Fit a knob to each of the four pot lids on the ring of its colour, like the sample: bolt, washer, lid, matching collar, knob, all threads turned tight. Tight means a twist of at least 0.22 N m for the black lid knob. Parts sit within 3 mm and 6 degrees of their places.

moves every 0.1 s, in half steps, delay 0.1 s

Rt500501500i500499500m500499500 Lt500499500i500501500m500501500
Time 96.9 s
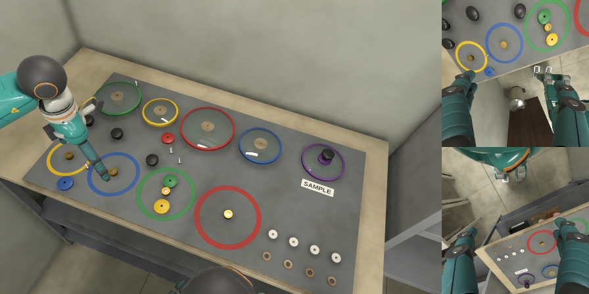C555 R507632260500600501427499568126t500425646i512574647m488574647e566589216 L437648346501600500573499432126t500575645i512426647m488426647e378617309

Rt500509500i500491500m500491500 Lt500491500i500509500m500509500
R500500500500498500500t500512500i500488500m500488500 L500500500500498500500t500488500i500512500m500512500
R500500500500496500500t500511499i500489499m500489499 L500500500500496500500t500489500i500511500m500511500
Rt500508499i500490499m500490499 Lt500492500i500511500m500511500
Rt500506500i500489500m500489500 Lt500494500i500511500m500511500
Rt500506500i500488500m500488500 Lt500494500i500511500m500511500
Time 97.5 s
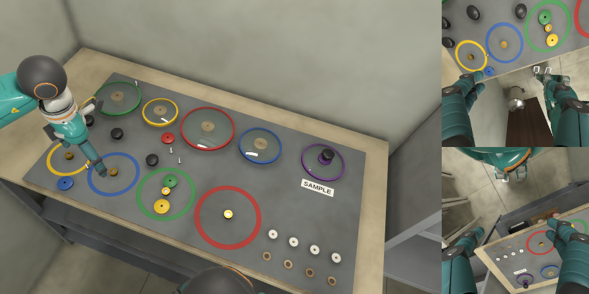C555 R507632260500600501426499567102t500439645i512559647m488559647e566589216 L437648346501600500574499433104t500561646i512441647m488441647e378617309

Rt500506500i500488500m500488500 Lt500494500i500511500m500511500
Rt500507500i500488500m500488500 Lt500493500i500511500m500511500
Rt500508500i500488500m500488500 Lt500492500i500511500m500511500
Rt500509500i500488500m500488500 Lt500492500i500511500m500511500
Rt500509500i500488500m500488500 Lt500491500i500512500m500512500
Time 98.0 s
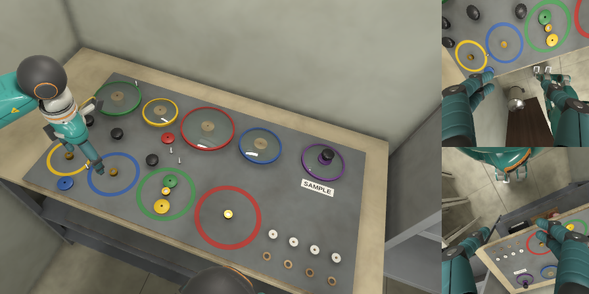C555 R507632260500600501425499567071t500450646i512539647m488539647e566589216 L437648346501600500574499433074t500550646i512459647m488459647e378617309

Rt500509500i500488500m500488500 Lt500491500i500512500m500512500 B504503505
Rt500509500i500488500m500488500 Lt500491500i500512500m500512500 B512509514
Rt500512500i500495500m500495500 Lt500489500i500513500m500513500 B522516524
Rt500512500i500495500m500495500 Lt500488500i500512500m500512500 B530523533
Rt500512500 Lt500487499i500506499m500506499 B537528541
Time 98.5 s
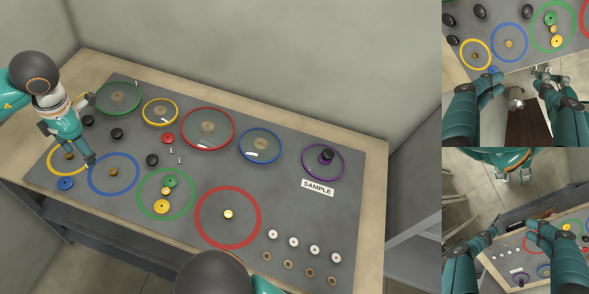C555 R506632267500600501423499564044t500463646i512524647m488524647e566589226 L432647350501600501577500436045t500537646i512475647m488475647e374617311

Rt500502499i500497499m500497499 Lt500487499i500505499m500505499 B542533548
Rt500509497i500491498m500491498 Lt500490500i500501500m500501500 B545536553
Rt500502500i500499500m500499500 Lt500495499i500506499m500506499 B546537554
Rt500510498i500495499m500495499 Lt500498500i500501500m500501500 B546537554
Rt500499501i500504501m500504501 Lt500495498i500503499m500503499 B544535551
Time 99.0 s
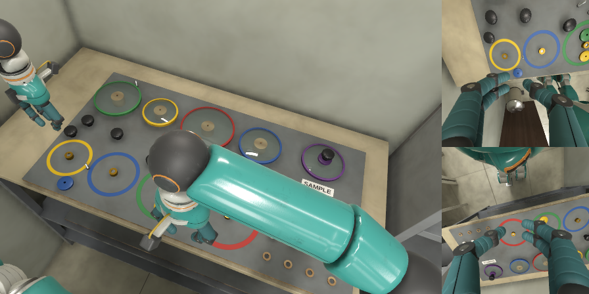C555 R494632303500600501413499549024t500476644i512518646m488518646e561589272 L407648372501600500587499451020t500521645i512484646m488484646e357617322

Rt500500501 Lt500487496i500508497m500508497 B541532547
Lt500499500i500500501m500500501 B535527541
Lt500496499i500503499m500503499 B528521532
Lt500504503i500495502m500495502 B519515522
Lt500503502i500496501m500496501 B510508512
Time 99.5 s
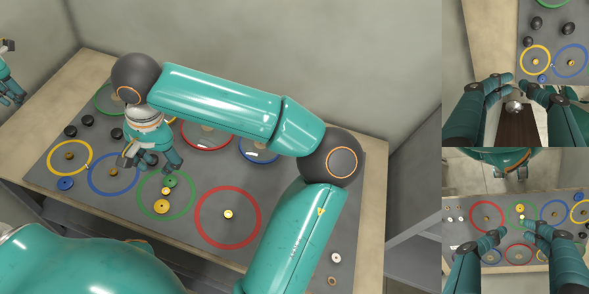C555 R477632335500600500406500533027t500477645i512521646m488521646e547589317 L379648387501600500594499466008t500514644i512488645m488488645e338617330

hold
hold
hold
hold
hold
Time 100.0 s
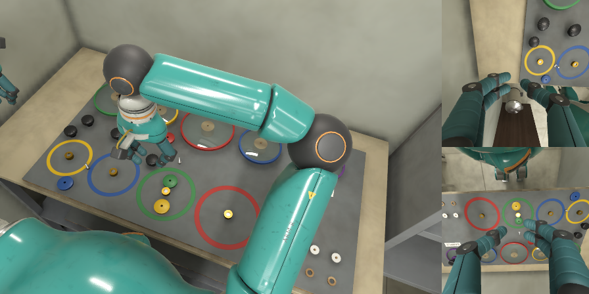C555 R475632335500600501405499532027t500477645i512522646m488522646e547589318 L377648387501600501595499467016t500517646i512484647m488484647e337617330

hold
hold
hold
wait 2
L503502501500498500500
L504504500501496497500
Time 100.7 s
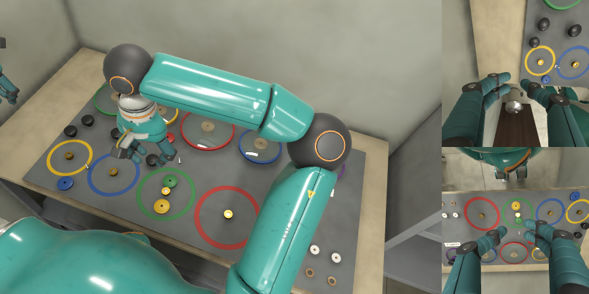C555 R475632336500600501405499532027t500477645i512522646m488522646e547589318 L377648388501600501595499468016t500517646i512484647m488484647e337617330

L506504499501494497500
L506504499501494497500
L509506500501492497500e499506503
L510508502503492496500e497512504
L512508501503490496500e497512504
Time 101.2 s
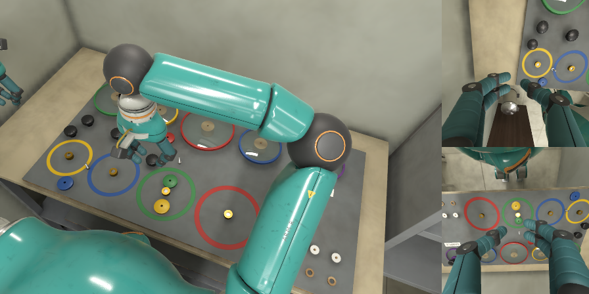C555 R475632336500600501405499532027t500477645i512522646m488522646e547589318 L379649388503600501596497473016t500517646i512484647m488484647e337618330

L513508500502490495500e498508501
L515508499500488496500e498508501
L516510501502488495500e497512504
L519510502501488493500e497510504
L521510501500486491500e500508504
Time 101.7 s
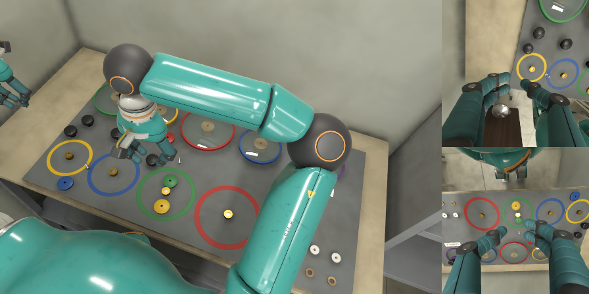C555 R475632336500600501405499532027t500477645i512522646m488522646e547590318 L383652388508600504598493483016t500517646i512484647m488484647e336621331

L522512500498486492500e501510506
L525512501501486493500e499514507
L528510502501486493500e500512509
L529510501498486492500e503508510
L531512501497486490500e503510510
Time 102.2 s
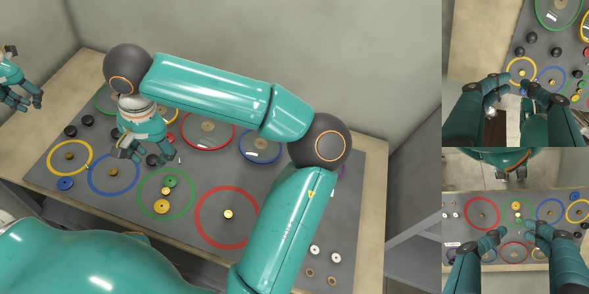C555 R475632336500600501405499532027t500477645i512522646m488522646e547589318 L391655388515599505599485498016t500517646i512484647m488484647e336624333

L531510501497486490500e501516511
L533510500498486492500e503510512
L536510501498486492500e504510513
L535508499497486490500e504512513
L537506498496488491500e505510515
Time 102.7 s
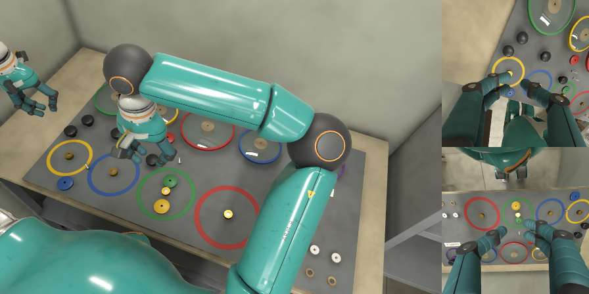C555 R475632336500600501405499532027t500477645i512522646m488522646e547589318 L400657388522597505597477511016t500517646i512484647m488484647e337627336

L537506498496488491500e508506516
L537504498497488493500e507504514
L536504496495488494500e508506516
L536502496495490494500e507504514
L533502495497490493500e506506513
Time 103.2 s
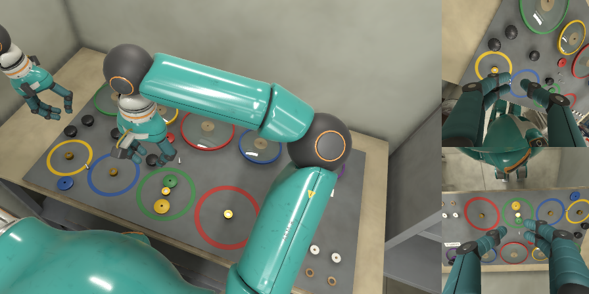C555 R475632336500600501405500532027t500477645i512522646m488522646e547590318 L410659387528596503593472522016t500517646i512484647m488484647e339628340

L531500494497490495500e505504511
L531500494496492495500e509498514
L529500495496492495500
L527500496496492495500
L524500495496494495500e508500512
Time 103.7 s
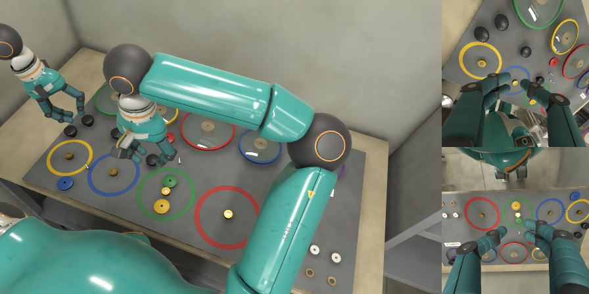C555 R475632336500600501405499532027t500477645i512522646m488522646e547589318 L418659386532595502590469531016t500517646i512484647m488484647e341628344

L522498494496494497500e506496508
L517498494496494497500e504494505
L515500495e504496505
L512498497499498498500e504496505
L510498497499496498500e504498505
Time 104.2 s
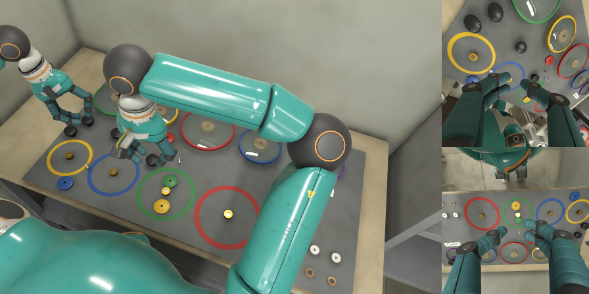C555 R475632336500600500405499532027t500477645i512522646m488522646e547590319 L422658384534594501588468536016t500517646i512484647m488484647e343627346

L508498498e504498505
Le501502502
hold
hold
hold
hold
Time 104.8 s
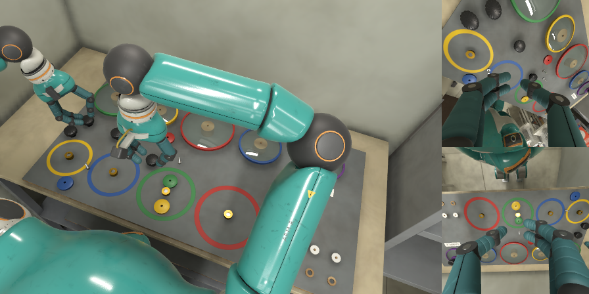C555 R475632336500600501405499532027t500477645i512522646m488522646e547590318 L423658384535594501587467537016t500517646i512484647m488484647e343627346

hold
L502502499
L505504502497502499500
L513506505497506499500e508512516
L522510509496508497500e514516524
L531514509496512497500e524522535
L541518511496516497500e531528545
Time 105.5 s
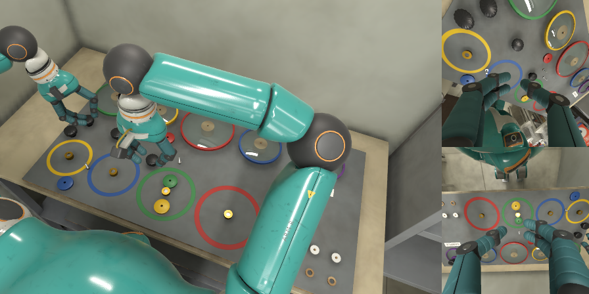C555 R475632336500600501405499532027t500477645i512522646m488522646e547589318 L426659385535593498588467534016t500517646i512484647m488484647e345629349

L552520511497520499500e542526551
L563520507499524503500e554524558
L574518502503528505500e567514561
L579518498502530508500e579512562
L583510493505532511500e585496557
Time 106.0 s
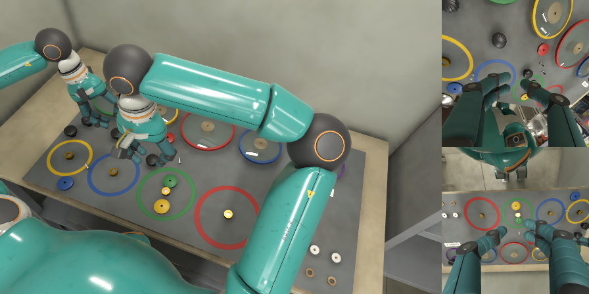C555 R475632336500600500405500532027t500477645i512522646m488522646e547590319 L441665387533594489594469517016t500517646i512484647m488484647e358636364

L583512489507534514500e591486552
L580508486510532517500e594474544
L573504485513530518500e590472535
L562500486516528519500e585468526
L553500486516524519500e577464516
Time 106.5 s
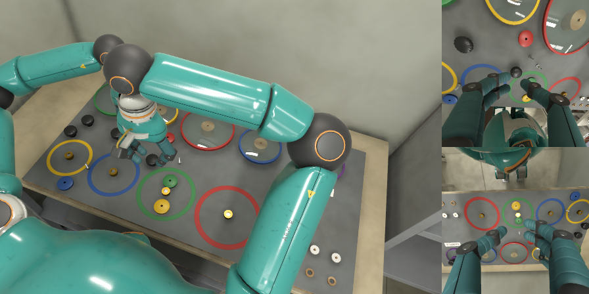C555 R475632336500600500405500532027t500477645i512522646m488522646e547590319 L462667384516598489598483486016t500517646i512484647m488484647e382632377

L543498488514520515500e569464509
L531498492512516512500e551474504
L522498494509510509500e534480501
L512500497505506506500e522486500
L504498500
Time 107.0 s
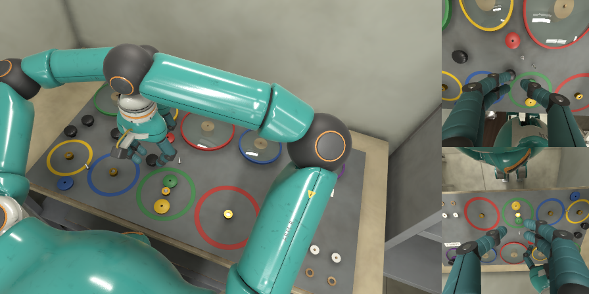C555 R475632336500600500405500532027t500477645i512522646m488522646e547590319 L472667381500600499595500468016t500517646i512484647m488484647e399623379

hold
hold
hold
L507504497
L515510490503500501500
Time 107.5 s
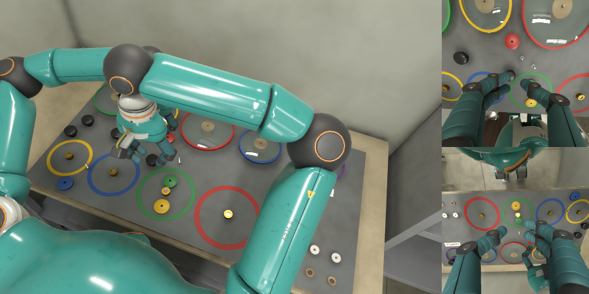C555 R475632336500600501405499532027t500477645i512522646m488522646e547590319 L473667381500600500594500467016t500517646i512484647m488484647e400623379

L535524481509500505500
L551540473513500505500
L553556472513500505500
L542562477511500504500
L524560486508500503500
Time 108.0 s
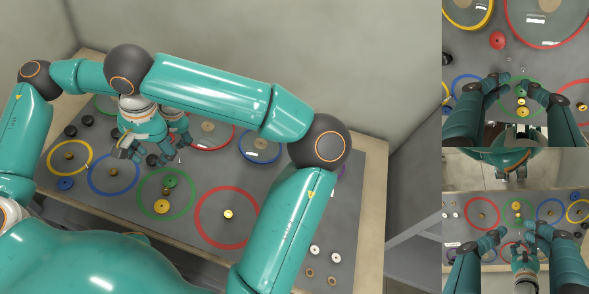C555 R475632336500600501405499532027t500477645i512522646m488522646e547590319 L484679375495599510594508468016t500517646i512484647m488484647e413627380

L510550493
L502530499
L500514500
L500506500
hold
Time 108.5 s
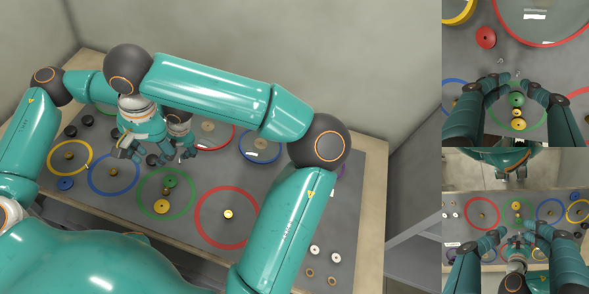C555 R475632336500600501405499532027t500477645i512522646m488522646e547590319 L485686375495599511594509468016t500517646i512484647m488484647e415631381

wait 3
L500502500
L500506500
L499516498
L501526497
L501530497
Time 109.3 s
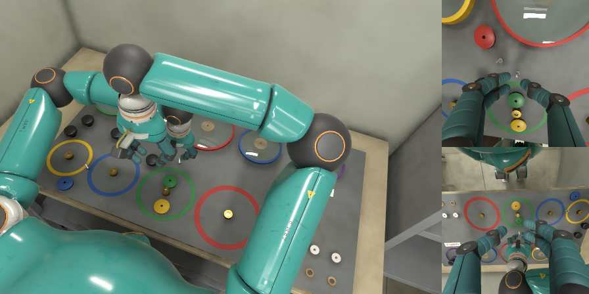C555 R475632336500600501405499532027t500477645i512522646m488522646e547590318 L485689374495599511594508468016t500517646i512484647m488484647e415632381

L499528498
L500522500
L500512500t500496500i500504500m500504500
L500504500500498500500t500495500i500505500m500505500
L500500500500496500500t500495500i500505500m500505500
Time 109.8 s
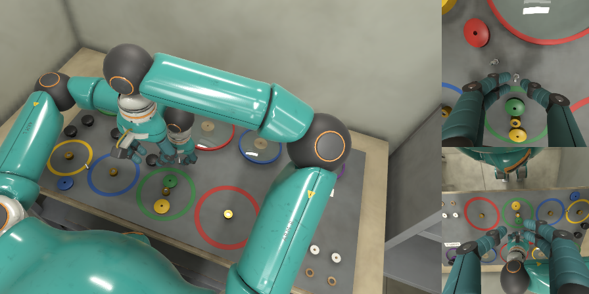C555 R475632336500600501405499532027t500477645i512522646m488522646e547590319 L485694374495599511594509468012t500515646i512486647m488486647e415635381

L500500500500498500500t500495500i500505500m500505500
L500500500500502500500t500495500i500505500m500505500
Lt500495500i500505500m500505500
Lt500499500i500501500m500501500
Lt500497498i500503498m500502499
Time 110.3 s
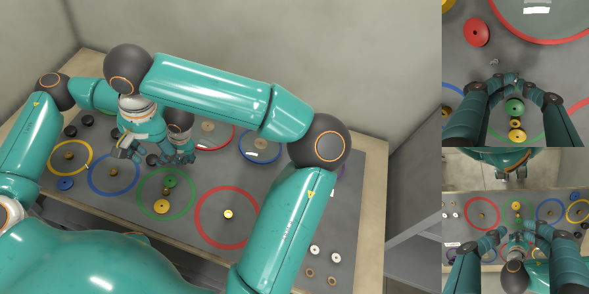C555 R475632336500600501405499532027t500477645i512522646m488522646e547590319 L485694374495599511594509468000t500509646i512492647m488492647e415635381

Lt500496498
Lt500495498i500505498m500503499
hold
L500498500t500497499
R506500499 L500494500
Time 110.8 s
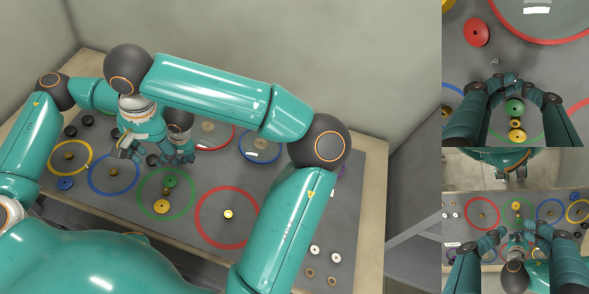C555 R475632336500600501405499532027t500477645i512522646m488522646e547590319 L485694374495599511594509468000t500507645i512492647m488495646e415635381

R515500495 L500486500
R540502490 L500470500
R567506481 L500458500
R596518474e590522457 L502460499
R619532470e610534438 L505470496
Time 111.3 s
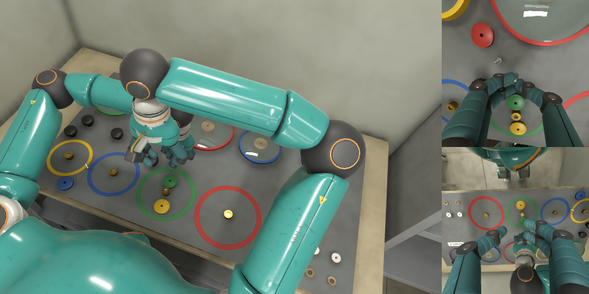C555 R486633333500600501405499532027t500477645i512522646m488522646e560593313 L485687374495599511594508468000t500507645i512492647m488496646e415631381

R630548466e617548424 L514482487
R634562465e612558411 L526496470498498501500
R633568463e599560397 L547500444500496500500
R634572465497500499500e589560380 L565500422501496502500
R634570465e572554363 L579500406501494502500
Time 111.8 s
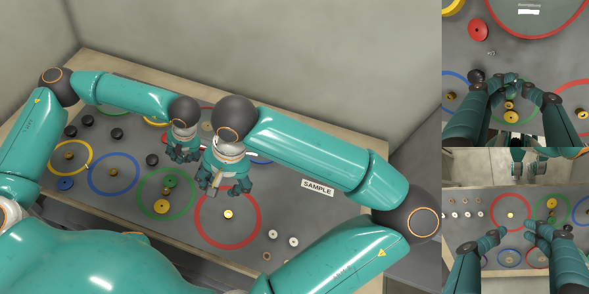C555 R517646325499600501405499532027t500477645i512522646m488522646e584605294 L491684368495599511595508470000t500507645i512492647m488496646e422629380

R634572465e553548352 L586502397500492500500
R635572462e531538348 L589504393499492498500
R633570463 L584506398499494498500
R632570466 L572514414500494500500
R634572465 L557518433
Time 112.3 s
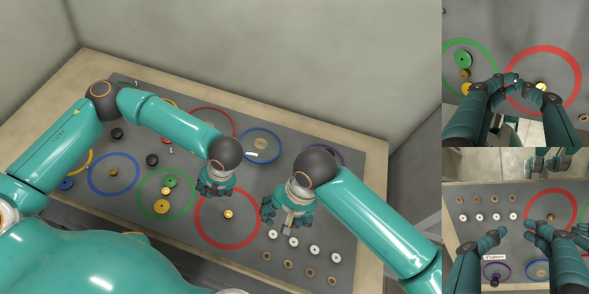C555 R557667315499600500405499532027t500477645i512522646m488522646e595616248 L515685338493599510597509476000t500507645i512492647m488496646e455629366

R632570466 L534514459
R627566468 L516508481499498498500
R605556474 L505504496
R582544481e493504477
R549526487
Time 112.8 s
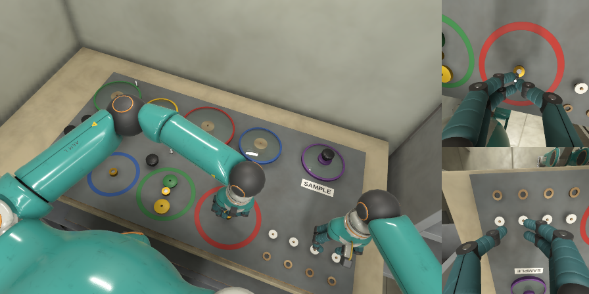C555 R587684307499600500405499532027t500477645i512522646m488522646e591615233 L522688331493599510597509478000t500507645i512492647m488496646e461630362

R524512495
R508504498
hold
hold
hold
hold
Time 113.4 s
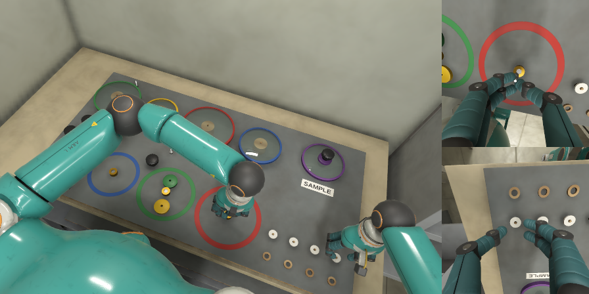C555 R594687306500600500405500532027t500477645i512522646m488522646e591616232 L522688331493599510597509478000t500507645i512492647m488496646e461630362

L500500500500504500500
L503502501501508497500
L504506503500510496500
L504508505499510498500
L503508505499510498500
L504510503501508497500
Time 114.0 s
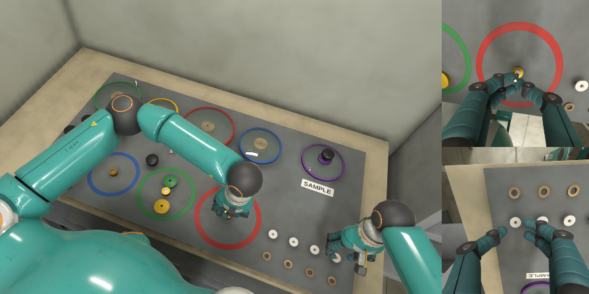C555 R594687306500600500405500532027t500477645i512522646m488522646e591616232 L523689331496599510595507471000t500507645i512492647m488496646e460631363

L501510502
L500506500
L500504500
L500504500
L500506500
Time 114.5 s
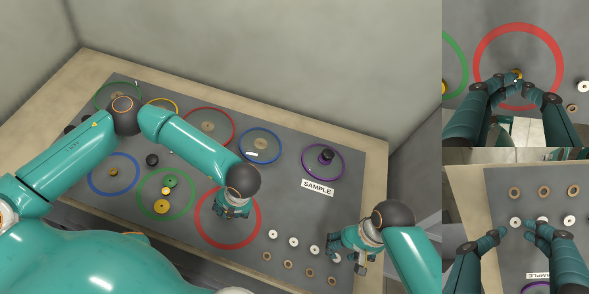C555 R594687306500600500405500532027t500477645i512522646m488522646e591616232 L523691332497599511595506468000t500507645i512492647m488496646e460632363

L500506500
hold
hold
hold
L500500500500498500500t500498499i500503499
Lt500499500i500501500
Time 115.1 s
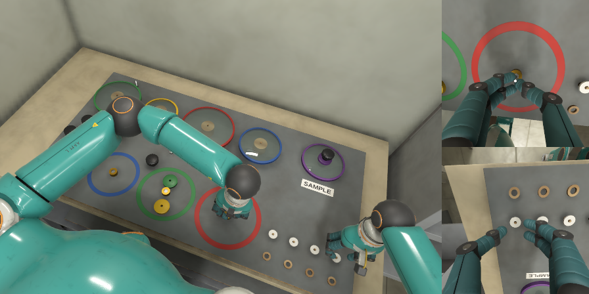C555 R594687306500600500405500532027t500477645i512522646m488522646e591616232 L523692332497599511595506468000t500507645i512492647m488496646e460632363

Lt500502500i500498500m500498500
L500500500500502500500t500503500i500497500m500497500
Lt500504500i500496500m500495500
Lt500507500i500494500m500492501
Li500496500m500493501
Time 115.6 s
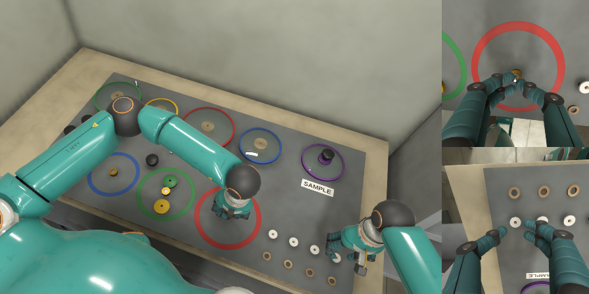C555 R594687306500600500405500532027t500477645i512522646m488522646e591616232 L523692332497599511595506468002t500510645i512489647m488493646e460632363

Lm500495501
Lm500497500
R502502499 L500496500
R502508499 L500490500
R502520499 L500476500
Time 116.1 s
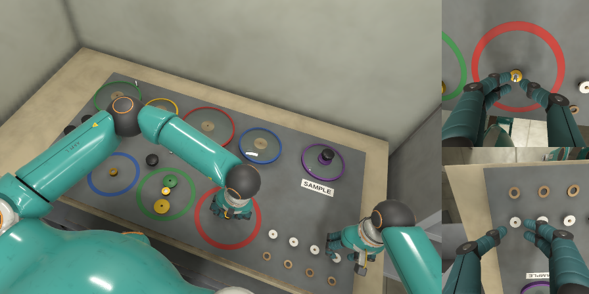C555 R594687306500600500405500532027t500477645i512522646m488522646e591616232 L523692332497599511595506468013t500516645i512485647m488486646e460632363

R503530501 L500460500
R502534499 L496448502
R500534500 L487444506498500501500
R500524500 L469450515496500500500
R500512500t500504500i500496500m500496500 L449462529495500498500
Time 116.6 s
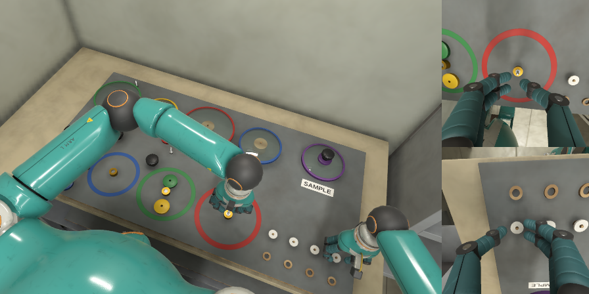C555 R594695305500600500405500532027t500477645i512522646m488522646e591616233 L522681332497599510595506468014t500516645i512485647m488485646e459626363

R500504500500498500500t500505500i500495500m500495500 L425478543493500499500
R498502501500496500500t500505500 L405490552493500499500
R498500501500498500500t500505500i500495500m500495500 L398498556491500500500
R500500500500502500500t500505500i500495500m500495500 L402500554491500500500
Rt500499500i500498500m500501500 L419500543493500499500
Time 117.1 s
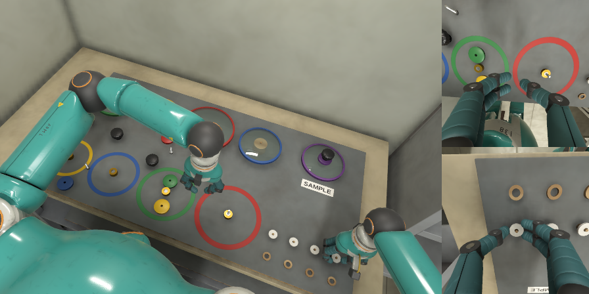C555 R594697306500600500405500531017t500482646i512516647m488517647e592616234 L499676345499600503595502468014t500516645i512485647m488485646e430627378

Rt500503499i500498499m500498499 L440500531495500498500
Rt500507497i500496498m500495498 L465500519e457500507
Ri500497498m500495498 L483500510e477492502
Rt500505498i500497499m500496499 Le494496501
L498500501
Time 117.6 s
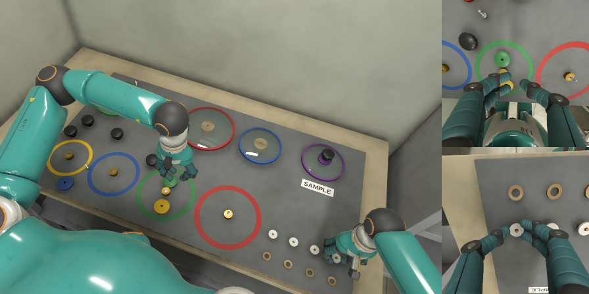C555 R594697306500600500405500532016t500483645i512516646m488516646e592616234 L487676351501600500595499468014t500516645i512485647m488485646e419628380

Ri500496499
R500498500
hold
Rm500495499
Lt500505502i500495501m500495502
Lt500527505i500473504m500473505
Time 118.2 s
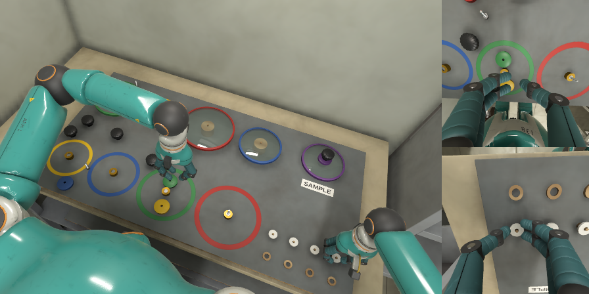C555 R594696306500600500405500532016t500483645i512516646m488516647e591617234 L487676351500600500595500468014t500516645i512485647m488485646e419628380

Lt500557498i500452501m500443499
Lt500569485i500434490m500426484
Lt500554480i500444483m500448484
Lt500534480i500461481m500465480
Li500478485
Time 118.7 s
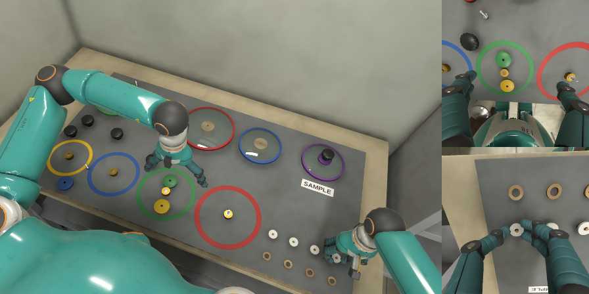C555 R594696306500600500405500532016t500483645i512516646m488516647e591617234 L487676351500600500595500468126t500591635i512414640m488410638e419628380

Lt500507494
Lm500496497
Lt500502498
R500498500 L502500504
R500494500t500505499m500495498 L503500507498498501500
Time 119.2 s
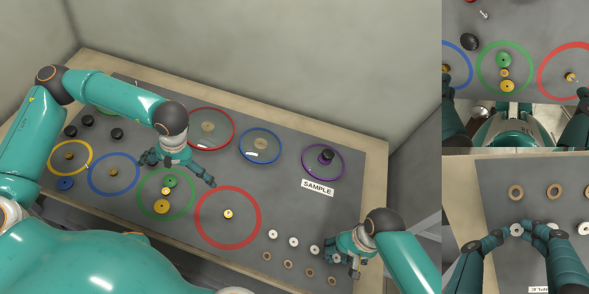C555 R594696306500600500405500532016t500483645i512516646m488516647e591617234 L487676351500600500595500468126t500602626i512399629m488399629e419628380

R500480500i500495499 L509502523498496501500
R500462500t500506498 L516504548500492500500
R498452501 L526510576500486500500
R495448503 L535516601501482502500
R482458509 L543522617501480502500
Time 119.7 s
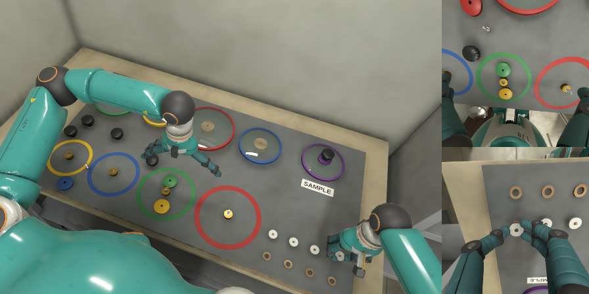C555 R594688306500600500405500532015t500483646i512516647m488516647e590616232 L491677364500600499597500475126t500602626i512399629m488398629e420630380

R462476518i500495498 L544526623500478500500
R432490530 L543530626500478500500
R407496542 L544532623503478501500
R388500549500502500500 L540528612503480501500
R381502553 L533520588502484499500
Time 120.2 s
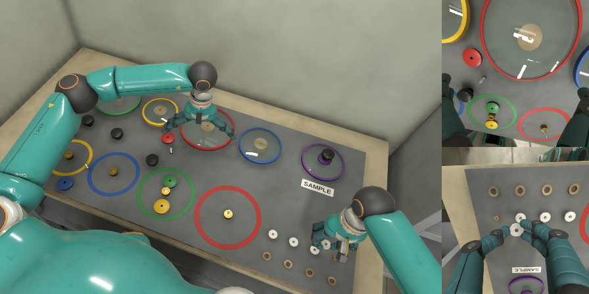C555 R577683313500600500405500532015t500483645i512516647m488516647e594617242 L502685396498600498600502495126t500602626i512399629m488398629e434634378

R376500555500500500500e522516616 L523514562502490499500
R376498555e512514632 L512508534504494498500
R376500555e498512643 L505502515
R377502553e481510646
R387500547
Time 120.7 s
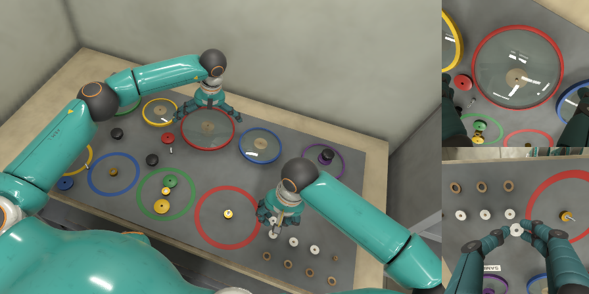C555 R544683327501600500405501532015t500483645i512516647m488516647e596621278 L506687408499600499600501502126t500602626i512399629m488398629e441635375

R406500540
R432504530 L500498500500500500500
R459512517 L502500499
R480516510 L502500499
R493518503
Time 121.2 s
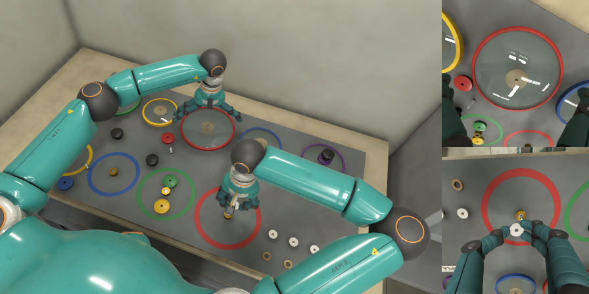C555 R525685335500600500405500532015t500483645i512516647m488516647e589624298 L506687408499600499600501502126t500602626i512399629m488398629e441635375

R500514500
hold
hold
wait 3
R499500498
R496502497
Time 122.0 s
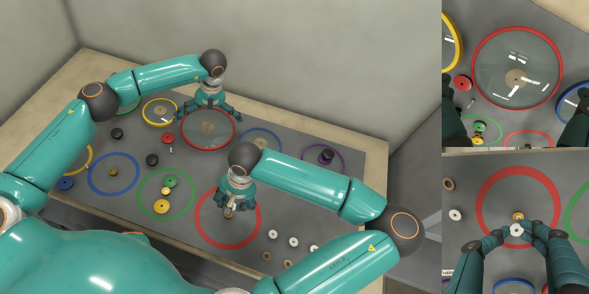C555 R524687336500600500405500532015t500483645i512516647m488516647e589624298 L506687408499600499600501502126t500602626i512399629m488398629e441635375

R496504495
R496506495
R496506495
R494506496
R496506495
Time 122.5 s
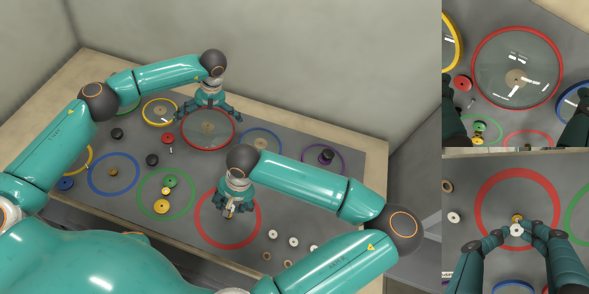C555 R524688335500600500405500532015t500483645i512516647m488516647e589625298 L506687408499600499600501502126t500602626i512399629m488398629e441635375

R496508497
R499508498
R500506500
R500504500
R500504500
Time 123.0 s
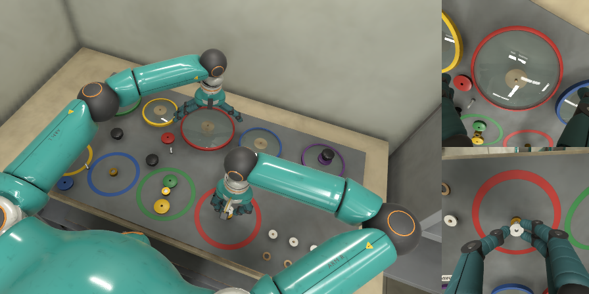C555 R523690334500600500405500532015t500483645i512516647m488516647e589626299 L506687408499600499600501502126t500602626i512399629m488398629e441635375

R500508500
R500510500
R500510500
R500510500
R500512500
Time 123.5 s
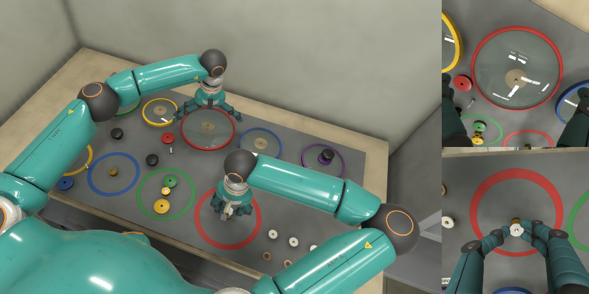C555 R523692334500600500405500532015t500483645i512516647m488516647e589627299 L506687408499600499600501502126t500602626i512399629m488398629e441635375

R500512500
R500512500
R500512500
R500510500
R500506500
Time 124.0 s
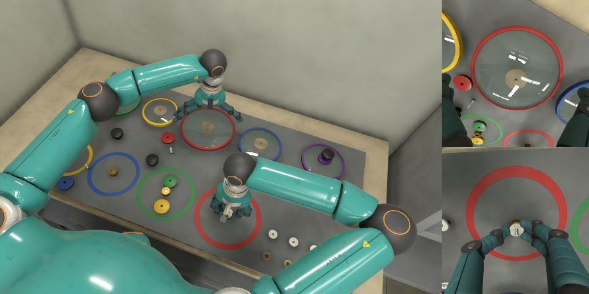C555 R523695334500600500405500532015t500483645i512516647m488516647e589629300 L506687408499600499600501502126t500602626i512399629m488398629e441635375

Rt500503499i500498499m500498499
R500502500500498500500t500499500i500500501m500499500
Rt500498500i500502500m500501500
R500500500500500500500t500497500i500503500m500503500
R500500500500502500500t500497500i500504500m500504500
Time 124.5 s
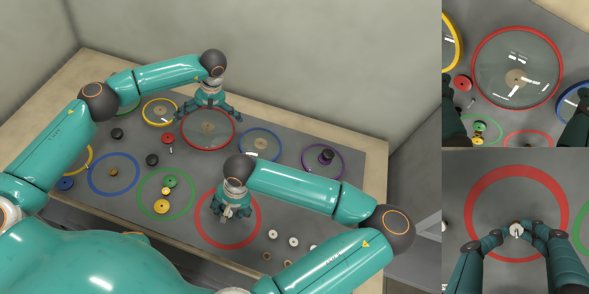C555 R523696334500600500405500532018t500482646i512516647m488517647e589629300 L506687408499600499600501502126t500602626i512399629m488398629e441635375

Rt500497500m500504500
hold
Rm500501500
Ri500501500
R500498500 L500502500
R500494500 L500506500
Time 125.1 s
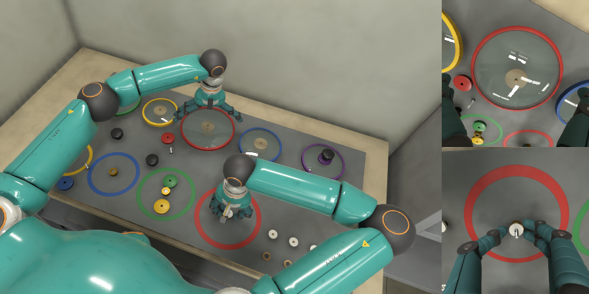C555 R523696334500600500405500532026t500478646i512521647m488521647e589629300 L506687408499600499600501502126t500602626i512399629m488398629e441635375

R500482500 L501514497
R500464500 L503526496
R503446501 L501536497501500502500
R503434501e500460487 L500540500
R512434497 L500532500
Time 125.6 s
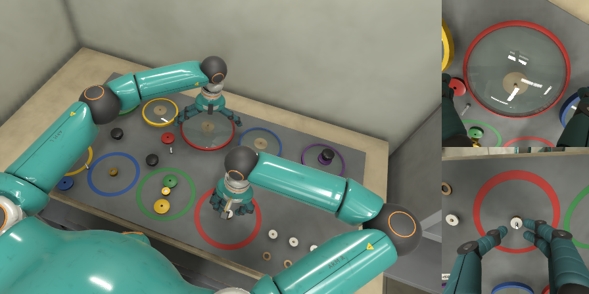C555 R523685334500600500405500532026t500478646i512521647m488521647e589623298 L507695408498600500600502502126t500602626i512399629m488398629e441639375

R530444492 L500520500
R557460486 Lt500495505i500506504m500506504
R586480476498500501500 L502504499502498499500
R608492470 Lt500495504i500506503m500506503
R618498468 L500500500500500500500t500495503i500505503m500505503
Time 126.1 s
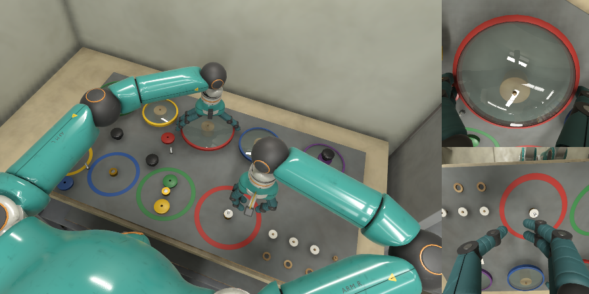C555 R541676329499600500405500532026t500478646i512521647m488521647e596620278 L507697408498600501600502503126t500599630i512404632m488403632e440640375

R610500470 Lt500493505i500501501m500501501
R591502476 L500500500500502500500t500488508i500504503m500503503
R561500484 Lt500483510i500509506m500508506
R534500493 Lt500484510i500512508m500512508
R514500498 Lt500486509i500513508
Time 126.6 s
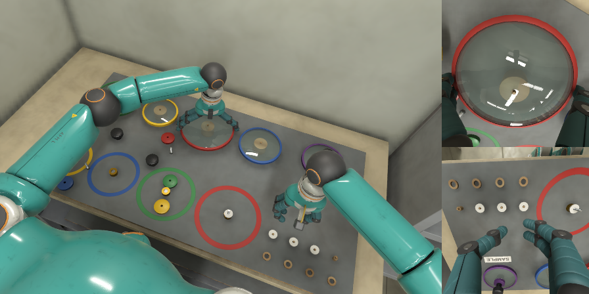C555 R561676324499600500405499532026t500478646i512521647m488521647e597619259 L507697408498600500600502502126t500595632i512403632m488403632e441640375

Lt500486508
R500500500
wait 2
Rt500497501i500503501m500503501
Rt500485504i500515503m500515503
Rt500470505i500534504m500532504
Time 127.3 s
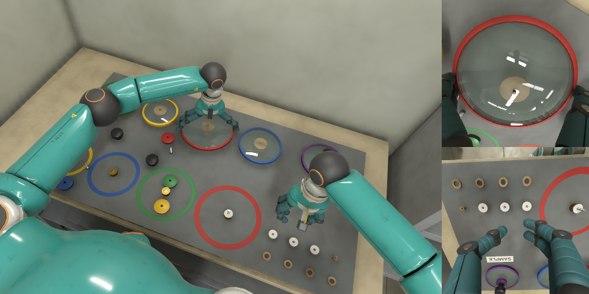C555 R562676324500600499405500532035t500473647i512525648m488525648e597619258 L507697408498600500600502502126t500595632i512404633m488404633e440640375

Rt500457500i500540500m500545500
Rt500463496i500537496m500534497
Ri500523495m500523495
Rt500489497
Rt500495498 Lt500487508i500513508m500512507
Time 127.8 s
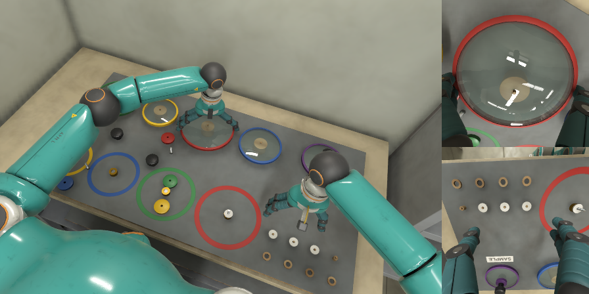C555 R562676324500600499405500532126t500427646i512572647m488572647e597619258 L507697408498600500600502502126t500595632i512404633m488404633e440640375

Rt500498499
Rt500508500i500492500m500492500 L498500501
R500500500500498500500t500512500i500488500m500488500 L500496500
R502500499500496500500t500511500i500489500m500489500 L500480500
Rt500508499i500489499m500490499 L500458500
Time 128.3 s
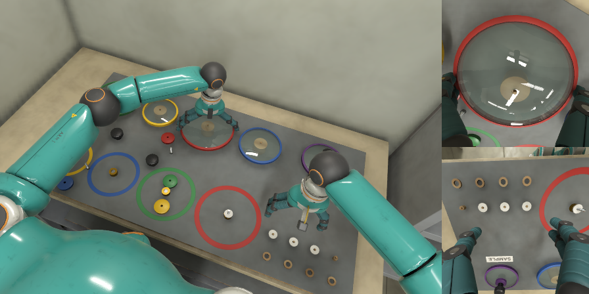C555 R562676324500600499405500531109t500436646i512562647m488562647e597619258 L507696408498600500600502502126t500596631i512405634m488405633e440639375

R504500498501496502500t500507500i500489500m500489500 L500440500
R505500497501494502500t500506500i500489500m500489500 L500434500
R507500497500490500500t500506500i500488499m500488500 L502444495
R506500499500490500500t500507500i500488495m500489496 L504462485
R506500499500490500500t500508499i500488489m500488491 L509480463
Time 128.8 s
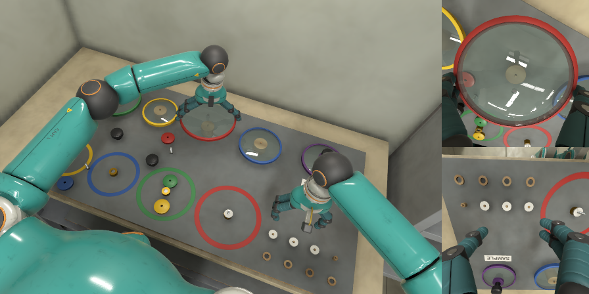C555 R564676323499600500403499525081t500446646i512544645m488545646e597619256 L507682406498600500600502502126t500596631i512405634m488405633e441632375

R507500497500490500500t500508500i500488486m500487485 L515490433
R507500497500488500500t500509496i500496493m500496493 L520498402
R507500497500488500500t500509492i500497494m500497493 L523500378
R505500497500490500500t500509489m500498496 L527500367
R507500497500490500500t500506492 L529498362
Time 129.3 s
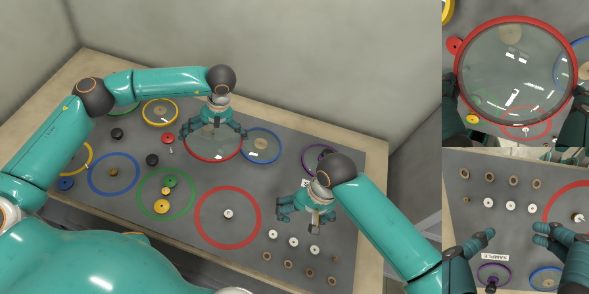C555 R565676323499600500401499516056t500459640i512533632m488533633e597619255 L512681383498600501600502502126t500596631i512405634m488405633e439632375

R507500497502490499500t500504494 L529498362
R505500497502490499500t500503496 L529498362
R505500497500488500500t500503499i500499500 L526500370
R508500498500488500500t500503501i500497499m500497499 L523502378
R508500498500490500500t500501498i500500501m500501500 L520514402
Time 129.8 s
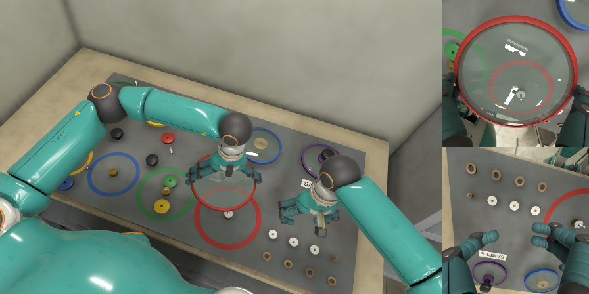C555 R567676322499600500400499505047t500467632i512531630m488531630e597619253 L520681344498600500600502502126t500596631i512405634m488405633e451631369

R505500497500490500500i500501500 L515530430t500488508i500513508
R505500497500490500500 L509544463
R506500499500490500500 L504550485
R506500499500490500500 L500544496
R507500497500488500500 L499528498
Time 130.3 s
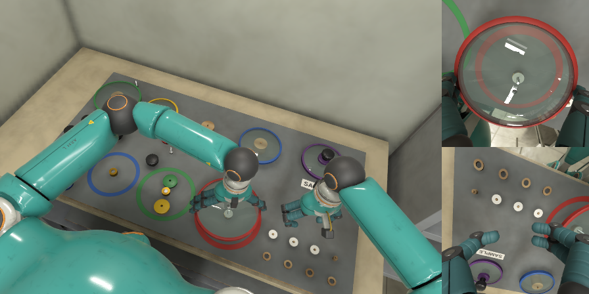C555 R569676322499600500400499495048t500467630i512532630m488532630e596619252 L522692334498600500600502502126t500596631i512406634m488405634e456636366

R507500497500488500500 L500512500
R507500497500490500500
R505500497500490500500
R505500497500490500500
R506500499500492500500
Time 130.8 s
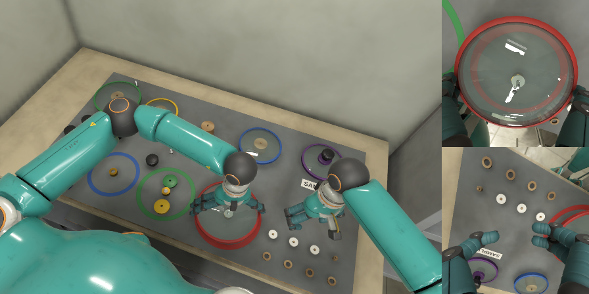C555 R571676321499600500401499486048t500467630i512532630m488532630e596618250 L522694334498600500600502502126t500596631i512405634m488405634e456637366

R504500500500494500500
R502500499500494500500
hold
hold
R500500500
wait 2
L500500500
L504502500504500498500
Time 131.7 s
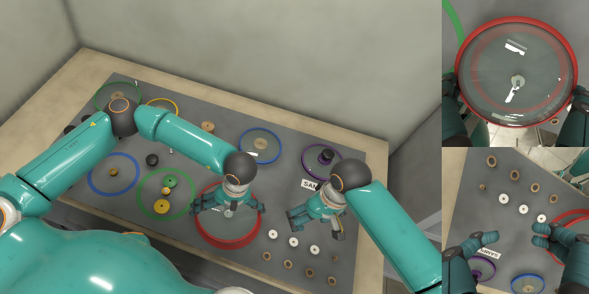C555 R571676321499600500402499481048t500467630i512532630m488532630e596618250 L522694334498600500600502502126t500596631i512405634m488405634e456637366

L506506499
L505506497504500500500
L504506498
L502504499
L500504500
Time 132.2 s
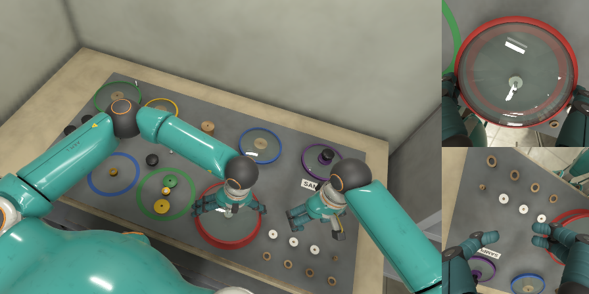C555 R572676321499600500402499481048t500467630i512532630m488532630e596618250 L523695334498600503600502502126t500596631i512406634m488405634e458638365

L500504500
L500506500
L500506500
L500506500
L499508498
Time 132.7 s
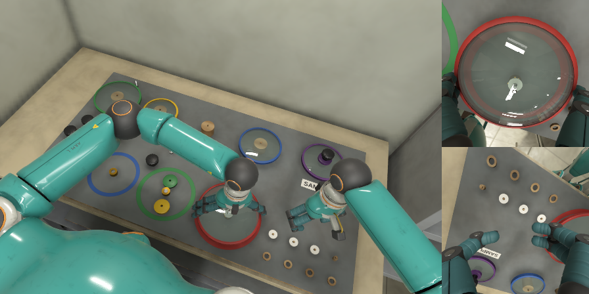C555 R571676321499600500402499481048t500467630i512532630m488532630e596618250 L523697334498600503600502502126t500596631i512406634m488405634e458638365

L499508498
L500506500
L500506500
L500508500
L500506500
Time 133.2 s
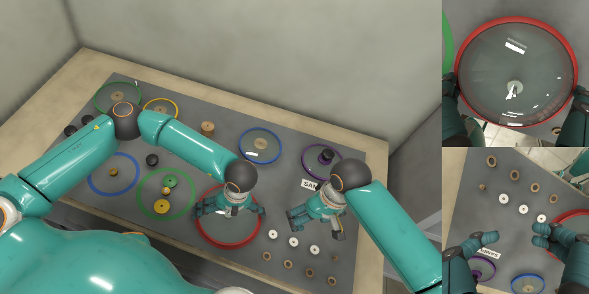C555 R571676321499600500402499481048t500467630i512532630m488532630e596618250 L523700334498600503600502502126t500596631i512406634m488405634e458640365

L500504500
L500504500t500494504i500506504m500505504
L500502500500498500500t500499500i500500501m500500501
Lt500502499i500498499m500498499
L500498500500500500500t500503497i500497498m500497498
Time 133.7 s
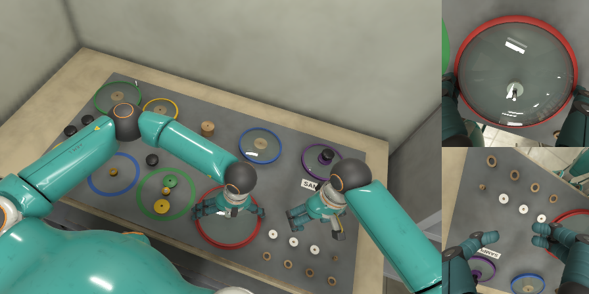C555 R571676321499600500402499481048t500467630i512532630m488532630e596618250 L523701334498600503600502503126t500596631i512404634m488404633e458641365

L500500500500502500500t500504496i500497497m500496497
Lt500506494i500496497m500496497
Lt500504496m500497497
Li500497498m500498498
hold
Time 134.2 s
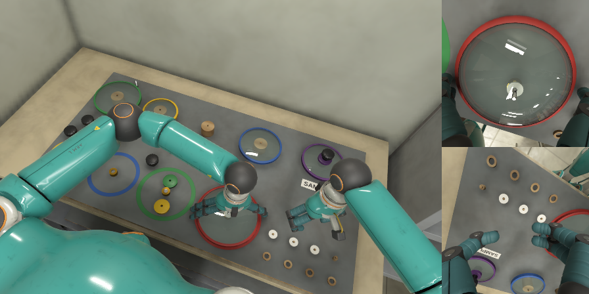C555 R571676321499600500402499481048t500467630i512532630m488532630e596618250 L523701334498600503600502502126t500602626i512398629m488399629e458641365

Li500499499m500499499
L500496500t500500499
L500492500t500500499
L500480500t500501500
L500464500
L500450500t500492508i500509506m500510506
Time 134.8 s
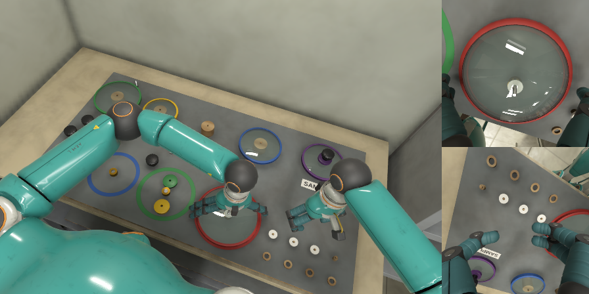C555 R571676321499600500402499481048t500467630i512532630m488532630e596618250 L523697334498600503600502502126t500602626i512398629m488399630e458638365

L498444501t500488510i500513508m500513508
L496454502t500487510i500512508m500513509
L491470504t500485511i500510507m500511508
L480484505t500487509i500512508m500513509
L469492508t500486508i500515509m500514508
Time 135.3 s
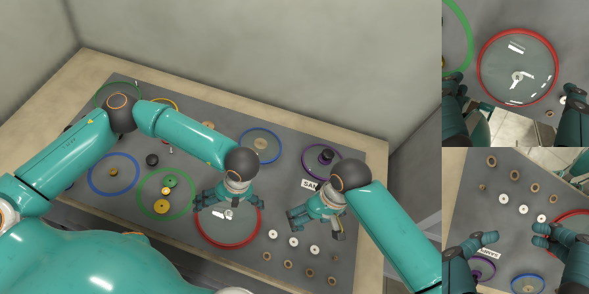C555 R572676321499600500402499481048t500467630i512532630m488532630e596618250 L521686334498600503600502502126t500583641i512415640m488417642e456633366

R495500504 L458500514501500502500t500487504i500515506m500515505
R485500511 L449502518t500490502i500514503m500515502
R466500527 L444500518501500502500i500510501m500512500
R443502547e508506572 L444500518t500499500i500513500m500511500
R423506566e503504603 L444500518501500502500t500499500i500512500m500512500
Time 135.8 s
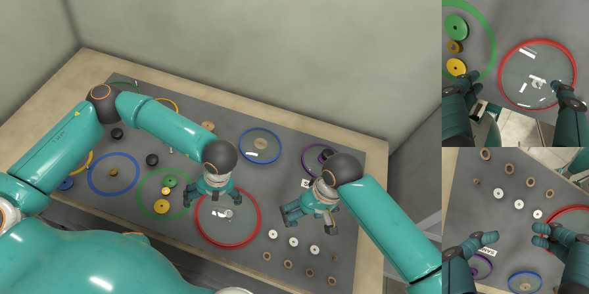C555 R566676325499600500402499481048t500467630i512532630m488532630e597619254 L509686338498600503600502502117t500569646i512434647m488437647e447633372

R407508578 L444500518t500493500i500512500m500512500
R398514584 L444500518501500502500t500489500i500512500m500512500
R396516588502500499500 L444500518t500489500i500512500m500512500
R395518586 L444500518501500502500t500490500i500512500m500512500
R395520586e438512630 L444500518t500491500i500512500m500512500
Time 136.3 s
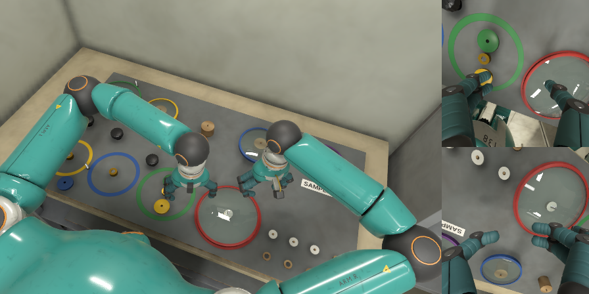C555 R538679348500600500402500481048t500467630i512532630m488532630e591624295 L493686343497600504600503502084t500557646i512455646m488457647e431633378

R395520586 L443500516501500502500t500491500i500512500m500512500
R395518586 L443500516t500490500i500512500m500512500
R395520586 L444500518501500502500t500489500i500512500m500512500e444492507
R395520586502500499500 L444500518t500490500i500512500m500512500
R395518586 L444500518501500502500t500489500i500512500m500512500
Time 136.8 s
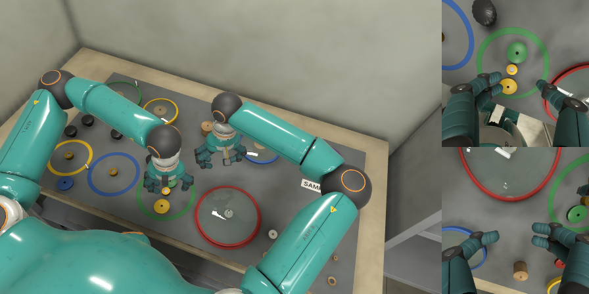C555 R512684369500600500402500482048t500467630i512532630m488532630e573627319 L479686348496600505600504502054t500543646i512471647m488473647e418632381

R395518586e386512572 L444500518t500488500i500511500m500505500
R397518587e379512562 L444500518501500502500t500488500i500505500m500506500
R400518583e375510549 L443500516t500487500i500504500
R411516574 L443500516501500502500t500487500
R427510561 L446498517501500502500t500496499i500505499m500504499
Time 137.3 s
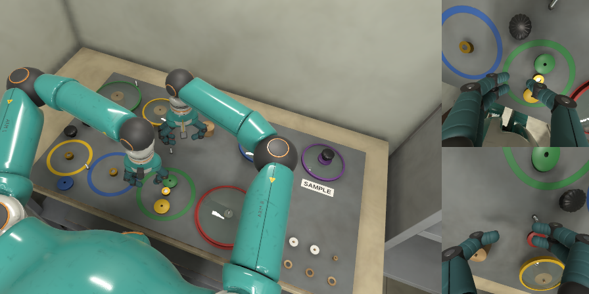C555 R484689391500600499402500482048t500467630i512532630m488532630e541631338 L464686352495600506600505502025t500525646i512482647m488483647e401632381

R452510543 L446502517t500489496i500510497m500509497
R474504524 L444500518501500502500t500496498i500502499m500502499
R490500511 L444500518t500491498i500503499m500504499
R497500504 L446500517501500502500t500501502i500495502m500495502
L445500515
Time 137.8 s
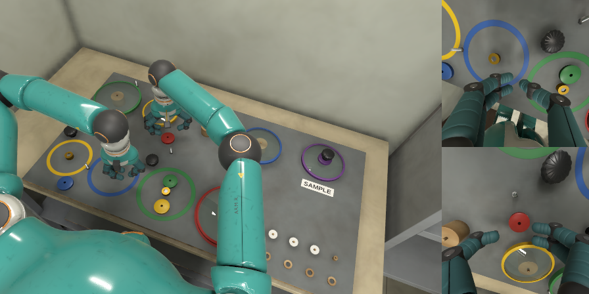C555 R475691399500600500402500481048t500467630i512532630m488532630e523633341 L448686357494600507600506502008t500514644i512488645m488489646e380631376

L444500518501500502500
L444500518m500498500
L444500518501500502500
L443500516e442482457
L443500516501500502500e444480453
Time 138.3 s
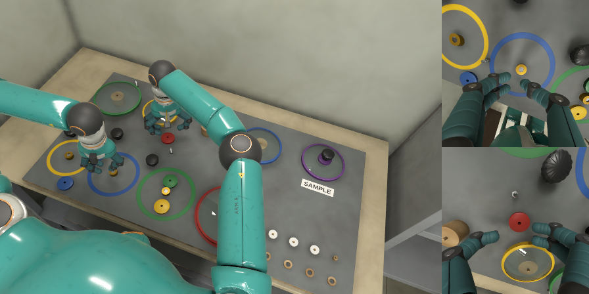C555 R475691399500600500402500482048t500467630i512532630m488532630e523633341 L434686362493599508600507502015t500516645i512484647m488484647e366629368

L446500517501500502500e446480453
L448500516501500502500e451484453
L451500514
L461500512501500502500
L475498508
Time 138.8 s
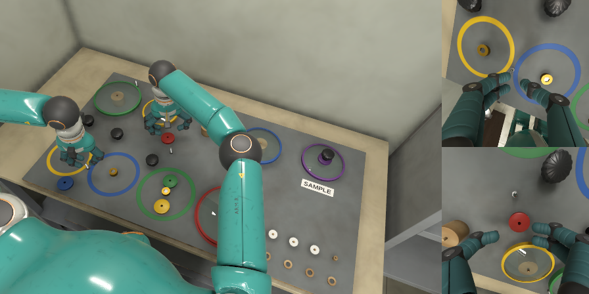C555 R475691399500600500402500481048t500467630i512532630m488532630e523633341 L419686366492599508600508502015t500517646i512484647m488484647e350624354

L487500504
L495500503
hold
hold
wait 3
R497504499
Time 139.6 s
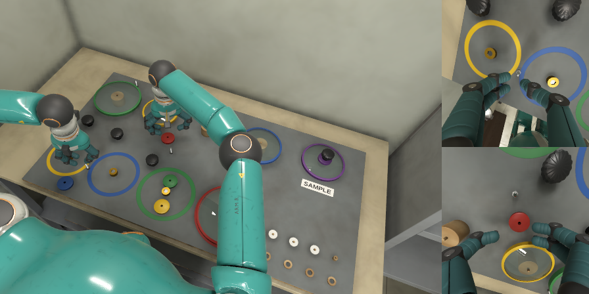C555 R475691399500600500402500481048t500467630i512532630m488532630e523633341 L418686367491599509600509502015t500517646i512484647m488484647e349623352

R495510498
R492522497
R492532497
R495536498
R497536499
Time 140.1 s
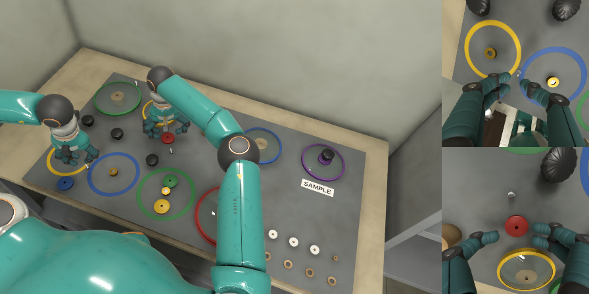C555 R473697398500600500402500481048t500467630i512532630m488532630e523637342 L418686367491599509600509502015t500517646i512484647m488484647e349623352

R498526501
R500514500t500503500i500496500m500496500
R500506500502498499500t500504500i500495500m500495500
R500502500502496499500i500495500
R500500500500498500500t500506500i500495500m500495500
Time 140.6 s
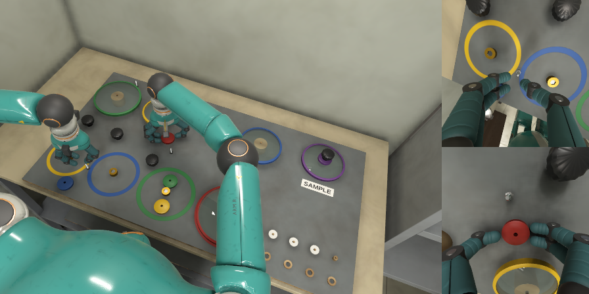C555 R473701398500600501402500481042t500470630i512529630m488529630e523639342 L418686367491599509600509502015t500517646i512484647m488484647e349623352

R500500500500502500500i500495500m500495500
Rt500504500i500495500m500495500
Rt500498499i500499500m500500501
Rt500501498i500499499m500499499
Rt500503498i500498499m500498499
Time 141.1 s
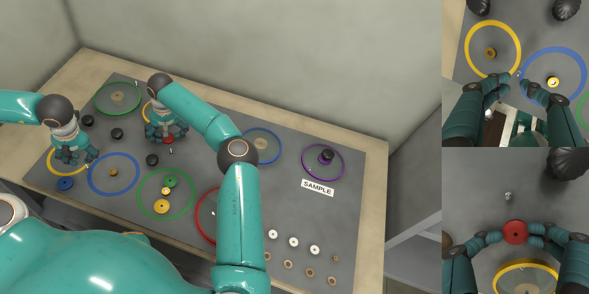C555 R473701398500600501402500481035t500473629i512525631m488525631e523639342 L417686367491599509600509502015t500517646i512484647m488484647e349623352

Rt500503499
Rt500504499i500496499m500497499
hold
R500500500
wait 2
R500496500
R500488500
R503470496
R510454489e519466498
R526442470
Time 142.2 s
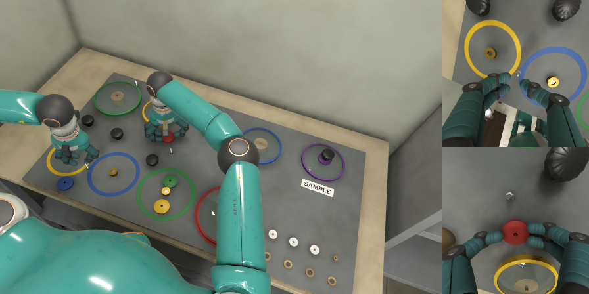C555 R474696398500600501402500481034t500473629i512525631m488524630e525635341 L417686367491599509600509502015t500517646i512484647m488484647e349623352

R542440449498500501500
R564456425
R578472407 L500500500
R585488395e625484451
R586496392e616486442
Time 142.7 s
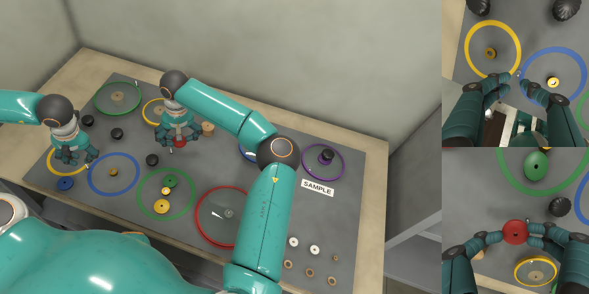C555 R489685380500600501402500481034t500473629i512525631m488524630e553628333 L417686367491599509600508502015t500517646i512484647m488484647e349623352

R588502391e608494435
R588504391496502500500e605494423
R587510394
R583512400
R568516416
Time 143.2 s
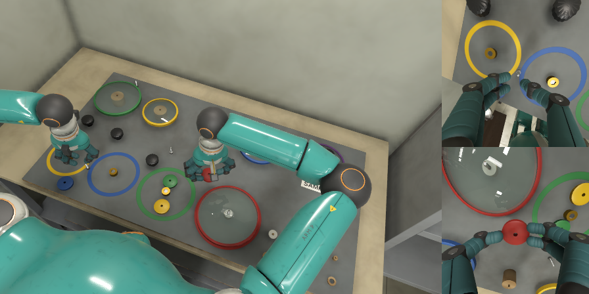C555 R512686351500600501402500482034t500473629i512525631m488524630e580626312 L417686367491599509600508502015t500517646i512484647m488484647e349623352

R553514435
R532510460
R516506481
hold
R502500499
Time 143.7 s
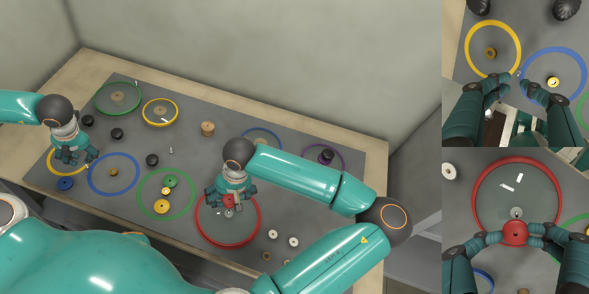C555 R522688339500600500402500482034t500473629i512525631m488524630e587627302 L417686367491599509600509502015t500517646i512484647m488484647e349623352

hold
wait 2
R499500498
R499502494
R500502491
R499502489
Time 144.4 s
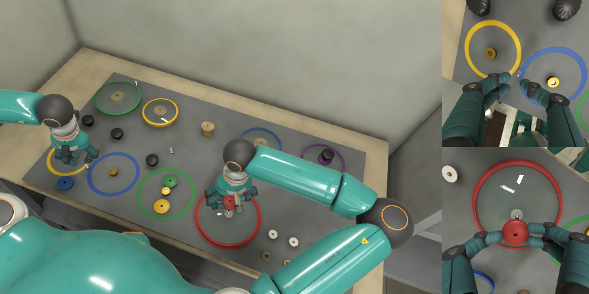C555 R522689338500600500402500482034t500473629i512525631m488524630e588627302 L417686367491599509600509502015t500517646i512484647m488484647e349623352

R499502489
R499504489
R499504489
R499504489
R500504491
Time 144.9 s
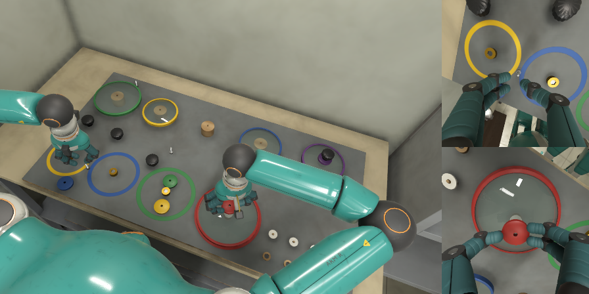C555 R522689335500600500402500482034t500473629i512525631m488524630e588627300 L417686367491599509600509502015t500517646i512484647m488484647e349623352

R501504493
R500506496
R500506496
R499506498
R500504500
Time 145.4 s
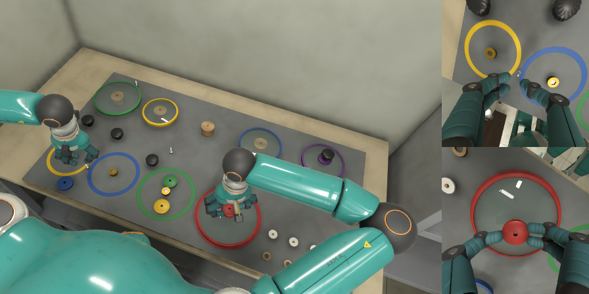C555 R522691334500600500402500482034t500473629i512525631m488524630e589628300 L417686367491599509600509502015t500517646i512484647m488484647e349623352

R500504500m500498500
R500506500
R500506500
R500508500
R500510500
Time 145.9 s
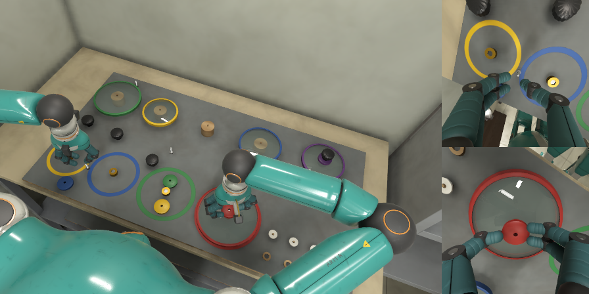C555 R522692334500600500402500482034t500473629i512524630m488525631e589629300 L417686367491599509600509502015t500517646i512484647m488484647e349623352

R500510500
R500510500t500504498i500496498m500496499
R500510500
R500510500e500496500
Re498496501
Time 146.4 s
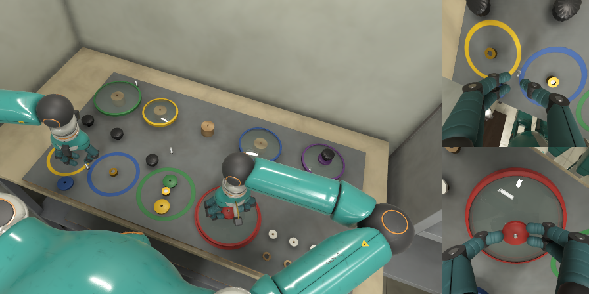C555 R522695334500600500402500482033t500473629i512523630m488525631e589630300 L417686367491599509600509502015t500517646i512484647m488484647e349623352

R500500500t500502500i500498500m500498500
Rt500501500i500501500m500500501
Rt500498500i500502500m500502500
Rt500497500i500503500m500503500
Rt500495500i500504500m500505500
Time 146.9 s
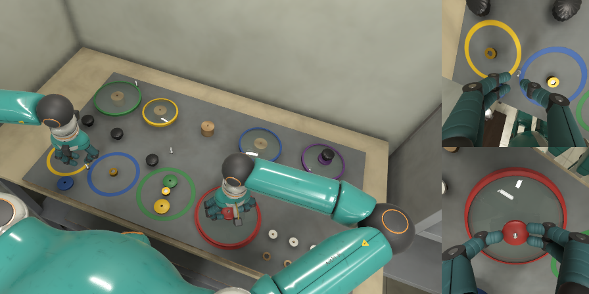C555 R522695334500600500402500482036t500472629i512525630m488526631e589629300 L417686367491599509600509502015t500517646i512484647m488484647e349623352

Rt500495500i500507500m500506500
hold
hold
hold
hold
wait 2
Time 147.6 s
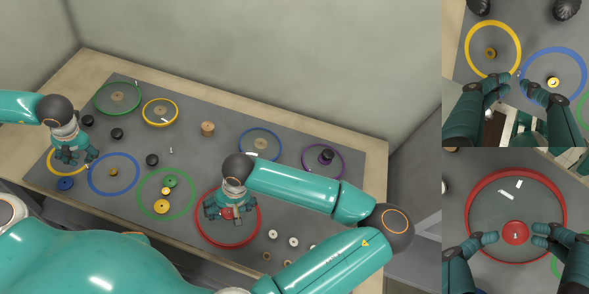C555 R522695334500600500402500482048t500467629i512532630m488532631e589629300 L417686367491599509600509502015t500517646i512484647m488484647e349623352

hold
R500496500 L502504499
R500490500 L502508499
R500474500 L504518498
R500460500 L504526498
R499444503 L502530499
R501436502 L500530500
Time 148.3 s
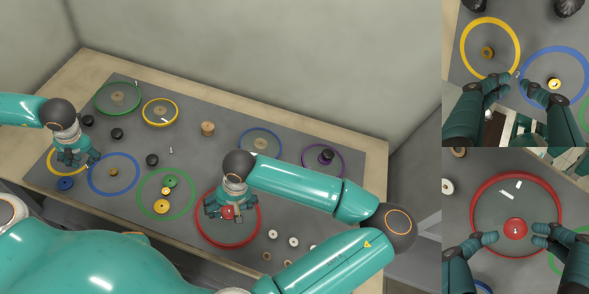C555 R522690334500600500402500482048t500467629i512532630m488532631e589627300 L418690366491599509600509502015t500517646i512484647m488484647e349624353

R500440500 L500522500
R500450500 L502512499t500496500i500505500m500504500
R500468500 L500504500500498500500t500495500m500505500
R500484500 L500500500500496500500t500495500i500506500m500505500
L500500500500500500500t500495500i500506500m500505500
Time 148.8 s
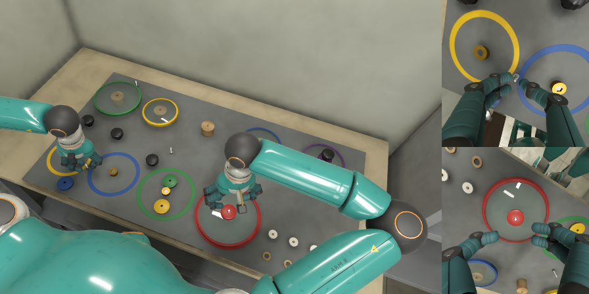C555 R522676334500600500402500482048t500467629i512532630m488532631e588620298 L418695366491599508600509503008t500513646i512488647m488488647e350626354

Lt500495500i500506500m500505500
L500500500500502500500t500495500i500506500m500505500
Lt500499500i500502499m500503500
Lt500497498i500504498m500502499
Lt500496497
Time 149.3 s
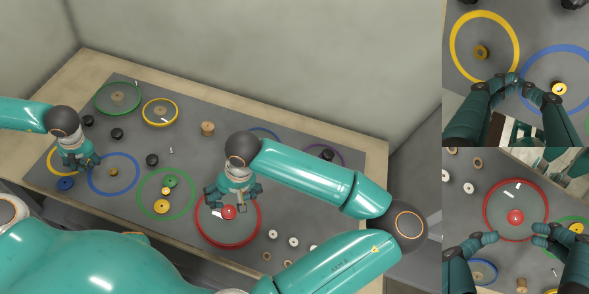C555 R522676334500600500402500482048t500467629i512532630m488532631e588620298 L418695366491599509600509502000t500509646i512493648m488493647e350626354

Lt500494498i500505498m500502499
Lt500495499
L500498500t500496499i500506498
L500494500
L500486500
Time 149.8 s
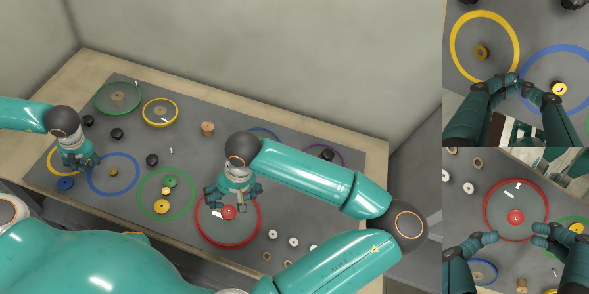C555 R522676334500600500402500482048t500467629i512532630m488532631e588620298 L418694366491599508600509502000t500507645i512493647m488495646e350626354

L495476504500496500500
L488468508500488500500
L468476517500472500500
L453486527500456500500
L445496533500446500500
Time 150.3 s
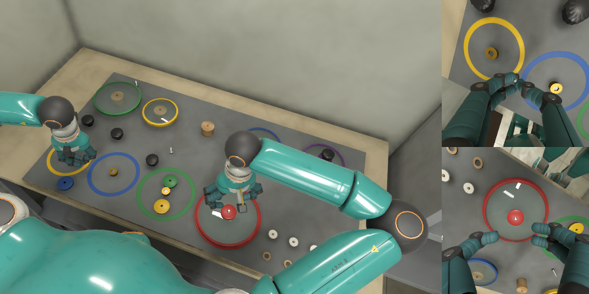C555 R522676334500600500402500482048t500467629i512532630m488532631e588620298 L414688369490599507598509517000t500507646i512493647m488495646e346622348

L445500533500446500500
L460500523500462500500
L479500512501480502500
L493500503501492502500
L498500501
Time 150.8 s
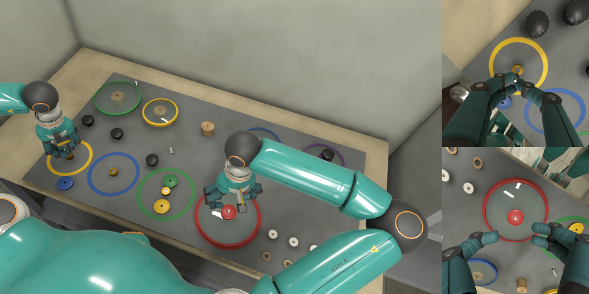C555 R522676334500600500402500482048t500467629i512532630m488532631e588620298 L403688375488599503587509549000t500507646i512493647m488495646e343620343

hold
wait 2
L501502502
L500504504500496500500
L498506505500494500500
L500508504500494500500
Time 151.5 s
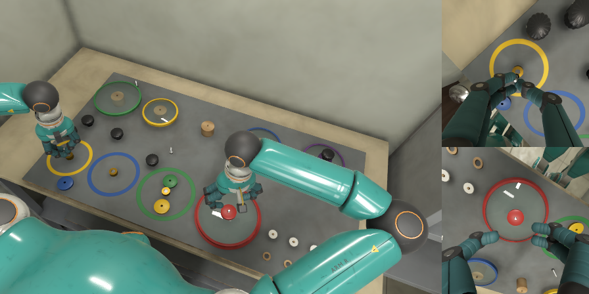C555 R522676334500600500402500482048t500467629i512532630m488532631e588620298 L403688376488599503586509550000t500507646i512493647m488495646e343621343

L500510504498494501500
L499510503
L499510503
L500508500
L500506500
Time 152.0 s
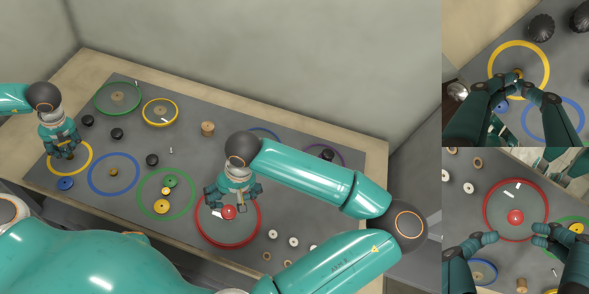C555 R522676334500600500402500482048t500467629i512532630m488532631e588620298 L403691377487599502584510554000t500507646i512493647m488495646e343622344

L500504500
L500504500
L500504500
L500504500
hold
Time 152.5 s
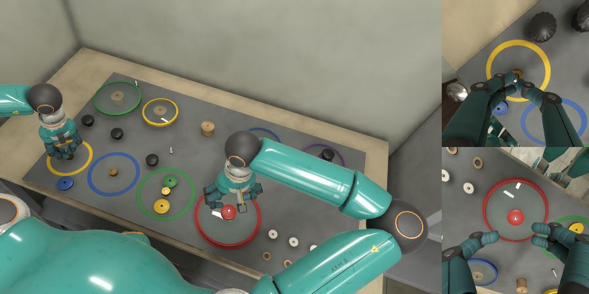C555 R522676334500600500402500482048t500467629i512532630m488532631e588620298 L403692377487599502584510554000t500507646i512493647m488495646e343622345

hold
hold
L500500500502498499500t500498499i500504498
L500500500502496499500t500499500i500501500
L500500500500498500500t500501500i500499500m500498500
L500500500498502501500t500503500i500497500m500497500
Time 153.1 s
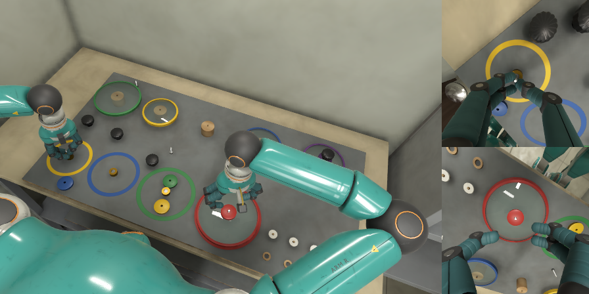C555 R522676334500600500402500482048t500467629i512532630m488532631e588620298 L403693377488599503583509555000t500508646i512492648m488495646e343622344

Lt500504499i500496499m500495500
Lt500507499i500492499m500492500
Lt500506500i500494500m500493501
hold
L500498500i500499500m500497501
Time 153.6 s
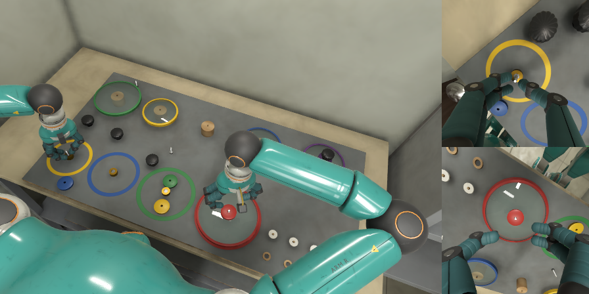C555 R522676334500600500402500482048t500467629i512532630m488532631e588620298 L403693377487599502584510554011t500514645i512485647m488488646e343622345

R505500502 L500494500
R512500503 L500486500
R534500506 L500472500
R557500508501500502500 L500458500t500504500i500497500m500496500
R586500512 L502454499t500507500i500493500m500493500
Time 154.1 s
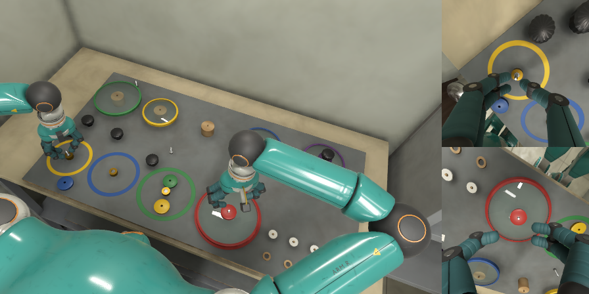C555 R527676335500600500402500482048t500467629i512532630m488532631e591621292 L403688377487599502584509554014t500516645i512484647m488485647e343621344

R608500517 L508458498
R620500520e524500424 L526476490500500500500t500504500
R628500521e516496432 L547490482m500498500
R628500521 L577498472e541514562
R628502521 L603500464501500497500e567522583
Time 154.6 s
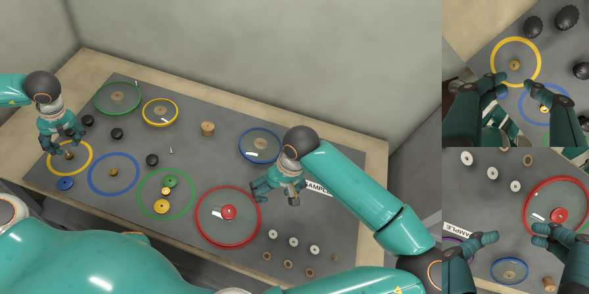C555 R557675340499600500402499482048t500467629i512532630m488532631e597622274 L410681374488599502584509554028t500523645i512478647m488479647e348622351

R623502521 L620500458e591524596
R616500520 L625500456500500496500
R595500514 L629500454
R571500510 L630500453498500496500
R544498508 L630500451498500496500
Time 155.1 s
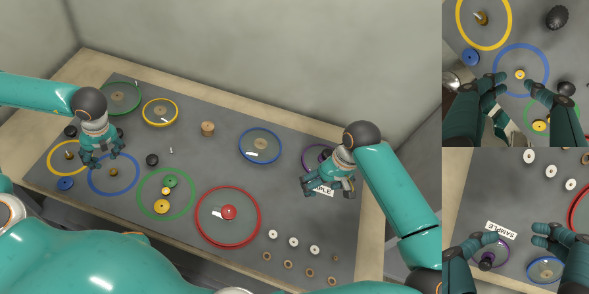C555 R587676344499600500402499482048t500467629i512532630m488532631e598623270 L443681362490599502584507554028t500523645i512478647m488478647e379628375

R520500504 L628502452500500496500e645504539
R505500502 L628502452499500494500e645500521
L630500451e639496509
L630500451500500496500e640500495
L628500452500500496500e634500483
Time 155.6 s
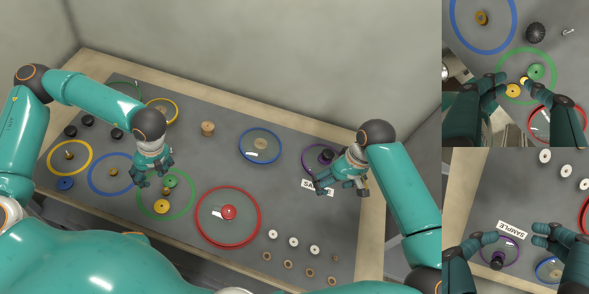C555 R591675345500600500402500482048t500467629i512532630m488532631e598623271 L478681349493600502584505554028t500523645i512478647m488478647e419628380

L628500452499500494500
L629500454
R500500500 L629500454500500496500
L628500452500502496500
L628500452499502494500
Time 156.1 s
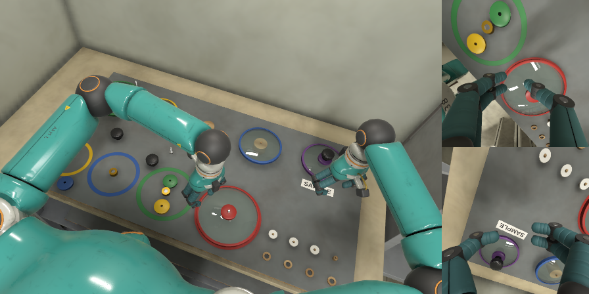C555 R591676345500600500402500482048t500467629i512532630m488532631e598623271 L509681338495600501584504554028t500523645i512478647m488478647e446628372

L628500452
L627500455500500496500
L620500458500500496500
L598502464500500496500
L572506474500500496500
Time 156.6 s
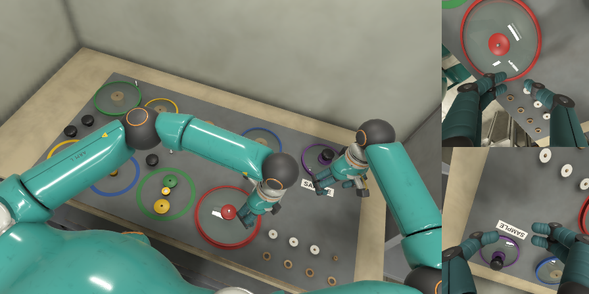C555 R591676345500600500402500482048t500467629i512532630m488532631e598623271 L545681324498600501584502554028t500523645i512478647m488478647e477628344

L544518486
L522530494
R500500500 L508528498
L501518502
hold
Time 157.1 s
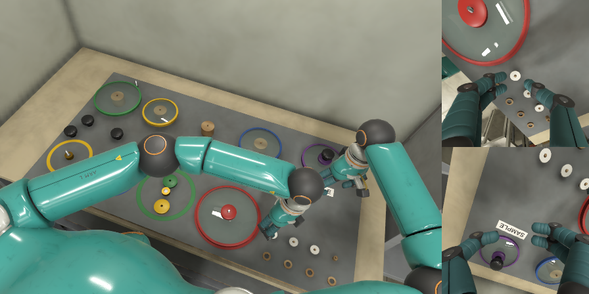C555 R591676345500600500402500482048t500467629i512532630m488532631e598623271 L553687321499600501584500554028t500523645i512478647m488478647e481631337

L501502502
hold
L500500500
hold
hold
L502504499
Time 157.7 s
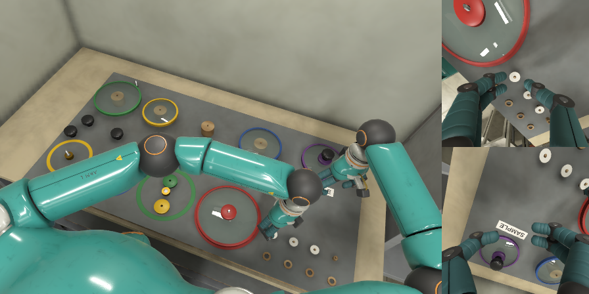C555 R591676345500600500402500482048t500467629i512532630m488532631e598623271 L553687321500600501584500554028t500523645i512478647m488478647e481631337

L501508497499500498500
L503520496
L503530496
L503536496
L501534497
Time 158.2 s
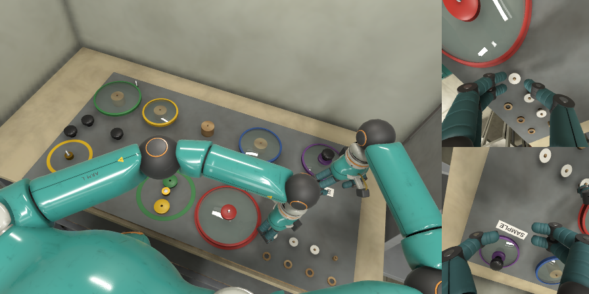C555 R591676345500600500402500482048t500467629i512532630m488532631e598623271 L554693320500600500584500554028t500523645i512478647m488478647e481635337

L500524500
L500514500t500496500i500505500m500504500
L500506500499498498500t500495500i500506500m500505500
Lt500495500i500506500m500505500
Lt500495500i500506500m500505500
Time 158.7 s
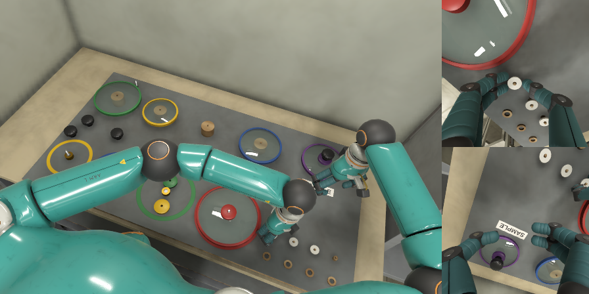C555 R591676345500600500402500482048t500467629i512532630m488532631e598623271 L554697320501600500584499555019t500519645i512483647m488482647e481637338

L500498500500502500500t500495500i500506500m500505500
Lt500499499i500502499m500501499
Lt500496498i500504498m500503498
Lt500493497i500505497m500505498
hold
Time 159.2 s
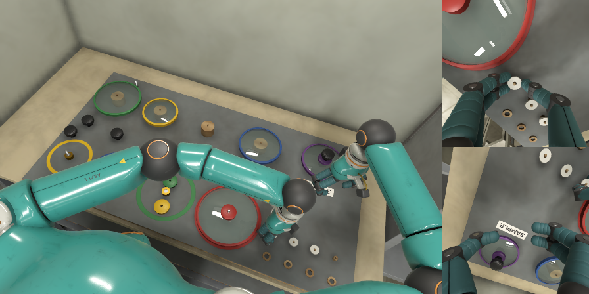C555 R591676345500600500402500482048t500467629i512532630m488532631e598623271 L554697320501600500584499554016t500518645i512485647m488484646e481637338

hold
L500496500
L500490500
L500472500
L500456500
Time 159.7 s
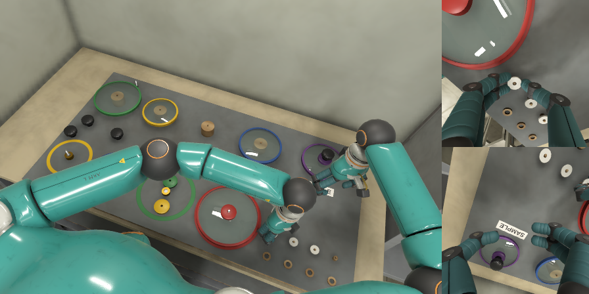C555 R591676345500600500402500482048t500467629i512532630m488532631e598623271 L554694320501600500584499554016t500517645i512485646m488484646e481635338

L500444500
L498440501
L491448504
L480464510
L455480517
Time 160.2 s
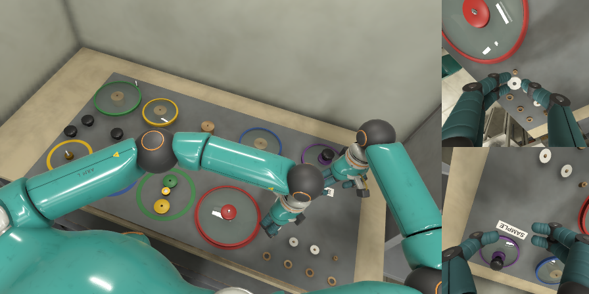C555 R591676345500600500402500482048t500467629i512532630m488532631e598623271 L553681321501600500584499554016t500517645i512485646m488484646e480628338

L429492527
L401500539499500503500
L384502545
L376500546
L374500547
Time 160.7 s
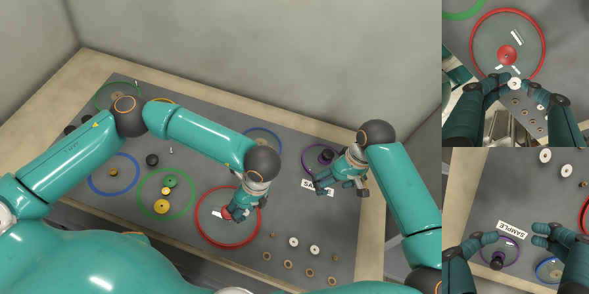C555 R591676345500600500402500482048t500467629i512532630m488532631e598623271 L526679331501600500584499554016t500517645i512485646m488484646e458627363

L374500547
L374500547
L374500547
L374500547
L374500547
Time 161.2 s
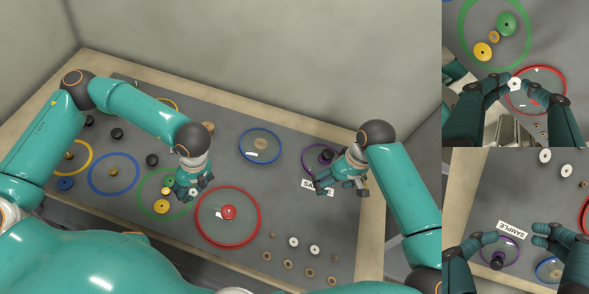C555 R591676345500600500402500482048t500467629i512532630m488532631e598623271 L495679342501600500584499554016t500517645i512485646m488484646e433628377

L376500546
L376500546
L374500547
L376500546
L376500546
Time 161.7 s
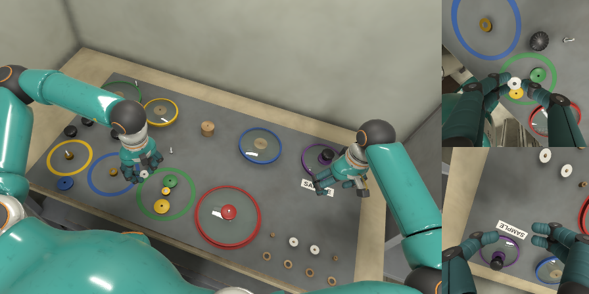C555 R591676345500600500402500482048t500467629i512532630m488532631e598623271 L461679355501600500584499554016t500517645i512485646m488484646e395629380

L374500547499500503500
L376500546
L376500546
L376500546
L381500544
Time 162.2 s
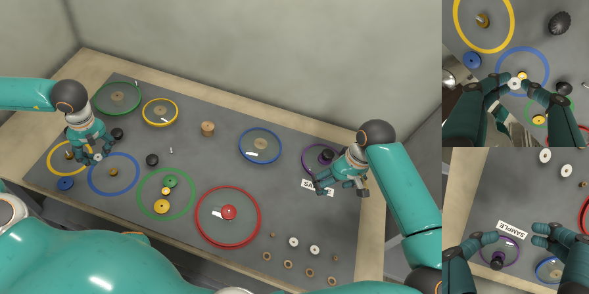C555 R591676345500600500402500482048t500467629i512532630m488532631e598623271 L428679367500600500584500554016t500517645i512485646m488484646e357627361

L390500539
L412504533
L438512523
L467526514
L486536507
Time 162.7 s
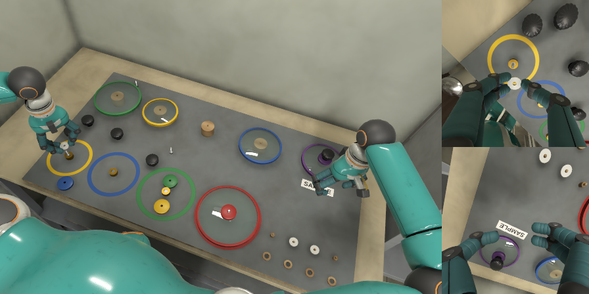C555 R591676345500600500402500482048t500467629i512532630m488532631e598623271 L404682376500600500584500554016t500517645i512485646m488484646e341617337

L495530503
L499518498
L502508499
hold
L500500500498500501500
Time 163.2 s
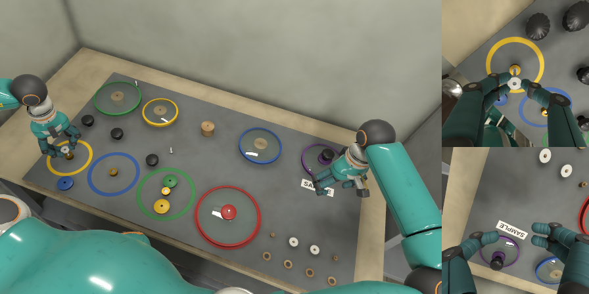C555 R591676345500600500402500482048t500467629i512532630m488532631e598623271 L403687376500600500584500554016t500517645i512485646m488484646e340618337

hold
hold
Lt500493497i500504499
hold
hold
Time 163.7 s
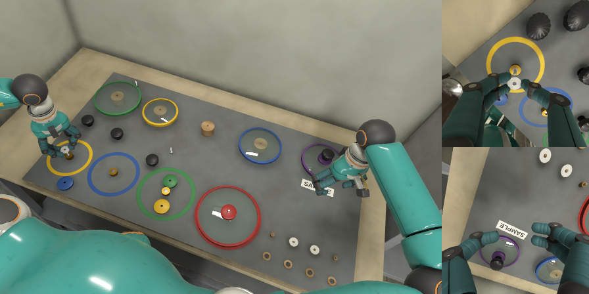C555 R591676345500600500402500482048t500467629i512532630m488532631e598623271 L403687376499600500584501554015t500517645i512485647m488484646e341618338

L499500503
L497502504
L496504506
L495506507
L496506506
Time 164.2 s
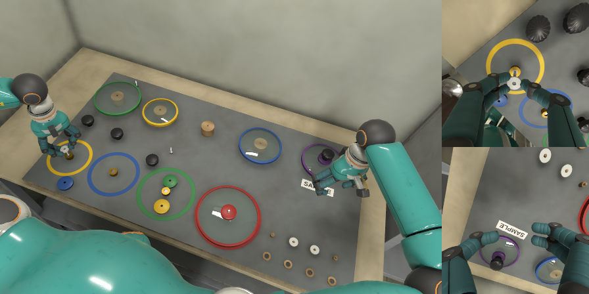C555 R591676345500600500402500482048t500467629i512532630m488532631e598623271 L403688377499600500584501554015t500516645i512484647m488484647e341618338

L495506504
L497508504
L497510504
L499508503
L500506500
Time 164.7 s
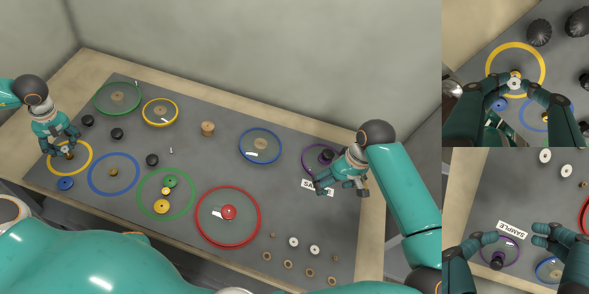C555 R591676345500600500402500482048t500467629i512532630m488532631e598623271 L402690378499600500584501554015t500516645i512484647m488484647e341619338

L500506500
L500506500
L500506500
L502508499
L502510499
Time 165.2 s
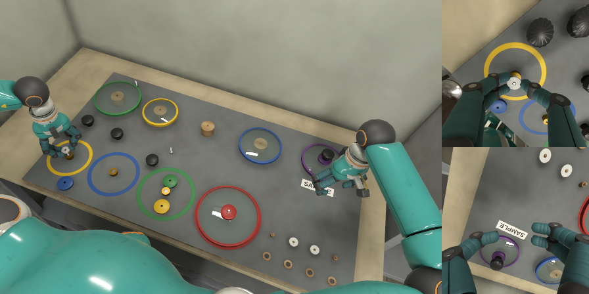C555 R591676345500600500402500482048t500467629i512532630m488532631e598623271 L402691378499600500584501554015t500516645i512484647m488484647e341619339

L500512500
L500512500
L500512500
L500512500
L500510500
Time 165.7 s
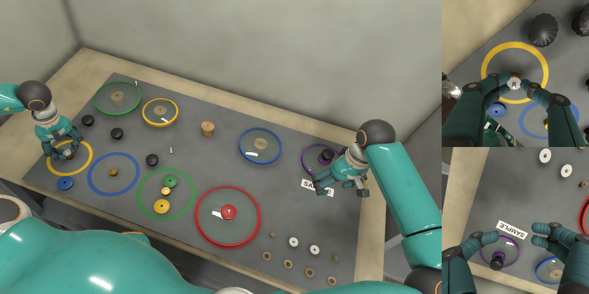C555 R591676345500600500402500482048t500467629i512532630m488532631e598623271 L402695378499600500584501554015t500516645i512484647m488484647e341620340

L500508500
L500506500
L500504500t500497499i500503499m500503499
L500502500501498497500t500501500i500501500m500501500
Lt500501500i500498500m500498500
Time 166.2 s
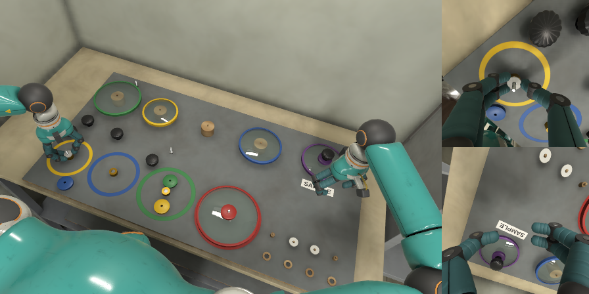C555 R591676345500600500402500482048t500467629i512532630m488532631e598623271 L402696378500600500584501554016t500517645i512484647m488484647e341621340

L498500501500500500500t500502500i500497500m500497500
Lt500503500i500496500m500496500
L500500500500502500500
Li500497500
Lm500499500
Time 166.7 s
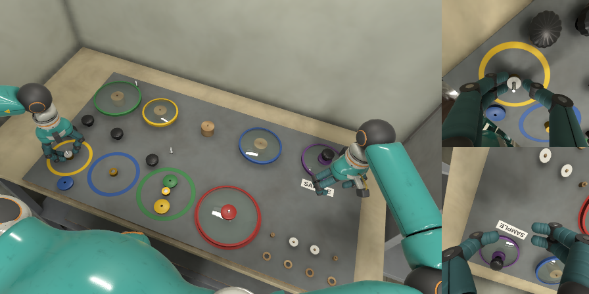C555 R591676345500600500402500482048t500467629i512532630m488532631e598623271 L402696378500600500584500554024t500521645i512480647m488480647e341620339

hold
L500498500t500501501
L500494500
L500480500t500501500
L500462500
L501448502t500508500i500493500m500492500
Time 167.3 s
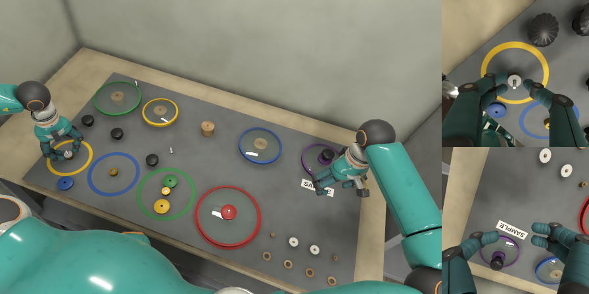C555 R591676345500600500402500482048t500467629i512532630m488532631e598623271 L402692378500600500584500554026t500522645i512479647m488479647e341619338

L501440502t500516500i500484500m500484500
L507446505t500523500i500477500m500477500
L517460512t500526500i500474500m500474500
L528478522t500525499i500473499m500473499
L542492531t500527499i500477499m500472499e529522555
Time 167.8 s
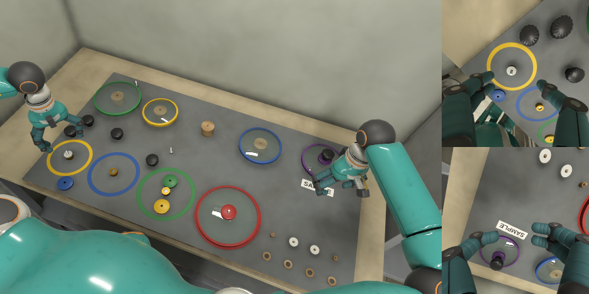C555 R591676345500600500402500482048t500467629i512532630m488532631e598623271 L405680381500600500584500554088t500553646i512448648m488449647e342620341

L550500536t500522499i500476498m500475498
L556498542501500502500
L557500541t500506500
L558500543t500504499
L558500543
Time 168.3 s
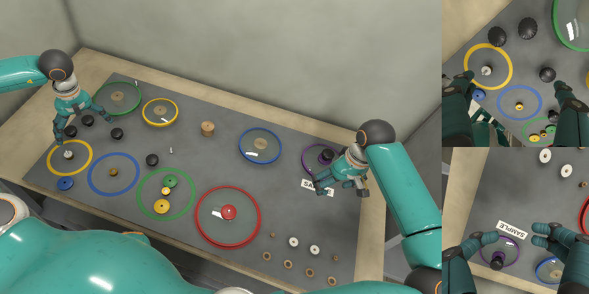C555 R591676345500600500402500482048t500467629i512532630m488532631e598623271 L420679392500600499584501554126t500576645i512424646m488424645e354627358

L558500543t500501499
L557502541
L557502541
L557500541
L560500542
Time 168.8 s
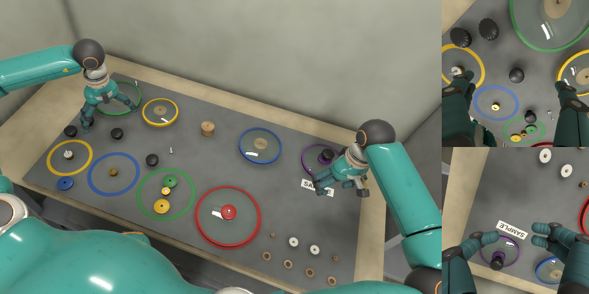C555 R591676345500600500402500482048t500467629i512532630m488532631e598623271 L434680402500600499584501554126t500577644i512424645m488424645e366631369

L558504543
L557506541
L557508541
L557508541
L557510541
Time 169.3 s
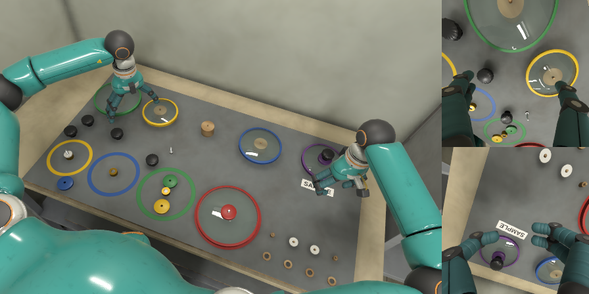C555 R591676345500600500402500482048t500467629i512532630m488532631e598623271 L449681413500600499584501554126t500577644i512424645m488424645e383634377

L557508539
L550508536
L541506529
L527506520501500502500
L514502511
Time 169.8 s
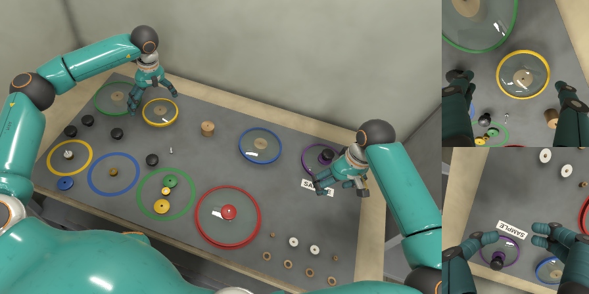C555 R591676345500600500402500482048t500467629i512532630m488532631e598623271 L463683423499600499584501554126t500577644i512424645m488424645e403636381

L505500506
hold
hold
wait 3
L504504498
L507510497
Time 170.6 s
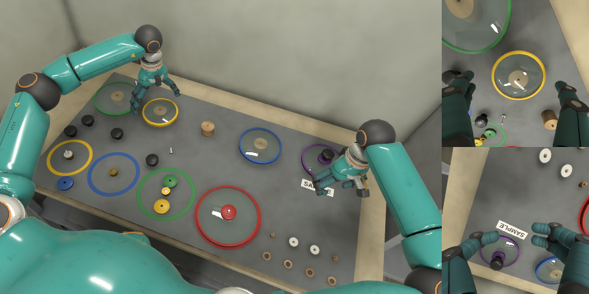C555 R591676345500600500402500482048t500467629i512532630m488532631e598623271 L464683423499600499584501554126t500577644i512424645m488424645e404636381

L511522495501500497500
L513532494
L507538497
L504538498
L502526499
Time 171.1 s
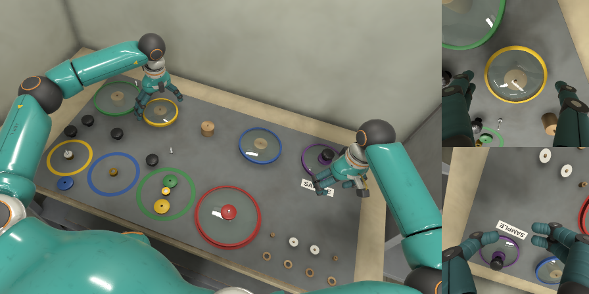C555 R591676345500600500402500482048t500467629i512532630m488532631e598623271 L466691422500600500584500554126t500577644i512424645m488424645e404640381

L502514499t500494501i500504501m500505501
L500504500500498500500t500492501
Lt500493501i500504501
L500500500t500495500i500506500m500506500
L500500500500502500500t500497500
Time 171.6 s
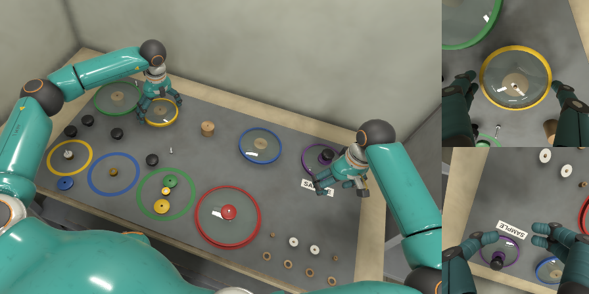C555 R591676345500600500402500482048t500467629i512532630m488532631e598623271 L466693422500600500584500555123t500569645i512428646m488429646e404641381

Lt500498500i500505500m500505500
Lt500497500i500505500m500505500
Lt500501500i500505500m500505500
Lt500498502i500502501m500502501
Lt500490503i500506502m500506502
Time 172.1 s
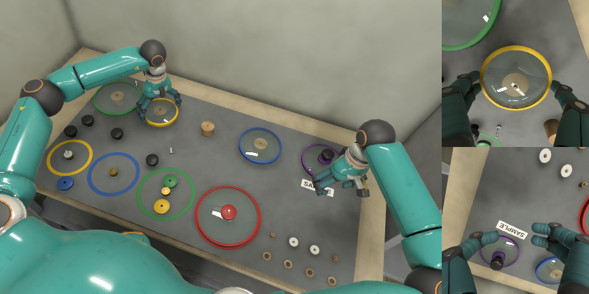C555 R591676345500600500402500482048t500467629i512532630m488532631e598623271 L466693422500600500584500554115t500568645i512436646m488436646e404641381

Lt500482504i500511503m500511503
Lt500482503i500513502m500513502
Lt500482502i500514502m500514502
hold
L500496500m500514502
L500488500
L500472500
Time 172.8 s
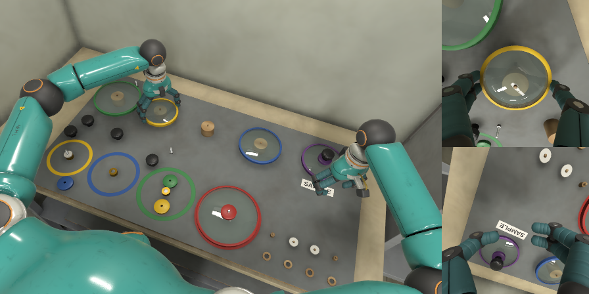C555 R591676345500600500402500482048t500467629i512532630m488532631e598623271 L466693422500600500584500554112t500565646i512436647m488436647e404641382

L500456500
L499448498
L496452497
L481468489
L465482477
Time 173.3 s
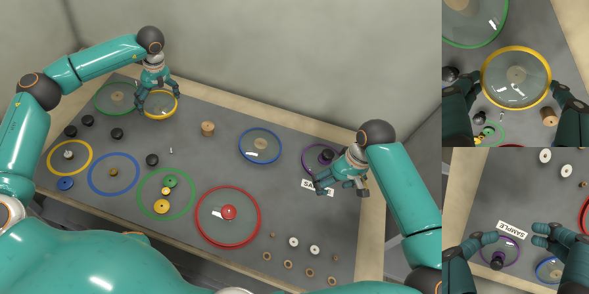C555 R591676345500600500402500482048t500467629i512532630m488532631e598623271 L465681421500600500584500554112t500565646i512436647m488436647e403635381

L441494460
L418498444e397490479
L399500433
L392500428
L388502423
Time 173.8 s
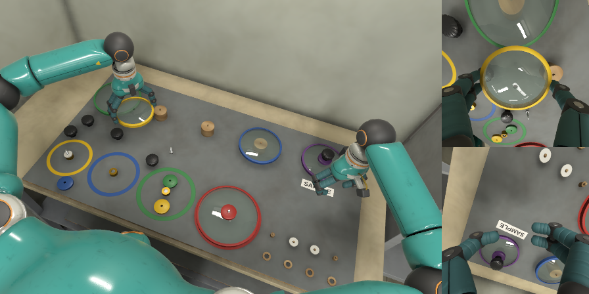C555 R591676345500600500402500482048t500467629i512532630m488532631e598623271 L442681406500600501584500554112t500565646i512436647m488436647e376633374

L389500422
L390498424
L389498425
L395500428496502502500
L406502434
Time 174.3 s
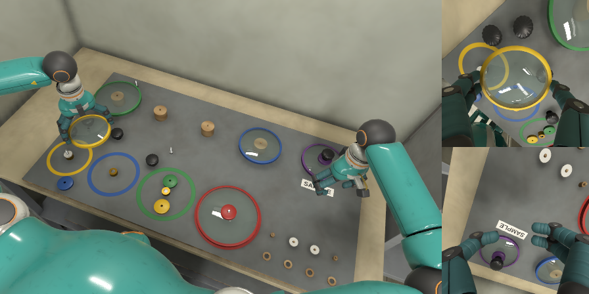C555 R591676345500600500402500482048t500467629i512532630m488532631e598623271 L416681388500600501584500554112t500565646i512436647m488436647e352627357

L430510451498500501500
L453520467
L474534483
L488542493
L497532499
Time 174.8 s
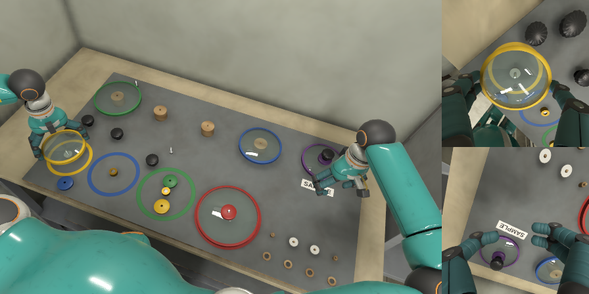C555 R591676345500600500402500482048t500467629i512532630m488532631e598623271 L402687378499600500585501553112t500565646i512436647m488436647e340618337

L500518500
hold
L500502500
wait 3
L500500500
L501502502
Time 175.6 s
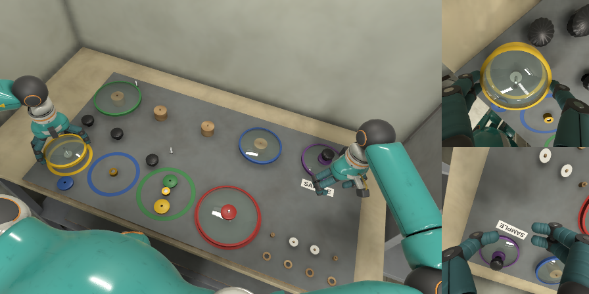C555 R591676345500600500402500482048t500467629i512532630m488532631e598623271 L402690378499600500585501553112t500565646i512436647m488436647e340619338

L501506502501500497500
L502510499
L500510500
L500506500
L500504500
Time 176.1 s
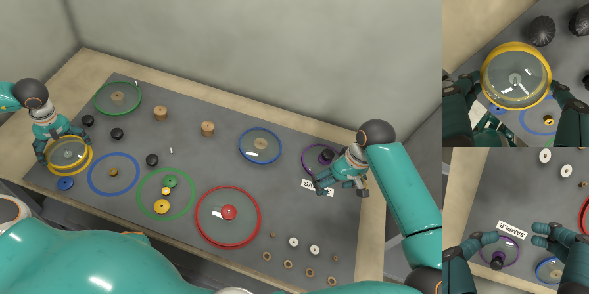C555 R591676345500600500402500482048t500467629i512532630m488532631e598623271 L402692378500600500585500553112t500565646i512436647m488436647e340619338

L500504500
L500506500
L500508500
L500510500
L500510500
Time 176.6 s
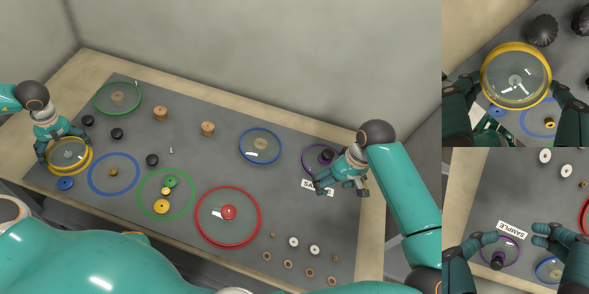C555 R591676345500600500402500482048t500467629i512532630m488532631e598623271 L402694378500600500585500553112t500565646i512436647m488436647e341619338

L500510500
L502510499
L502510499
L500506500
L498504501t500491501i500507501m500507501
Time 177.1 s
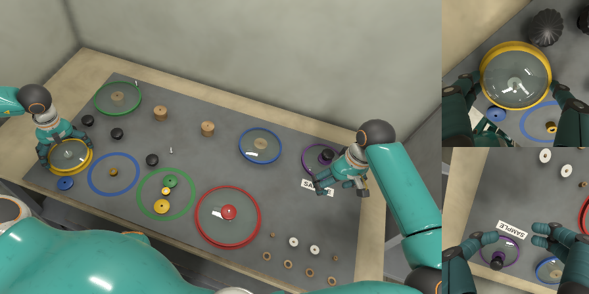C555 R591676345500600500402500482048t500467629i512532630m488532631e598623271 L402697378500600500585500553112t500565646i512436647m488436647e341620339

L500500500500498500500t500501500i500500501m500500501
Lt500501500i500498500m500498500
L500498500t500502500i500497500m500497500
L500500500500502500500t500503500i500497500m500497500
Lt500507500i500493500m500493500
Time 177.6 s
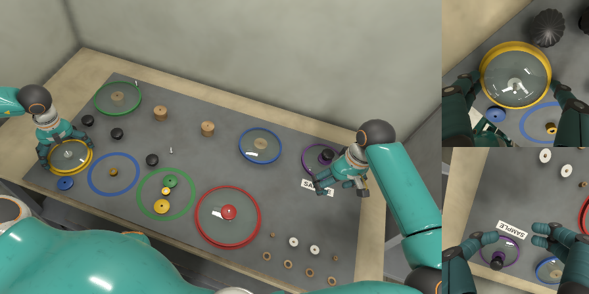C555 R591676345500600500402500482048t500467629i512532630m488532631e598623271 L402697378500600500584500554119t500569646i512433647m488433647e341620339

hold
hold
Li500499500m500499500
L500498500
L500492500
L500480500
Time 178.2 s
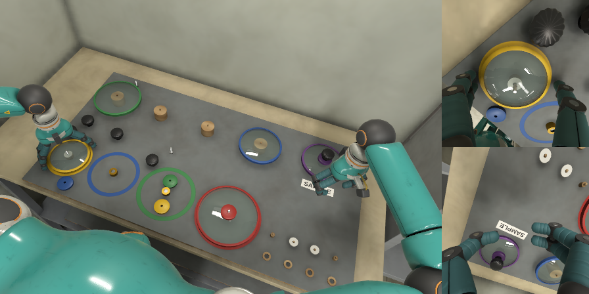C555 R591676345500600500402500482048t500467629i512532630m488532631e598623271 L402696378500600500585500553126t500575646i512427647m488427647e341620339

L498462501
L500446500
L502434499
L510438493
L526450485
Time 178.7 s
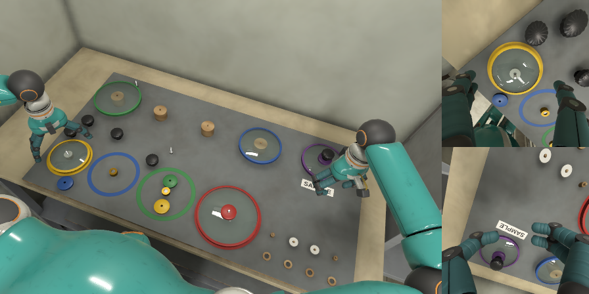C555 R591676345500600500402500482048t500467629i512532630m488532631e598623271 L403682378501600500584500554126t500575646i512427647m488427647e340617337

L553470472
L580486459501500502500
L600496450e550532587
L613500444e573534602
L605500445e584530597
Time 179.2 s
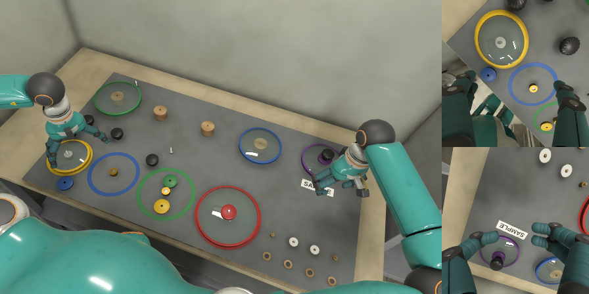C555 R591676345500600500402500482048t500467629i512532630m488532631e598624271 L425678366500600500585500553126t500575646i512427647m488427647e351624355

L585500455e579522577
L558500468
L533500482
L514500493
L504500498502500499500
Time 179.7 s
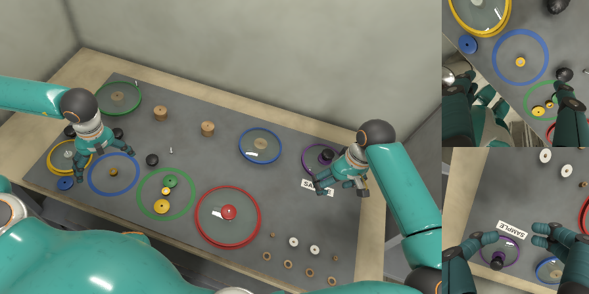C555 R591676345500600500402500482048t500467629i512532630m488532631e598623271 L439678359499600500585501553126t500575646i512427647m488427647e365627368

hold
hold
hold
hold
hold
Lm500499500
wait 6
L502500499500498500500t500492500i500508500m500509500
L504500498t500488500i500511500m500512500
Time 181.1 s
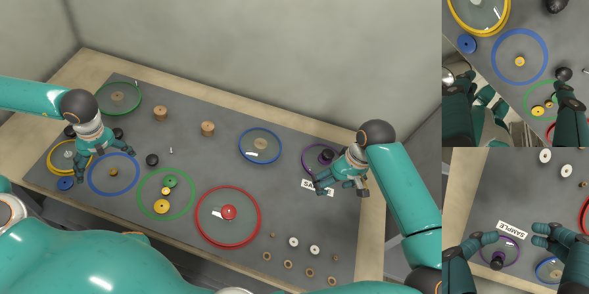C555 R591676345500600500402500482048t500467629i512532630m488532631e598623271 L439678359500600501585500553126t500575646i512427647m488426647e365627367

L509500496t500489499i500511499m500510499
L514500493500502500500t500492499i500510499m500510499
L522502490t500493500i500511500m500511500
L527504487t500494500i500512500m500512500
L531506485t500494500i500512500m500512500
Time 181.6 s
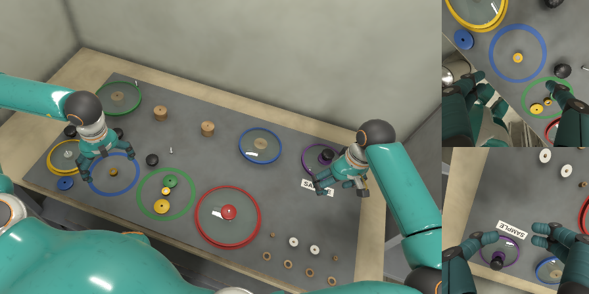C555 R591676345500600500402500482048t500467629i512532630m488532631e598623271 L442678357500600501585500553096t500559645i512446647m488445647e371628371

L530508483t500493500i500512496m500511496
L530512483t500493500i500512490m500512491
L532512483t500492500i500513485m500513485
L532512484499500498500t500491496i500504493m500505493
L532512484t500490493i500503494m500504494
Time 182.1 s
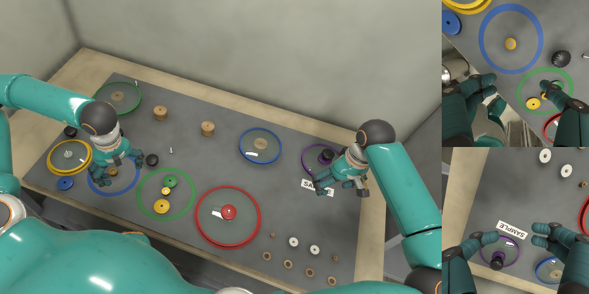C555 R591676345500600500402500482048t500467629i512532630m488532631e598623271 L451681352500600501585500553065t500548645i512467635m488466635e382631376

L531512485t500491490i500501497m500502497
L531512485t500494492m500502496
L530512483t500496494m500500498
L532512483t500497495
L532512484t500497498i500501500m500501500e540504510
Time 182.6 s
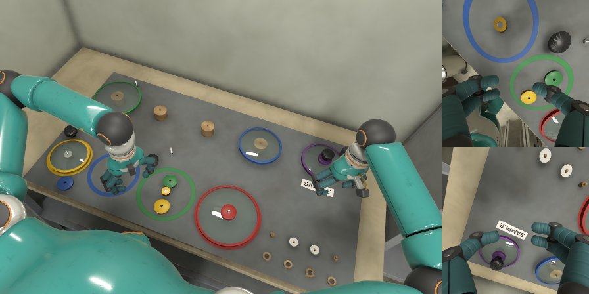C555 R591676345500600500402500482048t500467629i512532630m488532631e598623271 L459684348500600500584500554050t500535633i512468631m488468631e393634380

L530512483t500498502i500503499m500503499e541504507
L530512483t500500499i500500499m500499500e538504506
L532512484t500500498i500499500m500499500
L532512484t500500496
L530512483t500500498
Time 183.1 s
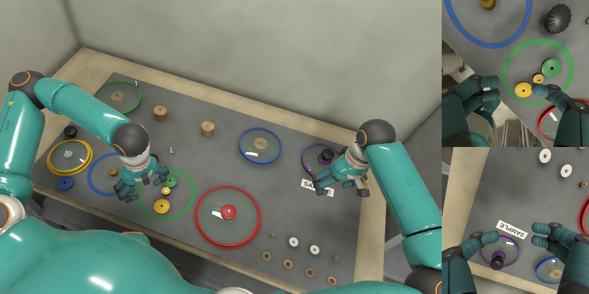C555 R591675345500600500402500482048t500467629i512532630m488532631e598623271 L467687344500600500584500554048t500533631i512469630m488468630e402635381

L528512484
L528510484
L525508488
L520506490499500498500
L511504495
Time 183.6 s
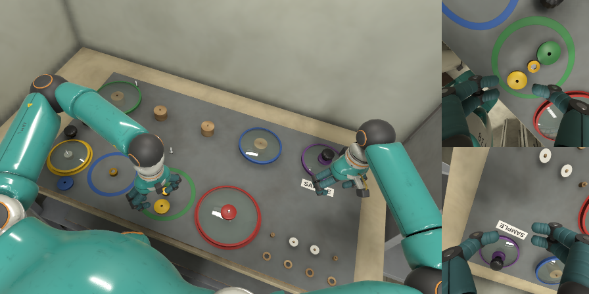C555 R591676345500600500402500482048t500467629i512532630m488532631e598623271 L474690340500600500584500554048t500533629i512468631m488468630e413637381

L504502498
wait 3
L500500500
hold
hold
L502504499
L501510497
L503522496
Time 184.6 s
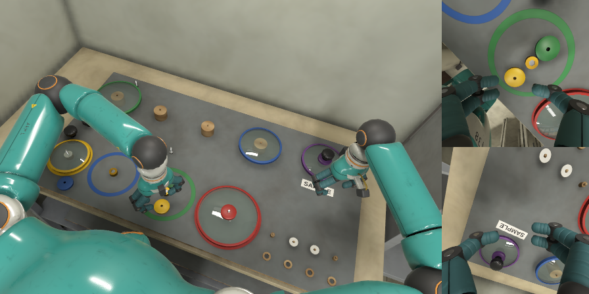C555 R591676345500600500402500482048t500467629i512532630m488532631e598623271 L476691339501600500584500553048t500533629i512468631m488468630e414638381

L503532496501500502500
L501538497
L501536497
L500526500
L500514500t500496500i500504500m500504500
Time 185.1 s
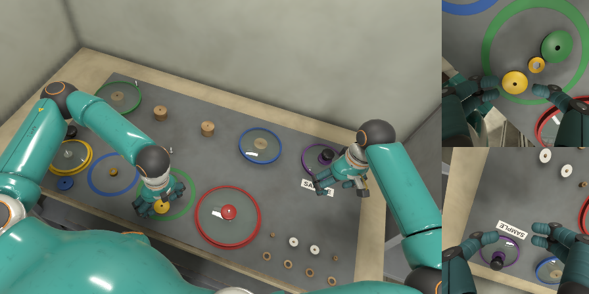C555 R591676345500600500402500482048t500467629i512532630m488532631e598623271 L476699339499600500584500554048t500533629i512468631m488468630e415643381

Lt500495500i500505500m500505500
L500500500500498500500t500496500i500505500m500505500
L500500500t500494500i500505500m500505500
L500500500500502500500i500505500m500505500
Li500505500m500505500
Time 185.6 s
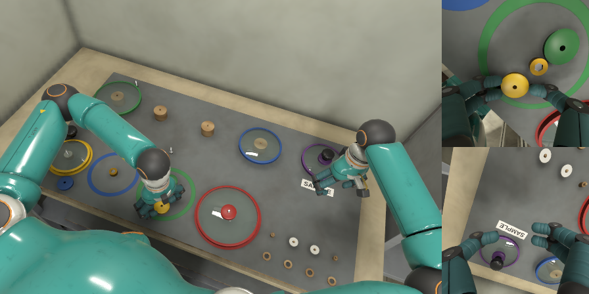C555 R591676345500600500402500482048t500467629i512532630m488532631e598623271 L476701339500600500584500554036t500527629i512474631m488474630e415644381

Lt500501500i500501500m500501500
Lt500499498i500502498m500501499
Lt500497498i500503498m500502499
L500500500
L500494500t500496499i500504499m500503499
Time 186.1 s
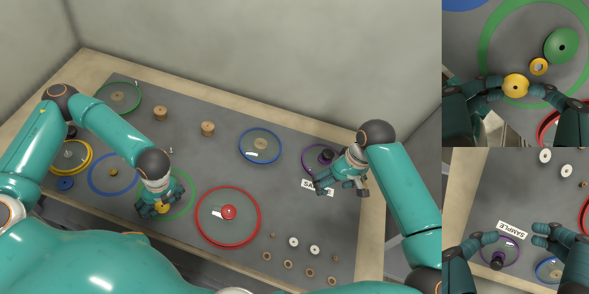C555 R591676345500600500402500482048t500467629i512532630m488532631e598623271 L476701339500600500585500553035t500527629i512475631m488476630e415644381

L498486501
L495470503t500496499m500504499
L486456507
L462452518i500501500
L435456531t500497499
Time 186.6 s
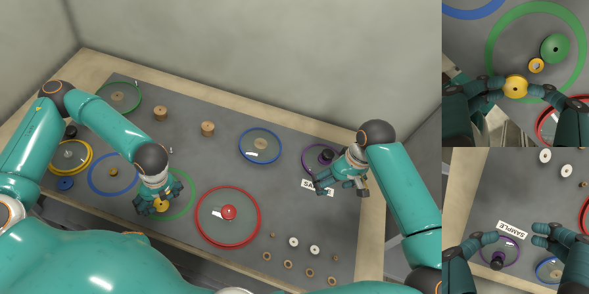C555 R591676345500600500402500482048t500467629i512532630m488532631e598623271 L475695339500600500585500553033t500526629i512478630m488475631e414640381

L409472546e376474491
L389490555e346480474
L376498560i500499500e328480452
L374500561
L374500561498498501500i500501500m500504499
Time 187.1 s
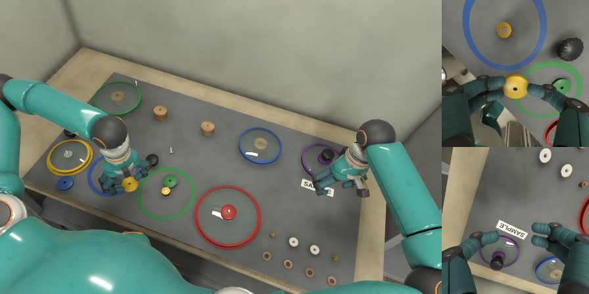C555 R591676345500600500402500482048t500467629i512532630m488532631e598623271 L447689353500600500585500553033t500526630i512478630m488475631e370633372

L374500561t500498499i500501500m500503499
L374500561
L381500557
L400498550
L421500538t500497499m500504499
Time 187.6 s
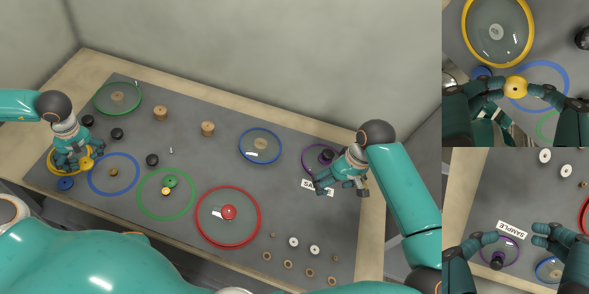C555 R591675345500600500402500482048t500467629i512532630m488532631e598623271 L417689368501600500584500554033t500526630i512478630m488475631e345623348

L450500524
L475500512i500502500
L494500505
hold
L500500500
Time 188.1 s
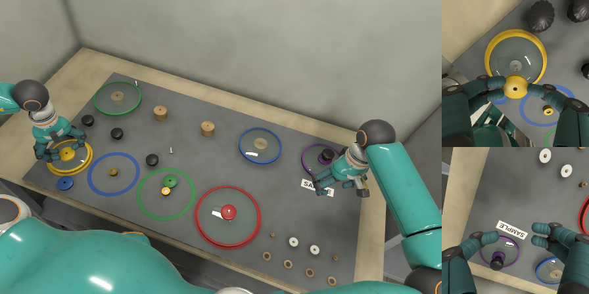C555 R591676345500600500402500482048t500467629i512532630m488532631e598623271 L405689374500600500584500554032t500526630i512478631m488475631e340618337

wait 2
L499500503i500502499
L496500506
L495502509497500499500m500505498
L494502510t500496498
L494502510
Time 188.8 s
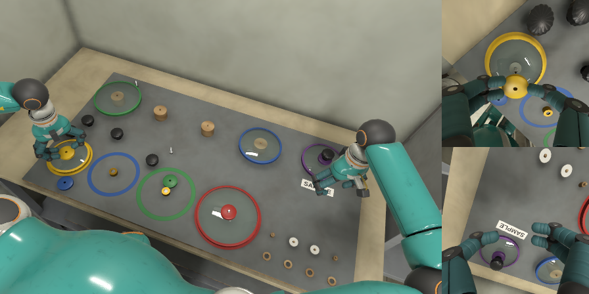C555 R591676345500600500402500482048t500467629i512532630m488532631e598623271 L404689375501600499584500554032t500526630i512478631m488476631e340618338

L494502510
L493502508
L493504508498500501500
L494504510
L495504509
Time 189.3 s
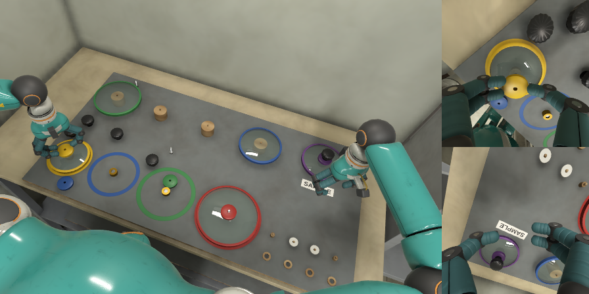C555 R591676345500600500402500482048t500467629i512532630m488532631e598623271 L402689377500600499584500554032t500526630i512478631m488476631e340618338

L496504506499500498500
L497504504
L499502503t500495498
L499504503
L500504500
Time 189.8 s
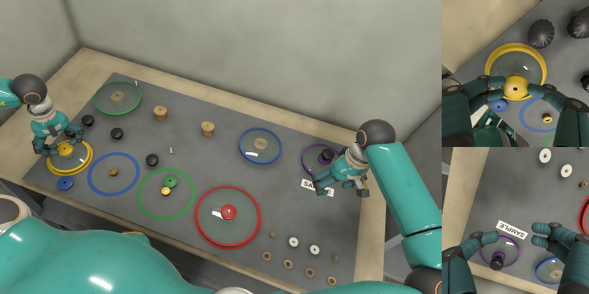C555 R591676345500600500402500482048t500467629i512532630m488532631e598623271 L401690379501600498584500554032t500526630i512478631m488476631e341619338

L500504500
L500504500
L500508500
L500510500
L500510500
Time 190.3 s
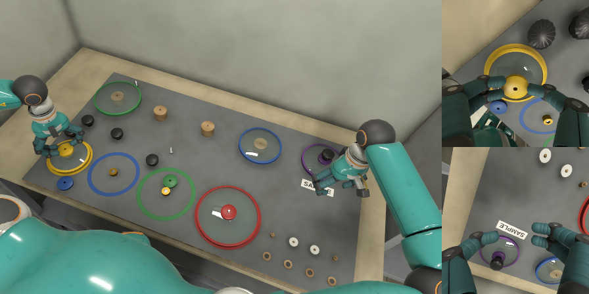C555 R591676345500600500402500482048t500467629i512532630m488532631e598623271 L401692379501600498584500554032t500526630i512478631m488476631e341619338

L500510500
L500510500
L500510500
L500508500
Lt500496498
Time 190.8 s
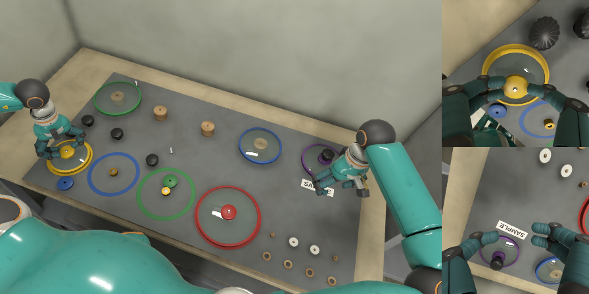C555 R591676345500600500402500482048t500467629i512532630m488532631e598623271 L401695379501600498584500554032t500526630i512478631m488476631e341620339

L500502500t500498499i500501499m500502499
L500502500500498500500t500501500i500499500m500499500
Lt500502500i500498500m500498500
L500500500500502500500t500504500i500496500m500496500
Lt500506500i500491500m500493500
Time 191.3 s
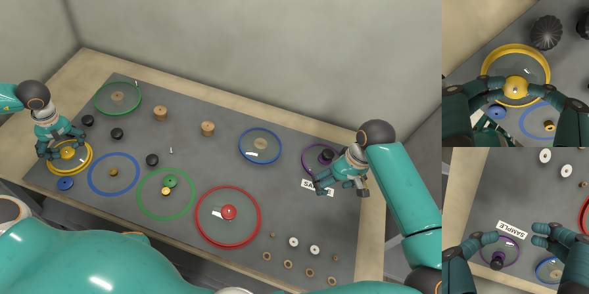C555 R591676345500600500402500482048t500467629i512532630m488532631e598623271 L401695379501600498584501555035t500527630i512477631m488474631e341620339

hold
Lm500497500
hold
hold
L500496500
L500490500
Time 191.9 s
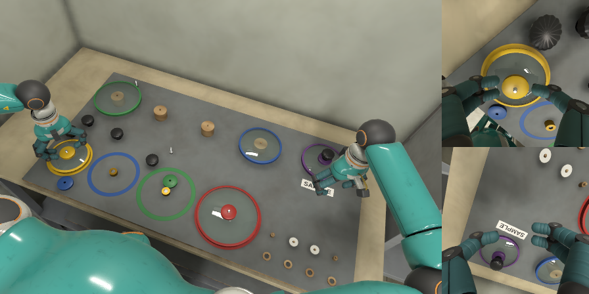C555 R591676345500600500402500482048t500467629i512532630m488532631e598623271 L401695379501600498584500554047t500533630i512469631m488469631e341620339

L500480500
L500470500
L498472510500508500500
L498480523500518500500
L495490545500532500500
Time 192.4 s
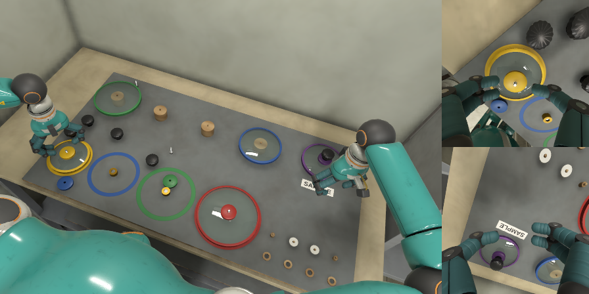C555 R591676345500600500402500482048t500467629i512532630m488532631e598623271 L401690380501600498586500552047t500533630i512469631m488469631e341619338

L490498567503548501500
L488502572503554501500
L488502568503552501500
L493502550502538499500e513508523
L495502527502520499500
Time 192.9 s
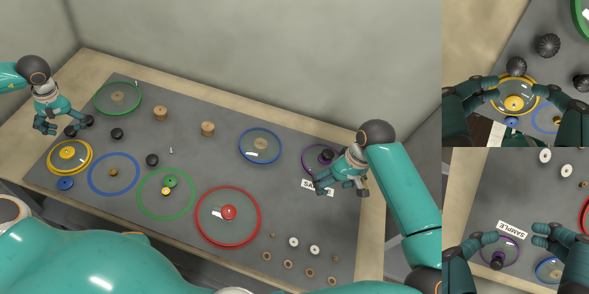C555 R591676345500600500402500482048t500467629i512532630m488532631e598623271 L398689397500600499599500510047t500533630i512469631m488469631e344624347

L498500510503508501500
hold
L500500500
L500500500500500500500
hold
L500500500
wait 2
L500504500
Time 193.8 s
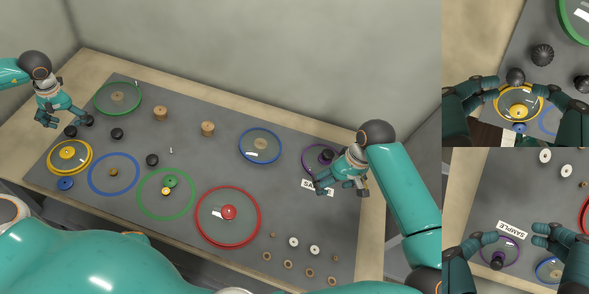C555 R591676345500600500402500482048t500467629i512532630m488532631e598623271 L398689399500600500600500504047t500533630i512469631m488469631e345624347

L501508502
L501520502
L501530502
L502534499
L502534499
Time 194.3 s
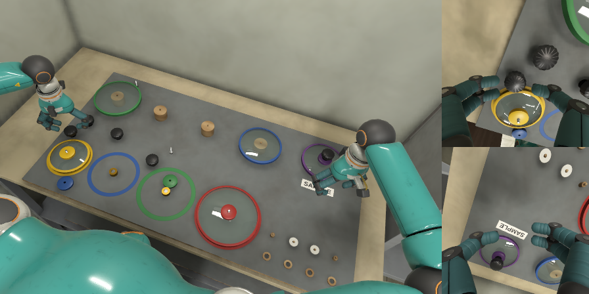C555 R591676345500600500402500482048t500467629i512532630m488532631e598623271 L398695399500600500600500505047t500533630i512469631m488469631e345626348

L500524500
L500514500t500496500i500504500m500505500
L500504500500498500500i500505500
Li500505500m500505500
L500500500t500494500i500505500m500505500
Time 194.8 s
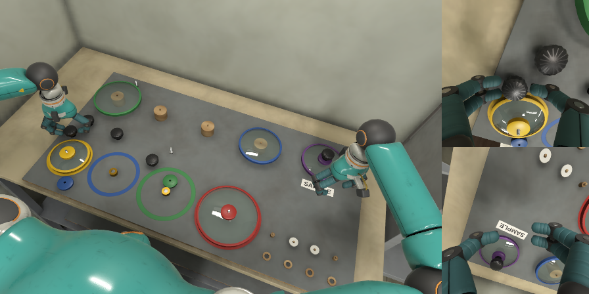C555 R591676345500600500402500482048t500467629i512532630m488532631e598623271 L398698399500600500600500505040t500530630i512472631m488473631e345627349

L500500500500502500500t500495500i500505500m500505500
Li500505500m500505500
Lt500502500i500505500m500501500
Lt500500499i500501500m500502499
Lt500495497i500503498m500504497
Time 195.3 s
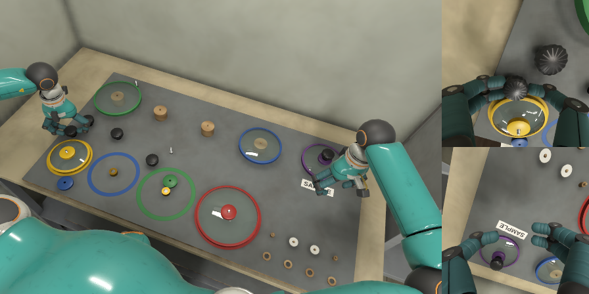C555 R591676345500600500402500482048t500467629i512532630m488532631e598623271 L398698399500600500600500504033t500528630i512478631m488477631e345627349

Lt500491496i500504497m500506497
Lt500494497i500504498m500505498
Rt500498503i500505506m500505505 Lt500493498i500505499m500506499
R494500501t500494510i500509515m500509514 L500496500
R484500503499496503500t500485515i500510513m500510512 L500488500t500493498i500506498m500507498
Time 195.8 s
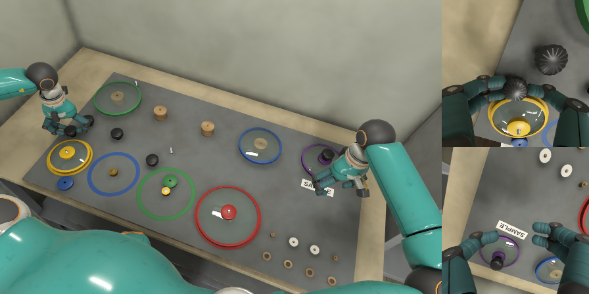C555 R591676345500600500402500482052t500466631i512535634m488535635e598623271 L398698399500600500600500504030t500525629i512478630m488478630e345627349

R460500508499490507500t500487512m500506508 L500472500500496500500
R435500511497482512500i500507504m500507504 L501458497500488500500t500492497i500507497m500508497
R403500515496474515500i500505502 L502454495500470500500
R381500519496470520500e492504548 L503458492500452500500e500494496
R369500523497468521500e487504557 L503474488500430500500e496492491
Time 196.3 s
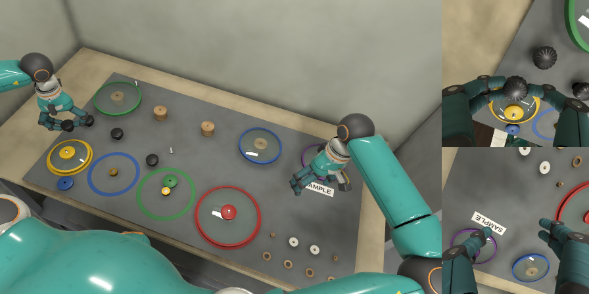C555 R570676348489599496407488464079t500451646i512547646m488548647e596624279 L399688398500600500597500525030t500525629i512479630m488478631e345624347

R367500524498466523500e486510562 L503488483502416499500t500491497i500507497m500508497e494488487
R365498523500466524500e481516567 L505494482502406499500i500508497m500509497
R365502523501466526500e478518566 L504500480500402500500
R365502523501468526500e472520571 L504500480500402500500t500490496
R365500523504468527500e465522575 L505498482500402500500
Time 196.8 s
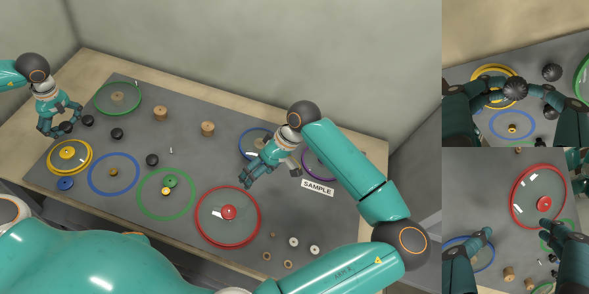C555 R533675354470595490428470438079t500451645i512547646m488548647e591628297 L400686393500600501546499589029t500525629i512479630m488479631e343622344

R365502523506468526500e460526574 L504502480500402500500
R366500522506468526500e455528573 L505500482501402502500
R366504522508470527500e447532574 L505500482501400502500
R366504522509470529500e442534570 L505500482500402500500
R366510522509472529500e437538568 L504500480500402500500
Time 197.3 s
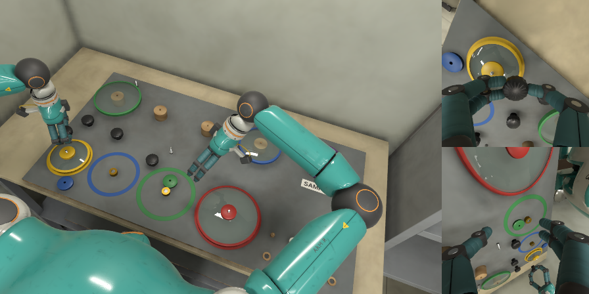C555 R497676360452586483458460418079t500451645i512547646m488548647e577636317 L401687388500600500458500591029t500525629i512479630m488478631e343621343

R365514523511472528500e431542564 L504500480502402499500
R365522523514472529500e424548559 L503500483502404499500
R366524522514474529500e419550552 L503500483500410500500
R366528522516476528500e413554546 L504500485500424500500
R366530522517476530500e408554540 L503500488500442500500
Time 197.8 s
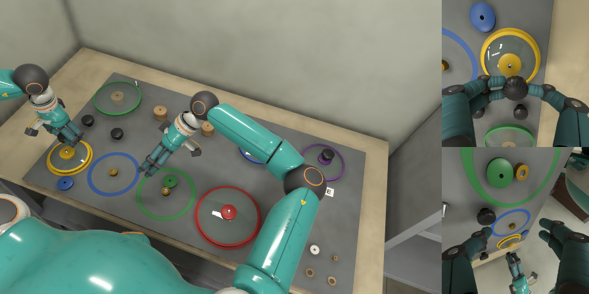C555 R460681365436574477491463407079t500451645i512547646m488548647e556648333 L402687384500600500405500530029t500525629i512479630m488478631e342620341

R366528522517476530500e403552533 L502498495500464500500
R373528521517478527500e399548526 L499500498500484500500
R393524518516484524500e412538516 L499500498500494500500
R418516515513488518500
R452510510508494512500
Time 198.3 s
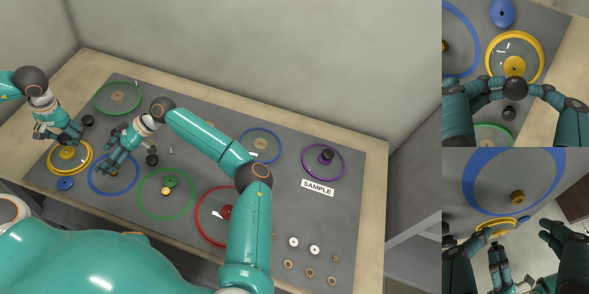C555 R429687370425561473516477404079t500451645i512547646m488548647e531659339 L402686383500600500401500513029t500525629i512479630m488478631e341619340

R478506504503498507500
R493502503
hold
hold
hold
hold
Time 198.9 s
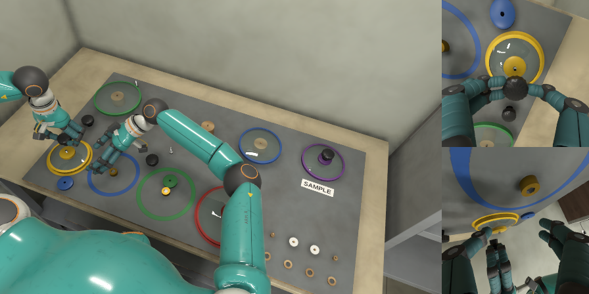C555 R426688371424559473517479404079t500451645i512547646m488548647e528661339 L402687383500600500401500513029t500525629i512479630m488478631e341620340

R497502499 L501502497500492500500
R489504496502500499500 L500502491500480500500
R475510494 L498504483500460500500
R465512492 L499508479502446499500
R465514492 L499510480502454499500
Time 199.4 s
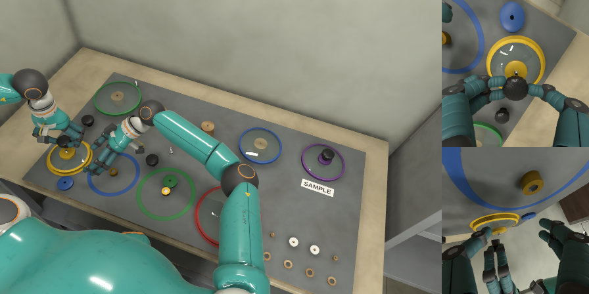C555 R422689370424559474517479404079t500451645i512547646m488548647e526661339 L402687380500600500400500492029t500525629i512479630m488478631e341619339

R473514495 L500508487500472500500
R485512496 L500506496499486498500
R496506500 L500504500
R498502501 L500502500500500500500
L500500500
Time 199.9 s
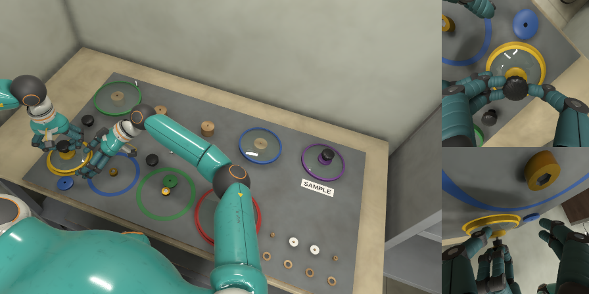C555 R417692369424559474517479404079t500451645i512547646m488548647e521663339 L402689378500600500404500473029t500525629i512479630m488478631e340618337

hold
Rt500499500
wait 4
R500504500 L500502500
R502508499 L500506500
R502510499 L500508500
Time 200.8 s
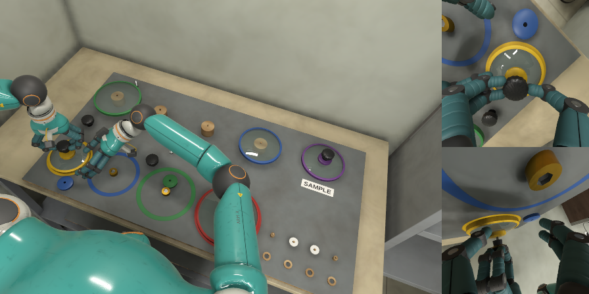C555 R417692369423559474517480404080t500451645i512547646m488548647e521663339 L402690378500600500404500474029t500525629i512479630m488478631e340618338

R500512500500500500500 L500508500
hold
hold
hold
L500506500
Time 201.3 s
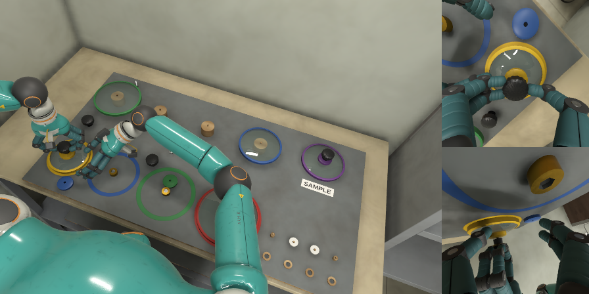C555 R418692369423559475517481403079t500451645i512547646m488548647e522663338 L402690378500600501404500474029t500525629i512479630m488478631e340618338

R498510496
Lt500491497m500509496
L498506501498530501500
R497510499 L498506501498578501500
Rt500499501 L500506500497610499500
L500506500499622498500
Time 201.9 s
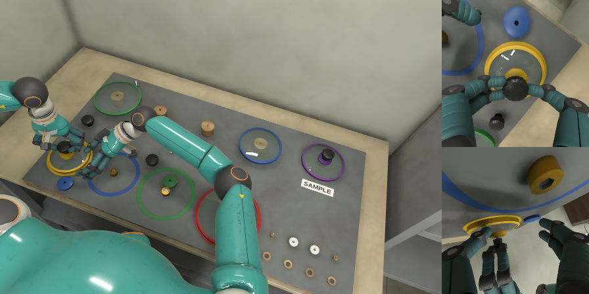C555 R417692369423559475517482403079t500451645i512547646m488548647e522664338 L402690378500600500400500510029t500525629i512479630m488479630e340619338

L498506501499622498500
L498506501498624501500
L500506500498622501500
L501506502497622499500
Rt500498500 L501506502497622499500
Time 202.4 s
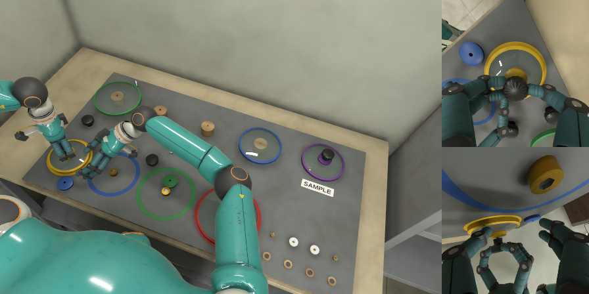C555 R418692369423559476517482403079t500451646i512547646m488548647e522664338 L402690378500600500464500593029t500525629i512479630m488479630e340619338

L500506500499624498500
L500506500499624498500
L501506502500622500500
L501506502498622501500
L500506500497622499500
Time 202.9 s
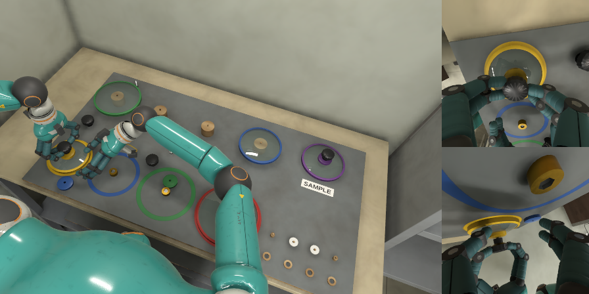C555 R418692369423559476517482403079t500451646i512547646m488548647e522664338 L402691378500600500559500580029t500525629i512479630m488479630e340619338

Rt500498500 L500506500497622499500
L501506502499622498500
L502506499499622498500
L502506499500624500500
L502506499498624501500
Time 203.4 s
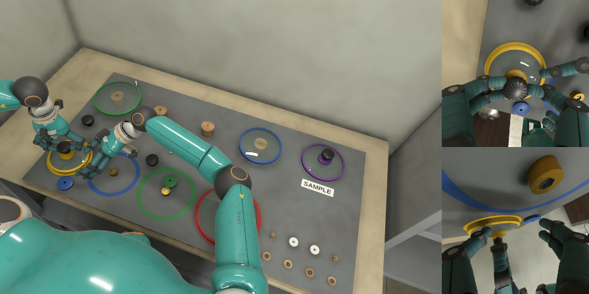C555 R417692369423559476517482403079t500451645i512547646m488548647e522664338 L402691378500600500599500483029t500525629i512479630m488479630e341619338

Rt500497500 L502506499497622499500
L500506500497622499500
L499506498497622499500
L499506498497624499500
L500506500497624499500
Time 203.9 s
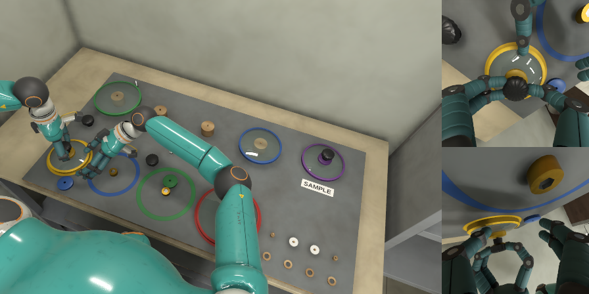C555 R417692369423559475517482403080t500451645i512547646m488548647e522664338 L402691378500600500528500404029t500525629i512479630m488479630e341619338

L500506500500622500500
L500506500500622500500t500491497m500508497
L500506500497590499500t500496499i500503499m500504499
L500506500497540499500t500501500i500500501m500501500
L500506500500480500500t500501500i500498500m500499500
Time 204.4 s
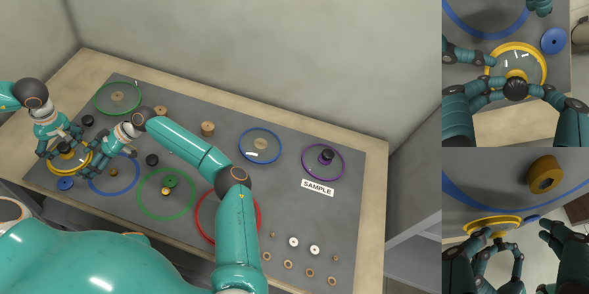C555 R417692369423559475517482403080t500451645i512547646m488548647e522664338 L402691378500600500431500428030t500526629i512479630m488479630e341619338

L500506500500426500500t500502500i500497500m500497500
L500506500500392500500t500503501i500496500m500496500
L498502501500382500500t500504500i500494500m500494500
Rt500498501 L498500501501380502500
L499500503503380501500t500501500
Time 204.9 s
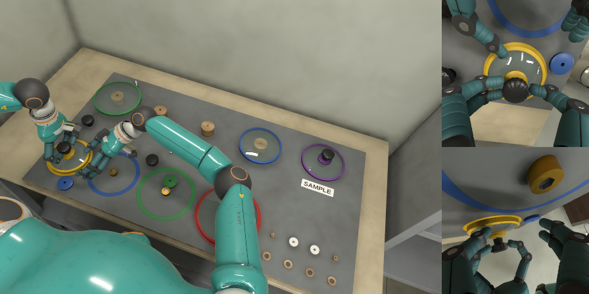C555 R417692369423559475517482403080t500451645i512547646m488548647e522664338 L402691378500600500502500400040t500530629i512474630m488473630e341619338

L499502503502380499500t500499500m500499500
L498500501500378500500
L498500501500378500500
L501500502501380502500
Rt500497500 L498502501501380502500
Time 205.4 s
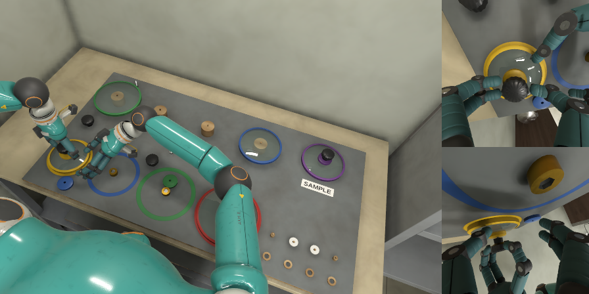C555 R418692369423559476517482403079t500451646i512547646m488548647e522664338 L402691378500600500585500447041t500530629i512472630m488471630e341619338

L498502501502378499500
L498500501502378499500
L500500500500380500500
L498500501501380502500
L498502501501380502500
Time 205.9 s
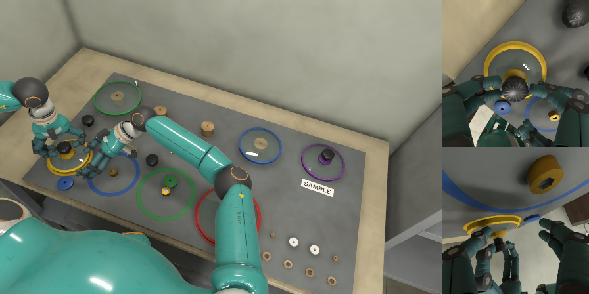C555 R418692369423559475517482403080t500451646i512547646m488548647e522664338 L402691378500600500585500553041t500530629i512472630m488471630e341619338

Rt500497499 L498502501500378500500
L500502500502378499500
L500500500503380501500
Rt500497500 L500500500500380500500
L500500500500380500500
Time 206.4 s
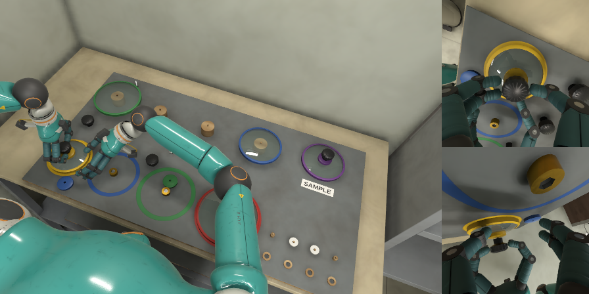C555 R417692369423559475517482403080t500451645i512547646m488548647e522664338 L402691378500600501480499598041t500530629i512472630m488471630e340619338

L498500501500378500500
Rt500498501 L500502500500378500500
L501500502500378500500t500498500
L501500502501380502500t500494500i500504500m500505500
L498502501501380502500
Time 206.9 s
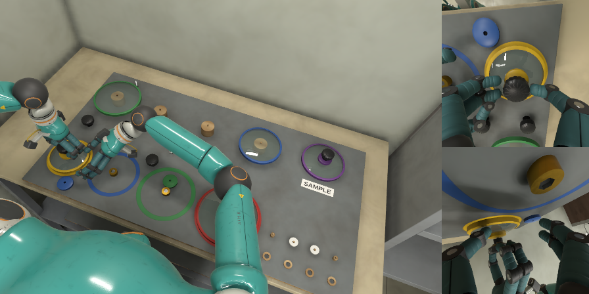C555 R417692369423559475517481403080t500450645i512547646m488548647e522664338 L402691378500600500407500535041t500529629i512472630m488471630e341619338

L500502500500410500500t500501500i500504500m500505500
L500500500502456499500i500504500m500505500
Li500504500m500505500
L498500501500500500500i500504500m500505500
Li500504501m500499500
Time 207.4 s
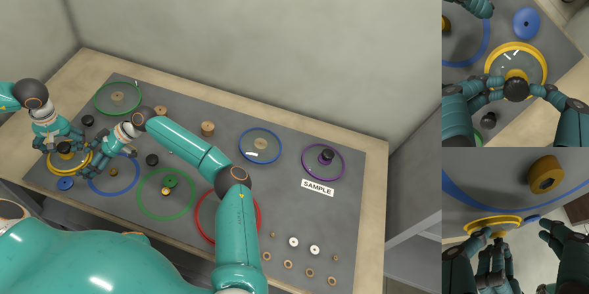C555 R417692369423559475517482403080t500451645i512547646m488548647e522664338 L402691378500600501404500473034t500529629i512478630m488478631e341619338

Li500504501
Lt500496499i500501499m500502499
Rt500498500 Lt500492498i500503498m500506498
L498502501
L498502501t500493498i500505498m500506498
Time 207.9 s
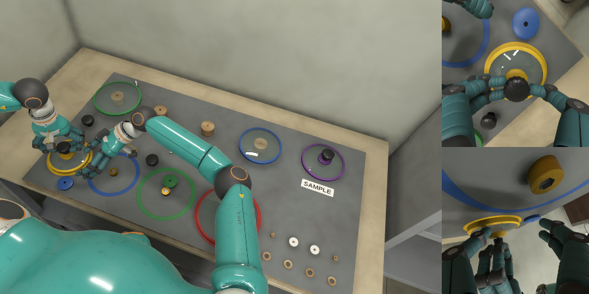C555 R417692369423559475517482403080t500451645i512547646m488548647e522664338 L402691378500600500404500474031t500527629i512479630m488479630e341619338

Rt500499501 Lt500493498
hold
Li500506497
hold
hold
Rt500498500
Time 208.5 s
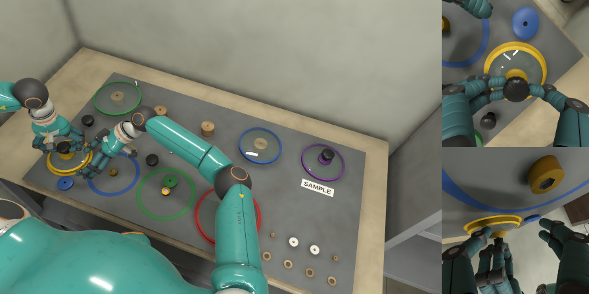C555 R418692369423559476517482403080t500451646i512547646m488548647e522664338 L402691378500600500404500474030t500526629i512480630m488479630e341619338

hold
L498502501500522500500
L498502501499568498500
L498502501499604498500
Rt500499499 L498502501498618501500
L498502501498622501500
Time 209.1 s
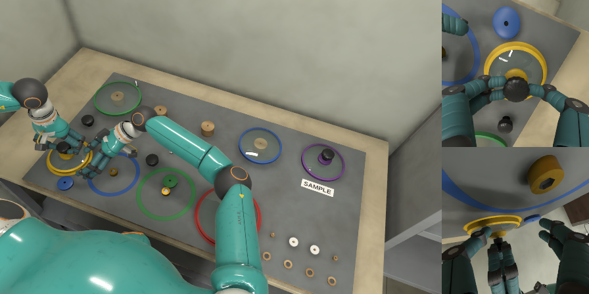C555 R418692369423559476517482403080t500451646i512547646m488548647e522664338 L402691378500600501404500527030t500526629i512480630m488479630e340618337

L499502503499622498500t500493497m500507498
L499502503499620498500t500492496i500507497
Rt500499501 L499502503500620500500t500491496m500508497
R499510498 L499502503500622500500t500492497
L499502503498622501500i500508497
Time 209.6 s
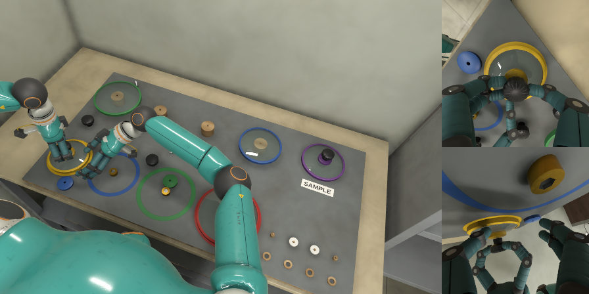C555 R417692369423559475517482403080t500450645i512547646m488548647e522664338 L402691378500600500471500596030t500526629i512480630m488479630e340618337

L499502503498622501500t500491497
L501502502499620498500
L501502502499620498500
L501502502500622500500
L501502502500622500500
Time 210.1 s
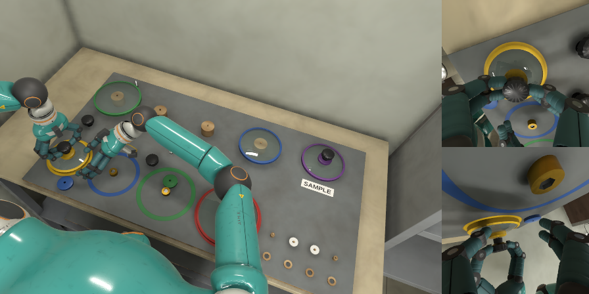C555 R417692369423559475517482403080t500451645i512547646m488548647e522664338 L402691378500600500580500560029t500526629i512480630m488479630e341619338

L501502502497622499500
L501502502497622499500
L500502500500620500500
L500502500500620500500
L500502500500622500500
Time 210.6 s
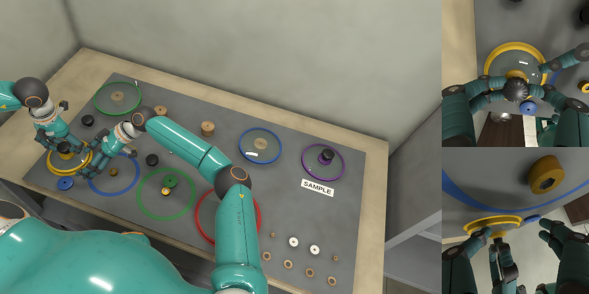C555 R417692369423559475517482403080t500451645i512547646m488548647e522664338 L402691378500600500594500465029t500526629i512480630m488479630e341619338

L500502500497620499500
L500502500497620499500
L500502500500622500500
L500502500500622500500
L500502500500622500500
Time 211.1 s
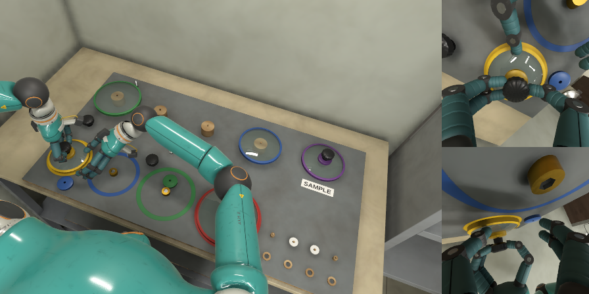C555 R417692369423559475517482403080t500451645i512547646m488548647e522664338 L402691378500600500510500401029t500526629i512480630m488479630e341619338

L500502500497620499500
L500502500497598499500t500495498i500505498m500505498
L498502501500550500500t500499500i500501500m500501500
L498502501500490500500t500501500i500499500m500499500
L498502501500434500500t500502500i500497500m500497500
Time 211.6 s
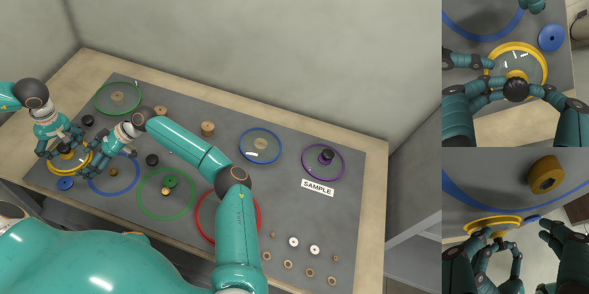C555 R417692369423559475517482403080t500451645i512547646m488548647e522664338 L402691378500600500430500428031t500527629i512479630m488479631e341619338

L498502501500396500500t500504500i500496500m500496500
Rt500500501 L501500502503382501500t500505500i500494500m500494500
L501500502503380501500t500503500i500495500m500495500
L498500501500380500500t500499500
L498500501500378500500m500499500
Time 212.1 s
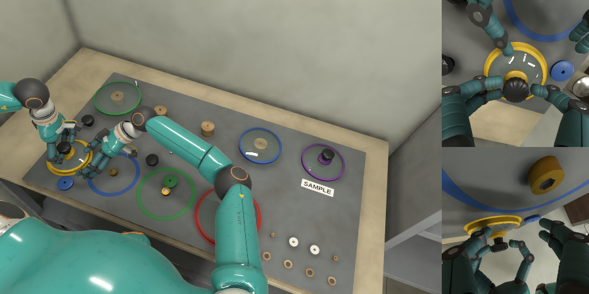C555 R418692369423559476517482403080t500451646i512547646m488548647e522664338 L402692378500600500519500402042t500531629i512473630m488472631e341619338

L499500503500380500500
Rt500500499 L498500501500380500500
L498500501501378502500
L500500500501378502500
L500500500503380501500
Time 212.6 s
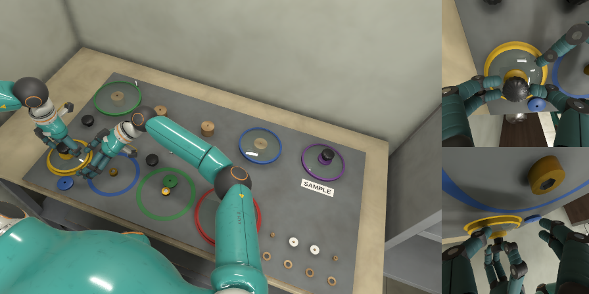C555 R417692369423559476517482403080t500451645i512547646m488548647e522664338 L402691378500600499597500474041t500529629i512472630m488471631e341620338

L498500501503380501500
Rt500500501 L498500501500380500500
L500500500500380500500
L500500500500380500500
L500500500501378502500
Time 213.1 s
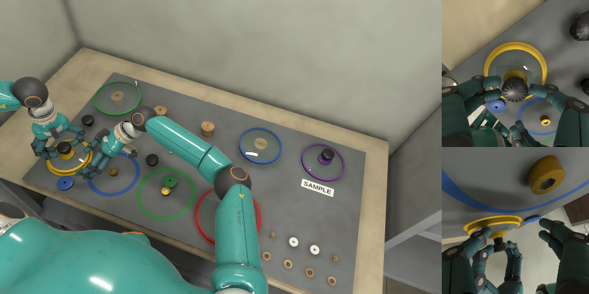C555 R417692369423559475517482403080t500451645i512547646m488548647e522664338 L402691378500600500567500575041t500529629i512472630m488471631e341619338

L498500501501378502500
L500500500502378499500
L500500500502380499500
L500500500500380500500
L500502500500378500500
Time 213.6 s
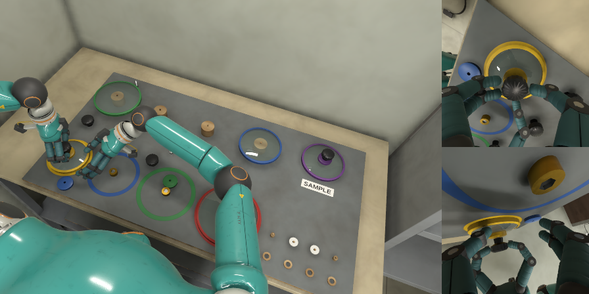C555 R417692369423559476517482403080t500451645i512547646m488548647e522664338 L402691378501600500473500596041t500529629i512472630m488471631e341618337

L498500501501380502500
L498500501501380502500
L500500500500380500500t500495500i500505500m500505500
L500500500500380500500
L500500500500402500500i500505500m500505500
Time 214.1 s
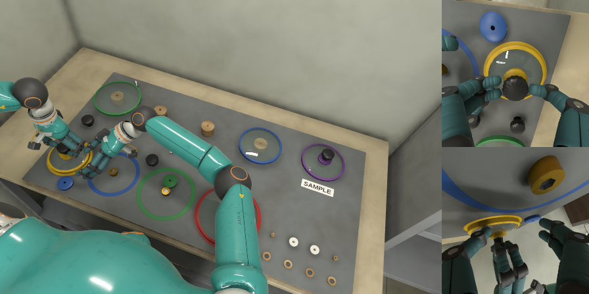C555 R417692369423559476517482403080t500451645i512547646m488548647e522664338 L402691378500600500400500508036t500527629i512474630m488474631e341618337

L500502500500446500500t500502500i500505500m500505500
Li500499500m500505500
Lt500498499i500501499m500502499
Lt500493497i500504498m500503498
Lt500492497i500505498
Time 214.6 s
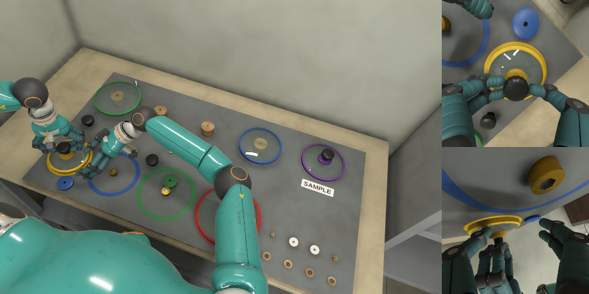C555 R417692369423559475517482403080t500451646i512547646m488548647e522664338 L402691378500600500404500474033t500527629i512477630m488478631e341619338

Lt500495498i500503499
Lt500495498i500504498
L499500503500522500500m500504498
L498500501500568500500t500493498i500506498m500506498
L500500500500606500500
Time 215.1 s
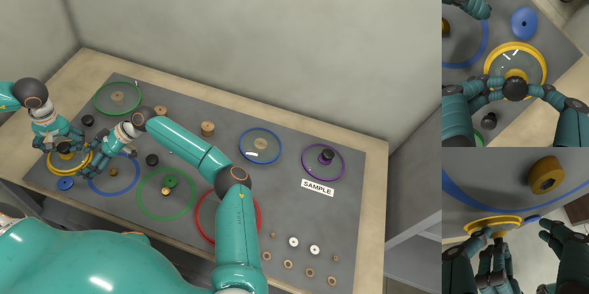C555 R417692369423559476517482403080t500451646i512547646m488548647e522664338 L402691378500600500401500486030t500525629i512478630m488478630e341618337

L500500500499620498500t500492497i500507498m500507498
L500500500499622498500
L498500501500620500500t500491497i500508498
L498500501500620500500t500490496m500508497
L501500502498622501500i500508497
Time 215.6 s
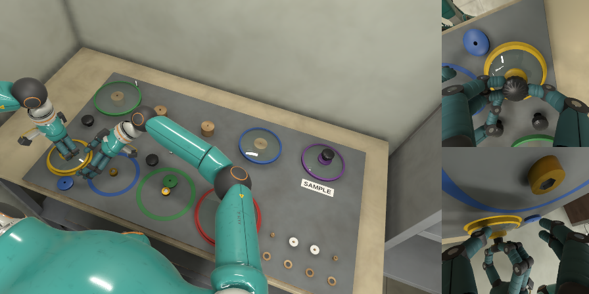C555 R417692369423559476517482403080t500451646i512547646m488548647e522664338 L402691378500600500441500581030t500525629i512478630m488478630e341617337

L501500502498620501500
L498500501499622498500
L498500501499620498500
L500500500500620500500
L501500502500622500500
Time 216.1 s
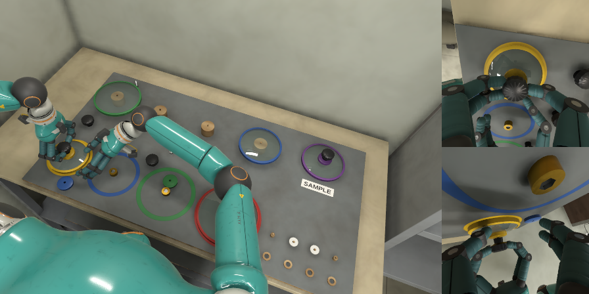C555 R417692369423559476517482403080t500451646i512547646m488548647e522664338 L402691378500600500546500589029t500525629i512478630m488478630e341618337

L501500502498622501500
L500500500497620499500
L500500500499620498500
L500500500499622498500
L501500502500622500500
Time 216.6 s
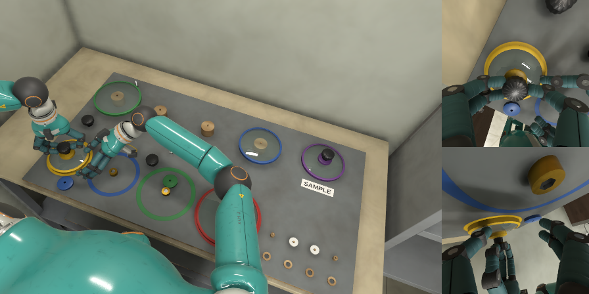C555 R417692369423559476517482403080t500451646i512547646m488548647e522664338 L402691378500600500600500498029t500525629i512478630m488478631e341619338

L501500502500620500500
L500500500500620500500
L500500500497622499500
L500500500497622499500
L500500500499622498500
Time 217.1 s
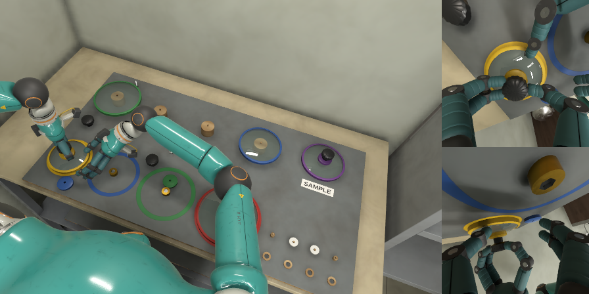C555 R417692369423559476517482403080t500451646i512547646m488548647e522664338 L402691378500600500552500415029t500525629i512478630m488478631e341619338

L500500500500622500500
L500500500500620500500
L500500500498622501500
L498500501498598501500t500495498i500505498m500504498
L498500501500550500500t500499500i500501500m500501500
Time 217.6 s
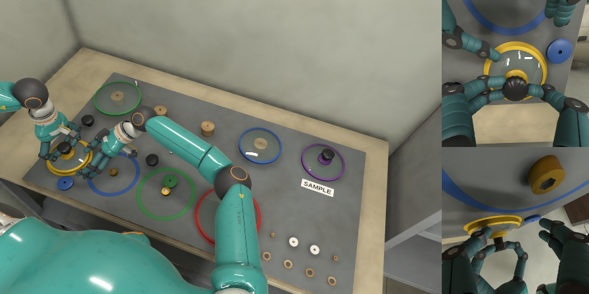C555 R417692369423559476517482403080t500451646i512547646m488548647e522664338 L402691378499600500438500421030t500525629i512478630m488478631e341619338

L500500500500490500500t500501500i500499500m500499500
L500500500500434500500t500502500i500497500m500497500
L499502503500396500500t500504500i500496500m500496500
L499502503500382500500t500504500i500495500m500495500
L501500502500380500500t500504500
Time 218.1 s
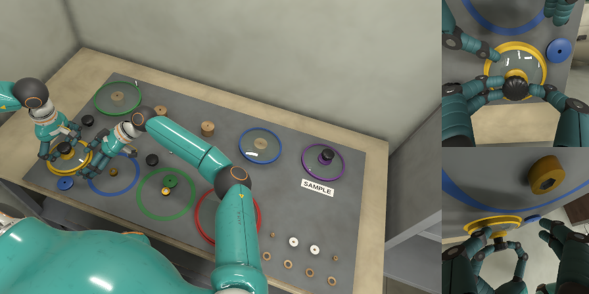C555 R417692369423559475517482403080t500451646i512547646m488548647e522664338 L402691378500600500475500403037t500529630i512475631m488475631e341619338

L500500500501380502500t500501500
L498500501501380502500t500499500
L498500501503378501500
L498500501502378499500
L500502500500380500500
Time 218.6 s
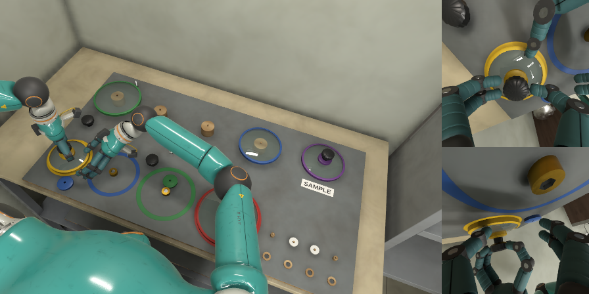C555 R417692369423559475517482403080t500451646i512547646m488548647e522664338 L402691378499600500568500427041t500530629i512472631m488472631e341620338

L500502500500380500500
L498500501501380502500
L498500501501380502500
L500500500502380499500
L500500500502378499500
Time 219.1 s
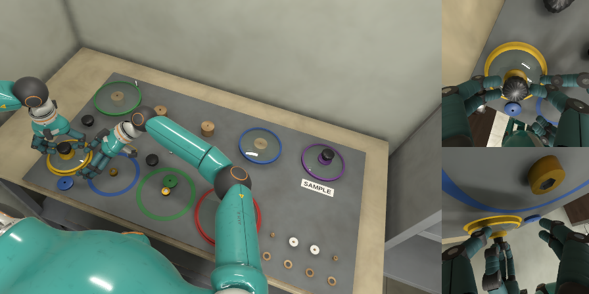C555 R417692369423559475517482403080t500451646i512547646m488548647e522664338 L402691378500600500592500538041t500530630i512472631m488472631e341619338

L500500500501378502500
L498500501500378500500
L498500501500378500500
Rt500499500 L500500500501380502500
L500502500501380502500
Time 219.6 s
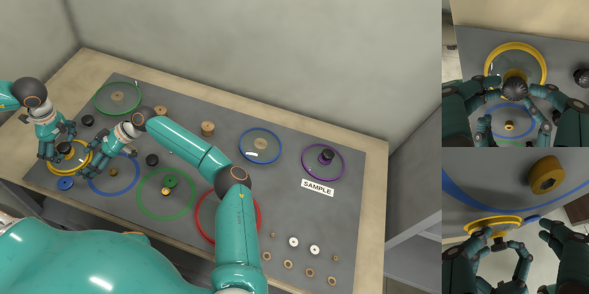C555 R417692369423559475517482403080t500451646i512547646m488548647e522664338 L402691378500600500506500600041t500530630i512472631m488472631e341618337

L498502501500380500500
L500500500502378499500
L500500500500378500500
L500500500500380500500
L501500502501380502500t500495500i500505500m500505500
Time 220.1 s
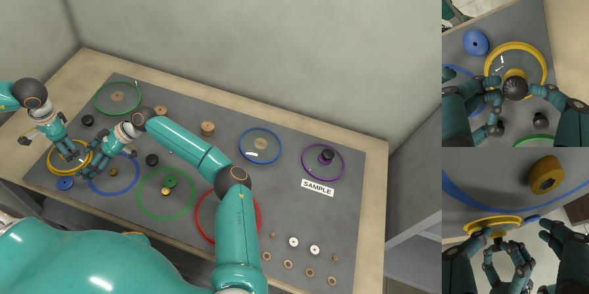C555 R417692369423559475517482403080t500451645i512547646m488548647e522664338 L402691378500600500413500549041t500530630i512472631m488472631e341617337

L501500502501380502500
L500502500500402500500t500495500i500505500m500505500
L500500500500448500500t500502500i500505500m500505500
L500500500500484500500i500500499m500505500
Li500499500m500505500
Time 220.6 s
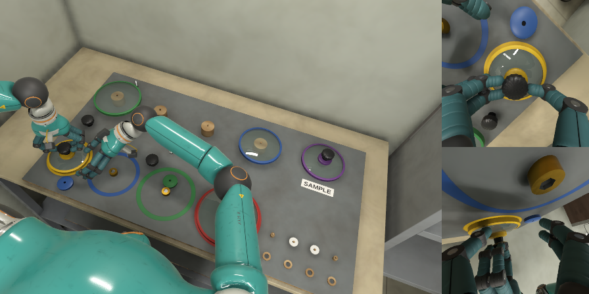C555 R417692369423559475517482403080t500451645i512547646m488548647e522664338 L402691378500600500403500474033t500527630i512477631m488478631e341619338

Lt500497499i500502499m500501499
Lt500493498i500505499m500502498
L498502501500522500500t500494498
L498500501500568500500t500494498m500504498
Rt500500501 L500500500499606498500i500505498m500505498
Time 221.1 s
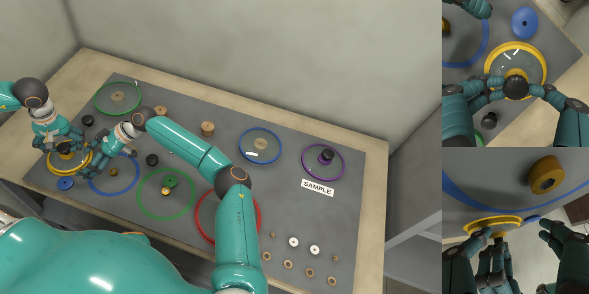C555 R417692369423559475517482403080t500451645i512547646m488548647e522664338 L402691378500600500401500486031t500526629i512477630m488479631e341618337

L500500500499620498500t500493497i500506497
L498500501500620500500t500492497i500507497m500506497
L498500501500620500500
L498500501500622500500m500507497
L498500501500622500500i500508497
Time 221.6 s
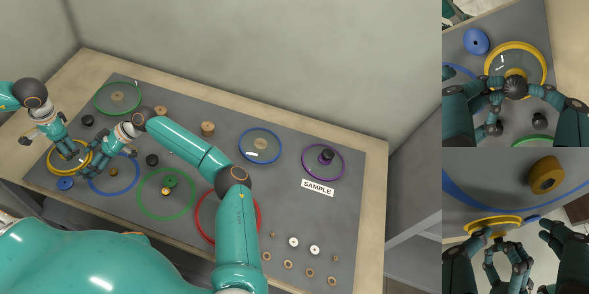C555 R417692369423559475517482403079t500451646i512547646m488548647e522664338 L402691378500600500441500581030t500525629i512477630m488479630e341617337

Rt500500499 L498500501498622501500t500491496
L498500501497620499500
L499500503499620498500
L499500503500622500500
Rt500500501 L501500502500622500500
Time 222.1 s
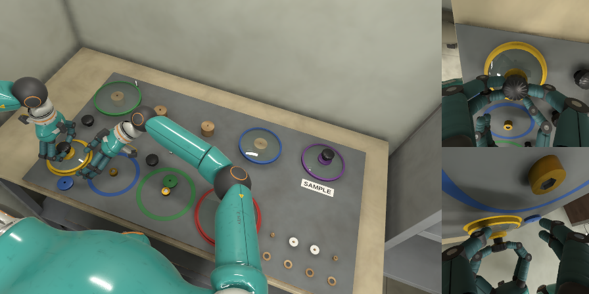C555 R417692369423559475517482403080t500451645i512547646m488548647e522664338 L402691378500600500546500589030t500525629i512478630m488479630e341618337

R499510498 L501500502499622498500
L499500503499620498500
L499500503498620501500
L501500502498620501500
L501500502499622498500
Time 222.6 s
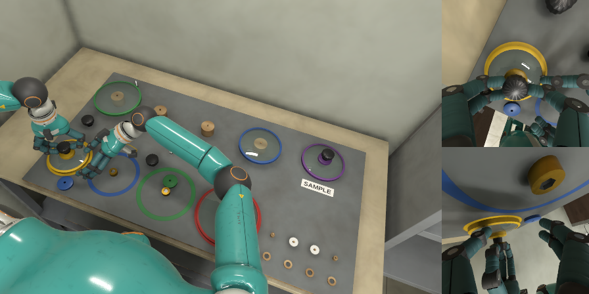C555 R417692369423559475517482403080t500451645i512547646m488548647e522664338 L402691378500600500600500498030t500525629i512477630m488479630e340620338

L500500500499622498500
L500500500500622500500
L501500502500622500500
L503500501497622499500
L502500499497622499500
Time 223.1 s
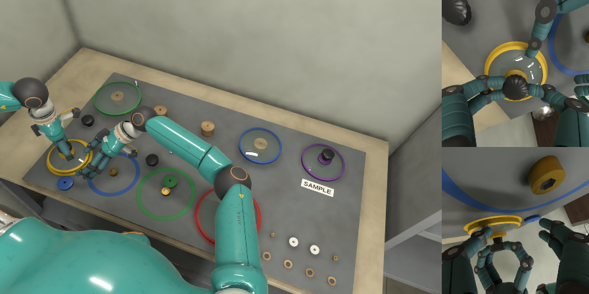C555 R417692369423559476517482403079t500451645i512547646m488548647e522664338 L402691378500600500542500409030t500525629i512477630m488479630e340620338

L500500500500620500500
L500500500500620500500
L500500500498620501500
Rt500499500 L500500500497598499500t500496498i500505498m500504498
L500500500499552498500t500499500i500501500m500501500
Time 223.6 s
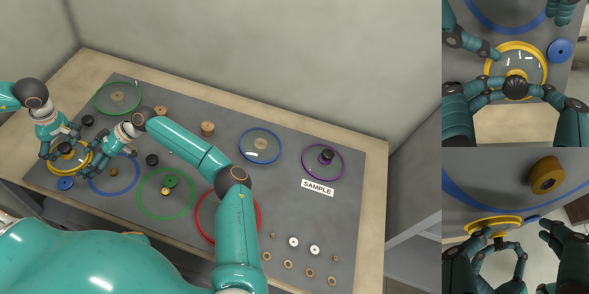C555 R417692369423559476517482403079t500451645i512547646m488548647e522664338 L402691378499600500447500415030t500525629i512478630m488479630e341619338

L499500498500492500500t500501500i500499500m500499500
L499500498501434502500t500502500i500497500m500497500
L500502500501396502500t500503500i500496500m500496500
Rt500499501 L501502502500384500500t500504500i500496500m500494500
L501500502502380499500i500497500m500494500
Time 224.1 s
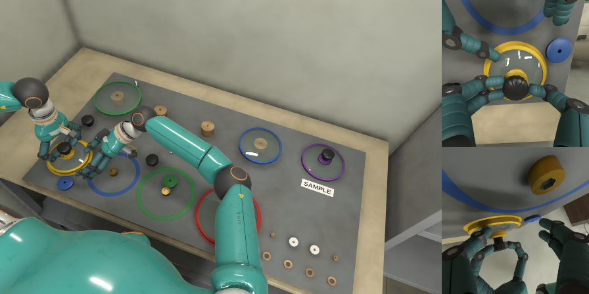C555 R417692369423559475517482403080t500451645i512547646m488548647e522664338 L402691378500600500475500403037t500529629i512474631m488475631e340620338

L498500501503378501500t500501500m500497500
L498500501501380502500t500499500
L499500503500380500500
Rt500499500 L499500503500378500500
L498502501500378500500
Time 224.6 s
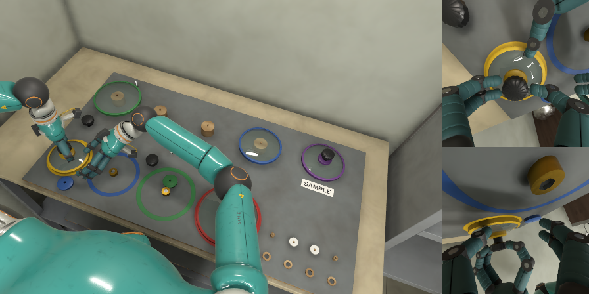C555 R417692369423559476517482403079t500451646i512547646m488548647e522664338 L402691378500600500576500434041t500530629i512472631m488471631e340620338

L500502500500378500500
L498500501501380502500
L498500501501380502500
L498500501503380501500
L500502500502380499500
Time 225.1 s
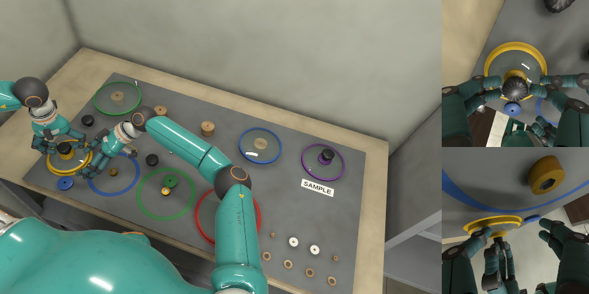C555 R417692369423559475517482403079t500451646i512547646m488548647e522664338 L402691378500600500592500539041t500530629i512472631m488471631e341619338

L500502500500380500500
L498500501500378500500
Rt500499500 L498500501501378502500
L499500498501380502500
L500502500500380500500
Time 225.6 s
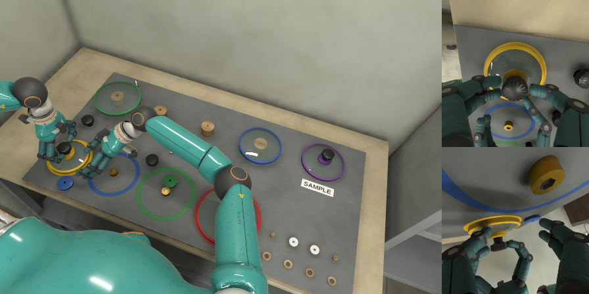C555 R417692369423559475517482403080t500451646i512547646m488548647e522664338 L402691378500600500506500600041t500530629i512472631m488471631e341618337

L500500500500378500500
L500500500500380500500
L500502500501380502500
L501502502501380502500
L501500502502378499500t500495500i500505500m500505500
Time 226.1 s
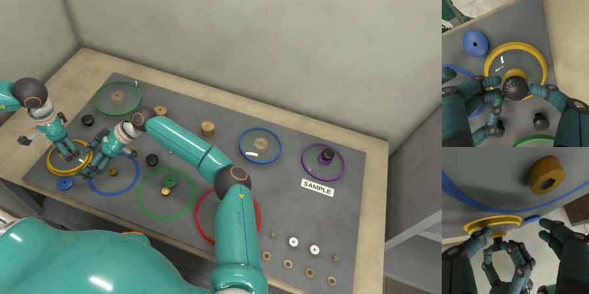C555 R417692369423559475517482403080t500451645i512547646m488548647e522664338 L402691378500600500419500559041t500530629i512472631m488471631e341618337

L498500501502378499500
L500500500500402500500t500495500i500505500m500505500
L500502500500448500500t500502500i500505500m500505500
Li500499500m500506500
Lt500500499i500501499m500501499
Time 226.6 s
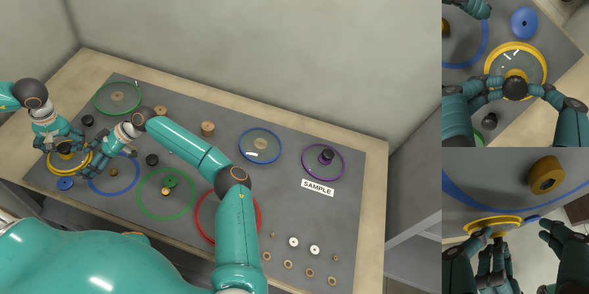C555 R417692369423559475517482403080t500451645i512547646m488548647e522664338 L402691378500600501404500473033t500527630i512477631m488477631e341617337

Lt500494498i500503499m500502498
Lt500492497i500506498m500503498
L500500500500522500500i500505498
L500500500500568500500t500492497i500506497m500506497
L499500503500604500500t500491497i500508497m500508497
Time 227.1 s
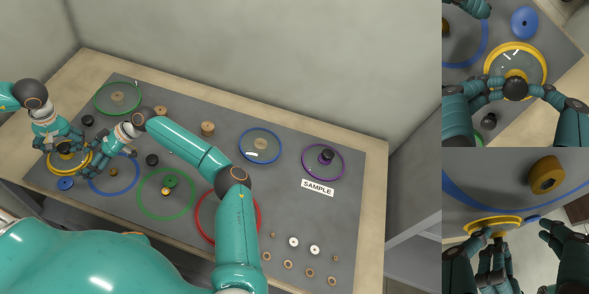C555 R417692369423559475517482403080t500451645i512547646m488548647e522664338 L402691378500600500401500486031t500526629i512478630m488478630e341617337

L499500503498616501500t500490496
L498500501498616501500i500509496m500508496
L500500500499618498500t500488495i500511496m500510496
L500500500499620498500t500489496i500510497m500509497
L500500500500618500500
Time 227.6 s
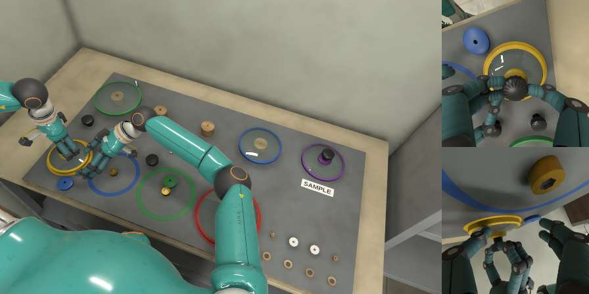C555 R417692369423559475517482403080t500451645i512547646m488548647e522664338 L402691378500600500431500572030t500525629i512479630m488478630e341617337

L498500501500618500500i500510496
L499500503498620501500t500488495m500510496
L499500503498618501500t500487494i500511495
L499500503499618498500m500511495
L500500500499616498500t500486494i500512495
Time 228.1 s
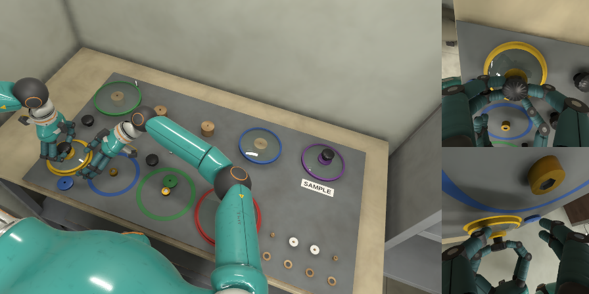C555 R417692369423559475517482403080t500451645i512547646m488548647e522664338 L402691378500600500532500595029t500525629i512479630m488479631e341619338

L501500502500616500500
L501500502500620500500
L499500503499618498500
L499500503497606499500
L501500502500584500500i500513494m500512495
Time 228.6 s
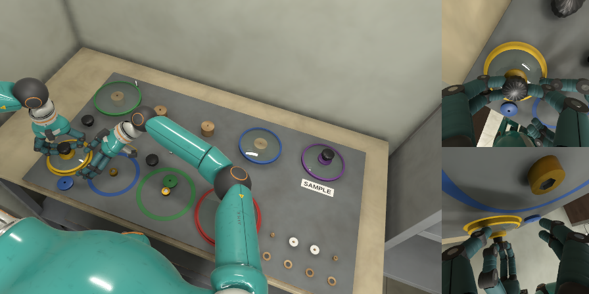C555 R417692369423559475517482403080t500451645i512547646m488548647e522664338 L402691378500600500600500506029t500525629i512479630m488479631e340620338

L501500502500566500500i500512494
L498500501500558500500i500513494
L499500503500556500500t500485493m500513495
L501500502500558500500
L501500502499554498500
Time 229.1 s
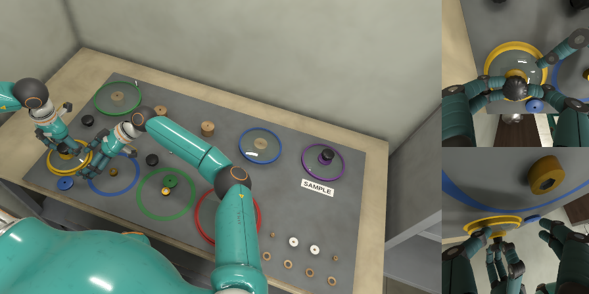C555 R417692369423559475517482403080t500451645i512547646m488548647e522664338 L402691378499600500586501449029t500524629i512479630m488479631e340620338

L501500502499546498500
L501500502498540501500
L501500502500538500500
Rt500500501 L501500502500538500500
L501500502500538500500
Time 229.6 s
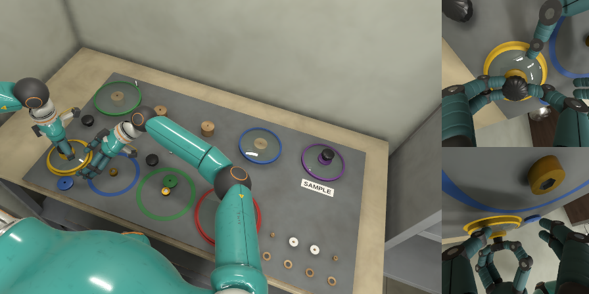C555 R417692369423559475517482403079t500451645i512547646m488548647e522664338 L402691378500600500560500420029t500525629i512479630m488479631e340620338

L501500502499534498500
Rt500499500 L501500502500524500500
L501500502500516500500
L501500502500514500500
L501500502500514500500
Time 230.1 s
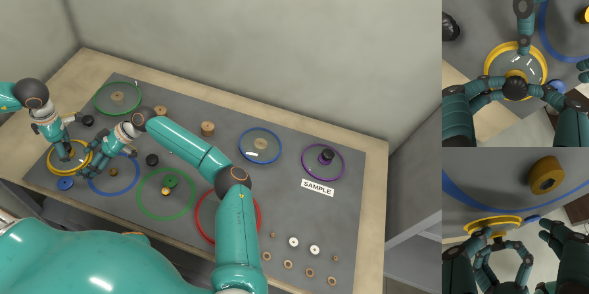C555 R417692369423559476517482403079t500452646i512547646m488548647e522664338 L402691378500600500539500408029t500525629i512479630m488479631e340620338

L501500502500514500500
L501500502500512500500
L501500502500512500500
L501500502499514498500
Rt500498500 L501500502499514498500
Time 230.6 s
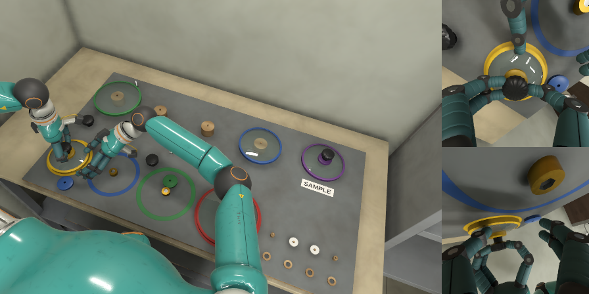C555 R417692369423559476517482403079t500451645i512547646m488548647e522664338 L402691378499600500529500404029t500525629i512479630m488479631e340620338

L501500502500514500500
L501500502500514500500
L501500502500514500500
L501500502500512500500
L501500502500512500500
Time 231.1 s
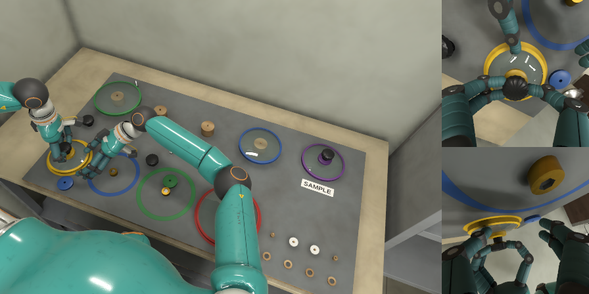C555 R417692369423559475517482403080t500451645i512547646m488548647e522664338 L402691378500600500518500402029t500525629i512479630m488479631e340620338

L501500502500514500500
L501500502500514500500
L501500502500514500500
L501500502500514500500
L501500502500514500500
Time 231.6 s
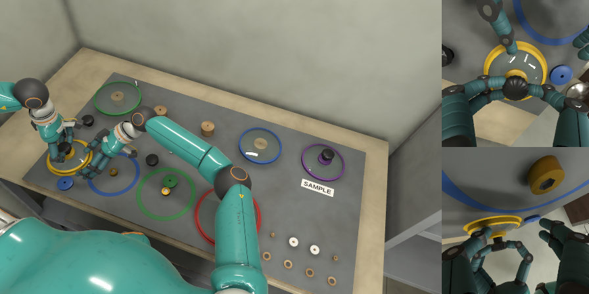C555 R417692369423559475517482403079t500451645i512547646m488548647e522664338 L402691378499600500506500400029t500525629i512479630m488479631e340620338

L501500502499514498500
L501500502499514498500
Rt500498501 L501500502500514500500
L501500502500514500500
L501500502500514500500
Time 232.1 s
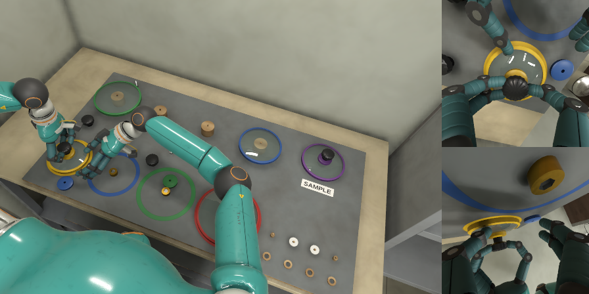C555 R417692369423559475517482403079t500451646i512547646m488548647e522664338 L402691378500600500494500400029t500525629i512479630m488479631e340620338

L501500502500514500500
Rt500498500 L501500502500514500500
L501500502500514500500
L501500502500514500500
L501500502500498500500
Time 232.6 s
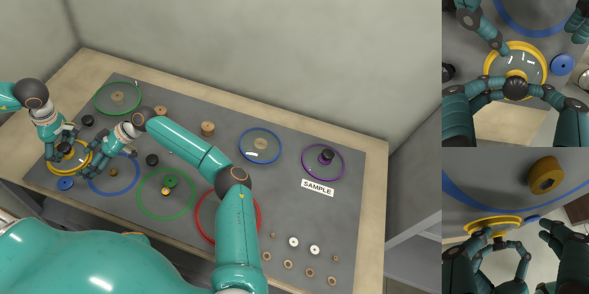C555 R418692369423559476517482403079t500451646i512547646m488548647e522664338 L402691378499600500483500401029t500525629i512479630m488479631e340620338

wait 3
Rt500497500
hold
hold
R499504498
R502496499 L499500503500496500500
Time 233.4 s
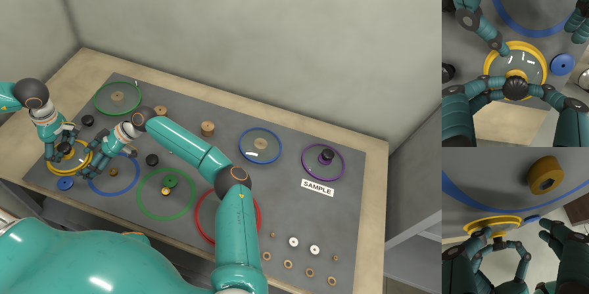C555 R418692369423559475517481403080t500451646i512547646m488548647e522664338 L402692378499600500485500401029t500525629i512479630m488479631e340621338

R510488502 L499500503500480500500
R520482506 L501500502500466500500t500489495i500510495m500509496
R529482506t500501500 L500500500500472500500t500496499i500504499m500503499
R534484506t500502500 L498500501500486500500t500501500i500499500m500499500
R529488504 Lt500502500i500498500m500498500
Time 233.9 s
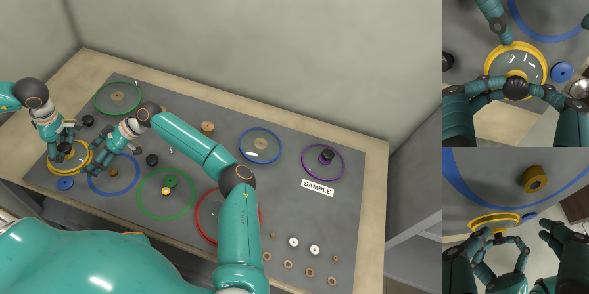C555 R422689370424559474517480404081t500449646i512547646m488548647e525662339 L402691378500600500502500400030t500526630i512479630m488478631e340621338

R520494504 L500502500500500500500t500503500i500497500m500497500
R509498500 Lt500503500i500496500m500496500
Lt500507501i500492500m500492500
Lt500504500i500494500
Lt500501499m500496499
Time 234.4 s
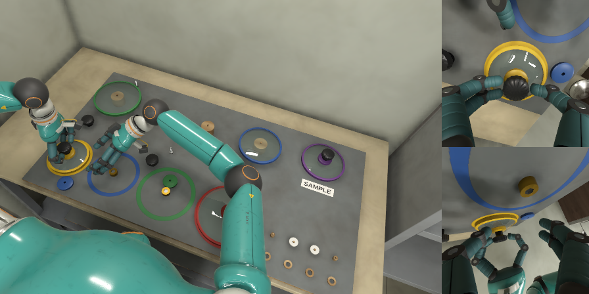C555 R426687370424559474517480404080t500450646i512547646m488548647e529662338 L402692378500600500503500400045t500533630i512471631m488471631e340620338

Lt500499499
hold
hold
L502500499
hold
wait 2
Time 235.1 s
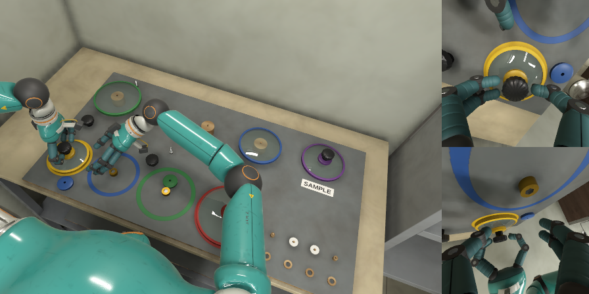C555 R426687370424559474517480404080t500450646i512547646m488548647e529662338 L402692378500600500503500400045t500532629i512470631m488469630e340621338

R500494500 L500494500
R501486502 L500488500
R507470501499500498500 L500472500
R521458501499502494500e518464505 L501458502t500501500i500499500m500499500e506468490
R547452502498504487500e537456502 L502450508500494500500
R572458503498506483500e553454499 L502456519500486500500i500499500e491558522
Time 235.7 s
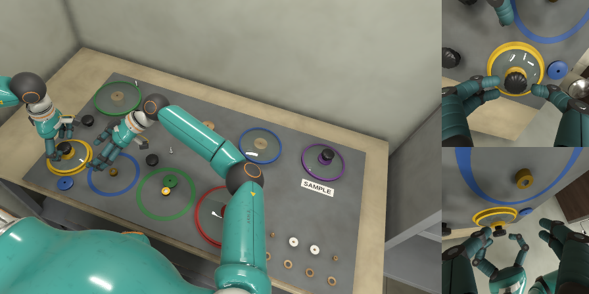C555 R429680370425561475516479403080t500450646i512547646m488548647e532655339 L402684379499600500503500400046t500532629i512469631m488469630e341616337

R591474505497508479500e564458494 L506474539500470500500e495612554
R598490506498508477500e563462488 L510490557500458500500e514606566
R609496505497510475500e565464482 L515502573501444502500e534582570
R624496505497512470500e569462478 L520514592501428502500e548566572
R633498505498512468500e569462473 L523530600500424500500e553548565
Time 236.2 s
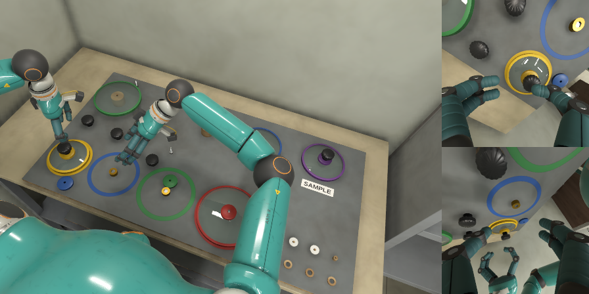C555 R452676372436574479504476403080t500450646i512547646m488548647e546647337 L404679390500600500534500406047t500533629i512469631m488469630e344636349

R636498506500514467500e567460468 L519542591501432502500e547538553
R633496505501514469500e561460466 L512540567503448501500
R633500505501514469500e558464463 L507530537503470501500
R635498504501516469500e554466461 L502514517503486501500
R636498506502516468500e551466458 L501506506
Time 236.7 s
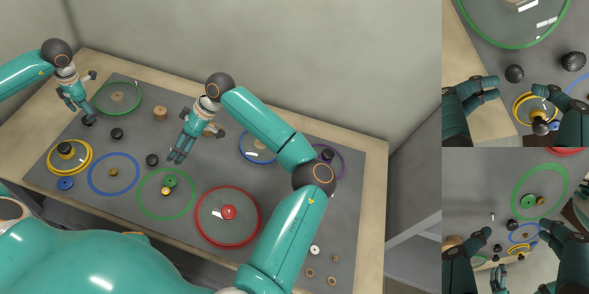C555 R492676374460590487482478404080t500450646i512547646m488548647e567635326 L408688410500600499577500436047t500533629i512469631m488469630e355646361

R635498504502516468500
R635500504504516467500
R633500505505516469500
R630500507506516471500e534478459
R618500506506516475500e530478461
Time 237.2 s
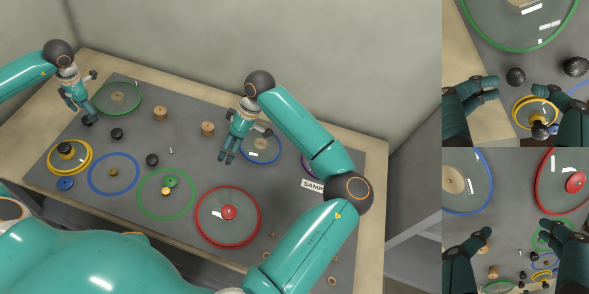C555 R529676375485599495463490408080t500450646i512547646m488548647e578629315 L408689411499600500578500437047t500533629i512469631m488469630e355646361

R597498504505514478500
R570502502505510482500
R538498502
R516500501
R505500502501500497500
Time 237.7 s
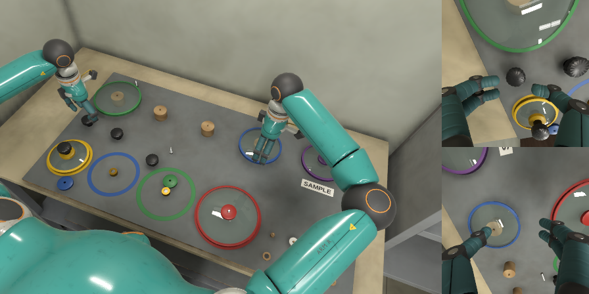C555 R549676376499600500454499411080t500450646i512547646m488548647e582627310 L408689411499600500578500437047t500533629i512469631m488469630e355646361

hold
hold
L500504500
L502508499
L502520499499500498500
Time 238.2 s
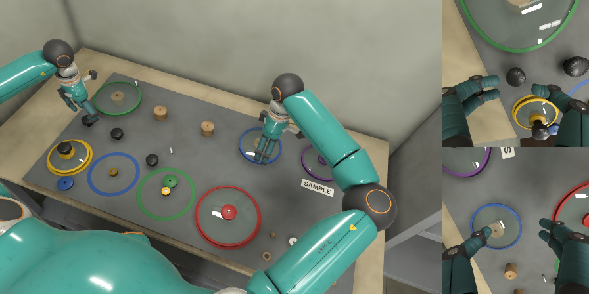C555 R549676377500600500453500411080t500450646i512547646m488548647e582627310 L408689411499600500578500437047t500533629i512469631m488469630e355647361

L503530501
L503536501
L500534500
L500524500
L500514500t500497500i500504500m500504500
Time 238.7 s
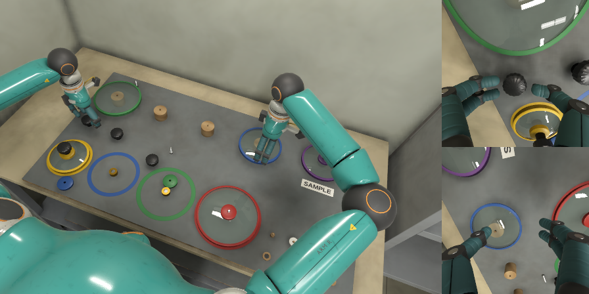C555 R549676377500600500454500411080t500450646i512547646m488548647e582627310 L409697411500600499578500437047t500533629i512469631m488469630e354650361

L500506500502498499500t500496500i500505500m500505500
L500502500500496500500t500494500i500505500m500505500
L500498500500498500500t500495500i500505500m500505500
L500500500500502500500t500496500i500505500m500505500
L500500500t500497500i500505500m500505500
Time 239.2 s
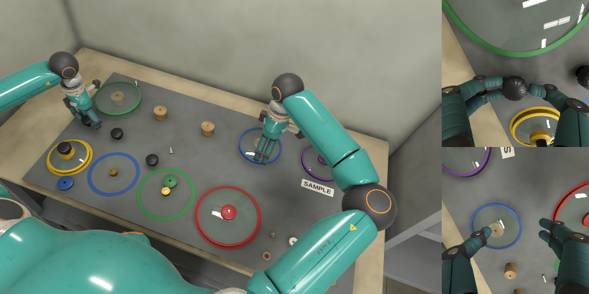C555 R549676377500600500454500411080t500450646i512547646m488548647e582627310 L409698411500600500579500438035t500527629i512475631m488475630e354650361

L500500500500502500500t500502500i500505500m500499500
Lt500500499i500501499m500501499
Lt500496498i500503498m500504498
R500500500498502501500 Lt500494498
R499500498499504503500 L500496500t500496499i500502499m500503499
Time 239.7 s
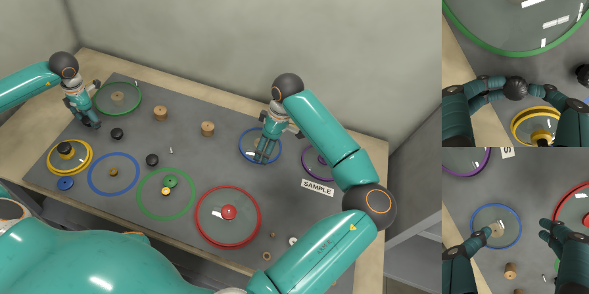C555 R549676377500600500453500412080t500450646i512547646m488548647e582627310 L409698411500600500578500437032t500526629i512478630m488477630e354650361

R500500496500510504500 L500488500t500496498i500503499m500504499
R500500491496526511500 L500472500t500495498i500504499
R498502487493544517500 L504456498500498500500
R497508479485564525500 L512444492500492500500t500494498i500506498m500507498
R497514475479580530500e519512475 L525444483500482500500e512472512
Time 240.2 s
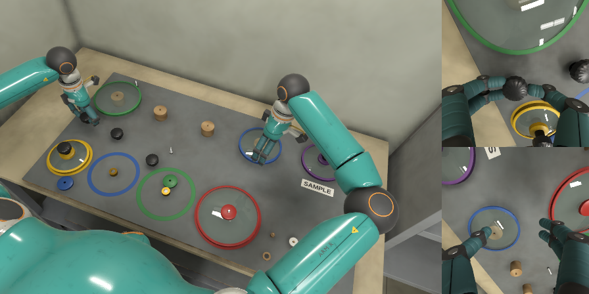C555 R549676375492600498438493422080t500450646i512547646m488548647e584628308 L409693411500600500578500438031t500525629i512478630m488477630e355648361

R496516473471586532500e518512473 L552456469500464500500t500493498e519470517
R495520471464588531500 L575470453500448500500e526472521
R495522471458586527500 L594488442500436500500e542488531
R495524471450584526500 L606498434500428500500t500492497i500506498m500507498e550492536
R495522471446580526500 L612498429500424500500t500491496i500507497m500508497e564494540
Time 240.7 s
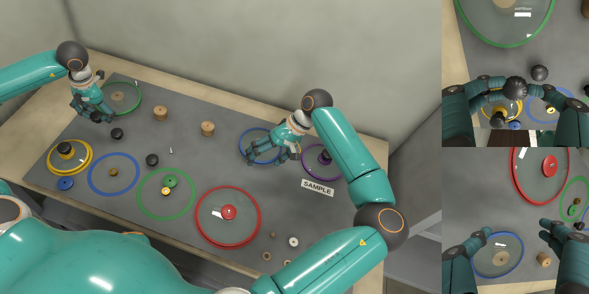C555 R546681366457589487410457502080t500451646i512547646m488548647e589633300 L428683399500600500597500477030t500525629i512479630m488478630e364641368

R494524469441576524500 L612500429500422500500t500490496i500508497e574490542
R495522471437572521500 L612500429500420500500e584492542
R493522472434564520500 L612500429502420499500m500509497e594494539
R496516478443550516500 L613498430501420497500e602482533
R498516481454538511500 L612502429499420498500e609482528
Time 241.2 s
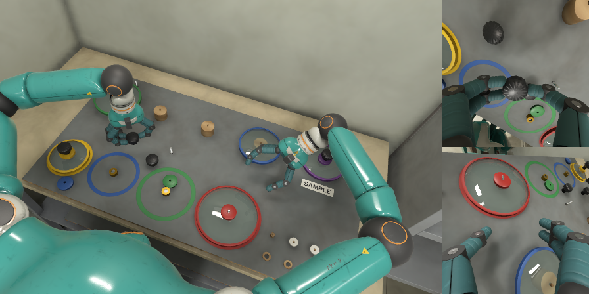C555 R544686359429568480446465576080t500451646i512547646m488548647e592639296 L458683380500600501589500546029t500525629i512479630m488478630e387639379

R497508490470522508500 L612500429499420498500
R497506495485510505500 L612500429501422497500
R499502498 L613498430502420499500
L613500430500420500500
L612500429499422498500
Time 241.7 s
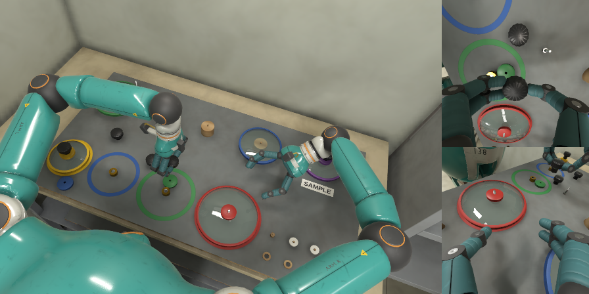C555 R544688357423560479459479589080t500451646i512547646m488548647e593640295 L488683361499600501536500593029t500525629i512479630m488478630e421636381

L610500429501422497500
L609500430501422497500
L606500434501426497500
L592500442501436497500
L573500454501448497500
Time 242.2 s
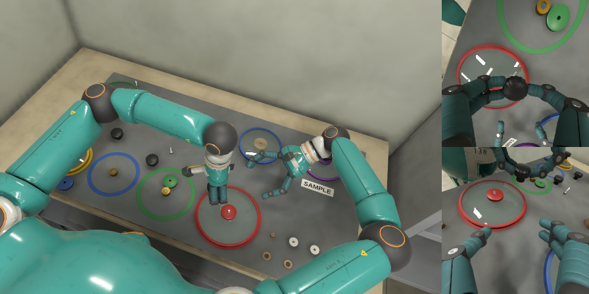C555 R544688357423560479459479589080t500451646i512547646m488548647e593640295 L517683342499600500468500595029t500525629i512479630m488478630e451633369

L545508469499466498500
L524514484500482500500
L509518496
L502514499
L500508500499500498500
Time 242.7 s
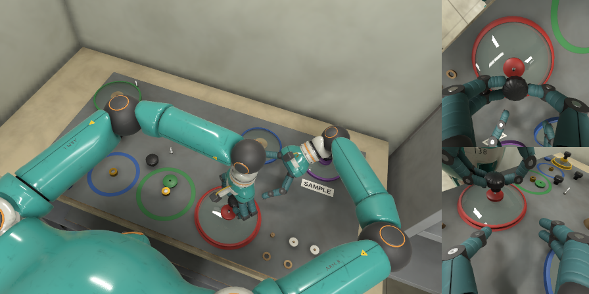C555 R544688357423560479459479589080t500451646i512547646m488548647e593640295 L526686337499600500448499585029t500525629i512479630m488478630e458634365

hold
hold
L498500501
hold
L500500500
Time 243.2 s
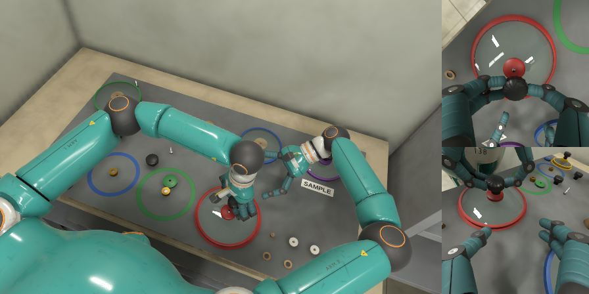C555 R544688357423560479459479589080t500451646i512547646m488548647e593640295 L526687337500600500448500585029t500525629i512479630m488478630e458635365

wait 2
R495502498 L497500499500494500500
R489504496499500498500 L495502494500486500500
R480508492 L489506490502472499500
R472512489 L487508486502464499500
R472516489 L488510488501468497500
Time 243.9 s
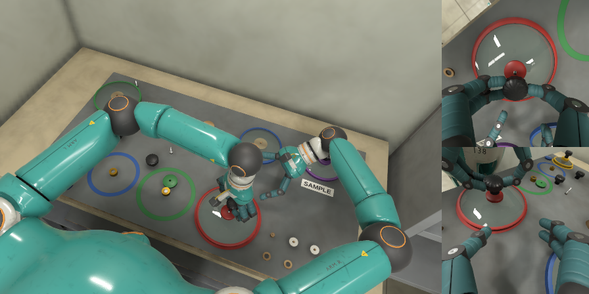C555 R542688356423560478459480589080t500451646i512547646m488548647e593640295 L525687335500600500439500579029t500525629i512479630m488478630e457635366

R476516492 L492508493499480498500
R487512495 L496506497500490500500
R495506498
hold
hold
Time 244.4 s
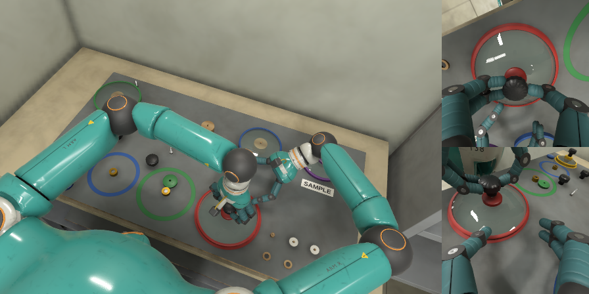C555 R537692354423561478459480589080t500451646i512547646m488548647e593642294 L523689334501600501426500567029t500525629i512479630m488478630e456636366

Lt500491497i500507498m500509496
hold
L500502500
R500504500 L500504500
R500508500 L500508500
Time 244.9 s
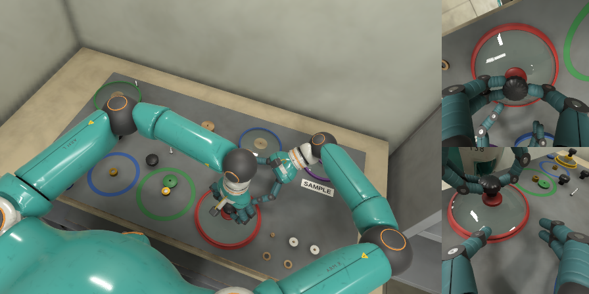C555 R537692354423561478459479589080t500451646i512547646m488548647e593642294 L523689334501600501426500567030t500525629i512479631m488478630e456636366

R500508500 L500508500
R500510500 L500508500
hold
hold
R500510500
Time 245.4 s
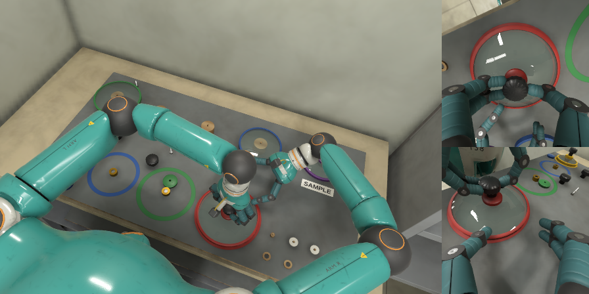C555 R537692354423560478459481589079t500451646i512547646m488548647e593642294 L523690333501600501426500567029t500525629i512479630m488478630e456636366

L500506500
L500508500
R500508500 L501508502500502500500
Rt500499500 L501506502500536500500
L501506502499584503500
L501506502499612503500
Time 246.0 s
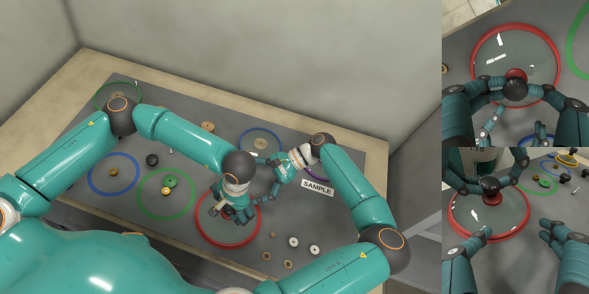C555 R537693354423560478459481589079t500451645i512547646m488548647e593642294 L523691333501600501440500580029t500525629i512479630m488478630e456637366

L501508502498620501500
L501508502500622500500
L501506502500624500500
L501506502499624503500
Rt500499500 L500508500499622503500
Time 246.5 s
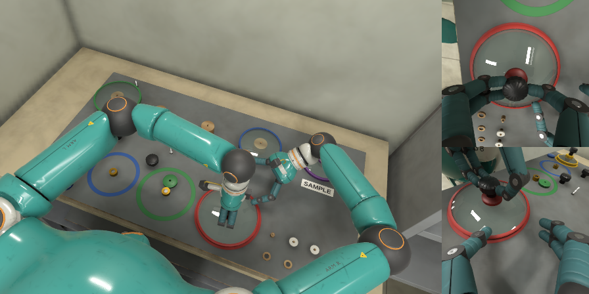C555 R537692354423560478459481589079t500451645i512547646m488548647e593642294 L523691334502600500533500594029t500525629i512479630m488478630e456637367

L502508499500622500500
L502506499500622500500
L500506500499622503500
L500508500499622503500
L500508500498622501500
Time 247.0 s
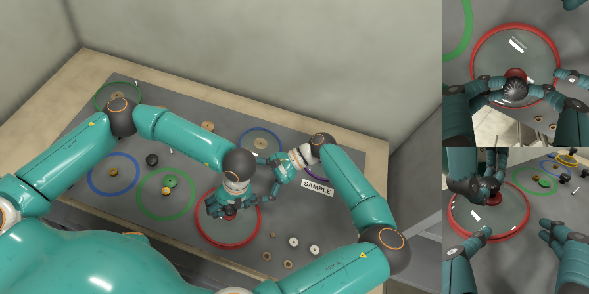C555 R537693354423560478459481589080t500451645i512547646m488548647e593642294 L523691334500600499600500502029t500525629i512479630m488478630e456638366

L500508500498622501500
L500508500501624502500
L500508500501624502500
L500508500498622501500
Rt500498501 L500508500498622501500
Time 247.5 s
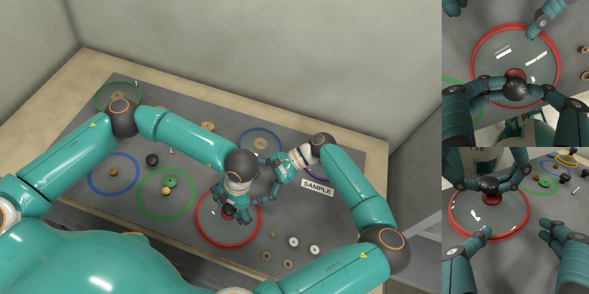C555 R537693354423560478459481589079t500451645i512547646m488548647e593642294 L523691334499600500546500411029t500525629i512479630m488478630e457638366

L499508498498622501500
L497508499501624502500
L498508501501624502500
L498508501499622503500
L498508501499622503500
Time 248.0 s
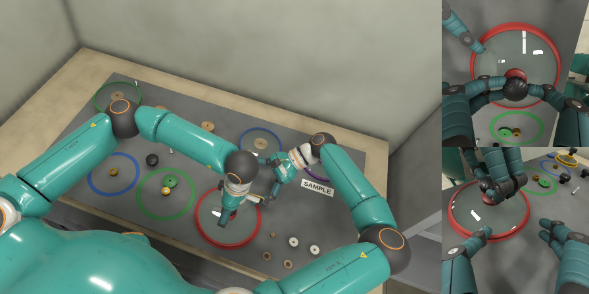C555 R537692354423560478459481589079t500451646i512547646m488548647e593642294 L523691333499600501449500414029t500525629i512479630m488478629e457638366

L498508501498622501500
L498508501498624501500
Rt500498500 L499508503501620502500t500492497i500506498m500508497
L499508503501586502500t500496499i500503499m500504499
Lt500501500i500500501m500500501
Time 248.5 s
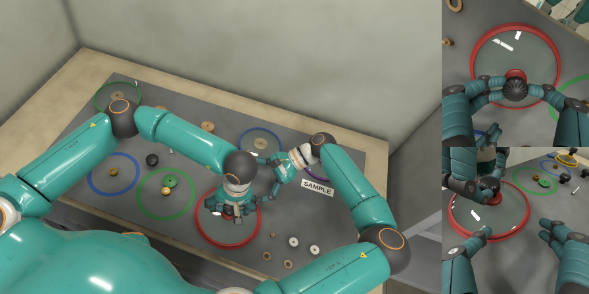C555 R537692354424560478459481589080t500451646i512547646m488548647e593642294 L523691333500600502401500514029t500525629i512479630m488478630e457638366

L498508501500472500500t500502500i500498500m500498500
L500506500500420500500t500503500i500497500m500497500
L501504502500390500500t500504501i500496500m500496500
L501500502500382500500t500503500i500496500
L501500502502378499500t500501500
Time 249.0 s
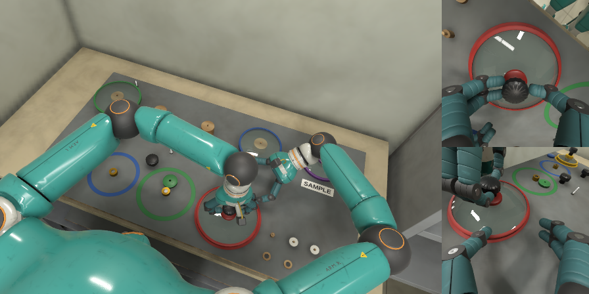C555 R537692354423560478459481589080t500451646i512547646m488548647e593642294 L523692333499600501403500474036t500529629i512476630m488475630e457638366

L501500502502378499500i500497500m500499500
L500500500501380497500m500499500
Rt500498499 L500500500501380497500i500498500
L503502501500380500500
L503502501500378500500m500499500e500508500
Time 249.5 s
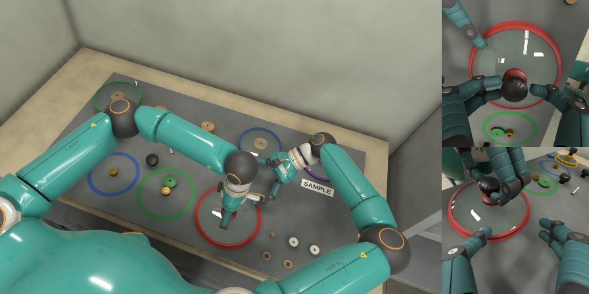C555 R537692354423560478459481589080t500451645i512547646m488548647e593642294 L523692333499600500491500400041t500530629i512472630m488472630e457638366

Rt500498500 L500500500502378499500
L500500500502380499500
R500508500 L501500502501380497500
Rt500499501 L501502502499378498500
L499502503500380500500
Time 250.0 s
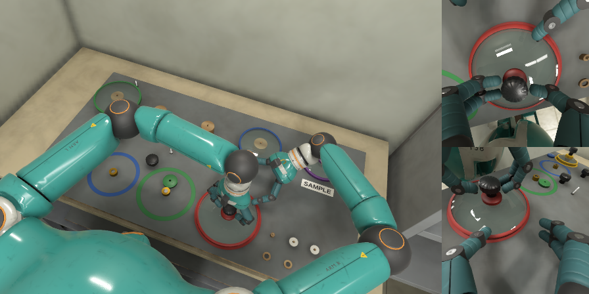C555 R537693354423560478459480589080t500450645i512547646m488548647e593642294 L523692333500600499586500448041t500530629i512472630m488472630e456639366

L501500502500378500500
L500500500502378499500
L500500500502380499500
L500500500500380500500
L500500500499378498500
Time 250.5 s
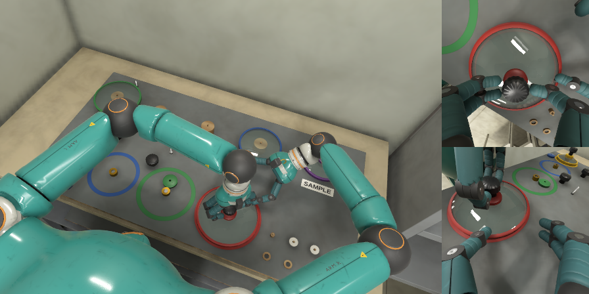C555 R537693354424560478459481589080t500450645i512547646m488548647e593642295 L523692334501600499585500553041t500530629i512472630m488472630e456638367

L498500501502378499500
L500500500502380499500
L500500500500380500500
Rt500500501 L500502500499380498500t500498500i500502500m500501500
L500502500499380498500t500494500i500505500m500504500
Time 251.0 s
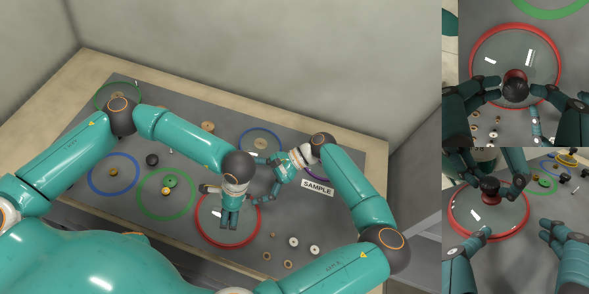C555 R537693354424560478459481589080t500451645i512547646m488548647e593642295 L523692334501600500489500599041t500530629i512472630m488472630e456637367

L500500500500382500500
L500500500500414500500i500505500m500504500
L502500499500460500500t500503500i500505500m500504500
Li500499500m500504500
Lt500499499i500501499m500501500
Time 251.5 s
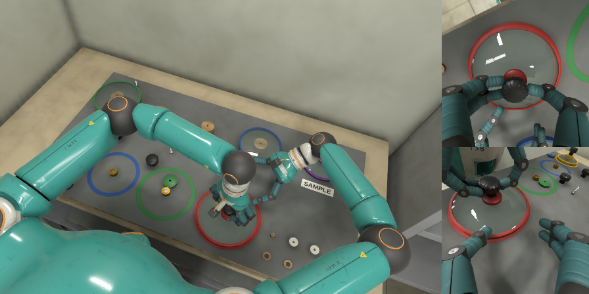C555 R537692354424560478459481589080t500451646i512547646m488548647e593642295 L523692334501600501426500568033t500526629i512477631m488476630e456636366

Lt500494498i500504498m500503499
Rt500499500 L498502501500502500500t500492497i500506498m500504498
L500502500500536500500t500497499i500503499m500502499
Rt500500499 L501500502500584500500t500497499i500503499m500503499
L501500502500612500500t500496499i500504499m500504499
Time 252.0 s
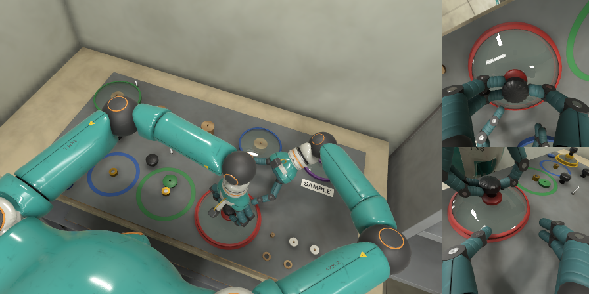C555 R537692354424560478459481589080t500451646i512547646m488548647e593642295 L523692334501600501433500574031t500525628i512478630m488478630e456636366

L500500500500620500500t500495498
L500500500499620503500t500492498i500507498m500506498
L501500502499622503500m500506498
L503500501500622500500t500491497i500508498m500507498
Rt500500501 L502502499500622500500t500490496i500508497m500508497
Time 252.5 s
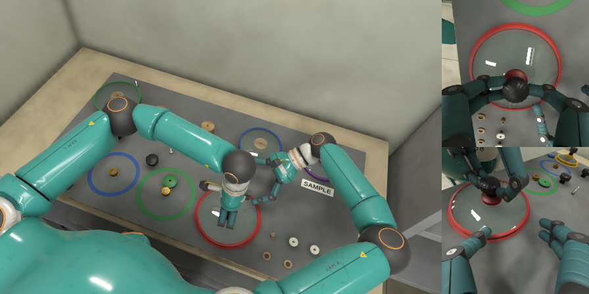C555 R537693354424560478459481589080t500451645i512547646m488548647e593642295 L523692334501600500544500590030t500525629i512479630m488478630e456637367

L500502500498620501500
L500502500498622501500
L502500499500622500500
L502500499501620502500
L502502499501620502500
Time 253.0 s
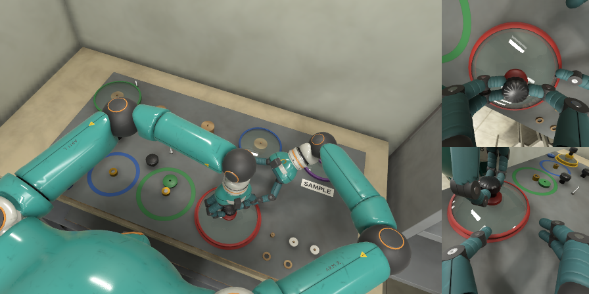C555 R537693354424560478459481589080t500451645i512547646m488548647e593642295 L523692334501600499600499501029t500525629i512479630m488478630e456638366

L500502500498622501500
L500500500498622501500
L500500500498622501500
L500502500500622500500
L500502500500620500500
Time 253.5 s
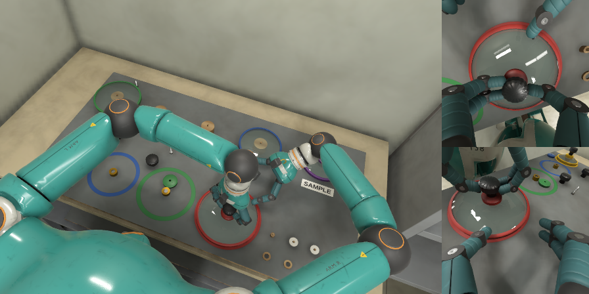C555 R537693354424560478459481589080t500451645i512547646m488548647e593642295 L523692334499600499545499411029t500525629i512479630m488478630e457638366

L499500498501622502500
L500500500501622502500
L500502500498622501500
L500500500498620501500
L500500500498620501500
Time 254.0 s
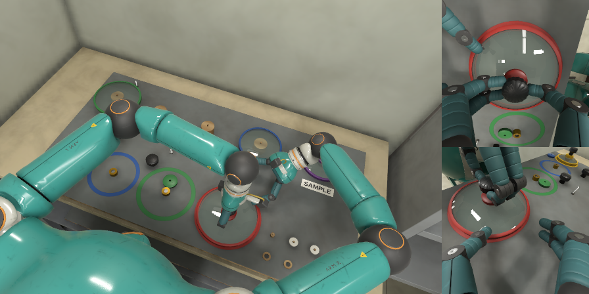C555 R537693354424560478459481589080t500451645i512547646m488548647e593642295 L523692333499600501449500414029t500525629i512479630m488478630e457638366

L500500500500622500500
L498500501500622500500
L498502501501620502500t500492497m500507497
L500502500499584503500t500496499i500504499m500503499
Lt500501500i500500501m500499500
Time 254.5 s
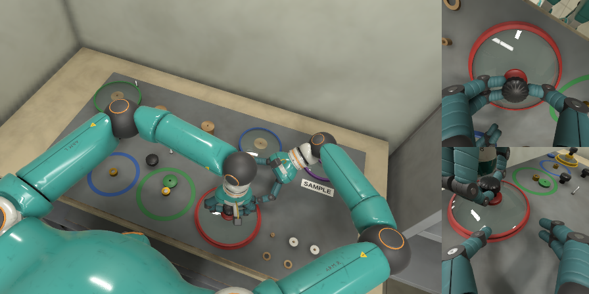C555 R537693354424560478459481589080t500451645i512547646m488548647e593642295 L523692333500600502401500515029t500525629i512479630m488478630e457638366

L500500500500472500500t500502500i500498500m500498500
L500500500502420499500t500503500i500497500m500497500
L501500502502390499500t500504500i500496500m500497500
L501500502499382498500t500504500i500495500m500496500
L501500502499380498500t500502500
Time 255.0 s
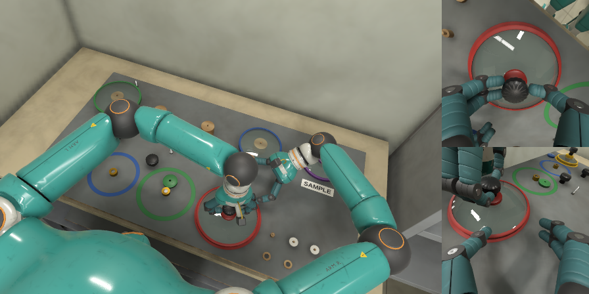C555 R537693354424560478459481589080t500451645i512547646m488548647e593642295 L523692333499600501403500474036t500528629i512476631m488475630e457638366

L501500502502378499500e502506499
L503500501502378499500t500499500
Rt500501500 L502500499502378499500
L500500500500380500500
L500500500500380500500
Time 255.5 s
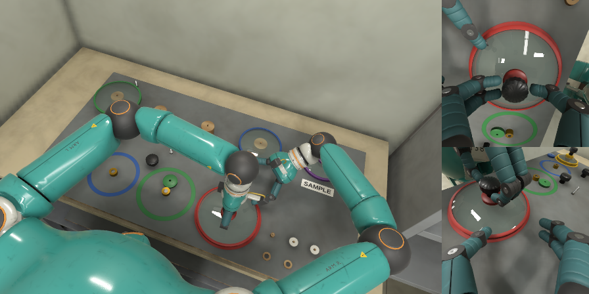C555 R537693354424560478459481589080t500451645i512547646m488548647e593642295 L523692333499600500481500402041t500530629i512472631m488472631e457639366

Rt500500501 L501500502501378497500
L501500502502380499500
L499500503500380500500
L500500500500380500500
L500500500502380499500
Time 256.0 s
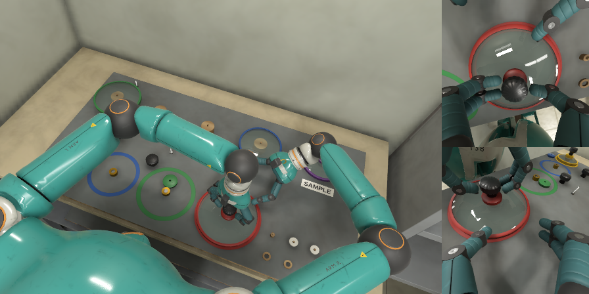C555 R537692354424560478459481589080t500451646i512547646m488548647e593642295 L523692334499600499579500439041t500530629i512472631m488472631e457638366

L500500500502378499500
L499500503501380497500
L499500503499380498500
L500500500500378500500
Rt500500499 L500500500500378500500
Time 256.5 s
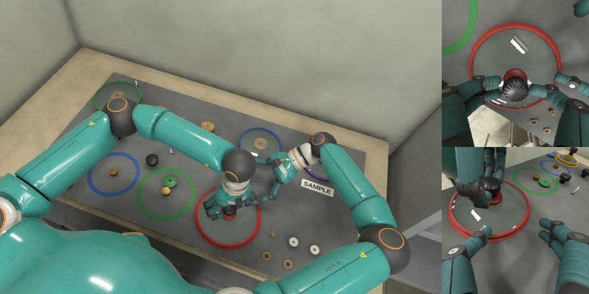C555 R537692354424560478459481589080t500451646i512547646m488548647e593642295 L523691334501600499584500554041t500530629i512472631m488472631e456638367

L500500500502380499500
L500500500502380499500
L500498500500378500500
L500500500499378498500t500498500i500502500m500502500e502504499
Rt500500501 L500500500499380498500t500495500i500505500m500505500
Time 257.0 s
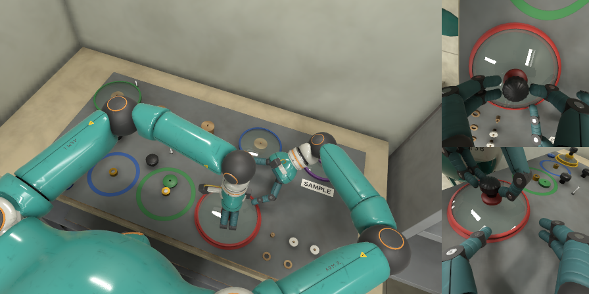C555 R537693354424560478459481589080t500451645i512547646m488548647e593642294 L523691334501600501489500599041t500529629i512472631m488472631e456637367

L500500500500382500500t500495500i500505500
L501500502500414500500t500499500i500505500m500505500
L502500499500462500500t500503500i500505500m500505500
Lt500500499i500501499m500501499
Rt500500501 Lt500494497i500503498m500503498
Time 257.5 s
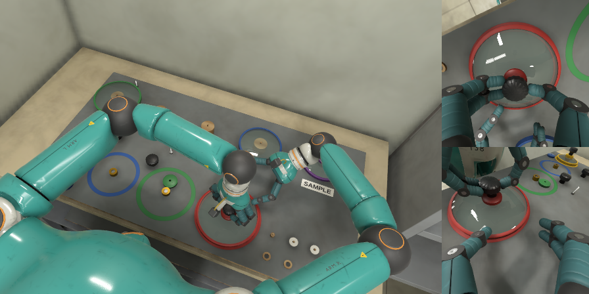C555 R537693354424560478459481589080t500451645i512547646m488548647e593642294 L523691333501600501426500567033t500528629i512478631m488478631e456637366

Lt500490496i500505497m500505497
Lt500491497
Lt500490497i500508498m500508498
L500500500
L500500500500532500500i500508497
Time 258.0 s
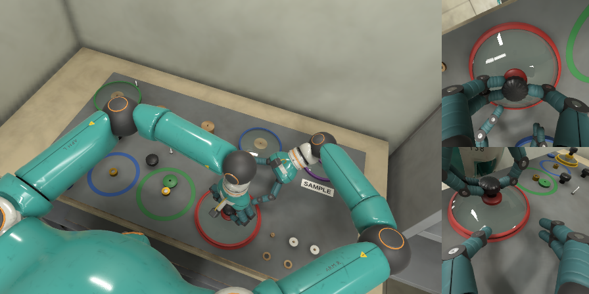C555 R537692354424560478459481589080t500451646i512547646m488548647e593642295 L523691334501600501426500568030t500524629i512478630m488478630e456637366

Rt500501500 L500500500500578500500m500508497
L501500502500610500500
Rt500500499 L501502502500620500500
L500502500499622503500
L500500500499620503500
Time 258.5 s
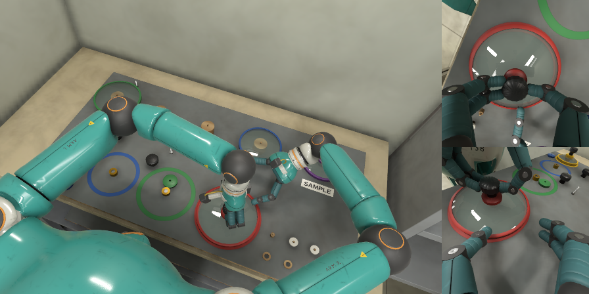C555 R537693354424560477459481589080t500451646i512547646m488548647e593642295 L523691334502600500487500599029t500524629i512478630m488478630e456637367

L502500499500620500500
L500502500500622500500
Rt500501501 L500502500500622500500
L500500500499622503500
L502500499499622503500
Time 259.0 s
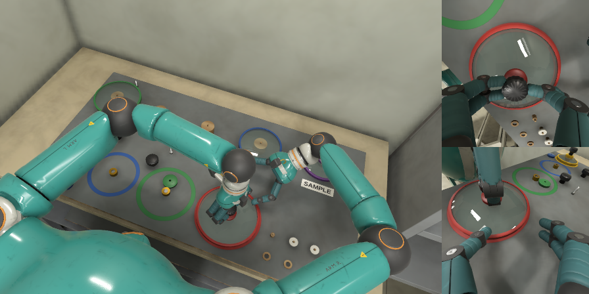C555 R537693354424560478459481589080t500451645i512547646m488548647e593642294 L523691334501600499583499555029t500525629i512478630m488478630e456638367

L502502499498622501500
L500500500500620500500
L500500500500620500500
L500502500500622500500
L500500500498622501500
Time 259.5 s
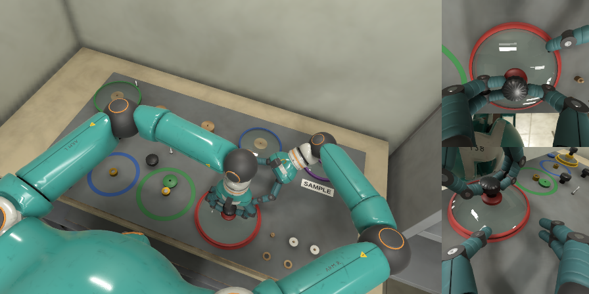C555 R537693354424560478459481589080t500451645i512547646m488548647e593642295 L523691334500600499587500450029t500524629i512478630m488478630e456638366

L500500500499620503500
L500500500501620502500
L500500500500622500500
L500500500498622501500
L500500500498620501500
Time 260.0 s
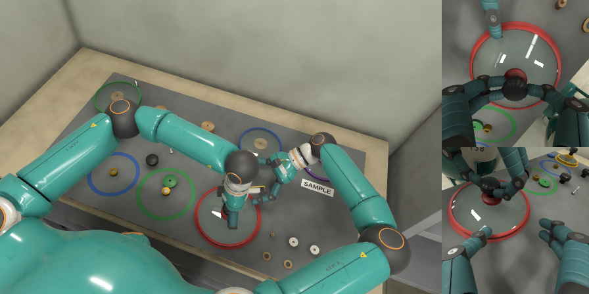C555 R537693354424560478459481589079t500451645i512547646m488548647e593642295 L523691333499600500493500400029t500524629i512478630m488478630e457638366

L500502500498622501500
L500500500500622500500
L500500500500620500500
L500500500498620501500
L500500500499620503500
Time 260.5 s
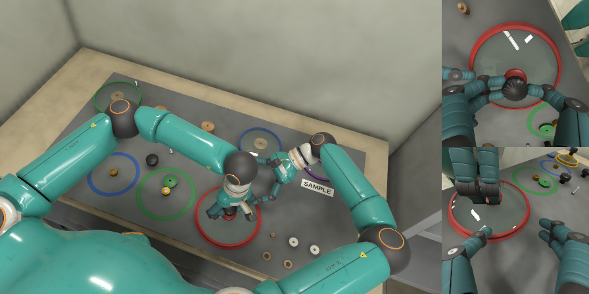C555 R537693354424560478459481589080t500451645i512547646m488548647e593642295 L523691333500600501408500462029t500524629i512478630m488478630e457638366

L500500500500588500500t500496499i500504499m500504499
Rt500500501 L500500500500538500500t500501500i500500501m500500501
L500502500500478500500t500502500i500498500m500498500
L500502500500424500500t500502500i500497500m500497500
L500502500500392500500t500503500i500496499m500496499
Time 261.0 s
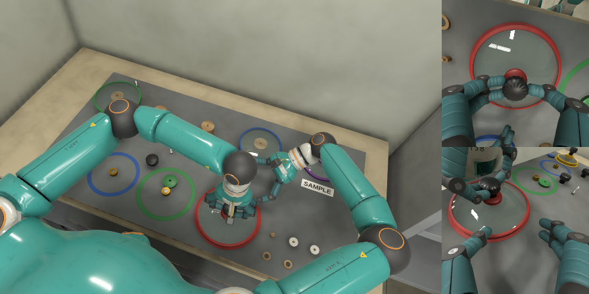C555 R537692354424560478459481589080t500451646i512547646m488548647e593642295 L523691333500600501401500514032t500526629i512477631m488477631e457638366

L501500502500382500500t500504501i500495500m500495500
L501500502502380499500t500502500
Rt500500499 L501500502502378499500m500498500
L501500502502380499500
L501500502502380499500
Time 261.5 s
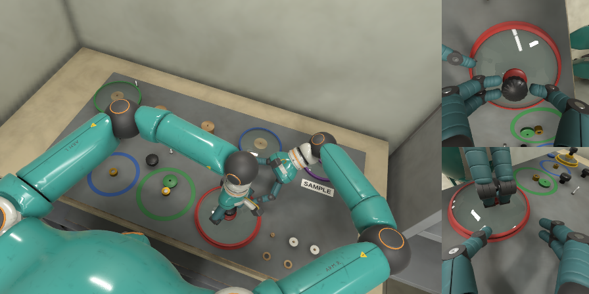C555 R537693354424560478459481589080t500451645i512547646m488548647e593642295 L523691333499600501448500415041t500530629i512472631m488471631e457638366

L502500499499378498500
L502500499499378498500e498508501
Rt500500501 L501500502500380500500
L501502502502380499500
L501502502502378499500
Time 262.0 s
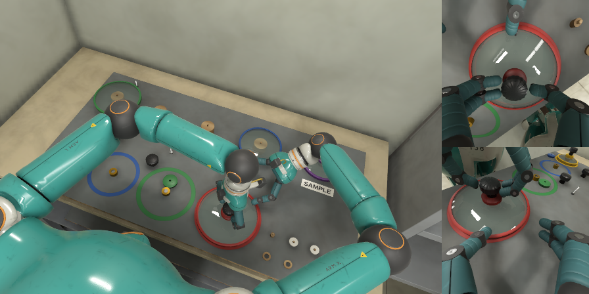C555 R537693354423560478459481589080t500451645i512547646m488548647e593642294 L523691333499600499553500415041t500530629i512472631m488471631e457639366

L500500500502378499500
L498500501500380500500
L498500501499380498500
L501500502501380497500
L501500502502378499500
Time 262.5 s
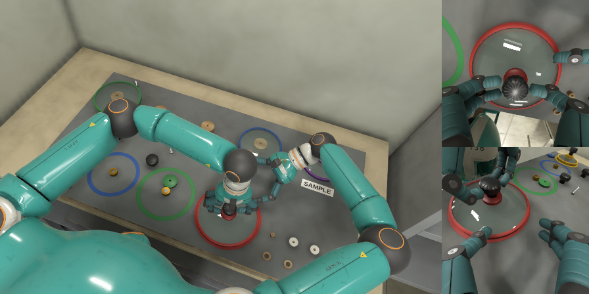C555 R537693354424560478459481589080t500451646i512547646m488548647e593642295 L523691333501600499600499510041t500530629i512472631m488471631e456638367

L500502500500378500500
L500502500500380500500
L500500500500380500500
L500500500500378500500
L500500500502378499500
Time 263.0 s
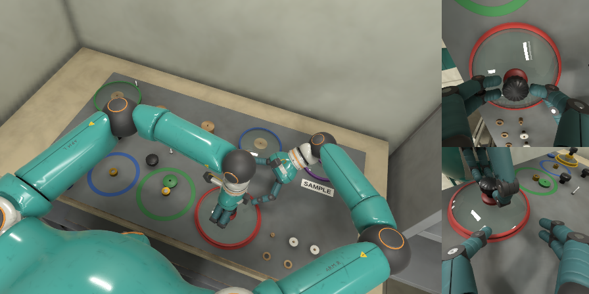C555 R537693354424560478459481589080t500451646i512547646m488548647e593642295 L523691333501600500535500594041t500530629i512472631m488471631e456637367

L500500500502380499500t500498500i500501500m500501500
L500500500501380497500t500494500i500505500m500505500
L500500500499380498500
L501500502500410500500t500501500i500505500m500505500
L500500500500458500500i500505500m500505500
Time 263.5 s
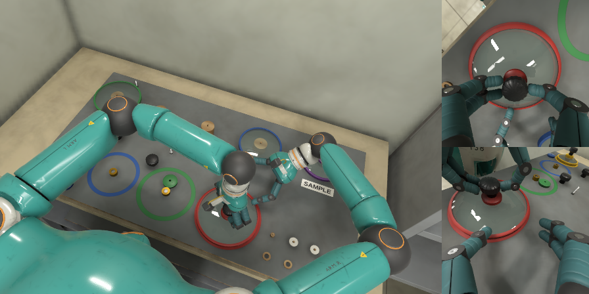C555 R537693354424560478459481589080t500451646i512547646m488548647e593642295 L523691334501600501433500575033t500526629i512476631m488475631e456636366

L500500500500490500500i500500499m500505500
Lt500499500i500501500m500501500
Lt500495498i500503498m500502498
Lt500492497i500506498m500505497
L500502500500512500500t500494498i500505498m500505498
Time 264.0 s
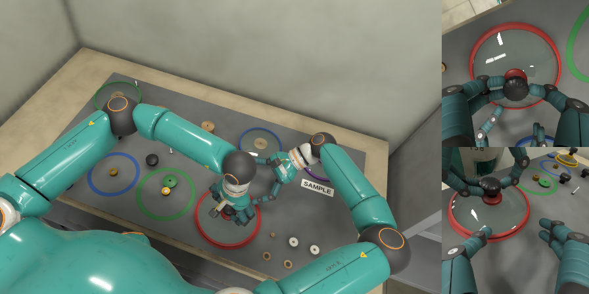C555 R537693354424560478459481589080t500451646i512547646m488548647e593642295 L523691334501600501426500568032t500527629i512478630m488478630e456636366

L500500500500554500500m500505498
L501500502498596501500t500493498i500506498m500507498
L501500502498616501500
L501500502500620500500
L501500502500622500500i500507498
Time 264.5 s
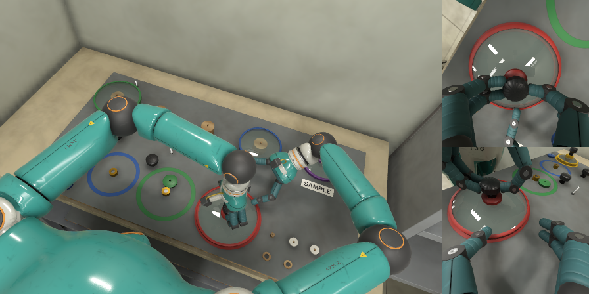C555 R537693354424560478459481589080t500451646i512547646m488548647e593642295 L523691334501600500476500597030t500526629i512479630m488478630e456637367

L501500502498622501500t500492497
L501500502499622503500m500507497
L502500499501620502500t500491497i500508497m500508497
L502502499500622500500t500490496m500509496
L502502499498620501500i500509496
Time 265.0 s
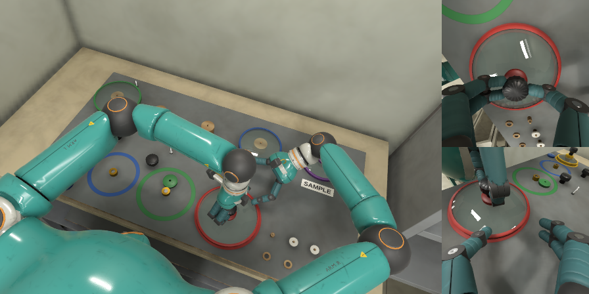C555 R537693354424560478459481589080t500451646i512547646m488548647e593642295 L523691334501600499583500555030t500525629i512479630m488479630e456638367

L500500500498620501500t500491497i500508497m500508497
L502500499498622501500t500491496i500509496
L502500499500622500500
L502500499500620500500
L502500499501622502500
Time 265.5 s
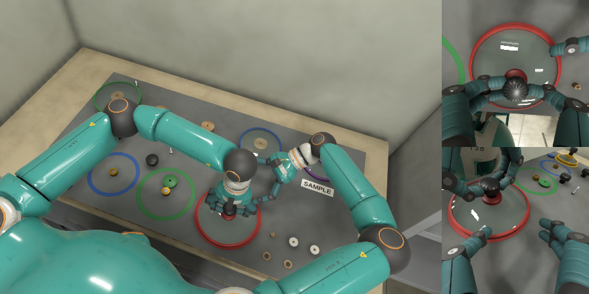C555 R537693354424560478459481589080t500451646i512547646m488548647e593642295 L523691334500600499587499450029t500525629i512479630m488478631e456638366

L500500500501620502500
L499500498498622501500
L499500498498622501500
L500500500498622501500t500492497i500508497
L500500500500622500500t500491497
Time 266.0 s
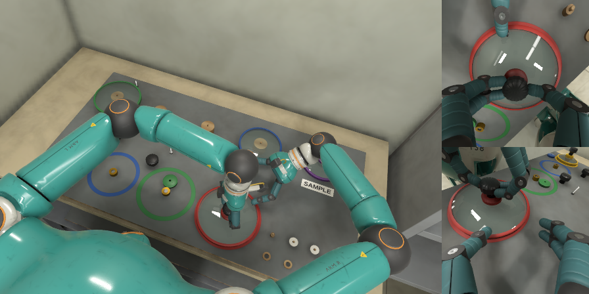C555 R537693354424560478459481589080t500451646i512547646m488548647e593642295 L523691334499600500494500400029t500525629i512479630m488478631e457638366

L499500498500622500500i500509496
L499502498501620502500
L500502500501620502500t500491496
Rt500500499 L500500500499622503500
L498500501498622501500
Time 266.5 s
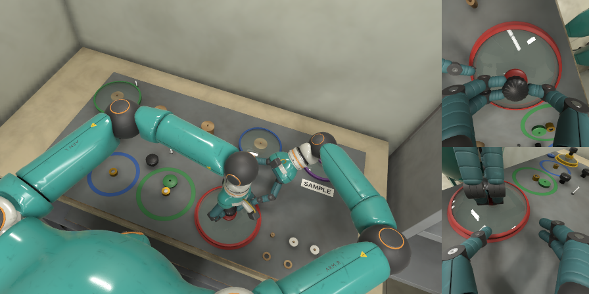C555 R537693354424560478459481589080t500451646i512547646m488548647e593642295 L523692333499600501413500451029t500525629i512479630m488478631e457638366

L498500501498608501500t500493498i500506498m500506498
L500500500500564500500t500498499i500502499m500502499
Rt500500501 L500500500500510500500t500501500i500499500m500499500
L500502500500450500500t500502500i500498500m500498500
L500502500500406500500t500503500i500497500m500497500
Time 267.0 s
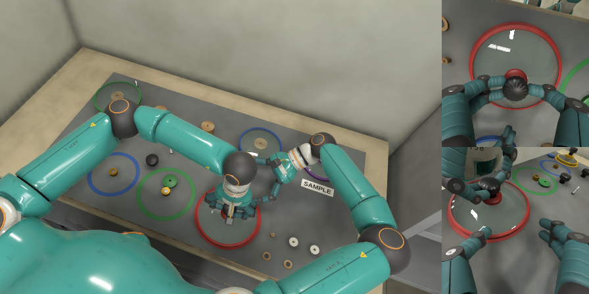C555 R537693354423560478459481589080t500451645i512547646m488548647e593642294 L523691333500600501401500515032t500527629i512478631m488477631e457638366

L500500500502386499500t500504500i500495500m500495500
L501500502502380499500t500504500i500495500m500495500
L501500502502378499500t500501500e502508499
Rt500499501 L501500502499380498500m500499500
L501500502499380498500
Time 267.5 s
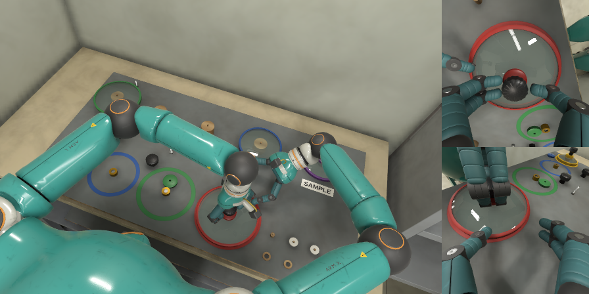C555 R537693354424560478459481589079t500451645i512547646m488548647e593642295 L523692333499600501439500421042t500531629i512472631m488471631e457639366

L501500502500380500500
L502500499502380499500
L502500499502380499500
L501500502502378499500
L499502503500378500500
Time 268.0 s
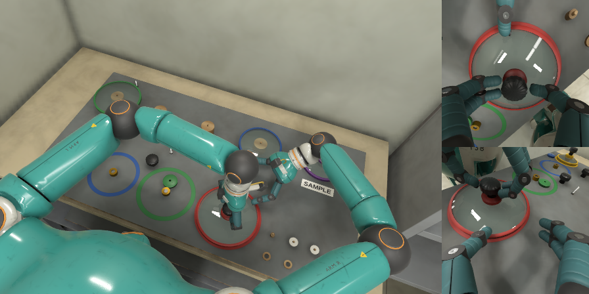C555 R537693354424560478459481589079t500451646i512547646m488548647e593642295 L523691333499600499543500410041t500530629i512472631m488471631e457639366

L500502500499378498500
L500500500502380499500
L501500502502380499500
L501500502500380500500
L499500503499378498500
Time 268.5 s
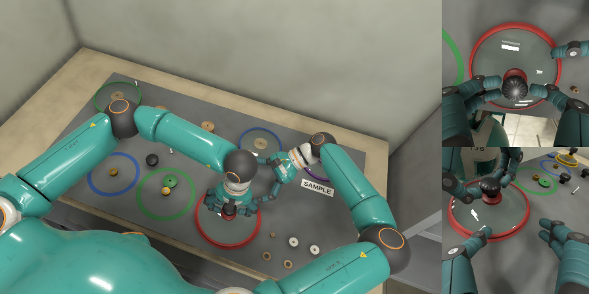C555 R537693354424560478459481589079t500451646i512547646m488548647e593642295 L523692334500600499600500499041t500530629i512472631m488471631e456639366

Rt500499500 L498500501502378499500
L500502500502380499500
L502500499500380500500
L500500500500380500500
L500500500500378500500
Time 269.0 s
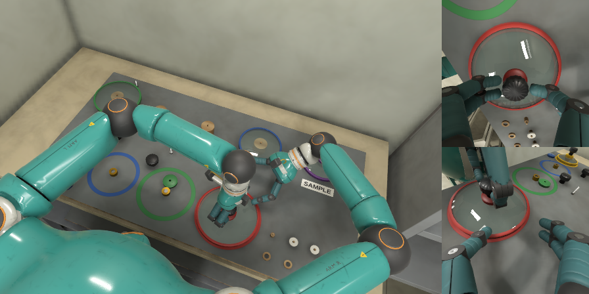C555 R537693354424560478459481589080t500451646i512547646m488548647e593642295 L523691334501600500546500589041t500530629i512472631m488471631e456638367

L500500500502378499500
L500500500502380499500t500494500i500505500m500506500
L500500500501380497500
L500500500499390498500i500505500m500506500
Rt500499500 L500500500500432500500t500502500i500505500m500506500
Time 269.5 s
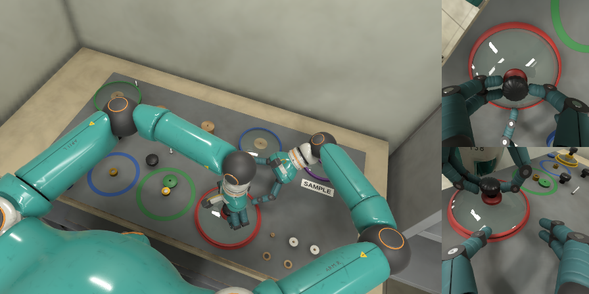C555 R537693354424560478459481589080t500451646i512547646m488548647e593642295 L523692334501600501441500581033t500526630i512476631m488476631e456637366

L500500500500476500500i500501499m500501499
Lt500497498i500503498m500503498
Lt500491496i500504498m500505497
Lt500490496i500506498m500507497
L500500500
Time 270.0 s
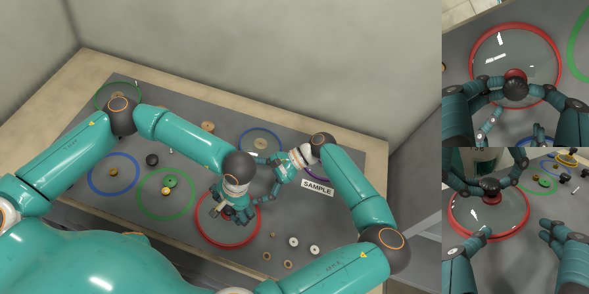C555 R537693354424560478459481589080t500451645i512547646m488548647e593642295 L523692334501600501426500568030t500525629i512478630m488478630e456637366

Lt500491497i500508498m500509497
L500500500500514500500t500488495i500510496m500511495
L500500500500558500500t500486493i500512495m500513494
L500500500498598501500t500485493
L501500502498616501500i500513495m500514494
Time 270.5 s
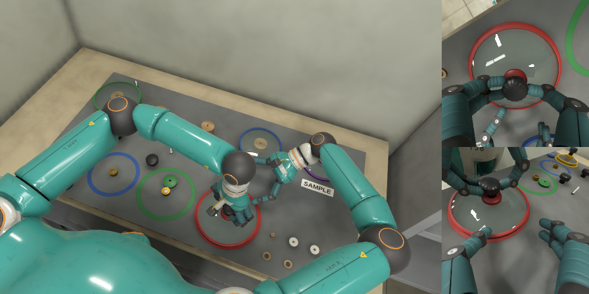C555 R537693354424560478459481589080t500451645i512547646m488548647e593642295 L523692334501600501448500585029t500524628i512479630m488478630e456637367

L501500502500618500500
L500500500500618500500
L502500499501618502500
L502500499501618502500
L500500500498618501500
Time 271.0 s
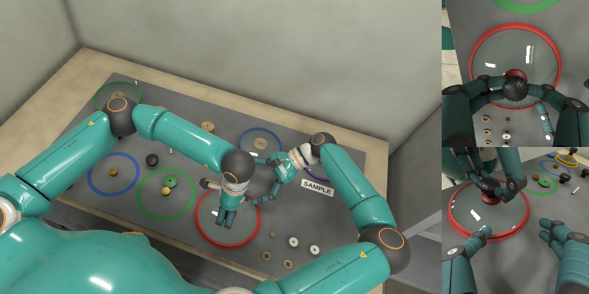C555 R537693354424560478459481589080t500451645i512547646m488548647e593642295 L523692334501600500550500586029t500524629i512479630m488479630e456638367

L500500500498618501500
L500500500500618500500
L502500499500618500500
Rt500500501 L502500499499618503500
Rt500500501 L500500500499620503500
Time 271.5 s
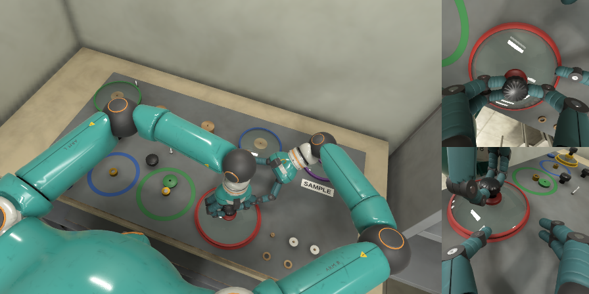C555 R537693354424560478459481589080t500451645i512547646m488548647e593642295 L523692334500600499600500496029t500524629i512479630m488479630e456638366

L500500500500618500500
Rt500499500 L500500500500618500500
Rt500499500 L500500500498612501500
L502500499498590501500
L500500500500568500500
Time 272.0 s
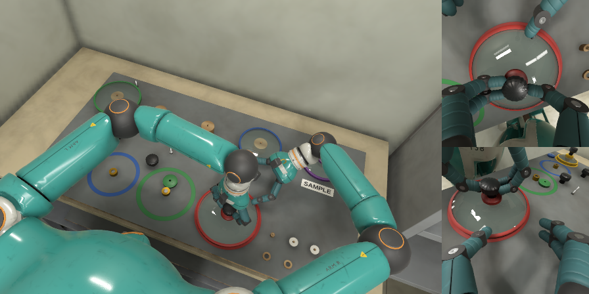C555 R537693354424560478459481589080t500451646i512547646m488548647e593642295 L523692334499600499547499412029t500524629i512479630m488479631e457638366

L500500500500558500500
L500500500500558500500
Rt500500499 L500500500501556502500
L500500500501554502500
L500500500500548500500
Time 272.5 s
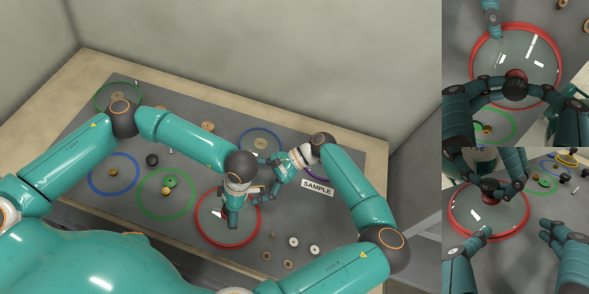C555 R537693354424560478459481589080t500451645i512547646m488548647e593642295 L523692334499600500495500400029t500524629i512479630m488479631e457638366

L500500500500542500500
Rt500500501 L500500500500540500500
L500500500500536500500
L500500500500526500500
L500500500500516500500
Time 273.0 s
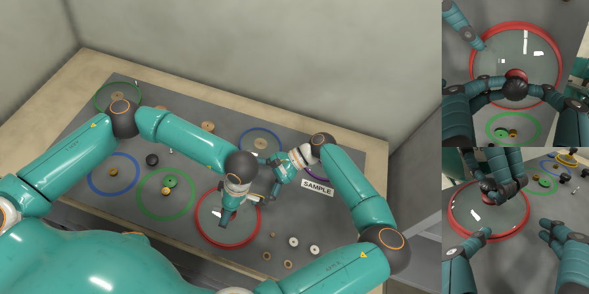C555 R537693354423560478459481589080t500451645i512547646m488548647e593642294 L523692334499600500460500408029t500524629i512479630m488479631e457638366

L500500500500514500500
L500500500500514500500
L500500500500514500500
Rt500501501 L500500500500514500500
L500500500500514500500
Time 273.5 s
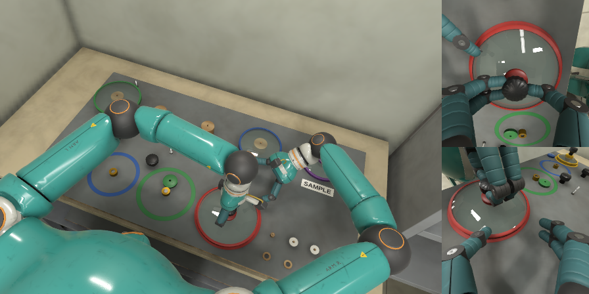C555 R537693354424560478459481589080t500451645i512547646m488548647e593642295 L523692334499600500449500414029t500524629i512479630m488479631e457638366

L500500500500514500500
L500500500501514502500
L500500500501514502500
L500500500500514500500
L500500500500514500500
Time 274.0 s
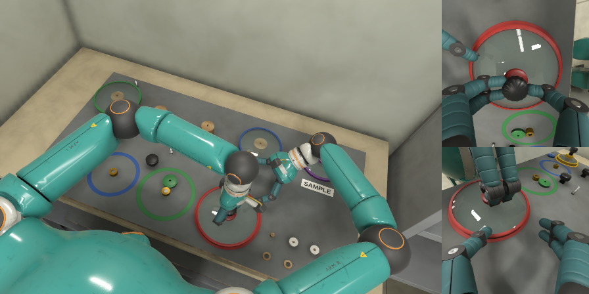C555 R537693354424560477459481589080t500451646i512547646m488548647e593642295 L523692334499600501440500420029t500524629i512479630m488479631e457638366

L500500500500514500500
L500500500500514500500
L500500500500514500500
L500500500500514500500
Rt500501500 L500500500500514500500
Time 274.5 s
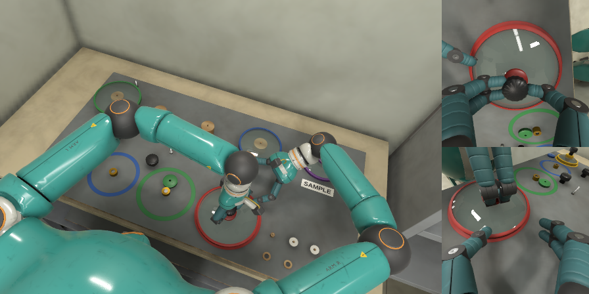C555 R537693354424560477459481589080t500451646i512547646m488548647e593642295 L523692334499600501431500428029t500524629i512479630m488479631e457638366

L500500500500514500500
L500500500500514500500
L500500500500514500500
Rt500501500 L500500500500514500500
L500500500500514500500
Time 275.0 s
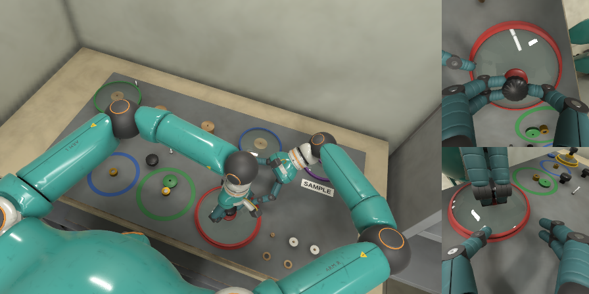C555 R537693354424560477459481589080t500451646i512547646m488548647e593642295 L523692334499600501423500436029t500524629i512479630m488479631e457638366

L500500500500516500500
L500500500500516500500
L500500500500514500500
L500500500500514500500
Rt500502500 L500500500500496500500
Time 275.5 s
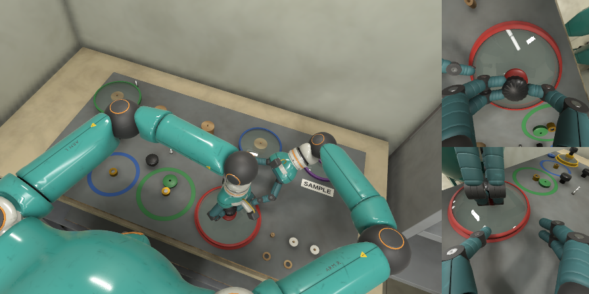C555 R537693354424560477459481589081t500450645i512547646m488548647e593642295 L523692334499600501416500445029t500524629i512479630m488479631e457638366

hold
hold
Rt500502500
hold
R500504500t500502501
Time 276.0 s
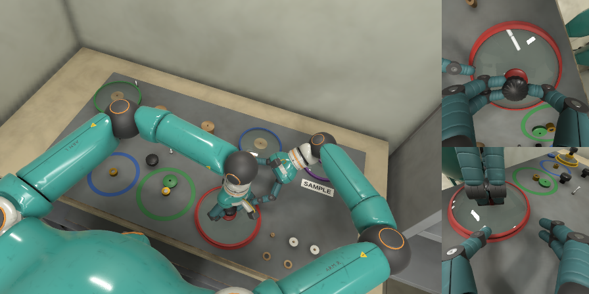C555 R537693354424560477459481589080t500451645i512547646m488548647e593642295 L523692334499600501418500442029t500524629i512479630m488479631e457638366

R500498500
R505490502 L500500500500490500500
R514482506 L500500500500472500500
R524480513t500499500 L500500500500468500500t500492497i500507497m500507497
R529482515 L500500500500480500500t500500499i500501500m500501500
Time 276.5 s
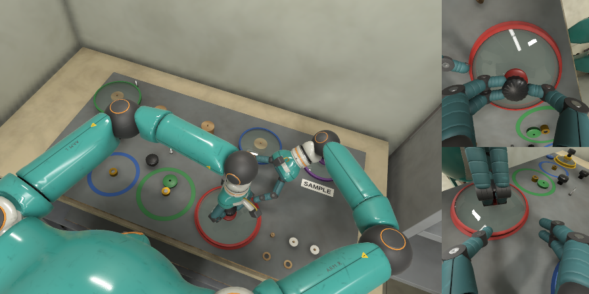C555 R539690355423561478459480589078t500452646i512547646m488548647e593641294 L523692334499600500426500433029t500524629i512479630m488479631e457638366

R528486513 L501500502500492500500t500501500i500499500m500499500
R522492509 L501500502500500500500t500502500i500497500m500498500
R512496506 Lt500503501i500496500m500496500
L500502500t500506500i500492500m500492500
R501500502 Lt500507501
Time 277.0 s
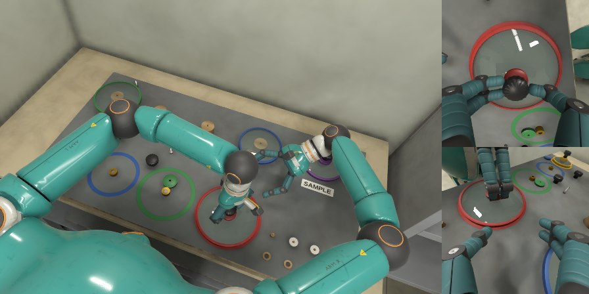C555 R544687358423560478459479589079t500452646i512547646m488548647e592641296 L523692334499600500430500429039t500529629i512474631m488474631e457638366

Lt500503500
hold
R500498500 L500498500t500499500
R500492500 L500492500t500499500
R500480500 L500478500
R500468500 L500460500
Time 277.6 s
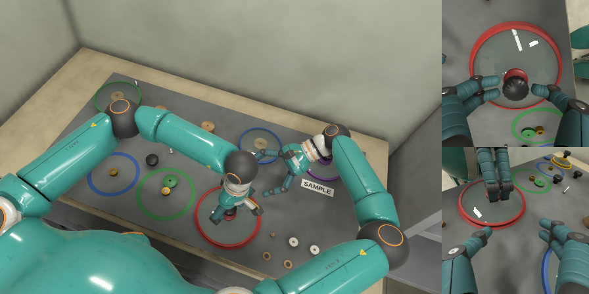C555 R545686358423560478459480589079t500452646i512547646m488548647e592640296 L523691334499600500429500429046t500532630i512469631m488469631e457637366

R500462500 L496446500
R500468500 L488440503
R492478502501500493500 L466448507
R477488509506500484500e495474504 L438464514e448466530
R453494518509500467500e489462514 L408482520e421470543
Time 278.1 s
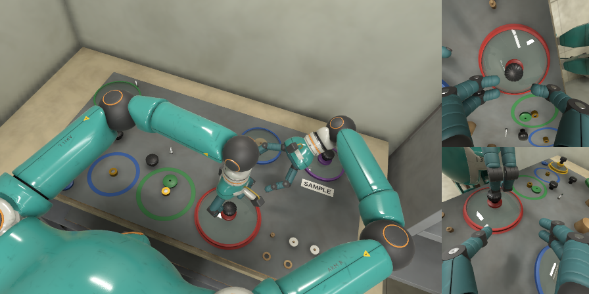C555 R544678358426563479458480589079t500452646i512547646m488548647e592636296 L518677335499600500429500429046t500532630i512469631m488469631e451629369

R427496528514500447500e478450533 L383492525e396480547
R405498537518498431500e460442555 L367500528
R392494543523498423500e432430581 L364500530
R397498540522500425500e414432590 L362502531
R414494534519500438500e408442582 L364500530
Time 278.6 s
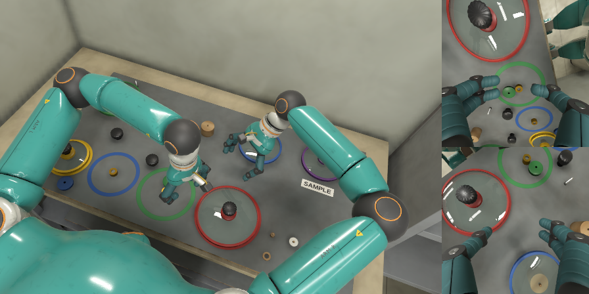C555 R522678367472595491449493586079t500452646i512547646m488548647e578620312 L486676342500600501429501429046t500532630i512469631m488469631e419627380

R442500523512502456500e425462560 L364502530
R468496513508502476500 L368498530
R489502505504500489500 L381500526498500501500
L403500520
R500500500 L432500515
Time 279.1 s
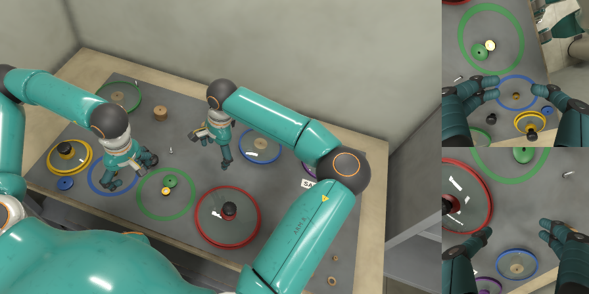C555 R512678372500600500449500586079t500452646i512547646m488548647e567614321 L451676349501600500430501429046t500532630i512469631m488469631e380628375

L464500508
L486500502
L496500502
hold
hold
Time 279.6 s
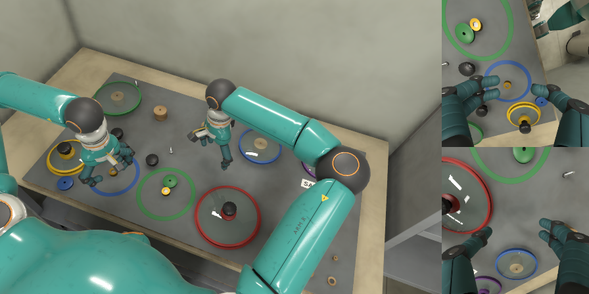C555 R512678372500600500449500586079t500452646i512547646m488548647e567614321 L444676350500600500429500429046t500532630i512469631m488469631e374628372

hold
Rt500496500i500504500m500503500
Rt500482499i500518499m500517499
Rt500464492i500534494m500531494
Rt500457484i500546485m500544485
Rt500464481i500534485m500538483
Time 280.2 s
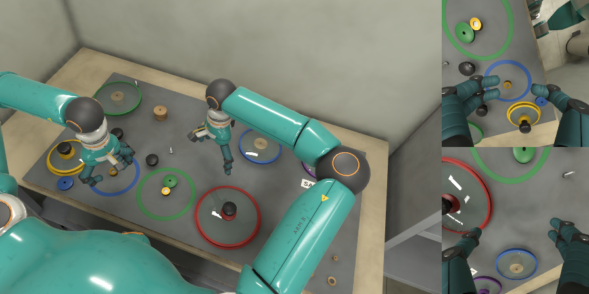C555 R512678371500600500449500586126t500418639i512581642m488579642e567614321 L444676351500600500429500429046t500532630i512469631m488469631e374628372

Rt500480487i500522487
Rt500491493i500509493m500510493
hold
Rt500499498
Rt500508507i500491505m500491505 L496500502t500501500i500499500m500499500
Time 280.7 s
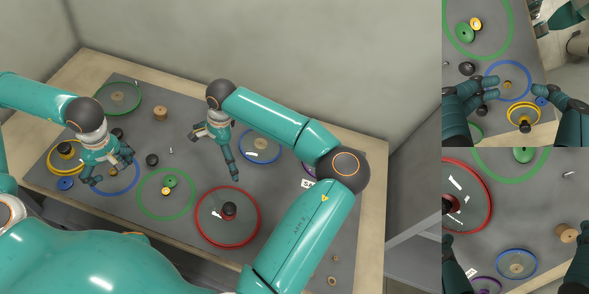C555 R512678371500600500449500586126t500398626i512602629m488602629e567614321 L444676351500600500429500429046t500532630i512469631m488469631e374628373

R498500501500498500500t500512510i500487508m500487508 L490500503500498500500
R496500502t500512510i500487508m500488508 L473500508500492500500
R493500503500500500500t500515511i500488508m500489508 L449502518500484500500e433484457
R489500505500502500500t500514509i500487508m500487508 L432500526500480500500
R486500507501502502500t500515508i500488508m500486509 L428500526500480500500
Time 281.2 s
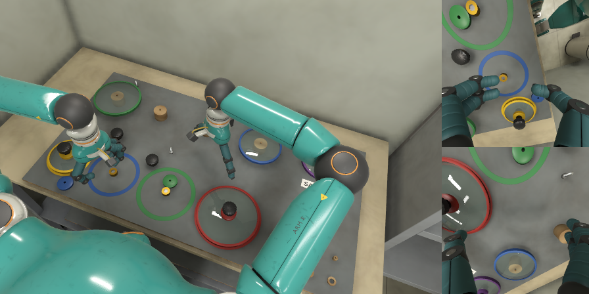C555 R510678372500600500449500586126t500417641i512583641m488585641e566614322 L434676354500600500437500422047t500533630i512469631m488468631e361625364

R484502508t500513504i500489506m500486506 L441500520500482500500
R484502508501500502500i500489503m500487503 L464500513500488500500
R484504508i500488501m500488501 L484500508
R484506508501500502500t500501500i500487500m500488500 L495500503
R484506508t500501500i500488500m500488500
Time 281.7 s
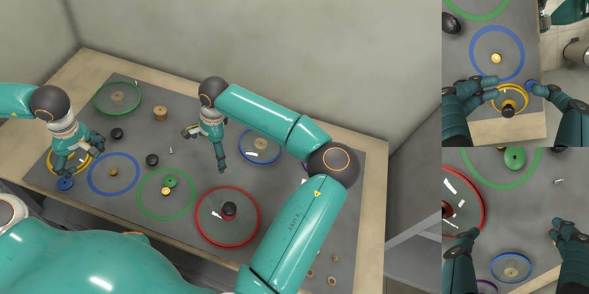C555 R506679374498600501449499586119t500430645i512566646m488565647e563615324 L425676357500600500444500417047t500533630i512469631m488468631e351623354

R484504508499500503500t500506500i500488500m500488500
R482504509t500511500i500487500m500488500
R484504508501500502500t500511500i500487500m500488500
R485504510t500510500i500487500m500488500
R485504510501500502500t500509500i500487500m500488500
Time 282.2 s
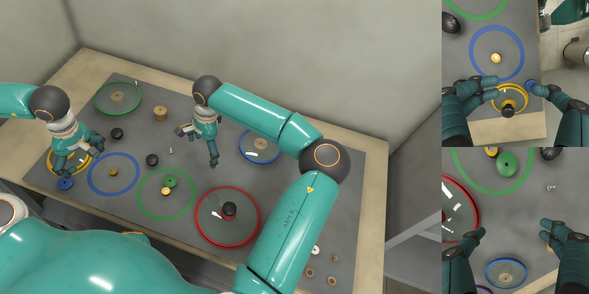C555 R502680376497600501449498586088t500441646i512547646m488547647e560616326 L425676357500600500444500417047t500533630i512469631m488468631e351623354

R484506508502500504500t500509500i500488500m500488500
R484506508t500510500i500488500m500488500
R482504509501500502500t500510500i500488500m500488500
R482504509t500511500i500488500m500488500
R484506508501500502500t500510500i500488500m500488500
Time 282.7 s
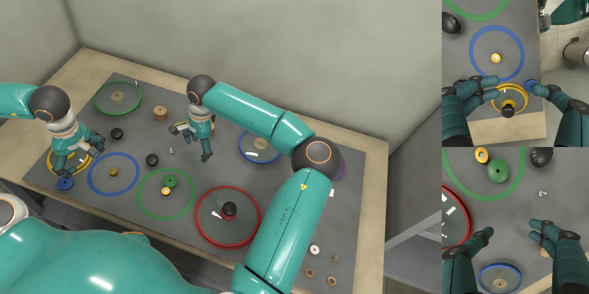C555 R497681379495600501449496586052t500458646i512527646m488527647e557618329 L425676357500600500444500417047t500533630i512469631m488468631e351623354

R484506508t500512500i500489500m500489500e487498506
R484504508501500502500t500512500i500495500m500495500
R484504508501500502500t500512500i500496500m500496500
R484504508t500513500
R482506509501500502500t500503499m500497499
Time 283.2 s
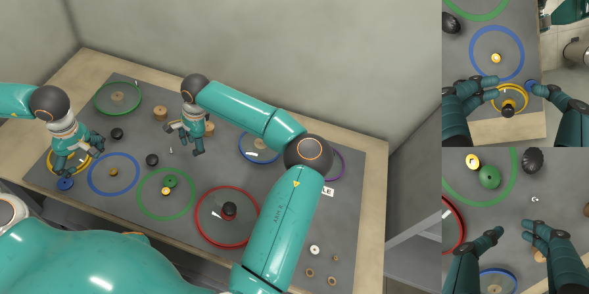C555 R492683381493600502449495586024t500476646i512517647m488517647e553618331 L425676357500600500444500417047t500533630i512469631m488468631e351623354

R484504508t500510496i500491497m500491497
R484504508501500502500t500503500i500499500m500499500
R484504508t500510497i500495498m500495498
R485506510499500503500t500499501i500504501m500504501
R483506510500500504500t500501500i500499500m500499500
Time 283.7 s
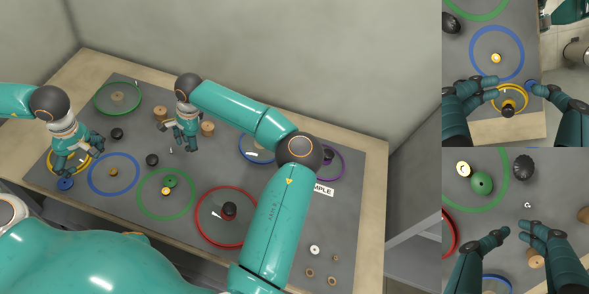C555 R488684383492600502449494586010t500485643i512512645m488512645e550620333 L425676357500600500444500417047t500533630i512469631m488468631e351623354

R482506509t500506498i500495498m500495498
R484504508t500499501i500501501m500501501
R484504508501500502500t500498502i500504502m500504502
R484504508
R484506508501500502500
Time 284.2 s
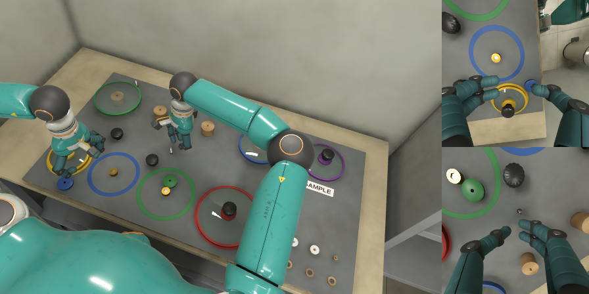C555 R483685385489599502449493586014t500483645i512515647m488514647e546622335 L425676357500600500444500417047t500533630i512469631m488468631e351623354

R486504507
R489504505501500502500i500501500m500501500
R493502503
R496502502
hold
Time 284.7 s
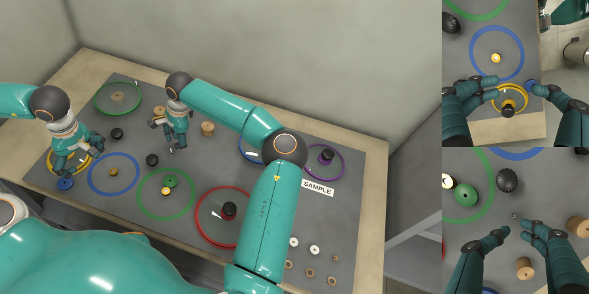C555 R480686386488599503449492586016t500483646i512516647m488516647e544623336 L425676357500600500444500417047t500533630i512469631m488468631e351623354

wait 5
R497502499
R495508498
R492518497e496498500
R492526497e496506502
R495528498e499514503
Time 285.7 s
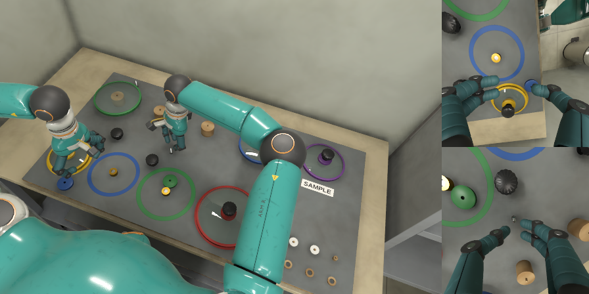C555 R479689386488599503449492586016t500483646i512516647m488516647e543623336 L425676357500600500444500417047t500533630i512469631m488468631e351623354

R497532499e503516501
R500520500
R500512500t500504500i500495500m500495500
R500504500503498501500t500505500i500494500m500494500
Rt500505500i500494500m500494500
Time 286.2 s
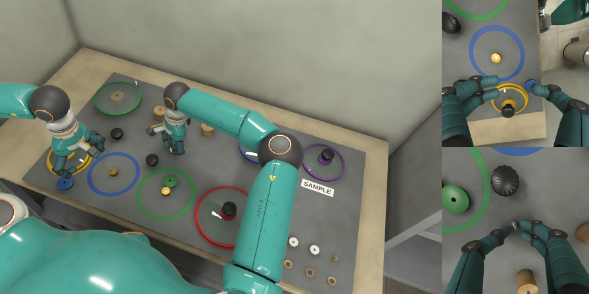C555 R479694386488599503449491585010t500486646i512513647m488513647e543626337 L425676357500600500444500417047t500533630i512469631m488468631e351623354

R500498500500500500500t500505500i500494500m500494500
Rt500505500i500494500m500494500
R500500500500502500500t500505500i500494500m500494500
Rt500501499i500498499m500498499
Rt500503498i500496498m500498498
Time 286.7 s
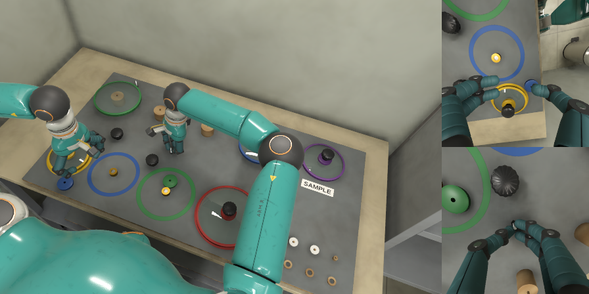C555 R479694386488599504449491586000t500491646i512507648m488505647e543626337 L425676357500600500444500417047t500533630i512469631m488468631e351623354

Ri500496497m500498498
Rt500505498i500495498m500498499
hold
R500498500
R500494500
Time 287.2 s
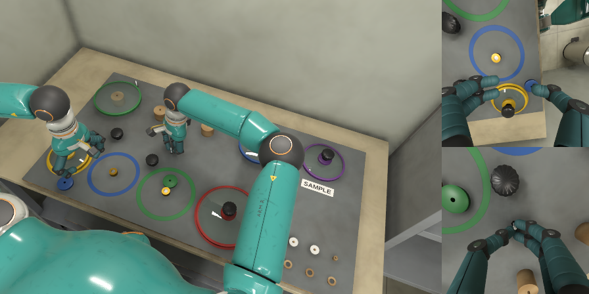C555 R479694386488599503449491586000t500492645i512507647m488503645e543626337 L425676357500600500444500417047t500533630i512469631m488468631e351623354

R500486500t500503499
R499470494500498500500
R499458485500494500500
R501460460500486500500
R502468435497478499500
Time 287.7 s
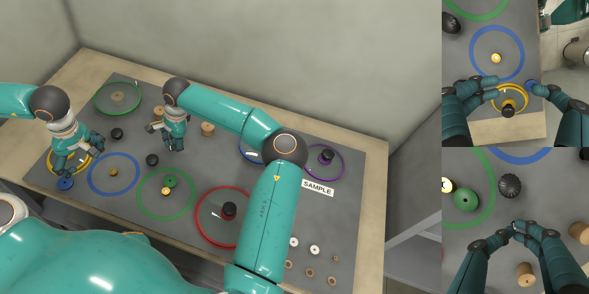C555 R479686382488599503445491583000t500492645i512507647m488503645e546622335 L425676357500600500444500417047t500533630i512469631m488468631e351623354

R502482408497470499500e542474476
R502496393498464501500
R502510397500466500500
R502520417498472501500
R501518446497482499500
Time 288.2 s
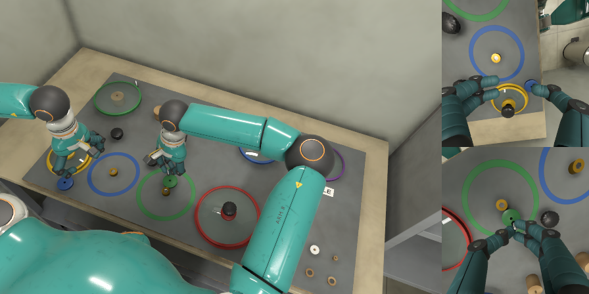C555 R480686357488599500424491564000t500492645i512507647m488503645e556619330 L425676357500600500444500417047t500533630i512469631m488468631e351623354

R500512473497490499500
hold
R499502498
hold
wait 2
R500502500500502500500
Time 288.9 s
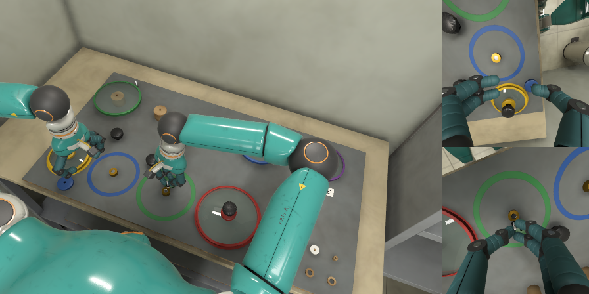C555 R480688353488599498421492561000t500492645i512507647m488503645e557619330 L425676357500600500444500417047t500533630i512469631m488468631e351623354

R498504496500506500500
R495504494500508500500
R495504494500508500500
R495506494501506502500
R496508495501506502500
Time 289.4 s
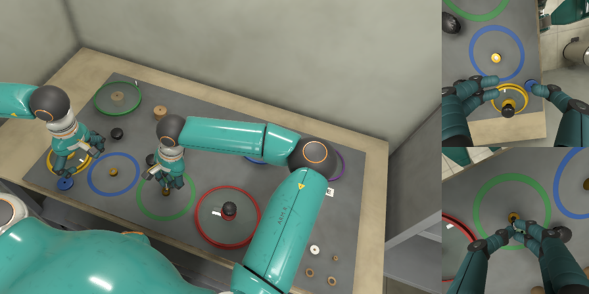C555 R478689352488599499425491565000t500492645i512507647m488503645e556620330 L425676357500600500444500417047t500533630i512469631m488468631e351623354

R496508497500506500500
R496508497
R498508496
R499508498
R500506500
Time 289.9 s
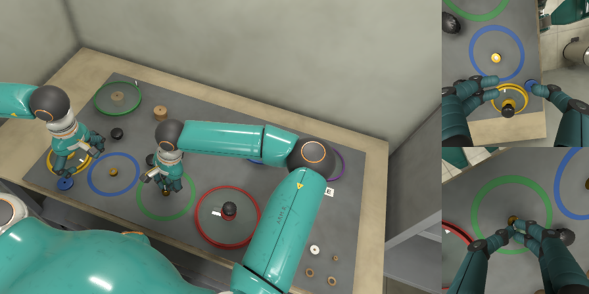C555 R478691351488599499427491567000t500492645i512507647m488503645e556620330 L425676357500600500444500417047t500533630i512469631m488468631e351623354

R500504500
R500504500
R500506500e502496499
hold
hold
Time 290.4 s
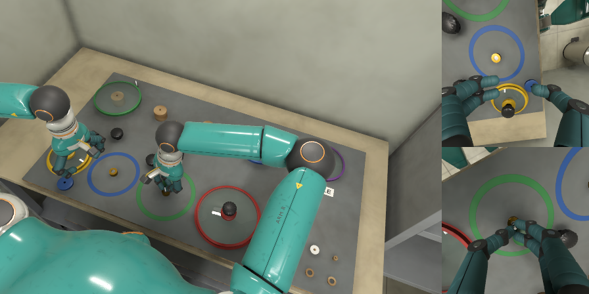C555 R478692351488599499427491567000t500492645i512507647m488503645e556621330 L425676357500600500444500417047t500533630i512469631m488468631e351623354

hold
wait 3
Rt500503499i500496498
R500500500500498500500t500501500i500499500
Rt500499500i500501500m500501500
R500500500500502500500t500498500i500502500m500503500
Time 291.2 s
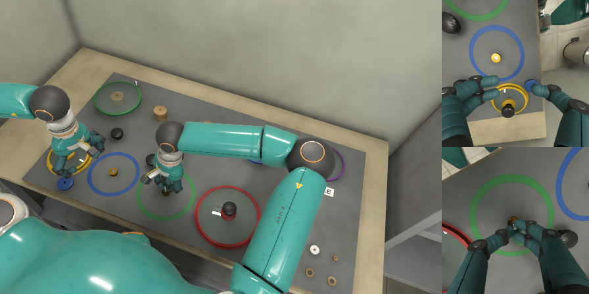C555 R478692351488599499426491567000t500492645i512507647m488503645e556620330 L425676357500600500444500417047t500533630i512469631m488468631e351623354

Rt500496500i500503500m500504500
Rt500495500i500504500m500505500
Rt500494500i500507500m500508501
Rt500496500m500507501
Rt500498500i500503499m500506501
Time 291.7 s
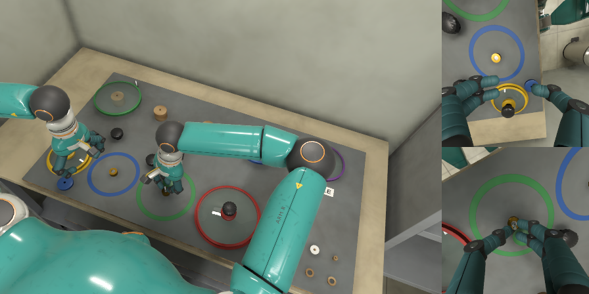C555 R478692351488599499427491568009t500485645i512513647m488510646e556620330 L425676357500600500444500417047t500533630i512469631m488468631e351623354

hold
R500496500
R500490500
R500472500
R500456500t500496500i500505500m500505500 L504500500
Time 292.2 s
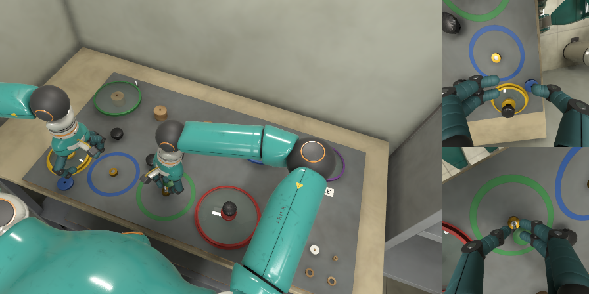C555 R478691351488599499427491568013t500484645i512515646m488515646e556620330 L425676357500600500444500417047t500533630i512469631m488468631e351623354

R502446499t500493500i500507500m500507500 L518502500500506500500
R505446497 L537504502500514500500
R519458493 L569510505500526500500
R540472485499500498500e532480474 L597518504500536500500e606536587
R569486473498500496500m500501500e555486458 L620530505500544500500e630542586
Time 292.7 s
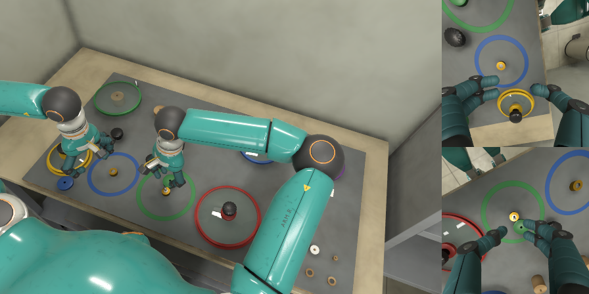C555 R481678350488599499427491568027t500477646i512521646m488521647e560613325 L436677358500600500433500426047t500533630i512469631m488468631e366629368

R593494462e574494442 L633538505500548500500e646546574
R609500454498500496500e588502425 L637544503500548500500e648546555
R618500450500500496500e586502410 L631542504500548500500
R620502449499500494500e584502398 L608536504502540499500
R622500448499500494500 L583528502501532497500
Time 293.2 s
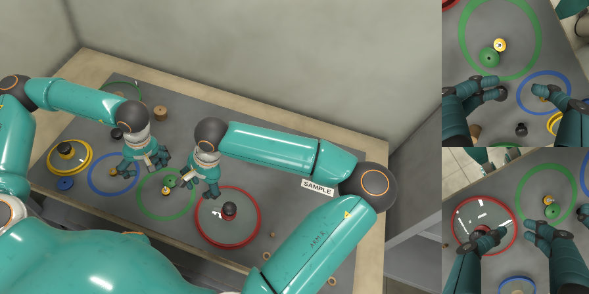C555 R505677341491600499427494568027t500477646i512522646m488522647e578613309 L467687359499600499410499457047t500533630i512469631m488468631e397638381

R620500449499500494500 L551518500501520497500
R620504449 L525510501
R620512449500500496500 L510502502500502500500
R620520449499500494500
R617528453499500494500
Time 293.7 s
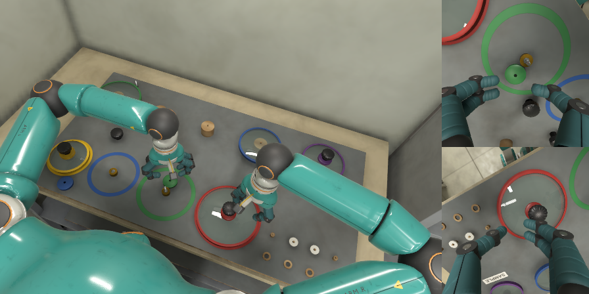C555 R541679326496600500426497568027t500477646i512522646m488522647e596617269 L480691360499600500404499472047t500533630i512469631m488468631e410642382

R612532455499500494500
R593532462
R570528471500500496500
R541518483
R519508493
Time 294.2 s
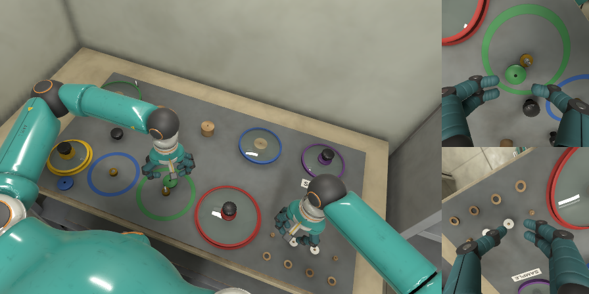C555 R565687316499600500427500568027t500477646i512522646m488522647e596618248 L480691359500600500404500472047t500533630i512469631m488468631e410642382

R508502498
hold
R500500500
hold
hold
L499504498
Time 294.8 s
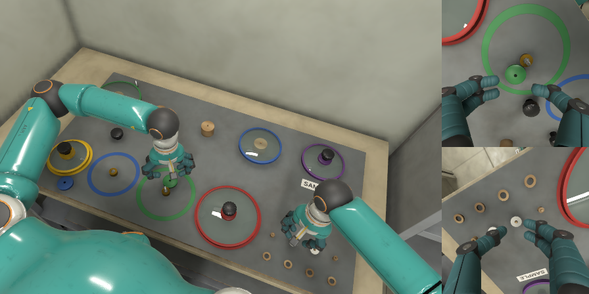C555 R567687315500600500426500568027t500477646i512522646m488522647e596618247 L480691360500600500404499472047t500533630i512469631m488468631e410642382

L499510498
L500522496
L500532496499500498500
L499538498
L500536500
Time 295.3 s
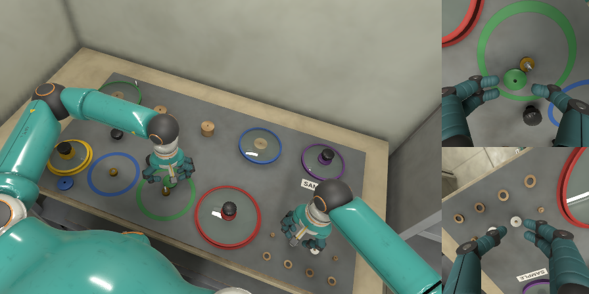C555 R567687315500600500426500568027t500477646i512522646m488522647e596618247 L480697359500600500404500472047t500533630i512469631m488468631e409645382

L500526500
L500514500t500497500i500504500m500503500
Lt500496500i500505500m500504500
L500502500500498500500i500505500
Lt500494500i500505500m500506500
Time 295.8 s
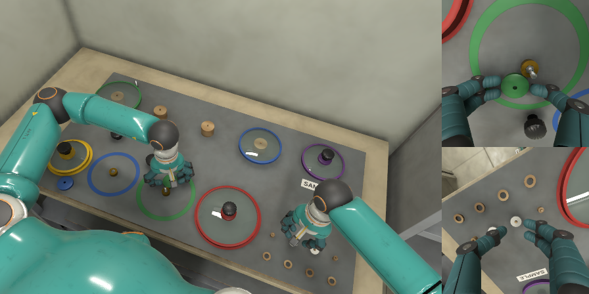C555 R567687315500600500426500568027t500477646i512522646m488522647e596618247 L480701359500600500404500472041t500530630i512472631m488471631e409648381

L500500500500502500500i500505500m500506500
Li500505500m500506500
Lt500502499i500501499m500501499
Lt500499498i500502498m500502498
Lt500498498m500502498
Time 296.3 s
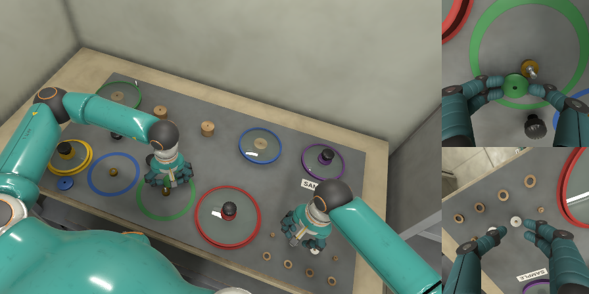C555 R567687315500600500426500568027t500477646i512522646m488522647e596618247 L480701359500600500404500472035t500528629i512476630m488476631e409648381

Lt500497499i500502499
Lt500496499i500504499m500503499
L500496500
L500490500
L500474500
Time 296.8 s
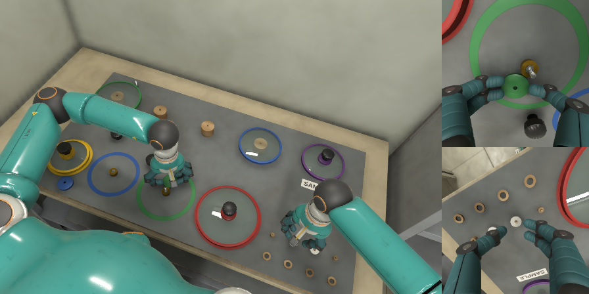C555 R567687315500600500426500568027t500477646i512522646m488522647e596618247 L480700359500600500404500472035t500528629i512476630m488476630e409647381

L503462501
L511456504500492500500
L522458509500484500500
L545470520500468500500
L567488532501452502500
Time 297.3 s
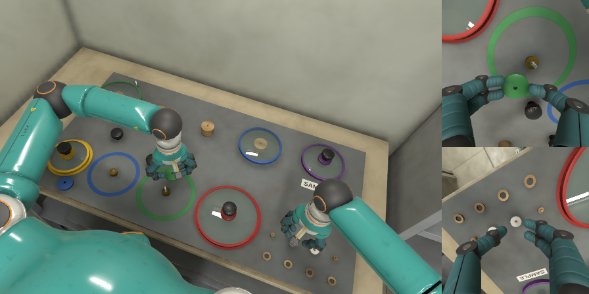C555 R567687315500600500426500568027t500477646i512522646m488522647e596618247 L484691360501600500407500464035t500528629i512476630m488476630e411642382

L583508538501442502500
L590522539502438499500
L580534537502442499500
L563538530502454499500
L540530519502472499500
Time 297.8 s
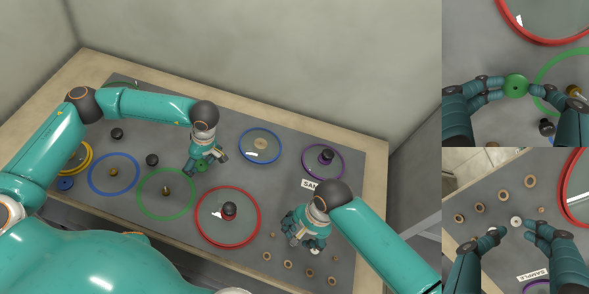C555 R567687315500600500426500568027t500477646i512522646m488522647e596618247 L506696371499600499440499420035t500528629i512476630m488476630e432644378

L520518508502486499500
L506514504
L501514502
L500512500501500497500
L500508500i500503499m500502500
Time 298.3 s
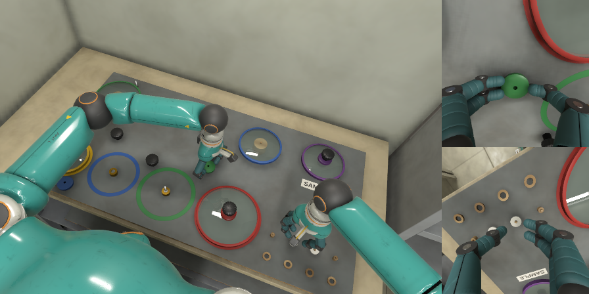C555 R567687315500600500426500568027t500477646i512522646m488522647e596618247 L508700372500600500445500417035t500528629i512476630m488476630e434646377

L500504500500498500500t500499500i500501500m500501500
Lt500501500i500499500m500499500
Lt500503500i500498500m500498500
L500498500500502500500t500504500i500496500m500496500
Lt500505500i500493500m500494500
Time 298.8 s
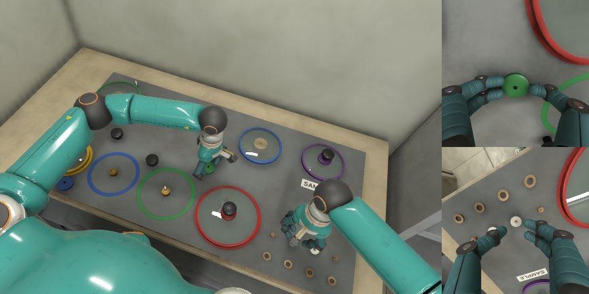C555 R567687315500600500426500568027t500477646i512522646m488522647e596618247 L508701372500600500445500416039t500530629i512475631m488474631e434646377

Lt500503500
hold
Lm500498500
hold
R500504500 L500496500
R499508498 L500490500
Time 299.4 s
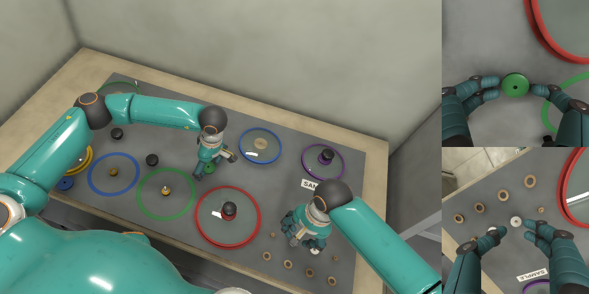C555 R567687315500600500426500568027t500477646i512522646m488522647e596618247 L508701372500600500445500416047t500533629i512469631m488469631e434646377

R499520498 L498474501
R499530498 L495456507
R499536498 L485436525500494500500
R499534498502500499500 L473424546500490500500
R500524500 L457424567500486500500
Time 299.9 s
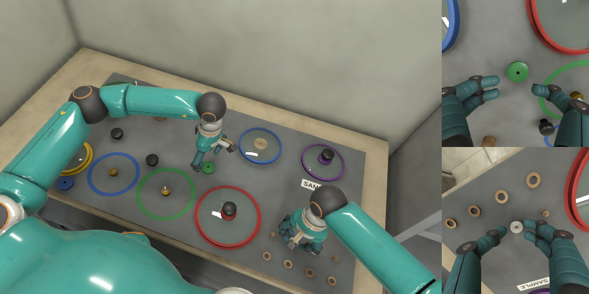C555 R567695315500600500426500568027t500477646i512522646m488522647e596619248 L505687377500600500448500415047t500533629i512469631m488469631e431639378

R500512500t500504500i500496500m500496500 L447434583500482500500
R500504500500498500500t500505500m500495500 L449452582500482500500
Rt500505500i500496500m500495500 L456472570500484500500
Rt500505500i500496500m500495500 L472488544500490500500
R500500500500502500500t500505500i500496500m500495500 L487496524500494500500
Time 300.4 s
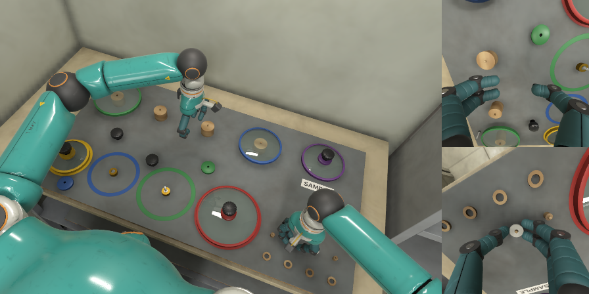C555 R567697315500600500426500567019t500482646i512518646m488518647e596620249 L494676395500600500460500408047t500533629i512469631m488469631e423633380

Rt500499500i500496500m500500499 L495500509
Rt500502499i500499500m500498499
Rt500506498i500498499m500496499
Rt500509497i500497499m500494499
Ri500496498
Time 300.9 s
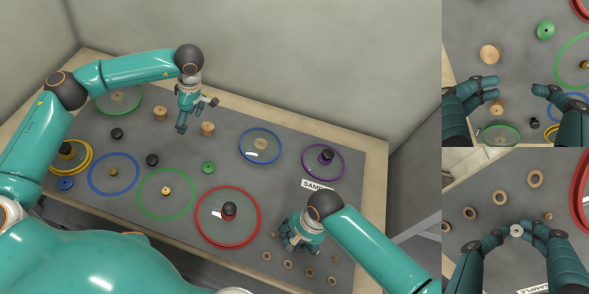C555 R566697315500600500426500568016t500484646i512516647m488517647e596620249 L493676397500600500462500408047t500533629i512469631m488469631e422633380

Rm500493498
hold
R500496500
R500488500
R500472500
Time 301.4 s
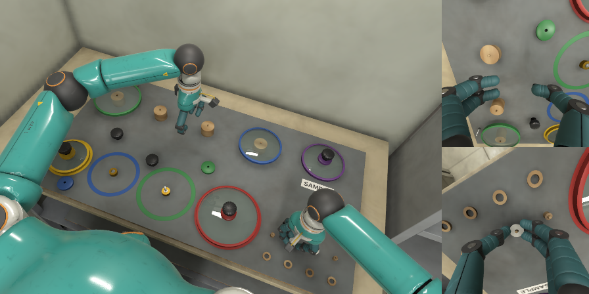C555 R566695315500600500426500568015t500484645i512516646m488517647e596620248 L493676397500600500461500408047t500533629i512469631m488469631e422633380

R501456502
R501438502
R500430500
R498436501
R493448503
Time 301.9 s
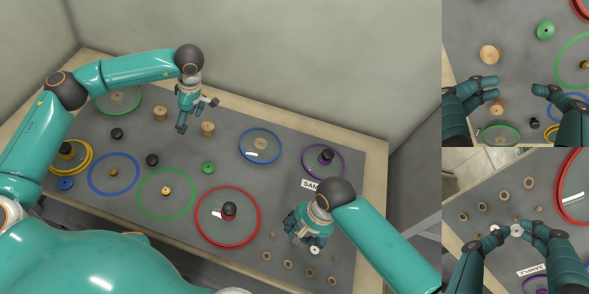C555 R567682315500600500426500568015t500484645i512516646m488517647e595618246 L493676397500600500461500408047t500533629i512469631m488469631e422633380

R475468512
R452484521
R423496533e505492580
R399500544
R384500549
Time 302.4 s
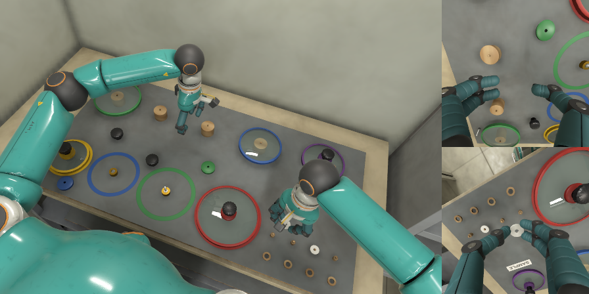C555 R551675322501600500426500568015t500484645i512516646m488517647e596616262 L493676397500600500461500408047t500533629i512469631m488469631e422633380

R378500550
R375500553
R375500553e440482644
R375500553
R375500553
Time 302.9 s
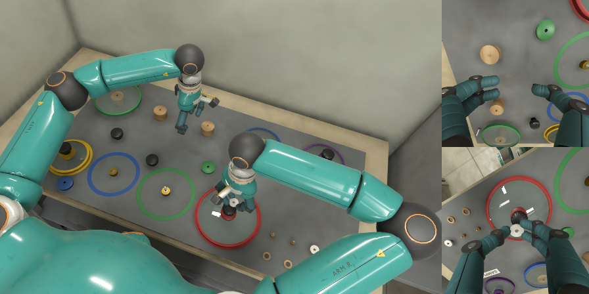C555 R517675335500600500426500568015t500484645i512516646m488517647e583612301 L493676397500600500461500408047t500533629i512469631m488469631e422633380

R375502553500500500500
R377500553e395488599
R383502547
R396506541
R424518532
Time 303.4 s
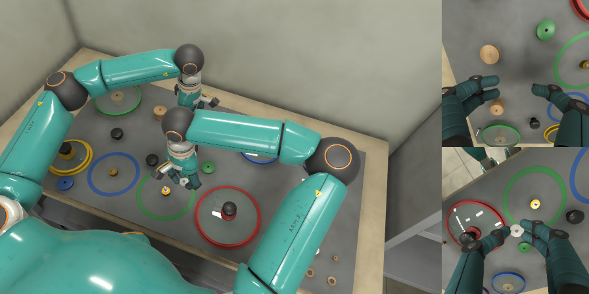C555 R486676348501600499427501568015t500484645i512516646m488517647e557611326 L493676397500600500462500408047t500533629i512469631m488469631e422633380

R450532522
R476544509
R493546503
R500534500
R502520499e503506501
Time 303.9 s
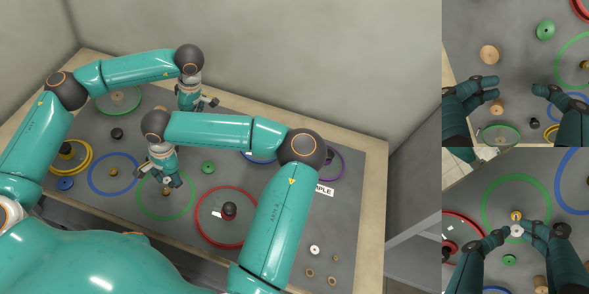C555 R479686351500600499427501568015t500484645i512516646m488517647e550616332 L493676397500600500461500408047t500533629i512469631m488469631e422633380

Re499494498
R500502500
hold
hold
hold
hold
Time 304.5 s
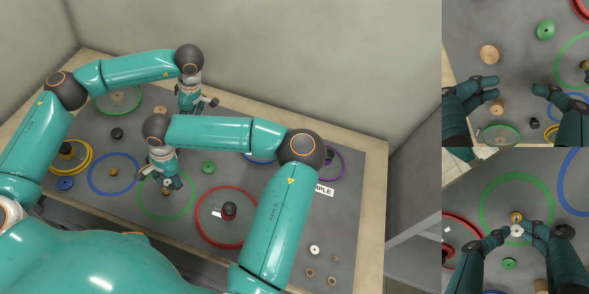C555 R479687351500600499426500568015t500484645i512516646m488517647e550616332 L493676397500600500461500408047t500533629i512469631m488469631e422633380

R499500498502500499500
R496502495
R495504494503500501500
R495506494504500500500
R497506493
R495506494
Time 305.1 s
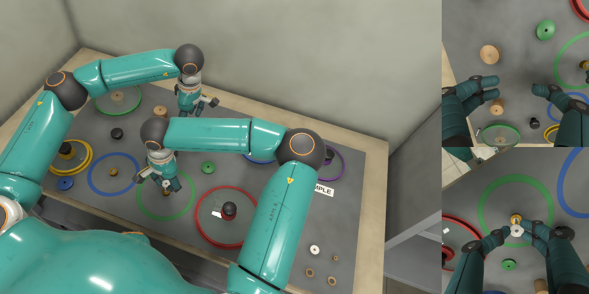C555 R478688350500600502427499568015t500484645i512516646m488517647e550616332 L493676397500600500461500408047t500533629i512469631m488469631e422633380

R496508495
R497510499502500499500
R500508500
R500504500
R500504500
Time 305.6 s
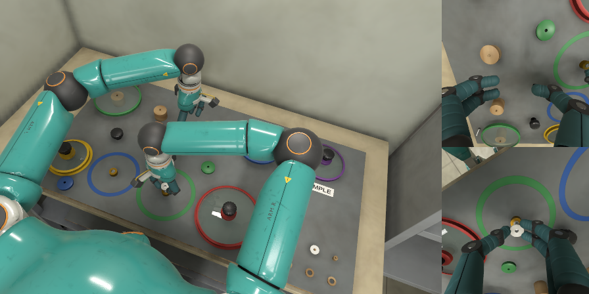C555 R477690349501600503427498568015t500484645i512516646m488517647e549616332 L493676397500600500461500408047t500533629i512469631m488469631e422633380

R500506500
R500508500
R500510500
R500512500t500506498i500496499m500492497
R500512500
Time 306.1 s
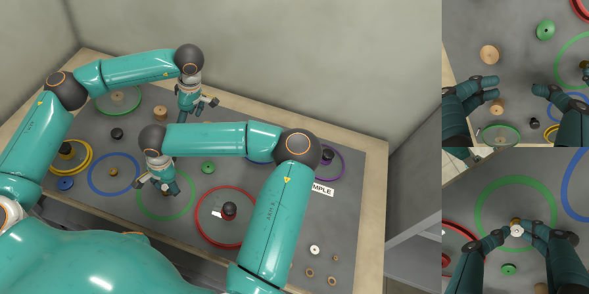C555 R477692349501600503427498568015t500484645i512516646m488517647e548618333 L493676397500600500461500408047t500533629i512469631m488469631e422633380

R500512500
R500512500
R500512500
R500510500
R500508500
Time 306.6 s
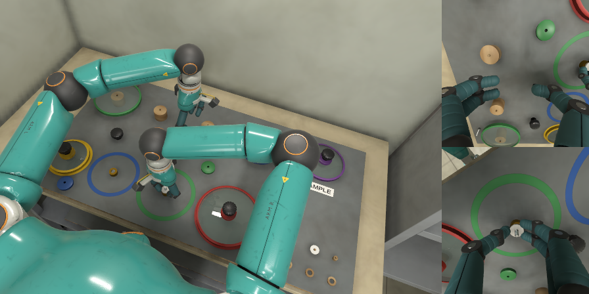C555 R477695349501600503427499568015t500484646i512515646m488516647e548620333 L493676397500600500461500408047t500533629i512469631m488469631e422633380

Rt500505498i500497499m500495498
R500502500500498500500t500502500i500499500m500498500
Rt500499500i500501500m500501500
Rt500498500i500502500m500502500
R500500500500502500500t500497500i500504500m500503500
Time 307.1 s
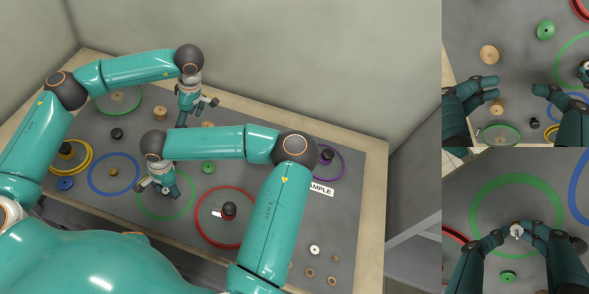C555 R477696349501600503426498567017t500482646i512516646m488517647e548620334 L493676397500600500461500408047t500533629i512469631m488469631e422633380

Rt500496500i500504500m500504500
Rm500503500
hold
hold
R500496500
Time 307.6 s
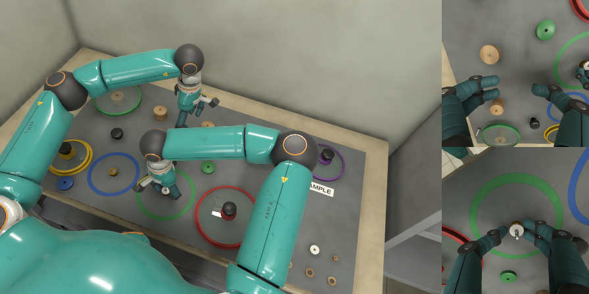C555 R477696349501600503427499568026t500478646i512520646m488521647e548620334 L493676397500600500461500408047t500533629i512469631m488469631e422633380

R500490500
R500476500
R500462500
R500446500498500501500
R500438500495500503500
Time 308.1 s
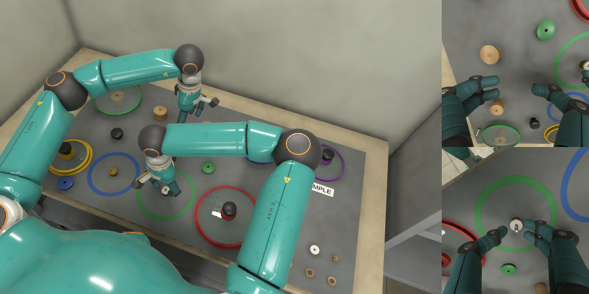C555 R477688349501600503427498568026t500478646i512520646m488521647e549616332 L493676397500600500461500408047t500533629i512469631m488469631e422633380

R501442502
R501452502496500502500e500474491
R500470500
R500484500
hold
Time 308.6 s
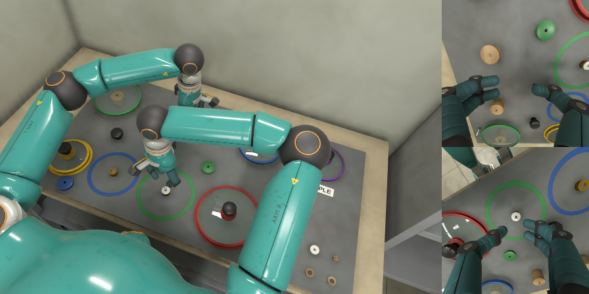C555 R477677349499600500426499568026t500478646i512520646m488521647e550611330 L493676397500600500462500408047t500533629i512469631m488469631e422633380

hold
hold
hold
B502505500
B505512500
B508520500
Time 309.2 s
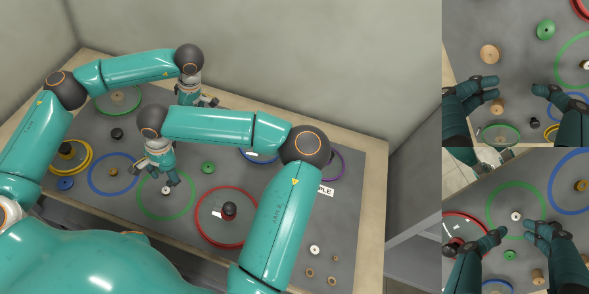C555 R477677350499600500426499568026t500478646i512520646m488521647e549611330 L492676397500600500461500408047t500533629i512469631m488469631e421633381

B511527499
R496500502 B513530499
B513530499
B511528500
B509522500
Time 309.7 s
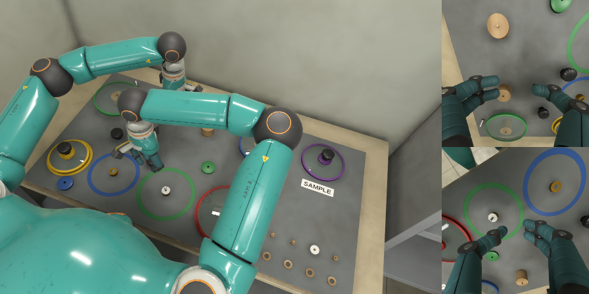C555 R463677362499600500427499568026t500478646i512520646m488521647e536611342 L479676410500600500461500408047t500533629i512469631m488469631e408633393

B506514500
hold
hold
hold
hold
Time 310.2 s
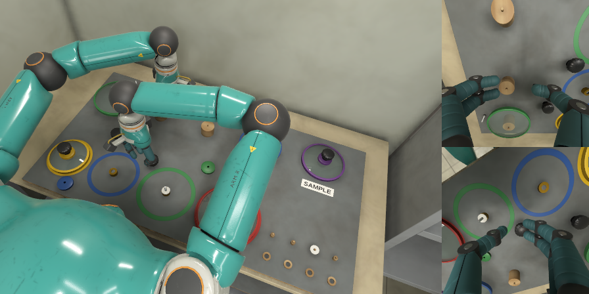C555 R461677364499600500427499568026t500478646i512520646m488521647e533611345 L477676412500600500461500408047t500533629i512469631m488469631e405633396

hold
hold
hold
hold
Lt500503502i500497502m500497502
Lt500519508i500480509m500481509
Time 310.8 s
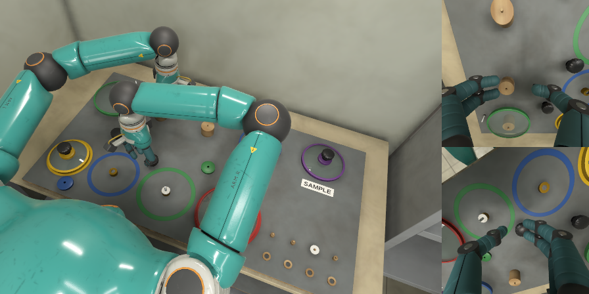C555 R461677364499600500427499568026t500478646i512520646m488521647e533611345 L477676412500600500461500408047t500533629i512469631m488469631e405633395

Lt500543508i500454509m500454509
Lt500557497i500440498m500440498
Lt500548488i500450488m500450488
hold
Lt500512492
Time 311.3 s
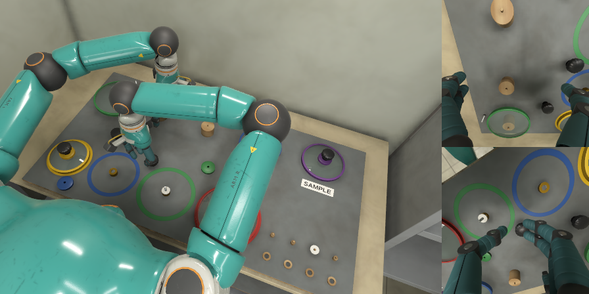C555 R461677364499600500427499568026t500478646i512520646m488521647e533611345 L477676412500600500461500408126t500595630i512403633m488404633e405633395

hold
Lt500502499
B504500500
B513501501
B521502502
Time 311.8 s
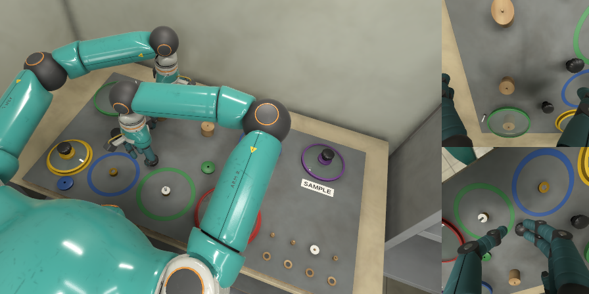C555 R461677366499600501427499568026t500478646i512520646m488521647e534611347 L477675413500600500461501408126t500602626i512398629m488398629e406633397

B520502501
hold
hold
hold
hold
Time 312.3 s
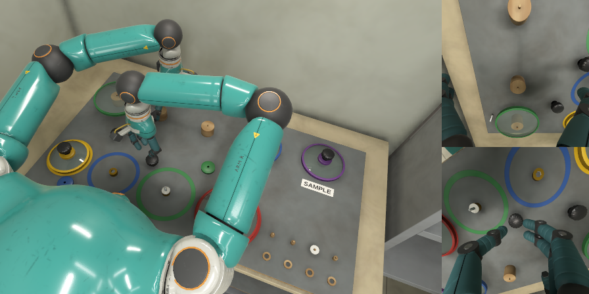C555 R462677371499600500426499568026t500478646i512520646m488521647e535611352 L478675418500600500461500408126t500602626i512398629m488398629e407632402

hold
hold
hold
hold
hold
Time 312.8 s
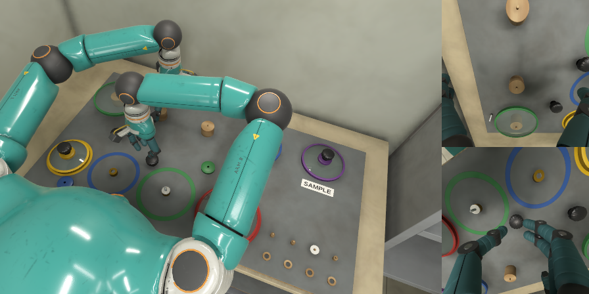C555 R462677371499600500426499568026t500478646i512520646m488521647e535611352 L478676419500600500462500408126t500602626i512398629m488398629e407633402

hold
L496500502t500495504i500505503m500505503
L488500503i500504503m500504503
L469502510500496500500t500497503i500503502
L449504518500494500500t500496503i500504503m500504503
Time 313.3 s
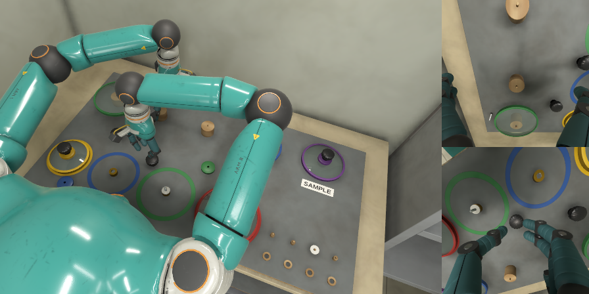C555 R462677371499600500426499568026t500478646i512520646m488521647e535611352 L475676420500600500463500407126t500598629i512402631m488402631e404633403

L422510526500492500500t500489507i500510506m500510506
L400516532500490500500t500498501i500502501m500501500
L388522538500490500500t500503498i500498498
L384526540500490500500
L385526537500488500500
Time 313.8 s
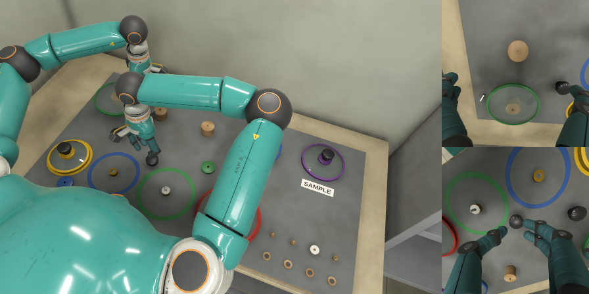C555 R462677371499600500426499568026t500478646i512520646m488521647e535611352 L449680429501600501471501404126t500596631i512405633m488404633e380636402

L393526536501488502500
L414520528501492502500
L437514521500494500500
L462508514500496500500
L481506507
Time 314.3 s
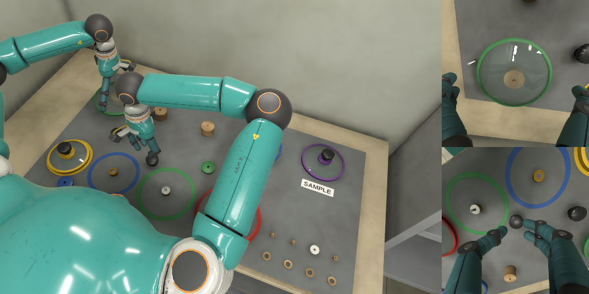C555 R462677371499600500426499568026t500478646i512520646m488521647e535611352 L428685436501600501478501402126t500597630i512405633m488404633e364637398

hold
hold
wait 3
L501502502
L503508501
L504522500
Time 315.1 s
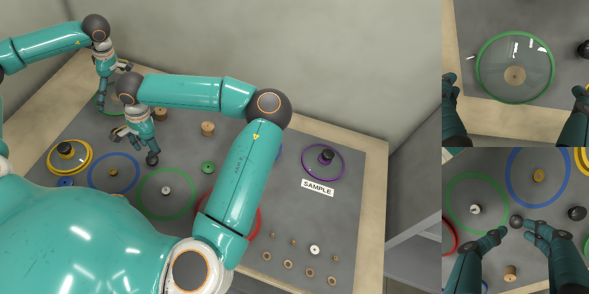C555 R462677371499600500426499568026t500478646i512520646m488521647e535611352 L428686436500600501478501402126t500597630i512405633m488404633e364637398

L505532502
L504536503
L501536502
L499526498
L499514498t500497503i500505503m500505503
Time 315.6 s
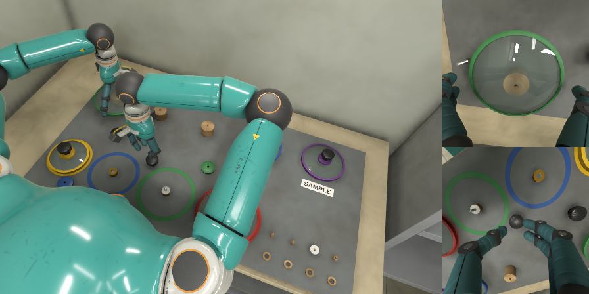C555 R462677371499600500426499568026t500478646i512520646m488521647e535611352 L428694436500600501478501402126t500597630i512405633m488404633e364641398

L500504500500498500500
L500502500500496500500t500496504i500505504m500505504
L500500500500498500500t500495504i500504503m500504503
L500500500500502500500t500495504i500506504m500506504
Lt500494504i500506504m500507504
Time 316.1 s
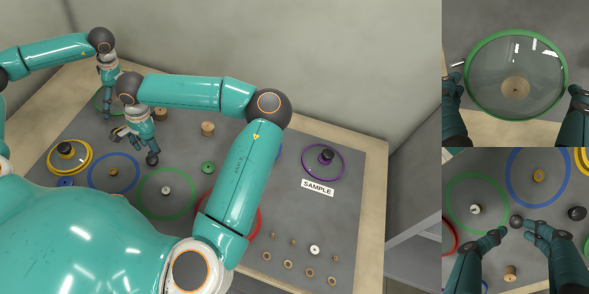C555 R462677371499600500426499568026t500478646i512520646m488521647e535611352 L428695436500600501479501402126t500591635i512411637m488410637e364641398

Lt500495504i500506504m500506504
Lt500495503i500505503m500505503
Lt500499501i500501501m500499500
Lt500494503i500505502m500503501
Lt500488506i500510505m500509504
Lt500484507i500513505m500512505
hold
Rt500499499i500502500 Lt500484507i500514506m500512505
R505496497 L498496501
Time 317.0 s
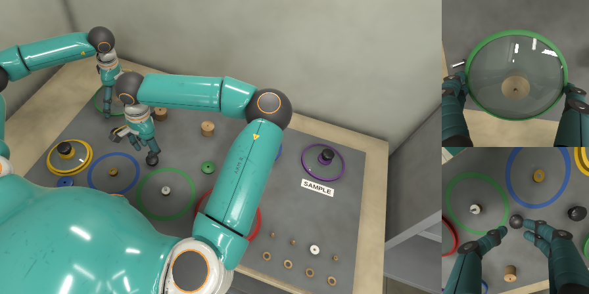C555 R462677371499600500426499568026t500478646i512521646m488521647e535611352 L429695436500600501478501402126t500586639i512416640m488416641e364641398

R513494494t500499500 L498490501
R535494485500504500500 L500470500
R560498473500506500500 L500452500
R587500458500508500500 L502438499
R606500449500508500500e598496426 L502436499
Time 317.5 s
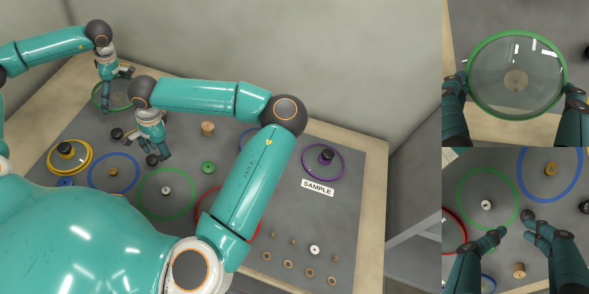C555 R475676366499600501429499571028t500477646i512522646m488521647e547611345 L428686436500600501478501402126t500586639i512416641m488417641e364638398

R617498444498510501500 L505450493
R621500442497510499500 L510468484
R620500440499510498500 L523486460
R621500438499510498500 L538494435
R621500438497510499500e570508349 L552498409e512496503
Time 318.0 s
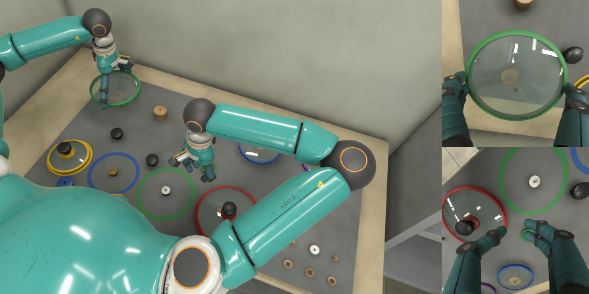C555 R504676352499600501435499576028t500477646i512522646m488521647e569612323 L432679430500600501478501402126t500586639i512416641m488417641e365634398

R619500438497510499500 L561498391e521494508
R620500436499510498500 L565498382e536496511
R619502434500510500500 L567498381500502500500e552498515
R617510435500512500500 L565500382e563498516
R617518433499512498500 L565502382e574498516
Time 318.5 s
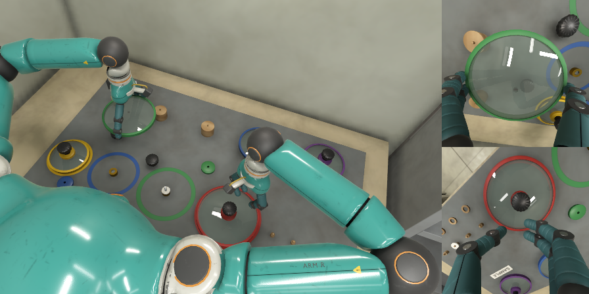C555 R539677334499600500443499582028t500477646i512522646m488521647e581616271 L450679397500600502477502403126t500586639i512416641m488417641e377634402

R617522433499510498500 L568498383
R618528432499510498500 L567498381
R616530431499510498500 L567500381
R607530436499510498500e461506423 L566500384
R589526444499508498500 L560502394
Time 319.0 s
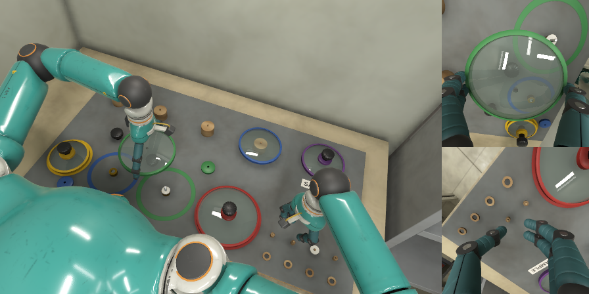C555 R567683317499600500451500587028t500477646i512522646m488521647e572618245 L467679369500600501477501403126t500586639i512416641m488417641e399632403

R569520458501506497500 L553506406
R541512474 L539524433499500498500
R521504488 L524538457
L510548480
L504548494
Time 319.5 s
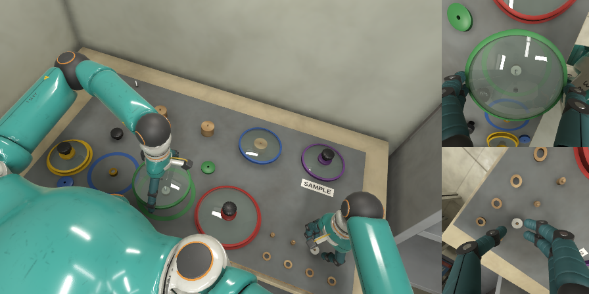C555 R580687309500600500454500589028t500477646i512522646m488521647e567618236 L477685350500600501477501403126t500586639i512416641m488417641e421633398

L500536500
L500518500
L500506500
hold
hold
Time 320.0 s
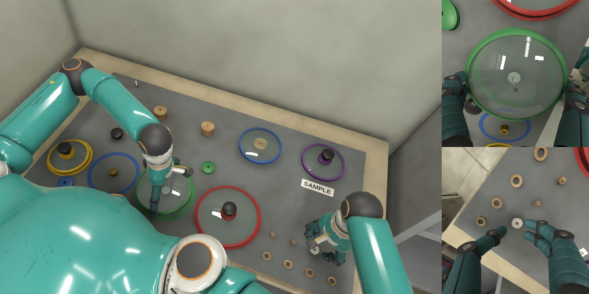C555 R580687310500600500454500589028t500477646i512522646m488521647e567618236 L478692349500600501477501403126t500586639i512416641m488417641e422639399

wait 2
L500500500
L503502501
L504504503
L504504503t500485507m500513506
L504504503
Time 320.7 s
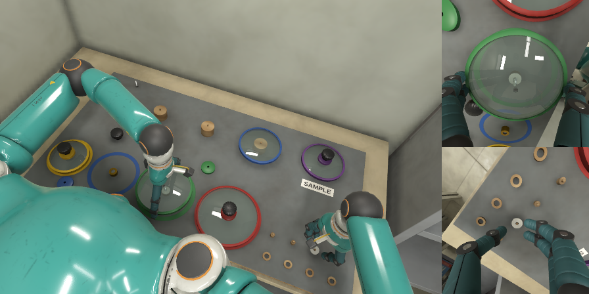C555 R580687310500600500454500589028t500477646i512522646m488521647e567618236 L478693350500600501477501403126t500586639i512416641m488417641e422639399

L503506501
L501506502
L500506500
L500504500
L500504500
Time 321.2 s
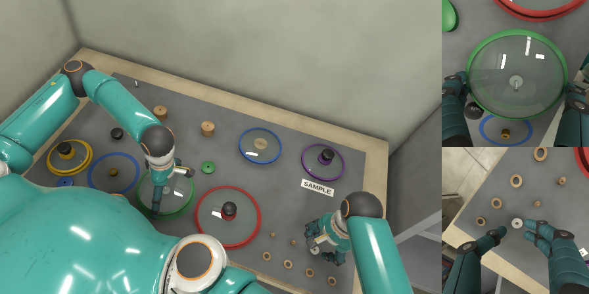C555 R580687310500600500454500589028t500477646i512522646m488521647e567618236 L478694350500600501477501403126t500586639i512417641m488417641e422640398

L500506500
L500508500
L500508500
L500510500
L500510500
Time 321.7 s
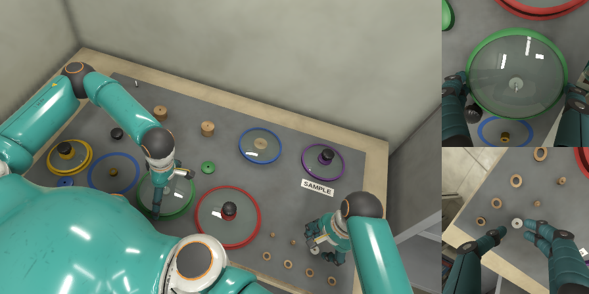C555 R580687310500600500454500589028t500477646i512522646m488521647e567618236 L479697350500600501477501403126t500586639i512417641m488417641e422642398

L500510500
L500508500
Lm500511505
L500502500500498500500t500492504i500507503m500506503
L500502500t500501500i500500501m500501500
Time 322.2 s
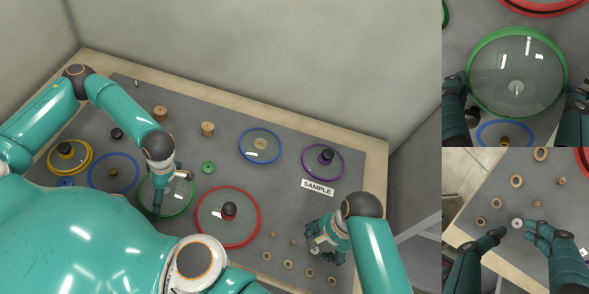C555 R580687310500600500454500589028t500477646i512522646m488521647e567618236 L479699350500600501478501403126t500586639i512417641m488417641e422643398

L500500500500498500500t500502499i500498499m500499499
L500498500500500500500t500502498i500497498m500497498
L500500500500502500500t500503497i500496496m500496497
Lt500507494i500492494m500491494
Lt500505496
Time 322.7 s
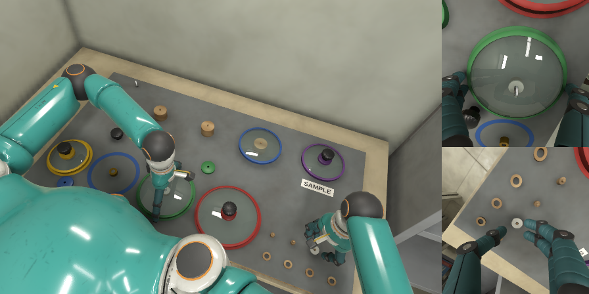C555 R580687310500600500454500589028t500477646i512522646m488521647e567618236 L479699350500600501478501403126t500591635i512412637m488412638e422643398

hold
hold
L500494500
L500486500m500499499
L500470500
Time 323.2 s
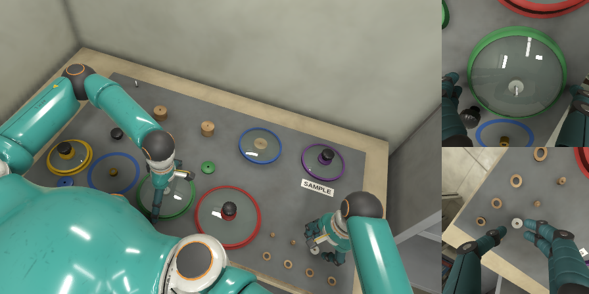C555 R580687310500600500454500589028t500477646i512522646m488521647e567618236 L479698350500600501478501403126t500594632i512407634m488407634e422643398

L500452500t500496503i500504502m500504502
L500436500t500488509i500512508m500512508
L500430500i500512508m500512508
L498440505501496502500t500488508i500511508m500511508
L495456513501492502500t500488506i500511507m500511507e491464500
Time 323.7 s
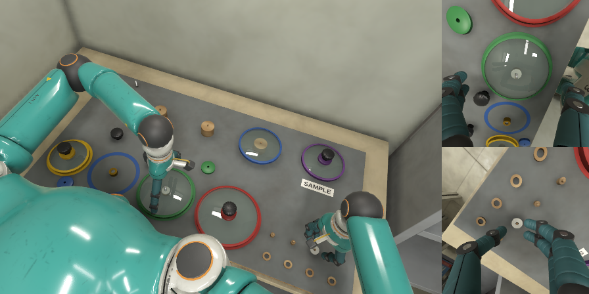C555 R580687310500600500454500589028t500477646i512522646m488521647e567618236 L478683350500600501478501402126t500584640i512417641m488417641e422635398

L491476527498480501500t500489505i500511505m500511505
R500500500 L485490543498470501500t500492502i500513502m500513502
L480498556501460502500t500495501i500511501m500511501
L479500563501456502500t500496500i500511500m500512500
L478500566501452502500t500496500i500511500m500512500
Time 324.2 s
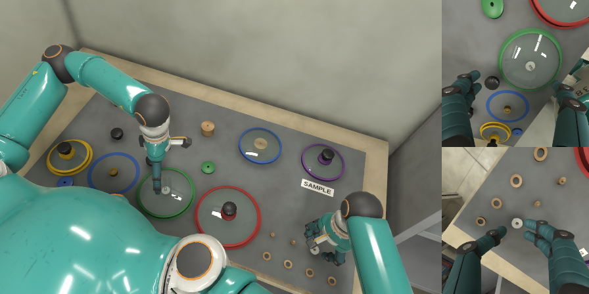C555 R580687310500600500454500589028t500477646i512522646m488521647e567618236 L474679362499600501508501400116t500570646i512437647m488436647e412630401

L477500567501452502500t500491500i500511500m500512500
L477500567501452502500t500490500i500511500m500512500
L477502567501452502500t500490500i500511500m500512500
L477500569502452504500t500492500i500511500m500512500
L477500567504452503500t500492499i500511500m500512500
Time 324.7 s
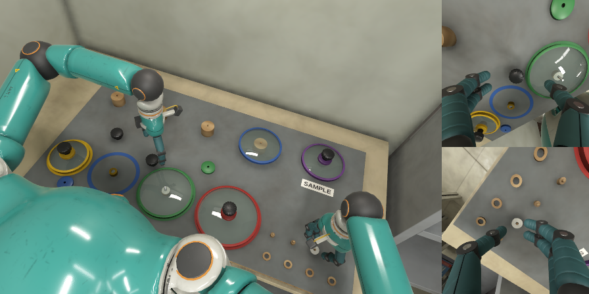C555 R580687310500600500454500589028t500477646i512522646m488521647e567618236 L469679379497600500547501412088t500557646i512452647m488453647e402630403

L478500566504452503500t500491499i500511500m500512500
L478500566503452501500t500490500i500512500m500512500
L477500569503452501500t500490500i500512500m500512500
L477500567504452503500t500490500i500512500m500512500
L478500566504452503500t500490500i500513500m500512500
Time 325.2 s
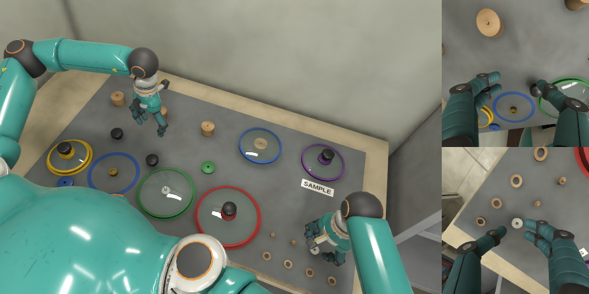C555 R580687310500600500454500589028t500477646i512522646m488521647e567618236 L462679399494600500583504445053t500542646i512471647m488473647e391630403

L478500566504452503500t500488500i500513500m500511500e481490498
L477502567504452503500t500488500i500506500m500505500
L477504567504454503500t500488500i500505500m500504500
L478506566505454502500t500488500
L479510568505452502500t500498499i500504499m500503499
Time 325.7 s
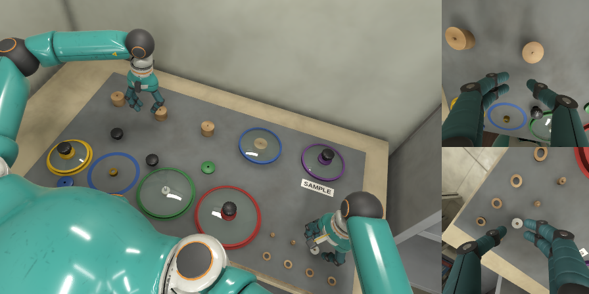C555 R580687310500600500454500589028t500477646i512522646m488521647e567618236 L455680417492600499599508486024t500524646i512483647m488483647e387629403

L479510568505452502500t500490497i500510497m500509497
L477512567505452502500t500496500i500501500m500501500
L477512567505452502500t500491498i500505498m500505498
L477512567505452502500t500500501i500496501m500496501
L478512566506452504500t500500501
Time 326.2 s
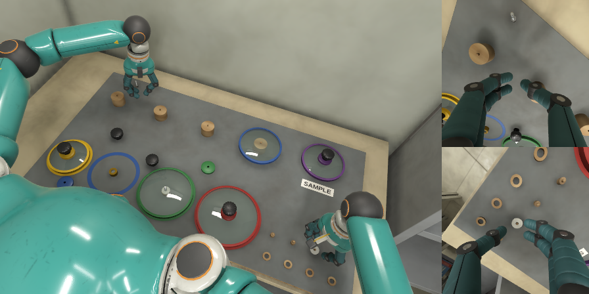C555 R580687310500600500454500589028t500477646i512522646m488521647e567618236 L449683435491600499595509531011t500516644i512488645m488488645e388630403

L478512566506454504500
L480512565505454502500m500498501
L479510563505456502500
L481510553505462502500
L487506542505470502500
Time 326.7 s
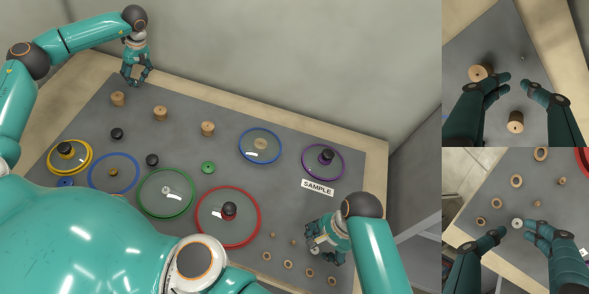C555 R580687310500600500454500589028t500477646i512522646m488521647e567618236 L443686451489599499574509567016t500517645i512485646m488484647e394632403

L492504526504482503500
L497502512503492501500
hold
hold
L500500500500500500500
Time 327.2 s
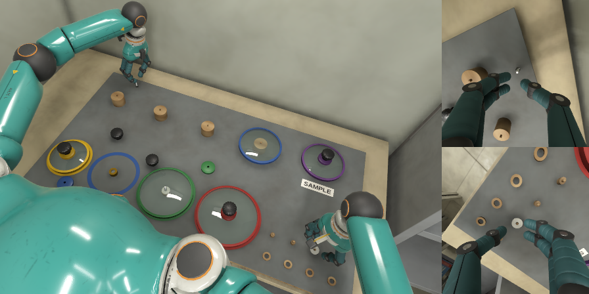C555 R580687310500600500454500589028t500477646i512522646m488521647e567618236 L442686455488599500568509573016t500517645i512485646m488484647e396633403

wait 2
L498502501
L496506502
L495516504
L496526506
L499532503
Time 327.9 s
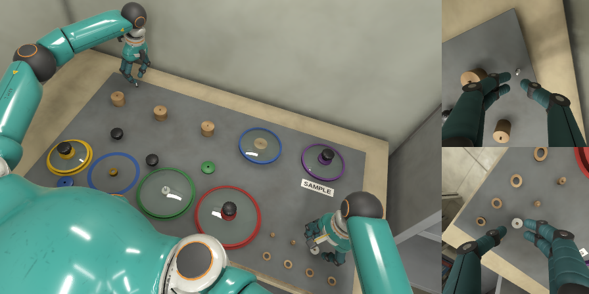C555 R580687310500600500454500589028t500477646i512522646m488521647e567618236 L442689456488599499568509573016t500517645i512485646m488484647e396634403

L500530500
L500520500
L500512500t500496500i500504500m500504500
L500504500500498500500t500495500i500505500m500505500
L500502500500496500500i500505500m500505500
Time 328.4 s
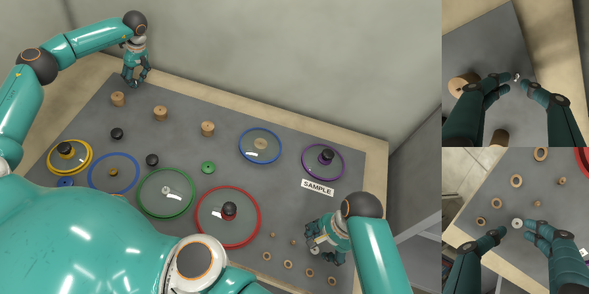C555 R580687310500600500454500589028t500477646i512522646m488521647e567618236 L442694456488599499568509573012t500515645i512486647m488485647e396637404

L500500500500500500500t500495500i500505500m500505500
Lt500495500i500505500m500505500
Lt500495500i500505500m500505500
Lt500495500i500505500m500505500
Lt500498499i500502499m500502499
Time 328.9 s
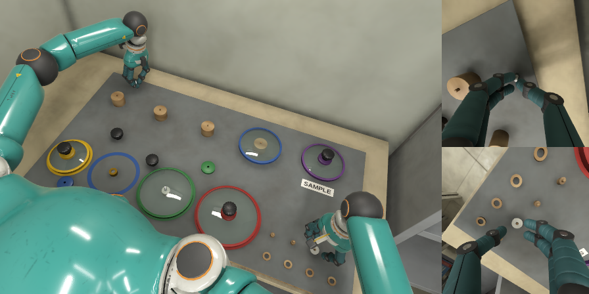C555 R580687310500600500454500589028t500477646i512522646m488521647e567618236 L442694456488599499567509573000t500509646i512492647m488492647e396637404

Lt500497498i500503498m500502499
Lm500501499
Lt500495498i500506498m500503499
L500498500
L500494500
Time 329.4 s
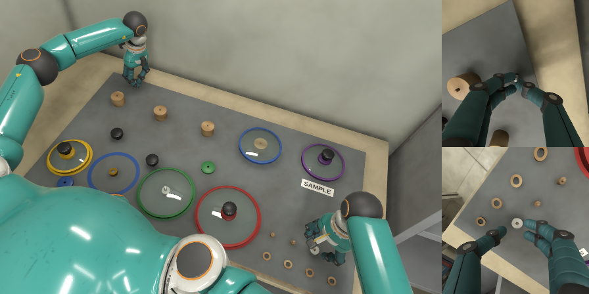C555 R580687310500600500454500589028t500477646i512522646m488521647e567618236 L441694456488599499567509573000t500507645i512492647m488496646e396637404

L500486500t500496499
L500468500
L500452500
L500446496
L500452487500498500500
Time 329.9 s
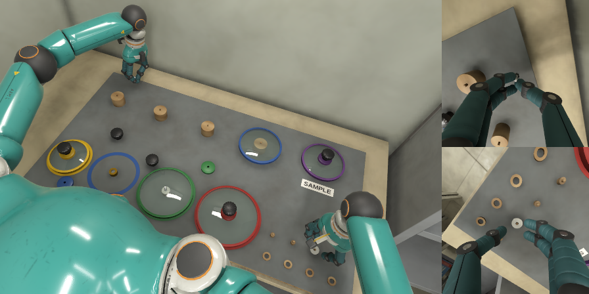C555 R580687310500600500454500589028t500477646i512522646m488521647e567618236 L441687456488599499567509573000t500507646i512493647m488496646e396632403

L499468461500492500500
L498484432500486500500
L497496402500478500500
L498498377500474500500e431488491
L499500363500472500500
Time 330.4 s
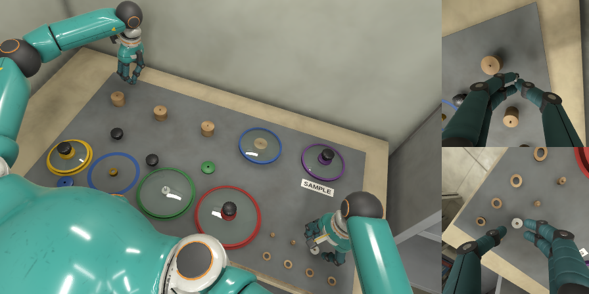C555 R580687310500600500454500589028t500477646i512522646m488521647e567618236 L441681439488599499558508581000t500507646i512493647m488496646e382629402

L497500360500470500500
L499502359497468499500
L499500359497468499500
L499500359497470499500
L499500359498470501500e494482496
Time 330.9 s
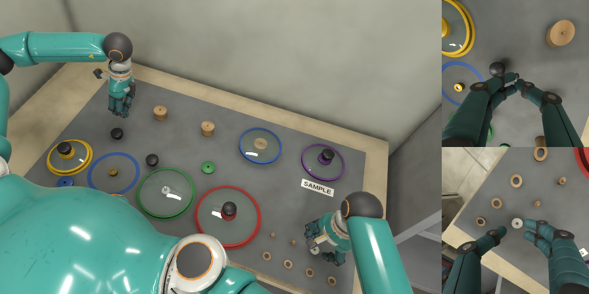C555 R580687310500600500454500589028t500477646i512522646m488521647e567618236 L441681405489599496536507593000t500507646i512493647m488496646e373627400

L499502363498470501500
L500502371498472501500
L500504394497476499500
L501510420497482499500
L502524453497490499500
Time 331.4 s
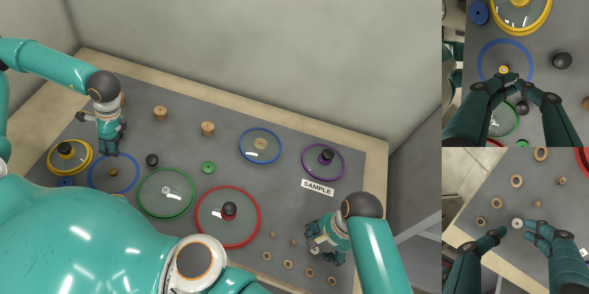C555 R580687310500600500454500589028t500477646i512522646m488521647e567618236 L440681369490599493510508599000t500507646i512493647m488496646e377623400

L500536478
L501532493498498501500
L501520497
hold
L500502500
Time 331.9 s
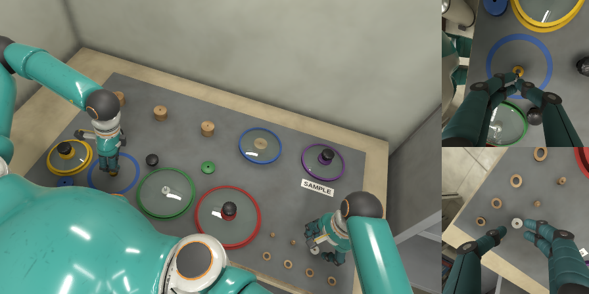C555 R580687310500600500454500589028t500477646i512522646m488521647e567618236 L441688364490599492506509599000t500507646i512493647m488496646e379627401

hold
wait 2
L499502503
L497504504
L496506502500498500500
L496508502502498499500
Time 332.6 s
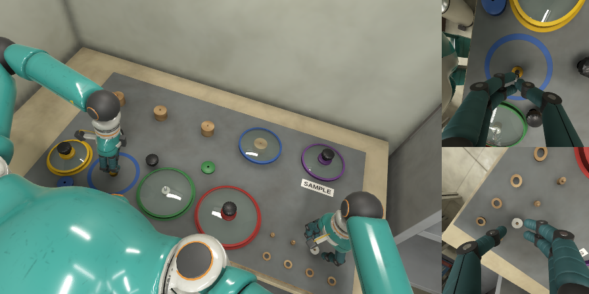C555 R580687310500600500454500589028t500477646i512522646m488521647e567618236 L440689364490599492506509599000t500507646i512493647m488496646e379627401

L496510502
L498510501
L500510500
L500508500
hold
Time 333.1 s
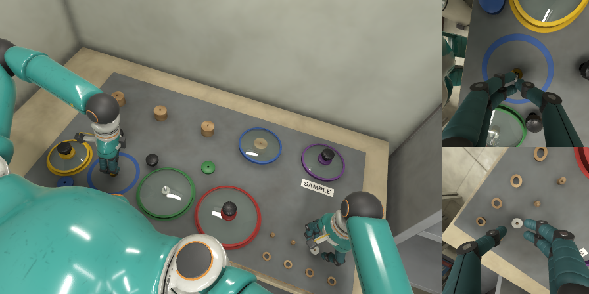C555 R580687310500600500454500589028t500477646i512522646m488521647e567618236 L440691365491599493506508600000t500507646i512493647m488496646e378629401

L500504500
L500504500
L500504500
L500504500
hold
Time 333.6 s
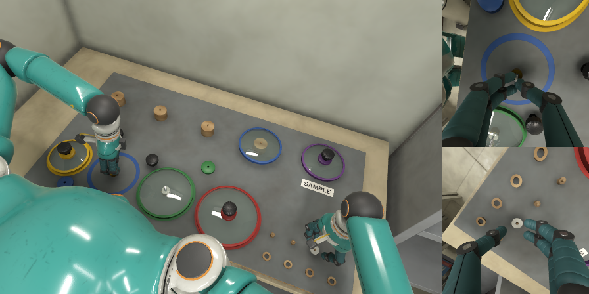C555 R580687310500600500454500589028t500477646i512522646m488521647e567618236 L440692365491599493506508600000t500507646i512493647m488496646e378630401

hold
hold
L500500500501496502500t500497499
Lt500499500i500502500m500501500
Lt500501500i500499500m500499500
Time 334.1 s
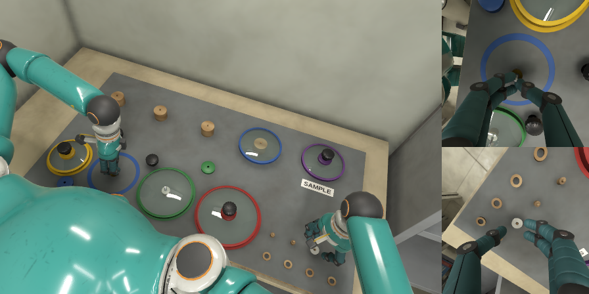C555 R580687310500600500454500589028t500477646i512522646m488521647e567618236 L440692365490599493504508600000t500508646i512492647m488496646e379630401

L500500500500502500500t500502500i500498500m500498500
Lt500503500i500497500m500496500
Lt500504500i500496500m500495500
Lt500507499i500494499m500492500
Lt500505500m500493501
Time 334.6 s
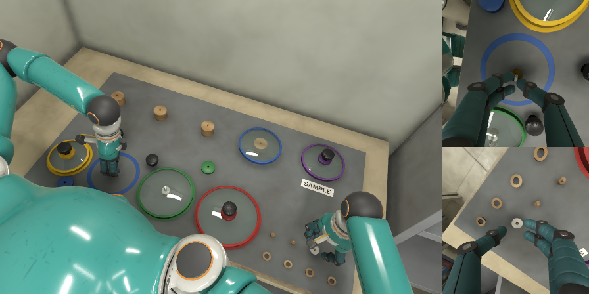C555 R580687310500600500454500589028t500477646i512522646m488521647e567618236 L440692365490599493505507600006t500513646i512488647m488491646e379630401

Lm500494501
Li500499500
R501504502 L500496500t500501500
R501508502 L500490500
R502520504 L500474500e494474496
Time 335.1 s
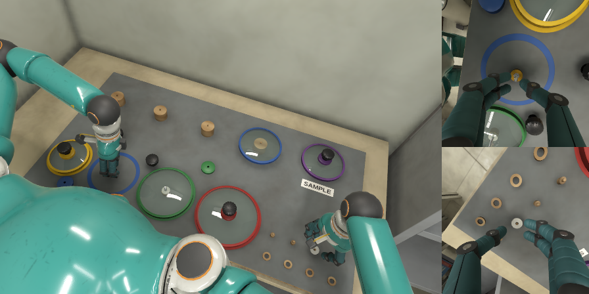C555 R580688310500600500454500589028t500477646i512522646m488521647e567618237 L440692365490599493505508600014t500516646i512485647m488485647e379629401

R502530504 L501458502e493466495
R503534501 L499446507
R502534499 L494442514499500498500
R500522500 L482448537501500497500
R498512501t500505500i500496500m500495500 L473464559503500496500
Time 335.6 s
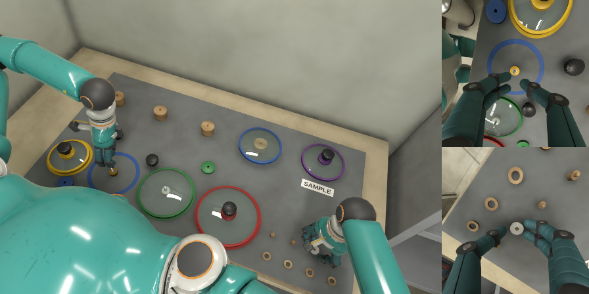C555 R581696310500600500454500589028t500477646i512522646m488521647e569618239 L438678369492599493505507600014t500516646i512485647m488485647e373621398

R498504501500498500500i500495500m500494500 L463480584505500496500
Rt500506500m500494500 L456492603505500493500
Rt500506500i500495500m500494500 L452500612505500493500
R500500500500502500500t500501499i500495500m500498499 L453502609505500493500
Rt500500499i500495500m500499499 L461502590505500493500
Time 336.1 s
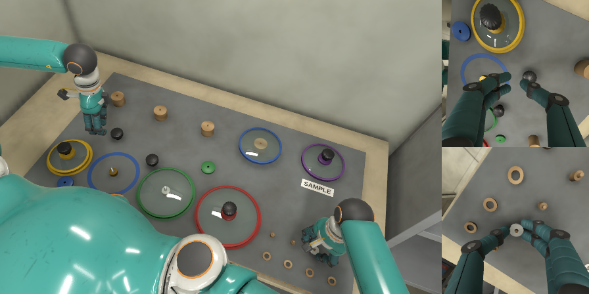C555 R580696310500600500453500589017t500482646i512516647m488516648e569618239 L427676395498600497505503600014t500516646i512485647m488485647e354623391

Rt500504499i500499500m500496499 L470500567
Rt500509498i500499499m500494498 L482500542504502498500
Rt500508498 L492500520
Ri500497498 L499500507502500499500
hold
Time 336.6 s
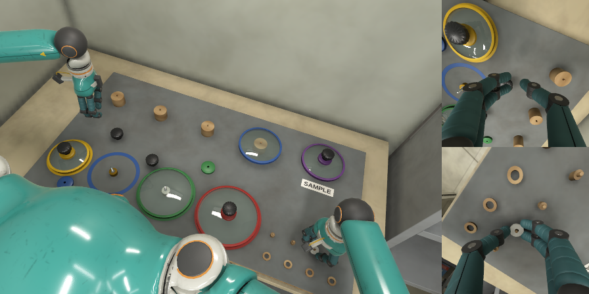C555 R580696310500600500454500589015t500484646i512516647m488516647e569618239 L422676405500600499506501600014t500516646i512485647m488485647e350624388

Rm500493498
hold
Lm500499500
Lt500508503i500492503m500491503
Lt500527506i500473505m500473505
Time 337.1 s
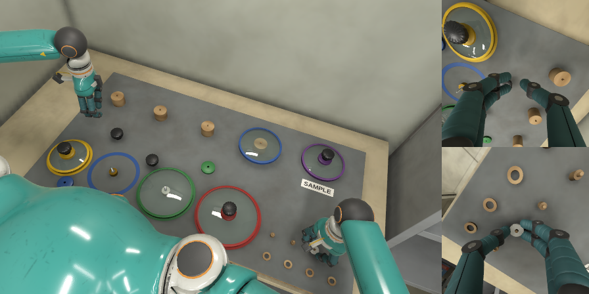C555 R580696310500600500454500589015t500484646i512516646m488516647e569618239 L422676406500600500506500600018t500518646i512483647m488483647e350624388

Lt500546503i500456503m500456503
Lt500548497i500455498m500456498
Li500466495m500467495
Lt500517495i500481495m500481495
hold
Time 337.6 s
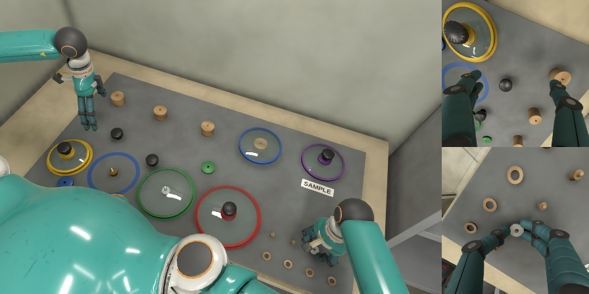C555 R580696310500600500454500589015t500484646i512516646m488516647e569618239 L422676406500600500506500600126t500573647i512429648m488430648e350624388

hold
hold
R500496500 L500500500500498500500t500496500i500504500m500504500
R500488500 L500500500500496500500t500488500i500512500m500512500
R500472500 L500500500500500500500t500489500i500512500m500512500
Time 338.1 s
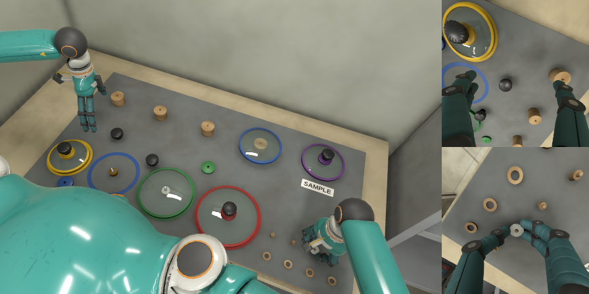C555 R580696310500600500454500589015t500484646i512516646m488516647e569618239 L422676406500600500505500600126t500573646i512429647m488429647e350624388

R500456500e495506489 Lt500490499i500511499m500511499
R500440500t500507498e495508489 L500500500500502500500t500493500i500511500m500511500
R501430502e497504493 Lt500494500i500511500m500512500
R499436503i500496499e499502498 Lt500494500i500512500m500512500
R494448505t500507497m500492497 Lt500493499i500512496m500512496
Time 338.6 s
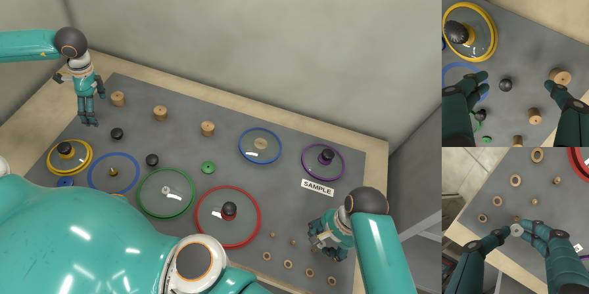C555 R580680310500600500454500589015t500484646i512516646m488516647e567619236 L422676406500600500505500600089t500557646i512450647m488451647e350623388

R478468515 Lt500492500i500512492m500512491
R459484531 Lt500492500i500513485m500513485
R433494550 Lt500491497i500505493m500504493
R410498561 Lt500491493i500503493m500503493
R395500568 Lt500491490i500502496m500502496
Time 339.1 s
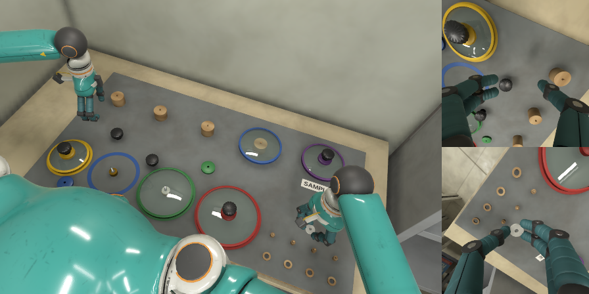C555 R569675318500600500454500589015t500484646i512516646m488516647e570618242 L422676405500600500505500600062t500545644i512466635m488466634e350624388

R387502570 Lt500492491m500502497
R384502569 Lt500496494
R381500566 Lt500497495
R380498564e517490647 Lt500497496
R380500560e499488656 Lt500499502i500502500m500502500
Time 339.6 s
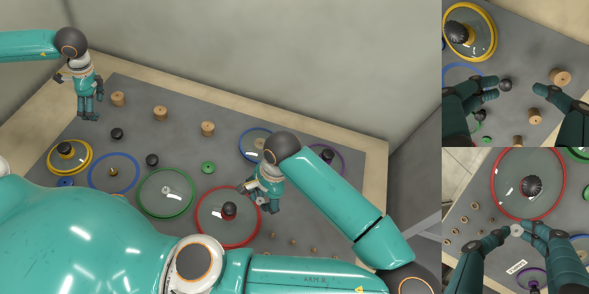C555 R535675338500600500454500589015t500484646i512516646m488516647e581616279 L422676406500600500505500600049t500534631i512468631m488468631e350624388

R378500556e484486656 Lt500501502i500499500m500500499
R377502553 Lt500500499i500499500
R378500550 Lt500499496i500499500m500499500
R374500547
R372500544e413484633
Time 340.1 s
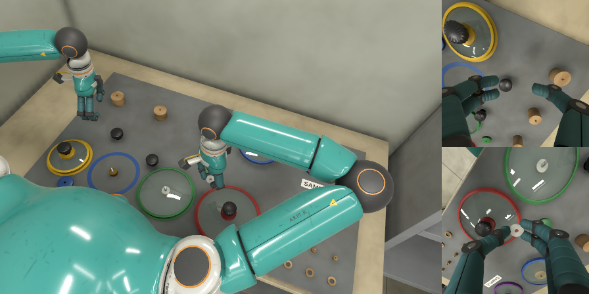C555 R502675351500600500454500589015t500484646i512516646m488516647e570613321 L422676406500600500505500600049t500533630i512468631m488468630e350624388

R371500540e400482619
R370500538e391484606
R368500534
R368500530503500501500
R371502526
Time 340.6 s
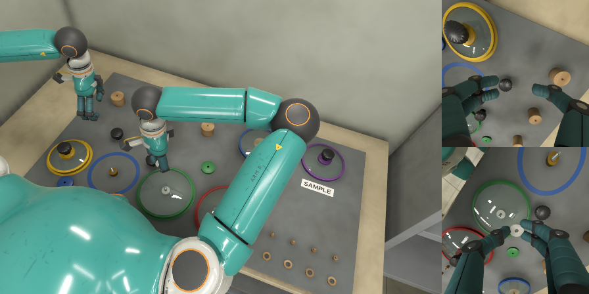C555 R467675361500600500454500589015t500484646i512516646m488516647e540609349 L422676406500600500505500600049t500533629i512468631m488468631e350623388

R377502521e383494547
R391504517e396496532
R419516512 Le499496498
R446534508
R473540504
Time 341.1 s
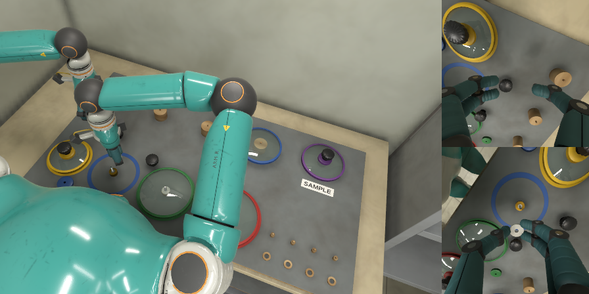C555 R441679365500600500454500589015t500484646i512516646m488516647e515610358 L422675406500600500505500600049t500533629i512468631m488468631e350623388

R491548500
R500534500 L500500500
R503520501
R502508499500500500500
hold
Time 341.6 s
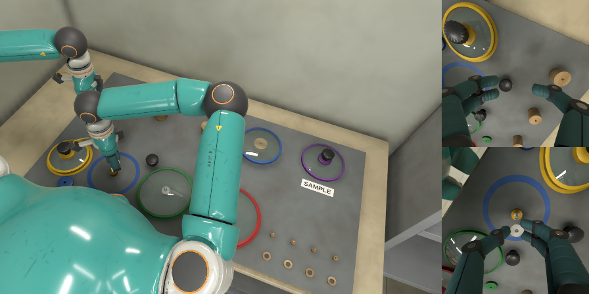C555 R440687365500600500454500589015t500484646i512516646m488516647e514614359 L422676406500600500505500600049t500533629i512468631m488468631e350623388

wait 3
R497500499
R495502498
R492504497
R490504498502500499500
R490504498
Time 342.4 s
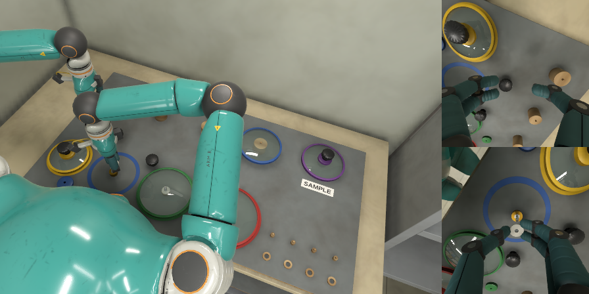C555 R439687364500600500454500589015t500484646i512516646m488516647e512615360 L422676406500600500505500600049t500533629i512468631m488468631e350623388

R492504497
R492506497
R495506498502500499500
R495506498
R496506497
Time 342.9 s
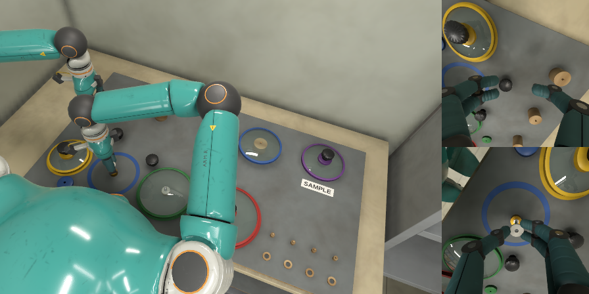C555 R437688364500600502454499589015t500484646i512516646m488516647e510615360 L422676406500600500505500600049t500533629i512468631m488468631e350623388

R497506499
R500506500
R500506500
R500506500
R500506500
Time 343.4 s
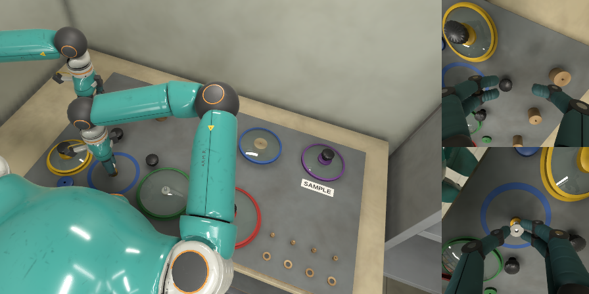C555 R436690364500600502454499589015t500484646i512516646m488516647e510616360 L422676406500600500505500600049t500533629i512468631m488468631e350623388

R500508500
R500510500
R500512500
R500512500
R500512500
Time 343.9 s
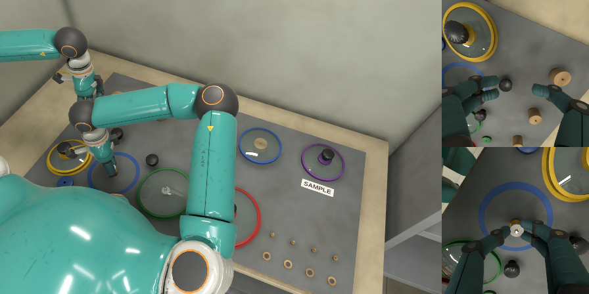C555 R436693364500600502454499589015t500484646i512516646m488516647e509617361 L422676406500600500505500600049t500533629i512468631m488468631e350623388

R500512500
R500512500
R500510500
R500506500
Rt500504499i500498499m500496499
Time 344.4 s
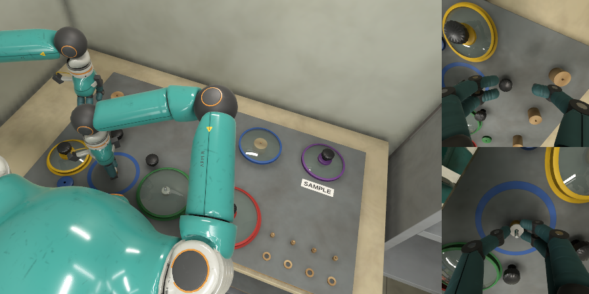C555 R436696364500600502454499589015t500484646i512516646m488516647e509619361 L422676406500600500505500600049t500533629i512468631m488468631e350623388

R500502500500498500500t500499500i500499500m500500501
Rt500498500i500502500m500502500
R500500500500500500500t500497500i500503500m500503500
R500500500500502500500t500497500i500504500m500504499
Rt500497500i500504500
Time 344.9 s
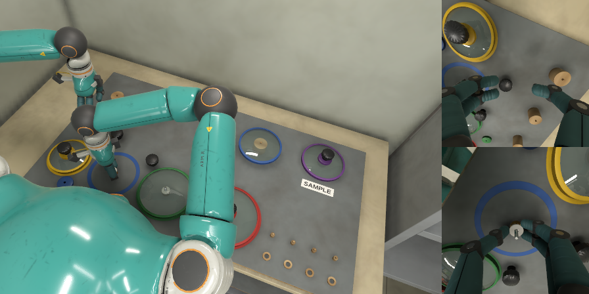C555 R436696364500600502454499589020t500481646i512518646m488518647e509619361 L422676406500600500505500600049t500533629i512468631m488468631e350623388

Ri500502500
hold
hold
R500496500
R500488500
R500472500
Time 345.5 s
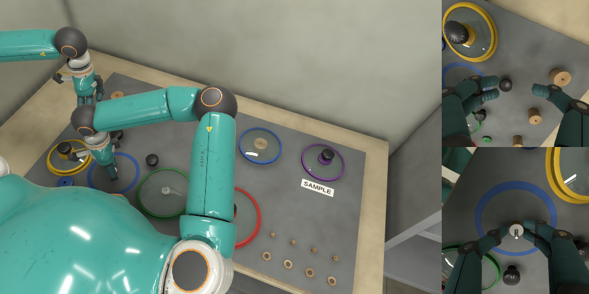C555 R436695364500600502454499589025t500478646i512521646m488521647e509619361 L422676406500600500505500600049t500533629i512468631m488468631e350623388

R500454500e503472492
R502440499e506462488
R506432499e515462489
R524438500e526468485 L505500497500504500500
R545450496e549472483 L515500495500508500500
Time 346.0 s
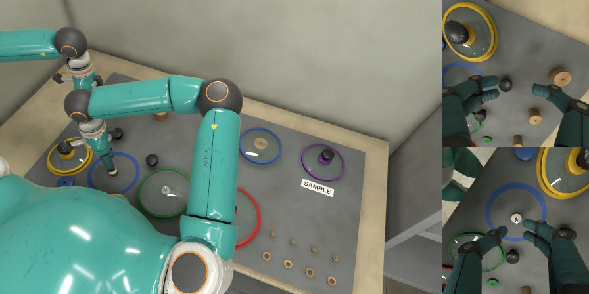C555 R437681364500600502454499589025t500478646i512521646m488521647e511612359 L422676405500600500506500600049t500533629i512468631m488468631e350623388

R576470492e575488482 L538502486500522500500
R604486490e602492471 L564502476500536500500
R623496483498500501500 L594508464500554500500
R631502477 L613516454500566500500
R631498473 L625518451500572500500
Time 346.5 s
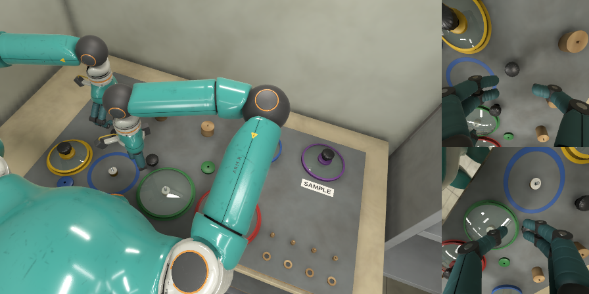C555 R466675360500600502454498589025t500478646i512521646m488521647e540609348 L442677398500600500544500590049t500533629i512468631m488468631e368626398

R629500469 L629524449500574500500e632516534
R629500465497500499500 L631526448500576500500e635514522
R629500460 L631526448500576500500
R627500455e594508373 L629526449499574498500
R625500451e583510358 L628526448499574498500
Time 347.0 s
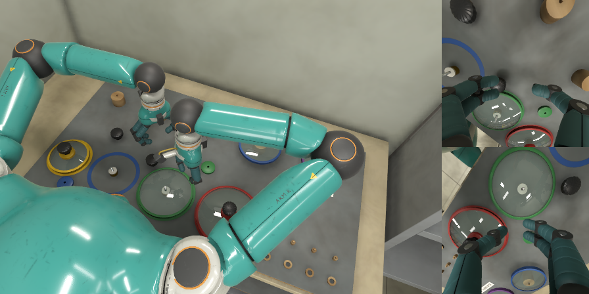C555 R501676350500600501454499589025t500478646i512521646m488521647e570612321 L477684384499600499591501541049t500533629i512468631m488468631e405631402

R622500448e567512348 L624526449501574497500
R622500444e549514339 L621526451502572499500
R617500439498500501500e529514333 L602520458500560500500
R611498440e509510338 L579516466499546498500
R590500448 L547510482499528498500
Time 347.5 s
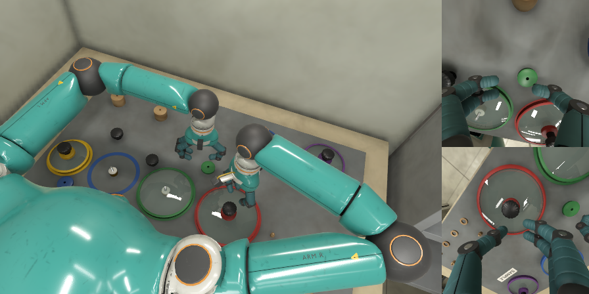C555 R533676335499600500454499589025t500478646i512521646m488521647e581616278 L506690373499600500599501484049t500533629i512468631m488468631e434635393

R569498458 L523504493501514497500
R542500473
R521500488 L502500499
R507500497 L500500500500500500500
hold
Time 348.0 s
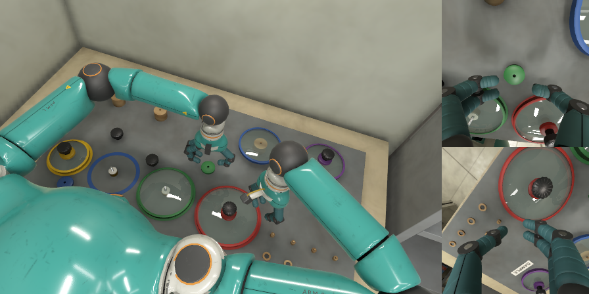C555 R543675329499600500454499589025t500478646i512521646m488521647e579617263 L509691372500600500597500477049t500533629i512468631m488468631e437635391

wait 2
L498504501
L499508503
L499520503
L499532503
L498538501
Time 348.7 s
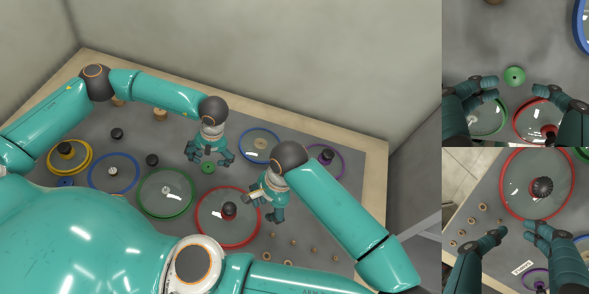C555 R543675329500600500454500589025t500478646i512521646m488521647e579617263 L509693372500600500597500477049t500533629i512468631m488468631e437636391

L500536500
L500526500
L500514500t500496500i500504500m500504500
L500506500500498500500i500505500m500505500
Lt500496500i500505500m500505500
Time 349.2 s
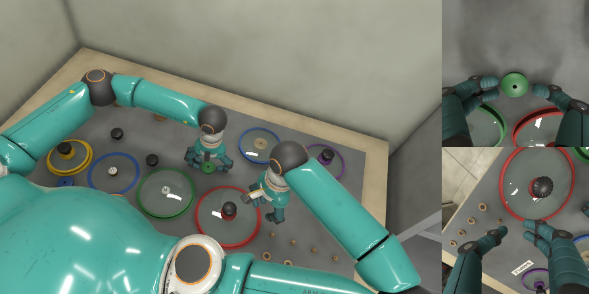C555 R543675329500600500454500589025t500478646i512521646m488521647e579617263 L509701372500600500597500477047t500533629i512469631m488469631e437640392

Lt500494500i500505500m500505500
L500500500500502500500i500505500m500505500
Lt500496500i500505500m500505500
Lt500502500i500501500m500501500
Lt500499499i500501499m500502499
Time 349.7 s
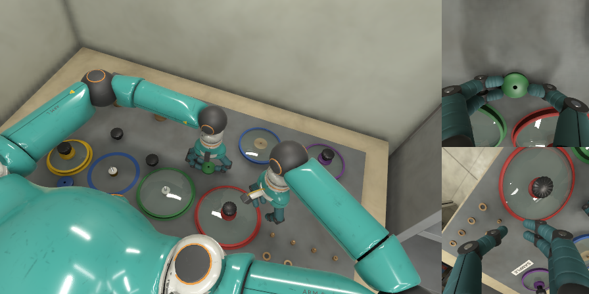C555 R543675329500600500454500589025t500478646i512521646m488521647e579617263 L509701372500600500597500477035t500527630i512475631m488475631e437640392

Lt500498498i500502499m500502498
Li500501499m500502499
Lt500496499i500503500m500504499
hold
L500496500
L500490500i500503499
L497474499t500495499m500504499
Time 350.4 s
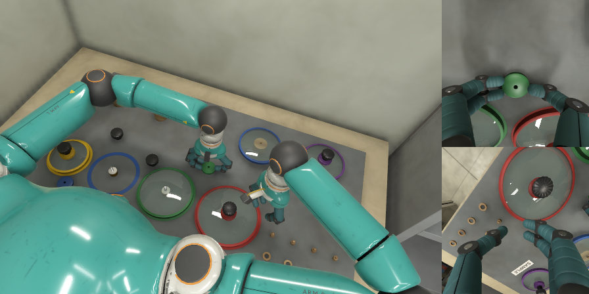C555 R543675329500600500454500589025t500478646i512521646m488521647e579617263 L509700372500600500597500477034t500527630i512476631m488476631e437640392

L490458494
L477446480
L459442464
L436454446
L421468432
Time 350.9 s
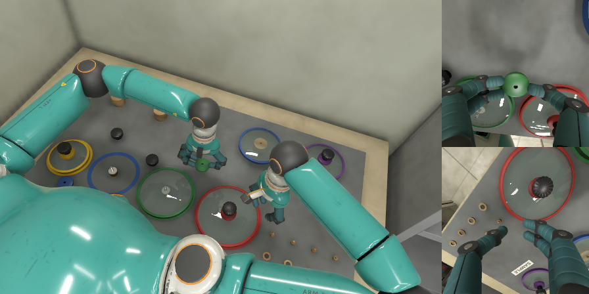C555 R543675329500600500454500589025t500478646i512521646m488521647e579617263 L500687365500600500597500477034t500527630i512476631m488476631e431633394

L413486424498500501500
L413500424
L425512436
L443518450
L466516470
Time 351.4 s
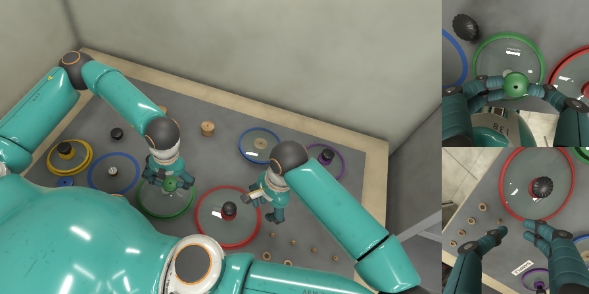C555 R543675329500600500454500589025t500478646i512521646m488521647e579617263 L481687348500600500597500477034t500527630i512476631m488476631e425632397

L484510485
L494506496
hold
L500500500
hold
hold
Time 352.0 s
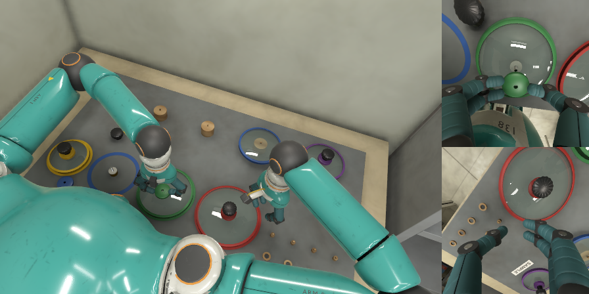C555 R543675329500600500454500589025t500478646i512521646m488521647e579617263 L477689345500600500597500477034t500527630i512476631m488476631e424633398

hold
L501500502
L502502508
L502502513
L502502513
L503504510
L503504510
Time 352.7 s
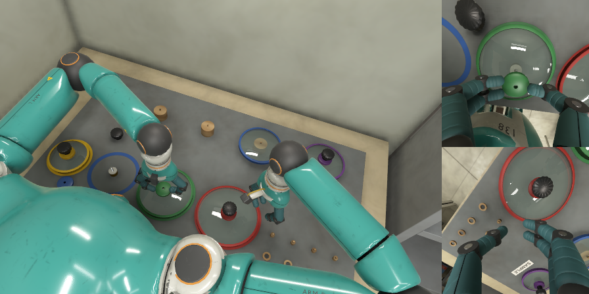C555 R543675329500600500454500589025t500478646i512521646m488521647e579617263 L477689347500600499597500477034t500527630i512476631m488476631e423634398

L503504510
L503504510499500498500
L502504508
L500504504
L499504503
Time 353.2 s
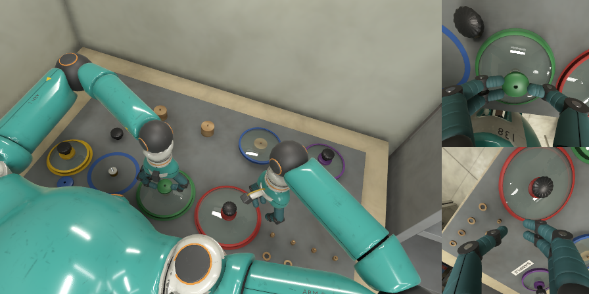C555 R543675329500600500454500589025t500478646i512521646m488521647e579617263 L478690349501600499597499477034t500527630i512476631m488476631e421635399

L501504502
L501504502
L500506500t500495497i500504498
L500506500
L500508500
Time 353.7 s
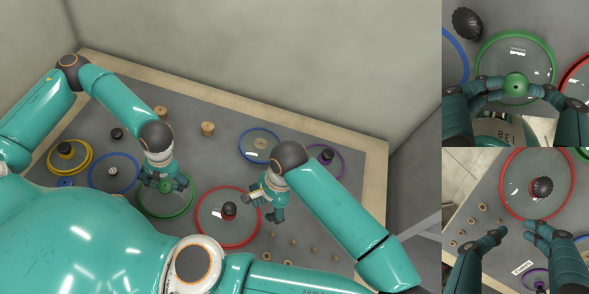C555 R543675329500600500454500589025t500478646i512521646m488521647e579617263 L478692350500600499597499477034t500527630i512476631m488476631e421636399

L500508500
L500510500
L500510500
L500510500
L499510498
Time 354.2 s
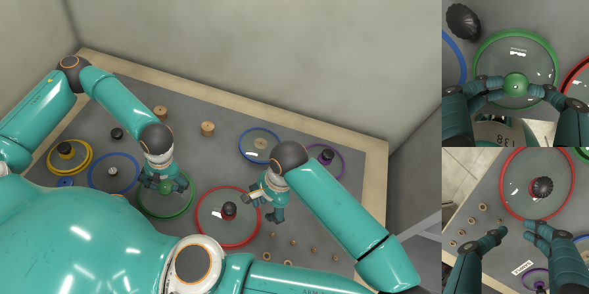C555 R543675329500600500454500589025t500478646i512521646m488521647e579617263 L478694350501600499597499477034t500527630i512476631m488476631e421637399

hold
L500504500t500497499i500503499m500503500
L500502500498498501500t500499500i500501500m500501500
Lt500501500i500499500m500499500
Lt500503500i500497500m500497500
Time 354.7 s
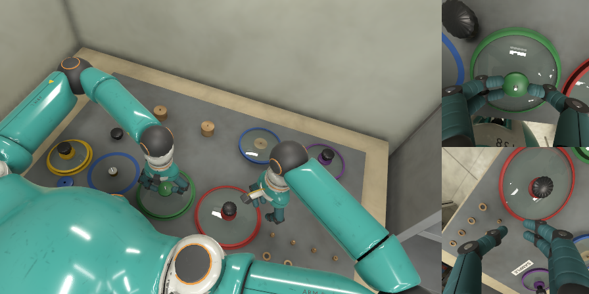C555 R543675329500600500454500589025t500478646i512521646m488521647e579617263 L478695350500600498598499478034t500527630i512476631m488476631e421638399

L501500502502502499500t500504500i500496500m500496500
Lt500506500i500493500m500493500
L500500500t500504500
hold
Lm500499499
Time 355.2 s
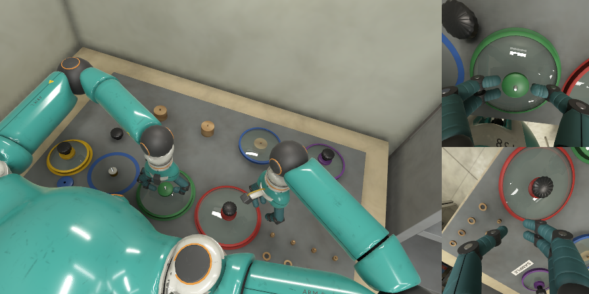C555 R543675329500600500454500589025t500478646i512521646m488521647e579617263 L478695350501600499597499477047t500533630i512469631m488469631e421638399

L500498500
L500492500
L500484500
L500474500
L498468505500496500500
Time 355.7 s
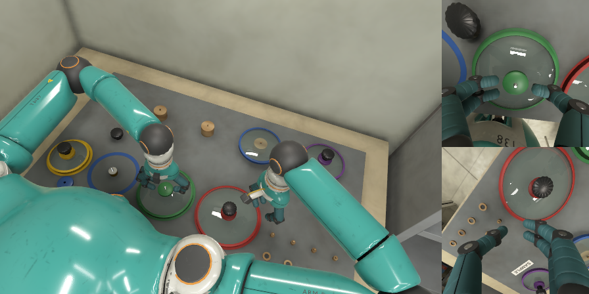C555 R543675329500600500454500589025t500478646i512521646m488521647e579617263 L478692350501600499597499477048t500533630i512468631m488469631e421636399

L490474520500484500500
L480488541500466500500
L467496565499446503500e433488517
L458498584501432502500e417490517
L459500586500430500500e417496513
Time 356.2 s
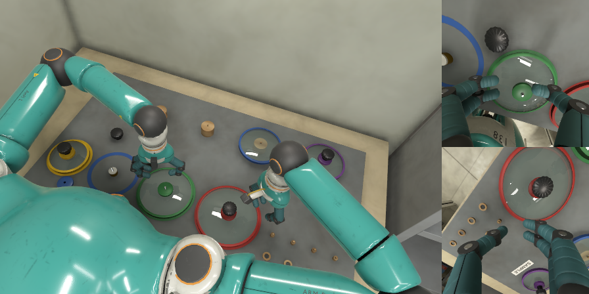C555 R543675329500600500454500589025t500478646i512521646m488521647e579616263 L472688363500600499599500514048t500533630i512468631m488469631e408632402

L463504571500440500500
L476502547503462501500
L489502523501480502500
L497502508
L499500503500498500500
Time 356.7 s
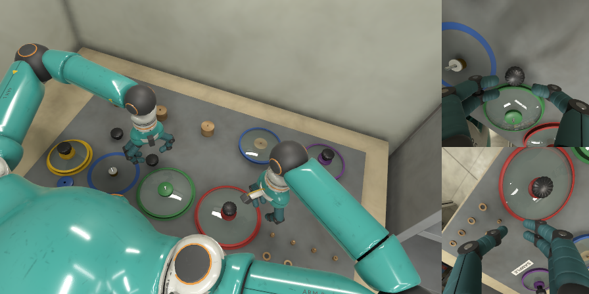C555 R543675329500600500454500589025t500478646i512521646m488521647e579617263 L466689374500600499589501545048t500533630i512468631m488469631e397633403

hold
hold
hold
L500504500
L500510500
L498520501502500499500
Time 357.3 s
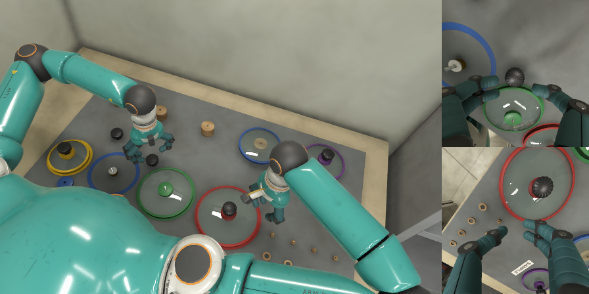C555 R543675329500600500454500589025t500478646i512521646m488521647e579617263 L466690374500600499589500545048t500533630i512468631m488469631e397633403

L499530503
L499534503
L500534500
L500524500
L500512500t500496500i500504500m500504500
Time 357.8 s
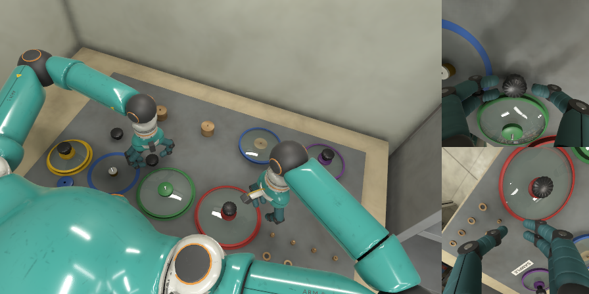C555 R543675329500600500454500589025t500478646i512521646m488521647e579617263 L466697375500600500589500545048t500533630i512468631m488469631e397637404

L500504500500498500500m500505500
Lm500505500
Lt500494500i500506500m500505500
L500500500500502500500m500505500
Li500506500m500505500
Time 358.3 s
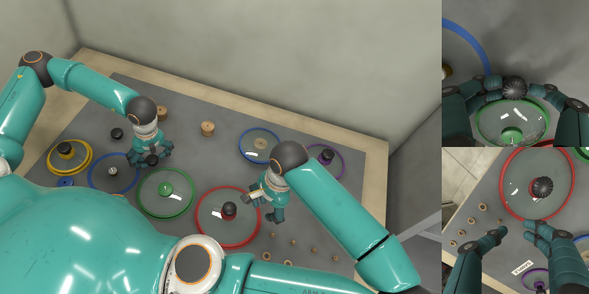C555 R543675329500600500454500589025t500478646i512521646m488521647e579617263 L466698375500600500589500546034t500526630i512475631m488475631e397638404

Lt500502500i500506500m500501500
Li500503500m500499500
Lt500498498i500502498m500503499
Lt500493497i500503498m500506498
Rt500496500i500504501m500504500 Lt500495498i500502498m500504498
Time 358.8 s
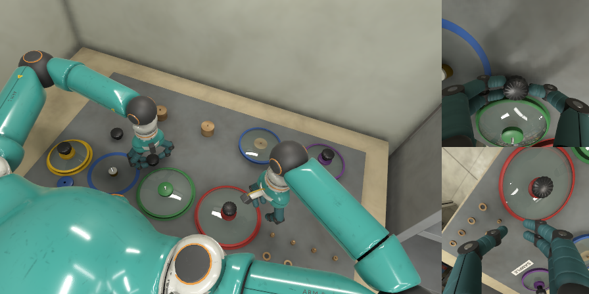C555 R543675329500600500454500589025t500478646i512521646m488521647e579617263 L466698375500600500589500545033t500527629i512478631m488477630e397638404

R497500504499500503500t500488500i500512501m500512500 L500496500
R490500511498500505500t500480500i500520500m500520500 L500488500t500495498i500503498m500504498
R472500529494500516500t500477500i500523500m500523500 L504470498500496500500i500504498
R453500549493498528500 L505454493501490502500t500493498i500505499m500506499
R434502570490498540500t500491499 L513444481501472502500
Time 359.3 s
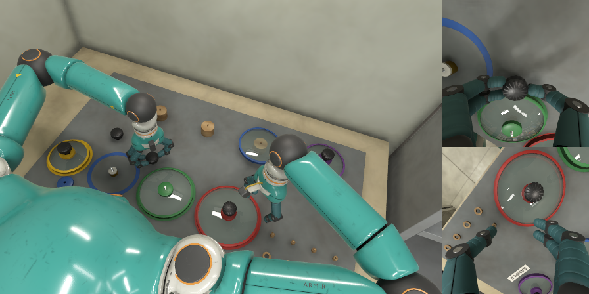C555 R537675335488599497454497589073t500454646i512544647m488544647e581616271 L466692374500600500588500548031t500526629i512478630m488477630e398635403

R418504584487498551500 L524444466500450500500
R409506592487496555500 L537458451502428499500i500506498m500507498e555458489
R404510595487496555500 L544476439502412499500t500493498m500507497
R405522594487498555500 L548492433500404500500t500492497i500507498m500508497
R410538590488500554500e483554608 L545504436499404498500t500491496i500507497m500509496
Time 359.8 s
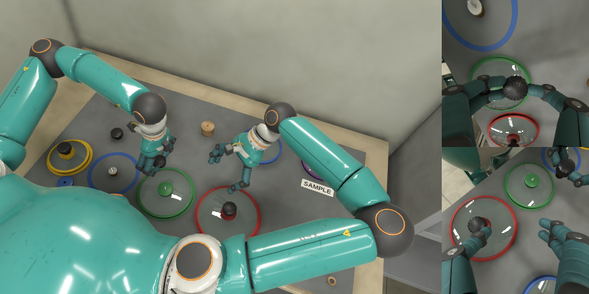C555 R512677358444581483455487588080t500451645i512547647m488548647e581623303 L476683361499600501539500592030t500525629i512479631m488478631e413626400

R424550577491500546500 L538512446499418498500t500490496i500508497
R441554557495500536500 L528516458500436500500
R464540535497500521500 L518514473500460500500
R482522518501500511500 L509510487499480498500
R494508505502500504500 L503504496499492498500t500492497i500506498m500508497
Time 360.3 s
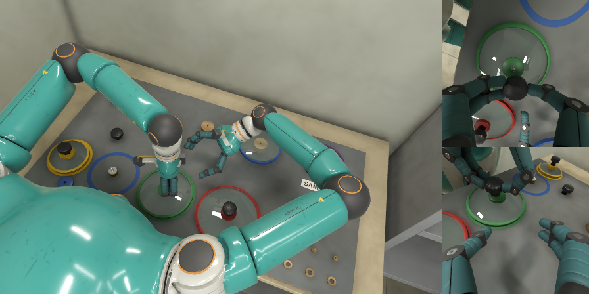C555 R498687372423560478458480589080t500451645i512547647m488548647e577636320 L483686351499600500489500599030t500525629i512479631m488478630e424625396

Lt500494497i500505498m500506497
hold
Lt500493498
R500500500 Lt500493498
hold
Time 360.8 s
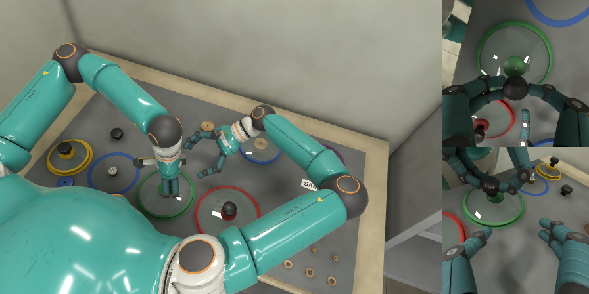C555 R498688372423560478459479589080t500451645i512547647m488548647e577637319 L483687351500600500488500599030t500526629i512479631m488478630e424625397

hold
R495500498 L497502499500490500500
R489502496 L492502497500476500500
R478508491 L483504497502456499500
R467514487 L478508495502440499500
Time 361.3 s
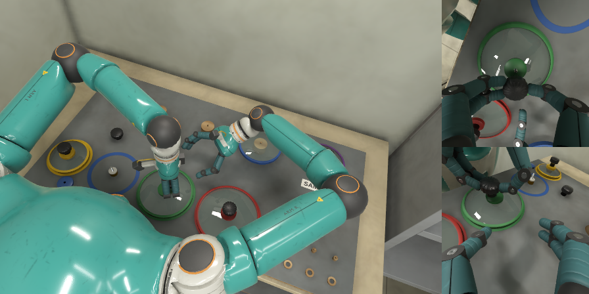C555 R496688371423561479459479589080t500451645i512547647m488548647e576637320 L482687350500600500476500597030t500526629i512479631m488478630e423625397

R467516487 L482510495502448499500
R473514491 L488508497500466500500t500492497m500507497
R487510495 L495506498t500493497
R495506498 L497504499500496500500
L500502500
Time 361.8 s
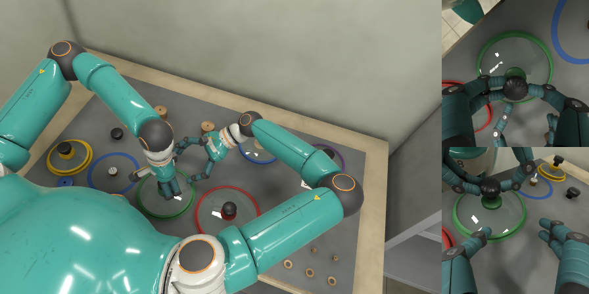C555 R490692369423560478459479589080t500451645i512547647m488548647e576639321 L478689350500600500446500584030t500526629i512479631m488478630e421625397

hold
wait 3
R500504500 L500504500
R500506500 L500506500
R500508500 L500508500
R500508500 L500506500
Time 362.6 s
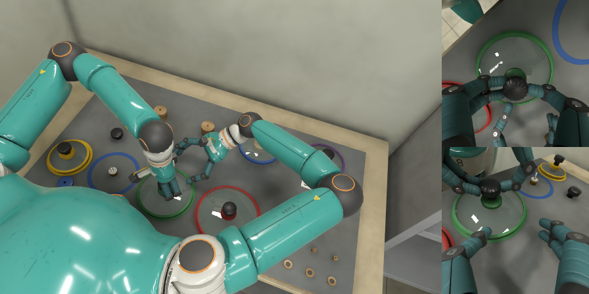C555 R489692369423560478459480589079t500451645i512547647m488548647e576639321 L478690350500600501446499584030t500526629i512479631m488478630e421625397

hold
Lt500492497
Lt500491497i500506498m500508497
Rt500499501 Lt500490497i500507498
R500508500503500501500 L500502500500526500500
L500502500498572501500
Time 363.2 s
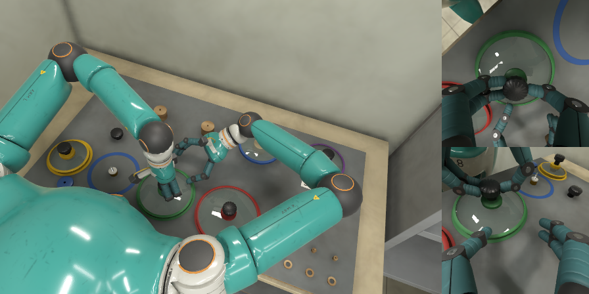C555 R490692369423560478459480589079t500451645i512547647m488548647e576639322 L478690350500600501452500588030t500525629i512479630m488478630e421626398

L500502500498608501500i500507497
L500504500498622501500
R500506500 L500504500500622500500
L500502500501622502500
L500502500499624503500e501510502
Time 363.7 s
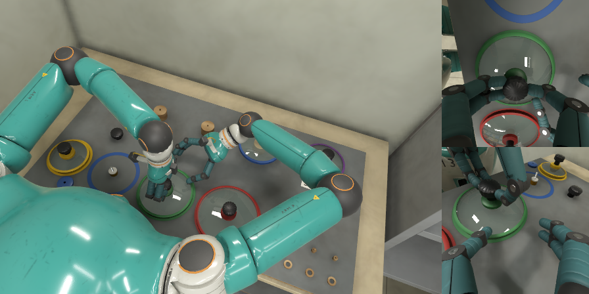C555 R490692369423560478459481589079t500451646i512547647m488548647e576639322 L478690350501600500552499586030t500525629i512479630m488478630e421630398

L502504499499622503500
L500504500498622501500
L500502500500622500500
L500502500500622500500
L499504498499622503500
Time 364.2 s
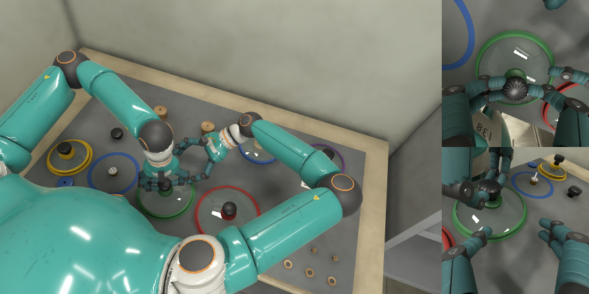C555 R490692369423560478459480589079t500451646i512547647m488548647e576639322 L478690350501600500600499491030t500525629i512479630m488478630e421633399

Rt500498500 L500504500499622503500e502506499
L500504500500622500500
L500504500500622500500
L499502498499622503500
L500502500499622503500
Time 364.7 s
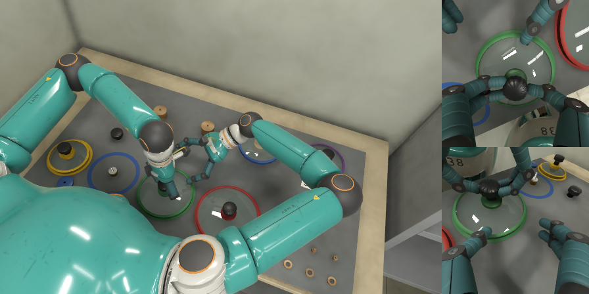C555 R490692369423560478459480589079t500451646i512547647m488548647e576639322 L478690350500600500547500412029t500525629i512479630m488478630e422635399

L500504500498622501500
R497508499 L499504498500622500500
Rt500499500 L499504498500622500500
L500504500498622501500
Rt500499500 L500502500499622503500
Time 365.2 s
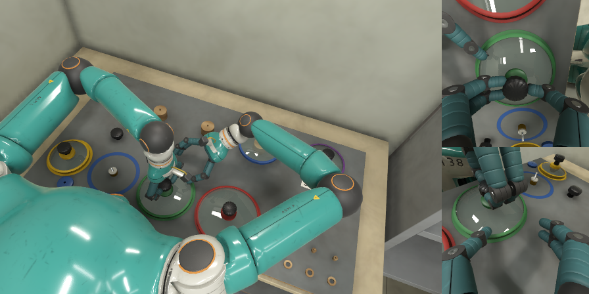C555 R490692369423560478459480589079t500451646i512547647m488548647e575639322 L478691350500600500441500419029t500525629i512479630m488478630e422637398

L500502500501622502500
L500504500500624500500
Rt500499500 L500504500498622501500e498502501
L500502500498620501500
L500504500500594500500t500495498i500504499m500505498
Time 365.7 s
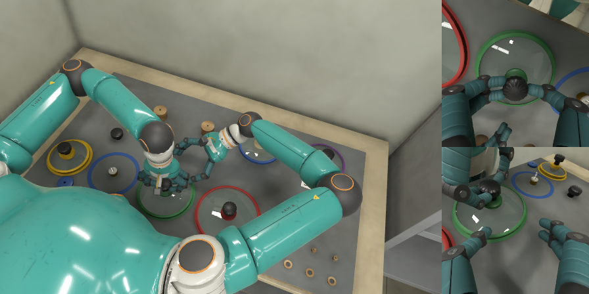C555 R490692369423560478459480589080t500451645i512547647m488548647e575639322 L478691350500600500404500528029t500525629i512479630m488478630e422639398

Lt500499500i500501500m500501500
Rt500499500 L500502500500484500500t500501500i500499500m500499500
L500502500500430500500t500502500i500497500m500497500
L501504502500396500500t500504500i500496500m500496500
L501502502500382500500t500504501i500493500m500495500
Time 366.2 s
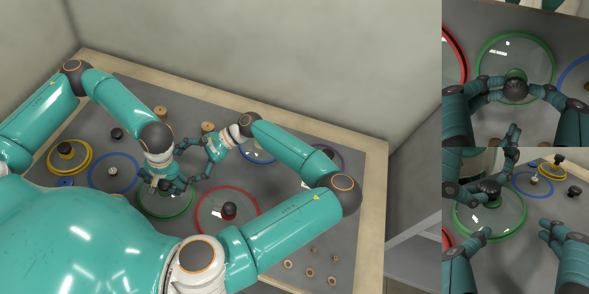C555 R490692369423560478459480589079t500451645i512547647m488548647e575639322 L478691349500600500401500514034t500528629i512477630m488476630e422639398

L501500502502380499500t500503500i500495500
L500500500502378499500t500501500
L500500500501378497500t500499500e498488501
L500500500499378498500
L501500502500378500500
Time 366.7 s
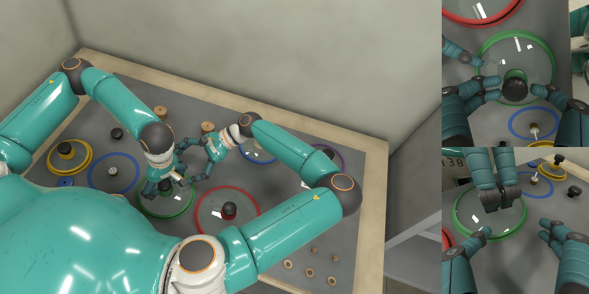C555 R490692369423560478459480589079t500451645i512547647m488548647e575639322 L478691350500600500453500412041t500530630i512472631m488472630e422637399

L501500502500380500500
L500500500502380499500
L500500500502378499500
L500500500499380498500e497486499
Rt500499501 L500500500499380498500
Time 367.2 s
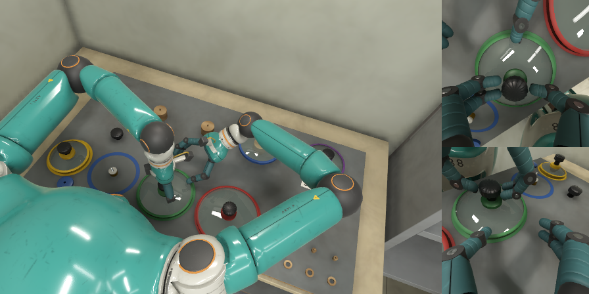C555 R490692369423560478459480589079t500451645i512547647m488548647e575639322 L478691350500600500558500419041t500530630i512472631m488472630e422635398

L498500501502380499500
R500508500 L498500501502380499500
L501500502499380498500
L501500502499378498500
L500500500500378500500e501482497
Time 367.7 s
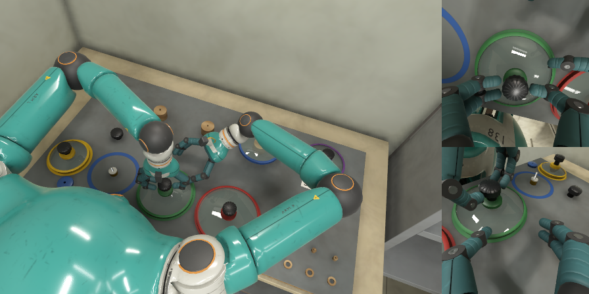C555 R490692369423560478459481589079t500451646i512547647m488548647e575639322 L478691350501600500599499515041t500530630i512472631m488472630e421633399

L500500500500378500500
Rt500499500 L500500500500380500500
L498500501500380500500
L500500500502380499500
L500500500502378499500
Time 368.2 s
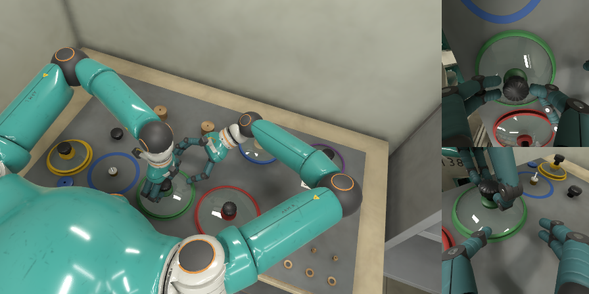C555 R490692369423560478459481589079t500451646i512547647m488548647e575639322 L478691350500600500540500591041t500530630i512472631m488472630e421630398

L502500499500378500500t500494500i500505500m500504501
L500500500499380498500e499484498
L500500500500406500500i500505500m500505500
Rt500499500 L500500500500452500500t500503500i500505500m500505500
R499506498 Lt500502500i500501500m500501500
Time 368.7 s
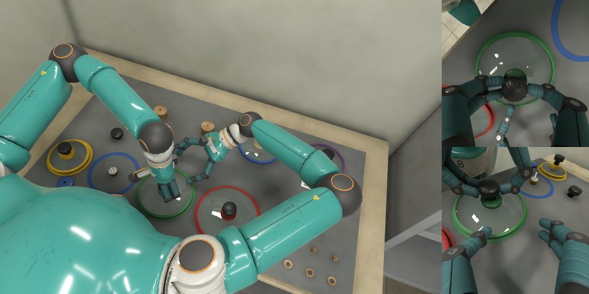C555 R490692369423560477459481589079t500451646i512547647m488548647e576640322 L478691350500600500446500584033t500526630i512477631m488476631e421626398

Lt500497498i500502499m500502499
Lt500491496i500503498m500504498
L500500500500528500500t500490495i500505497m500507496
R500508500 L500500500500574500500m500507497
L500500500500608500500t500491497i500507498m500509497
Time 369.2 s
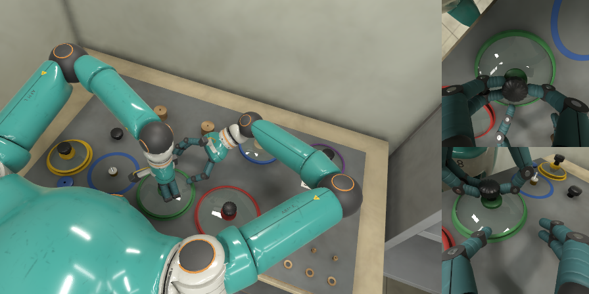C555 R490692369423560478459480589079t500451645i512547647m488548647e576640322 L478691350500600500468500595030t500525629i512478630m488477630e421627398

L500500500498620501500t500491497
L500500500499622503500i500507498
L500500500501620502500
L500500500500620500500e500506500
L500500500500622500500
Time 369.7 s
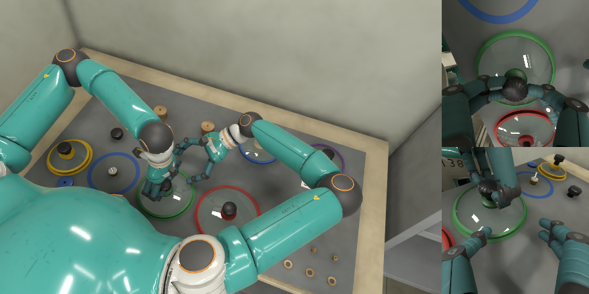C555 R490692369423560478459480589079t500451645i512547647m488548647e576640322 L478691350500600500570500572030t500525629i512479630m488478630e421631398

L500500500498622501500
L502500499499622503500
L502500499500620500500
L500500500500620500500
L500500500500622500500
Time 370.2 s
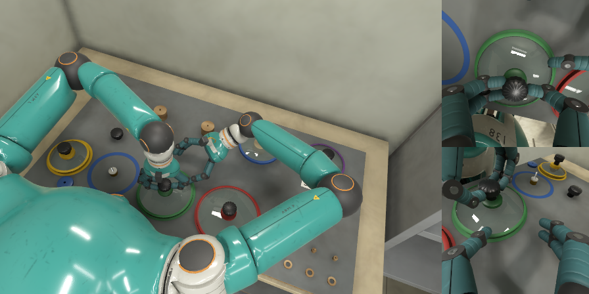C555 R490692369423560478459480589079t500451645i512547647m488548647e576639322 L478691350500600500598500480030t500525629i512479630m488478630e422633398

L500500500498622501500
L500500500498622501500
L500500500500622500500e502502499
L500500500500622500500
L500500500500620500500
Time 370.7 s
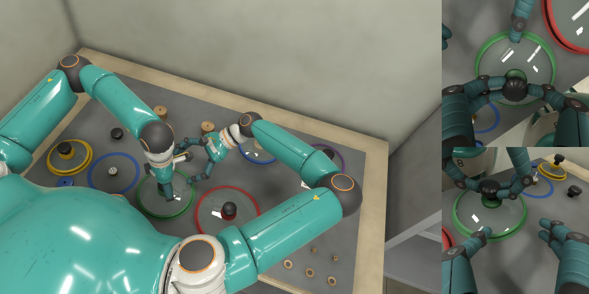C555 R490692369423560478459480589079t500451645i512547647m488548647e576640322 L478691350500600500525500403030t500525629i512479630m488478630e422636399

L500500500500620500500
L500500500499622503500
L500500500499622503500
L500500500498620501500
L500500500500620500500
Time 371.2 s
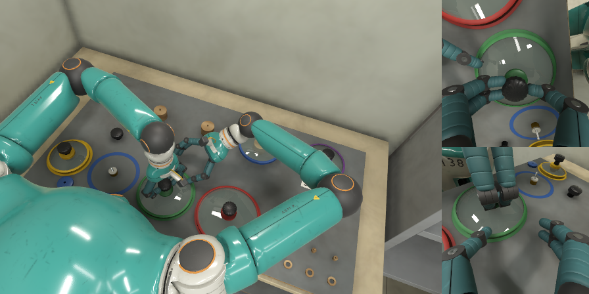C555 R490692369423560478459480589079t500451645i512547647m488548647e576640322 L478691350500600500418500443030t500525629i512479630m488478630e422639399

L500500500500622500500
L500500500498622501500
L500500500499620503500e500500500
L500500500501592502500t500495498i500504499m500504499
L500500500500544500500t500500499i500501500m500501500
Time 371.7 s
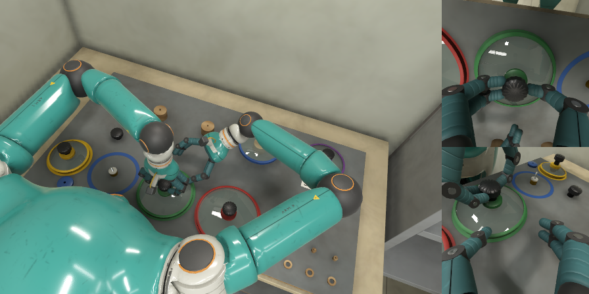C555 R490692369423560478459480589079t500451645i512547647m488548647e576639322 L478691350500600500407500536030t500525629i512479630m488478630e422640399

L500500500500486500500t500501500i500499500m500499500
L500500500500430500500t500502500i500497500m500497500
L500500500500394500500t500503500i500496500m500496500
L501500502500380500500t500504501i500494500m500495500
L501500502502378499500t500503500
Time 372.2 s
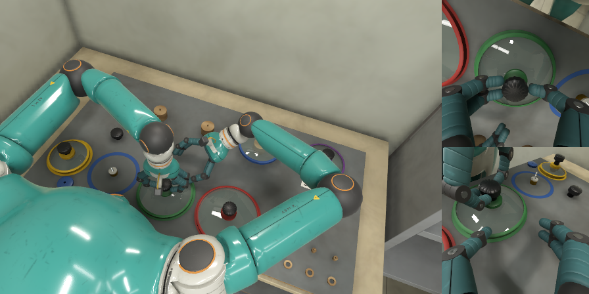C555 R490692369423560478459480589079t500451645i512547647m488548647e576639322 L478691350500600500402500481038t500529630i512474630m488473631e422639398

L501500502502380499500t500501500m500498500
L500500500501380497500i500499500e498488501
L500500500499380498500
L500500500500380500500
L501500502500380500500
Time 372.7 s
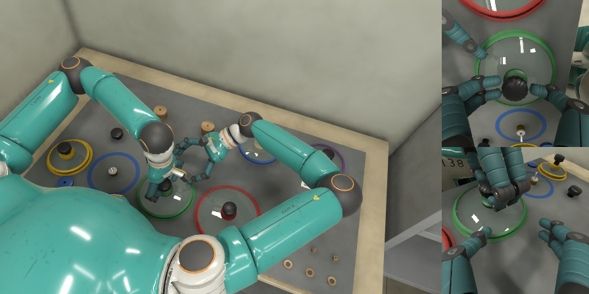C555 R490692369423560478459480589079t500451645i512547647m488548647e576640322 L478691350500600500462500407042t500530630i512471631m488471631e422637399

L500500500502378499500
L500500500502378499500
L500500500499380498500e497486499
L501500502499380498500
L501498502502378499500
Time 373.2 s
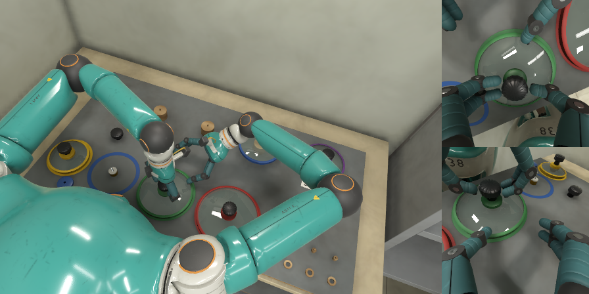C555 R490692369423560478459480589079t500451645i512547647m488548647e576639322 L478691350500600500574500433042t500530630i512471631m488471631e421634399

L500500500502378499500
L500500500500380500500
L500500500499380498500
L500500500502378499500
L498500501502378499500e499484498
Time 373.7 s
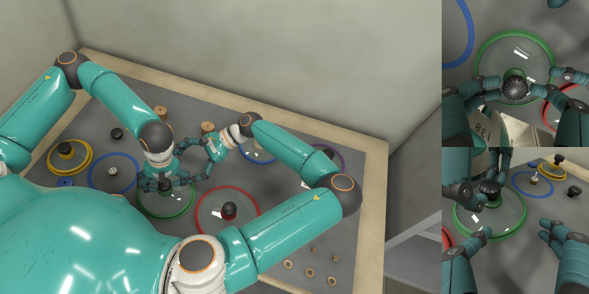C555 R490692369423560478459480589079t500451645i512547647m488548647e576640322 L478691350500600500596500526042t500530630i512471631m488471631e421633399

L500500500500378500500
L500500500499380498500
L500500500499380498500
L500500500502380499500e501480497
L500500500500380500500t500494500i500505500m500505500
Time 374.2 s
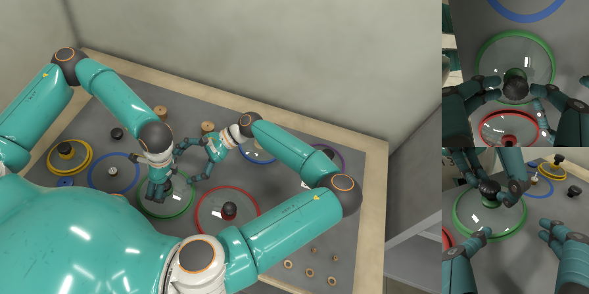C555 R490692369423560478459480589079t500451645i512547647m488548647e575639322 L478691350501600500519500598042t500530630i512471631m488471631e421630398

L500500500500380500500
L501500502500406500500i500505500m500505500
L500500500500452500500t500502500i500505500m500505500
Lt500501499i500501500m500501499
Lt500496497i500502498m500503498
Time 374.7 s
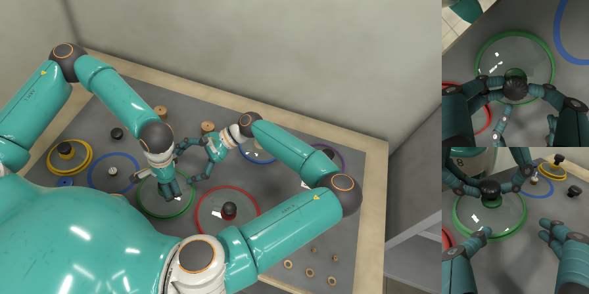C555 R490692369423560478459480589079t500451645i512547647m488548647e575639322 L478691350500600500446500584033t500527630i512477631m488477631e421626398

Lt500492496i500504498m500504498
Lt500492497i500505498m500505498
Lt500491497i500507498m500507498
Lm500508497
L500500500500522500500i500507498
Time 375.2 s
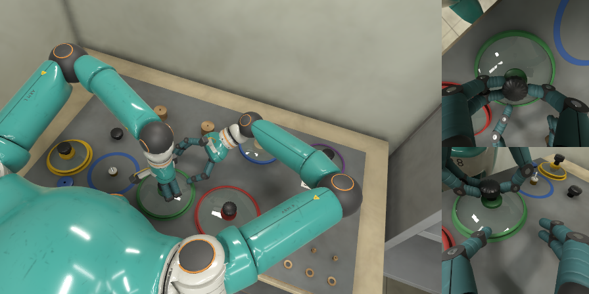C555 R490692369423560478459480589079t500451645i512547647m488548647e575639322 L478691350500600500446500584030t500525629i512478630m488478630e421627398

L500500500500568500500
L500500500500606500500
L500500500500618500500t500491496
Rt500498501 L502500499498620501500i500507497m500508497
L502500499499622503500
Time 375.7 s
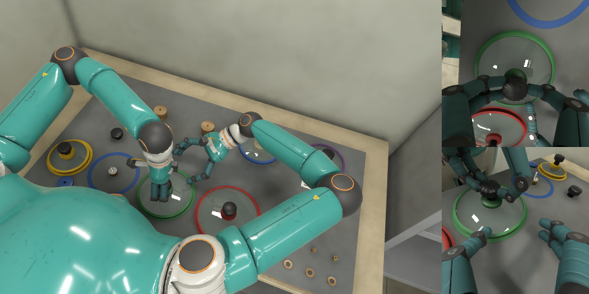C555 R490692369423560478459480589079t500451646i512547647m488548647e575639322 L478691350500600500530500595030t500525629i512478630m488478630e421630398

L500500500500622500500
L500500500500622500500
L500500500498622501500e500504500
Rt500498500 L502500499499622503500
L500500500500622500500
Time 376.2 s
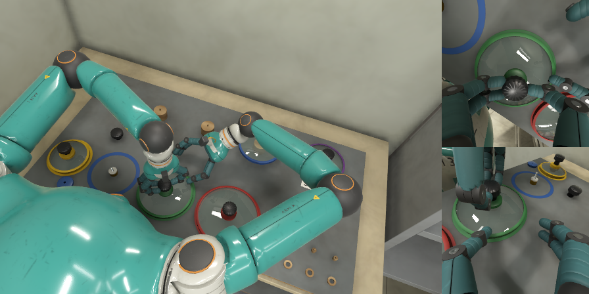C555 R490692369423560478459481589079t500451646i512547647m488548647e575639322 L478691350500600500599500515030t500525629i512478630m488478630e421632398

R497506499 L500500500500620500500
L500500500500620500500
Rt500499500 L500500500500622500500
R499508498t500499499 L500500500500622500500
L500500500501622502500
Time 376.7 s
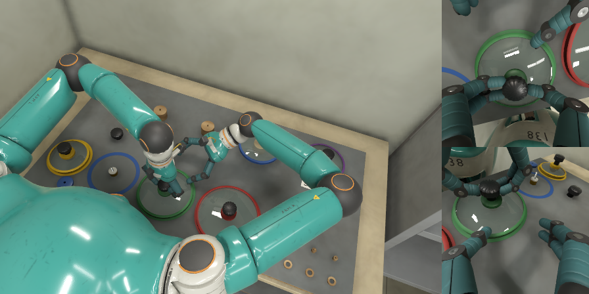C555 R490692369423560478459480589080t500451646i512547647m488548647e575639322 L478691350500600500557500418030t500525629i512478630m488478630e421636399

L500500500499620503500
L500500500498620501500
L500500500498620501500
L500500500500622500500
L500500500500622500500
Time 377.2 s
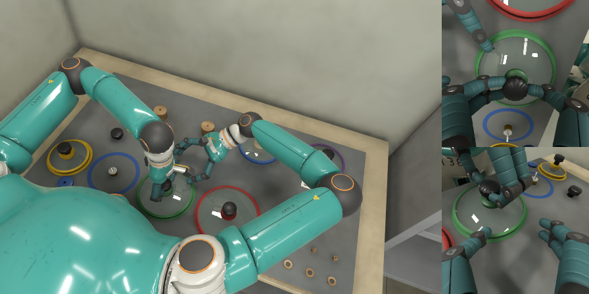C555 R490693369423560478459480589080t500451645i512547647m488548647e575639322 L478691350500600500452500412030t500525629i512478630m488478630e422638399

L500500500500620500500
R499508498t500499501 L500500500501620502500
L500498500501620502500
L500498500499622503500e502498499
L500500500498622501500
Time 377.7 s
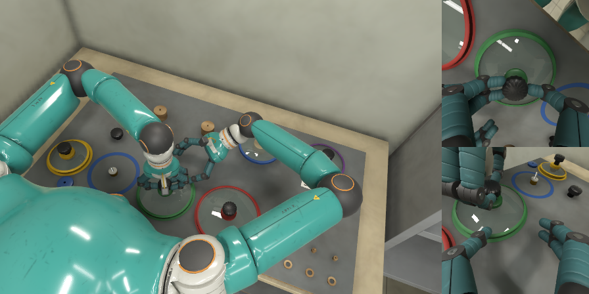C555 R490693369423560478459480589079t500451645i512547647m488548647e576639322 L478691350500600500400500504030t500525629i512478630m488478630e422639398

L500500500498598501500t500495498i500504498m500505498
L500498500500548500500t500499500i500501500m500501500
L502500499500492500500t500501500i500499500m500499500
L502500499500434500500t500502500i500497500m500497500
L500500500500396500500t500503500i500496500m500496500
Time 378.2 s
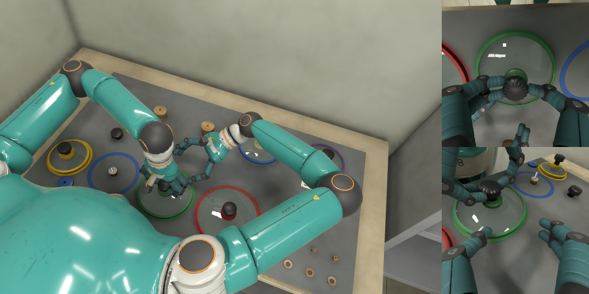C555 R490693369423560478459481589079t500451646i512547647m488548647e575639322 L478691349500600500403500526033t500527629i512477630m488476631e422640398

L500500500502384499500t500504500i500496500m500496500
L501500502502380499500
L501500502500378500500t500501500i500498500m500498500e500488500
L501500502500378500500i500498500
Rt500498501 L500500500502378499500
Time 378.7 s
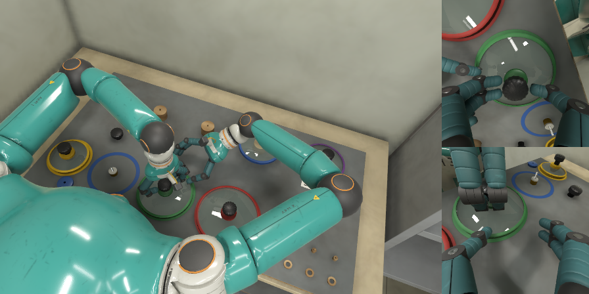C555 R490693369423560477459481589079t500451646i512547647m488548647e576640322 L478691350499600500433500426041t500530629i512473630m488472631e422638398

Rt500497500 L500500500501380497500
R498506501 L500500500499380498500
L498500501500380500500
R497508499 L500500500500378500500
R499508498 L500500500502380499500e498486501
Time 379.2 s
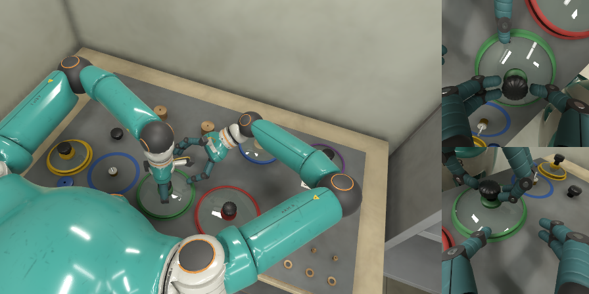C555 R490692369423560478459480589080t500450645i512547647m488548647e575640322 L478691350500600500526500403041t500530629i512472630m488472631e422637399

L500500500502378499500
L501500502502380499500
L501500502499380498500
L500500500499380498500
Rt500499501 L498500501500378500500
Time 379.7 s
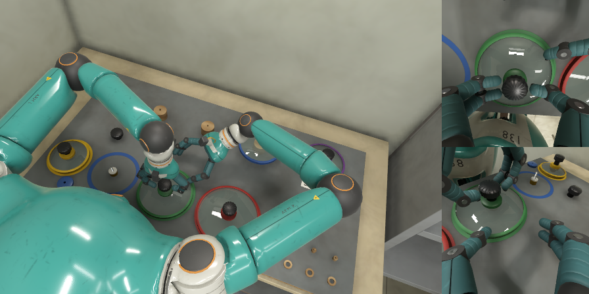C555 R490692369423560478459480589080t500450645i512547647m488548647e576640322 L478691350500600499600500491041t500530629i512472630m488472631e421634399

L500500500502378499500e501482497
Rt500499500 L500500500502380499500
L500500500500380500500
L500502500499380498500
L500500500502378499500
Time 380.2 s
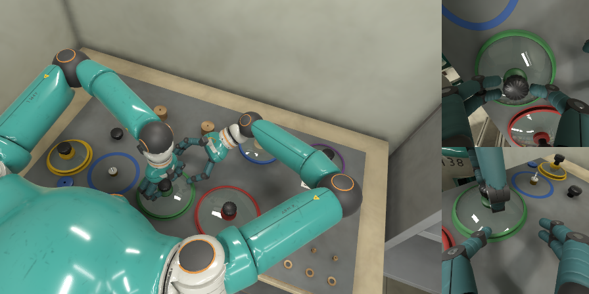C555 R490692369423560478459480589079t500451645i512547647m488548647e575640322 L478691350500600500552500585041t500530629i512472630m488472631e421631398

L500500500500378500500
L500500500500378500500t500494500i500505500m500505500e499482498
L500500500500380500500
L500500500502402499500t500495500i500505500m500505500
L500502500500448500500t500502500i500505500m500505500
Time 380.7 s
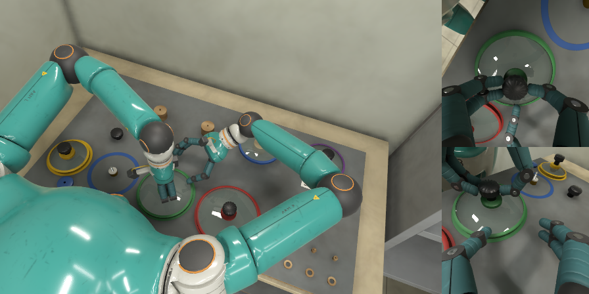C555 R490692369423560478459480589080t500451645i512547647m488548647e575639322 L478691350500600501451499587033t500526630i512476630m488476631e422627398

Lt500501500i500501500m500501500
L500500500t500496498i500503499m500503498
Lt500491496i500504498m500505497
L500500500500522500500t500490495i500506497m500506497
L500500500500568500500t500490496i500508497m500508497
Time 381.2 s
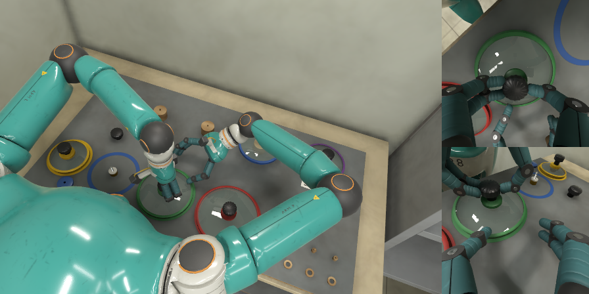C555 R490692369423560478459480589080t500451645i512547647m488548647e575640322 L478691350500600500447500585031t500525629i512477630m488478630e421627398

L500500500500606500500
L501500502500618500500
L500500500500620500500
L500500500498622501500
L500500500499622503500
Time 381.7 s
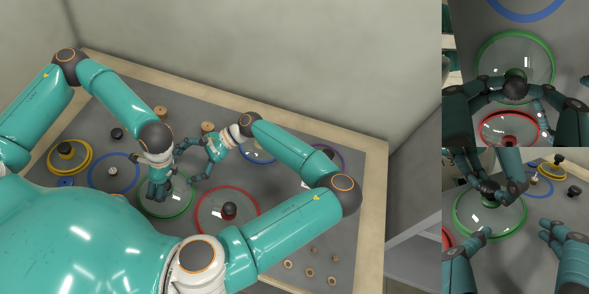C555 R490692369423560478459480589080t500451645i512547647m488548647e575639322 L478691350501600500540500592030t500525629i512478630m488478630e421630398

L500500500501622502500
Rt500499501 L500500500500620500500e500504500
L500500500498620501500
L501500502498622501500
L501500502500620500500
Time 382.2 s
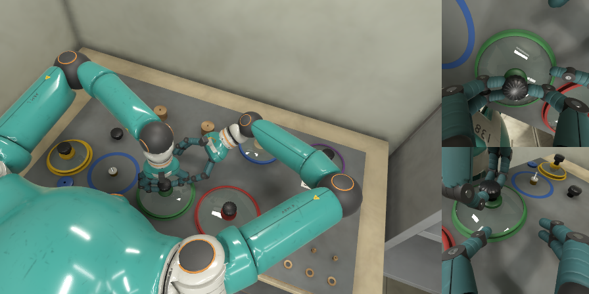C555 R490692369423560478459480589079t500451646i512547647m488548647e575639322 L478691350500600500600500493030t500525629i512478630m488478630e421634398

Rt500499500 L500500500500620500500
L500500500500622500500
L502500499498620501500
L502500499499620503500
L502500499501622502500
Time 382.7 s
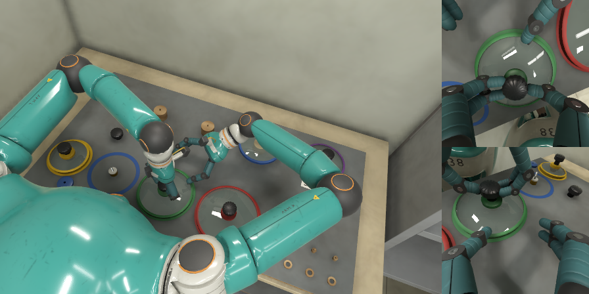C555 R490692369423560477459481589079t500451646i512547647m488548647e575639322 L478691350500600500539500408030t500525629i512478630m488478630e422636399

L502500499500622500500
L500500500498622501500
Rt500499500 L500500500498622501500
L502500499498620501500e502500499
L502500499500620500500
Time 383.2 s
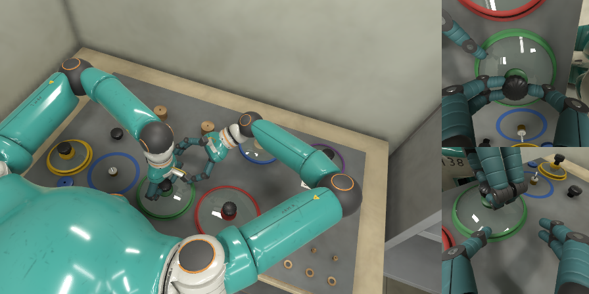C555 R490692369423560477459481589080t500451646i512547647m488548647e575639322 L478691350500600500434500425030t500525629i512478630m488478630e422638399

L500500500501622502500
L500500500499622503500
L502500499499620503500
L500500500500620500500
L500500500500598500500t500495498i500504499m500504499
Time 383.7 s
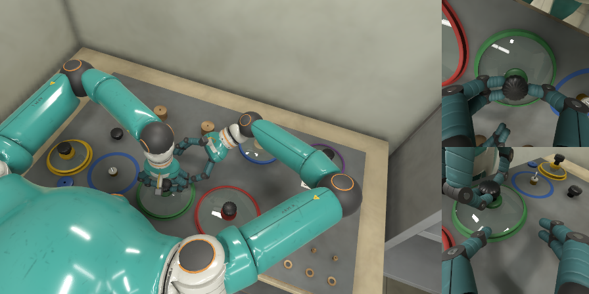C555 R490692369423560477459481589080t500451645i512547647m488548647e575639322 L478691350500600500401500515030t500525629i512478630m488478630e422639398

L500500500500550500500t500499500i500501500m500501500
L499500498500490500500t500501500i500499500m500499500
L499500498500434500500t500502500i500497500m500497500
L500500500500398500500t500503500i500496500m500496500
L501500502500382500500t500504500i500496500m500496500
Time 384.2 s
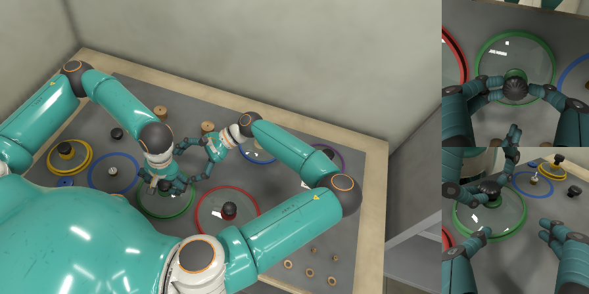C555 R490692369423560478459480589079t500451645i512547647m488548647e575639322 L478691349500600500400500506036t500528629i512475630m488475631e422640398

L501500502500378500500e500488500
L500500500502380499500t500501500i500498500m500498500
L500500500502380499500
L500500500499380498500m500499500
L501500502499378498500
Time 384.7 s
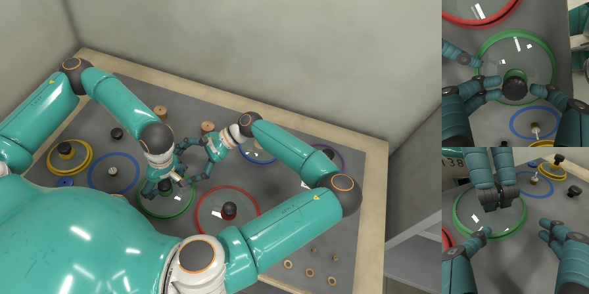C555 R490692369423560478459480589079t500451645i512547647m488548647e575640322 L478691350500600500450500413041t500530629i512472630m488472631e422638399

L501500502500378500500
L500500500502380499500
L500500500502380499500e498486501
L500500500500380500500
L501500502499378498500
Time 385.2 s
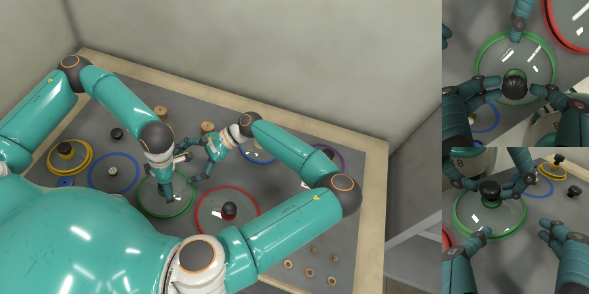C555 R490692369423560478459480589079t500451645i512547647m488548647e576640322 L478691350500600500546500411041t500530629i512472630m488472631e422636399

L501502502502378499500
L498502501502380499500
Rt500500499 L500500500500380500500
L500500500499378498500e497486499
L500500500502378499500
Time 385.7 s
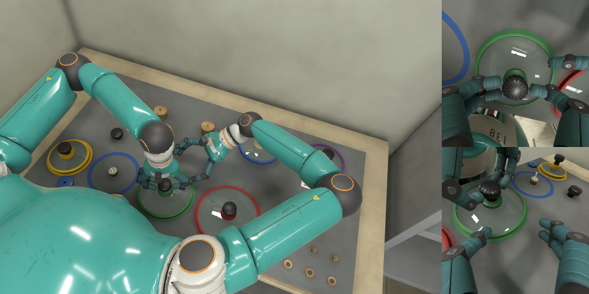C555 R490693369423560478459480589079t500451645i512547647m488548647e576640322 L478691350500600500599500514041t500530629i512472630m488472631e421633399

Rt500500501 L498500501502380499500
L500500500499380498500
R500508500 L500500500499380498500
L500500500500378500500
L500500500500378500500e501482497
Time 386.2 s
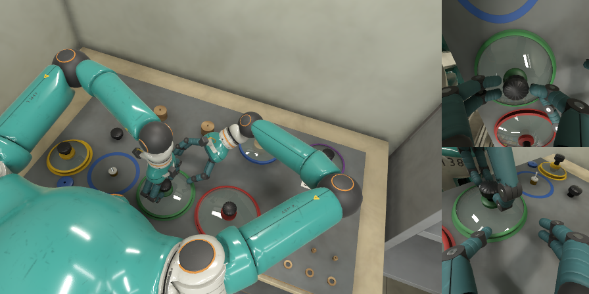C555 R490693369423560478459480589079t500451645i512547647m488548647e576640322 L478691350500600500532500595041t500530629i512472630m488472631e421631398

R497508499 L500500500500380500500t500494500i500505500m500505500
L500500500502380499500
Rt500499501 L501500502502402499500i500505500m500505500
L500500500500448500500t500502500i500505500m500505500
Li500499500m500505500
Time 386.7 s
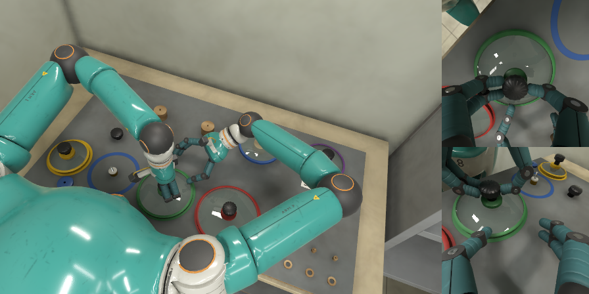C555 R490693369423560477459481589079t500451646i512547647m488548647e576640322 L478691350500600501448499585033t500526630i512476631m488476631e422627398

R497508499 Lt500498498i500502499m500502499
L500502500500500500500t500492497i500504498m500503498
R497506499 Li500505498
Rt500498500
L500500500500522500500t500490496i500508497m500508497
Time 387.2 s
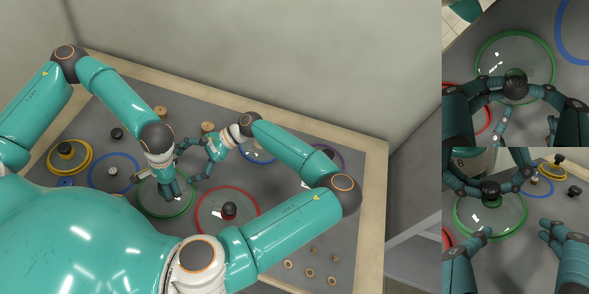C555 R490692369424560477458480589079t500451646i512547647m488548647e575640322 L478691350500600500446500584031t500526629i512478630m488478630e422627398

R497508499 L500500500500566500500t500489496i500509497m500509497
L500500500500602500500i500510497
L500500500498616501500t500489496
L500500500498618501500
Rt500499500 L500500500500618500500
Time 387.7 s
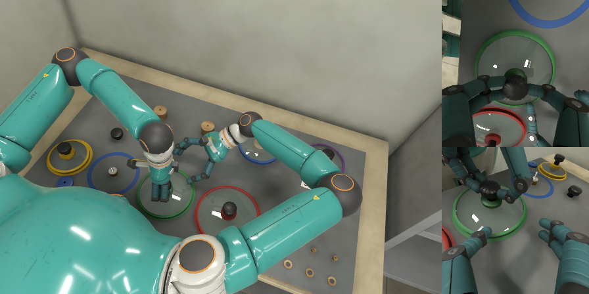C555 R490692369423560478459480589079t500451646i512547647m488548647e575640322 L478691350500600500528500596029t500525629i512478630m488479631e421631398

L500500500500618500500m500509496
L500500500501618502500
L500500500501618502500e499504503
L500500500498620501500
L500500500498618501500
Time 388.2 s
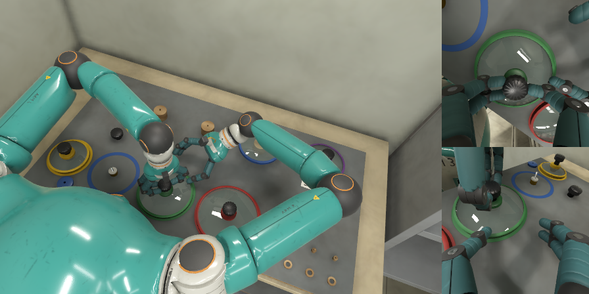C555 R490693369423560478459480589079t500451645i512547647m488548647e576640322 L478691350500600500598500520029t500525629i512478630m488479631e421633399

L500500500500618500500
L500500500500618500500i500510496
L500500500500618500500
L502500499501618502500
L502500499501620502500t500489495e504502498
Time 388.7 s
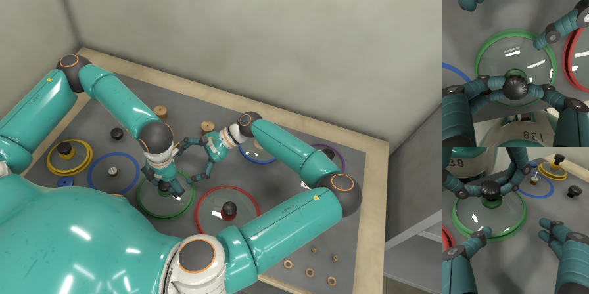C555 R490692369424560478458480589080t500451645i512547647m488548647e576640322 L478691350500600500564500423029t500525629i512478630m488479631e422636399

L502500499498608501500
L502500499498584501500t500487494i500512495m500511495
L502500499500564500500t500485493i500513494m500513494
L502500499500558500500
L502500499500556500500
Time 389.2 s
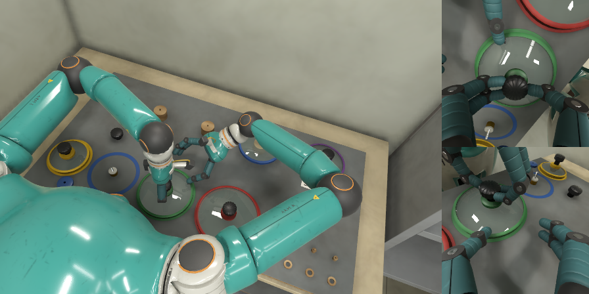C555 R490692369423560478458480589080t500451645i512547647m488548647e575639322 L478691350500600500498500400029t500524629i512478630m488479631e422637399

L502500499501556502500
L502500499501554502500
Rt500500501 L502500499498548501500
Rt500500501 L502500499498542501500
Rt500500501 L502500499500538500500
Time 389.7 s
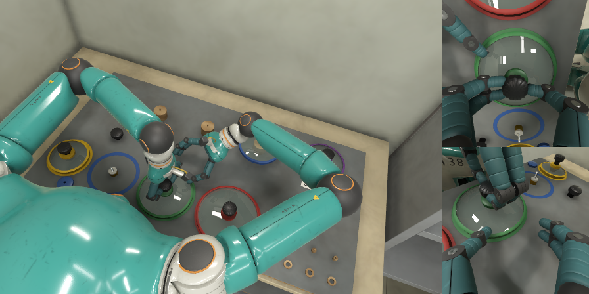C555 R490692369424560477458481589079t500451646i512547647m488548647e575639322 L478691350500600500450500414029t500524629i512478630m488479631e422638399

Rt500500499 L504500498500538500500
L502500499500538500500
L501500497500534500500
L501500497500524500500
Rt500500501 L503500496500518500500
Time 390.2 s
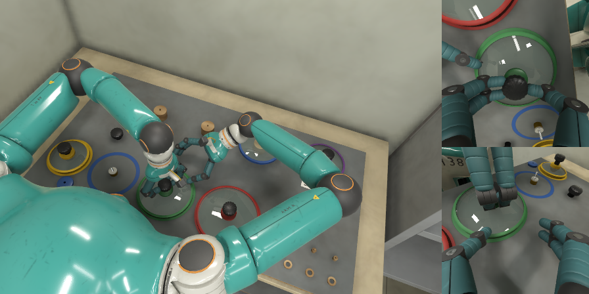C555 R490693369423560477458480589080t500451645i512547647m488548647e575640322 L478691350500600500427500432029t500524629i512478630m488479631e422639399

L501500497500514500500
L501500497500514500500
L501500497500514500500
L503500496500514500500
L503500496500514500500
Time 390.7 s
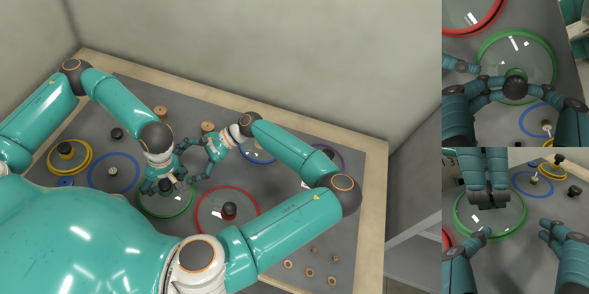C555 R490693369423560477458481589080t500451645i512547647m488548647e575640322 L478691350500600500420500440029t500524629i512478630m488479631e422639399

L501500497500514500500
Rt500501501 L501500497500514500500
L501500497500514500500
L501500497500514500500
L501500497500514500500
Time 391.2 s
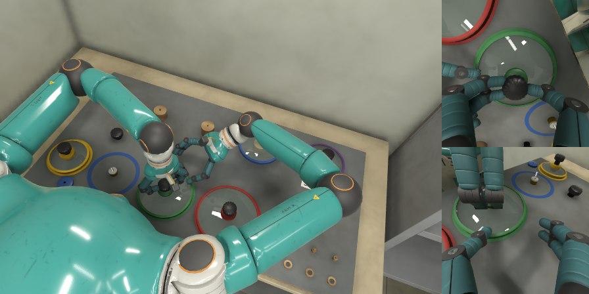C555 R490692369424560477458481589079t500451646i512547647m488548647e575639322 L478691350500600500413500450029t500524629i512478630m488479631e422639399

L503500496500514500500
L501500497500514500500
L501500497500514500500
L501500497500514500500
L501500497500514500500
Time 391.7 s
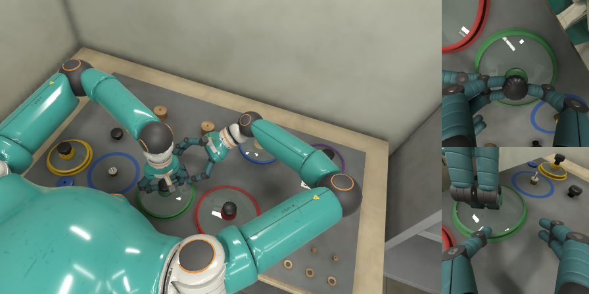C555 R490692369424560477458481589079t500451646i512547647m488548647e575639322 L478691350500600500408500461029t500524629i512478630m488479631e422639399

L501500497500514500500
L501500497501514502500
L501500497501514502500
L500500500500500500500
hold
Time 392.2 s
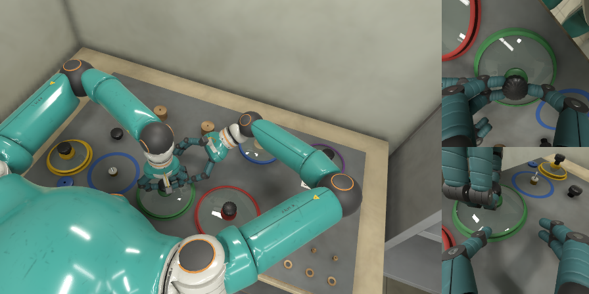C555 R490692369424560477458481589079t500451646i512547647m488548647e575639322 L478691350500600501405500470029t500524629i512478630m488479631e422639398

hold
Rt500500499
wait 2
R500502500
R500496500t500500501
R506488504 L500500500500488500500
R515480508 L500500500500470500500t500487494m500512494
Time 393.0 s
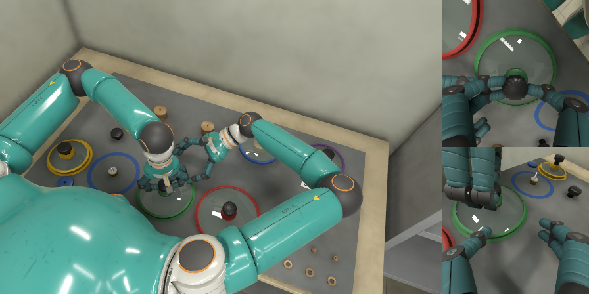C555 R490692369423560478459480589079t500451645i512547647m488548647e576639321 L478691350500600500407500464029t500524629i512478630m488479631e422639399

R526480512 L500500500500468500500t500493498i500507498m500506498
R531482514 L500500500500482500500t500501500i500501500m500501500
R528486513 Lt500501500i500499500m500499500
R520492510 Lt500502500i500497500m500497500
R512498506 L500502500500502500500t500503500i500496500m500496500
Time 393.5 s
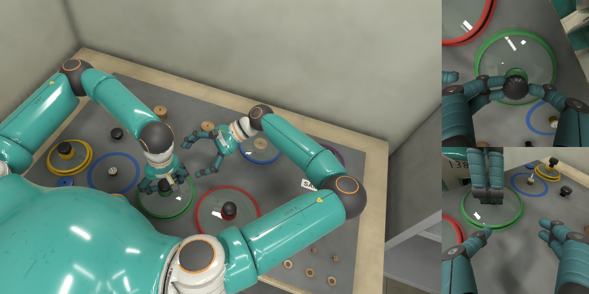C555 R497687372423560478459479589079t500451646i512547647m488548647e576638320 L478691350500600500413500451033t500527630i512477631m488477631e422639399

Lt500507501i500492500m500491500
R500500500 Lt500506500m500493499
Lt500502500i500496500
Rt500499500i500502500m500501500
R500496500t500491500i500510500m500510500 L500498500
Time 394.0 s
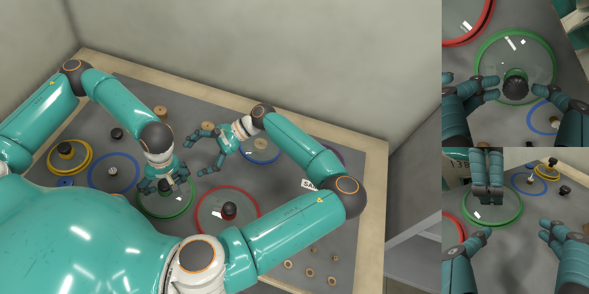C555 R497687373423560479459479589079t500451646i512547647m488548647e576638320 L478692350500600500412500452046t500532630i512470631m488469630e422639399

R500490500t500485500i500518500m500518500 L500492500
R504484500499500498500t500475499i500524499m500524499 L500480500
R511482504502500495500t500474495i500526494m500526494 L500464500
R527484509505500487500t500479493i500521492m500521492 L499452503
R544492514507500477500t500488493 L497444508500498500500
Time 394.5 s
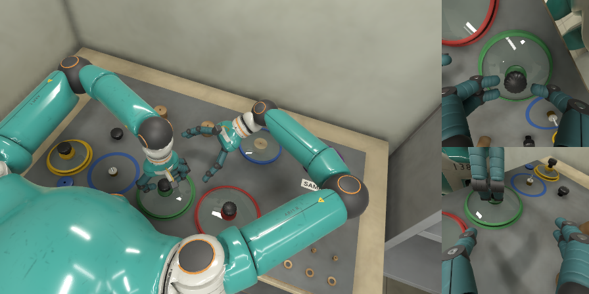C555 R500683373426564479458480588126t500419642i512580643m488580643e577635319 L478684350500600500412500452046t500532630i512470631m488469630e422635398

R563496521509500469500t500494496e496460497 L489448523500494500500
R575498526510500462500t500497498 L478462542500488500500
R581496530511500457500 L466478567500482500500
R585500528512500456500 L455492590501476502500e407474518
R587498529512500456500 L446498606501470502500e392472514
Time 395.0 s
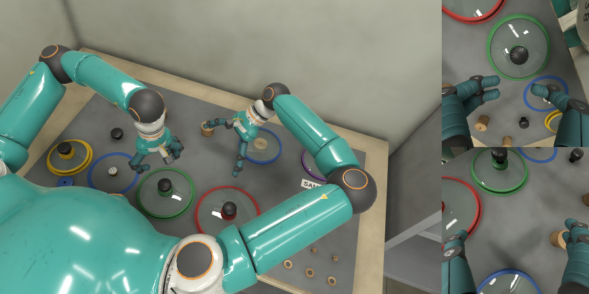C555 R518683380449585486453486587126t500413638i512586640m488586640e576627319 L472676361500600500418500443046t500532630i512470631m488469630e413631401

R586498527511500455500 L443498612500468500500
R580498528511500455500 L442500614500468500500
R578500529512500456500 L443500616500468500500
R571500524510500462500 L444500614500468500500
R558500519508500470500e495486504 L445502608500470500500
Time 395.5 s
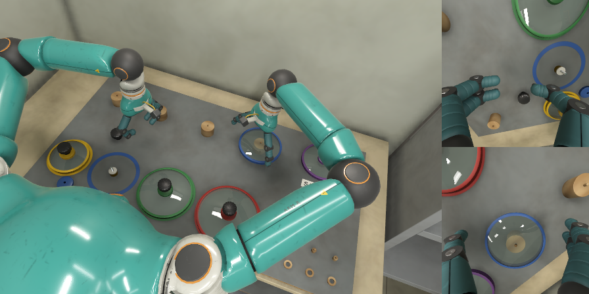C555 R543683388489599498449497586126t500413638i512586640m488586640e574621319 L455675395500600499441500419046t500532630i512470631m488469630e382629402

R537500513506500480500e496488502 L452502594503474501500
R519500507504498489500e498492501 L462500574503478501500
R508502503 L475498550501486502500
L486500527500492500500
L496502511
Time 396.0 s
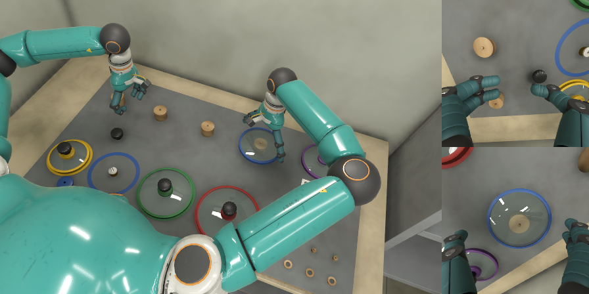C555 R549683390499600500449499586126t500413638i512586640m488586640e574619319 L447675412500600500455500411046t500532630i512470631m488469630e374629400

hold
hold
hold
R499502503
R498508505501500497500
R498522510
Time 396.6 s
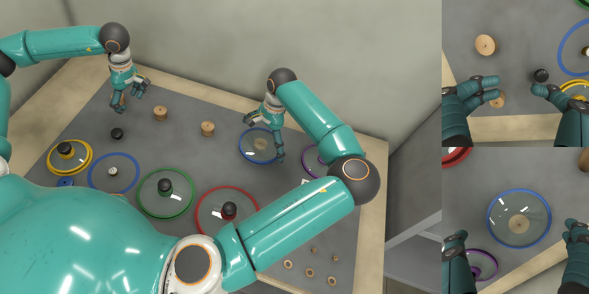C555 R549684391499600501449499586126t500413638i512586640m488586640e573619320 L446676413500600500456500410046t500532630i512470631m488469630e374629400

R498532510
R499536507
R499534503
R500526500
R500514500t500505503i500495503m500495503
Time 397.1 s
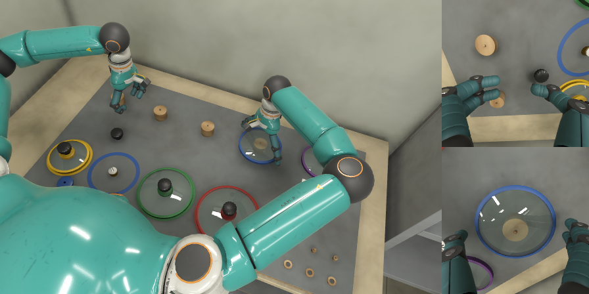C555 R548692392500600501449499586126t500413638i512586640m488586640e573623322 L446676413500600500456500410046t500532630i512470631m488469630e374629400

R500506500t500506504
R500502500502498499500i500495503m500495503
Rt500504503i500496503m500496503
R500500500500502500500t500504503i500496503m500496503
Rt500504502i500495503m500495503
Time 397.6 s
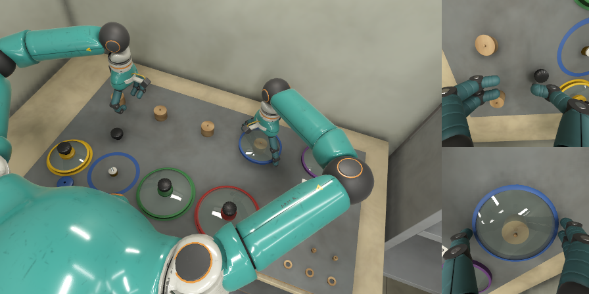C555 R548693392500600501448499586126t500420643i512579644m488579644e573623322 L446676413500600500456500410046t500532630i512470631m488469630e374629400

R500500500t500505502i500493503m500494503
Ri500493502m500493502
Rt500498499i500497501m500499501
Rt500505502i500496502m500495502
Rt500513504i500493503m500491503
Rt500519506i500488504m500486504
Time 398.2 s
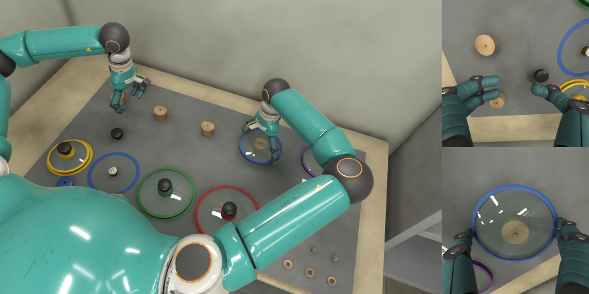C555 R548693392500600501449499586126t500423644i512574646m488575646e573623322 L446676413500600500456500410046t500532630i512470631m488469630e374629400

Rt500517505i500487504
R500500500t500520506i500483504m500483504
R500496500
R500488500
R500470500
R500450500
R500440500
R498438501e496472495
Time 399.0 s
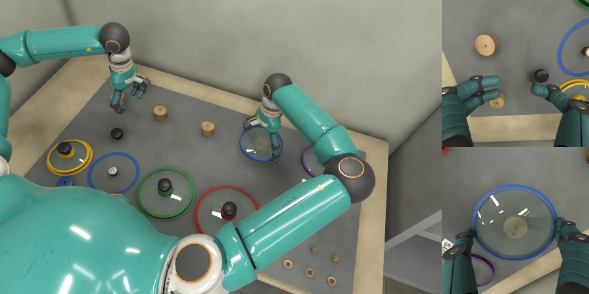C555 R548687392500600501449499586126t500423644i512572646m488573646e573621321 L446676413500600500456500410046t500532630i512470631m488469630e374629400

R492452497e493476495
R480466494e495480498
R455486489i500486504m500485504
R424488485 L500496500
R397502474
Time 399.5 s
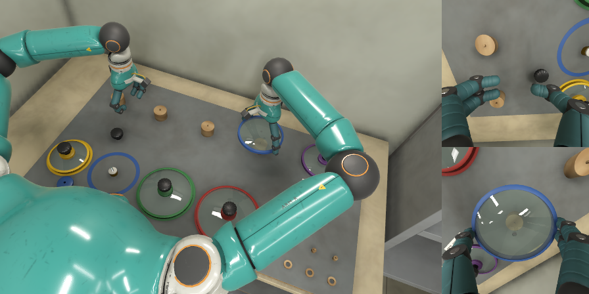C555 R541676391500600501449499586126t500423644i512572646m488573646e571615322 L446675413500600500456500410046t500532630i512470631m488469630e374629400

R380500471
R369500467e469484537
R365498469e456478548
R365498467e452482552
R365496469e441482557
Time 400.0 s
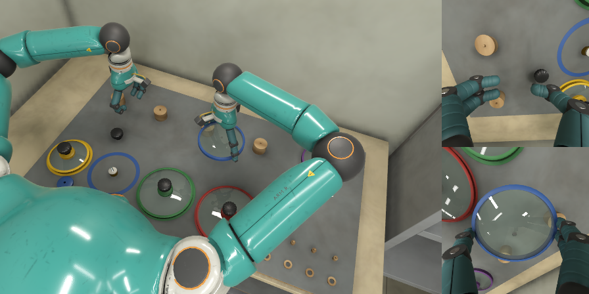C555 R508677382501600501449499586126t500423644i512572646m488573646e562611333 L446676413500600500456500410046t500532630i512470631m488469630e374630400

R367500468499500503500e433484559
R366500466e422484560
R367498468e412484558
R367498468e403482553
R367500468e395486548
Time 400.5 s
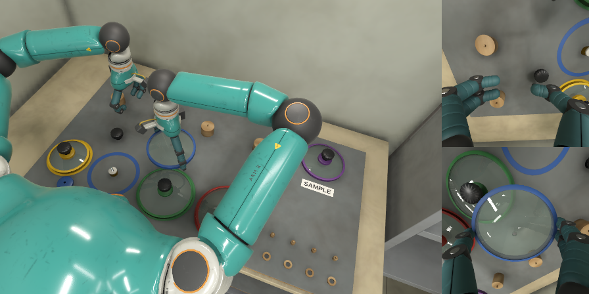C555 R473677373500600501449499586126t500423644i512572646m488573646e539607348 L446676413500600500456500410046t500532630i512470631m488469630e374630400

R367500468e388486540
R379502469
R395506475
R423522484
R453538489
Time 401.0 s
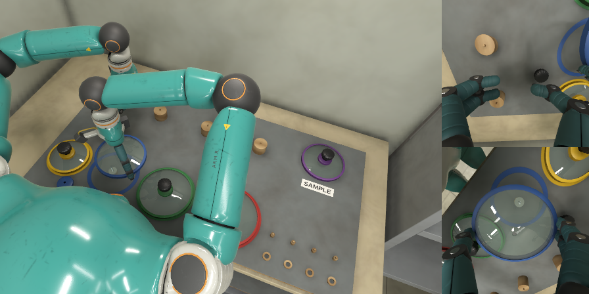C555 R443677366500600500449500586126t500423644i512572646m488573646e516605355 L446676413500600500456500410046t500532630i512470631m488469630e374629400

R480550494
R495550498
R500536500
R500518500t500522507i500487504
R500506500
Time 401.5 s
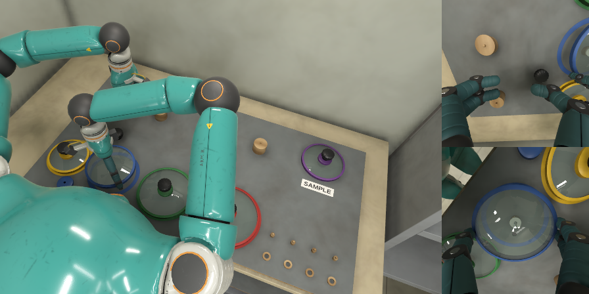C555 R436689364499600500449500586126t500423644i512572646m488573646e509611359 L446676413500600500456500410046t500532630i512470631m488469630e374630400

Re499492498
hold
hold
hold
hold
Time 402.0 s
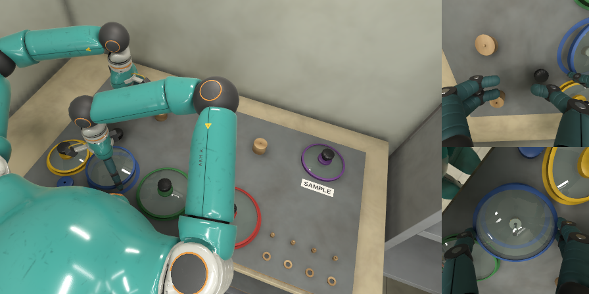C555 R436690364499600500449499586126t500424645i512573646m488574646e509611359 L446676413500600500456500410046t500532630i512470631m488469630e374629400

hold
R500500500
R500502500
R500504500498500501500
R500506500
R501508502497500499500
R500510500
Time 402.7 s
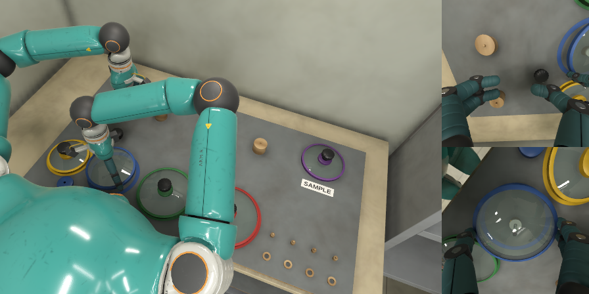C555 R436691364499600500449500586126t500424645i512573646m488574646e509612359 L446676413500600500456500410046t500532630i512470631m488469630e374629400

R500508500
R500506500
R500504500
R500504500
R500506500
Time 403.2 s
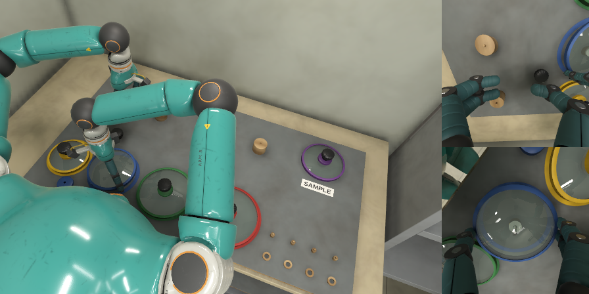C555 R436693364500600499449501586126t500424645i512573646m488574646e508613359 L446676413500600500456500410046t500532630i512470631m488469630e374629400

R500508500
R500510500
R500510500
R500510500
R500508500
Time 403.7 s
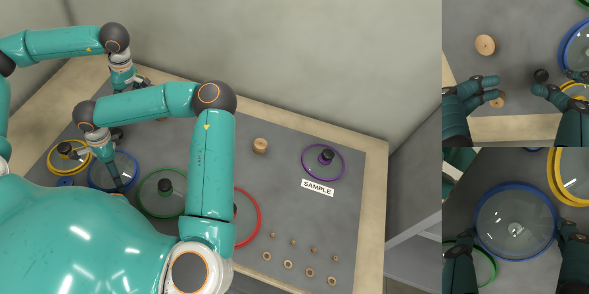C555 R436695364500600499449501586126t500424645i512573646m488574646e508614360 L446676413500600500456500410046t500532630i512470631m488469630e374629400

R499506498
R499504498
R500504500500498500500t500510504i500493503m500492503
R500502500500496500500t500500499i500500501m500500501
Rt500499499i500501500m500501500
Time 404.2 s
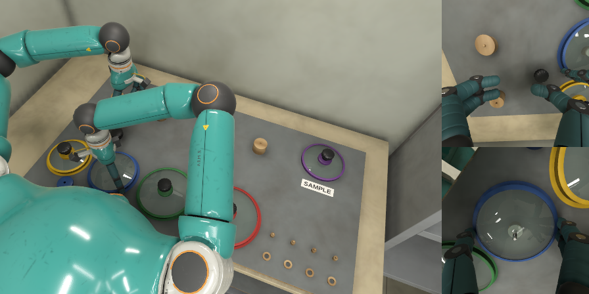C555 R436697364500600499448501585126t500424645i512574646m488574646e508616360 L446676413500600500456500410046t500532630i512470631m488469630e374629400

R500498500500502500500t500497499i500502499m500502500
Rt500497498i500503498m500503498
Rt500493496i500508495m500508495
Ri500508495
hold
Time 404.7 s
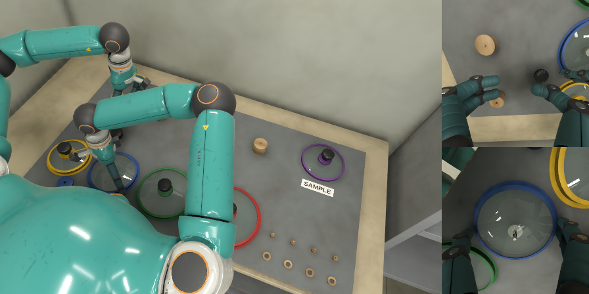C555 R436697364500600499448501586126t500418641i512580643m488580643e508616360 L446676413500600500456500410046t500532630i512470631m488469630e374629400

Rt500499499
Ri500501500
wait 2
R500496500
R500482500
R500466500
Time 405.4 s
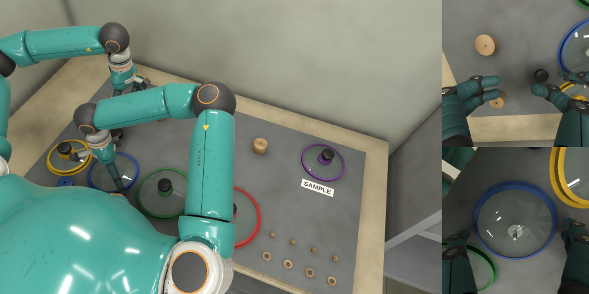C555 R436697364500600499448501586126t500415640i512584641m488584641e508615360 L446676413500600500456500410046t500532630i512470631m488469630e374629400

R500450500
R500436500
R500434500e506464486
R500444500e504464485 Le500498500
R500460500502500499500e499474489
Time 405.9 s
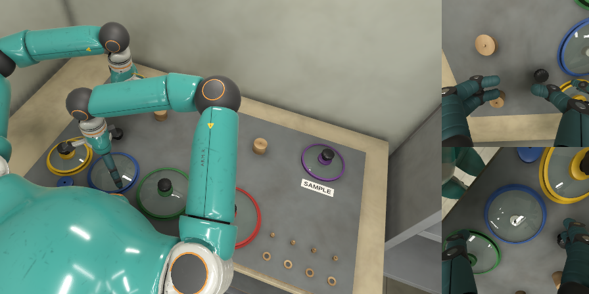C555 R436682364499600499448501586126t500415640i512584641m488584641e510607357 L446676413500600500456500410046t500532630i512470631m488469630e374630400

R498472501
R500492500
hold
hold
hold
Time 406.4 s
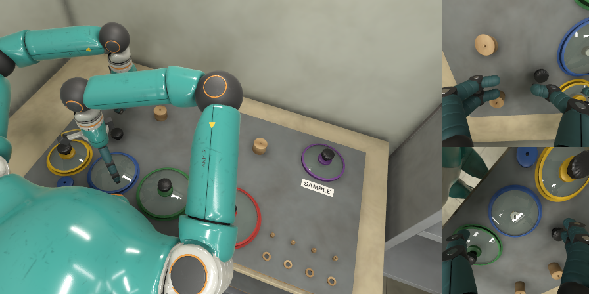C555 R436677364500600500448500586126t500415640i512584641m488584641e510605356 L446676413500600500456500410046t500532630i512470631m488469630e374629400

hold
B494496500
B483488500
B472480500
B463473499
B458469499
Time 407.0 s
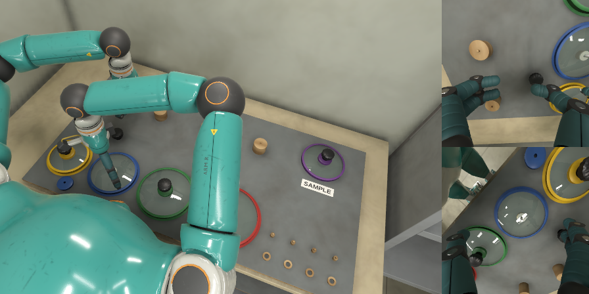C555 R439677355500600500448500586126t500415640i512584641m488584641e513605344 L449676403500600500456500410046t500532630i512470631m488469630e377629388

B457469499
B460471500
B465476500
B475482500
B486490499
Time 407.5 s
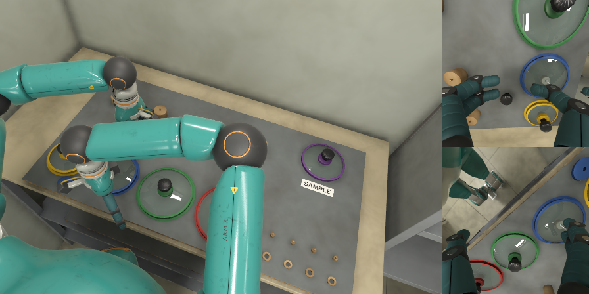C555 R446677331500600500448500586126t500415640i512584641m488584641e519605323 L456675379500600500455500410046t500532630i512470631m488469630e383629367

hold
hold
hold
hold
hold
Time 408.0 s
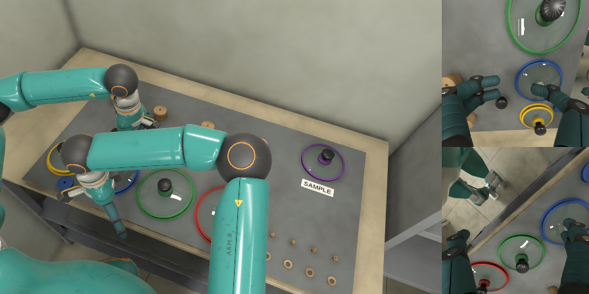C555 R447677328500600500449500586126t500415640i512584641m488584641e521605319 L457676376500600500455500411046t500532630i512470631m488469630e384629364

hold
hold
R505500502 L496500500500496500500t500501500i500498500m500499501
R517498503 L489500496500490500500
R545494510 L474500488500472500500m500499500
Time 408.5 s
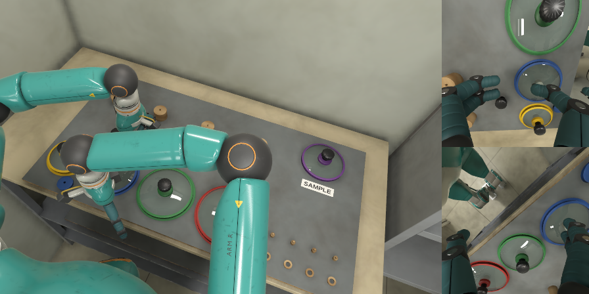C555 R447677328500600500449500586126t500415640i512584641m488584641e521605319 L457676376500600500456500410046t500532630i512469631m488469630e384629363

R575494517 L456500481500452500500t500501500
R600496523 L434500474500430500500
R614498525e602506471 L417500466500414500500
R607498524e593504467 L408500462500404500500
R586498518e572506470 L407502458500400500500
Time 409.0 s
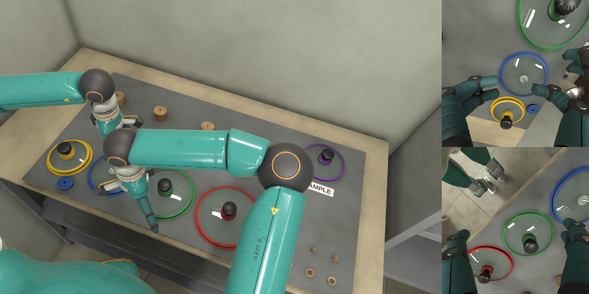C555 R471676333499600500449500586126t500415640i512584641m488584641e545606313 L441676369500600500514500401048t500533630i512468631m488468630e365626355

R557500513e541504480 L405508459500398500500
R529502506 L406520461498400501500
L408536464500402500500
L412550465500406500500
L427556468498422501500
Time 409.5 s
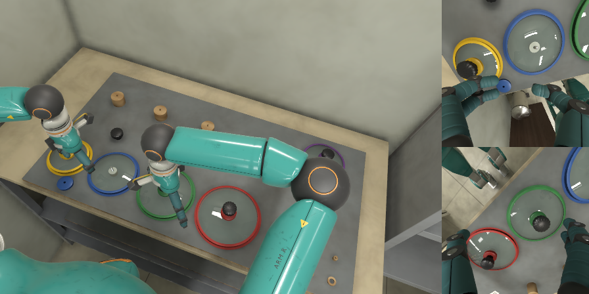C555 R482676336500600500449500586126t500415640i512584641m488584641e552607310 L418680360500600500582500443048t500533630i512468631m488468630e346622339

L444550476498440501500
R501500502 L466534485500464500500
L483518493500482500500
L495508498
hold
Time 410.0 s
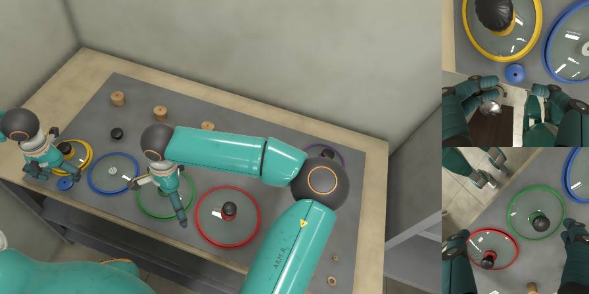C555 R482676336500600500449500586126t500415640i512584641m488584641e552607310 L405691354500600500599500489048t500533630i512468631m488468630e337619325

hold
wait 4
L501498502
hold
hold
hold
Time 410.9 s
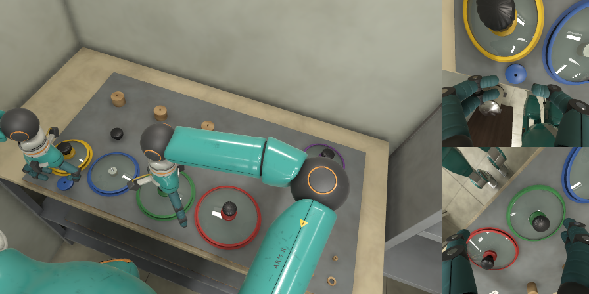C555 R482676336500600500449500586126t500415640i512584641m488584641e552607310 L405691354500600500599500488048t500533630i512468631m488468630e337619325

L501504502
L502510504501500502500
L503522505
L503532505
L502536504
L501534502
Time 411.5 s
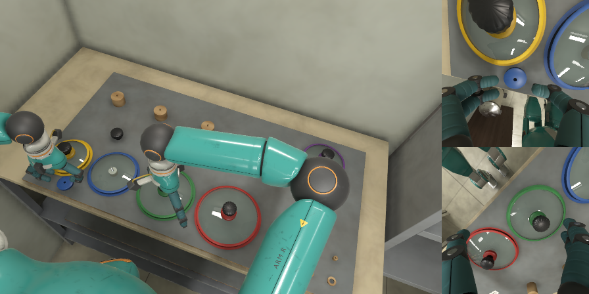C555 R482676336500600500449500586126t500415640i512584641m488584641e552607310 L405696355499600500599501488048t500533630i512468631m488468630e338621328

L500524500
L500514500t500496500i500504500m500504500
L500506500500498500500i500505500m500505500
L500502500500496500500i500505500m500505500
L500500500500498500500t500494500i500505500m500505500
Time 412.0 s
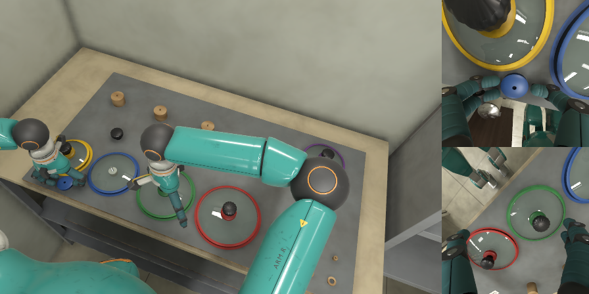C555 R482676336500600500449500586126t500415640i512584641m488584641e552607310 L406701355499600500599501489043t500531630i512471631m488471631e339622329

L500500500500502500500i500505500m500505500
Li500505500m500505500
Lt500502500i500505500m500500501
L500500500t500501499i500501499m500501499
Lt500498498i500502499m500502499
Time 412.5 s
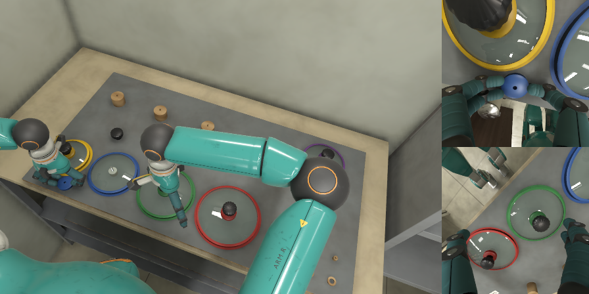C555 R482676336500600500449500586126t500415640i512584641m488584641e552607310 L405701355499600500599501489034t500527630i512477631m488475631e339622329

Lt500496499i500502499m500503499
L500496500t500497499
L500488500m500503499
L505470502t500497499m500504499
L514454502i500503499
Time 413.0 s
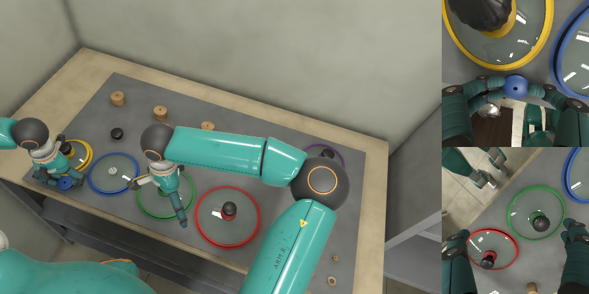C555 R482676336500600500449500586126t500415640i512584641m488584641e552607310 L406700355499600500599501489033t500527630i512477630m488476631e339622329

L538444504
L565444506e537502553
L589458510500502500500t500496498
L604474512
L599498508500500500500
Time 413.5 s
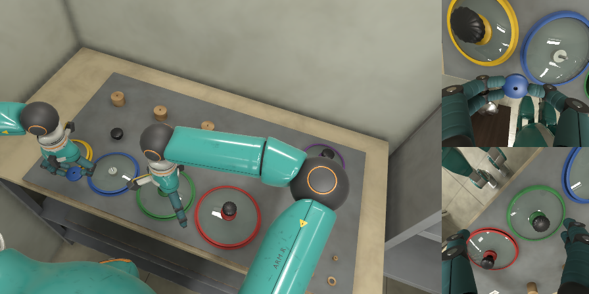C555 R482676336500600500449500586126t500415640i512584641m488584641e552607310 L421686357500600500599500488033t500527630i512477630m488476631e351624345

L581512508502500499500
L551516504
L525512501
L507506501
hold
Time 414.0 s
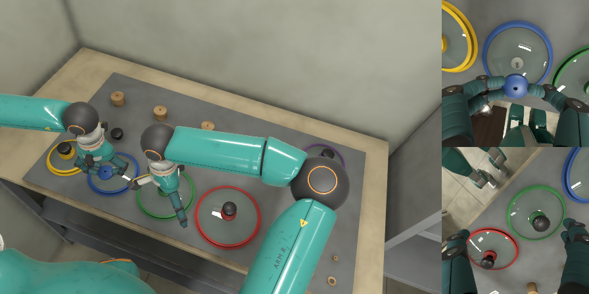C555 R482676336500600500449500586126t500415640i512584641m488584641e552607310 L437688358500600500599500488033t500527630i512477630m488476631e363628354

hold
L500500500
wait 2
L501502502
L501502506
L501502511
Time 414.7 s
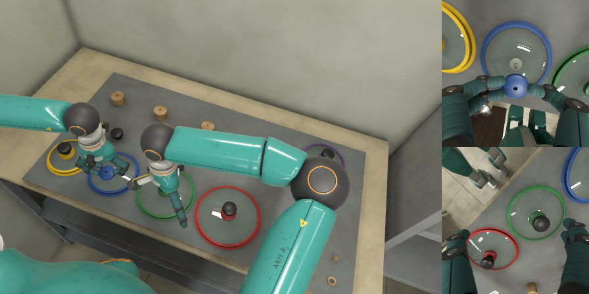C555 R482676336500600500449500586126t500415640i512584641m488584641e552607310 L437689359500600500599500488033t500527630i512477630m488476631e363628354

L502502513
L501502511
L501502511
L502502513
L502502513498500501500
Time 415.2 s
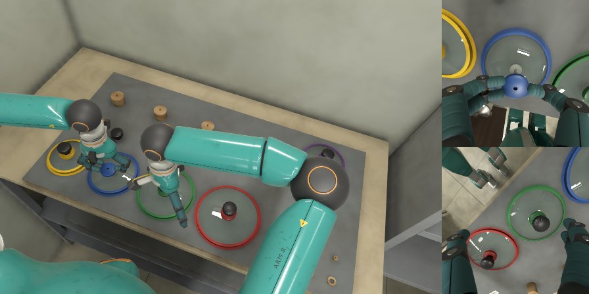C555 R482676336500600500449500586126t500415640i512584641m488584641e552607310 L437689362500600500599500488033t500527630i512477630m488476631e363629355

L501502511
L501504511
L502504508
L502504508
L501504506
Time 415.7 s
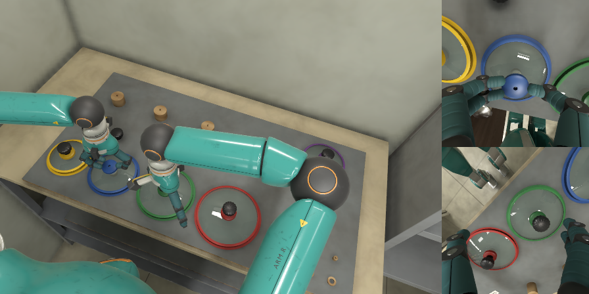C555 R482676336500600500449500586126t500415640i512584641m488584641e552607310 L438690365499600500599500488033t500527630i512477630m488476631e364630355

L500504504
L499504503
L501506502
L500506500
L500504500
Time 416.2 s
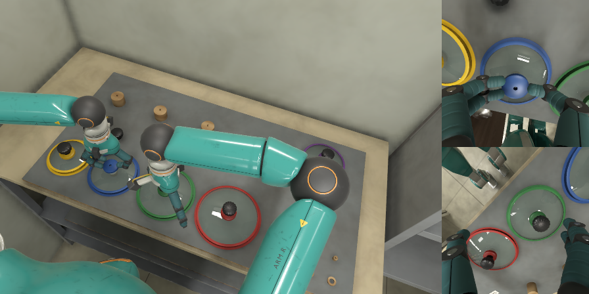C555 R482676336500600500449500586126t500415640i512584641m488584641e552607310 L438691366500600500599500488033t500527630i512477630m488476631e364631355

L500504500
L500506500
L500510500
L500510500
L500510500
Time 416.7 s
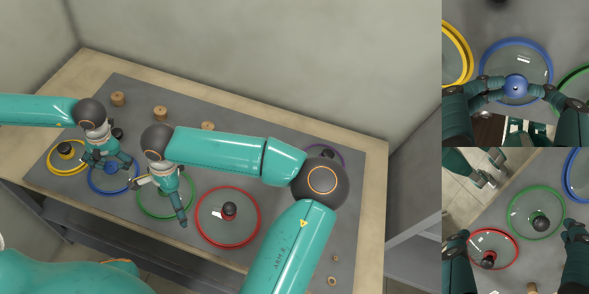C555 R482676336500600500449500586126t500415640i512584641m488584641e552607310 L438693366499600500599501488033t500527630i512477630m488476631e364631355

L500510500
L500510500
L500508500
Lm500504498
L500502500500498500500t500498499i500501500m500502499
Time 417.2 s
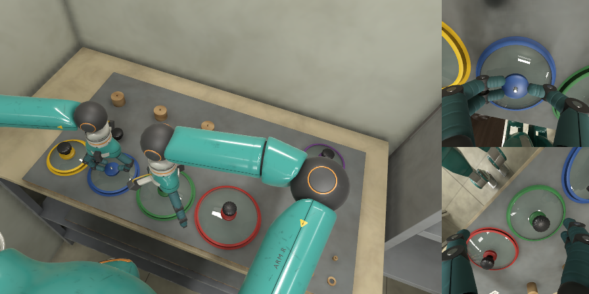C555 R482676336500600500449500586126t500415640i512584641m488584641e552607310 L438696366499600500599500488033t500527630i512477630m488476631e364632356

Lt500501500i500499500m500499500
Lt500502500i500498500m500498500
L500500500500502500500t500504500i500496500m500496500
Lt500506500i500492500m500493500
hold
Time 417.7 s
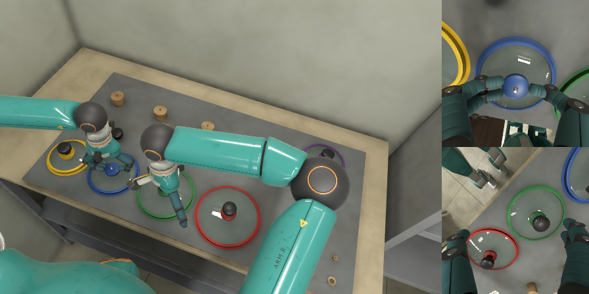C555 R482676336500600500449500586126t500415640i512584641m488584641e552607310 L438696366499600500599500488041t500531630i512473631m488472631e364632356

Lt500502500
hold
hold
L500496500
L500492500
L500480500
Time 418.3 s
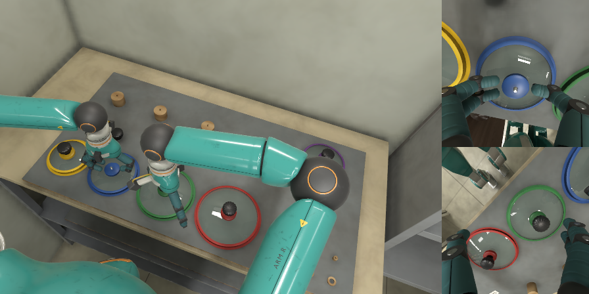C555 R482676336500600500449500586126t500415640i512584641m488584641e552607310 L438695366499600500599500488047t500533630i512469631m488468631e364632356

L500468500
L500468509500494500500
L499478521500484500500
L497490544500466500500e503492501
L495498569500446500500e509496505
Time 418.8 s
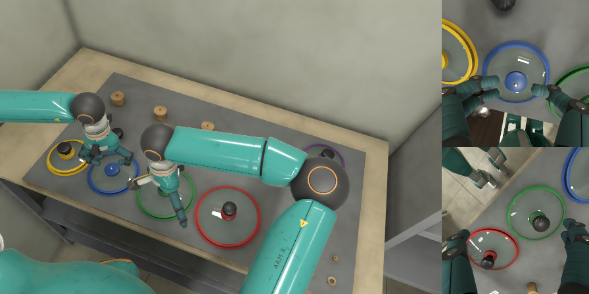C555 R482676336500600500449500586126t500415640i512584641m488584641e552607310 L437689369500600499600500496047t500533630i512469631m488468631e364629355

L494500589500430500500e515500508
L494500603502422499500
L494502594503426501500
L494504576503438501500
L496502553502460499500
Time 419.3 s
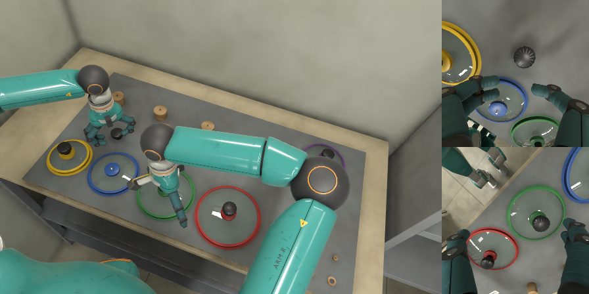C555 R482676336500600500449500586126t500415640i512584641m488584641e552607310 L436689392500600499582500557047t500533630i512469631m488468631e370631358

L498502528502480499500
L500500509500492500500
L499500503
hold
L500500500
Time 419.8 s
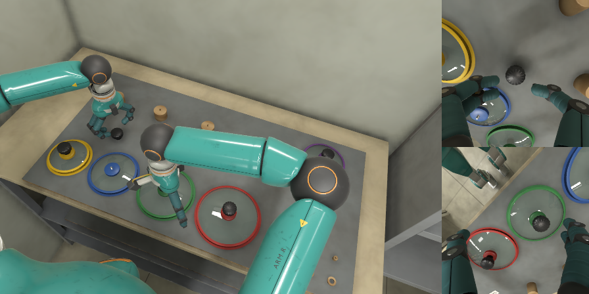C555 R482676336500600500449500586126t500415640i512584641m488584641e551606310 L435689398500600499573500568047t500533630i512469631m488468631e371631359

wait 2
L498504501503500501500
L497508504
L495520504
L496530506
L497536504
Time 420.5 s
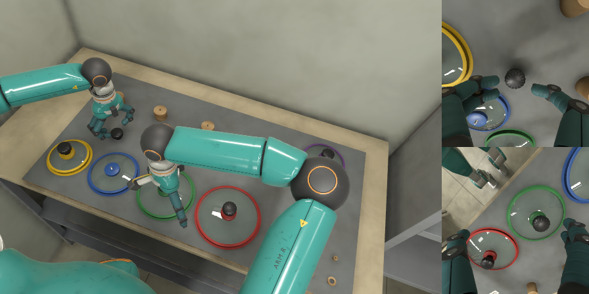C555 R482676336500600500449500586126t500415640i512584641m488584641e552606310 L434693399500600500573500568047t500533630i512469631m488468631e371633359

L501534502
L500524500
L500514500t500497500i500504500m500504500
L500504500500498500500t500496500i500505500m500505500
L500502500500496500500i500505500m500505500
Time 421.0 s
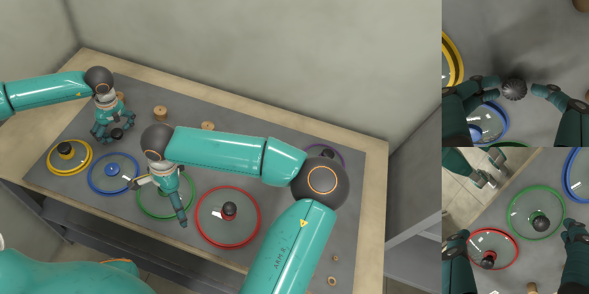C555 R482676336500600500449500586126t500415640i512584641m488584641e552606310 L434698399500600500573500569042t500530630i512472631m488471631e371635359

L500500500500498500500t500494500i500505500m500505500
L500500500500502500500i500505500m500505500
Li500505500m500505500
Lt500502500i500505500m500502500
Lt500500499i500501499m500502499
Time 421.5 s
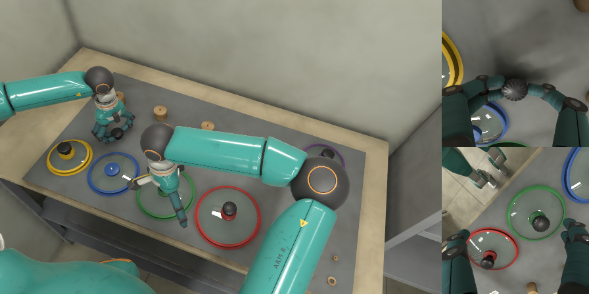C555 R482676336500600500449500586126t500415640i512584641m488584641e552606310 L434698399500600500573500569032t500526630i512478631m488476631e371635359

Lt500495497i500503498m500504498
Rt500504503i500493504m500496503 L500498500t500491496i500505497m500506497
R500494500t500512506i500486506m500489506 L500494500t500491496i500506497m500507497
R499488503t500512505i500486504m500488505 L500486500t500491496i500508497m500508497
R494486512499502507500t500510503i500488502m500488503 L501472497500498500500t500491497
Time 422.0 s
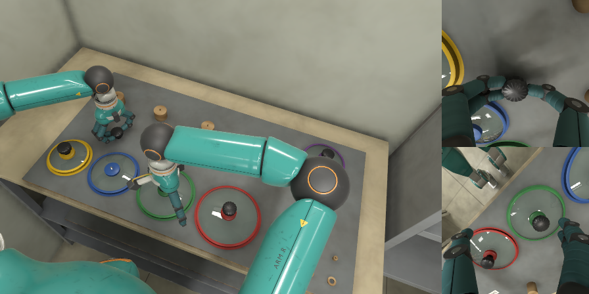C555 R482674336500600500449500586126t500425645i512572646m488575645e551606310 L434697399500600500573500569030t500525628i512478630m488478630e371635359

R490488525497502517500i500488501m500489502 L501458493500490500500m500508497
R482494546495504531500t500503500i500487500m500487500 L502454486500472500500
R472500567494508543500t500504500i500488500m500488500 L504458476500454500500
R466504581491510551500t500510500i500489500m500489500 L507472463500432500500e489476492
R461506590491508555500t500510500i500495500m500489500 L507488454500414500500
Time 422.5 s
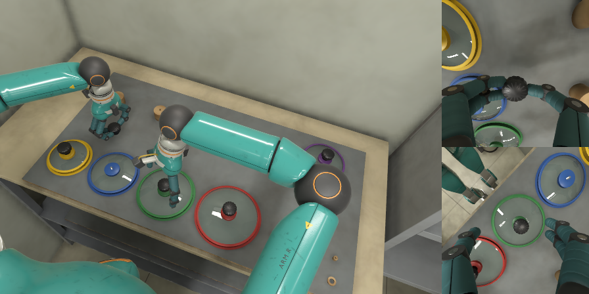C555 R475673349469595495455490589104t500434646i512554647m488557647e556617312 L435687394500600501546500589030t500525629i512479630m488478630e370629358

R460512592491508560500t500510500i500495500m500495500 L509496449500404500500
R458520593489510561500t500509500i500496500m500495500 L508500447500400500500
R460540592486510560500t500509500m500497500 L509500445500398500500
R460554588487508555500t500500501i500497500m500496500 L508500447500398500500
R467562574489506547500t500509500i500489500m500489500e443598521 L508500447500400500500
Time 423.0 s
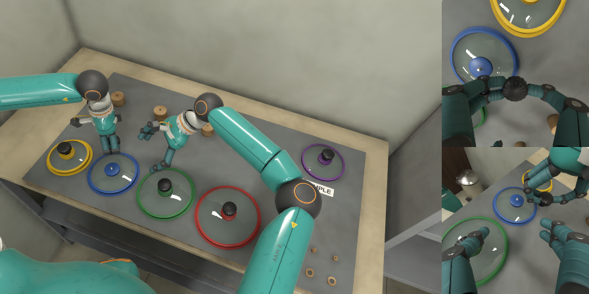C555 R463680374425565489470481594084t500447646i512548647m488548647e550645318 L438687379500600500459500591030t500525629i512479630m488478630e367627356

R473556555493504537500t500503499i500499500m500499500 L507500450500406500500
R483538535497504521500t500501499i500501500m500501500 L506500457500420500500e498486496
R492522515498502510500t500499499i500505500m500505500 L505500469500438500500
L504498480500460500500
Rt500501500 L502500490499480498500
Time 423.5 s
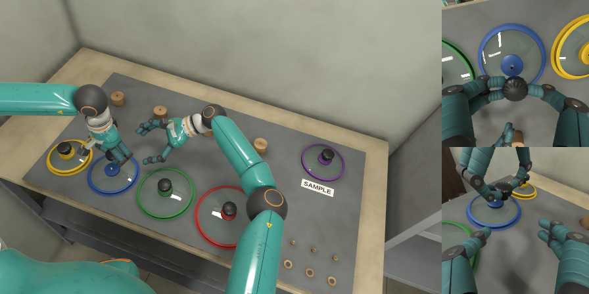C555 R459688382414549489476480595080t500450645i512547647m488547647e540656321 L439686370499600500413499550030t500525629i512479630m488478630e366625356

R501500502
hold
hold
hold
hold
R495500498 L498502496500492500500
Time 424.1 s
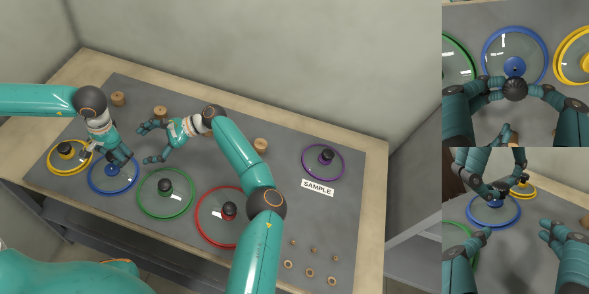C555 R459688382414549489476480595080t500451645i512548647m488548647e540656321 L439686369500600500411500545030t500525629i512479630m488478630e366625355

R488502497 L497504493501484502500
R474508492501500502500 L495506485501470502500
R464514489 L492508479500458500500
R464514489 L493510481500464500500
R472512491 L494510487500476500500
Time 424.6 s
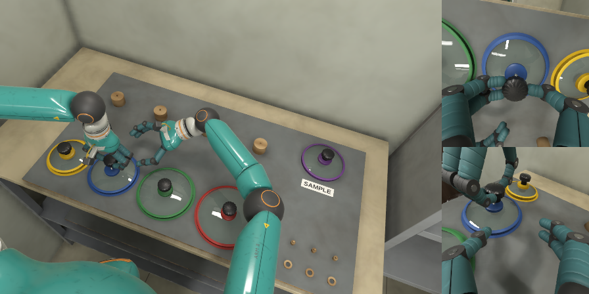C555 R452690380413549489476479595080t500451645i512548647m488548647e538659321 L438688365500600500402500520030t500525629i512479630m488478630e364625355

R485510496 L497508495
hold
R500502500
hold
hold
hold
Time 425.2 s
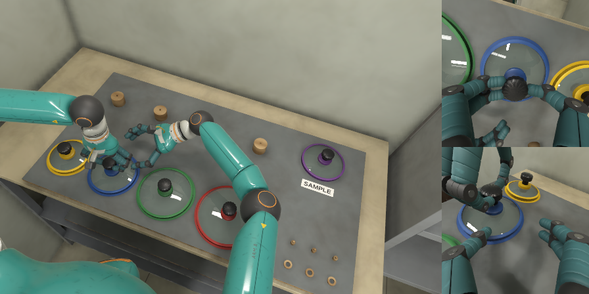C555 R450692380413549489476479595080t500451645i512548647m488548647e537660321 L438689365500600500401500516030t500525629i512479630m488478630e364625354

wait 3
R500502500 L500502500
R500506500 L500506500
R500510500 L500508500
R500512500 L500508500
R500512500 L500506500
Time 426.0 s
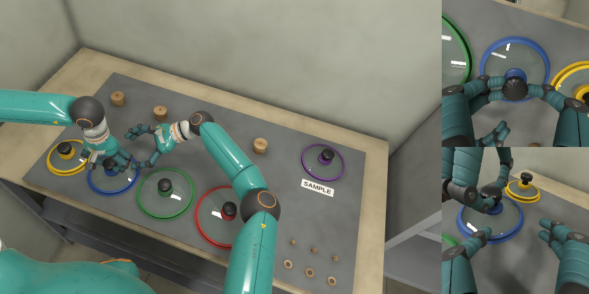C555 R450692380413548489476479595080t500451645i512548647m488548647e537660321 L438690365500600500401500516030t500525629i512479630m488478630e364626355

L500504500
hold
hold
L500504500498548501500
L498504501498598501500
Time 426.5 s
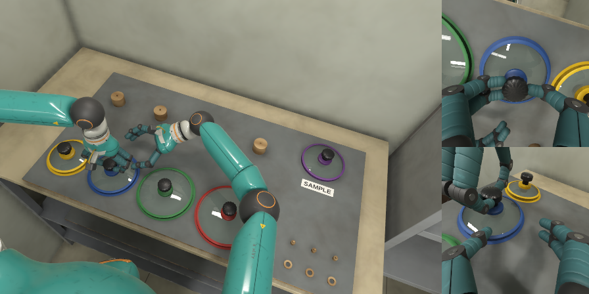C555 R450692380413548488476480595079t500452645i512548647m488548647e537660321 L438691365500600500402500519029t500525629i512479630m488478630e364626355

L499504503498618501500
L499504503498622501500e498504501
Rt500498501 L501504502498622501500
L500504500498622501500
L501504502498624501500e501506502
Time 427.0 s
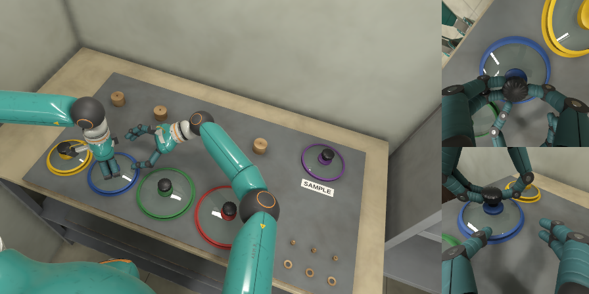C555 R450692380413548488476480595079t500452646i512548647m488548647e537660321 L438691365499600500470500595029t500525629i512479630m488478630e364628355

Rt500498500 L501504502498622501500
L500504500497622499500
L500504500497624499500e497502499
L500504500500624500500
L502504499500622500500
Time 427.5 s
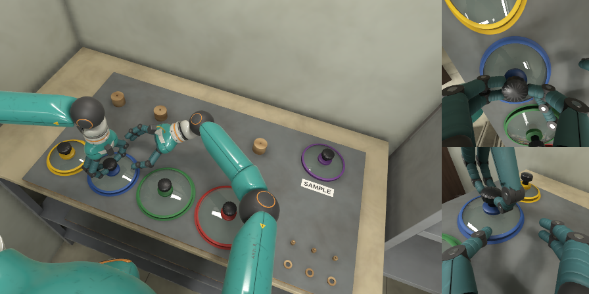C555 R450692380413548488476480595079t500451646i512548647m488548647e537660321 L438691365500600501580500560029t500525629i512479630m488478630e364629355

R500510500t500498500 L502504499498622501500
L502504499498622501500e503500501
L502504499498624501500
L502504499498622501500
Rt500497500 L500504500497624499500
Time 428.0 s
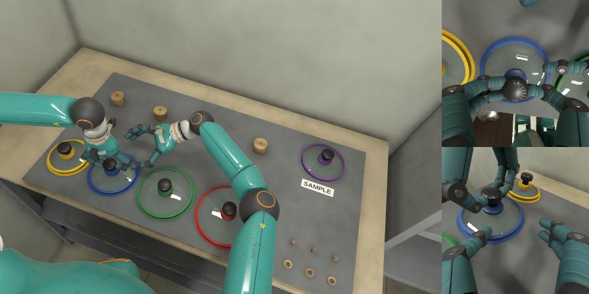C555 R450692380413548488476480595079t500451646i512548647m488548647e537660321 L438691365500600501590500456029t500525629i512479630m488478630e364630355

L500504500497622499500
L499504498500622500500e500504500
L501504497500622500500
L499504498498622501500
L500504500498622501500e501506502
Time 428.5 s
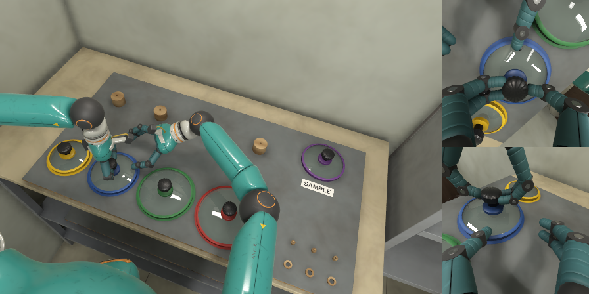C555 R450692380413548488476480595080t500451646i512548647m488548647e537660321 L438691365501600500511500401029t500525629i512479630m488478630e364631355

L500504500498624501500
L499504498498622501500
L500504500498622501500e503502501
L498504501498614501500t500493498i500506498m500506498
L498504501498570501500t500498500i500502500m500502500
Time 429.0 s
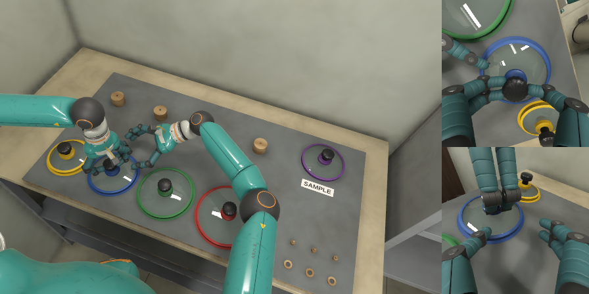C555 R450692380413548489476480595080t500451646i512548647m488548647e537660321 L438691365500600500416500446029t500525629i512479630m488478630e364632355

L500504500500516500500t500501500i500499500m500499500
L500504500500456500500t500502500i500498500m500498500
L500504500500408500500t500503500i500497500m500497500
L500504500500384500500t500504500i500496500m500496500e502492499
L501502502502380499500
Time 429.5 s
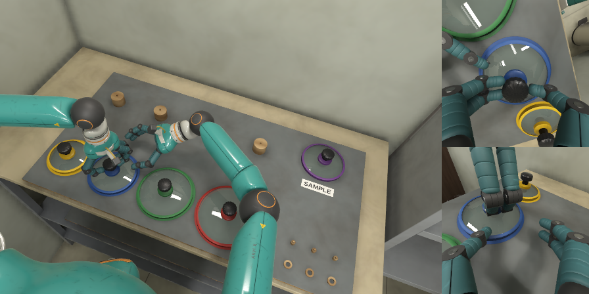C555 R450692380413548488476480595080t500451646i512548647m488548647e537660321 L438692364500600499440500420037t500529629i512476630m488474630e364632355

L501500502502380499500t500501500i500497500
Rt500498499 L501500502500378500500i500497500
L499500503500380500500m500499500
L499500503500380500500i500499501e502490499
Rt500499500 L498500501503378501500t500500501
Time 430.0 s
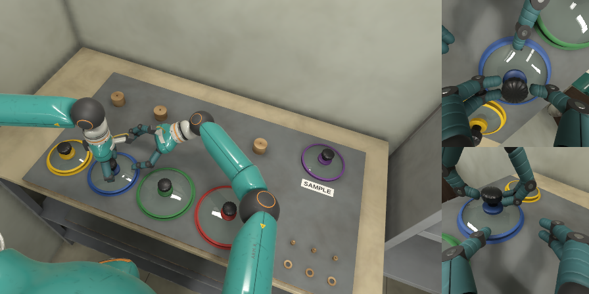C555 R450692380413548488476480595081t500450645i512548647m488548647e537660321 L438692365501600500544499410041t500530629i512472630m488472630e364631355

R498510501t500500501 L500500500503378501500m500499501
L501500502502380499500
L499500503500380500500e500496500
L498500501500378500500
Rt500501501 L498500501502378499500
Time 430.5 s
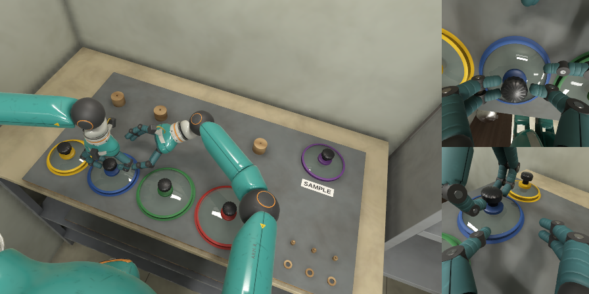C555 R450692380413548488476480595081t500450645i512548647m488548647e537660321 L438691365500600500599500489041t500530630i512472631m488471631e364630355

L500502500502380499500e502492499
L500502500500380500500
L500500500500380500500
Rt500501500 L498502501500378500500
L498500501502378499500e499490498
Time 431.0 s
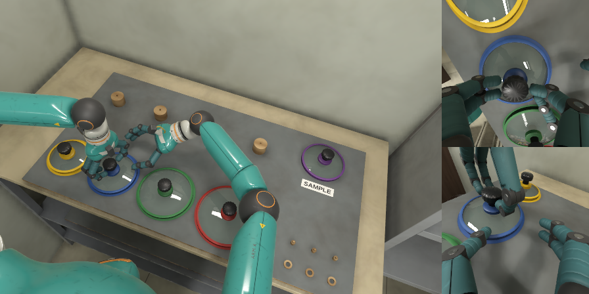C555 R450692380413548488476480595081t500450646i512548647m488548647e536660321 L438691365500600500554500584041t500530630i512472631m488471631e364629355

Rt500501500 L498500501502380499500
Rt500502500 L498500501500380500500
R498510501 L500500500500378500500
L500500500500378500500
L500500500502380499500t500495500i500504500m500505500e499492498
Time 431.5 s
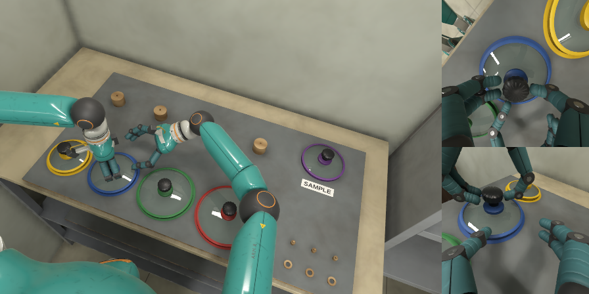C555 R450692380413548488476480595080t500451645i512548647m488548647e537660321 L438691365500600500439500579041t500530630i512472631m488471631e364628355

L498502501502380499500t500494500i500505500
Rt500501501 L500500500500386500500i500505500m500505500
L500500500500428500500t500502500i500505500m500505500
L501500502500474500500i500502500m500501500
Lt500498498i500502499m500502499
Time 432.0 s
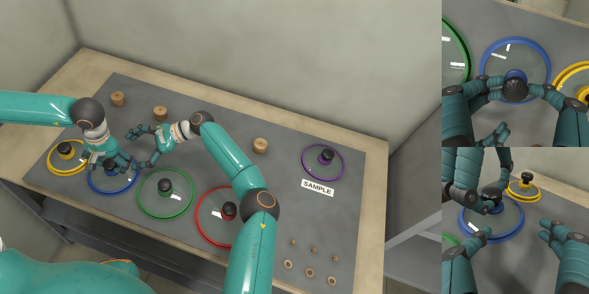C555 R450692380413548488476480595080t500451646i512548647m488548647e537660321 L438691365500600500401500516033t500527630i512478631m488477631e364627355

Lt500492497i500503498m500504498
L498502501500500500500t500490495i500507496m500507496
Rt500502500 Lt500492497i500507497m500507497
L500500500t500491497i500509497m500509497
L500498500500514500500
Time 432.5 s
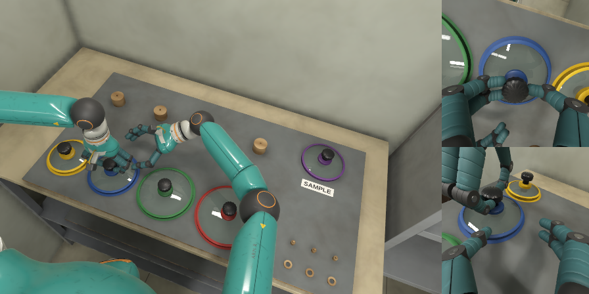C555 R450692380413548488476480595080t500451646i512548647m488548647e537660321 L438691365500600500401500515030t500525629i512479630m488478630e364627355

L501500502500560500500
L499500503498600501500e503498501
L499500503498618501500
L501500502500620500500
L501500502500620500500
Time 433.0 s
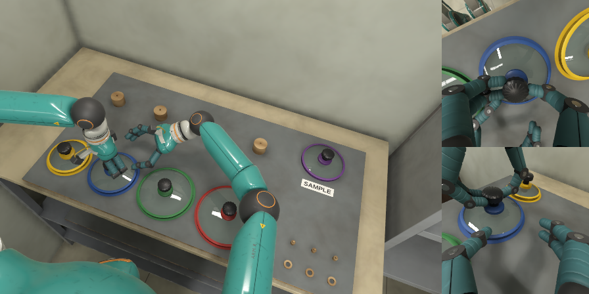C555 R450692380413548488476480595080t500451646i512548647m488548647e537660321 L437691365499600500436500577029t500525629i512479630m488478630e364627355

Rt500501500 L501500502498622501500
L501500502498622501500e503500501
L501500502498622501500
L501500502497622499500
R498512501 L502502499497620499500
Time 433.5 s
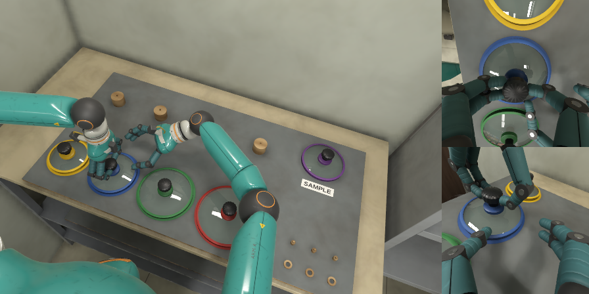C555 R450692380413548488476480595080t500451645i512548647m488548647e537660321 L438691365500600500550500586029t500525629i512479630m488478630e364629355

L502500499500620500500e503500501
L502500499500622500500
R498510501 L502500499498622501500
L502500499498622501500
Rt500501501 L502500499500622500500e500502500
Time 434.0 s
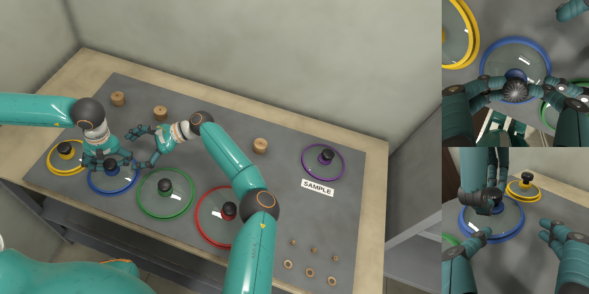C555 R450692380413548488476481595080t500451645i512548647m488548647e537660321 L438691365500600500600500493029t500525629i512479630m488478630e364630355

L502502499499622498500
L502502499497622499500
L501500497498620501500
L499500498498620501500e503500501
L499502498498622501500
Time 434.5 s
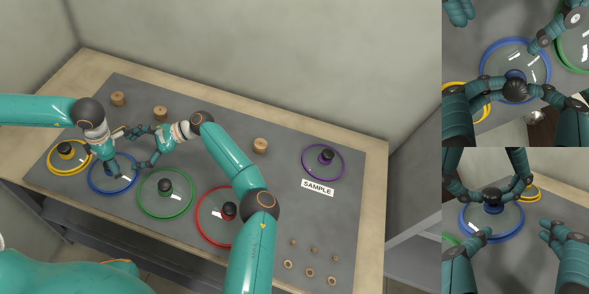C555 R450692380413548488476481595080t500451646i512548647m488548647e537660321 L438691365500600500538500408029t500525630i512479630m488478630e364631355

R498510501 L499500498500622500500
L499500498500622500500
L499502498498622501500e503500501
Rt500501500 L500500500498622501500
L498500501498620501500
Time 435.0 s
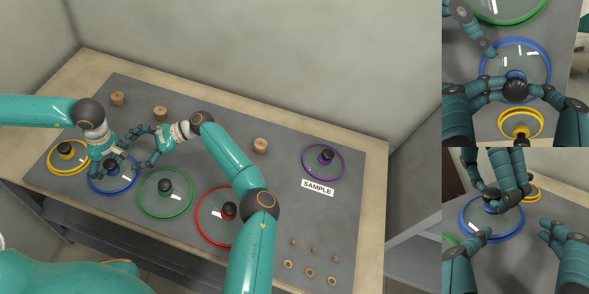C555 R450692380413548488476480595080t500451646i512548647m488548647e537660321 L438691365500600500434500425029t500525629i512479630m488478630e364632355

L498500501498604501500t500494497i500505498m500506498
L498500501500560500500t500498500i500501500m500501500
L500500500500504500500t500501500i500499500m500499500
L500500500500444500500t500502500i500498500m500498500e497494499
L500502500500402500500t500504500i500497500m500497500
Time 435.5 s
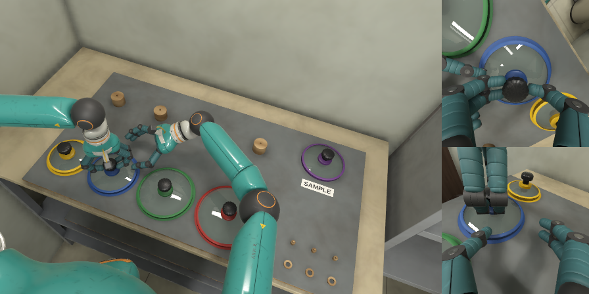C555 R450692380413548488476480595080t500451646i512548647m488548647e537660321 L438691364500600500410500455032t500527630i512478631m488477631e364633355

L501502502502386499500t500505500i500494500m500495500
L501500502502380499500t500503500m500495500e502492499
L499500503502378499500t500501500
L499500503502378499500t500499500m500499500
L498502501500380500500
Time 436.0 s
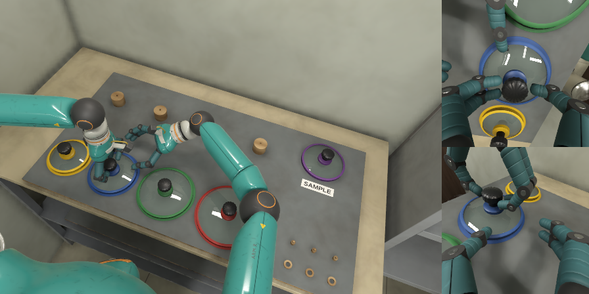C555 R450692380413548488476480595079t500451646i512548647m488548647e537660321 L438691365500600500506500400042t500531630i512472631m488471631e364631355

L500500500500380500500e497492499
Rt500500499 L501500502500380500500
Rt500500499 L499500503502378499500
Rt500500501 L499500503502380499500
Rt500500501 L498500501502380499500e499492498
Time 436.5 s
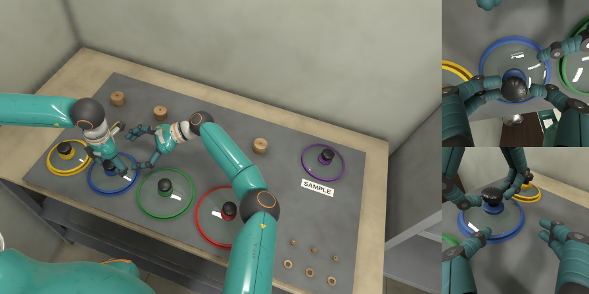C555 R450692380413548488476480595080t500451645i512548647m488548647e537660321 L438691365500600500587500452041t500530630i512472631m488471631e364631355

L500500500500380500500
L501500502500378500500
L501500502500378500500
L498500501502380499500e499492498
Rt500501500 L498500501502380499500
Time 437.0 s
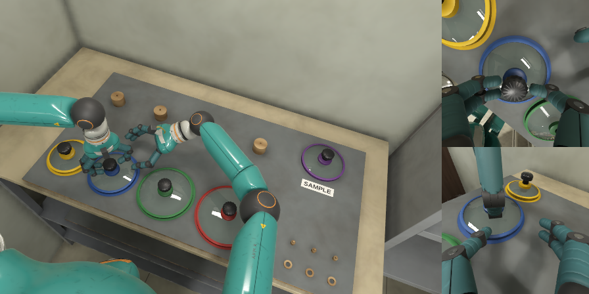C555 R450692380413548488476480595080t500451645i512548647m488548647e537660321 L438691365500600501575500566041t500530630i512472631m488471631e364629355

L498500501500380500500
R498512501 L500502500500378500500
L500502500500378500500e504492500
L500500500500380500500
R498510501 L498498501500380500500
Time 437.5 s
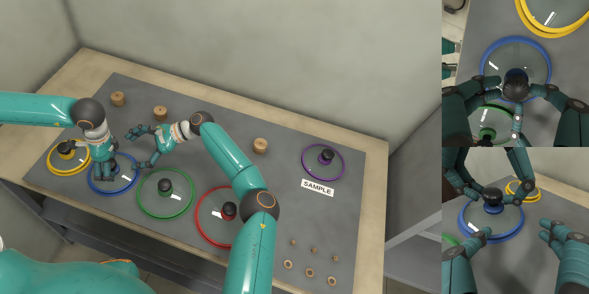C555 R450692380413548488476480595080t500451645i512548647m488548647e537660321 L438691365500600500475500597041t500530630i512472631m488471631e364628355

L498502501500378500500
L500502500503378501500t500494500i500505500m500506500e500494500
Rt500500501 L500500500503380501500
L500498500502394499500i500505500m500506500
L500500500499438498500t500502500i500505500m500506500
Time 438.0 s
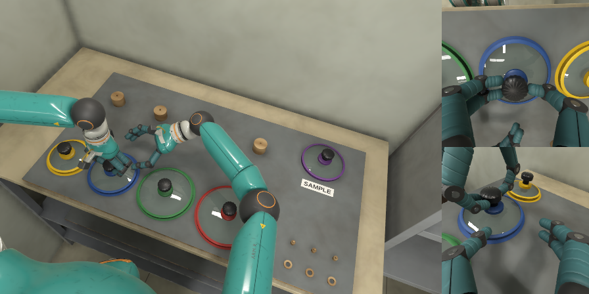C555 R450692380413548488476480595080t500451646i512548647m488548647e537660321 L438691365499600500403499524033t500526630i512476631m488476631e364627355

R498512501 Lt500500499i500502499m500502499
L501500502500498500500t500495497i500503498m500504498
R498510501 Lt500490495i500505497m500506496
L498500501
L498500501500500500500t500490496i500507498m500509497
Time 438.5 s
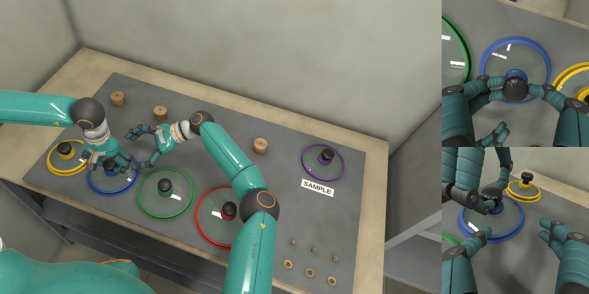C555 R450692380413548488476481595080t500451646i512548647m488548647e537660321 L438691365500600500401500515030t500525629i512478630m488478630e364627355

hold
L501498502500514500500
Rt500501500 L501500502500558500500i500507498
L498500501498600501500t500490496e503500501
L500500500498618501500
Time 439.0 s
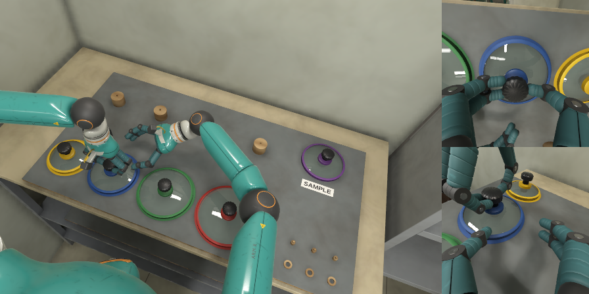C555 R450692380413548488476480595080t500451646i512548647m488548647e537660321 L437691365500600500414500552030t500525629i512479630m488478631e364627355

L501500502500622500500
L501500502500620500500
Rt500501500 L501500502498620501500e498502501
L501500502498622501500
L501500502498622501500
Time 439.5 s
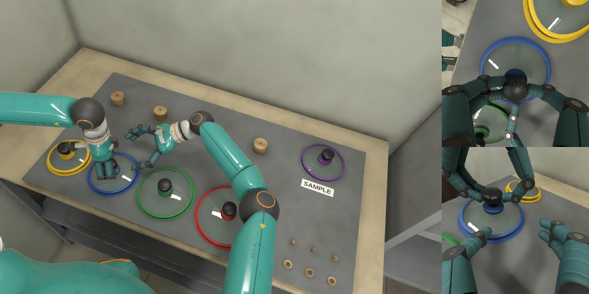C555 R450692380413548488476480595080t500451645i512548647m488548647e537660321 L437691365499600500508500600029t500525629i512479630m488478631e364628355

L501500502500620500500e500500500
L503500501499620498500
L502500499498622501500
L502500499498620501500
L503500501500620500500e500502500
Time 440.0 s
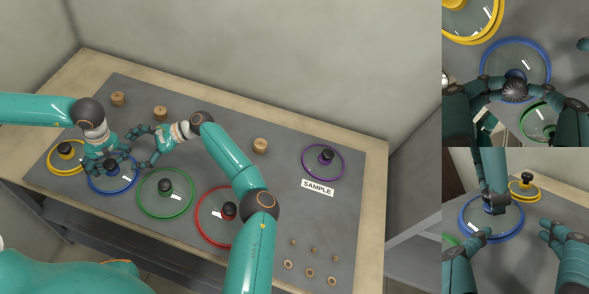C555 R450692380413548488476480595080t500451645i512548647m488548647e537660321 L438691365499600500588500547029t500525629i512479630m488478631e364629355

L502500499499622498500
L502500499497622499500
L502500499498622501500
R498512501 L502500499500622500500e500498500
L502500499500622500500
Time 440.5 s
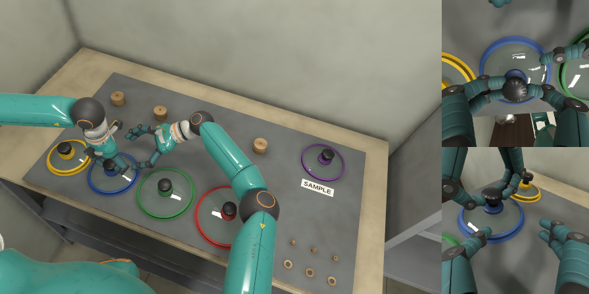C555 R450692380413548488476480595080t500451645i512548647m488548647e537660321 L438691365500600500574500433029t500524629i512478630m488478631e364631355

R498510501 L499500498498620501500
L499500498497620499500
L500500500497622499500
L499500498498622501500e503500501
L499500498498622501500
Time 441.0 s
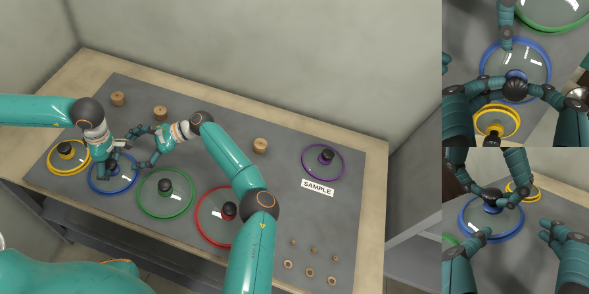C555 R450692380413548488476480595080t500451645i512548647m488548647e537660321 L438691365500600500473500404029t500525629i512478631m488478631e364632355

L500500500498620501500
L500500500498620501500
L500500500500606500500t500494497i500505498m500506497
L498500501500560500500t500498500i500501500m500502500
L500500500500504500500t500501500i500499500m500499500e500496500
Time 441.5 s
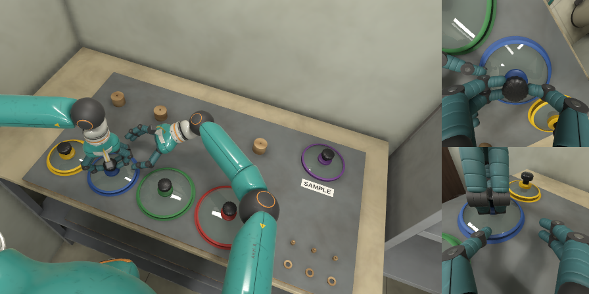C555 R450692380413548488476480595080t500451645i512548647m488548647e537660321 L438691365500600500408500462030t500525630i512479631m488478631e364633355

L500500500500444500500t500502500i500497500m500498500e502488499
Rt500501501 L500502500500402500500t500503500i500496500m500496500
L501502502500384500500t500505500i500494500m500494500
L501502502500380500500m500495499
L499500503502380499500t500501500m500497499
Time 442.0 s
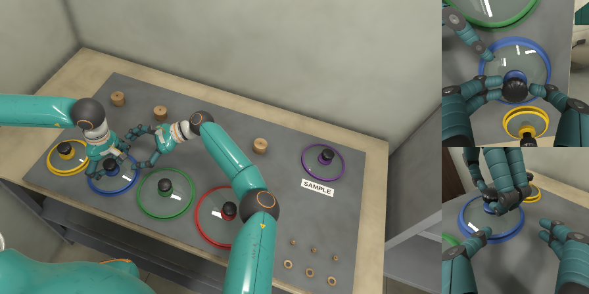C555 R450692380413548488476480595079t500451646i512548647m488548647e537660321 L438691364500600499463500407042t500531630i512472631m488472631e364632355

L499500503502380499500m500500499e499492498
R498510501 L501500502502378499500
L500500500500378500500
L498500501500380500500
L499500503500380500500e504492500
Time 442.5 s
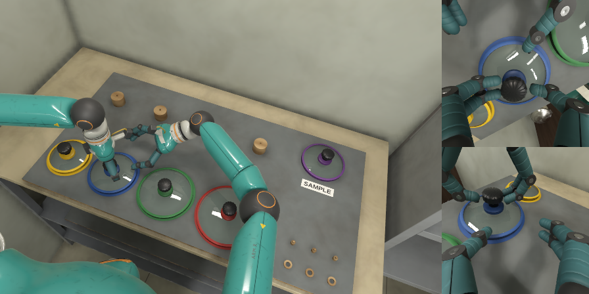C555 R450692380413548488476480595079t500451646i512548647m488548647e537660321 L438691365501600500558500419042t500530630i512471631m488471631e364631355

L499500503502378499500
Rt500500499 L499500503502378499500
L498502501500380500500
L500502500500380500500e503494501
L500500500500380500500
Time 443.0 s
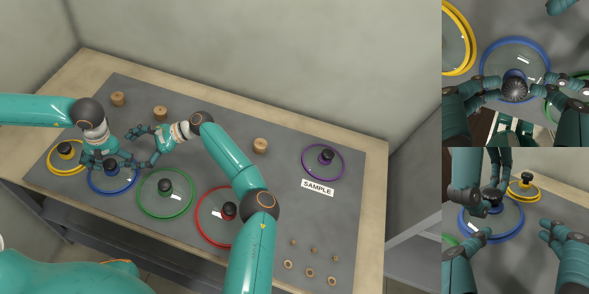C555 R450692380413548488476480595080t500451645i512548647m488548647e537660321 L438691365500600500596500527042t500530630i512471631m488471631e364630355

L498500501500380500500
Rt500500501 L498500501500378500500
L498502501501378502500e500494500
L500500500501378502500
L500500500502380499500
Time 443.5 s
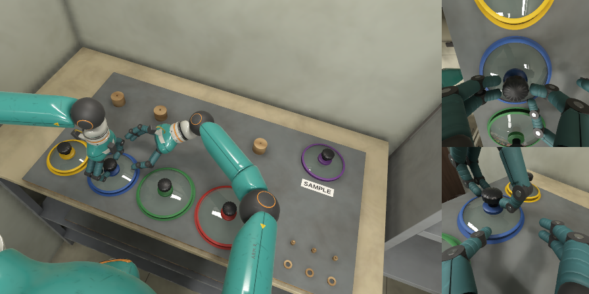C555 R450692380413548488476480595080t500451645i512548647m488548647e537660321 L438691365499600500519500598042t500530630i512471631m488471631e364629355

R500512500 L500502500502378499500e502492499
L498500501502378499500
L500500500500380500500
R498510501 L500500500500380500500t500494500i500505500m500505500
L500500500500380500500e502492499
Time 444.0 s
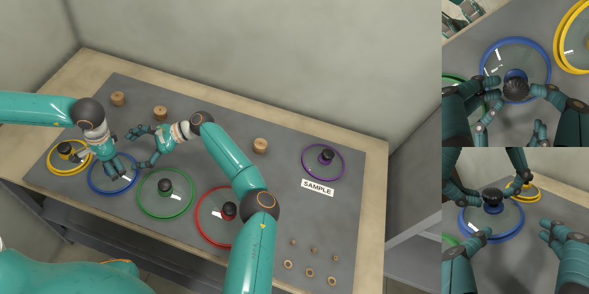C555 R450692380413548488476480595079t500451646i512548647m488548647e537660321 L438691365500600500427500569041t500530630i512471631m488472631e364627355

L500500500502394499500i500505500m500505500
L500500500502438499500t500502499i500505500m500505500
L500502500500478500500i500500499m500505500
Lt500500499i500501499m500500499
Lt500494498i500503499m500501499
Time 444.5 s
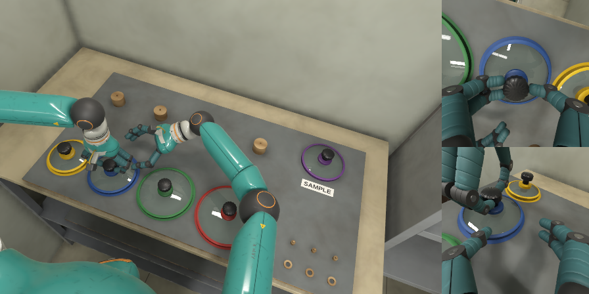C555 R450692380413548488476480595080t500451646i512548647m488548647e537660321 L438691364500600500401500515034t500528629i512477630m488478631e364626355

Lt500492497i500505498m500503498
Lt500496498i500503499m500502499
L501500502500502500500t500496499i500504499m500503499
L501500502500536500500t500495498i500505498m500504498
L499500503500582500500
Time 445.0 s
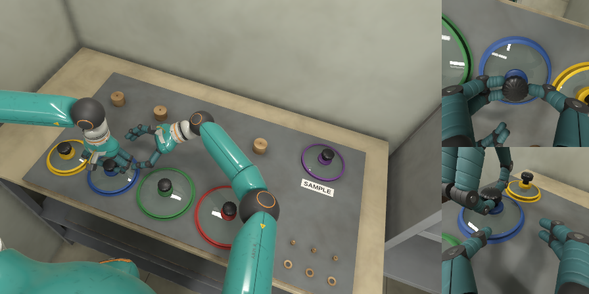C555 R450692380413548488476480595080t500451646i512548647m488548647e537660321 L438691365500600500403500525031t500526629i512478630m488478630e364627355

L498500501498612501500t500493498i500507498m500506499
L500500500498620501500t500492498m500506499e498502501
L501500502498620501500t500491497i500508498m500507498
L501500502500622500500i500508497
L501500502499622498500m500507497
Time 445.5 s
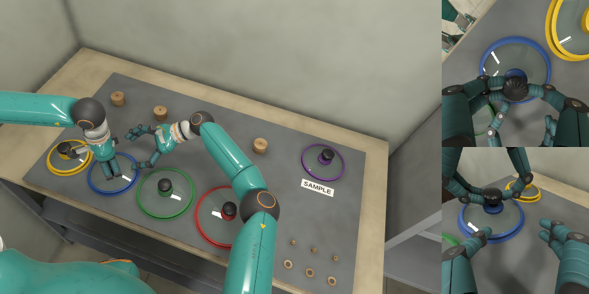C555 R450692380413548488476480595080t500451646i512548647m488548647e537660321 L438691365499600500464500593030t500525629i512478630m488479630e364628355

L500500500498622501500t500490496e500498500
L501500502498622501500
L501500502498622501500
L500500500500620500500t500491496
L501500502500620500500
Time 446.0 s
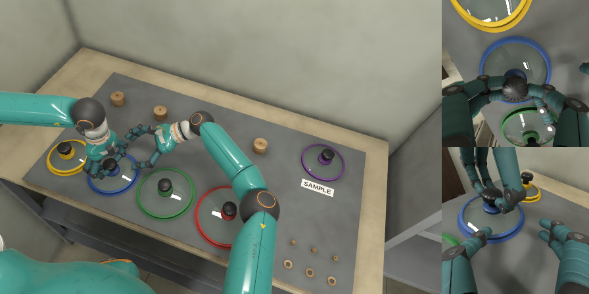C555 R450692380413548488476480595080t500451646i512548647m488548647e537660321 L438691365500600501576500565030t500525629i512478630m488478630e364629355

L501500502498620501500e500498500
L503500501498622501500
L503500501497622499500
L502500499497622499500
L502500499499620498500
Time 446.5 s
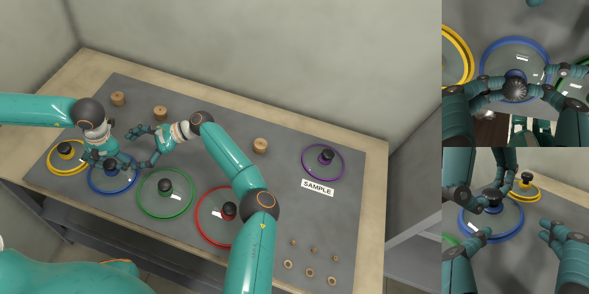C555 R450692380413548488476480595080t500451646i512548647m488548647e537660321 L438691365500600500596500471030t500525629i512478630m488478630e364630355

L502500499500620500500e500500500
L502500499500620500500
L502500499498622501500
R498512501 L500500500498622501500
L500500500498622501500e503500501
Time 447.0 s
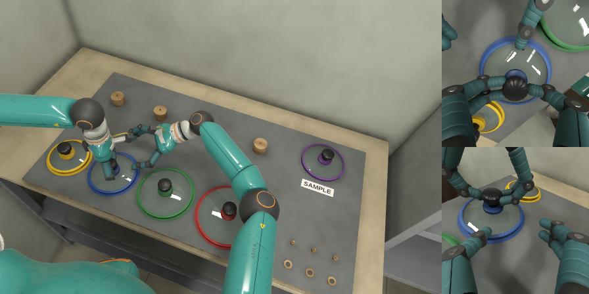C555 R450692380413548488476480595080t500451645i512548647m488548647e537660321 L438691365500600500517500401030t500525629i512478630m488478630e364631355

L502500499498622501500
R498510501 L502500499498622501500
L500500500498620501500
L500500500497618499500t500492497
L500500500498586501500t500496499i500504499m500503499e498500501
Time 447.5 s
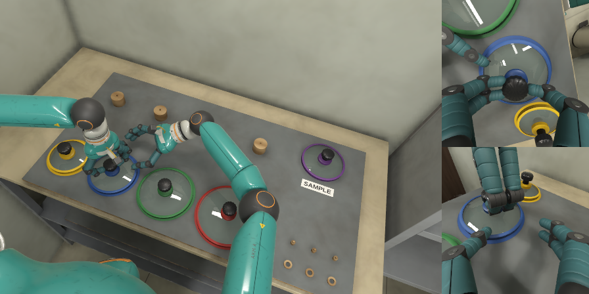C555 R450692380413548488476480595080t500451645i512548647m488548647e537660321 L438691365500600500413500450030t500525630i512478630m488478630e364633355

L500500500500534500500t500501500i500499500m500499500
L500500500500472500500t500502500i500498500m500498500
L500500500500420500500t500502500i500497500m500497500
L500502500500390500500t500503500i500496500m500496500
L500502500500380500500t500504500i500495500m500495500e502494499
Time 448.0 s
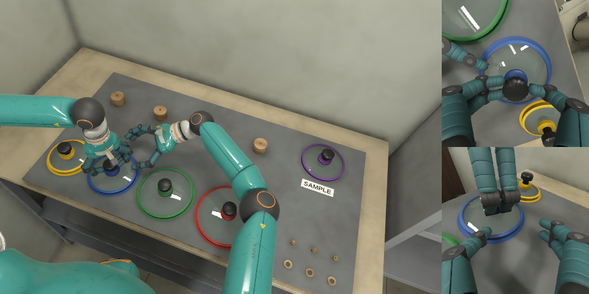C555 R450692380413548488476480595080t500451646i512548647m488548647e537660321 L438691364500600499434500425036t500528630i512475631m488475631e364633355

L501502502502378499500t500502500
L501500502503378501500m500498500
L498500501500380500500t500499500e502494499
R498512501 L499500503500380500500
L499500503502380499500
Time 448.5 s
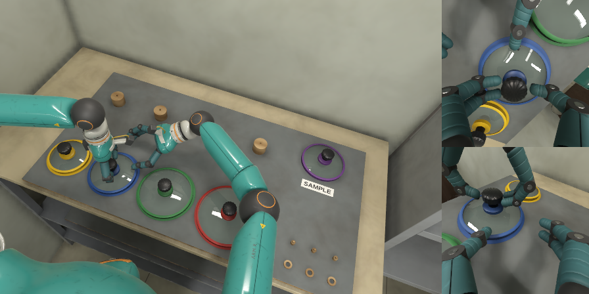C555 R450692380413548488476480595080t500451646i512548647m488548647e537660321 L438691365501600500539500408041t500530630i512472631m488472631e364631355

L500502500502380499500
L498500501500380500500e502492499
L499500503500378500500
L499500503502378499500
L500502500500378500500
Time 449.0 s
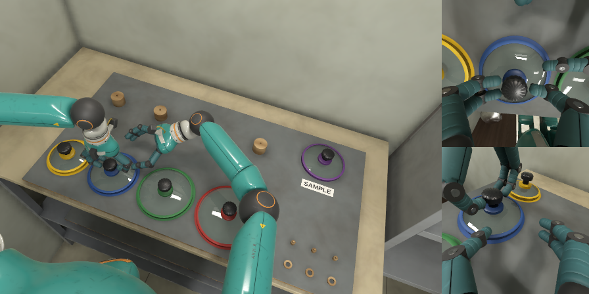C555 R450692380413548488476480595080t500451645i512548647m488548647e537660321 L438691365500600501598500483041t500530630i512471631m488472631e364630355

L498500501500380500500e504492500
L499500503500380500500
L498500501502378499500
L500502500500378500500
L500500500500380500500e504490500
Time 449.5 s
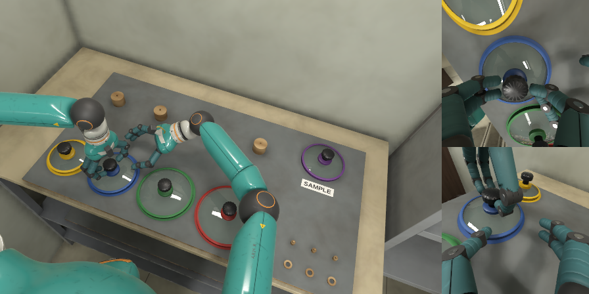C555 R450692380413548488476480595080t500451645i512548647m488548647e537660321 L438691365500600501559500581041t500530630i512471631m488472631e364629355

L500500500501380502500
L498500501503378501500
L498502501502380499500
L498500501500380500500
L500500500500378500500t500498500i500502500m500502500e500494500
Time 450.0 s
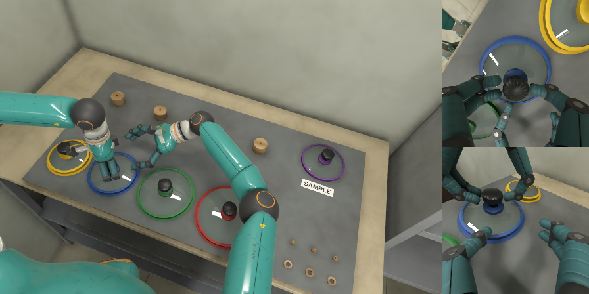C555 R450692380413548488476480595080t500451645i512548647m488548647e537660321 L437691365499600500445500583041t500530630i512471631m488472631e364628355

L500500500502380499500t500495500i500505500m500505500
L500500500502382499500t500495500m500505500
R498510501 L500500500500414500500t500501500i500505500m500505500
L500502500500462500500i500505500m500505500
L500502500500490500500i500505500m500501500
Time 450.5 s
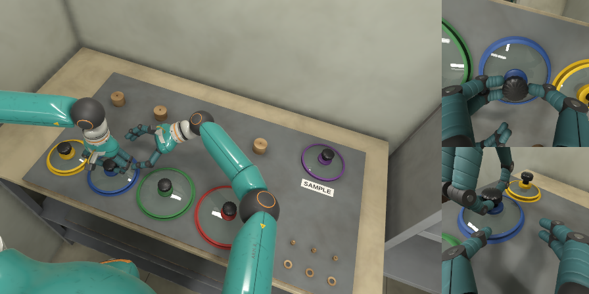C555 R450692380413548488476480595080t500451645i512548647m488548647e537660321 L438691364500600500401500516034t500528630i512478631m488477631e364627355

Li500505500m500499500
Lt500496498i500501499m500502499
Lt500492497i500504498m500506498
L499500503t500490496i500506497m500508497
Lt500493498i500505498m500506498
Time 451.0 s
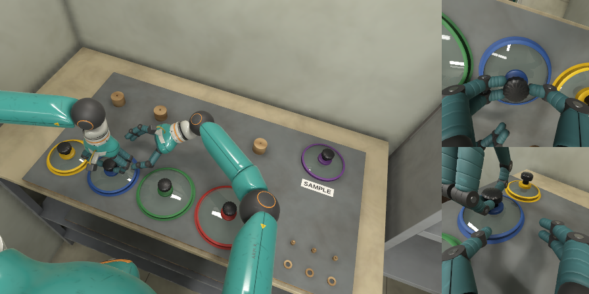C555 R450692380413548488476480595080t500451645i512548647m488548647e537660321 L438692364500600500401500515030t500526629i512480630m488478630e364627355

L501500502500512500500t500491497i500508497m500508497
L501500502500554500500t500489496i500509496m500510496e497496499
L499500503500594500500i500510496
L499500503498614501500t500488495m500510496
L500500500498618501500
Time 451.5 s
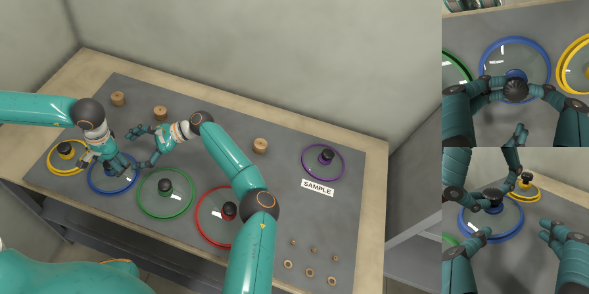C555 R450692380413548488476480595080t500451645i512548647m488548647e537660321 L437691365499600500425499566029t500526629i512480630m488479630e364628355

L501500502497620499500t500487494i500511495m500512495e500500500
L501500502497618499500t500486494i500512495m500513495
L501500502500618500500t500484493i500513494m500514494
L503500501500620500500
L503500501498620501500e501502502
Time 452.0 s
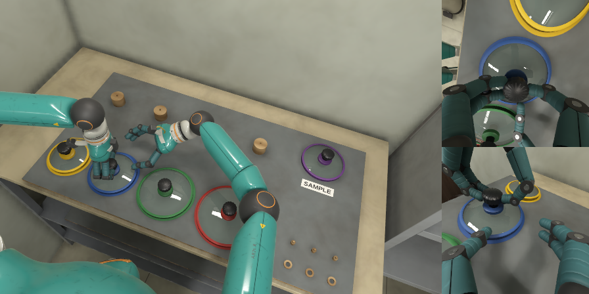C555 R450692380413548488476480595080t500451645i512548647m488548647e537660321 L437692365500600501524500597028t500525629i512481630m488479630e364629355

L503500501498618501500
L503500501498618501500
L504500500497618499500
L504500498497618499500e500500500
L504500498500620500500
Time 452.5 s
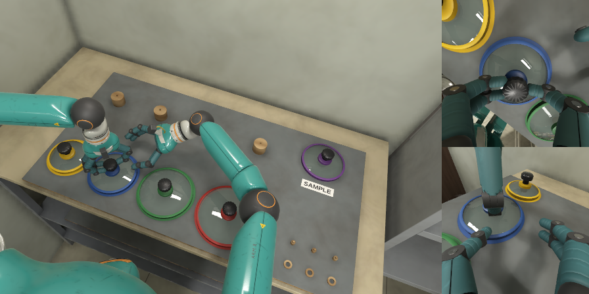C555 R450692380413548488476480595080t500451645i512548647m488548647e537660321 L437692365500600500597500525028t500525629i512480630m488479631e364630355

L504500498500620500500
L503500496498612501500
L503500496498590501500
L503500496500570500500e500498500
L501500497500560500500
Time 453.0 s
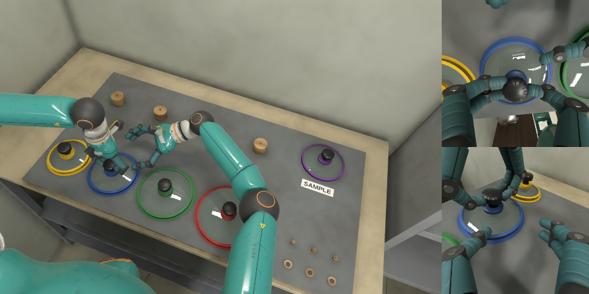C555 R450692380413548488476480595080t500451645i512548647m488548647e537660321 L438692365500600500583500444028t500525629i512480630m488479631e364631355

L501500497498558501500
L501500497498558501500
L501500497500556500500
L501500497500548500500
L501500497500542500500
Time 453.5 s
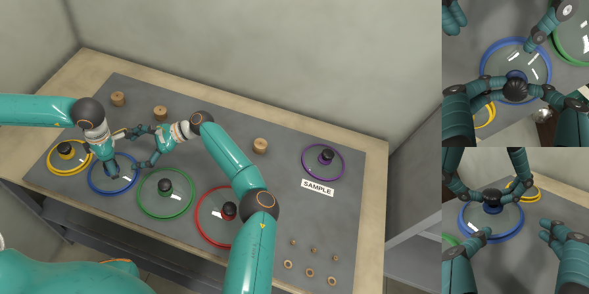C555 R450692380413548488476480595080t500451645i512548647m488548647e537660321 L438692365501600500541500409028t500525629i512480631m488479631e364632355

L501500497500540500500
Rt500501500 L499500498500538500500
L499500498500538500500e502492499
L499500498500538500500
L499500498500538500500
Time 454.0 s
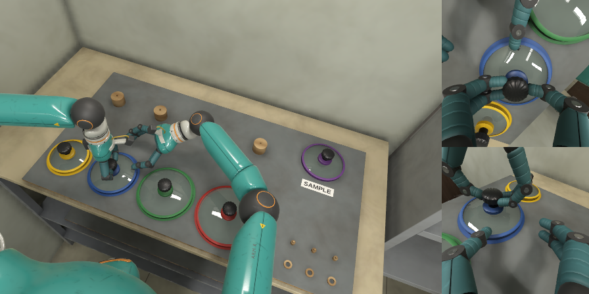C555 R450692380413548488476480595080t500451645i512548647m488548647e537660321 L438692365501600500510500400028t500525629i512480631m488479631e364631355

L499500498498538501500
L499500498498538501500
L499500498500536500500
L499500498500528500500
L499500498500518500500
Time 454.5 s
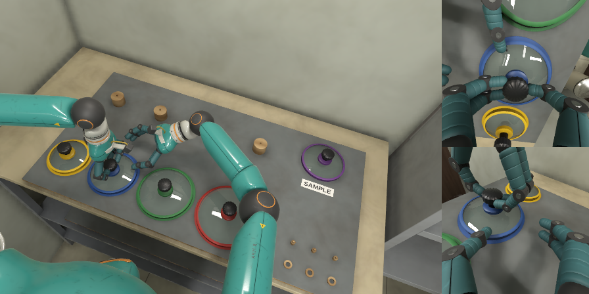C555 R450692380413548488476480595080t500451645i512548647m488548647e537660321 L438692365500600500475500403028t500525629i512480631m488479631e364632355

L499500498500514500500
L499500498500514500500
L499500498500514500500
L499500498500514500500t500485493m500515492
Rt500501501 L499500498500514500500
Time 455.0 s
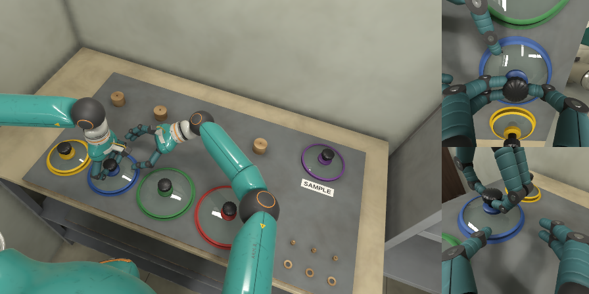C555 R450692380413548488476480595080t500451645i512548647m488548647e537660321 L438692365500600500464500407028t500525629i512480631m488479631e364632355

L499500498500514500500
L499500498500514500500
L499500498500514500500
L499500498500514500500
L499500498500514500500
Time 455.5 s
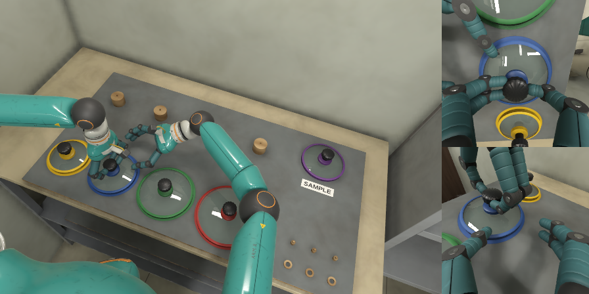C555 R450692380413548488476480595080t500451646i512548647m488548647e537660321 L438692365500600500454500411028t500525629i512480631m488479631e364632355

Rt500501500 L499500498500514500500
L499500498500514500500
L499500498500514500500
L499500498500514500500
L499500498500514500500
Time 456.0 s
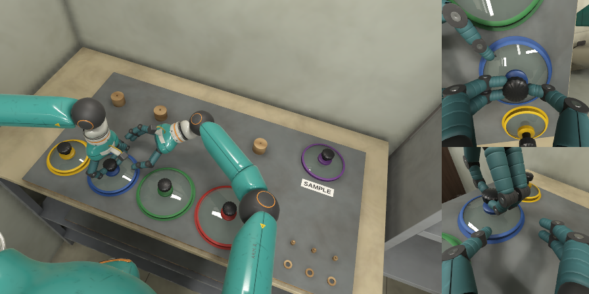C555 R450692380413548488476480595080t500451646i512548647m488548647e537660321 L438692365500600500443500418028t500525629i512480631m488479631e364633355

L499500498500514500500
L499500498500514500500
L499500498500514500500
L499500498500514500500
L497500499500514500500
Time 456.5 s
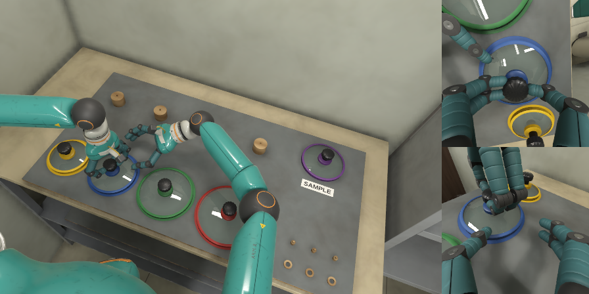C555 R450692380413548488476480595080t500451646i512548647m488548647e537660321 L438692365500600500434500425028t500525629i512480631m488479631e364633355

L500500500500496500500
hold
hold
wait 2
R498504501
R501498502 L500500500500498500500
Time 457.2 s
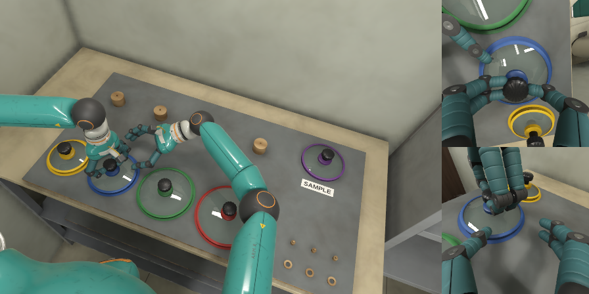C555 R450692380413548488476480595080t500451646i512548647m488548647e537660321 L438692365500600500436500423028t500525629i512481630m488479631e364633356

R511488504 L500500500500482500500
R520482506 L500500500500466500500t500489495i500510495m500512494
R530480508t500499500 L500500500500472500500t500496499i500504499m500504499
R533482509 L500500500500486500500t500501500i500499500m500499500
R528488507 L500500500500498500500t500502500i500498500m500498500
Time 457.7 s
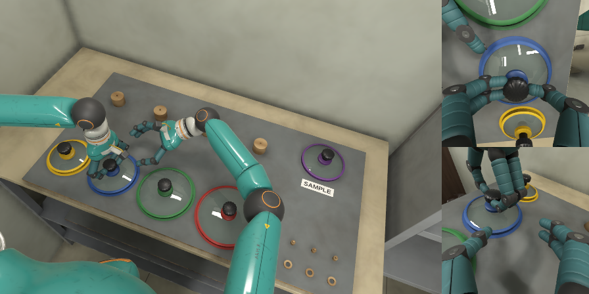C555 R455689381413549489476479595079t500451646i512548647m488548647e539658321 L438692365500600499450499413030t500526630i512480631m488478631e364633356

R518494505 Lt500503500i500497500m500497500
R510498502 Lt500504501i500496500m500496500
L500502500500502500500t500507500i500490500m500492500
Lt500503500i500492500m500494500
Lt500501499
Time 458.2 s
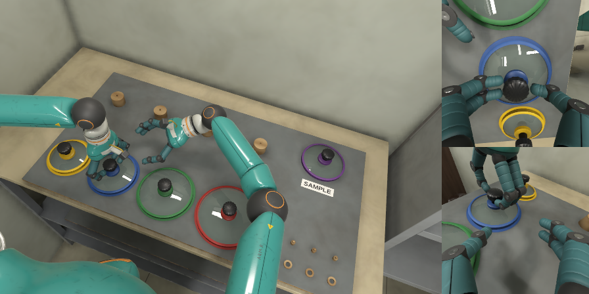C555 R459687382413549489476479595080t500451646i512548647m488548647e541657320 L438692365500600499450499414045t500533630i512471631m488471631e364633356

R500500500 L500500500
R500496500 L500496500
R501490502 L500490500
R505472502500500496500 L498474501
R515454504502500486500 L498456501t500503503i500495505m500495505
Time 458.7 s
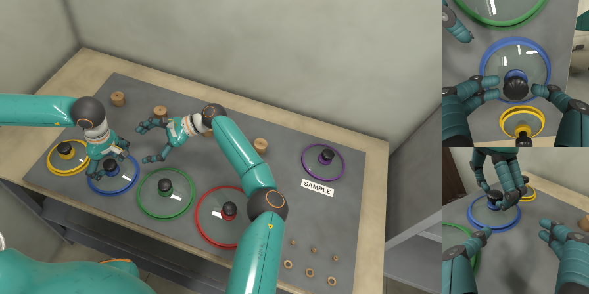C555 R459685382414550489476479595080t500451646i512548647m488548647e541656320 L438689365500600499450499414046t500532629i512469631m488469631e364632355

R535436508503500470500 L500436500t500506510i500487516m500486516
R551426513505500455500e499392507 L500424500t500515515i500486514m500485514
R556428515506500453500 L500422500
R548442512506500457500 L500430500i500495502m500496502
R530464508502500472500 L500448500e505472497
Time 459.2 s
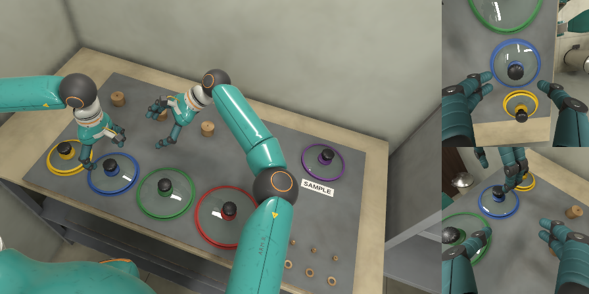C555 R470669385434574492470484594080t500451646i512548647m488548647e541636322 L438672365500600499450500414076t500547645i512454646m488453646e365626355

R512482503500500487500 L500466500e504480498
R503496501 L500484500t500501500
hold
L501498502
hold
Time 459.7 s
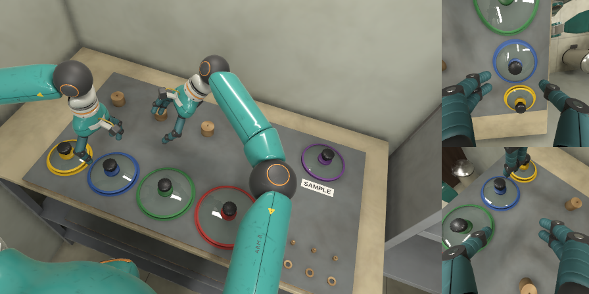C555 R473666386441580492469486594080t500451646i512548647m488548647e538629322 L438666365500600499450499414080t500549646i512452646m488452647e365622354

R500500500
hold
hold
hold
hold
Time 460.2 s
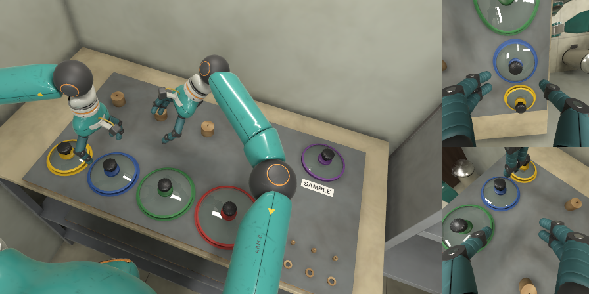C555 R473666386441580492469486594080t500451646i512548647m488548647e538629322 L438666365500600499450500414080t500549646i512452646m488452647e365622354

hold
hold
hold
hold
hold
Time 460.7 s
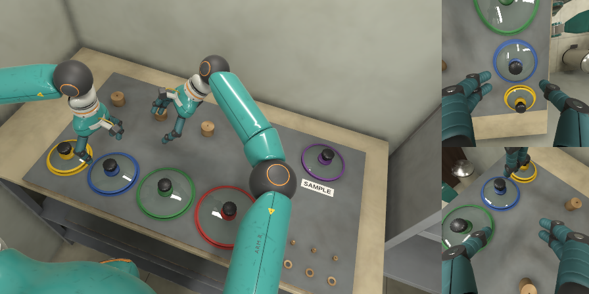C555 R473666386441580492469486594080t500451646i512548647m488548647e538629322 L438666365500600499450499414080t500549646i512452646m488452647e365622354

done
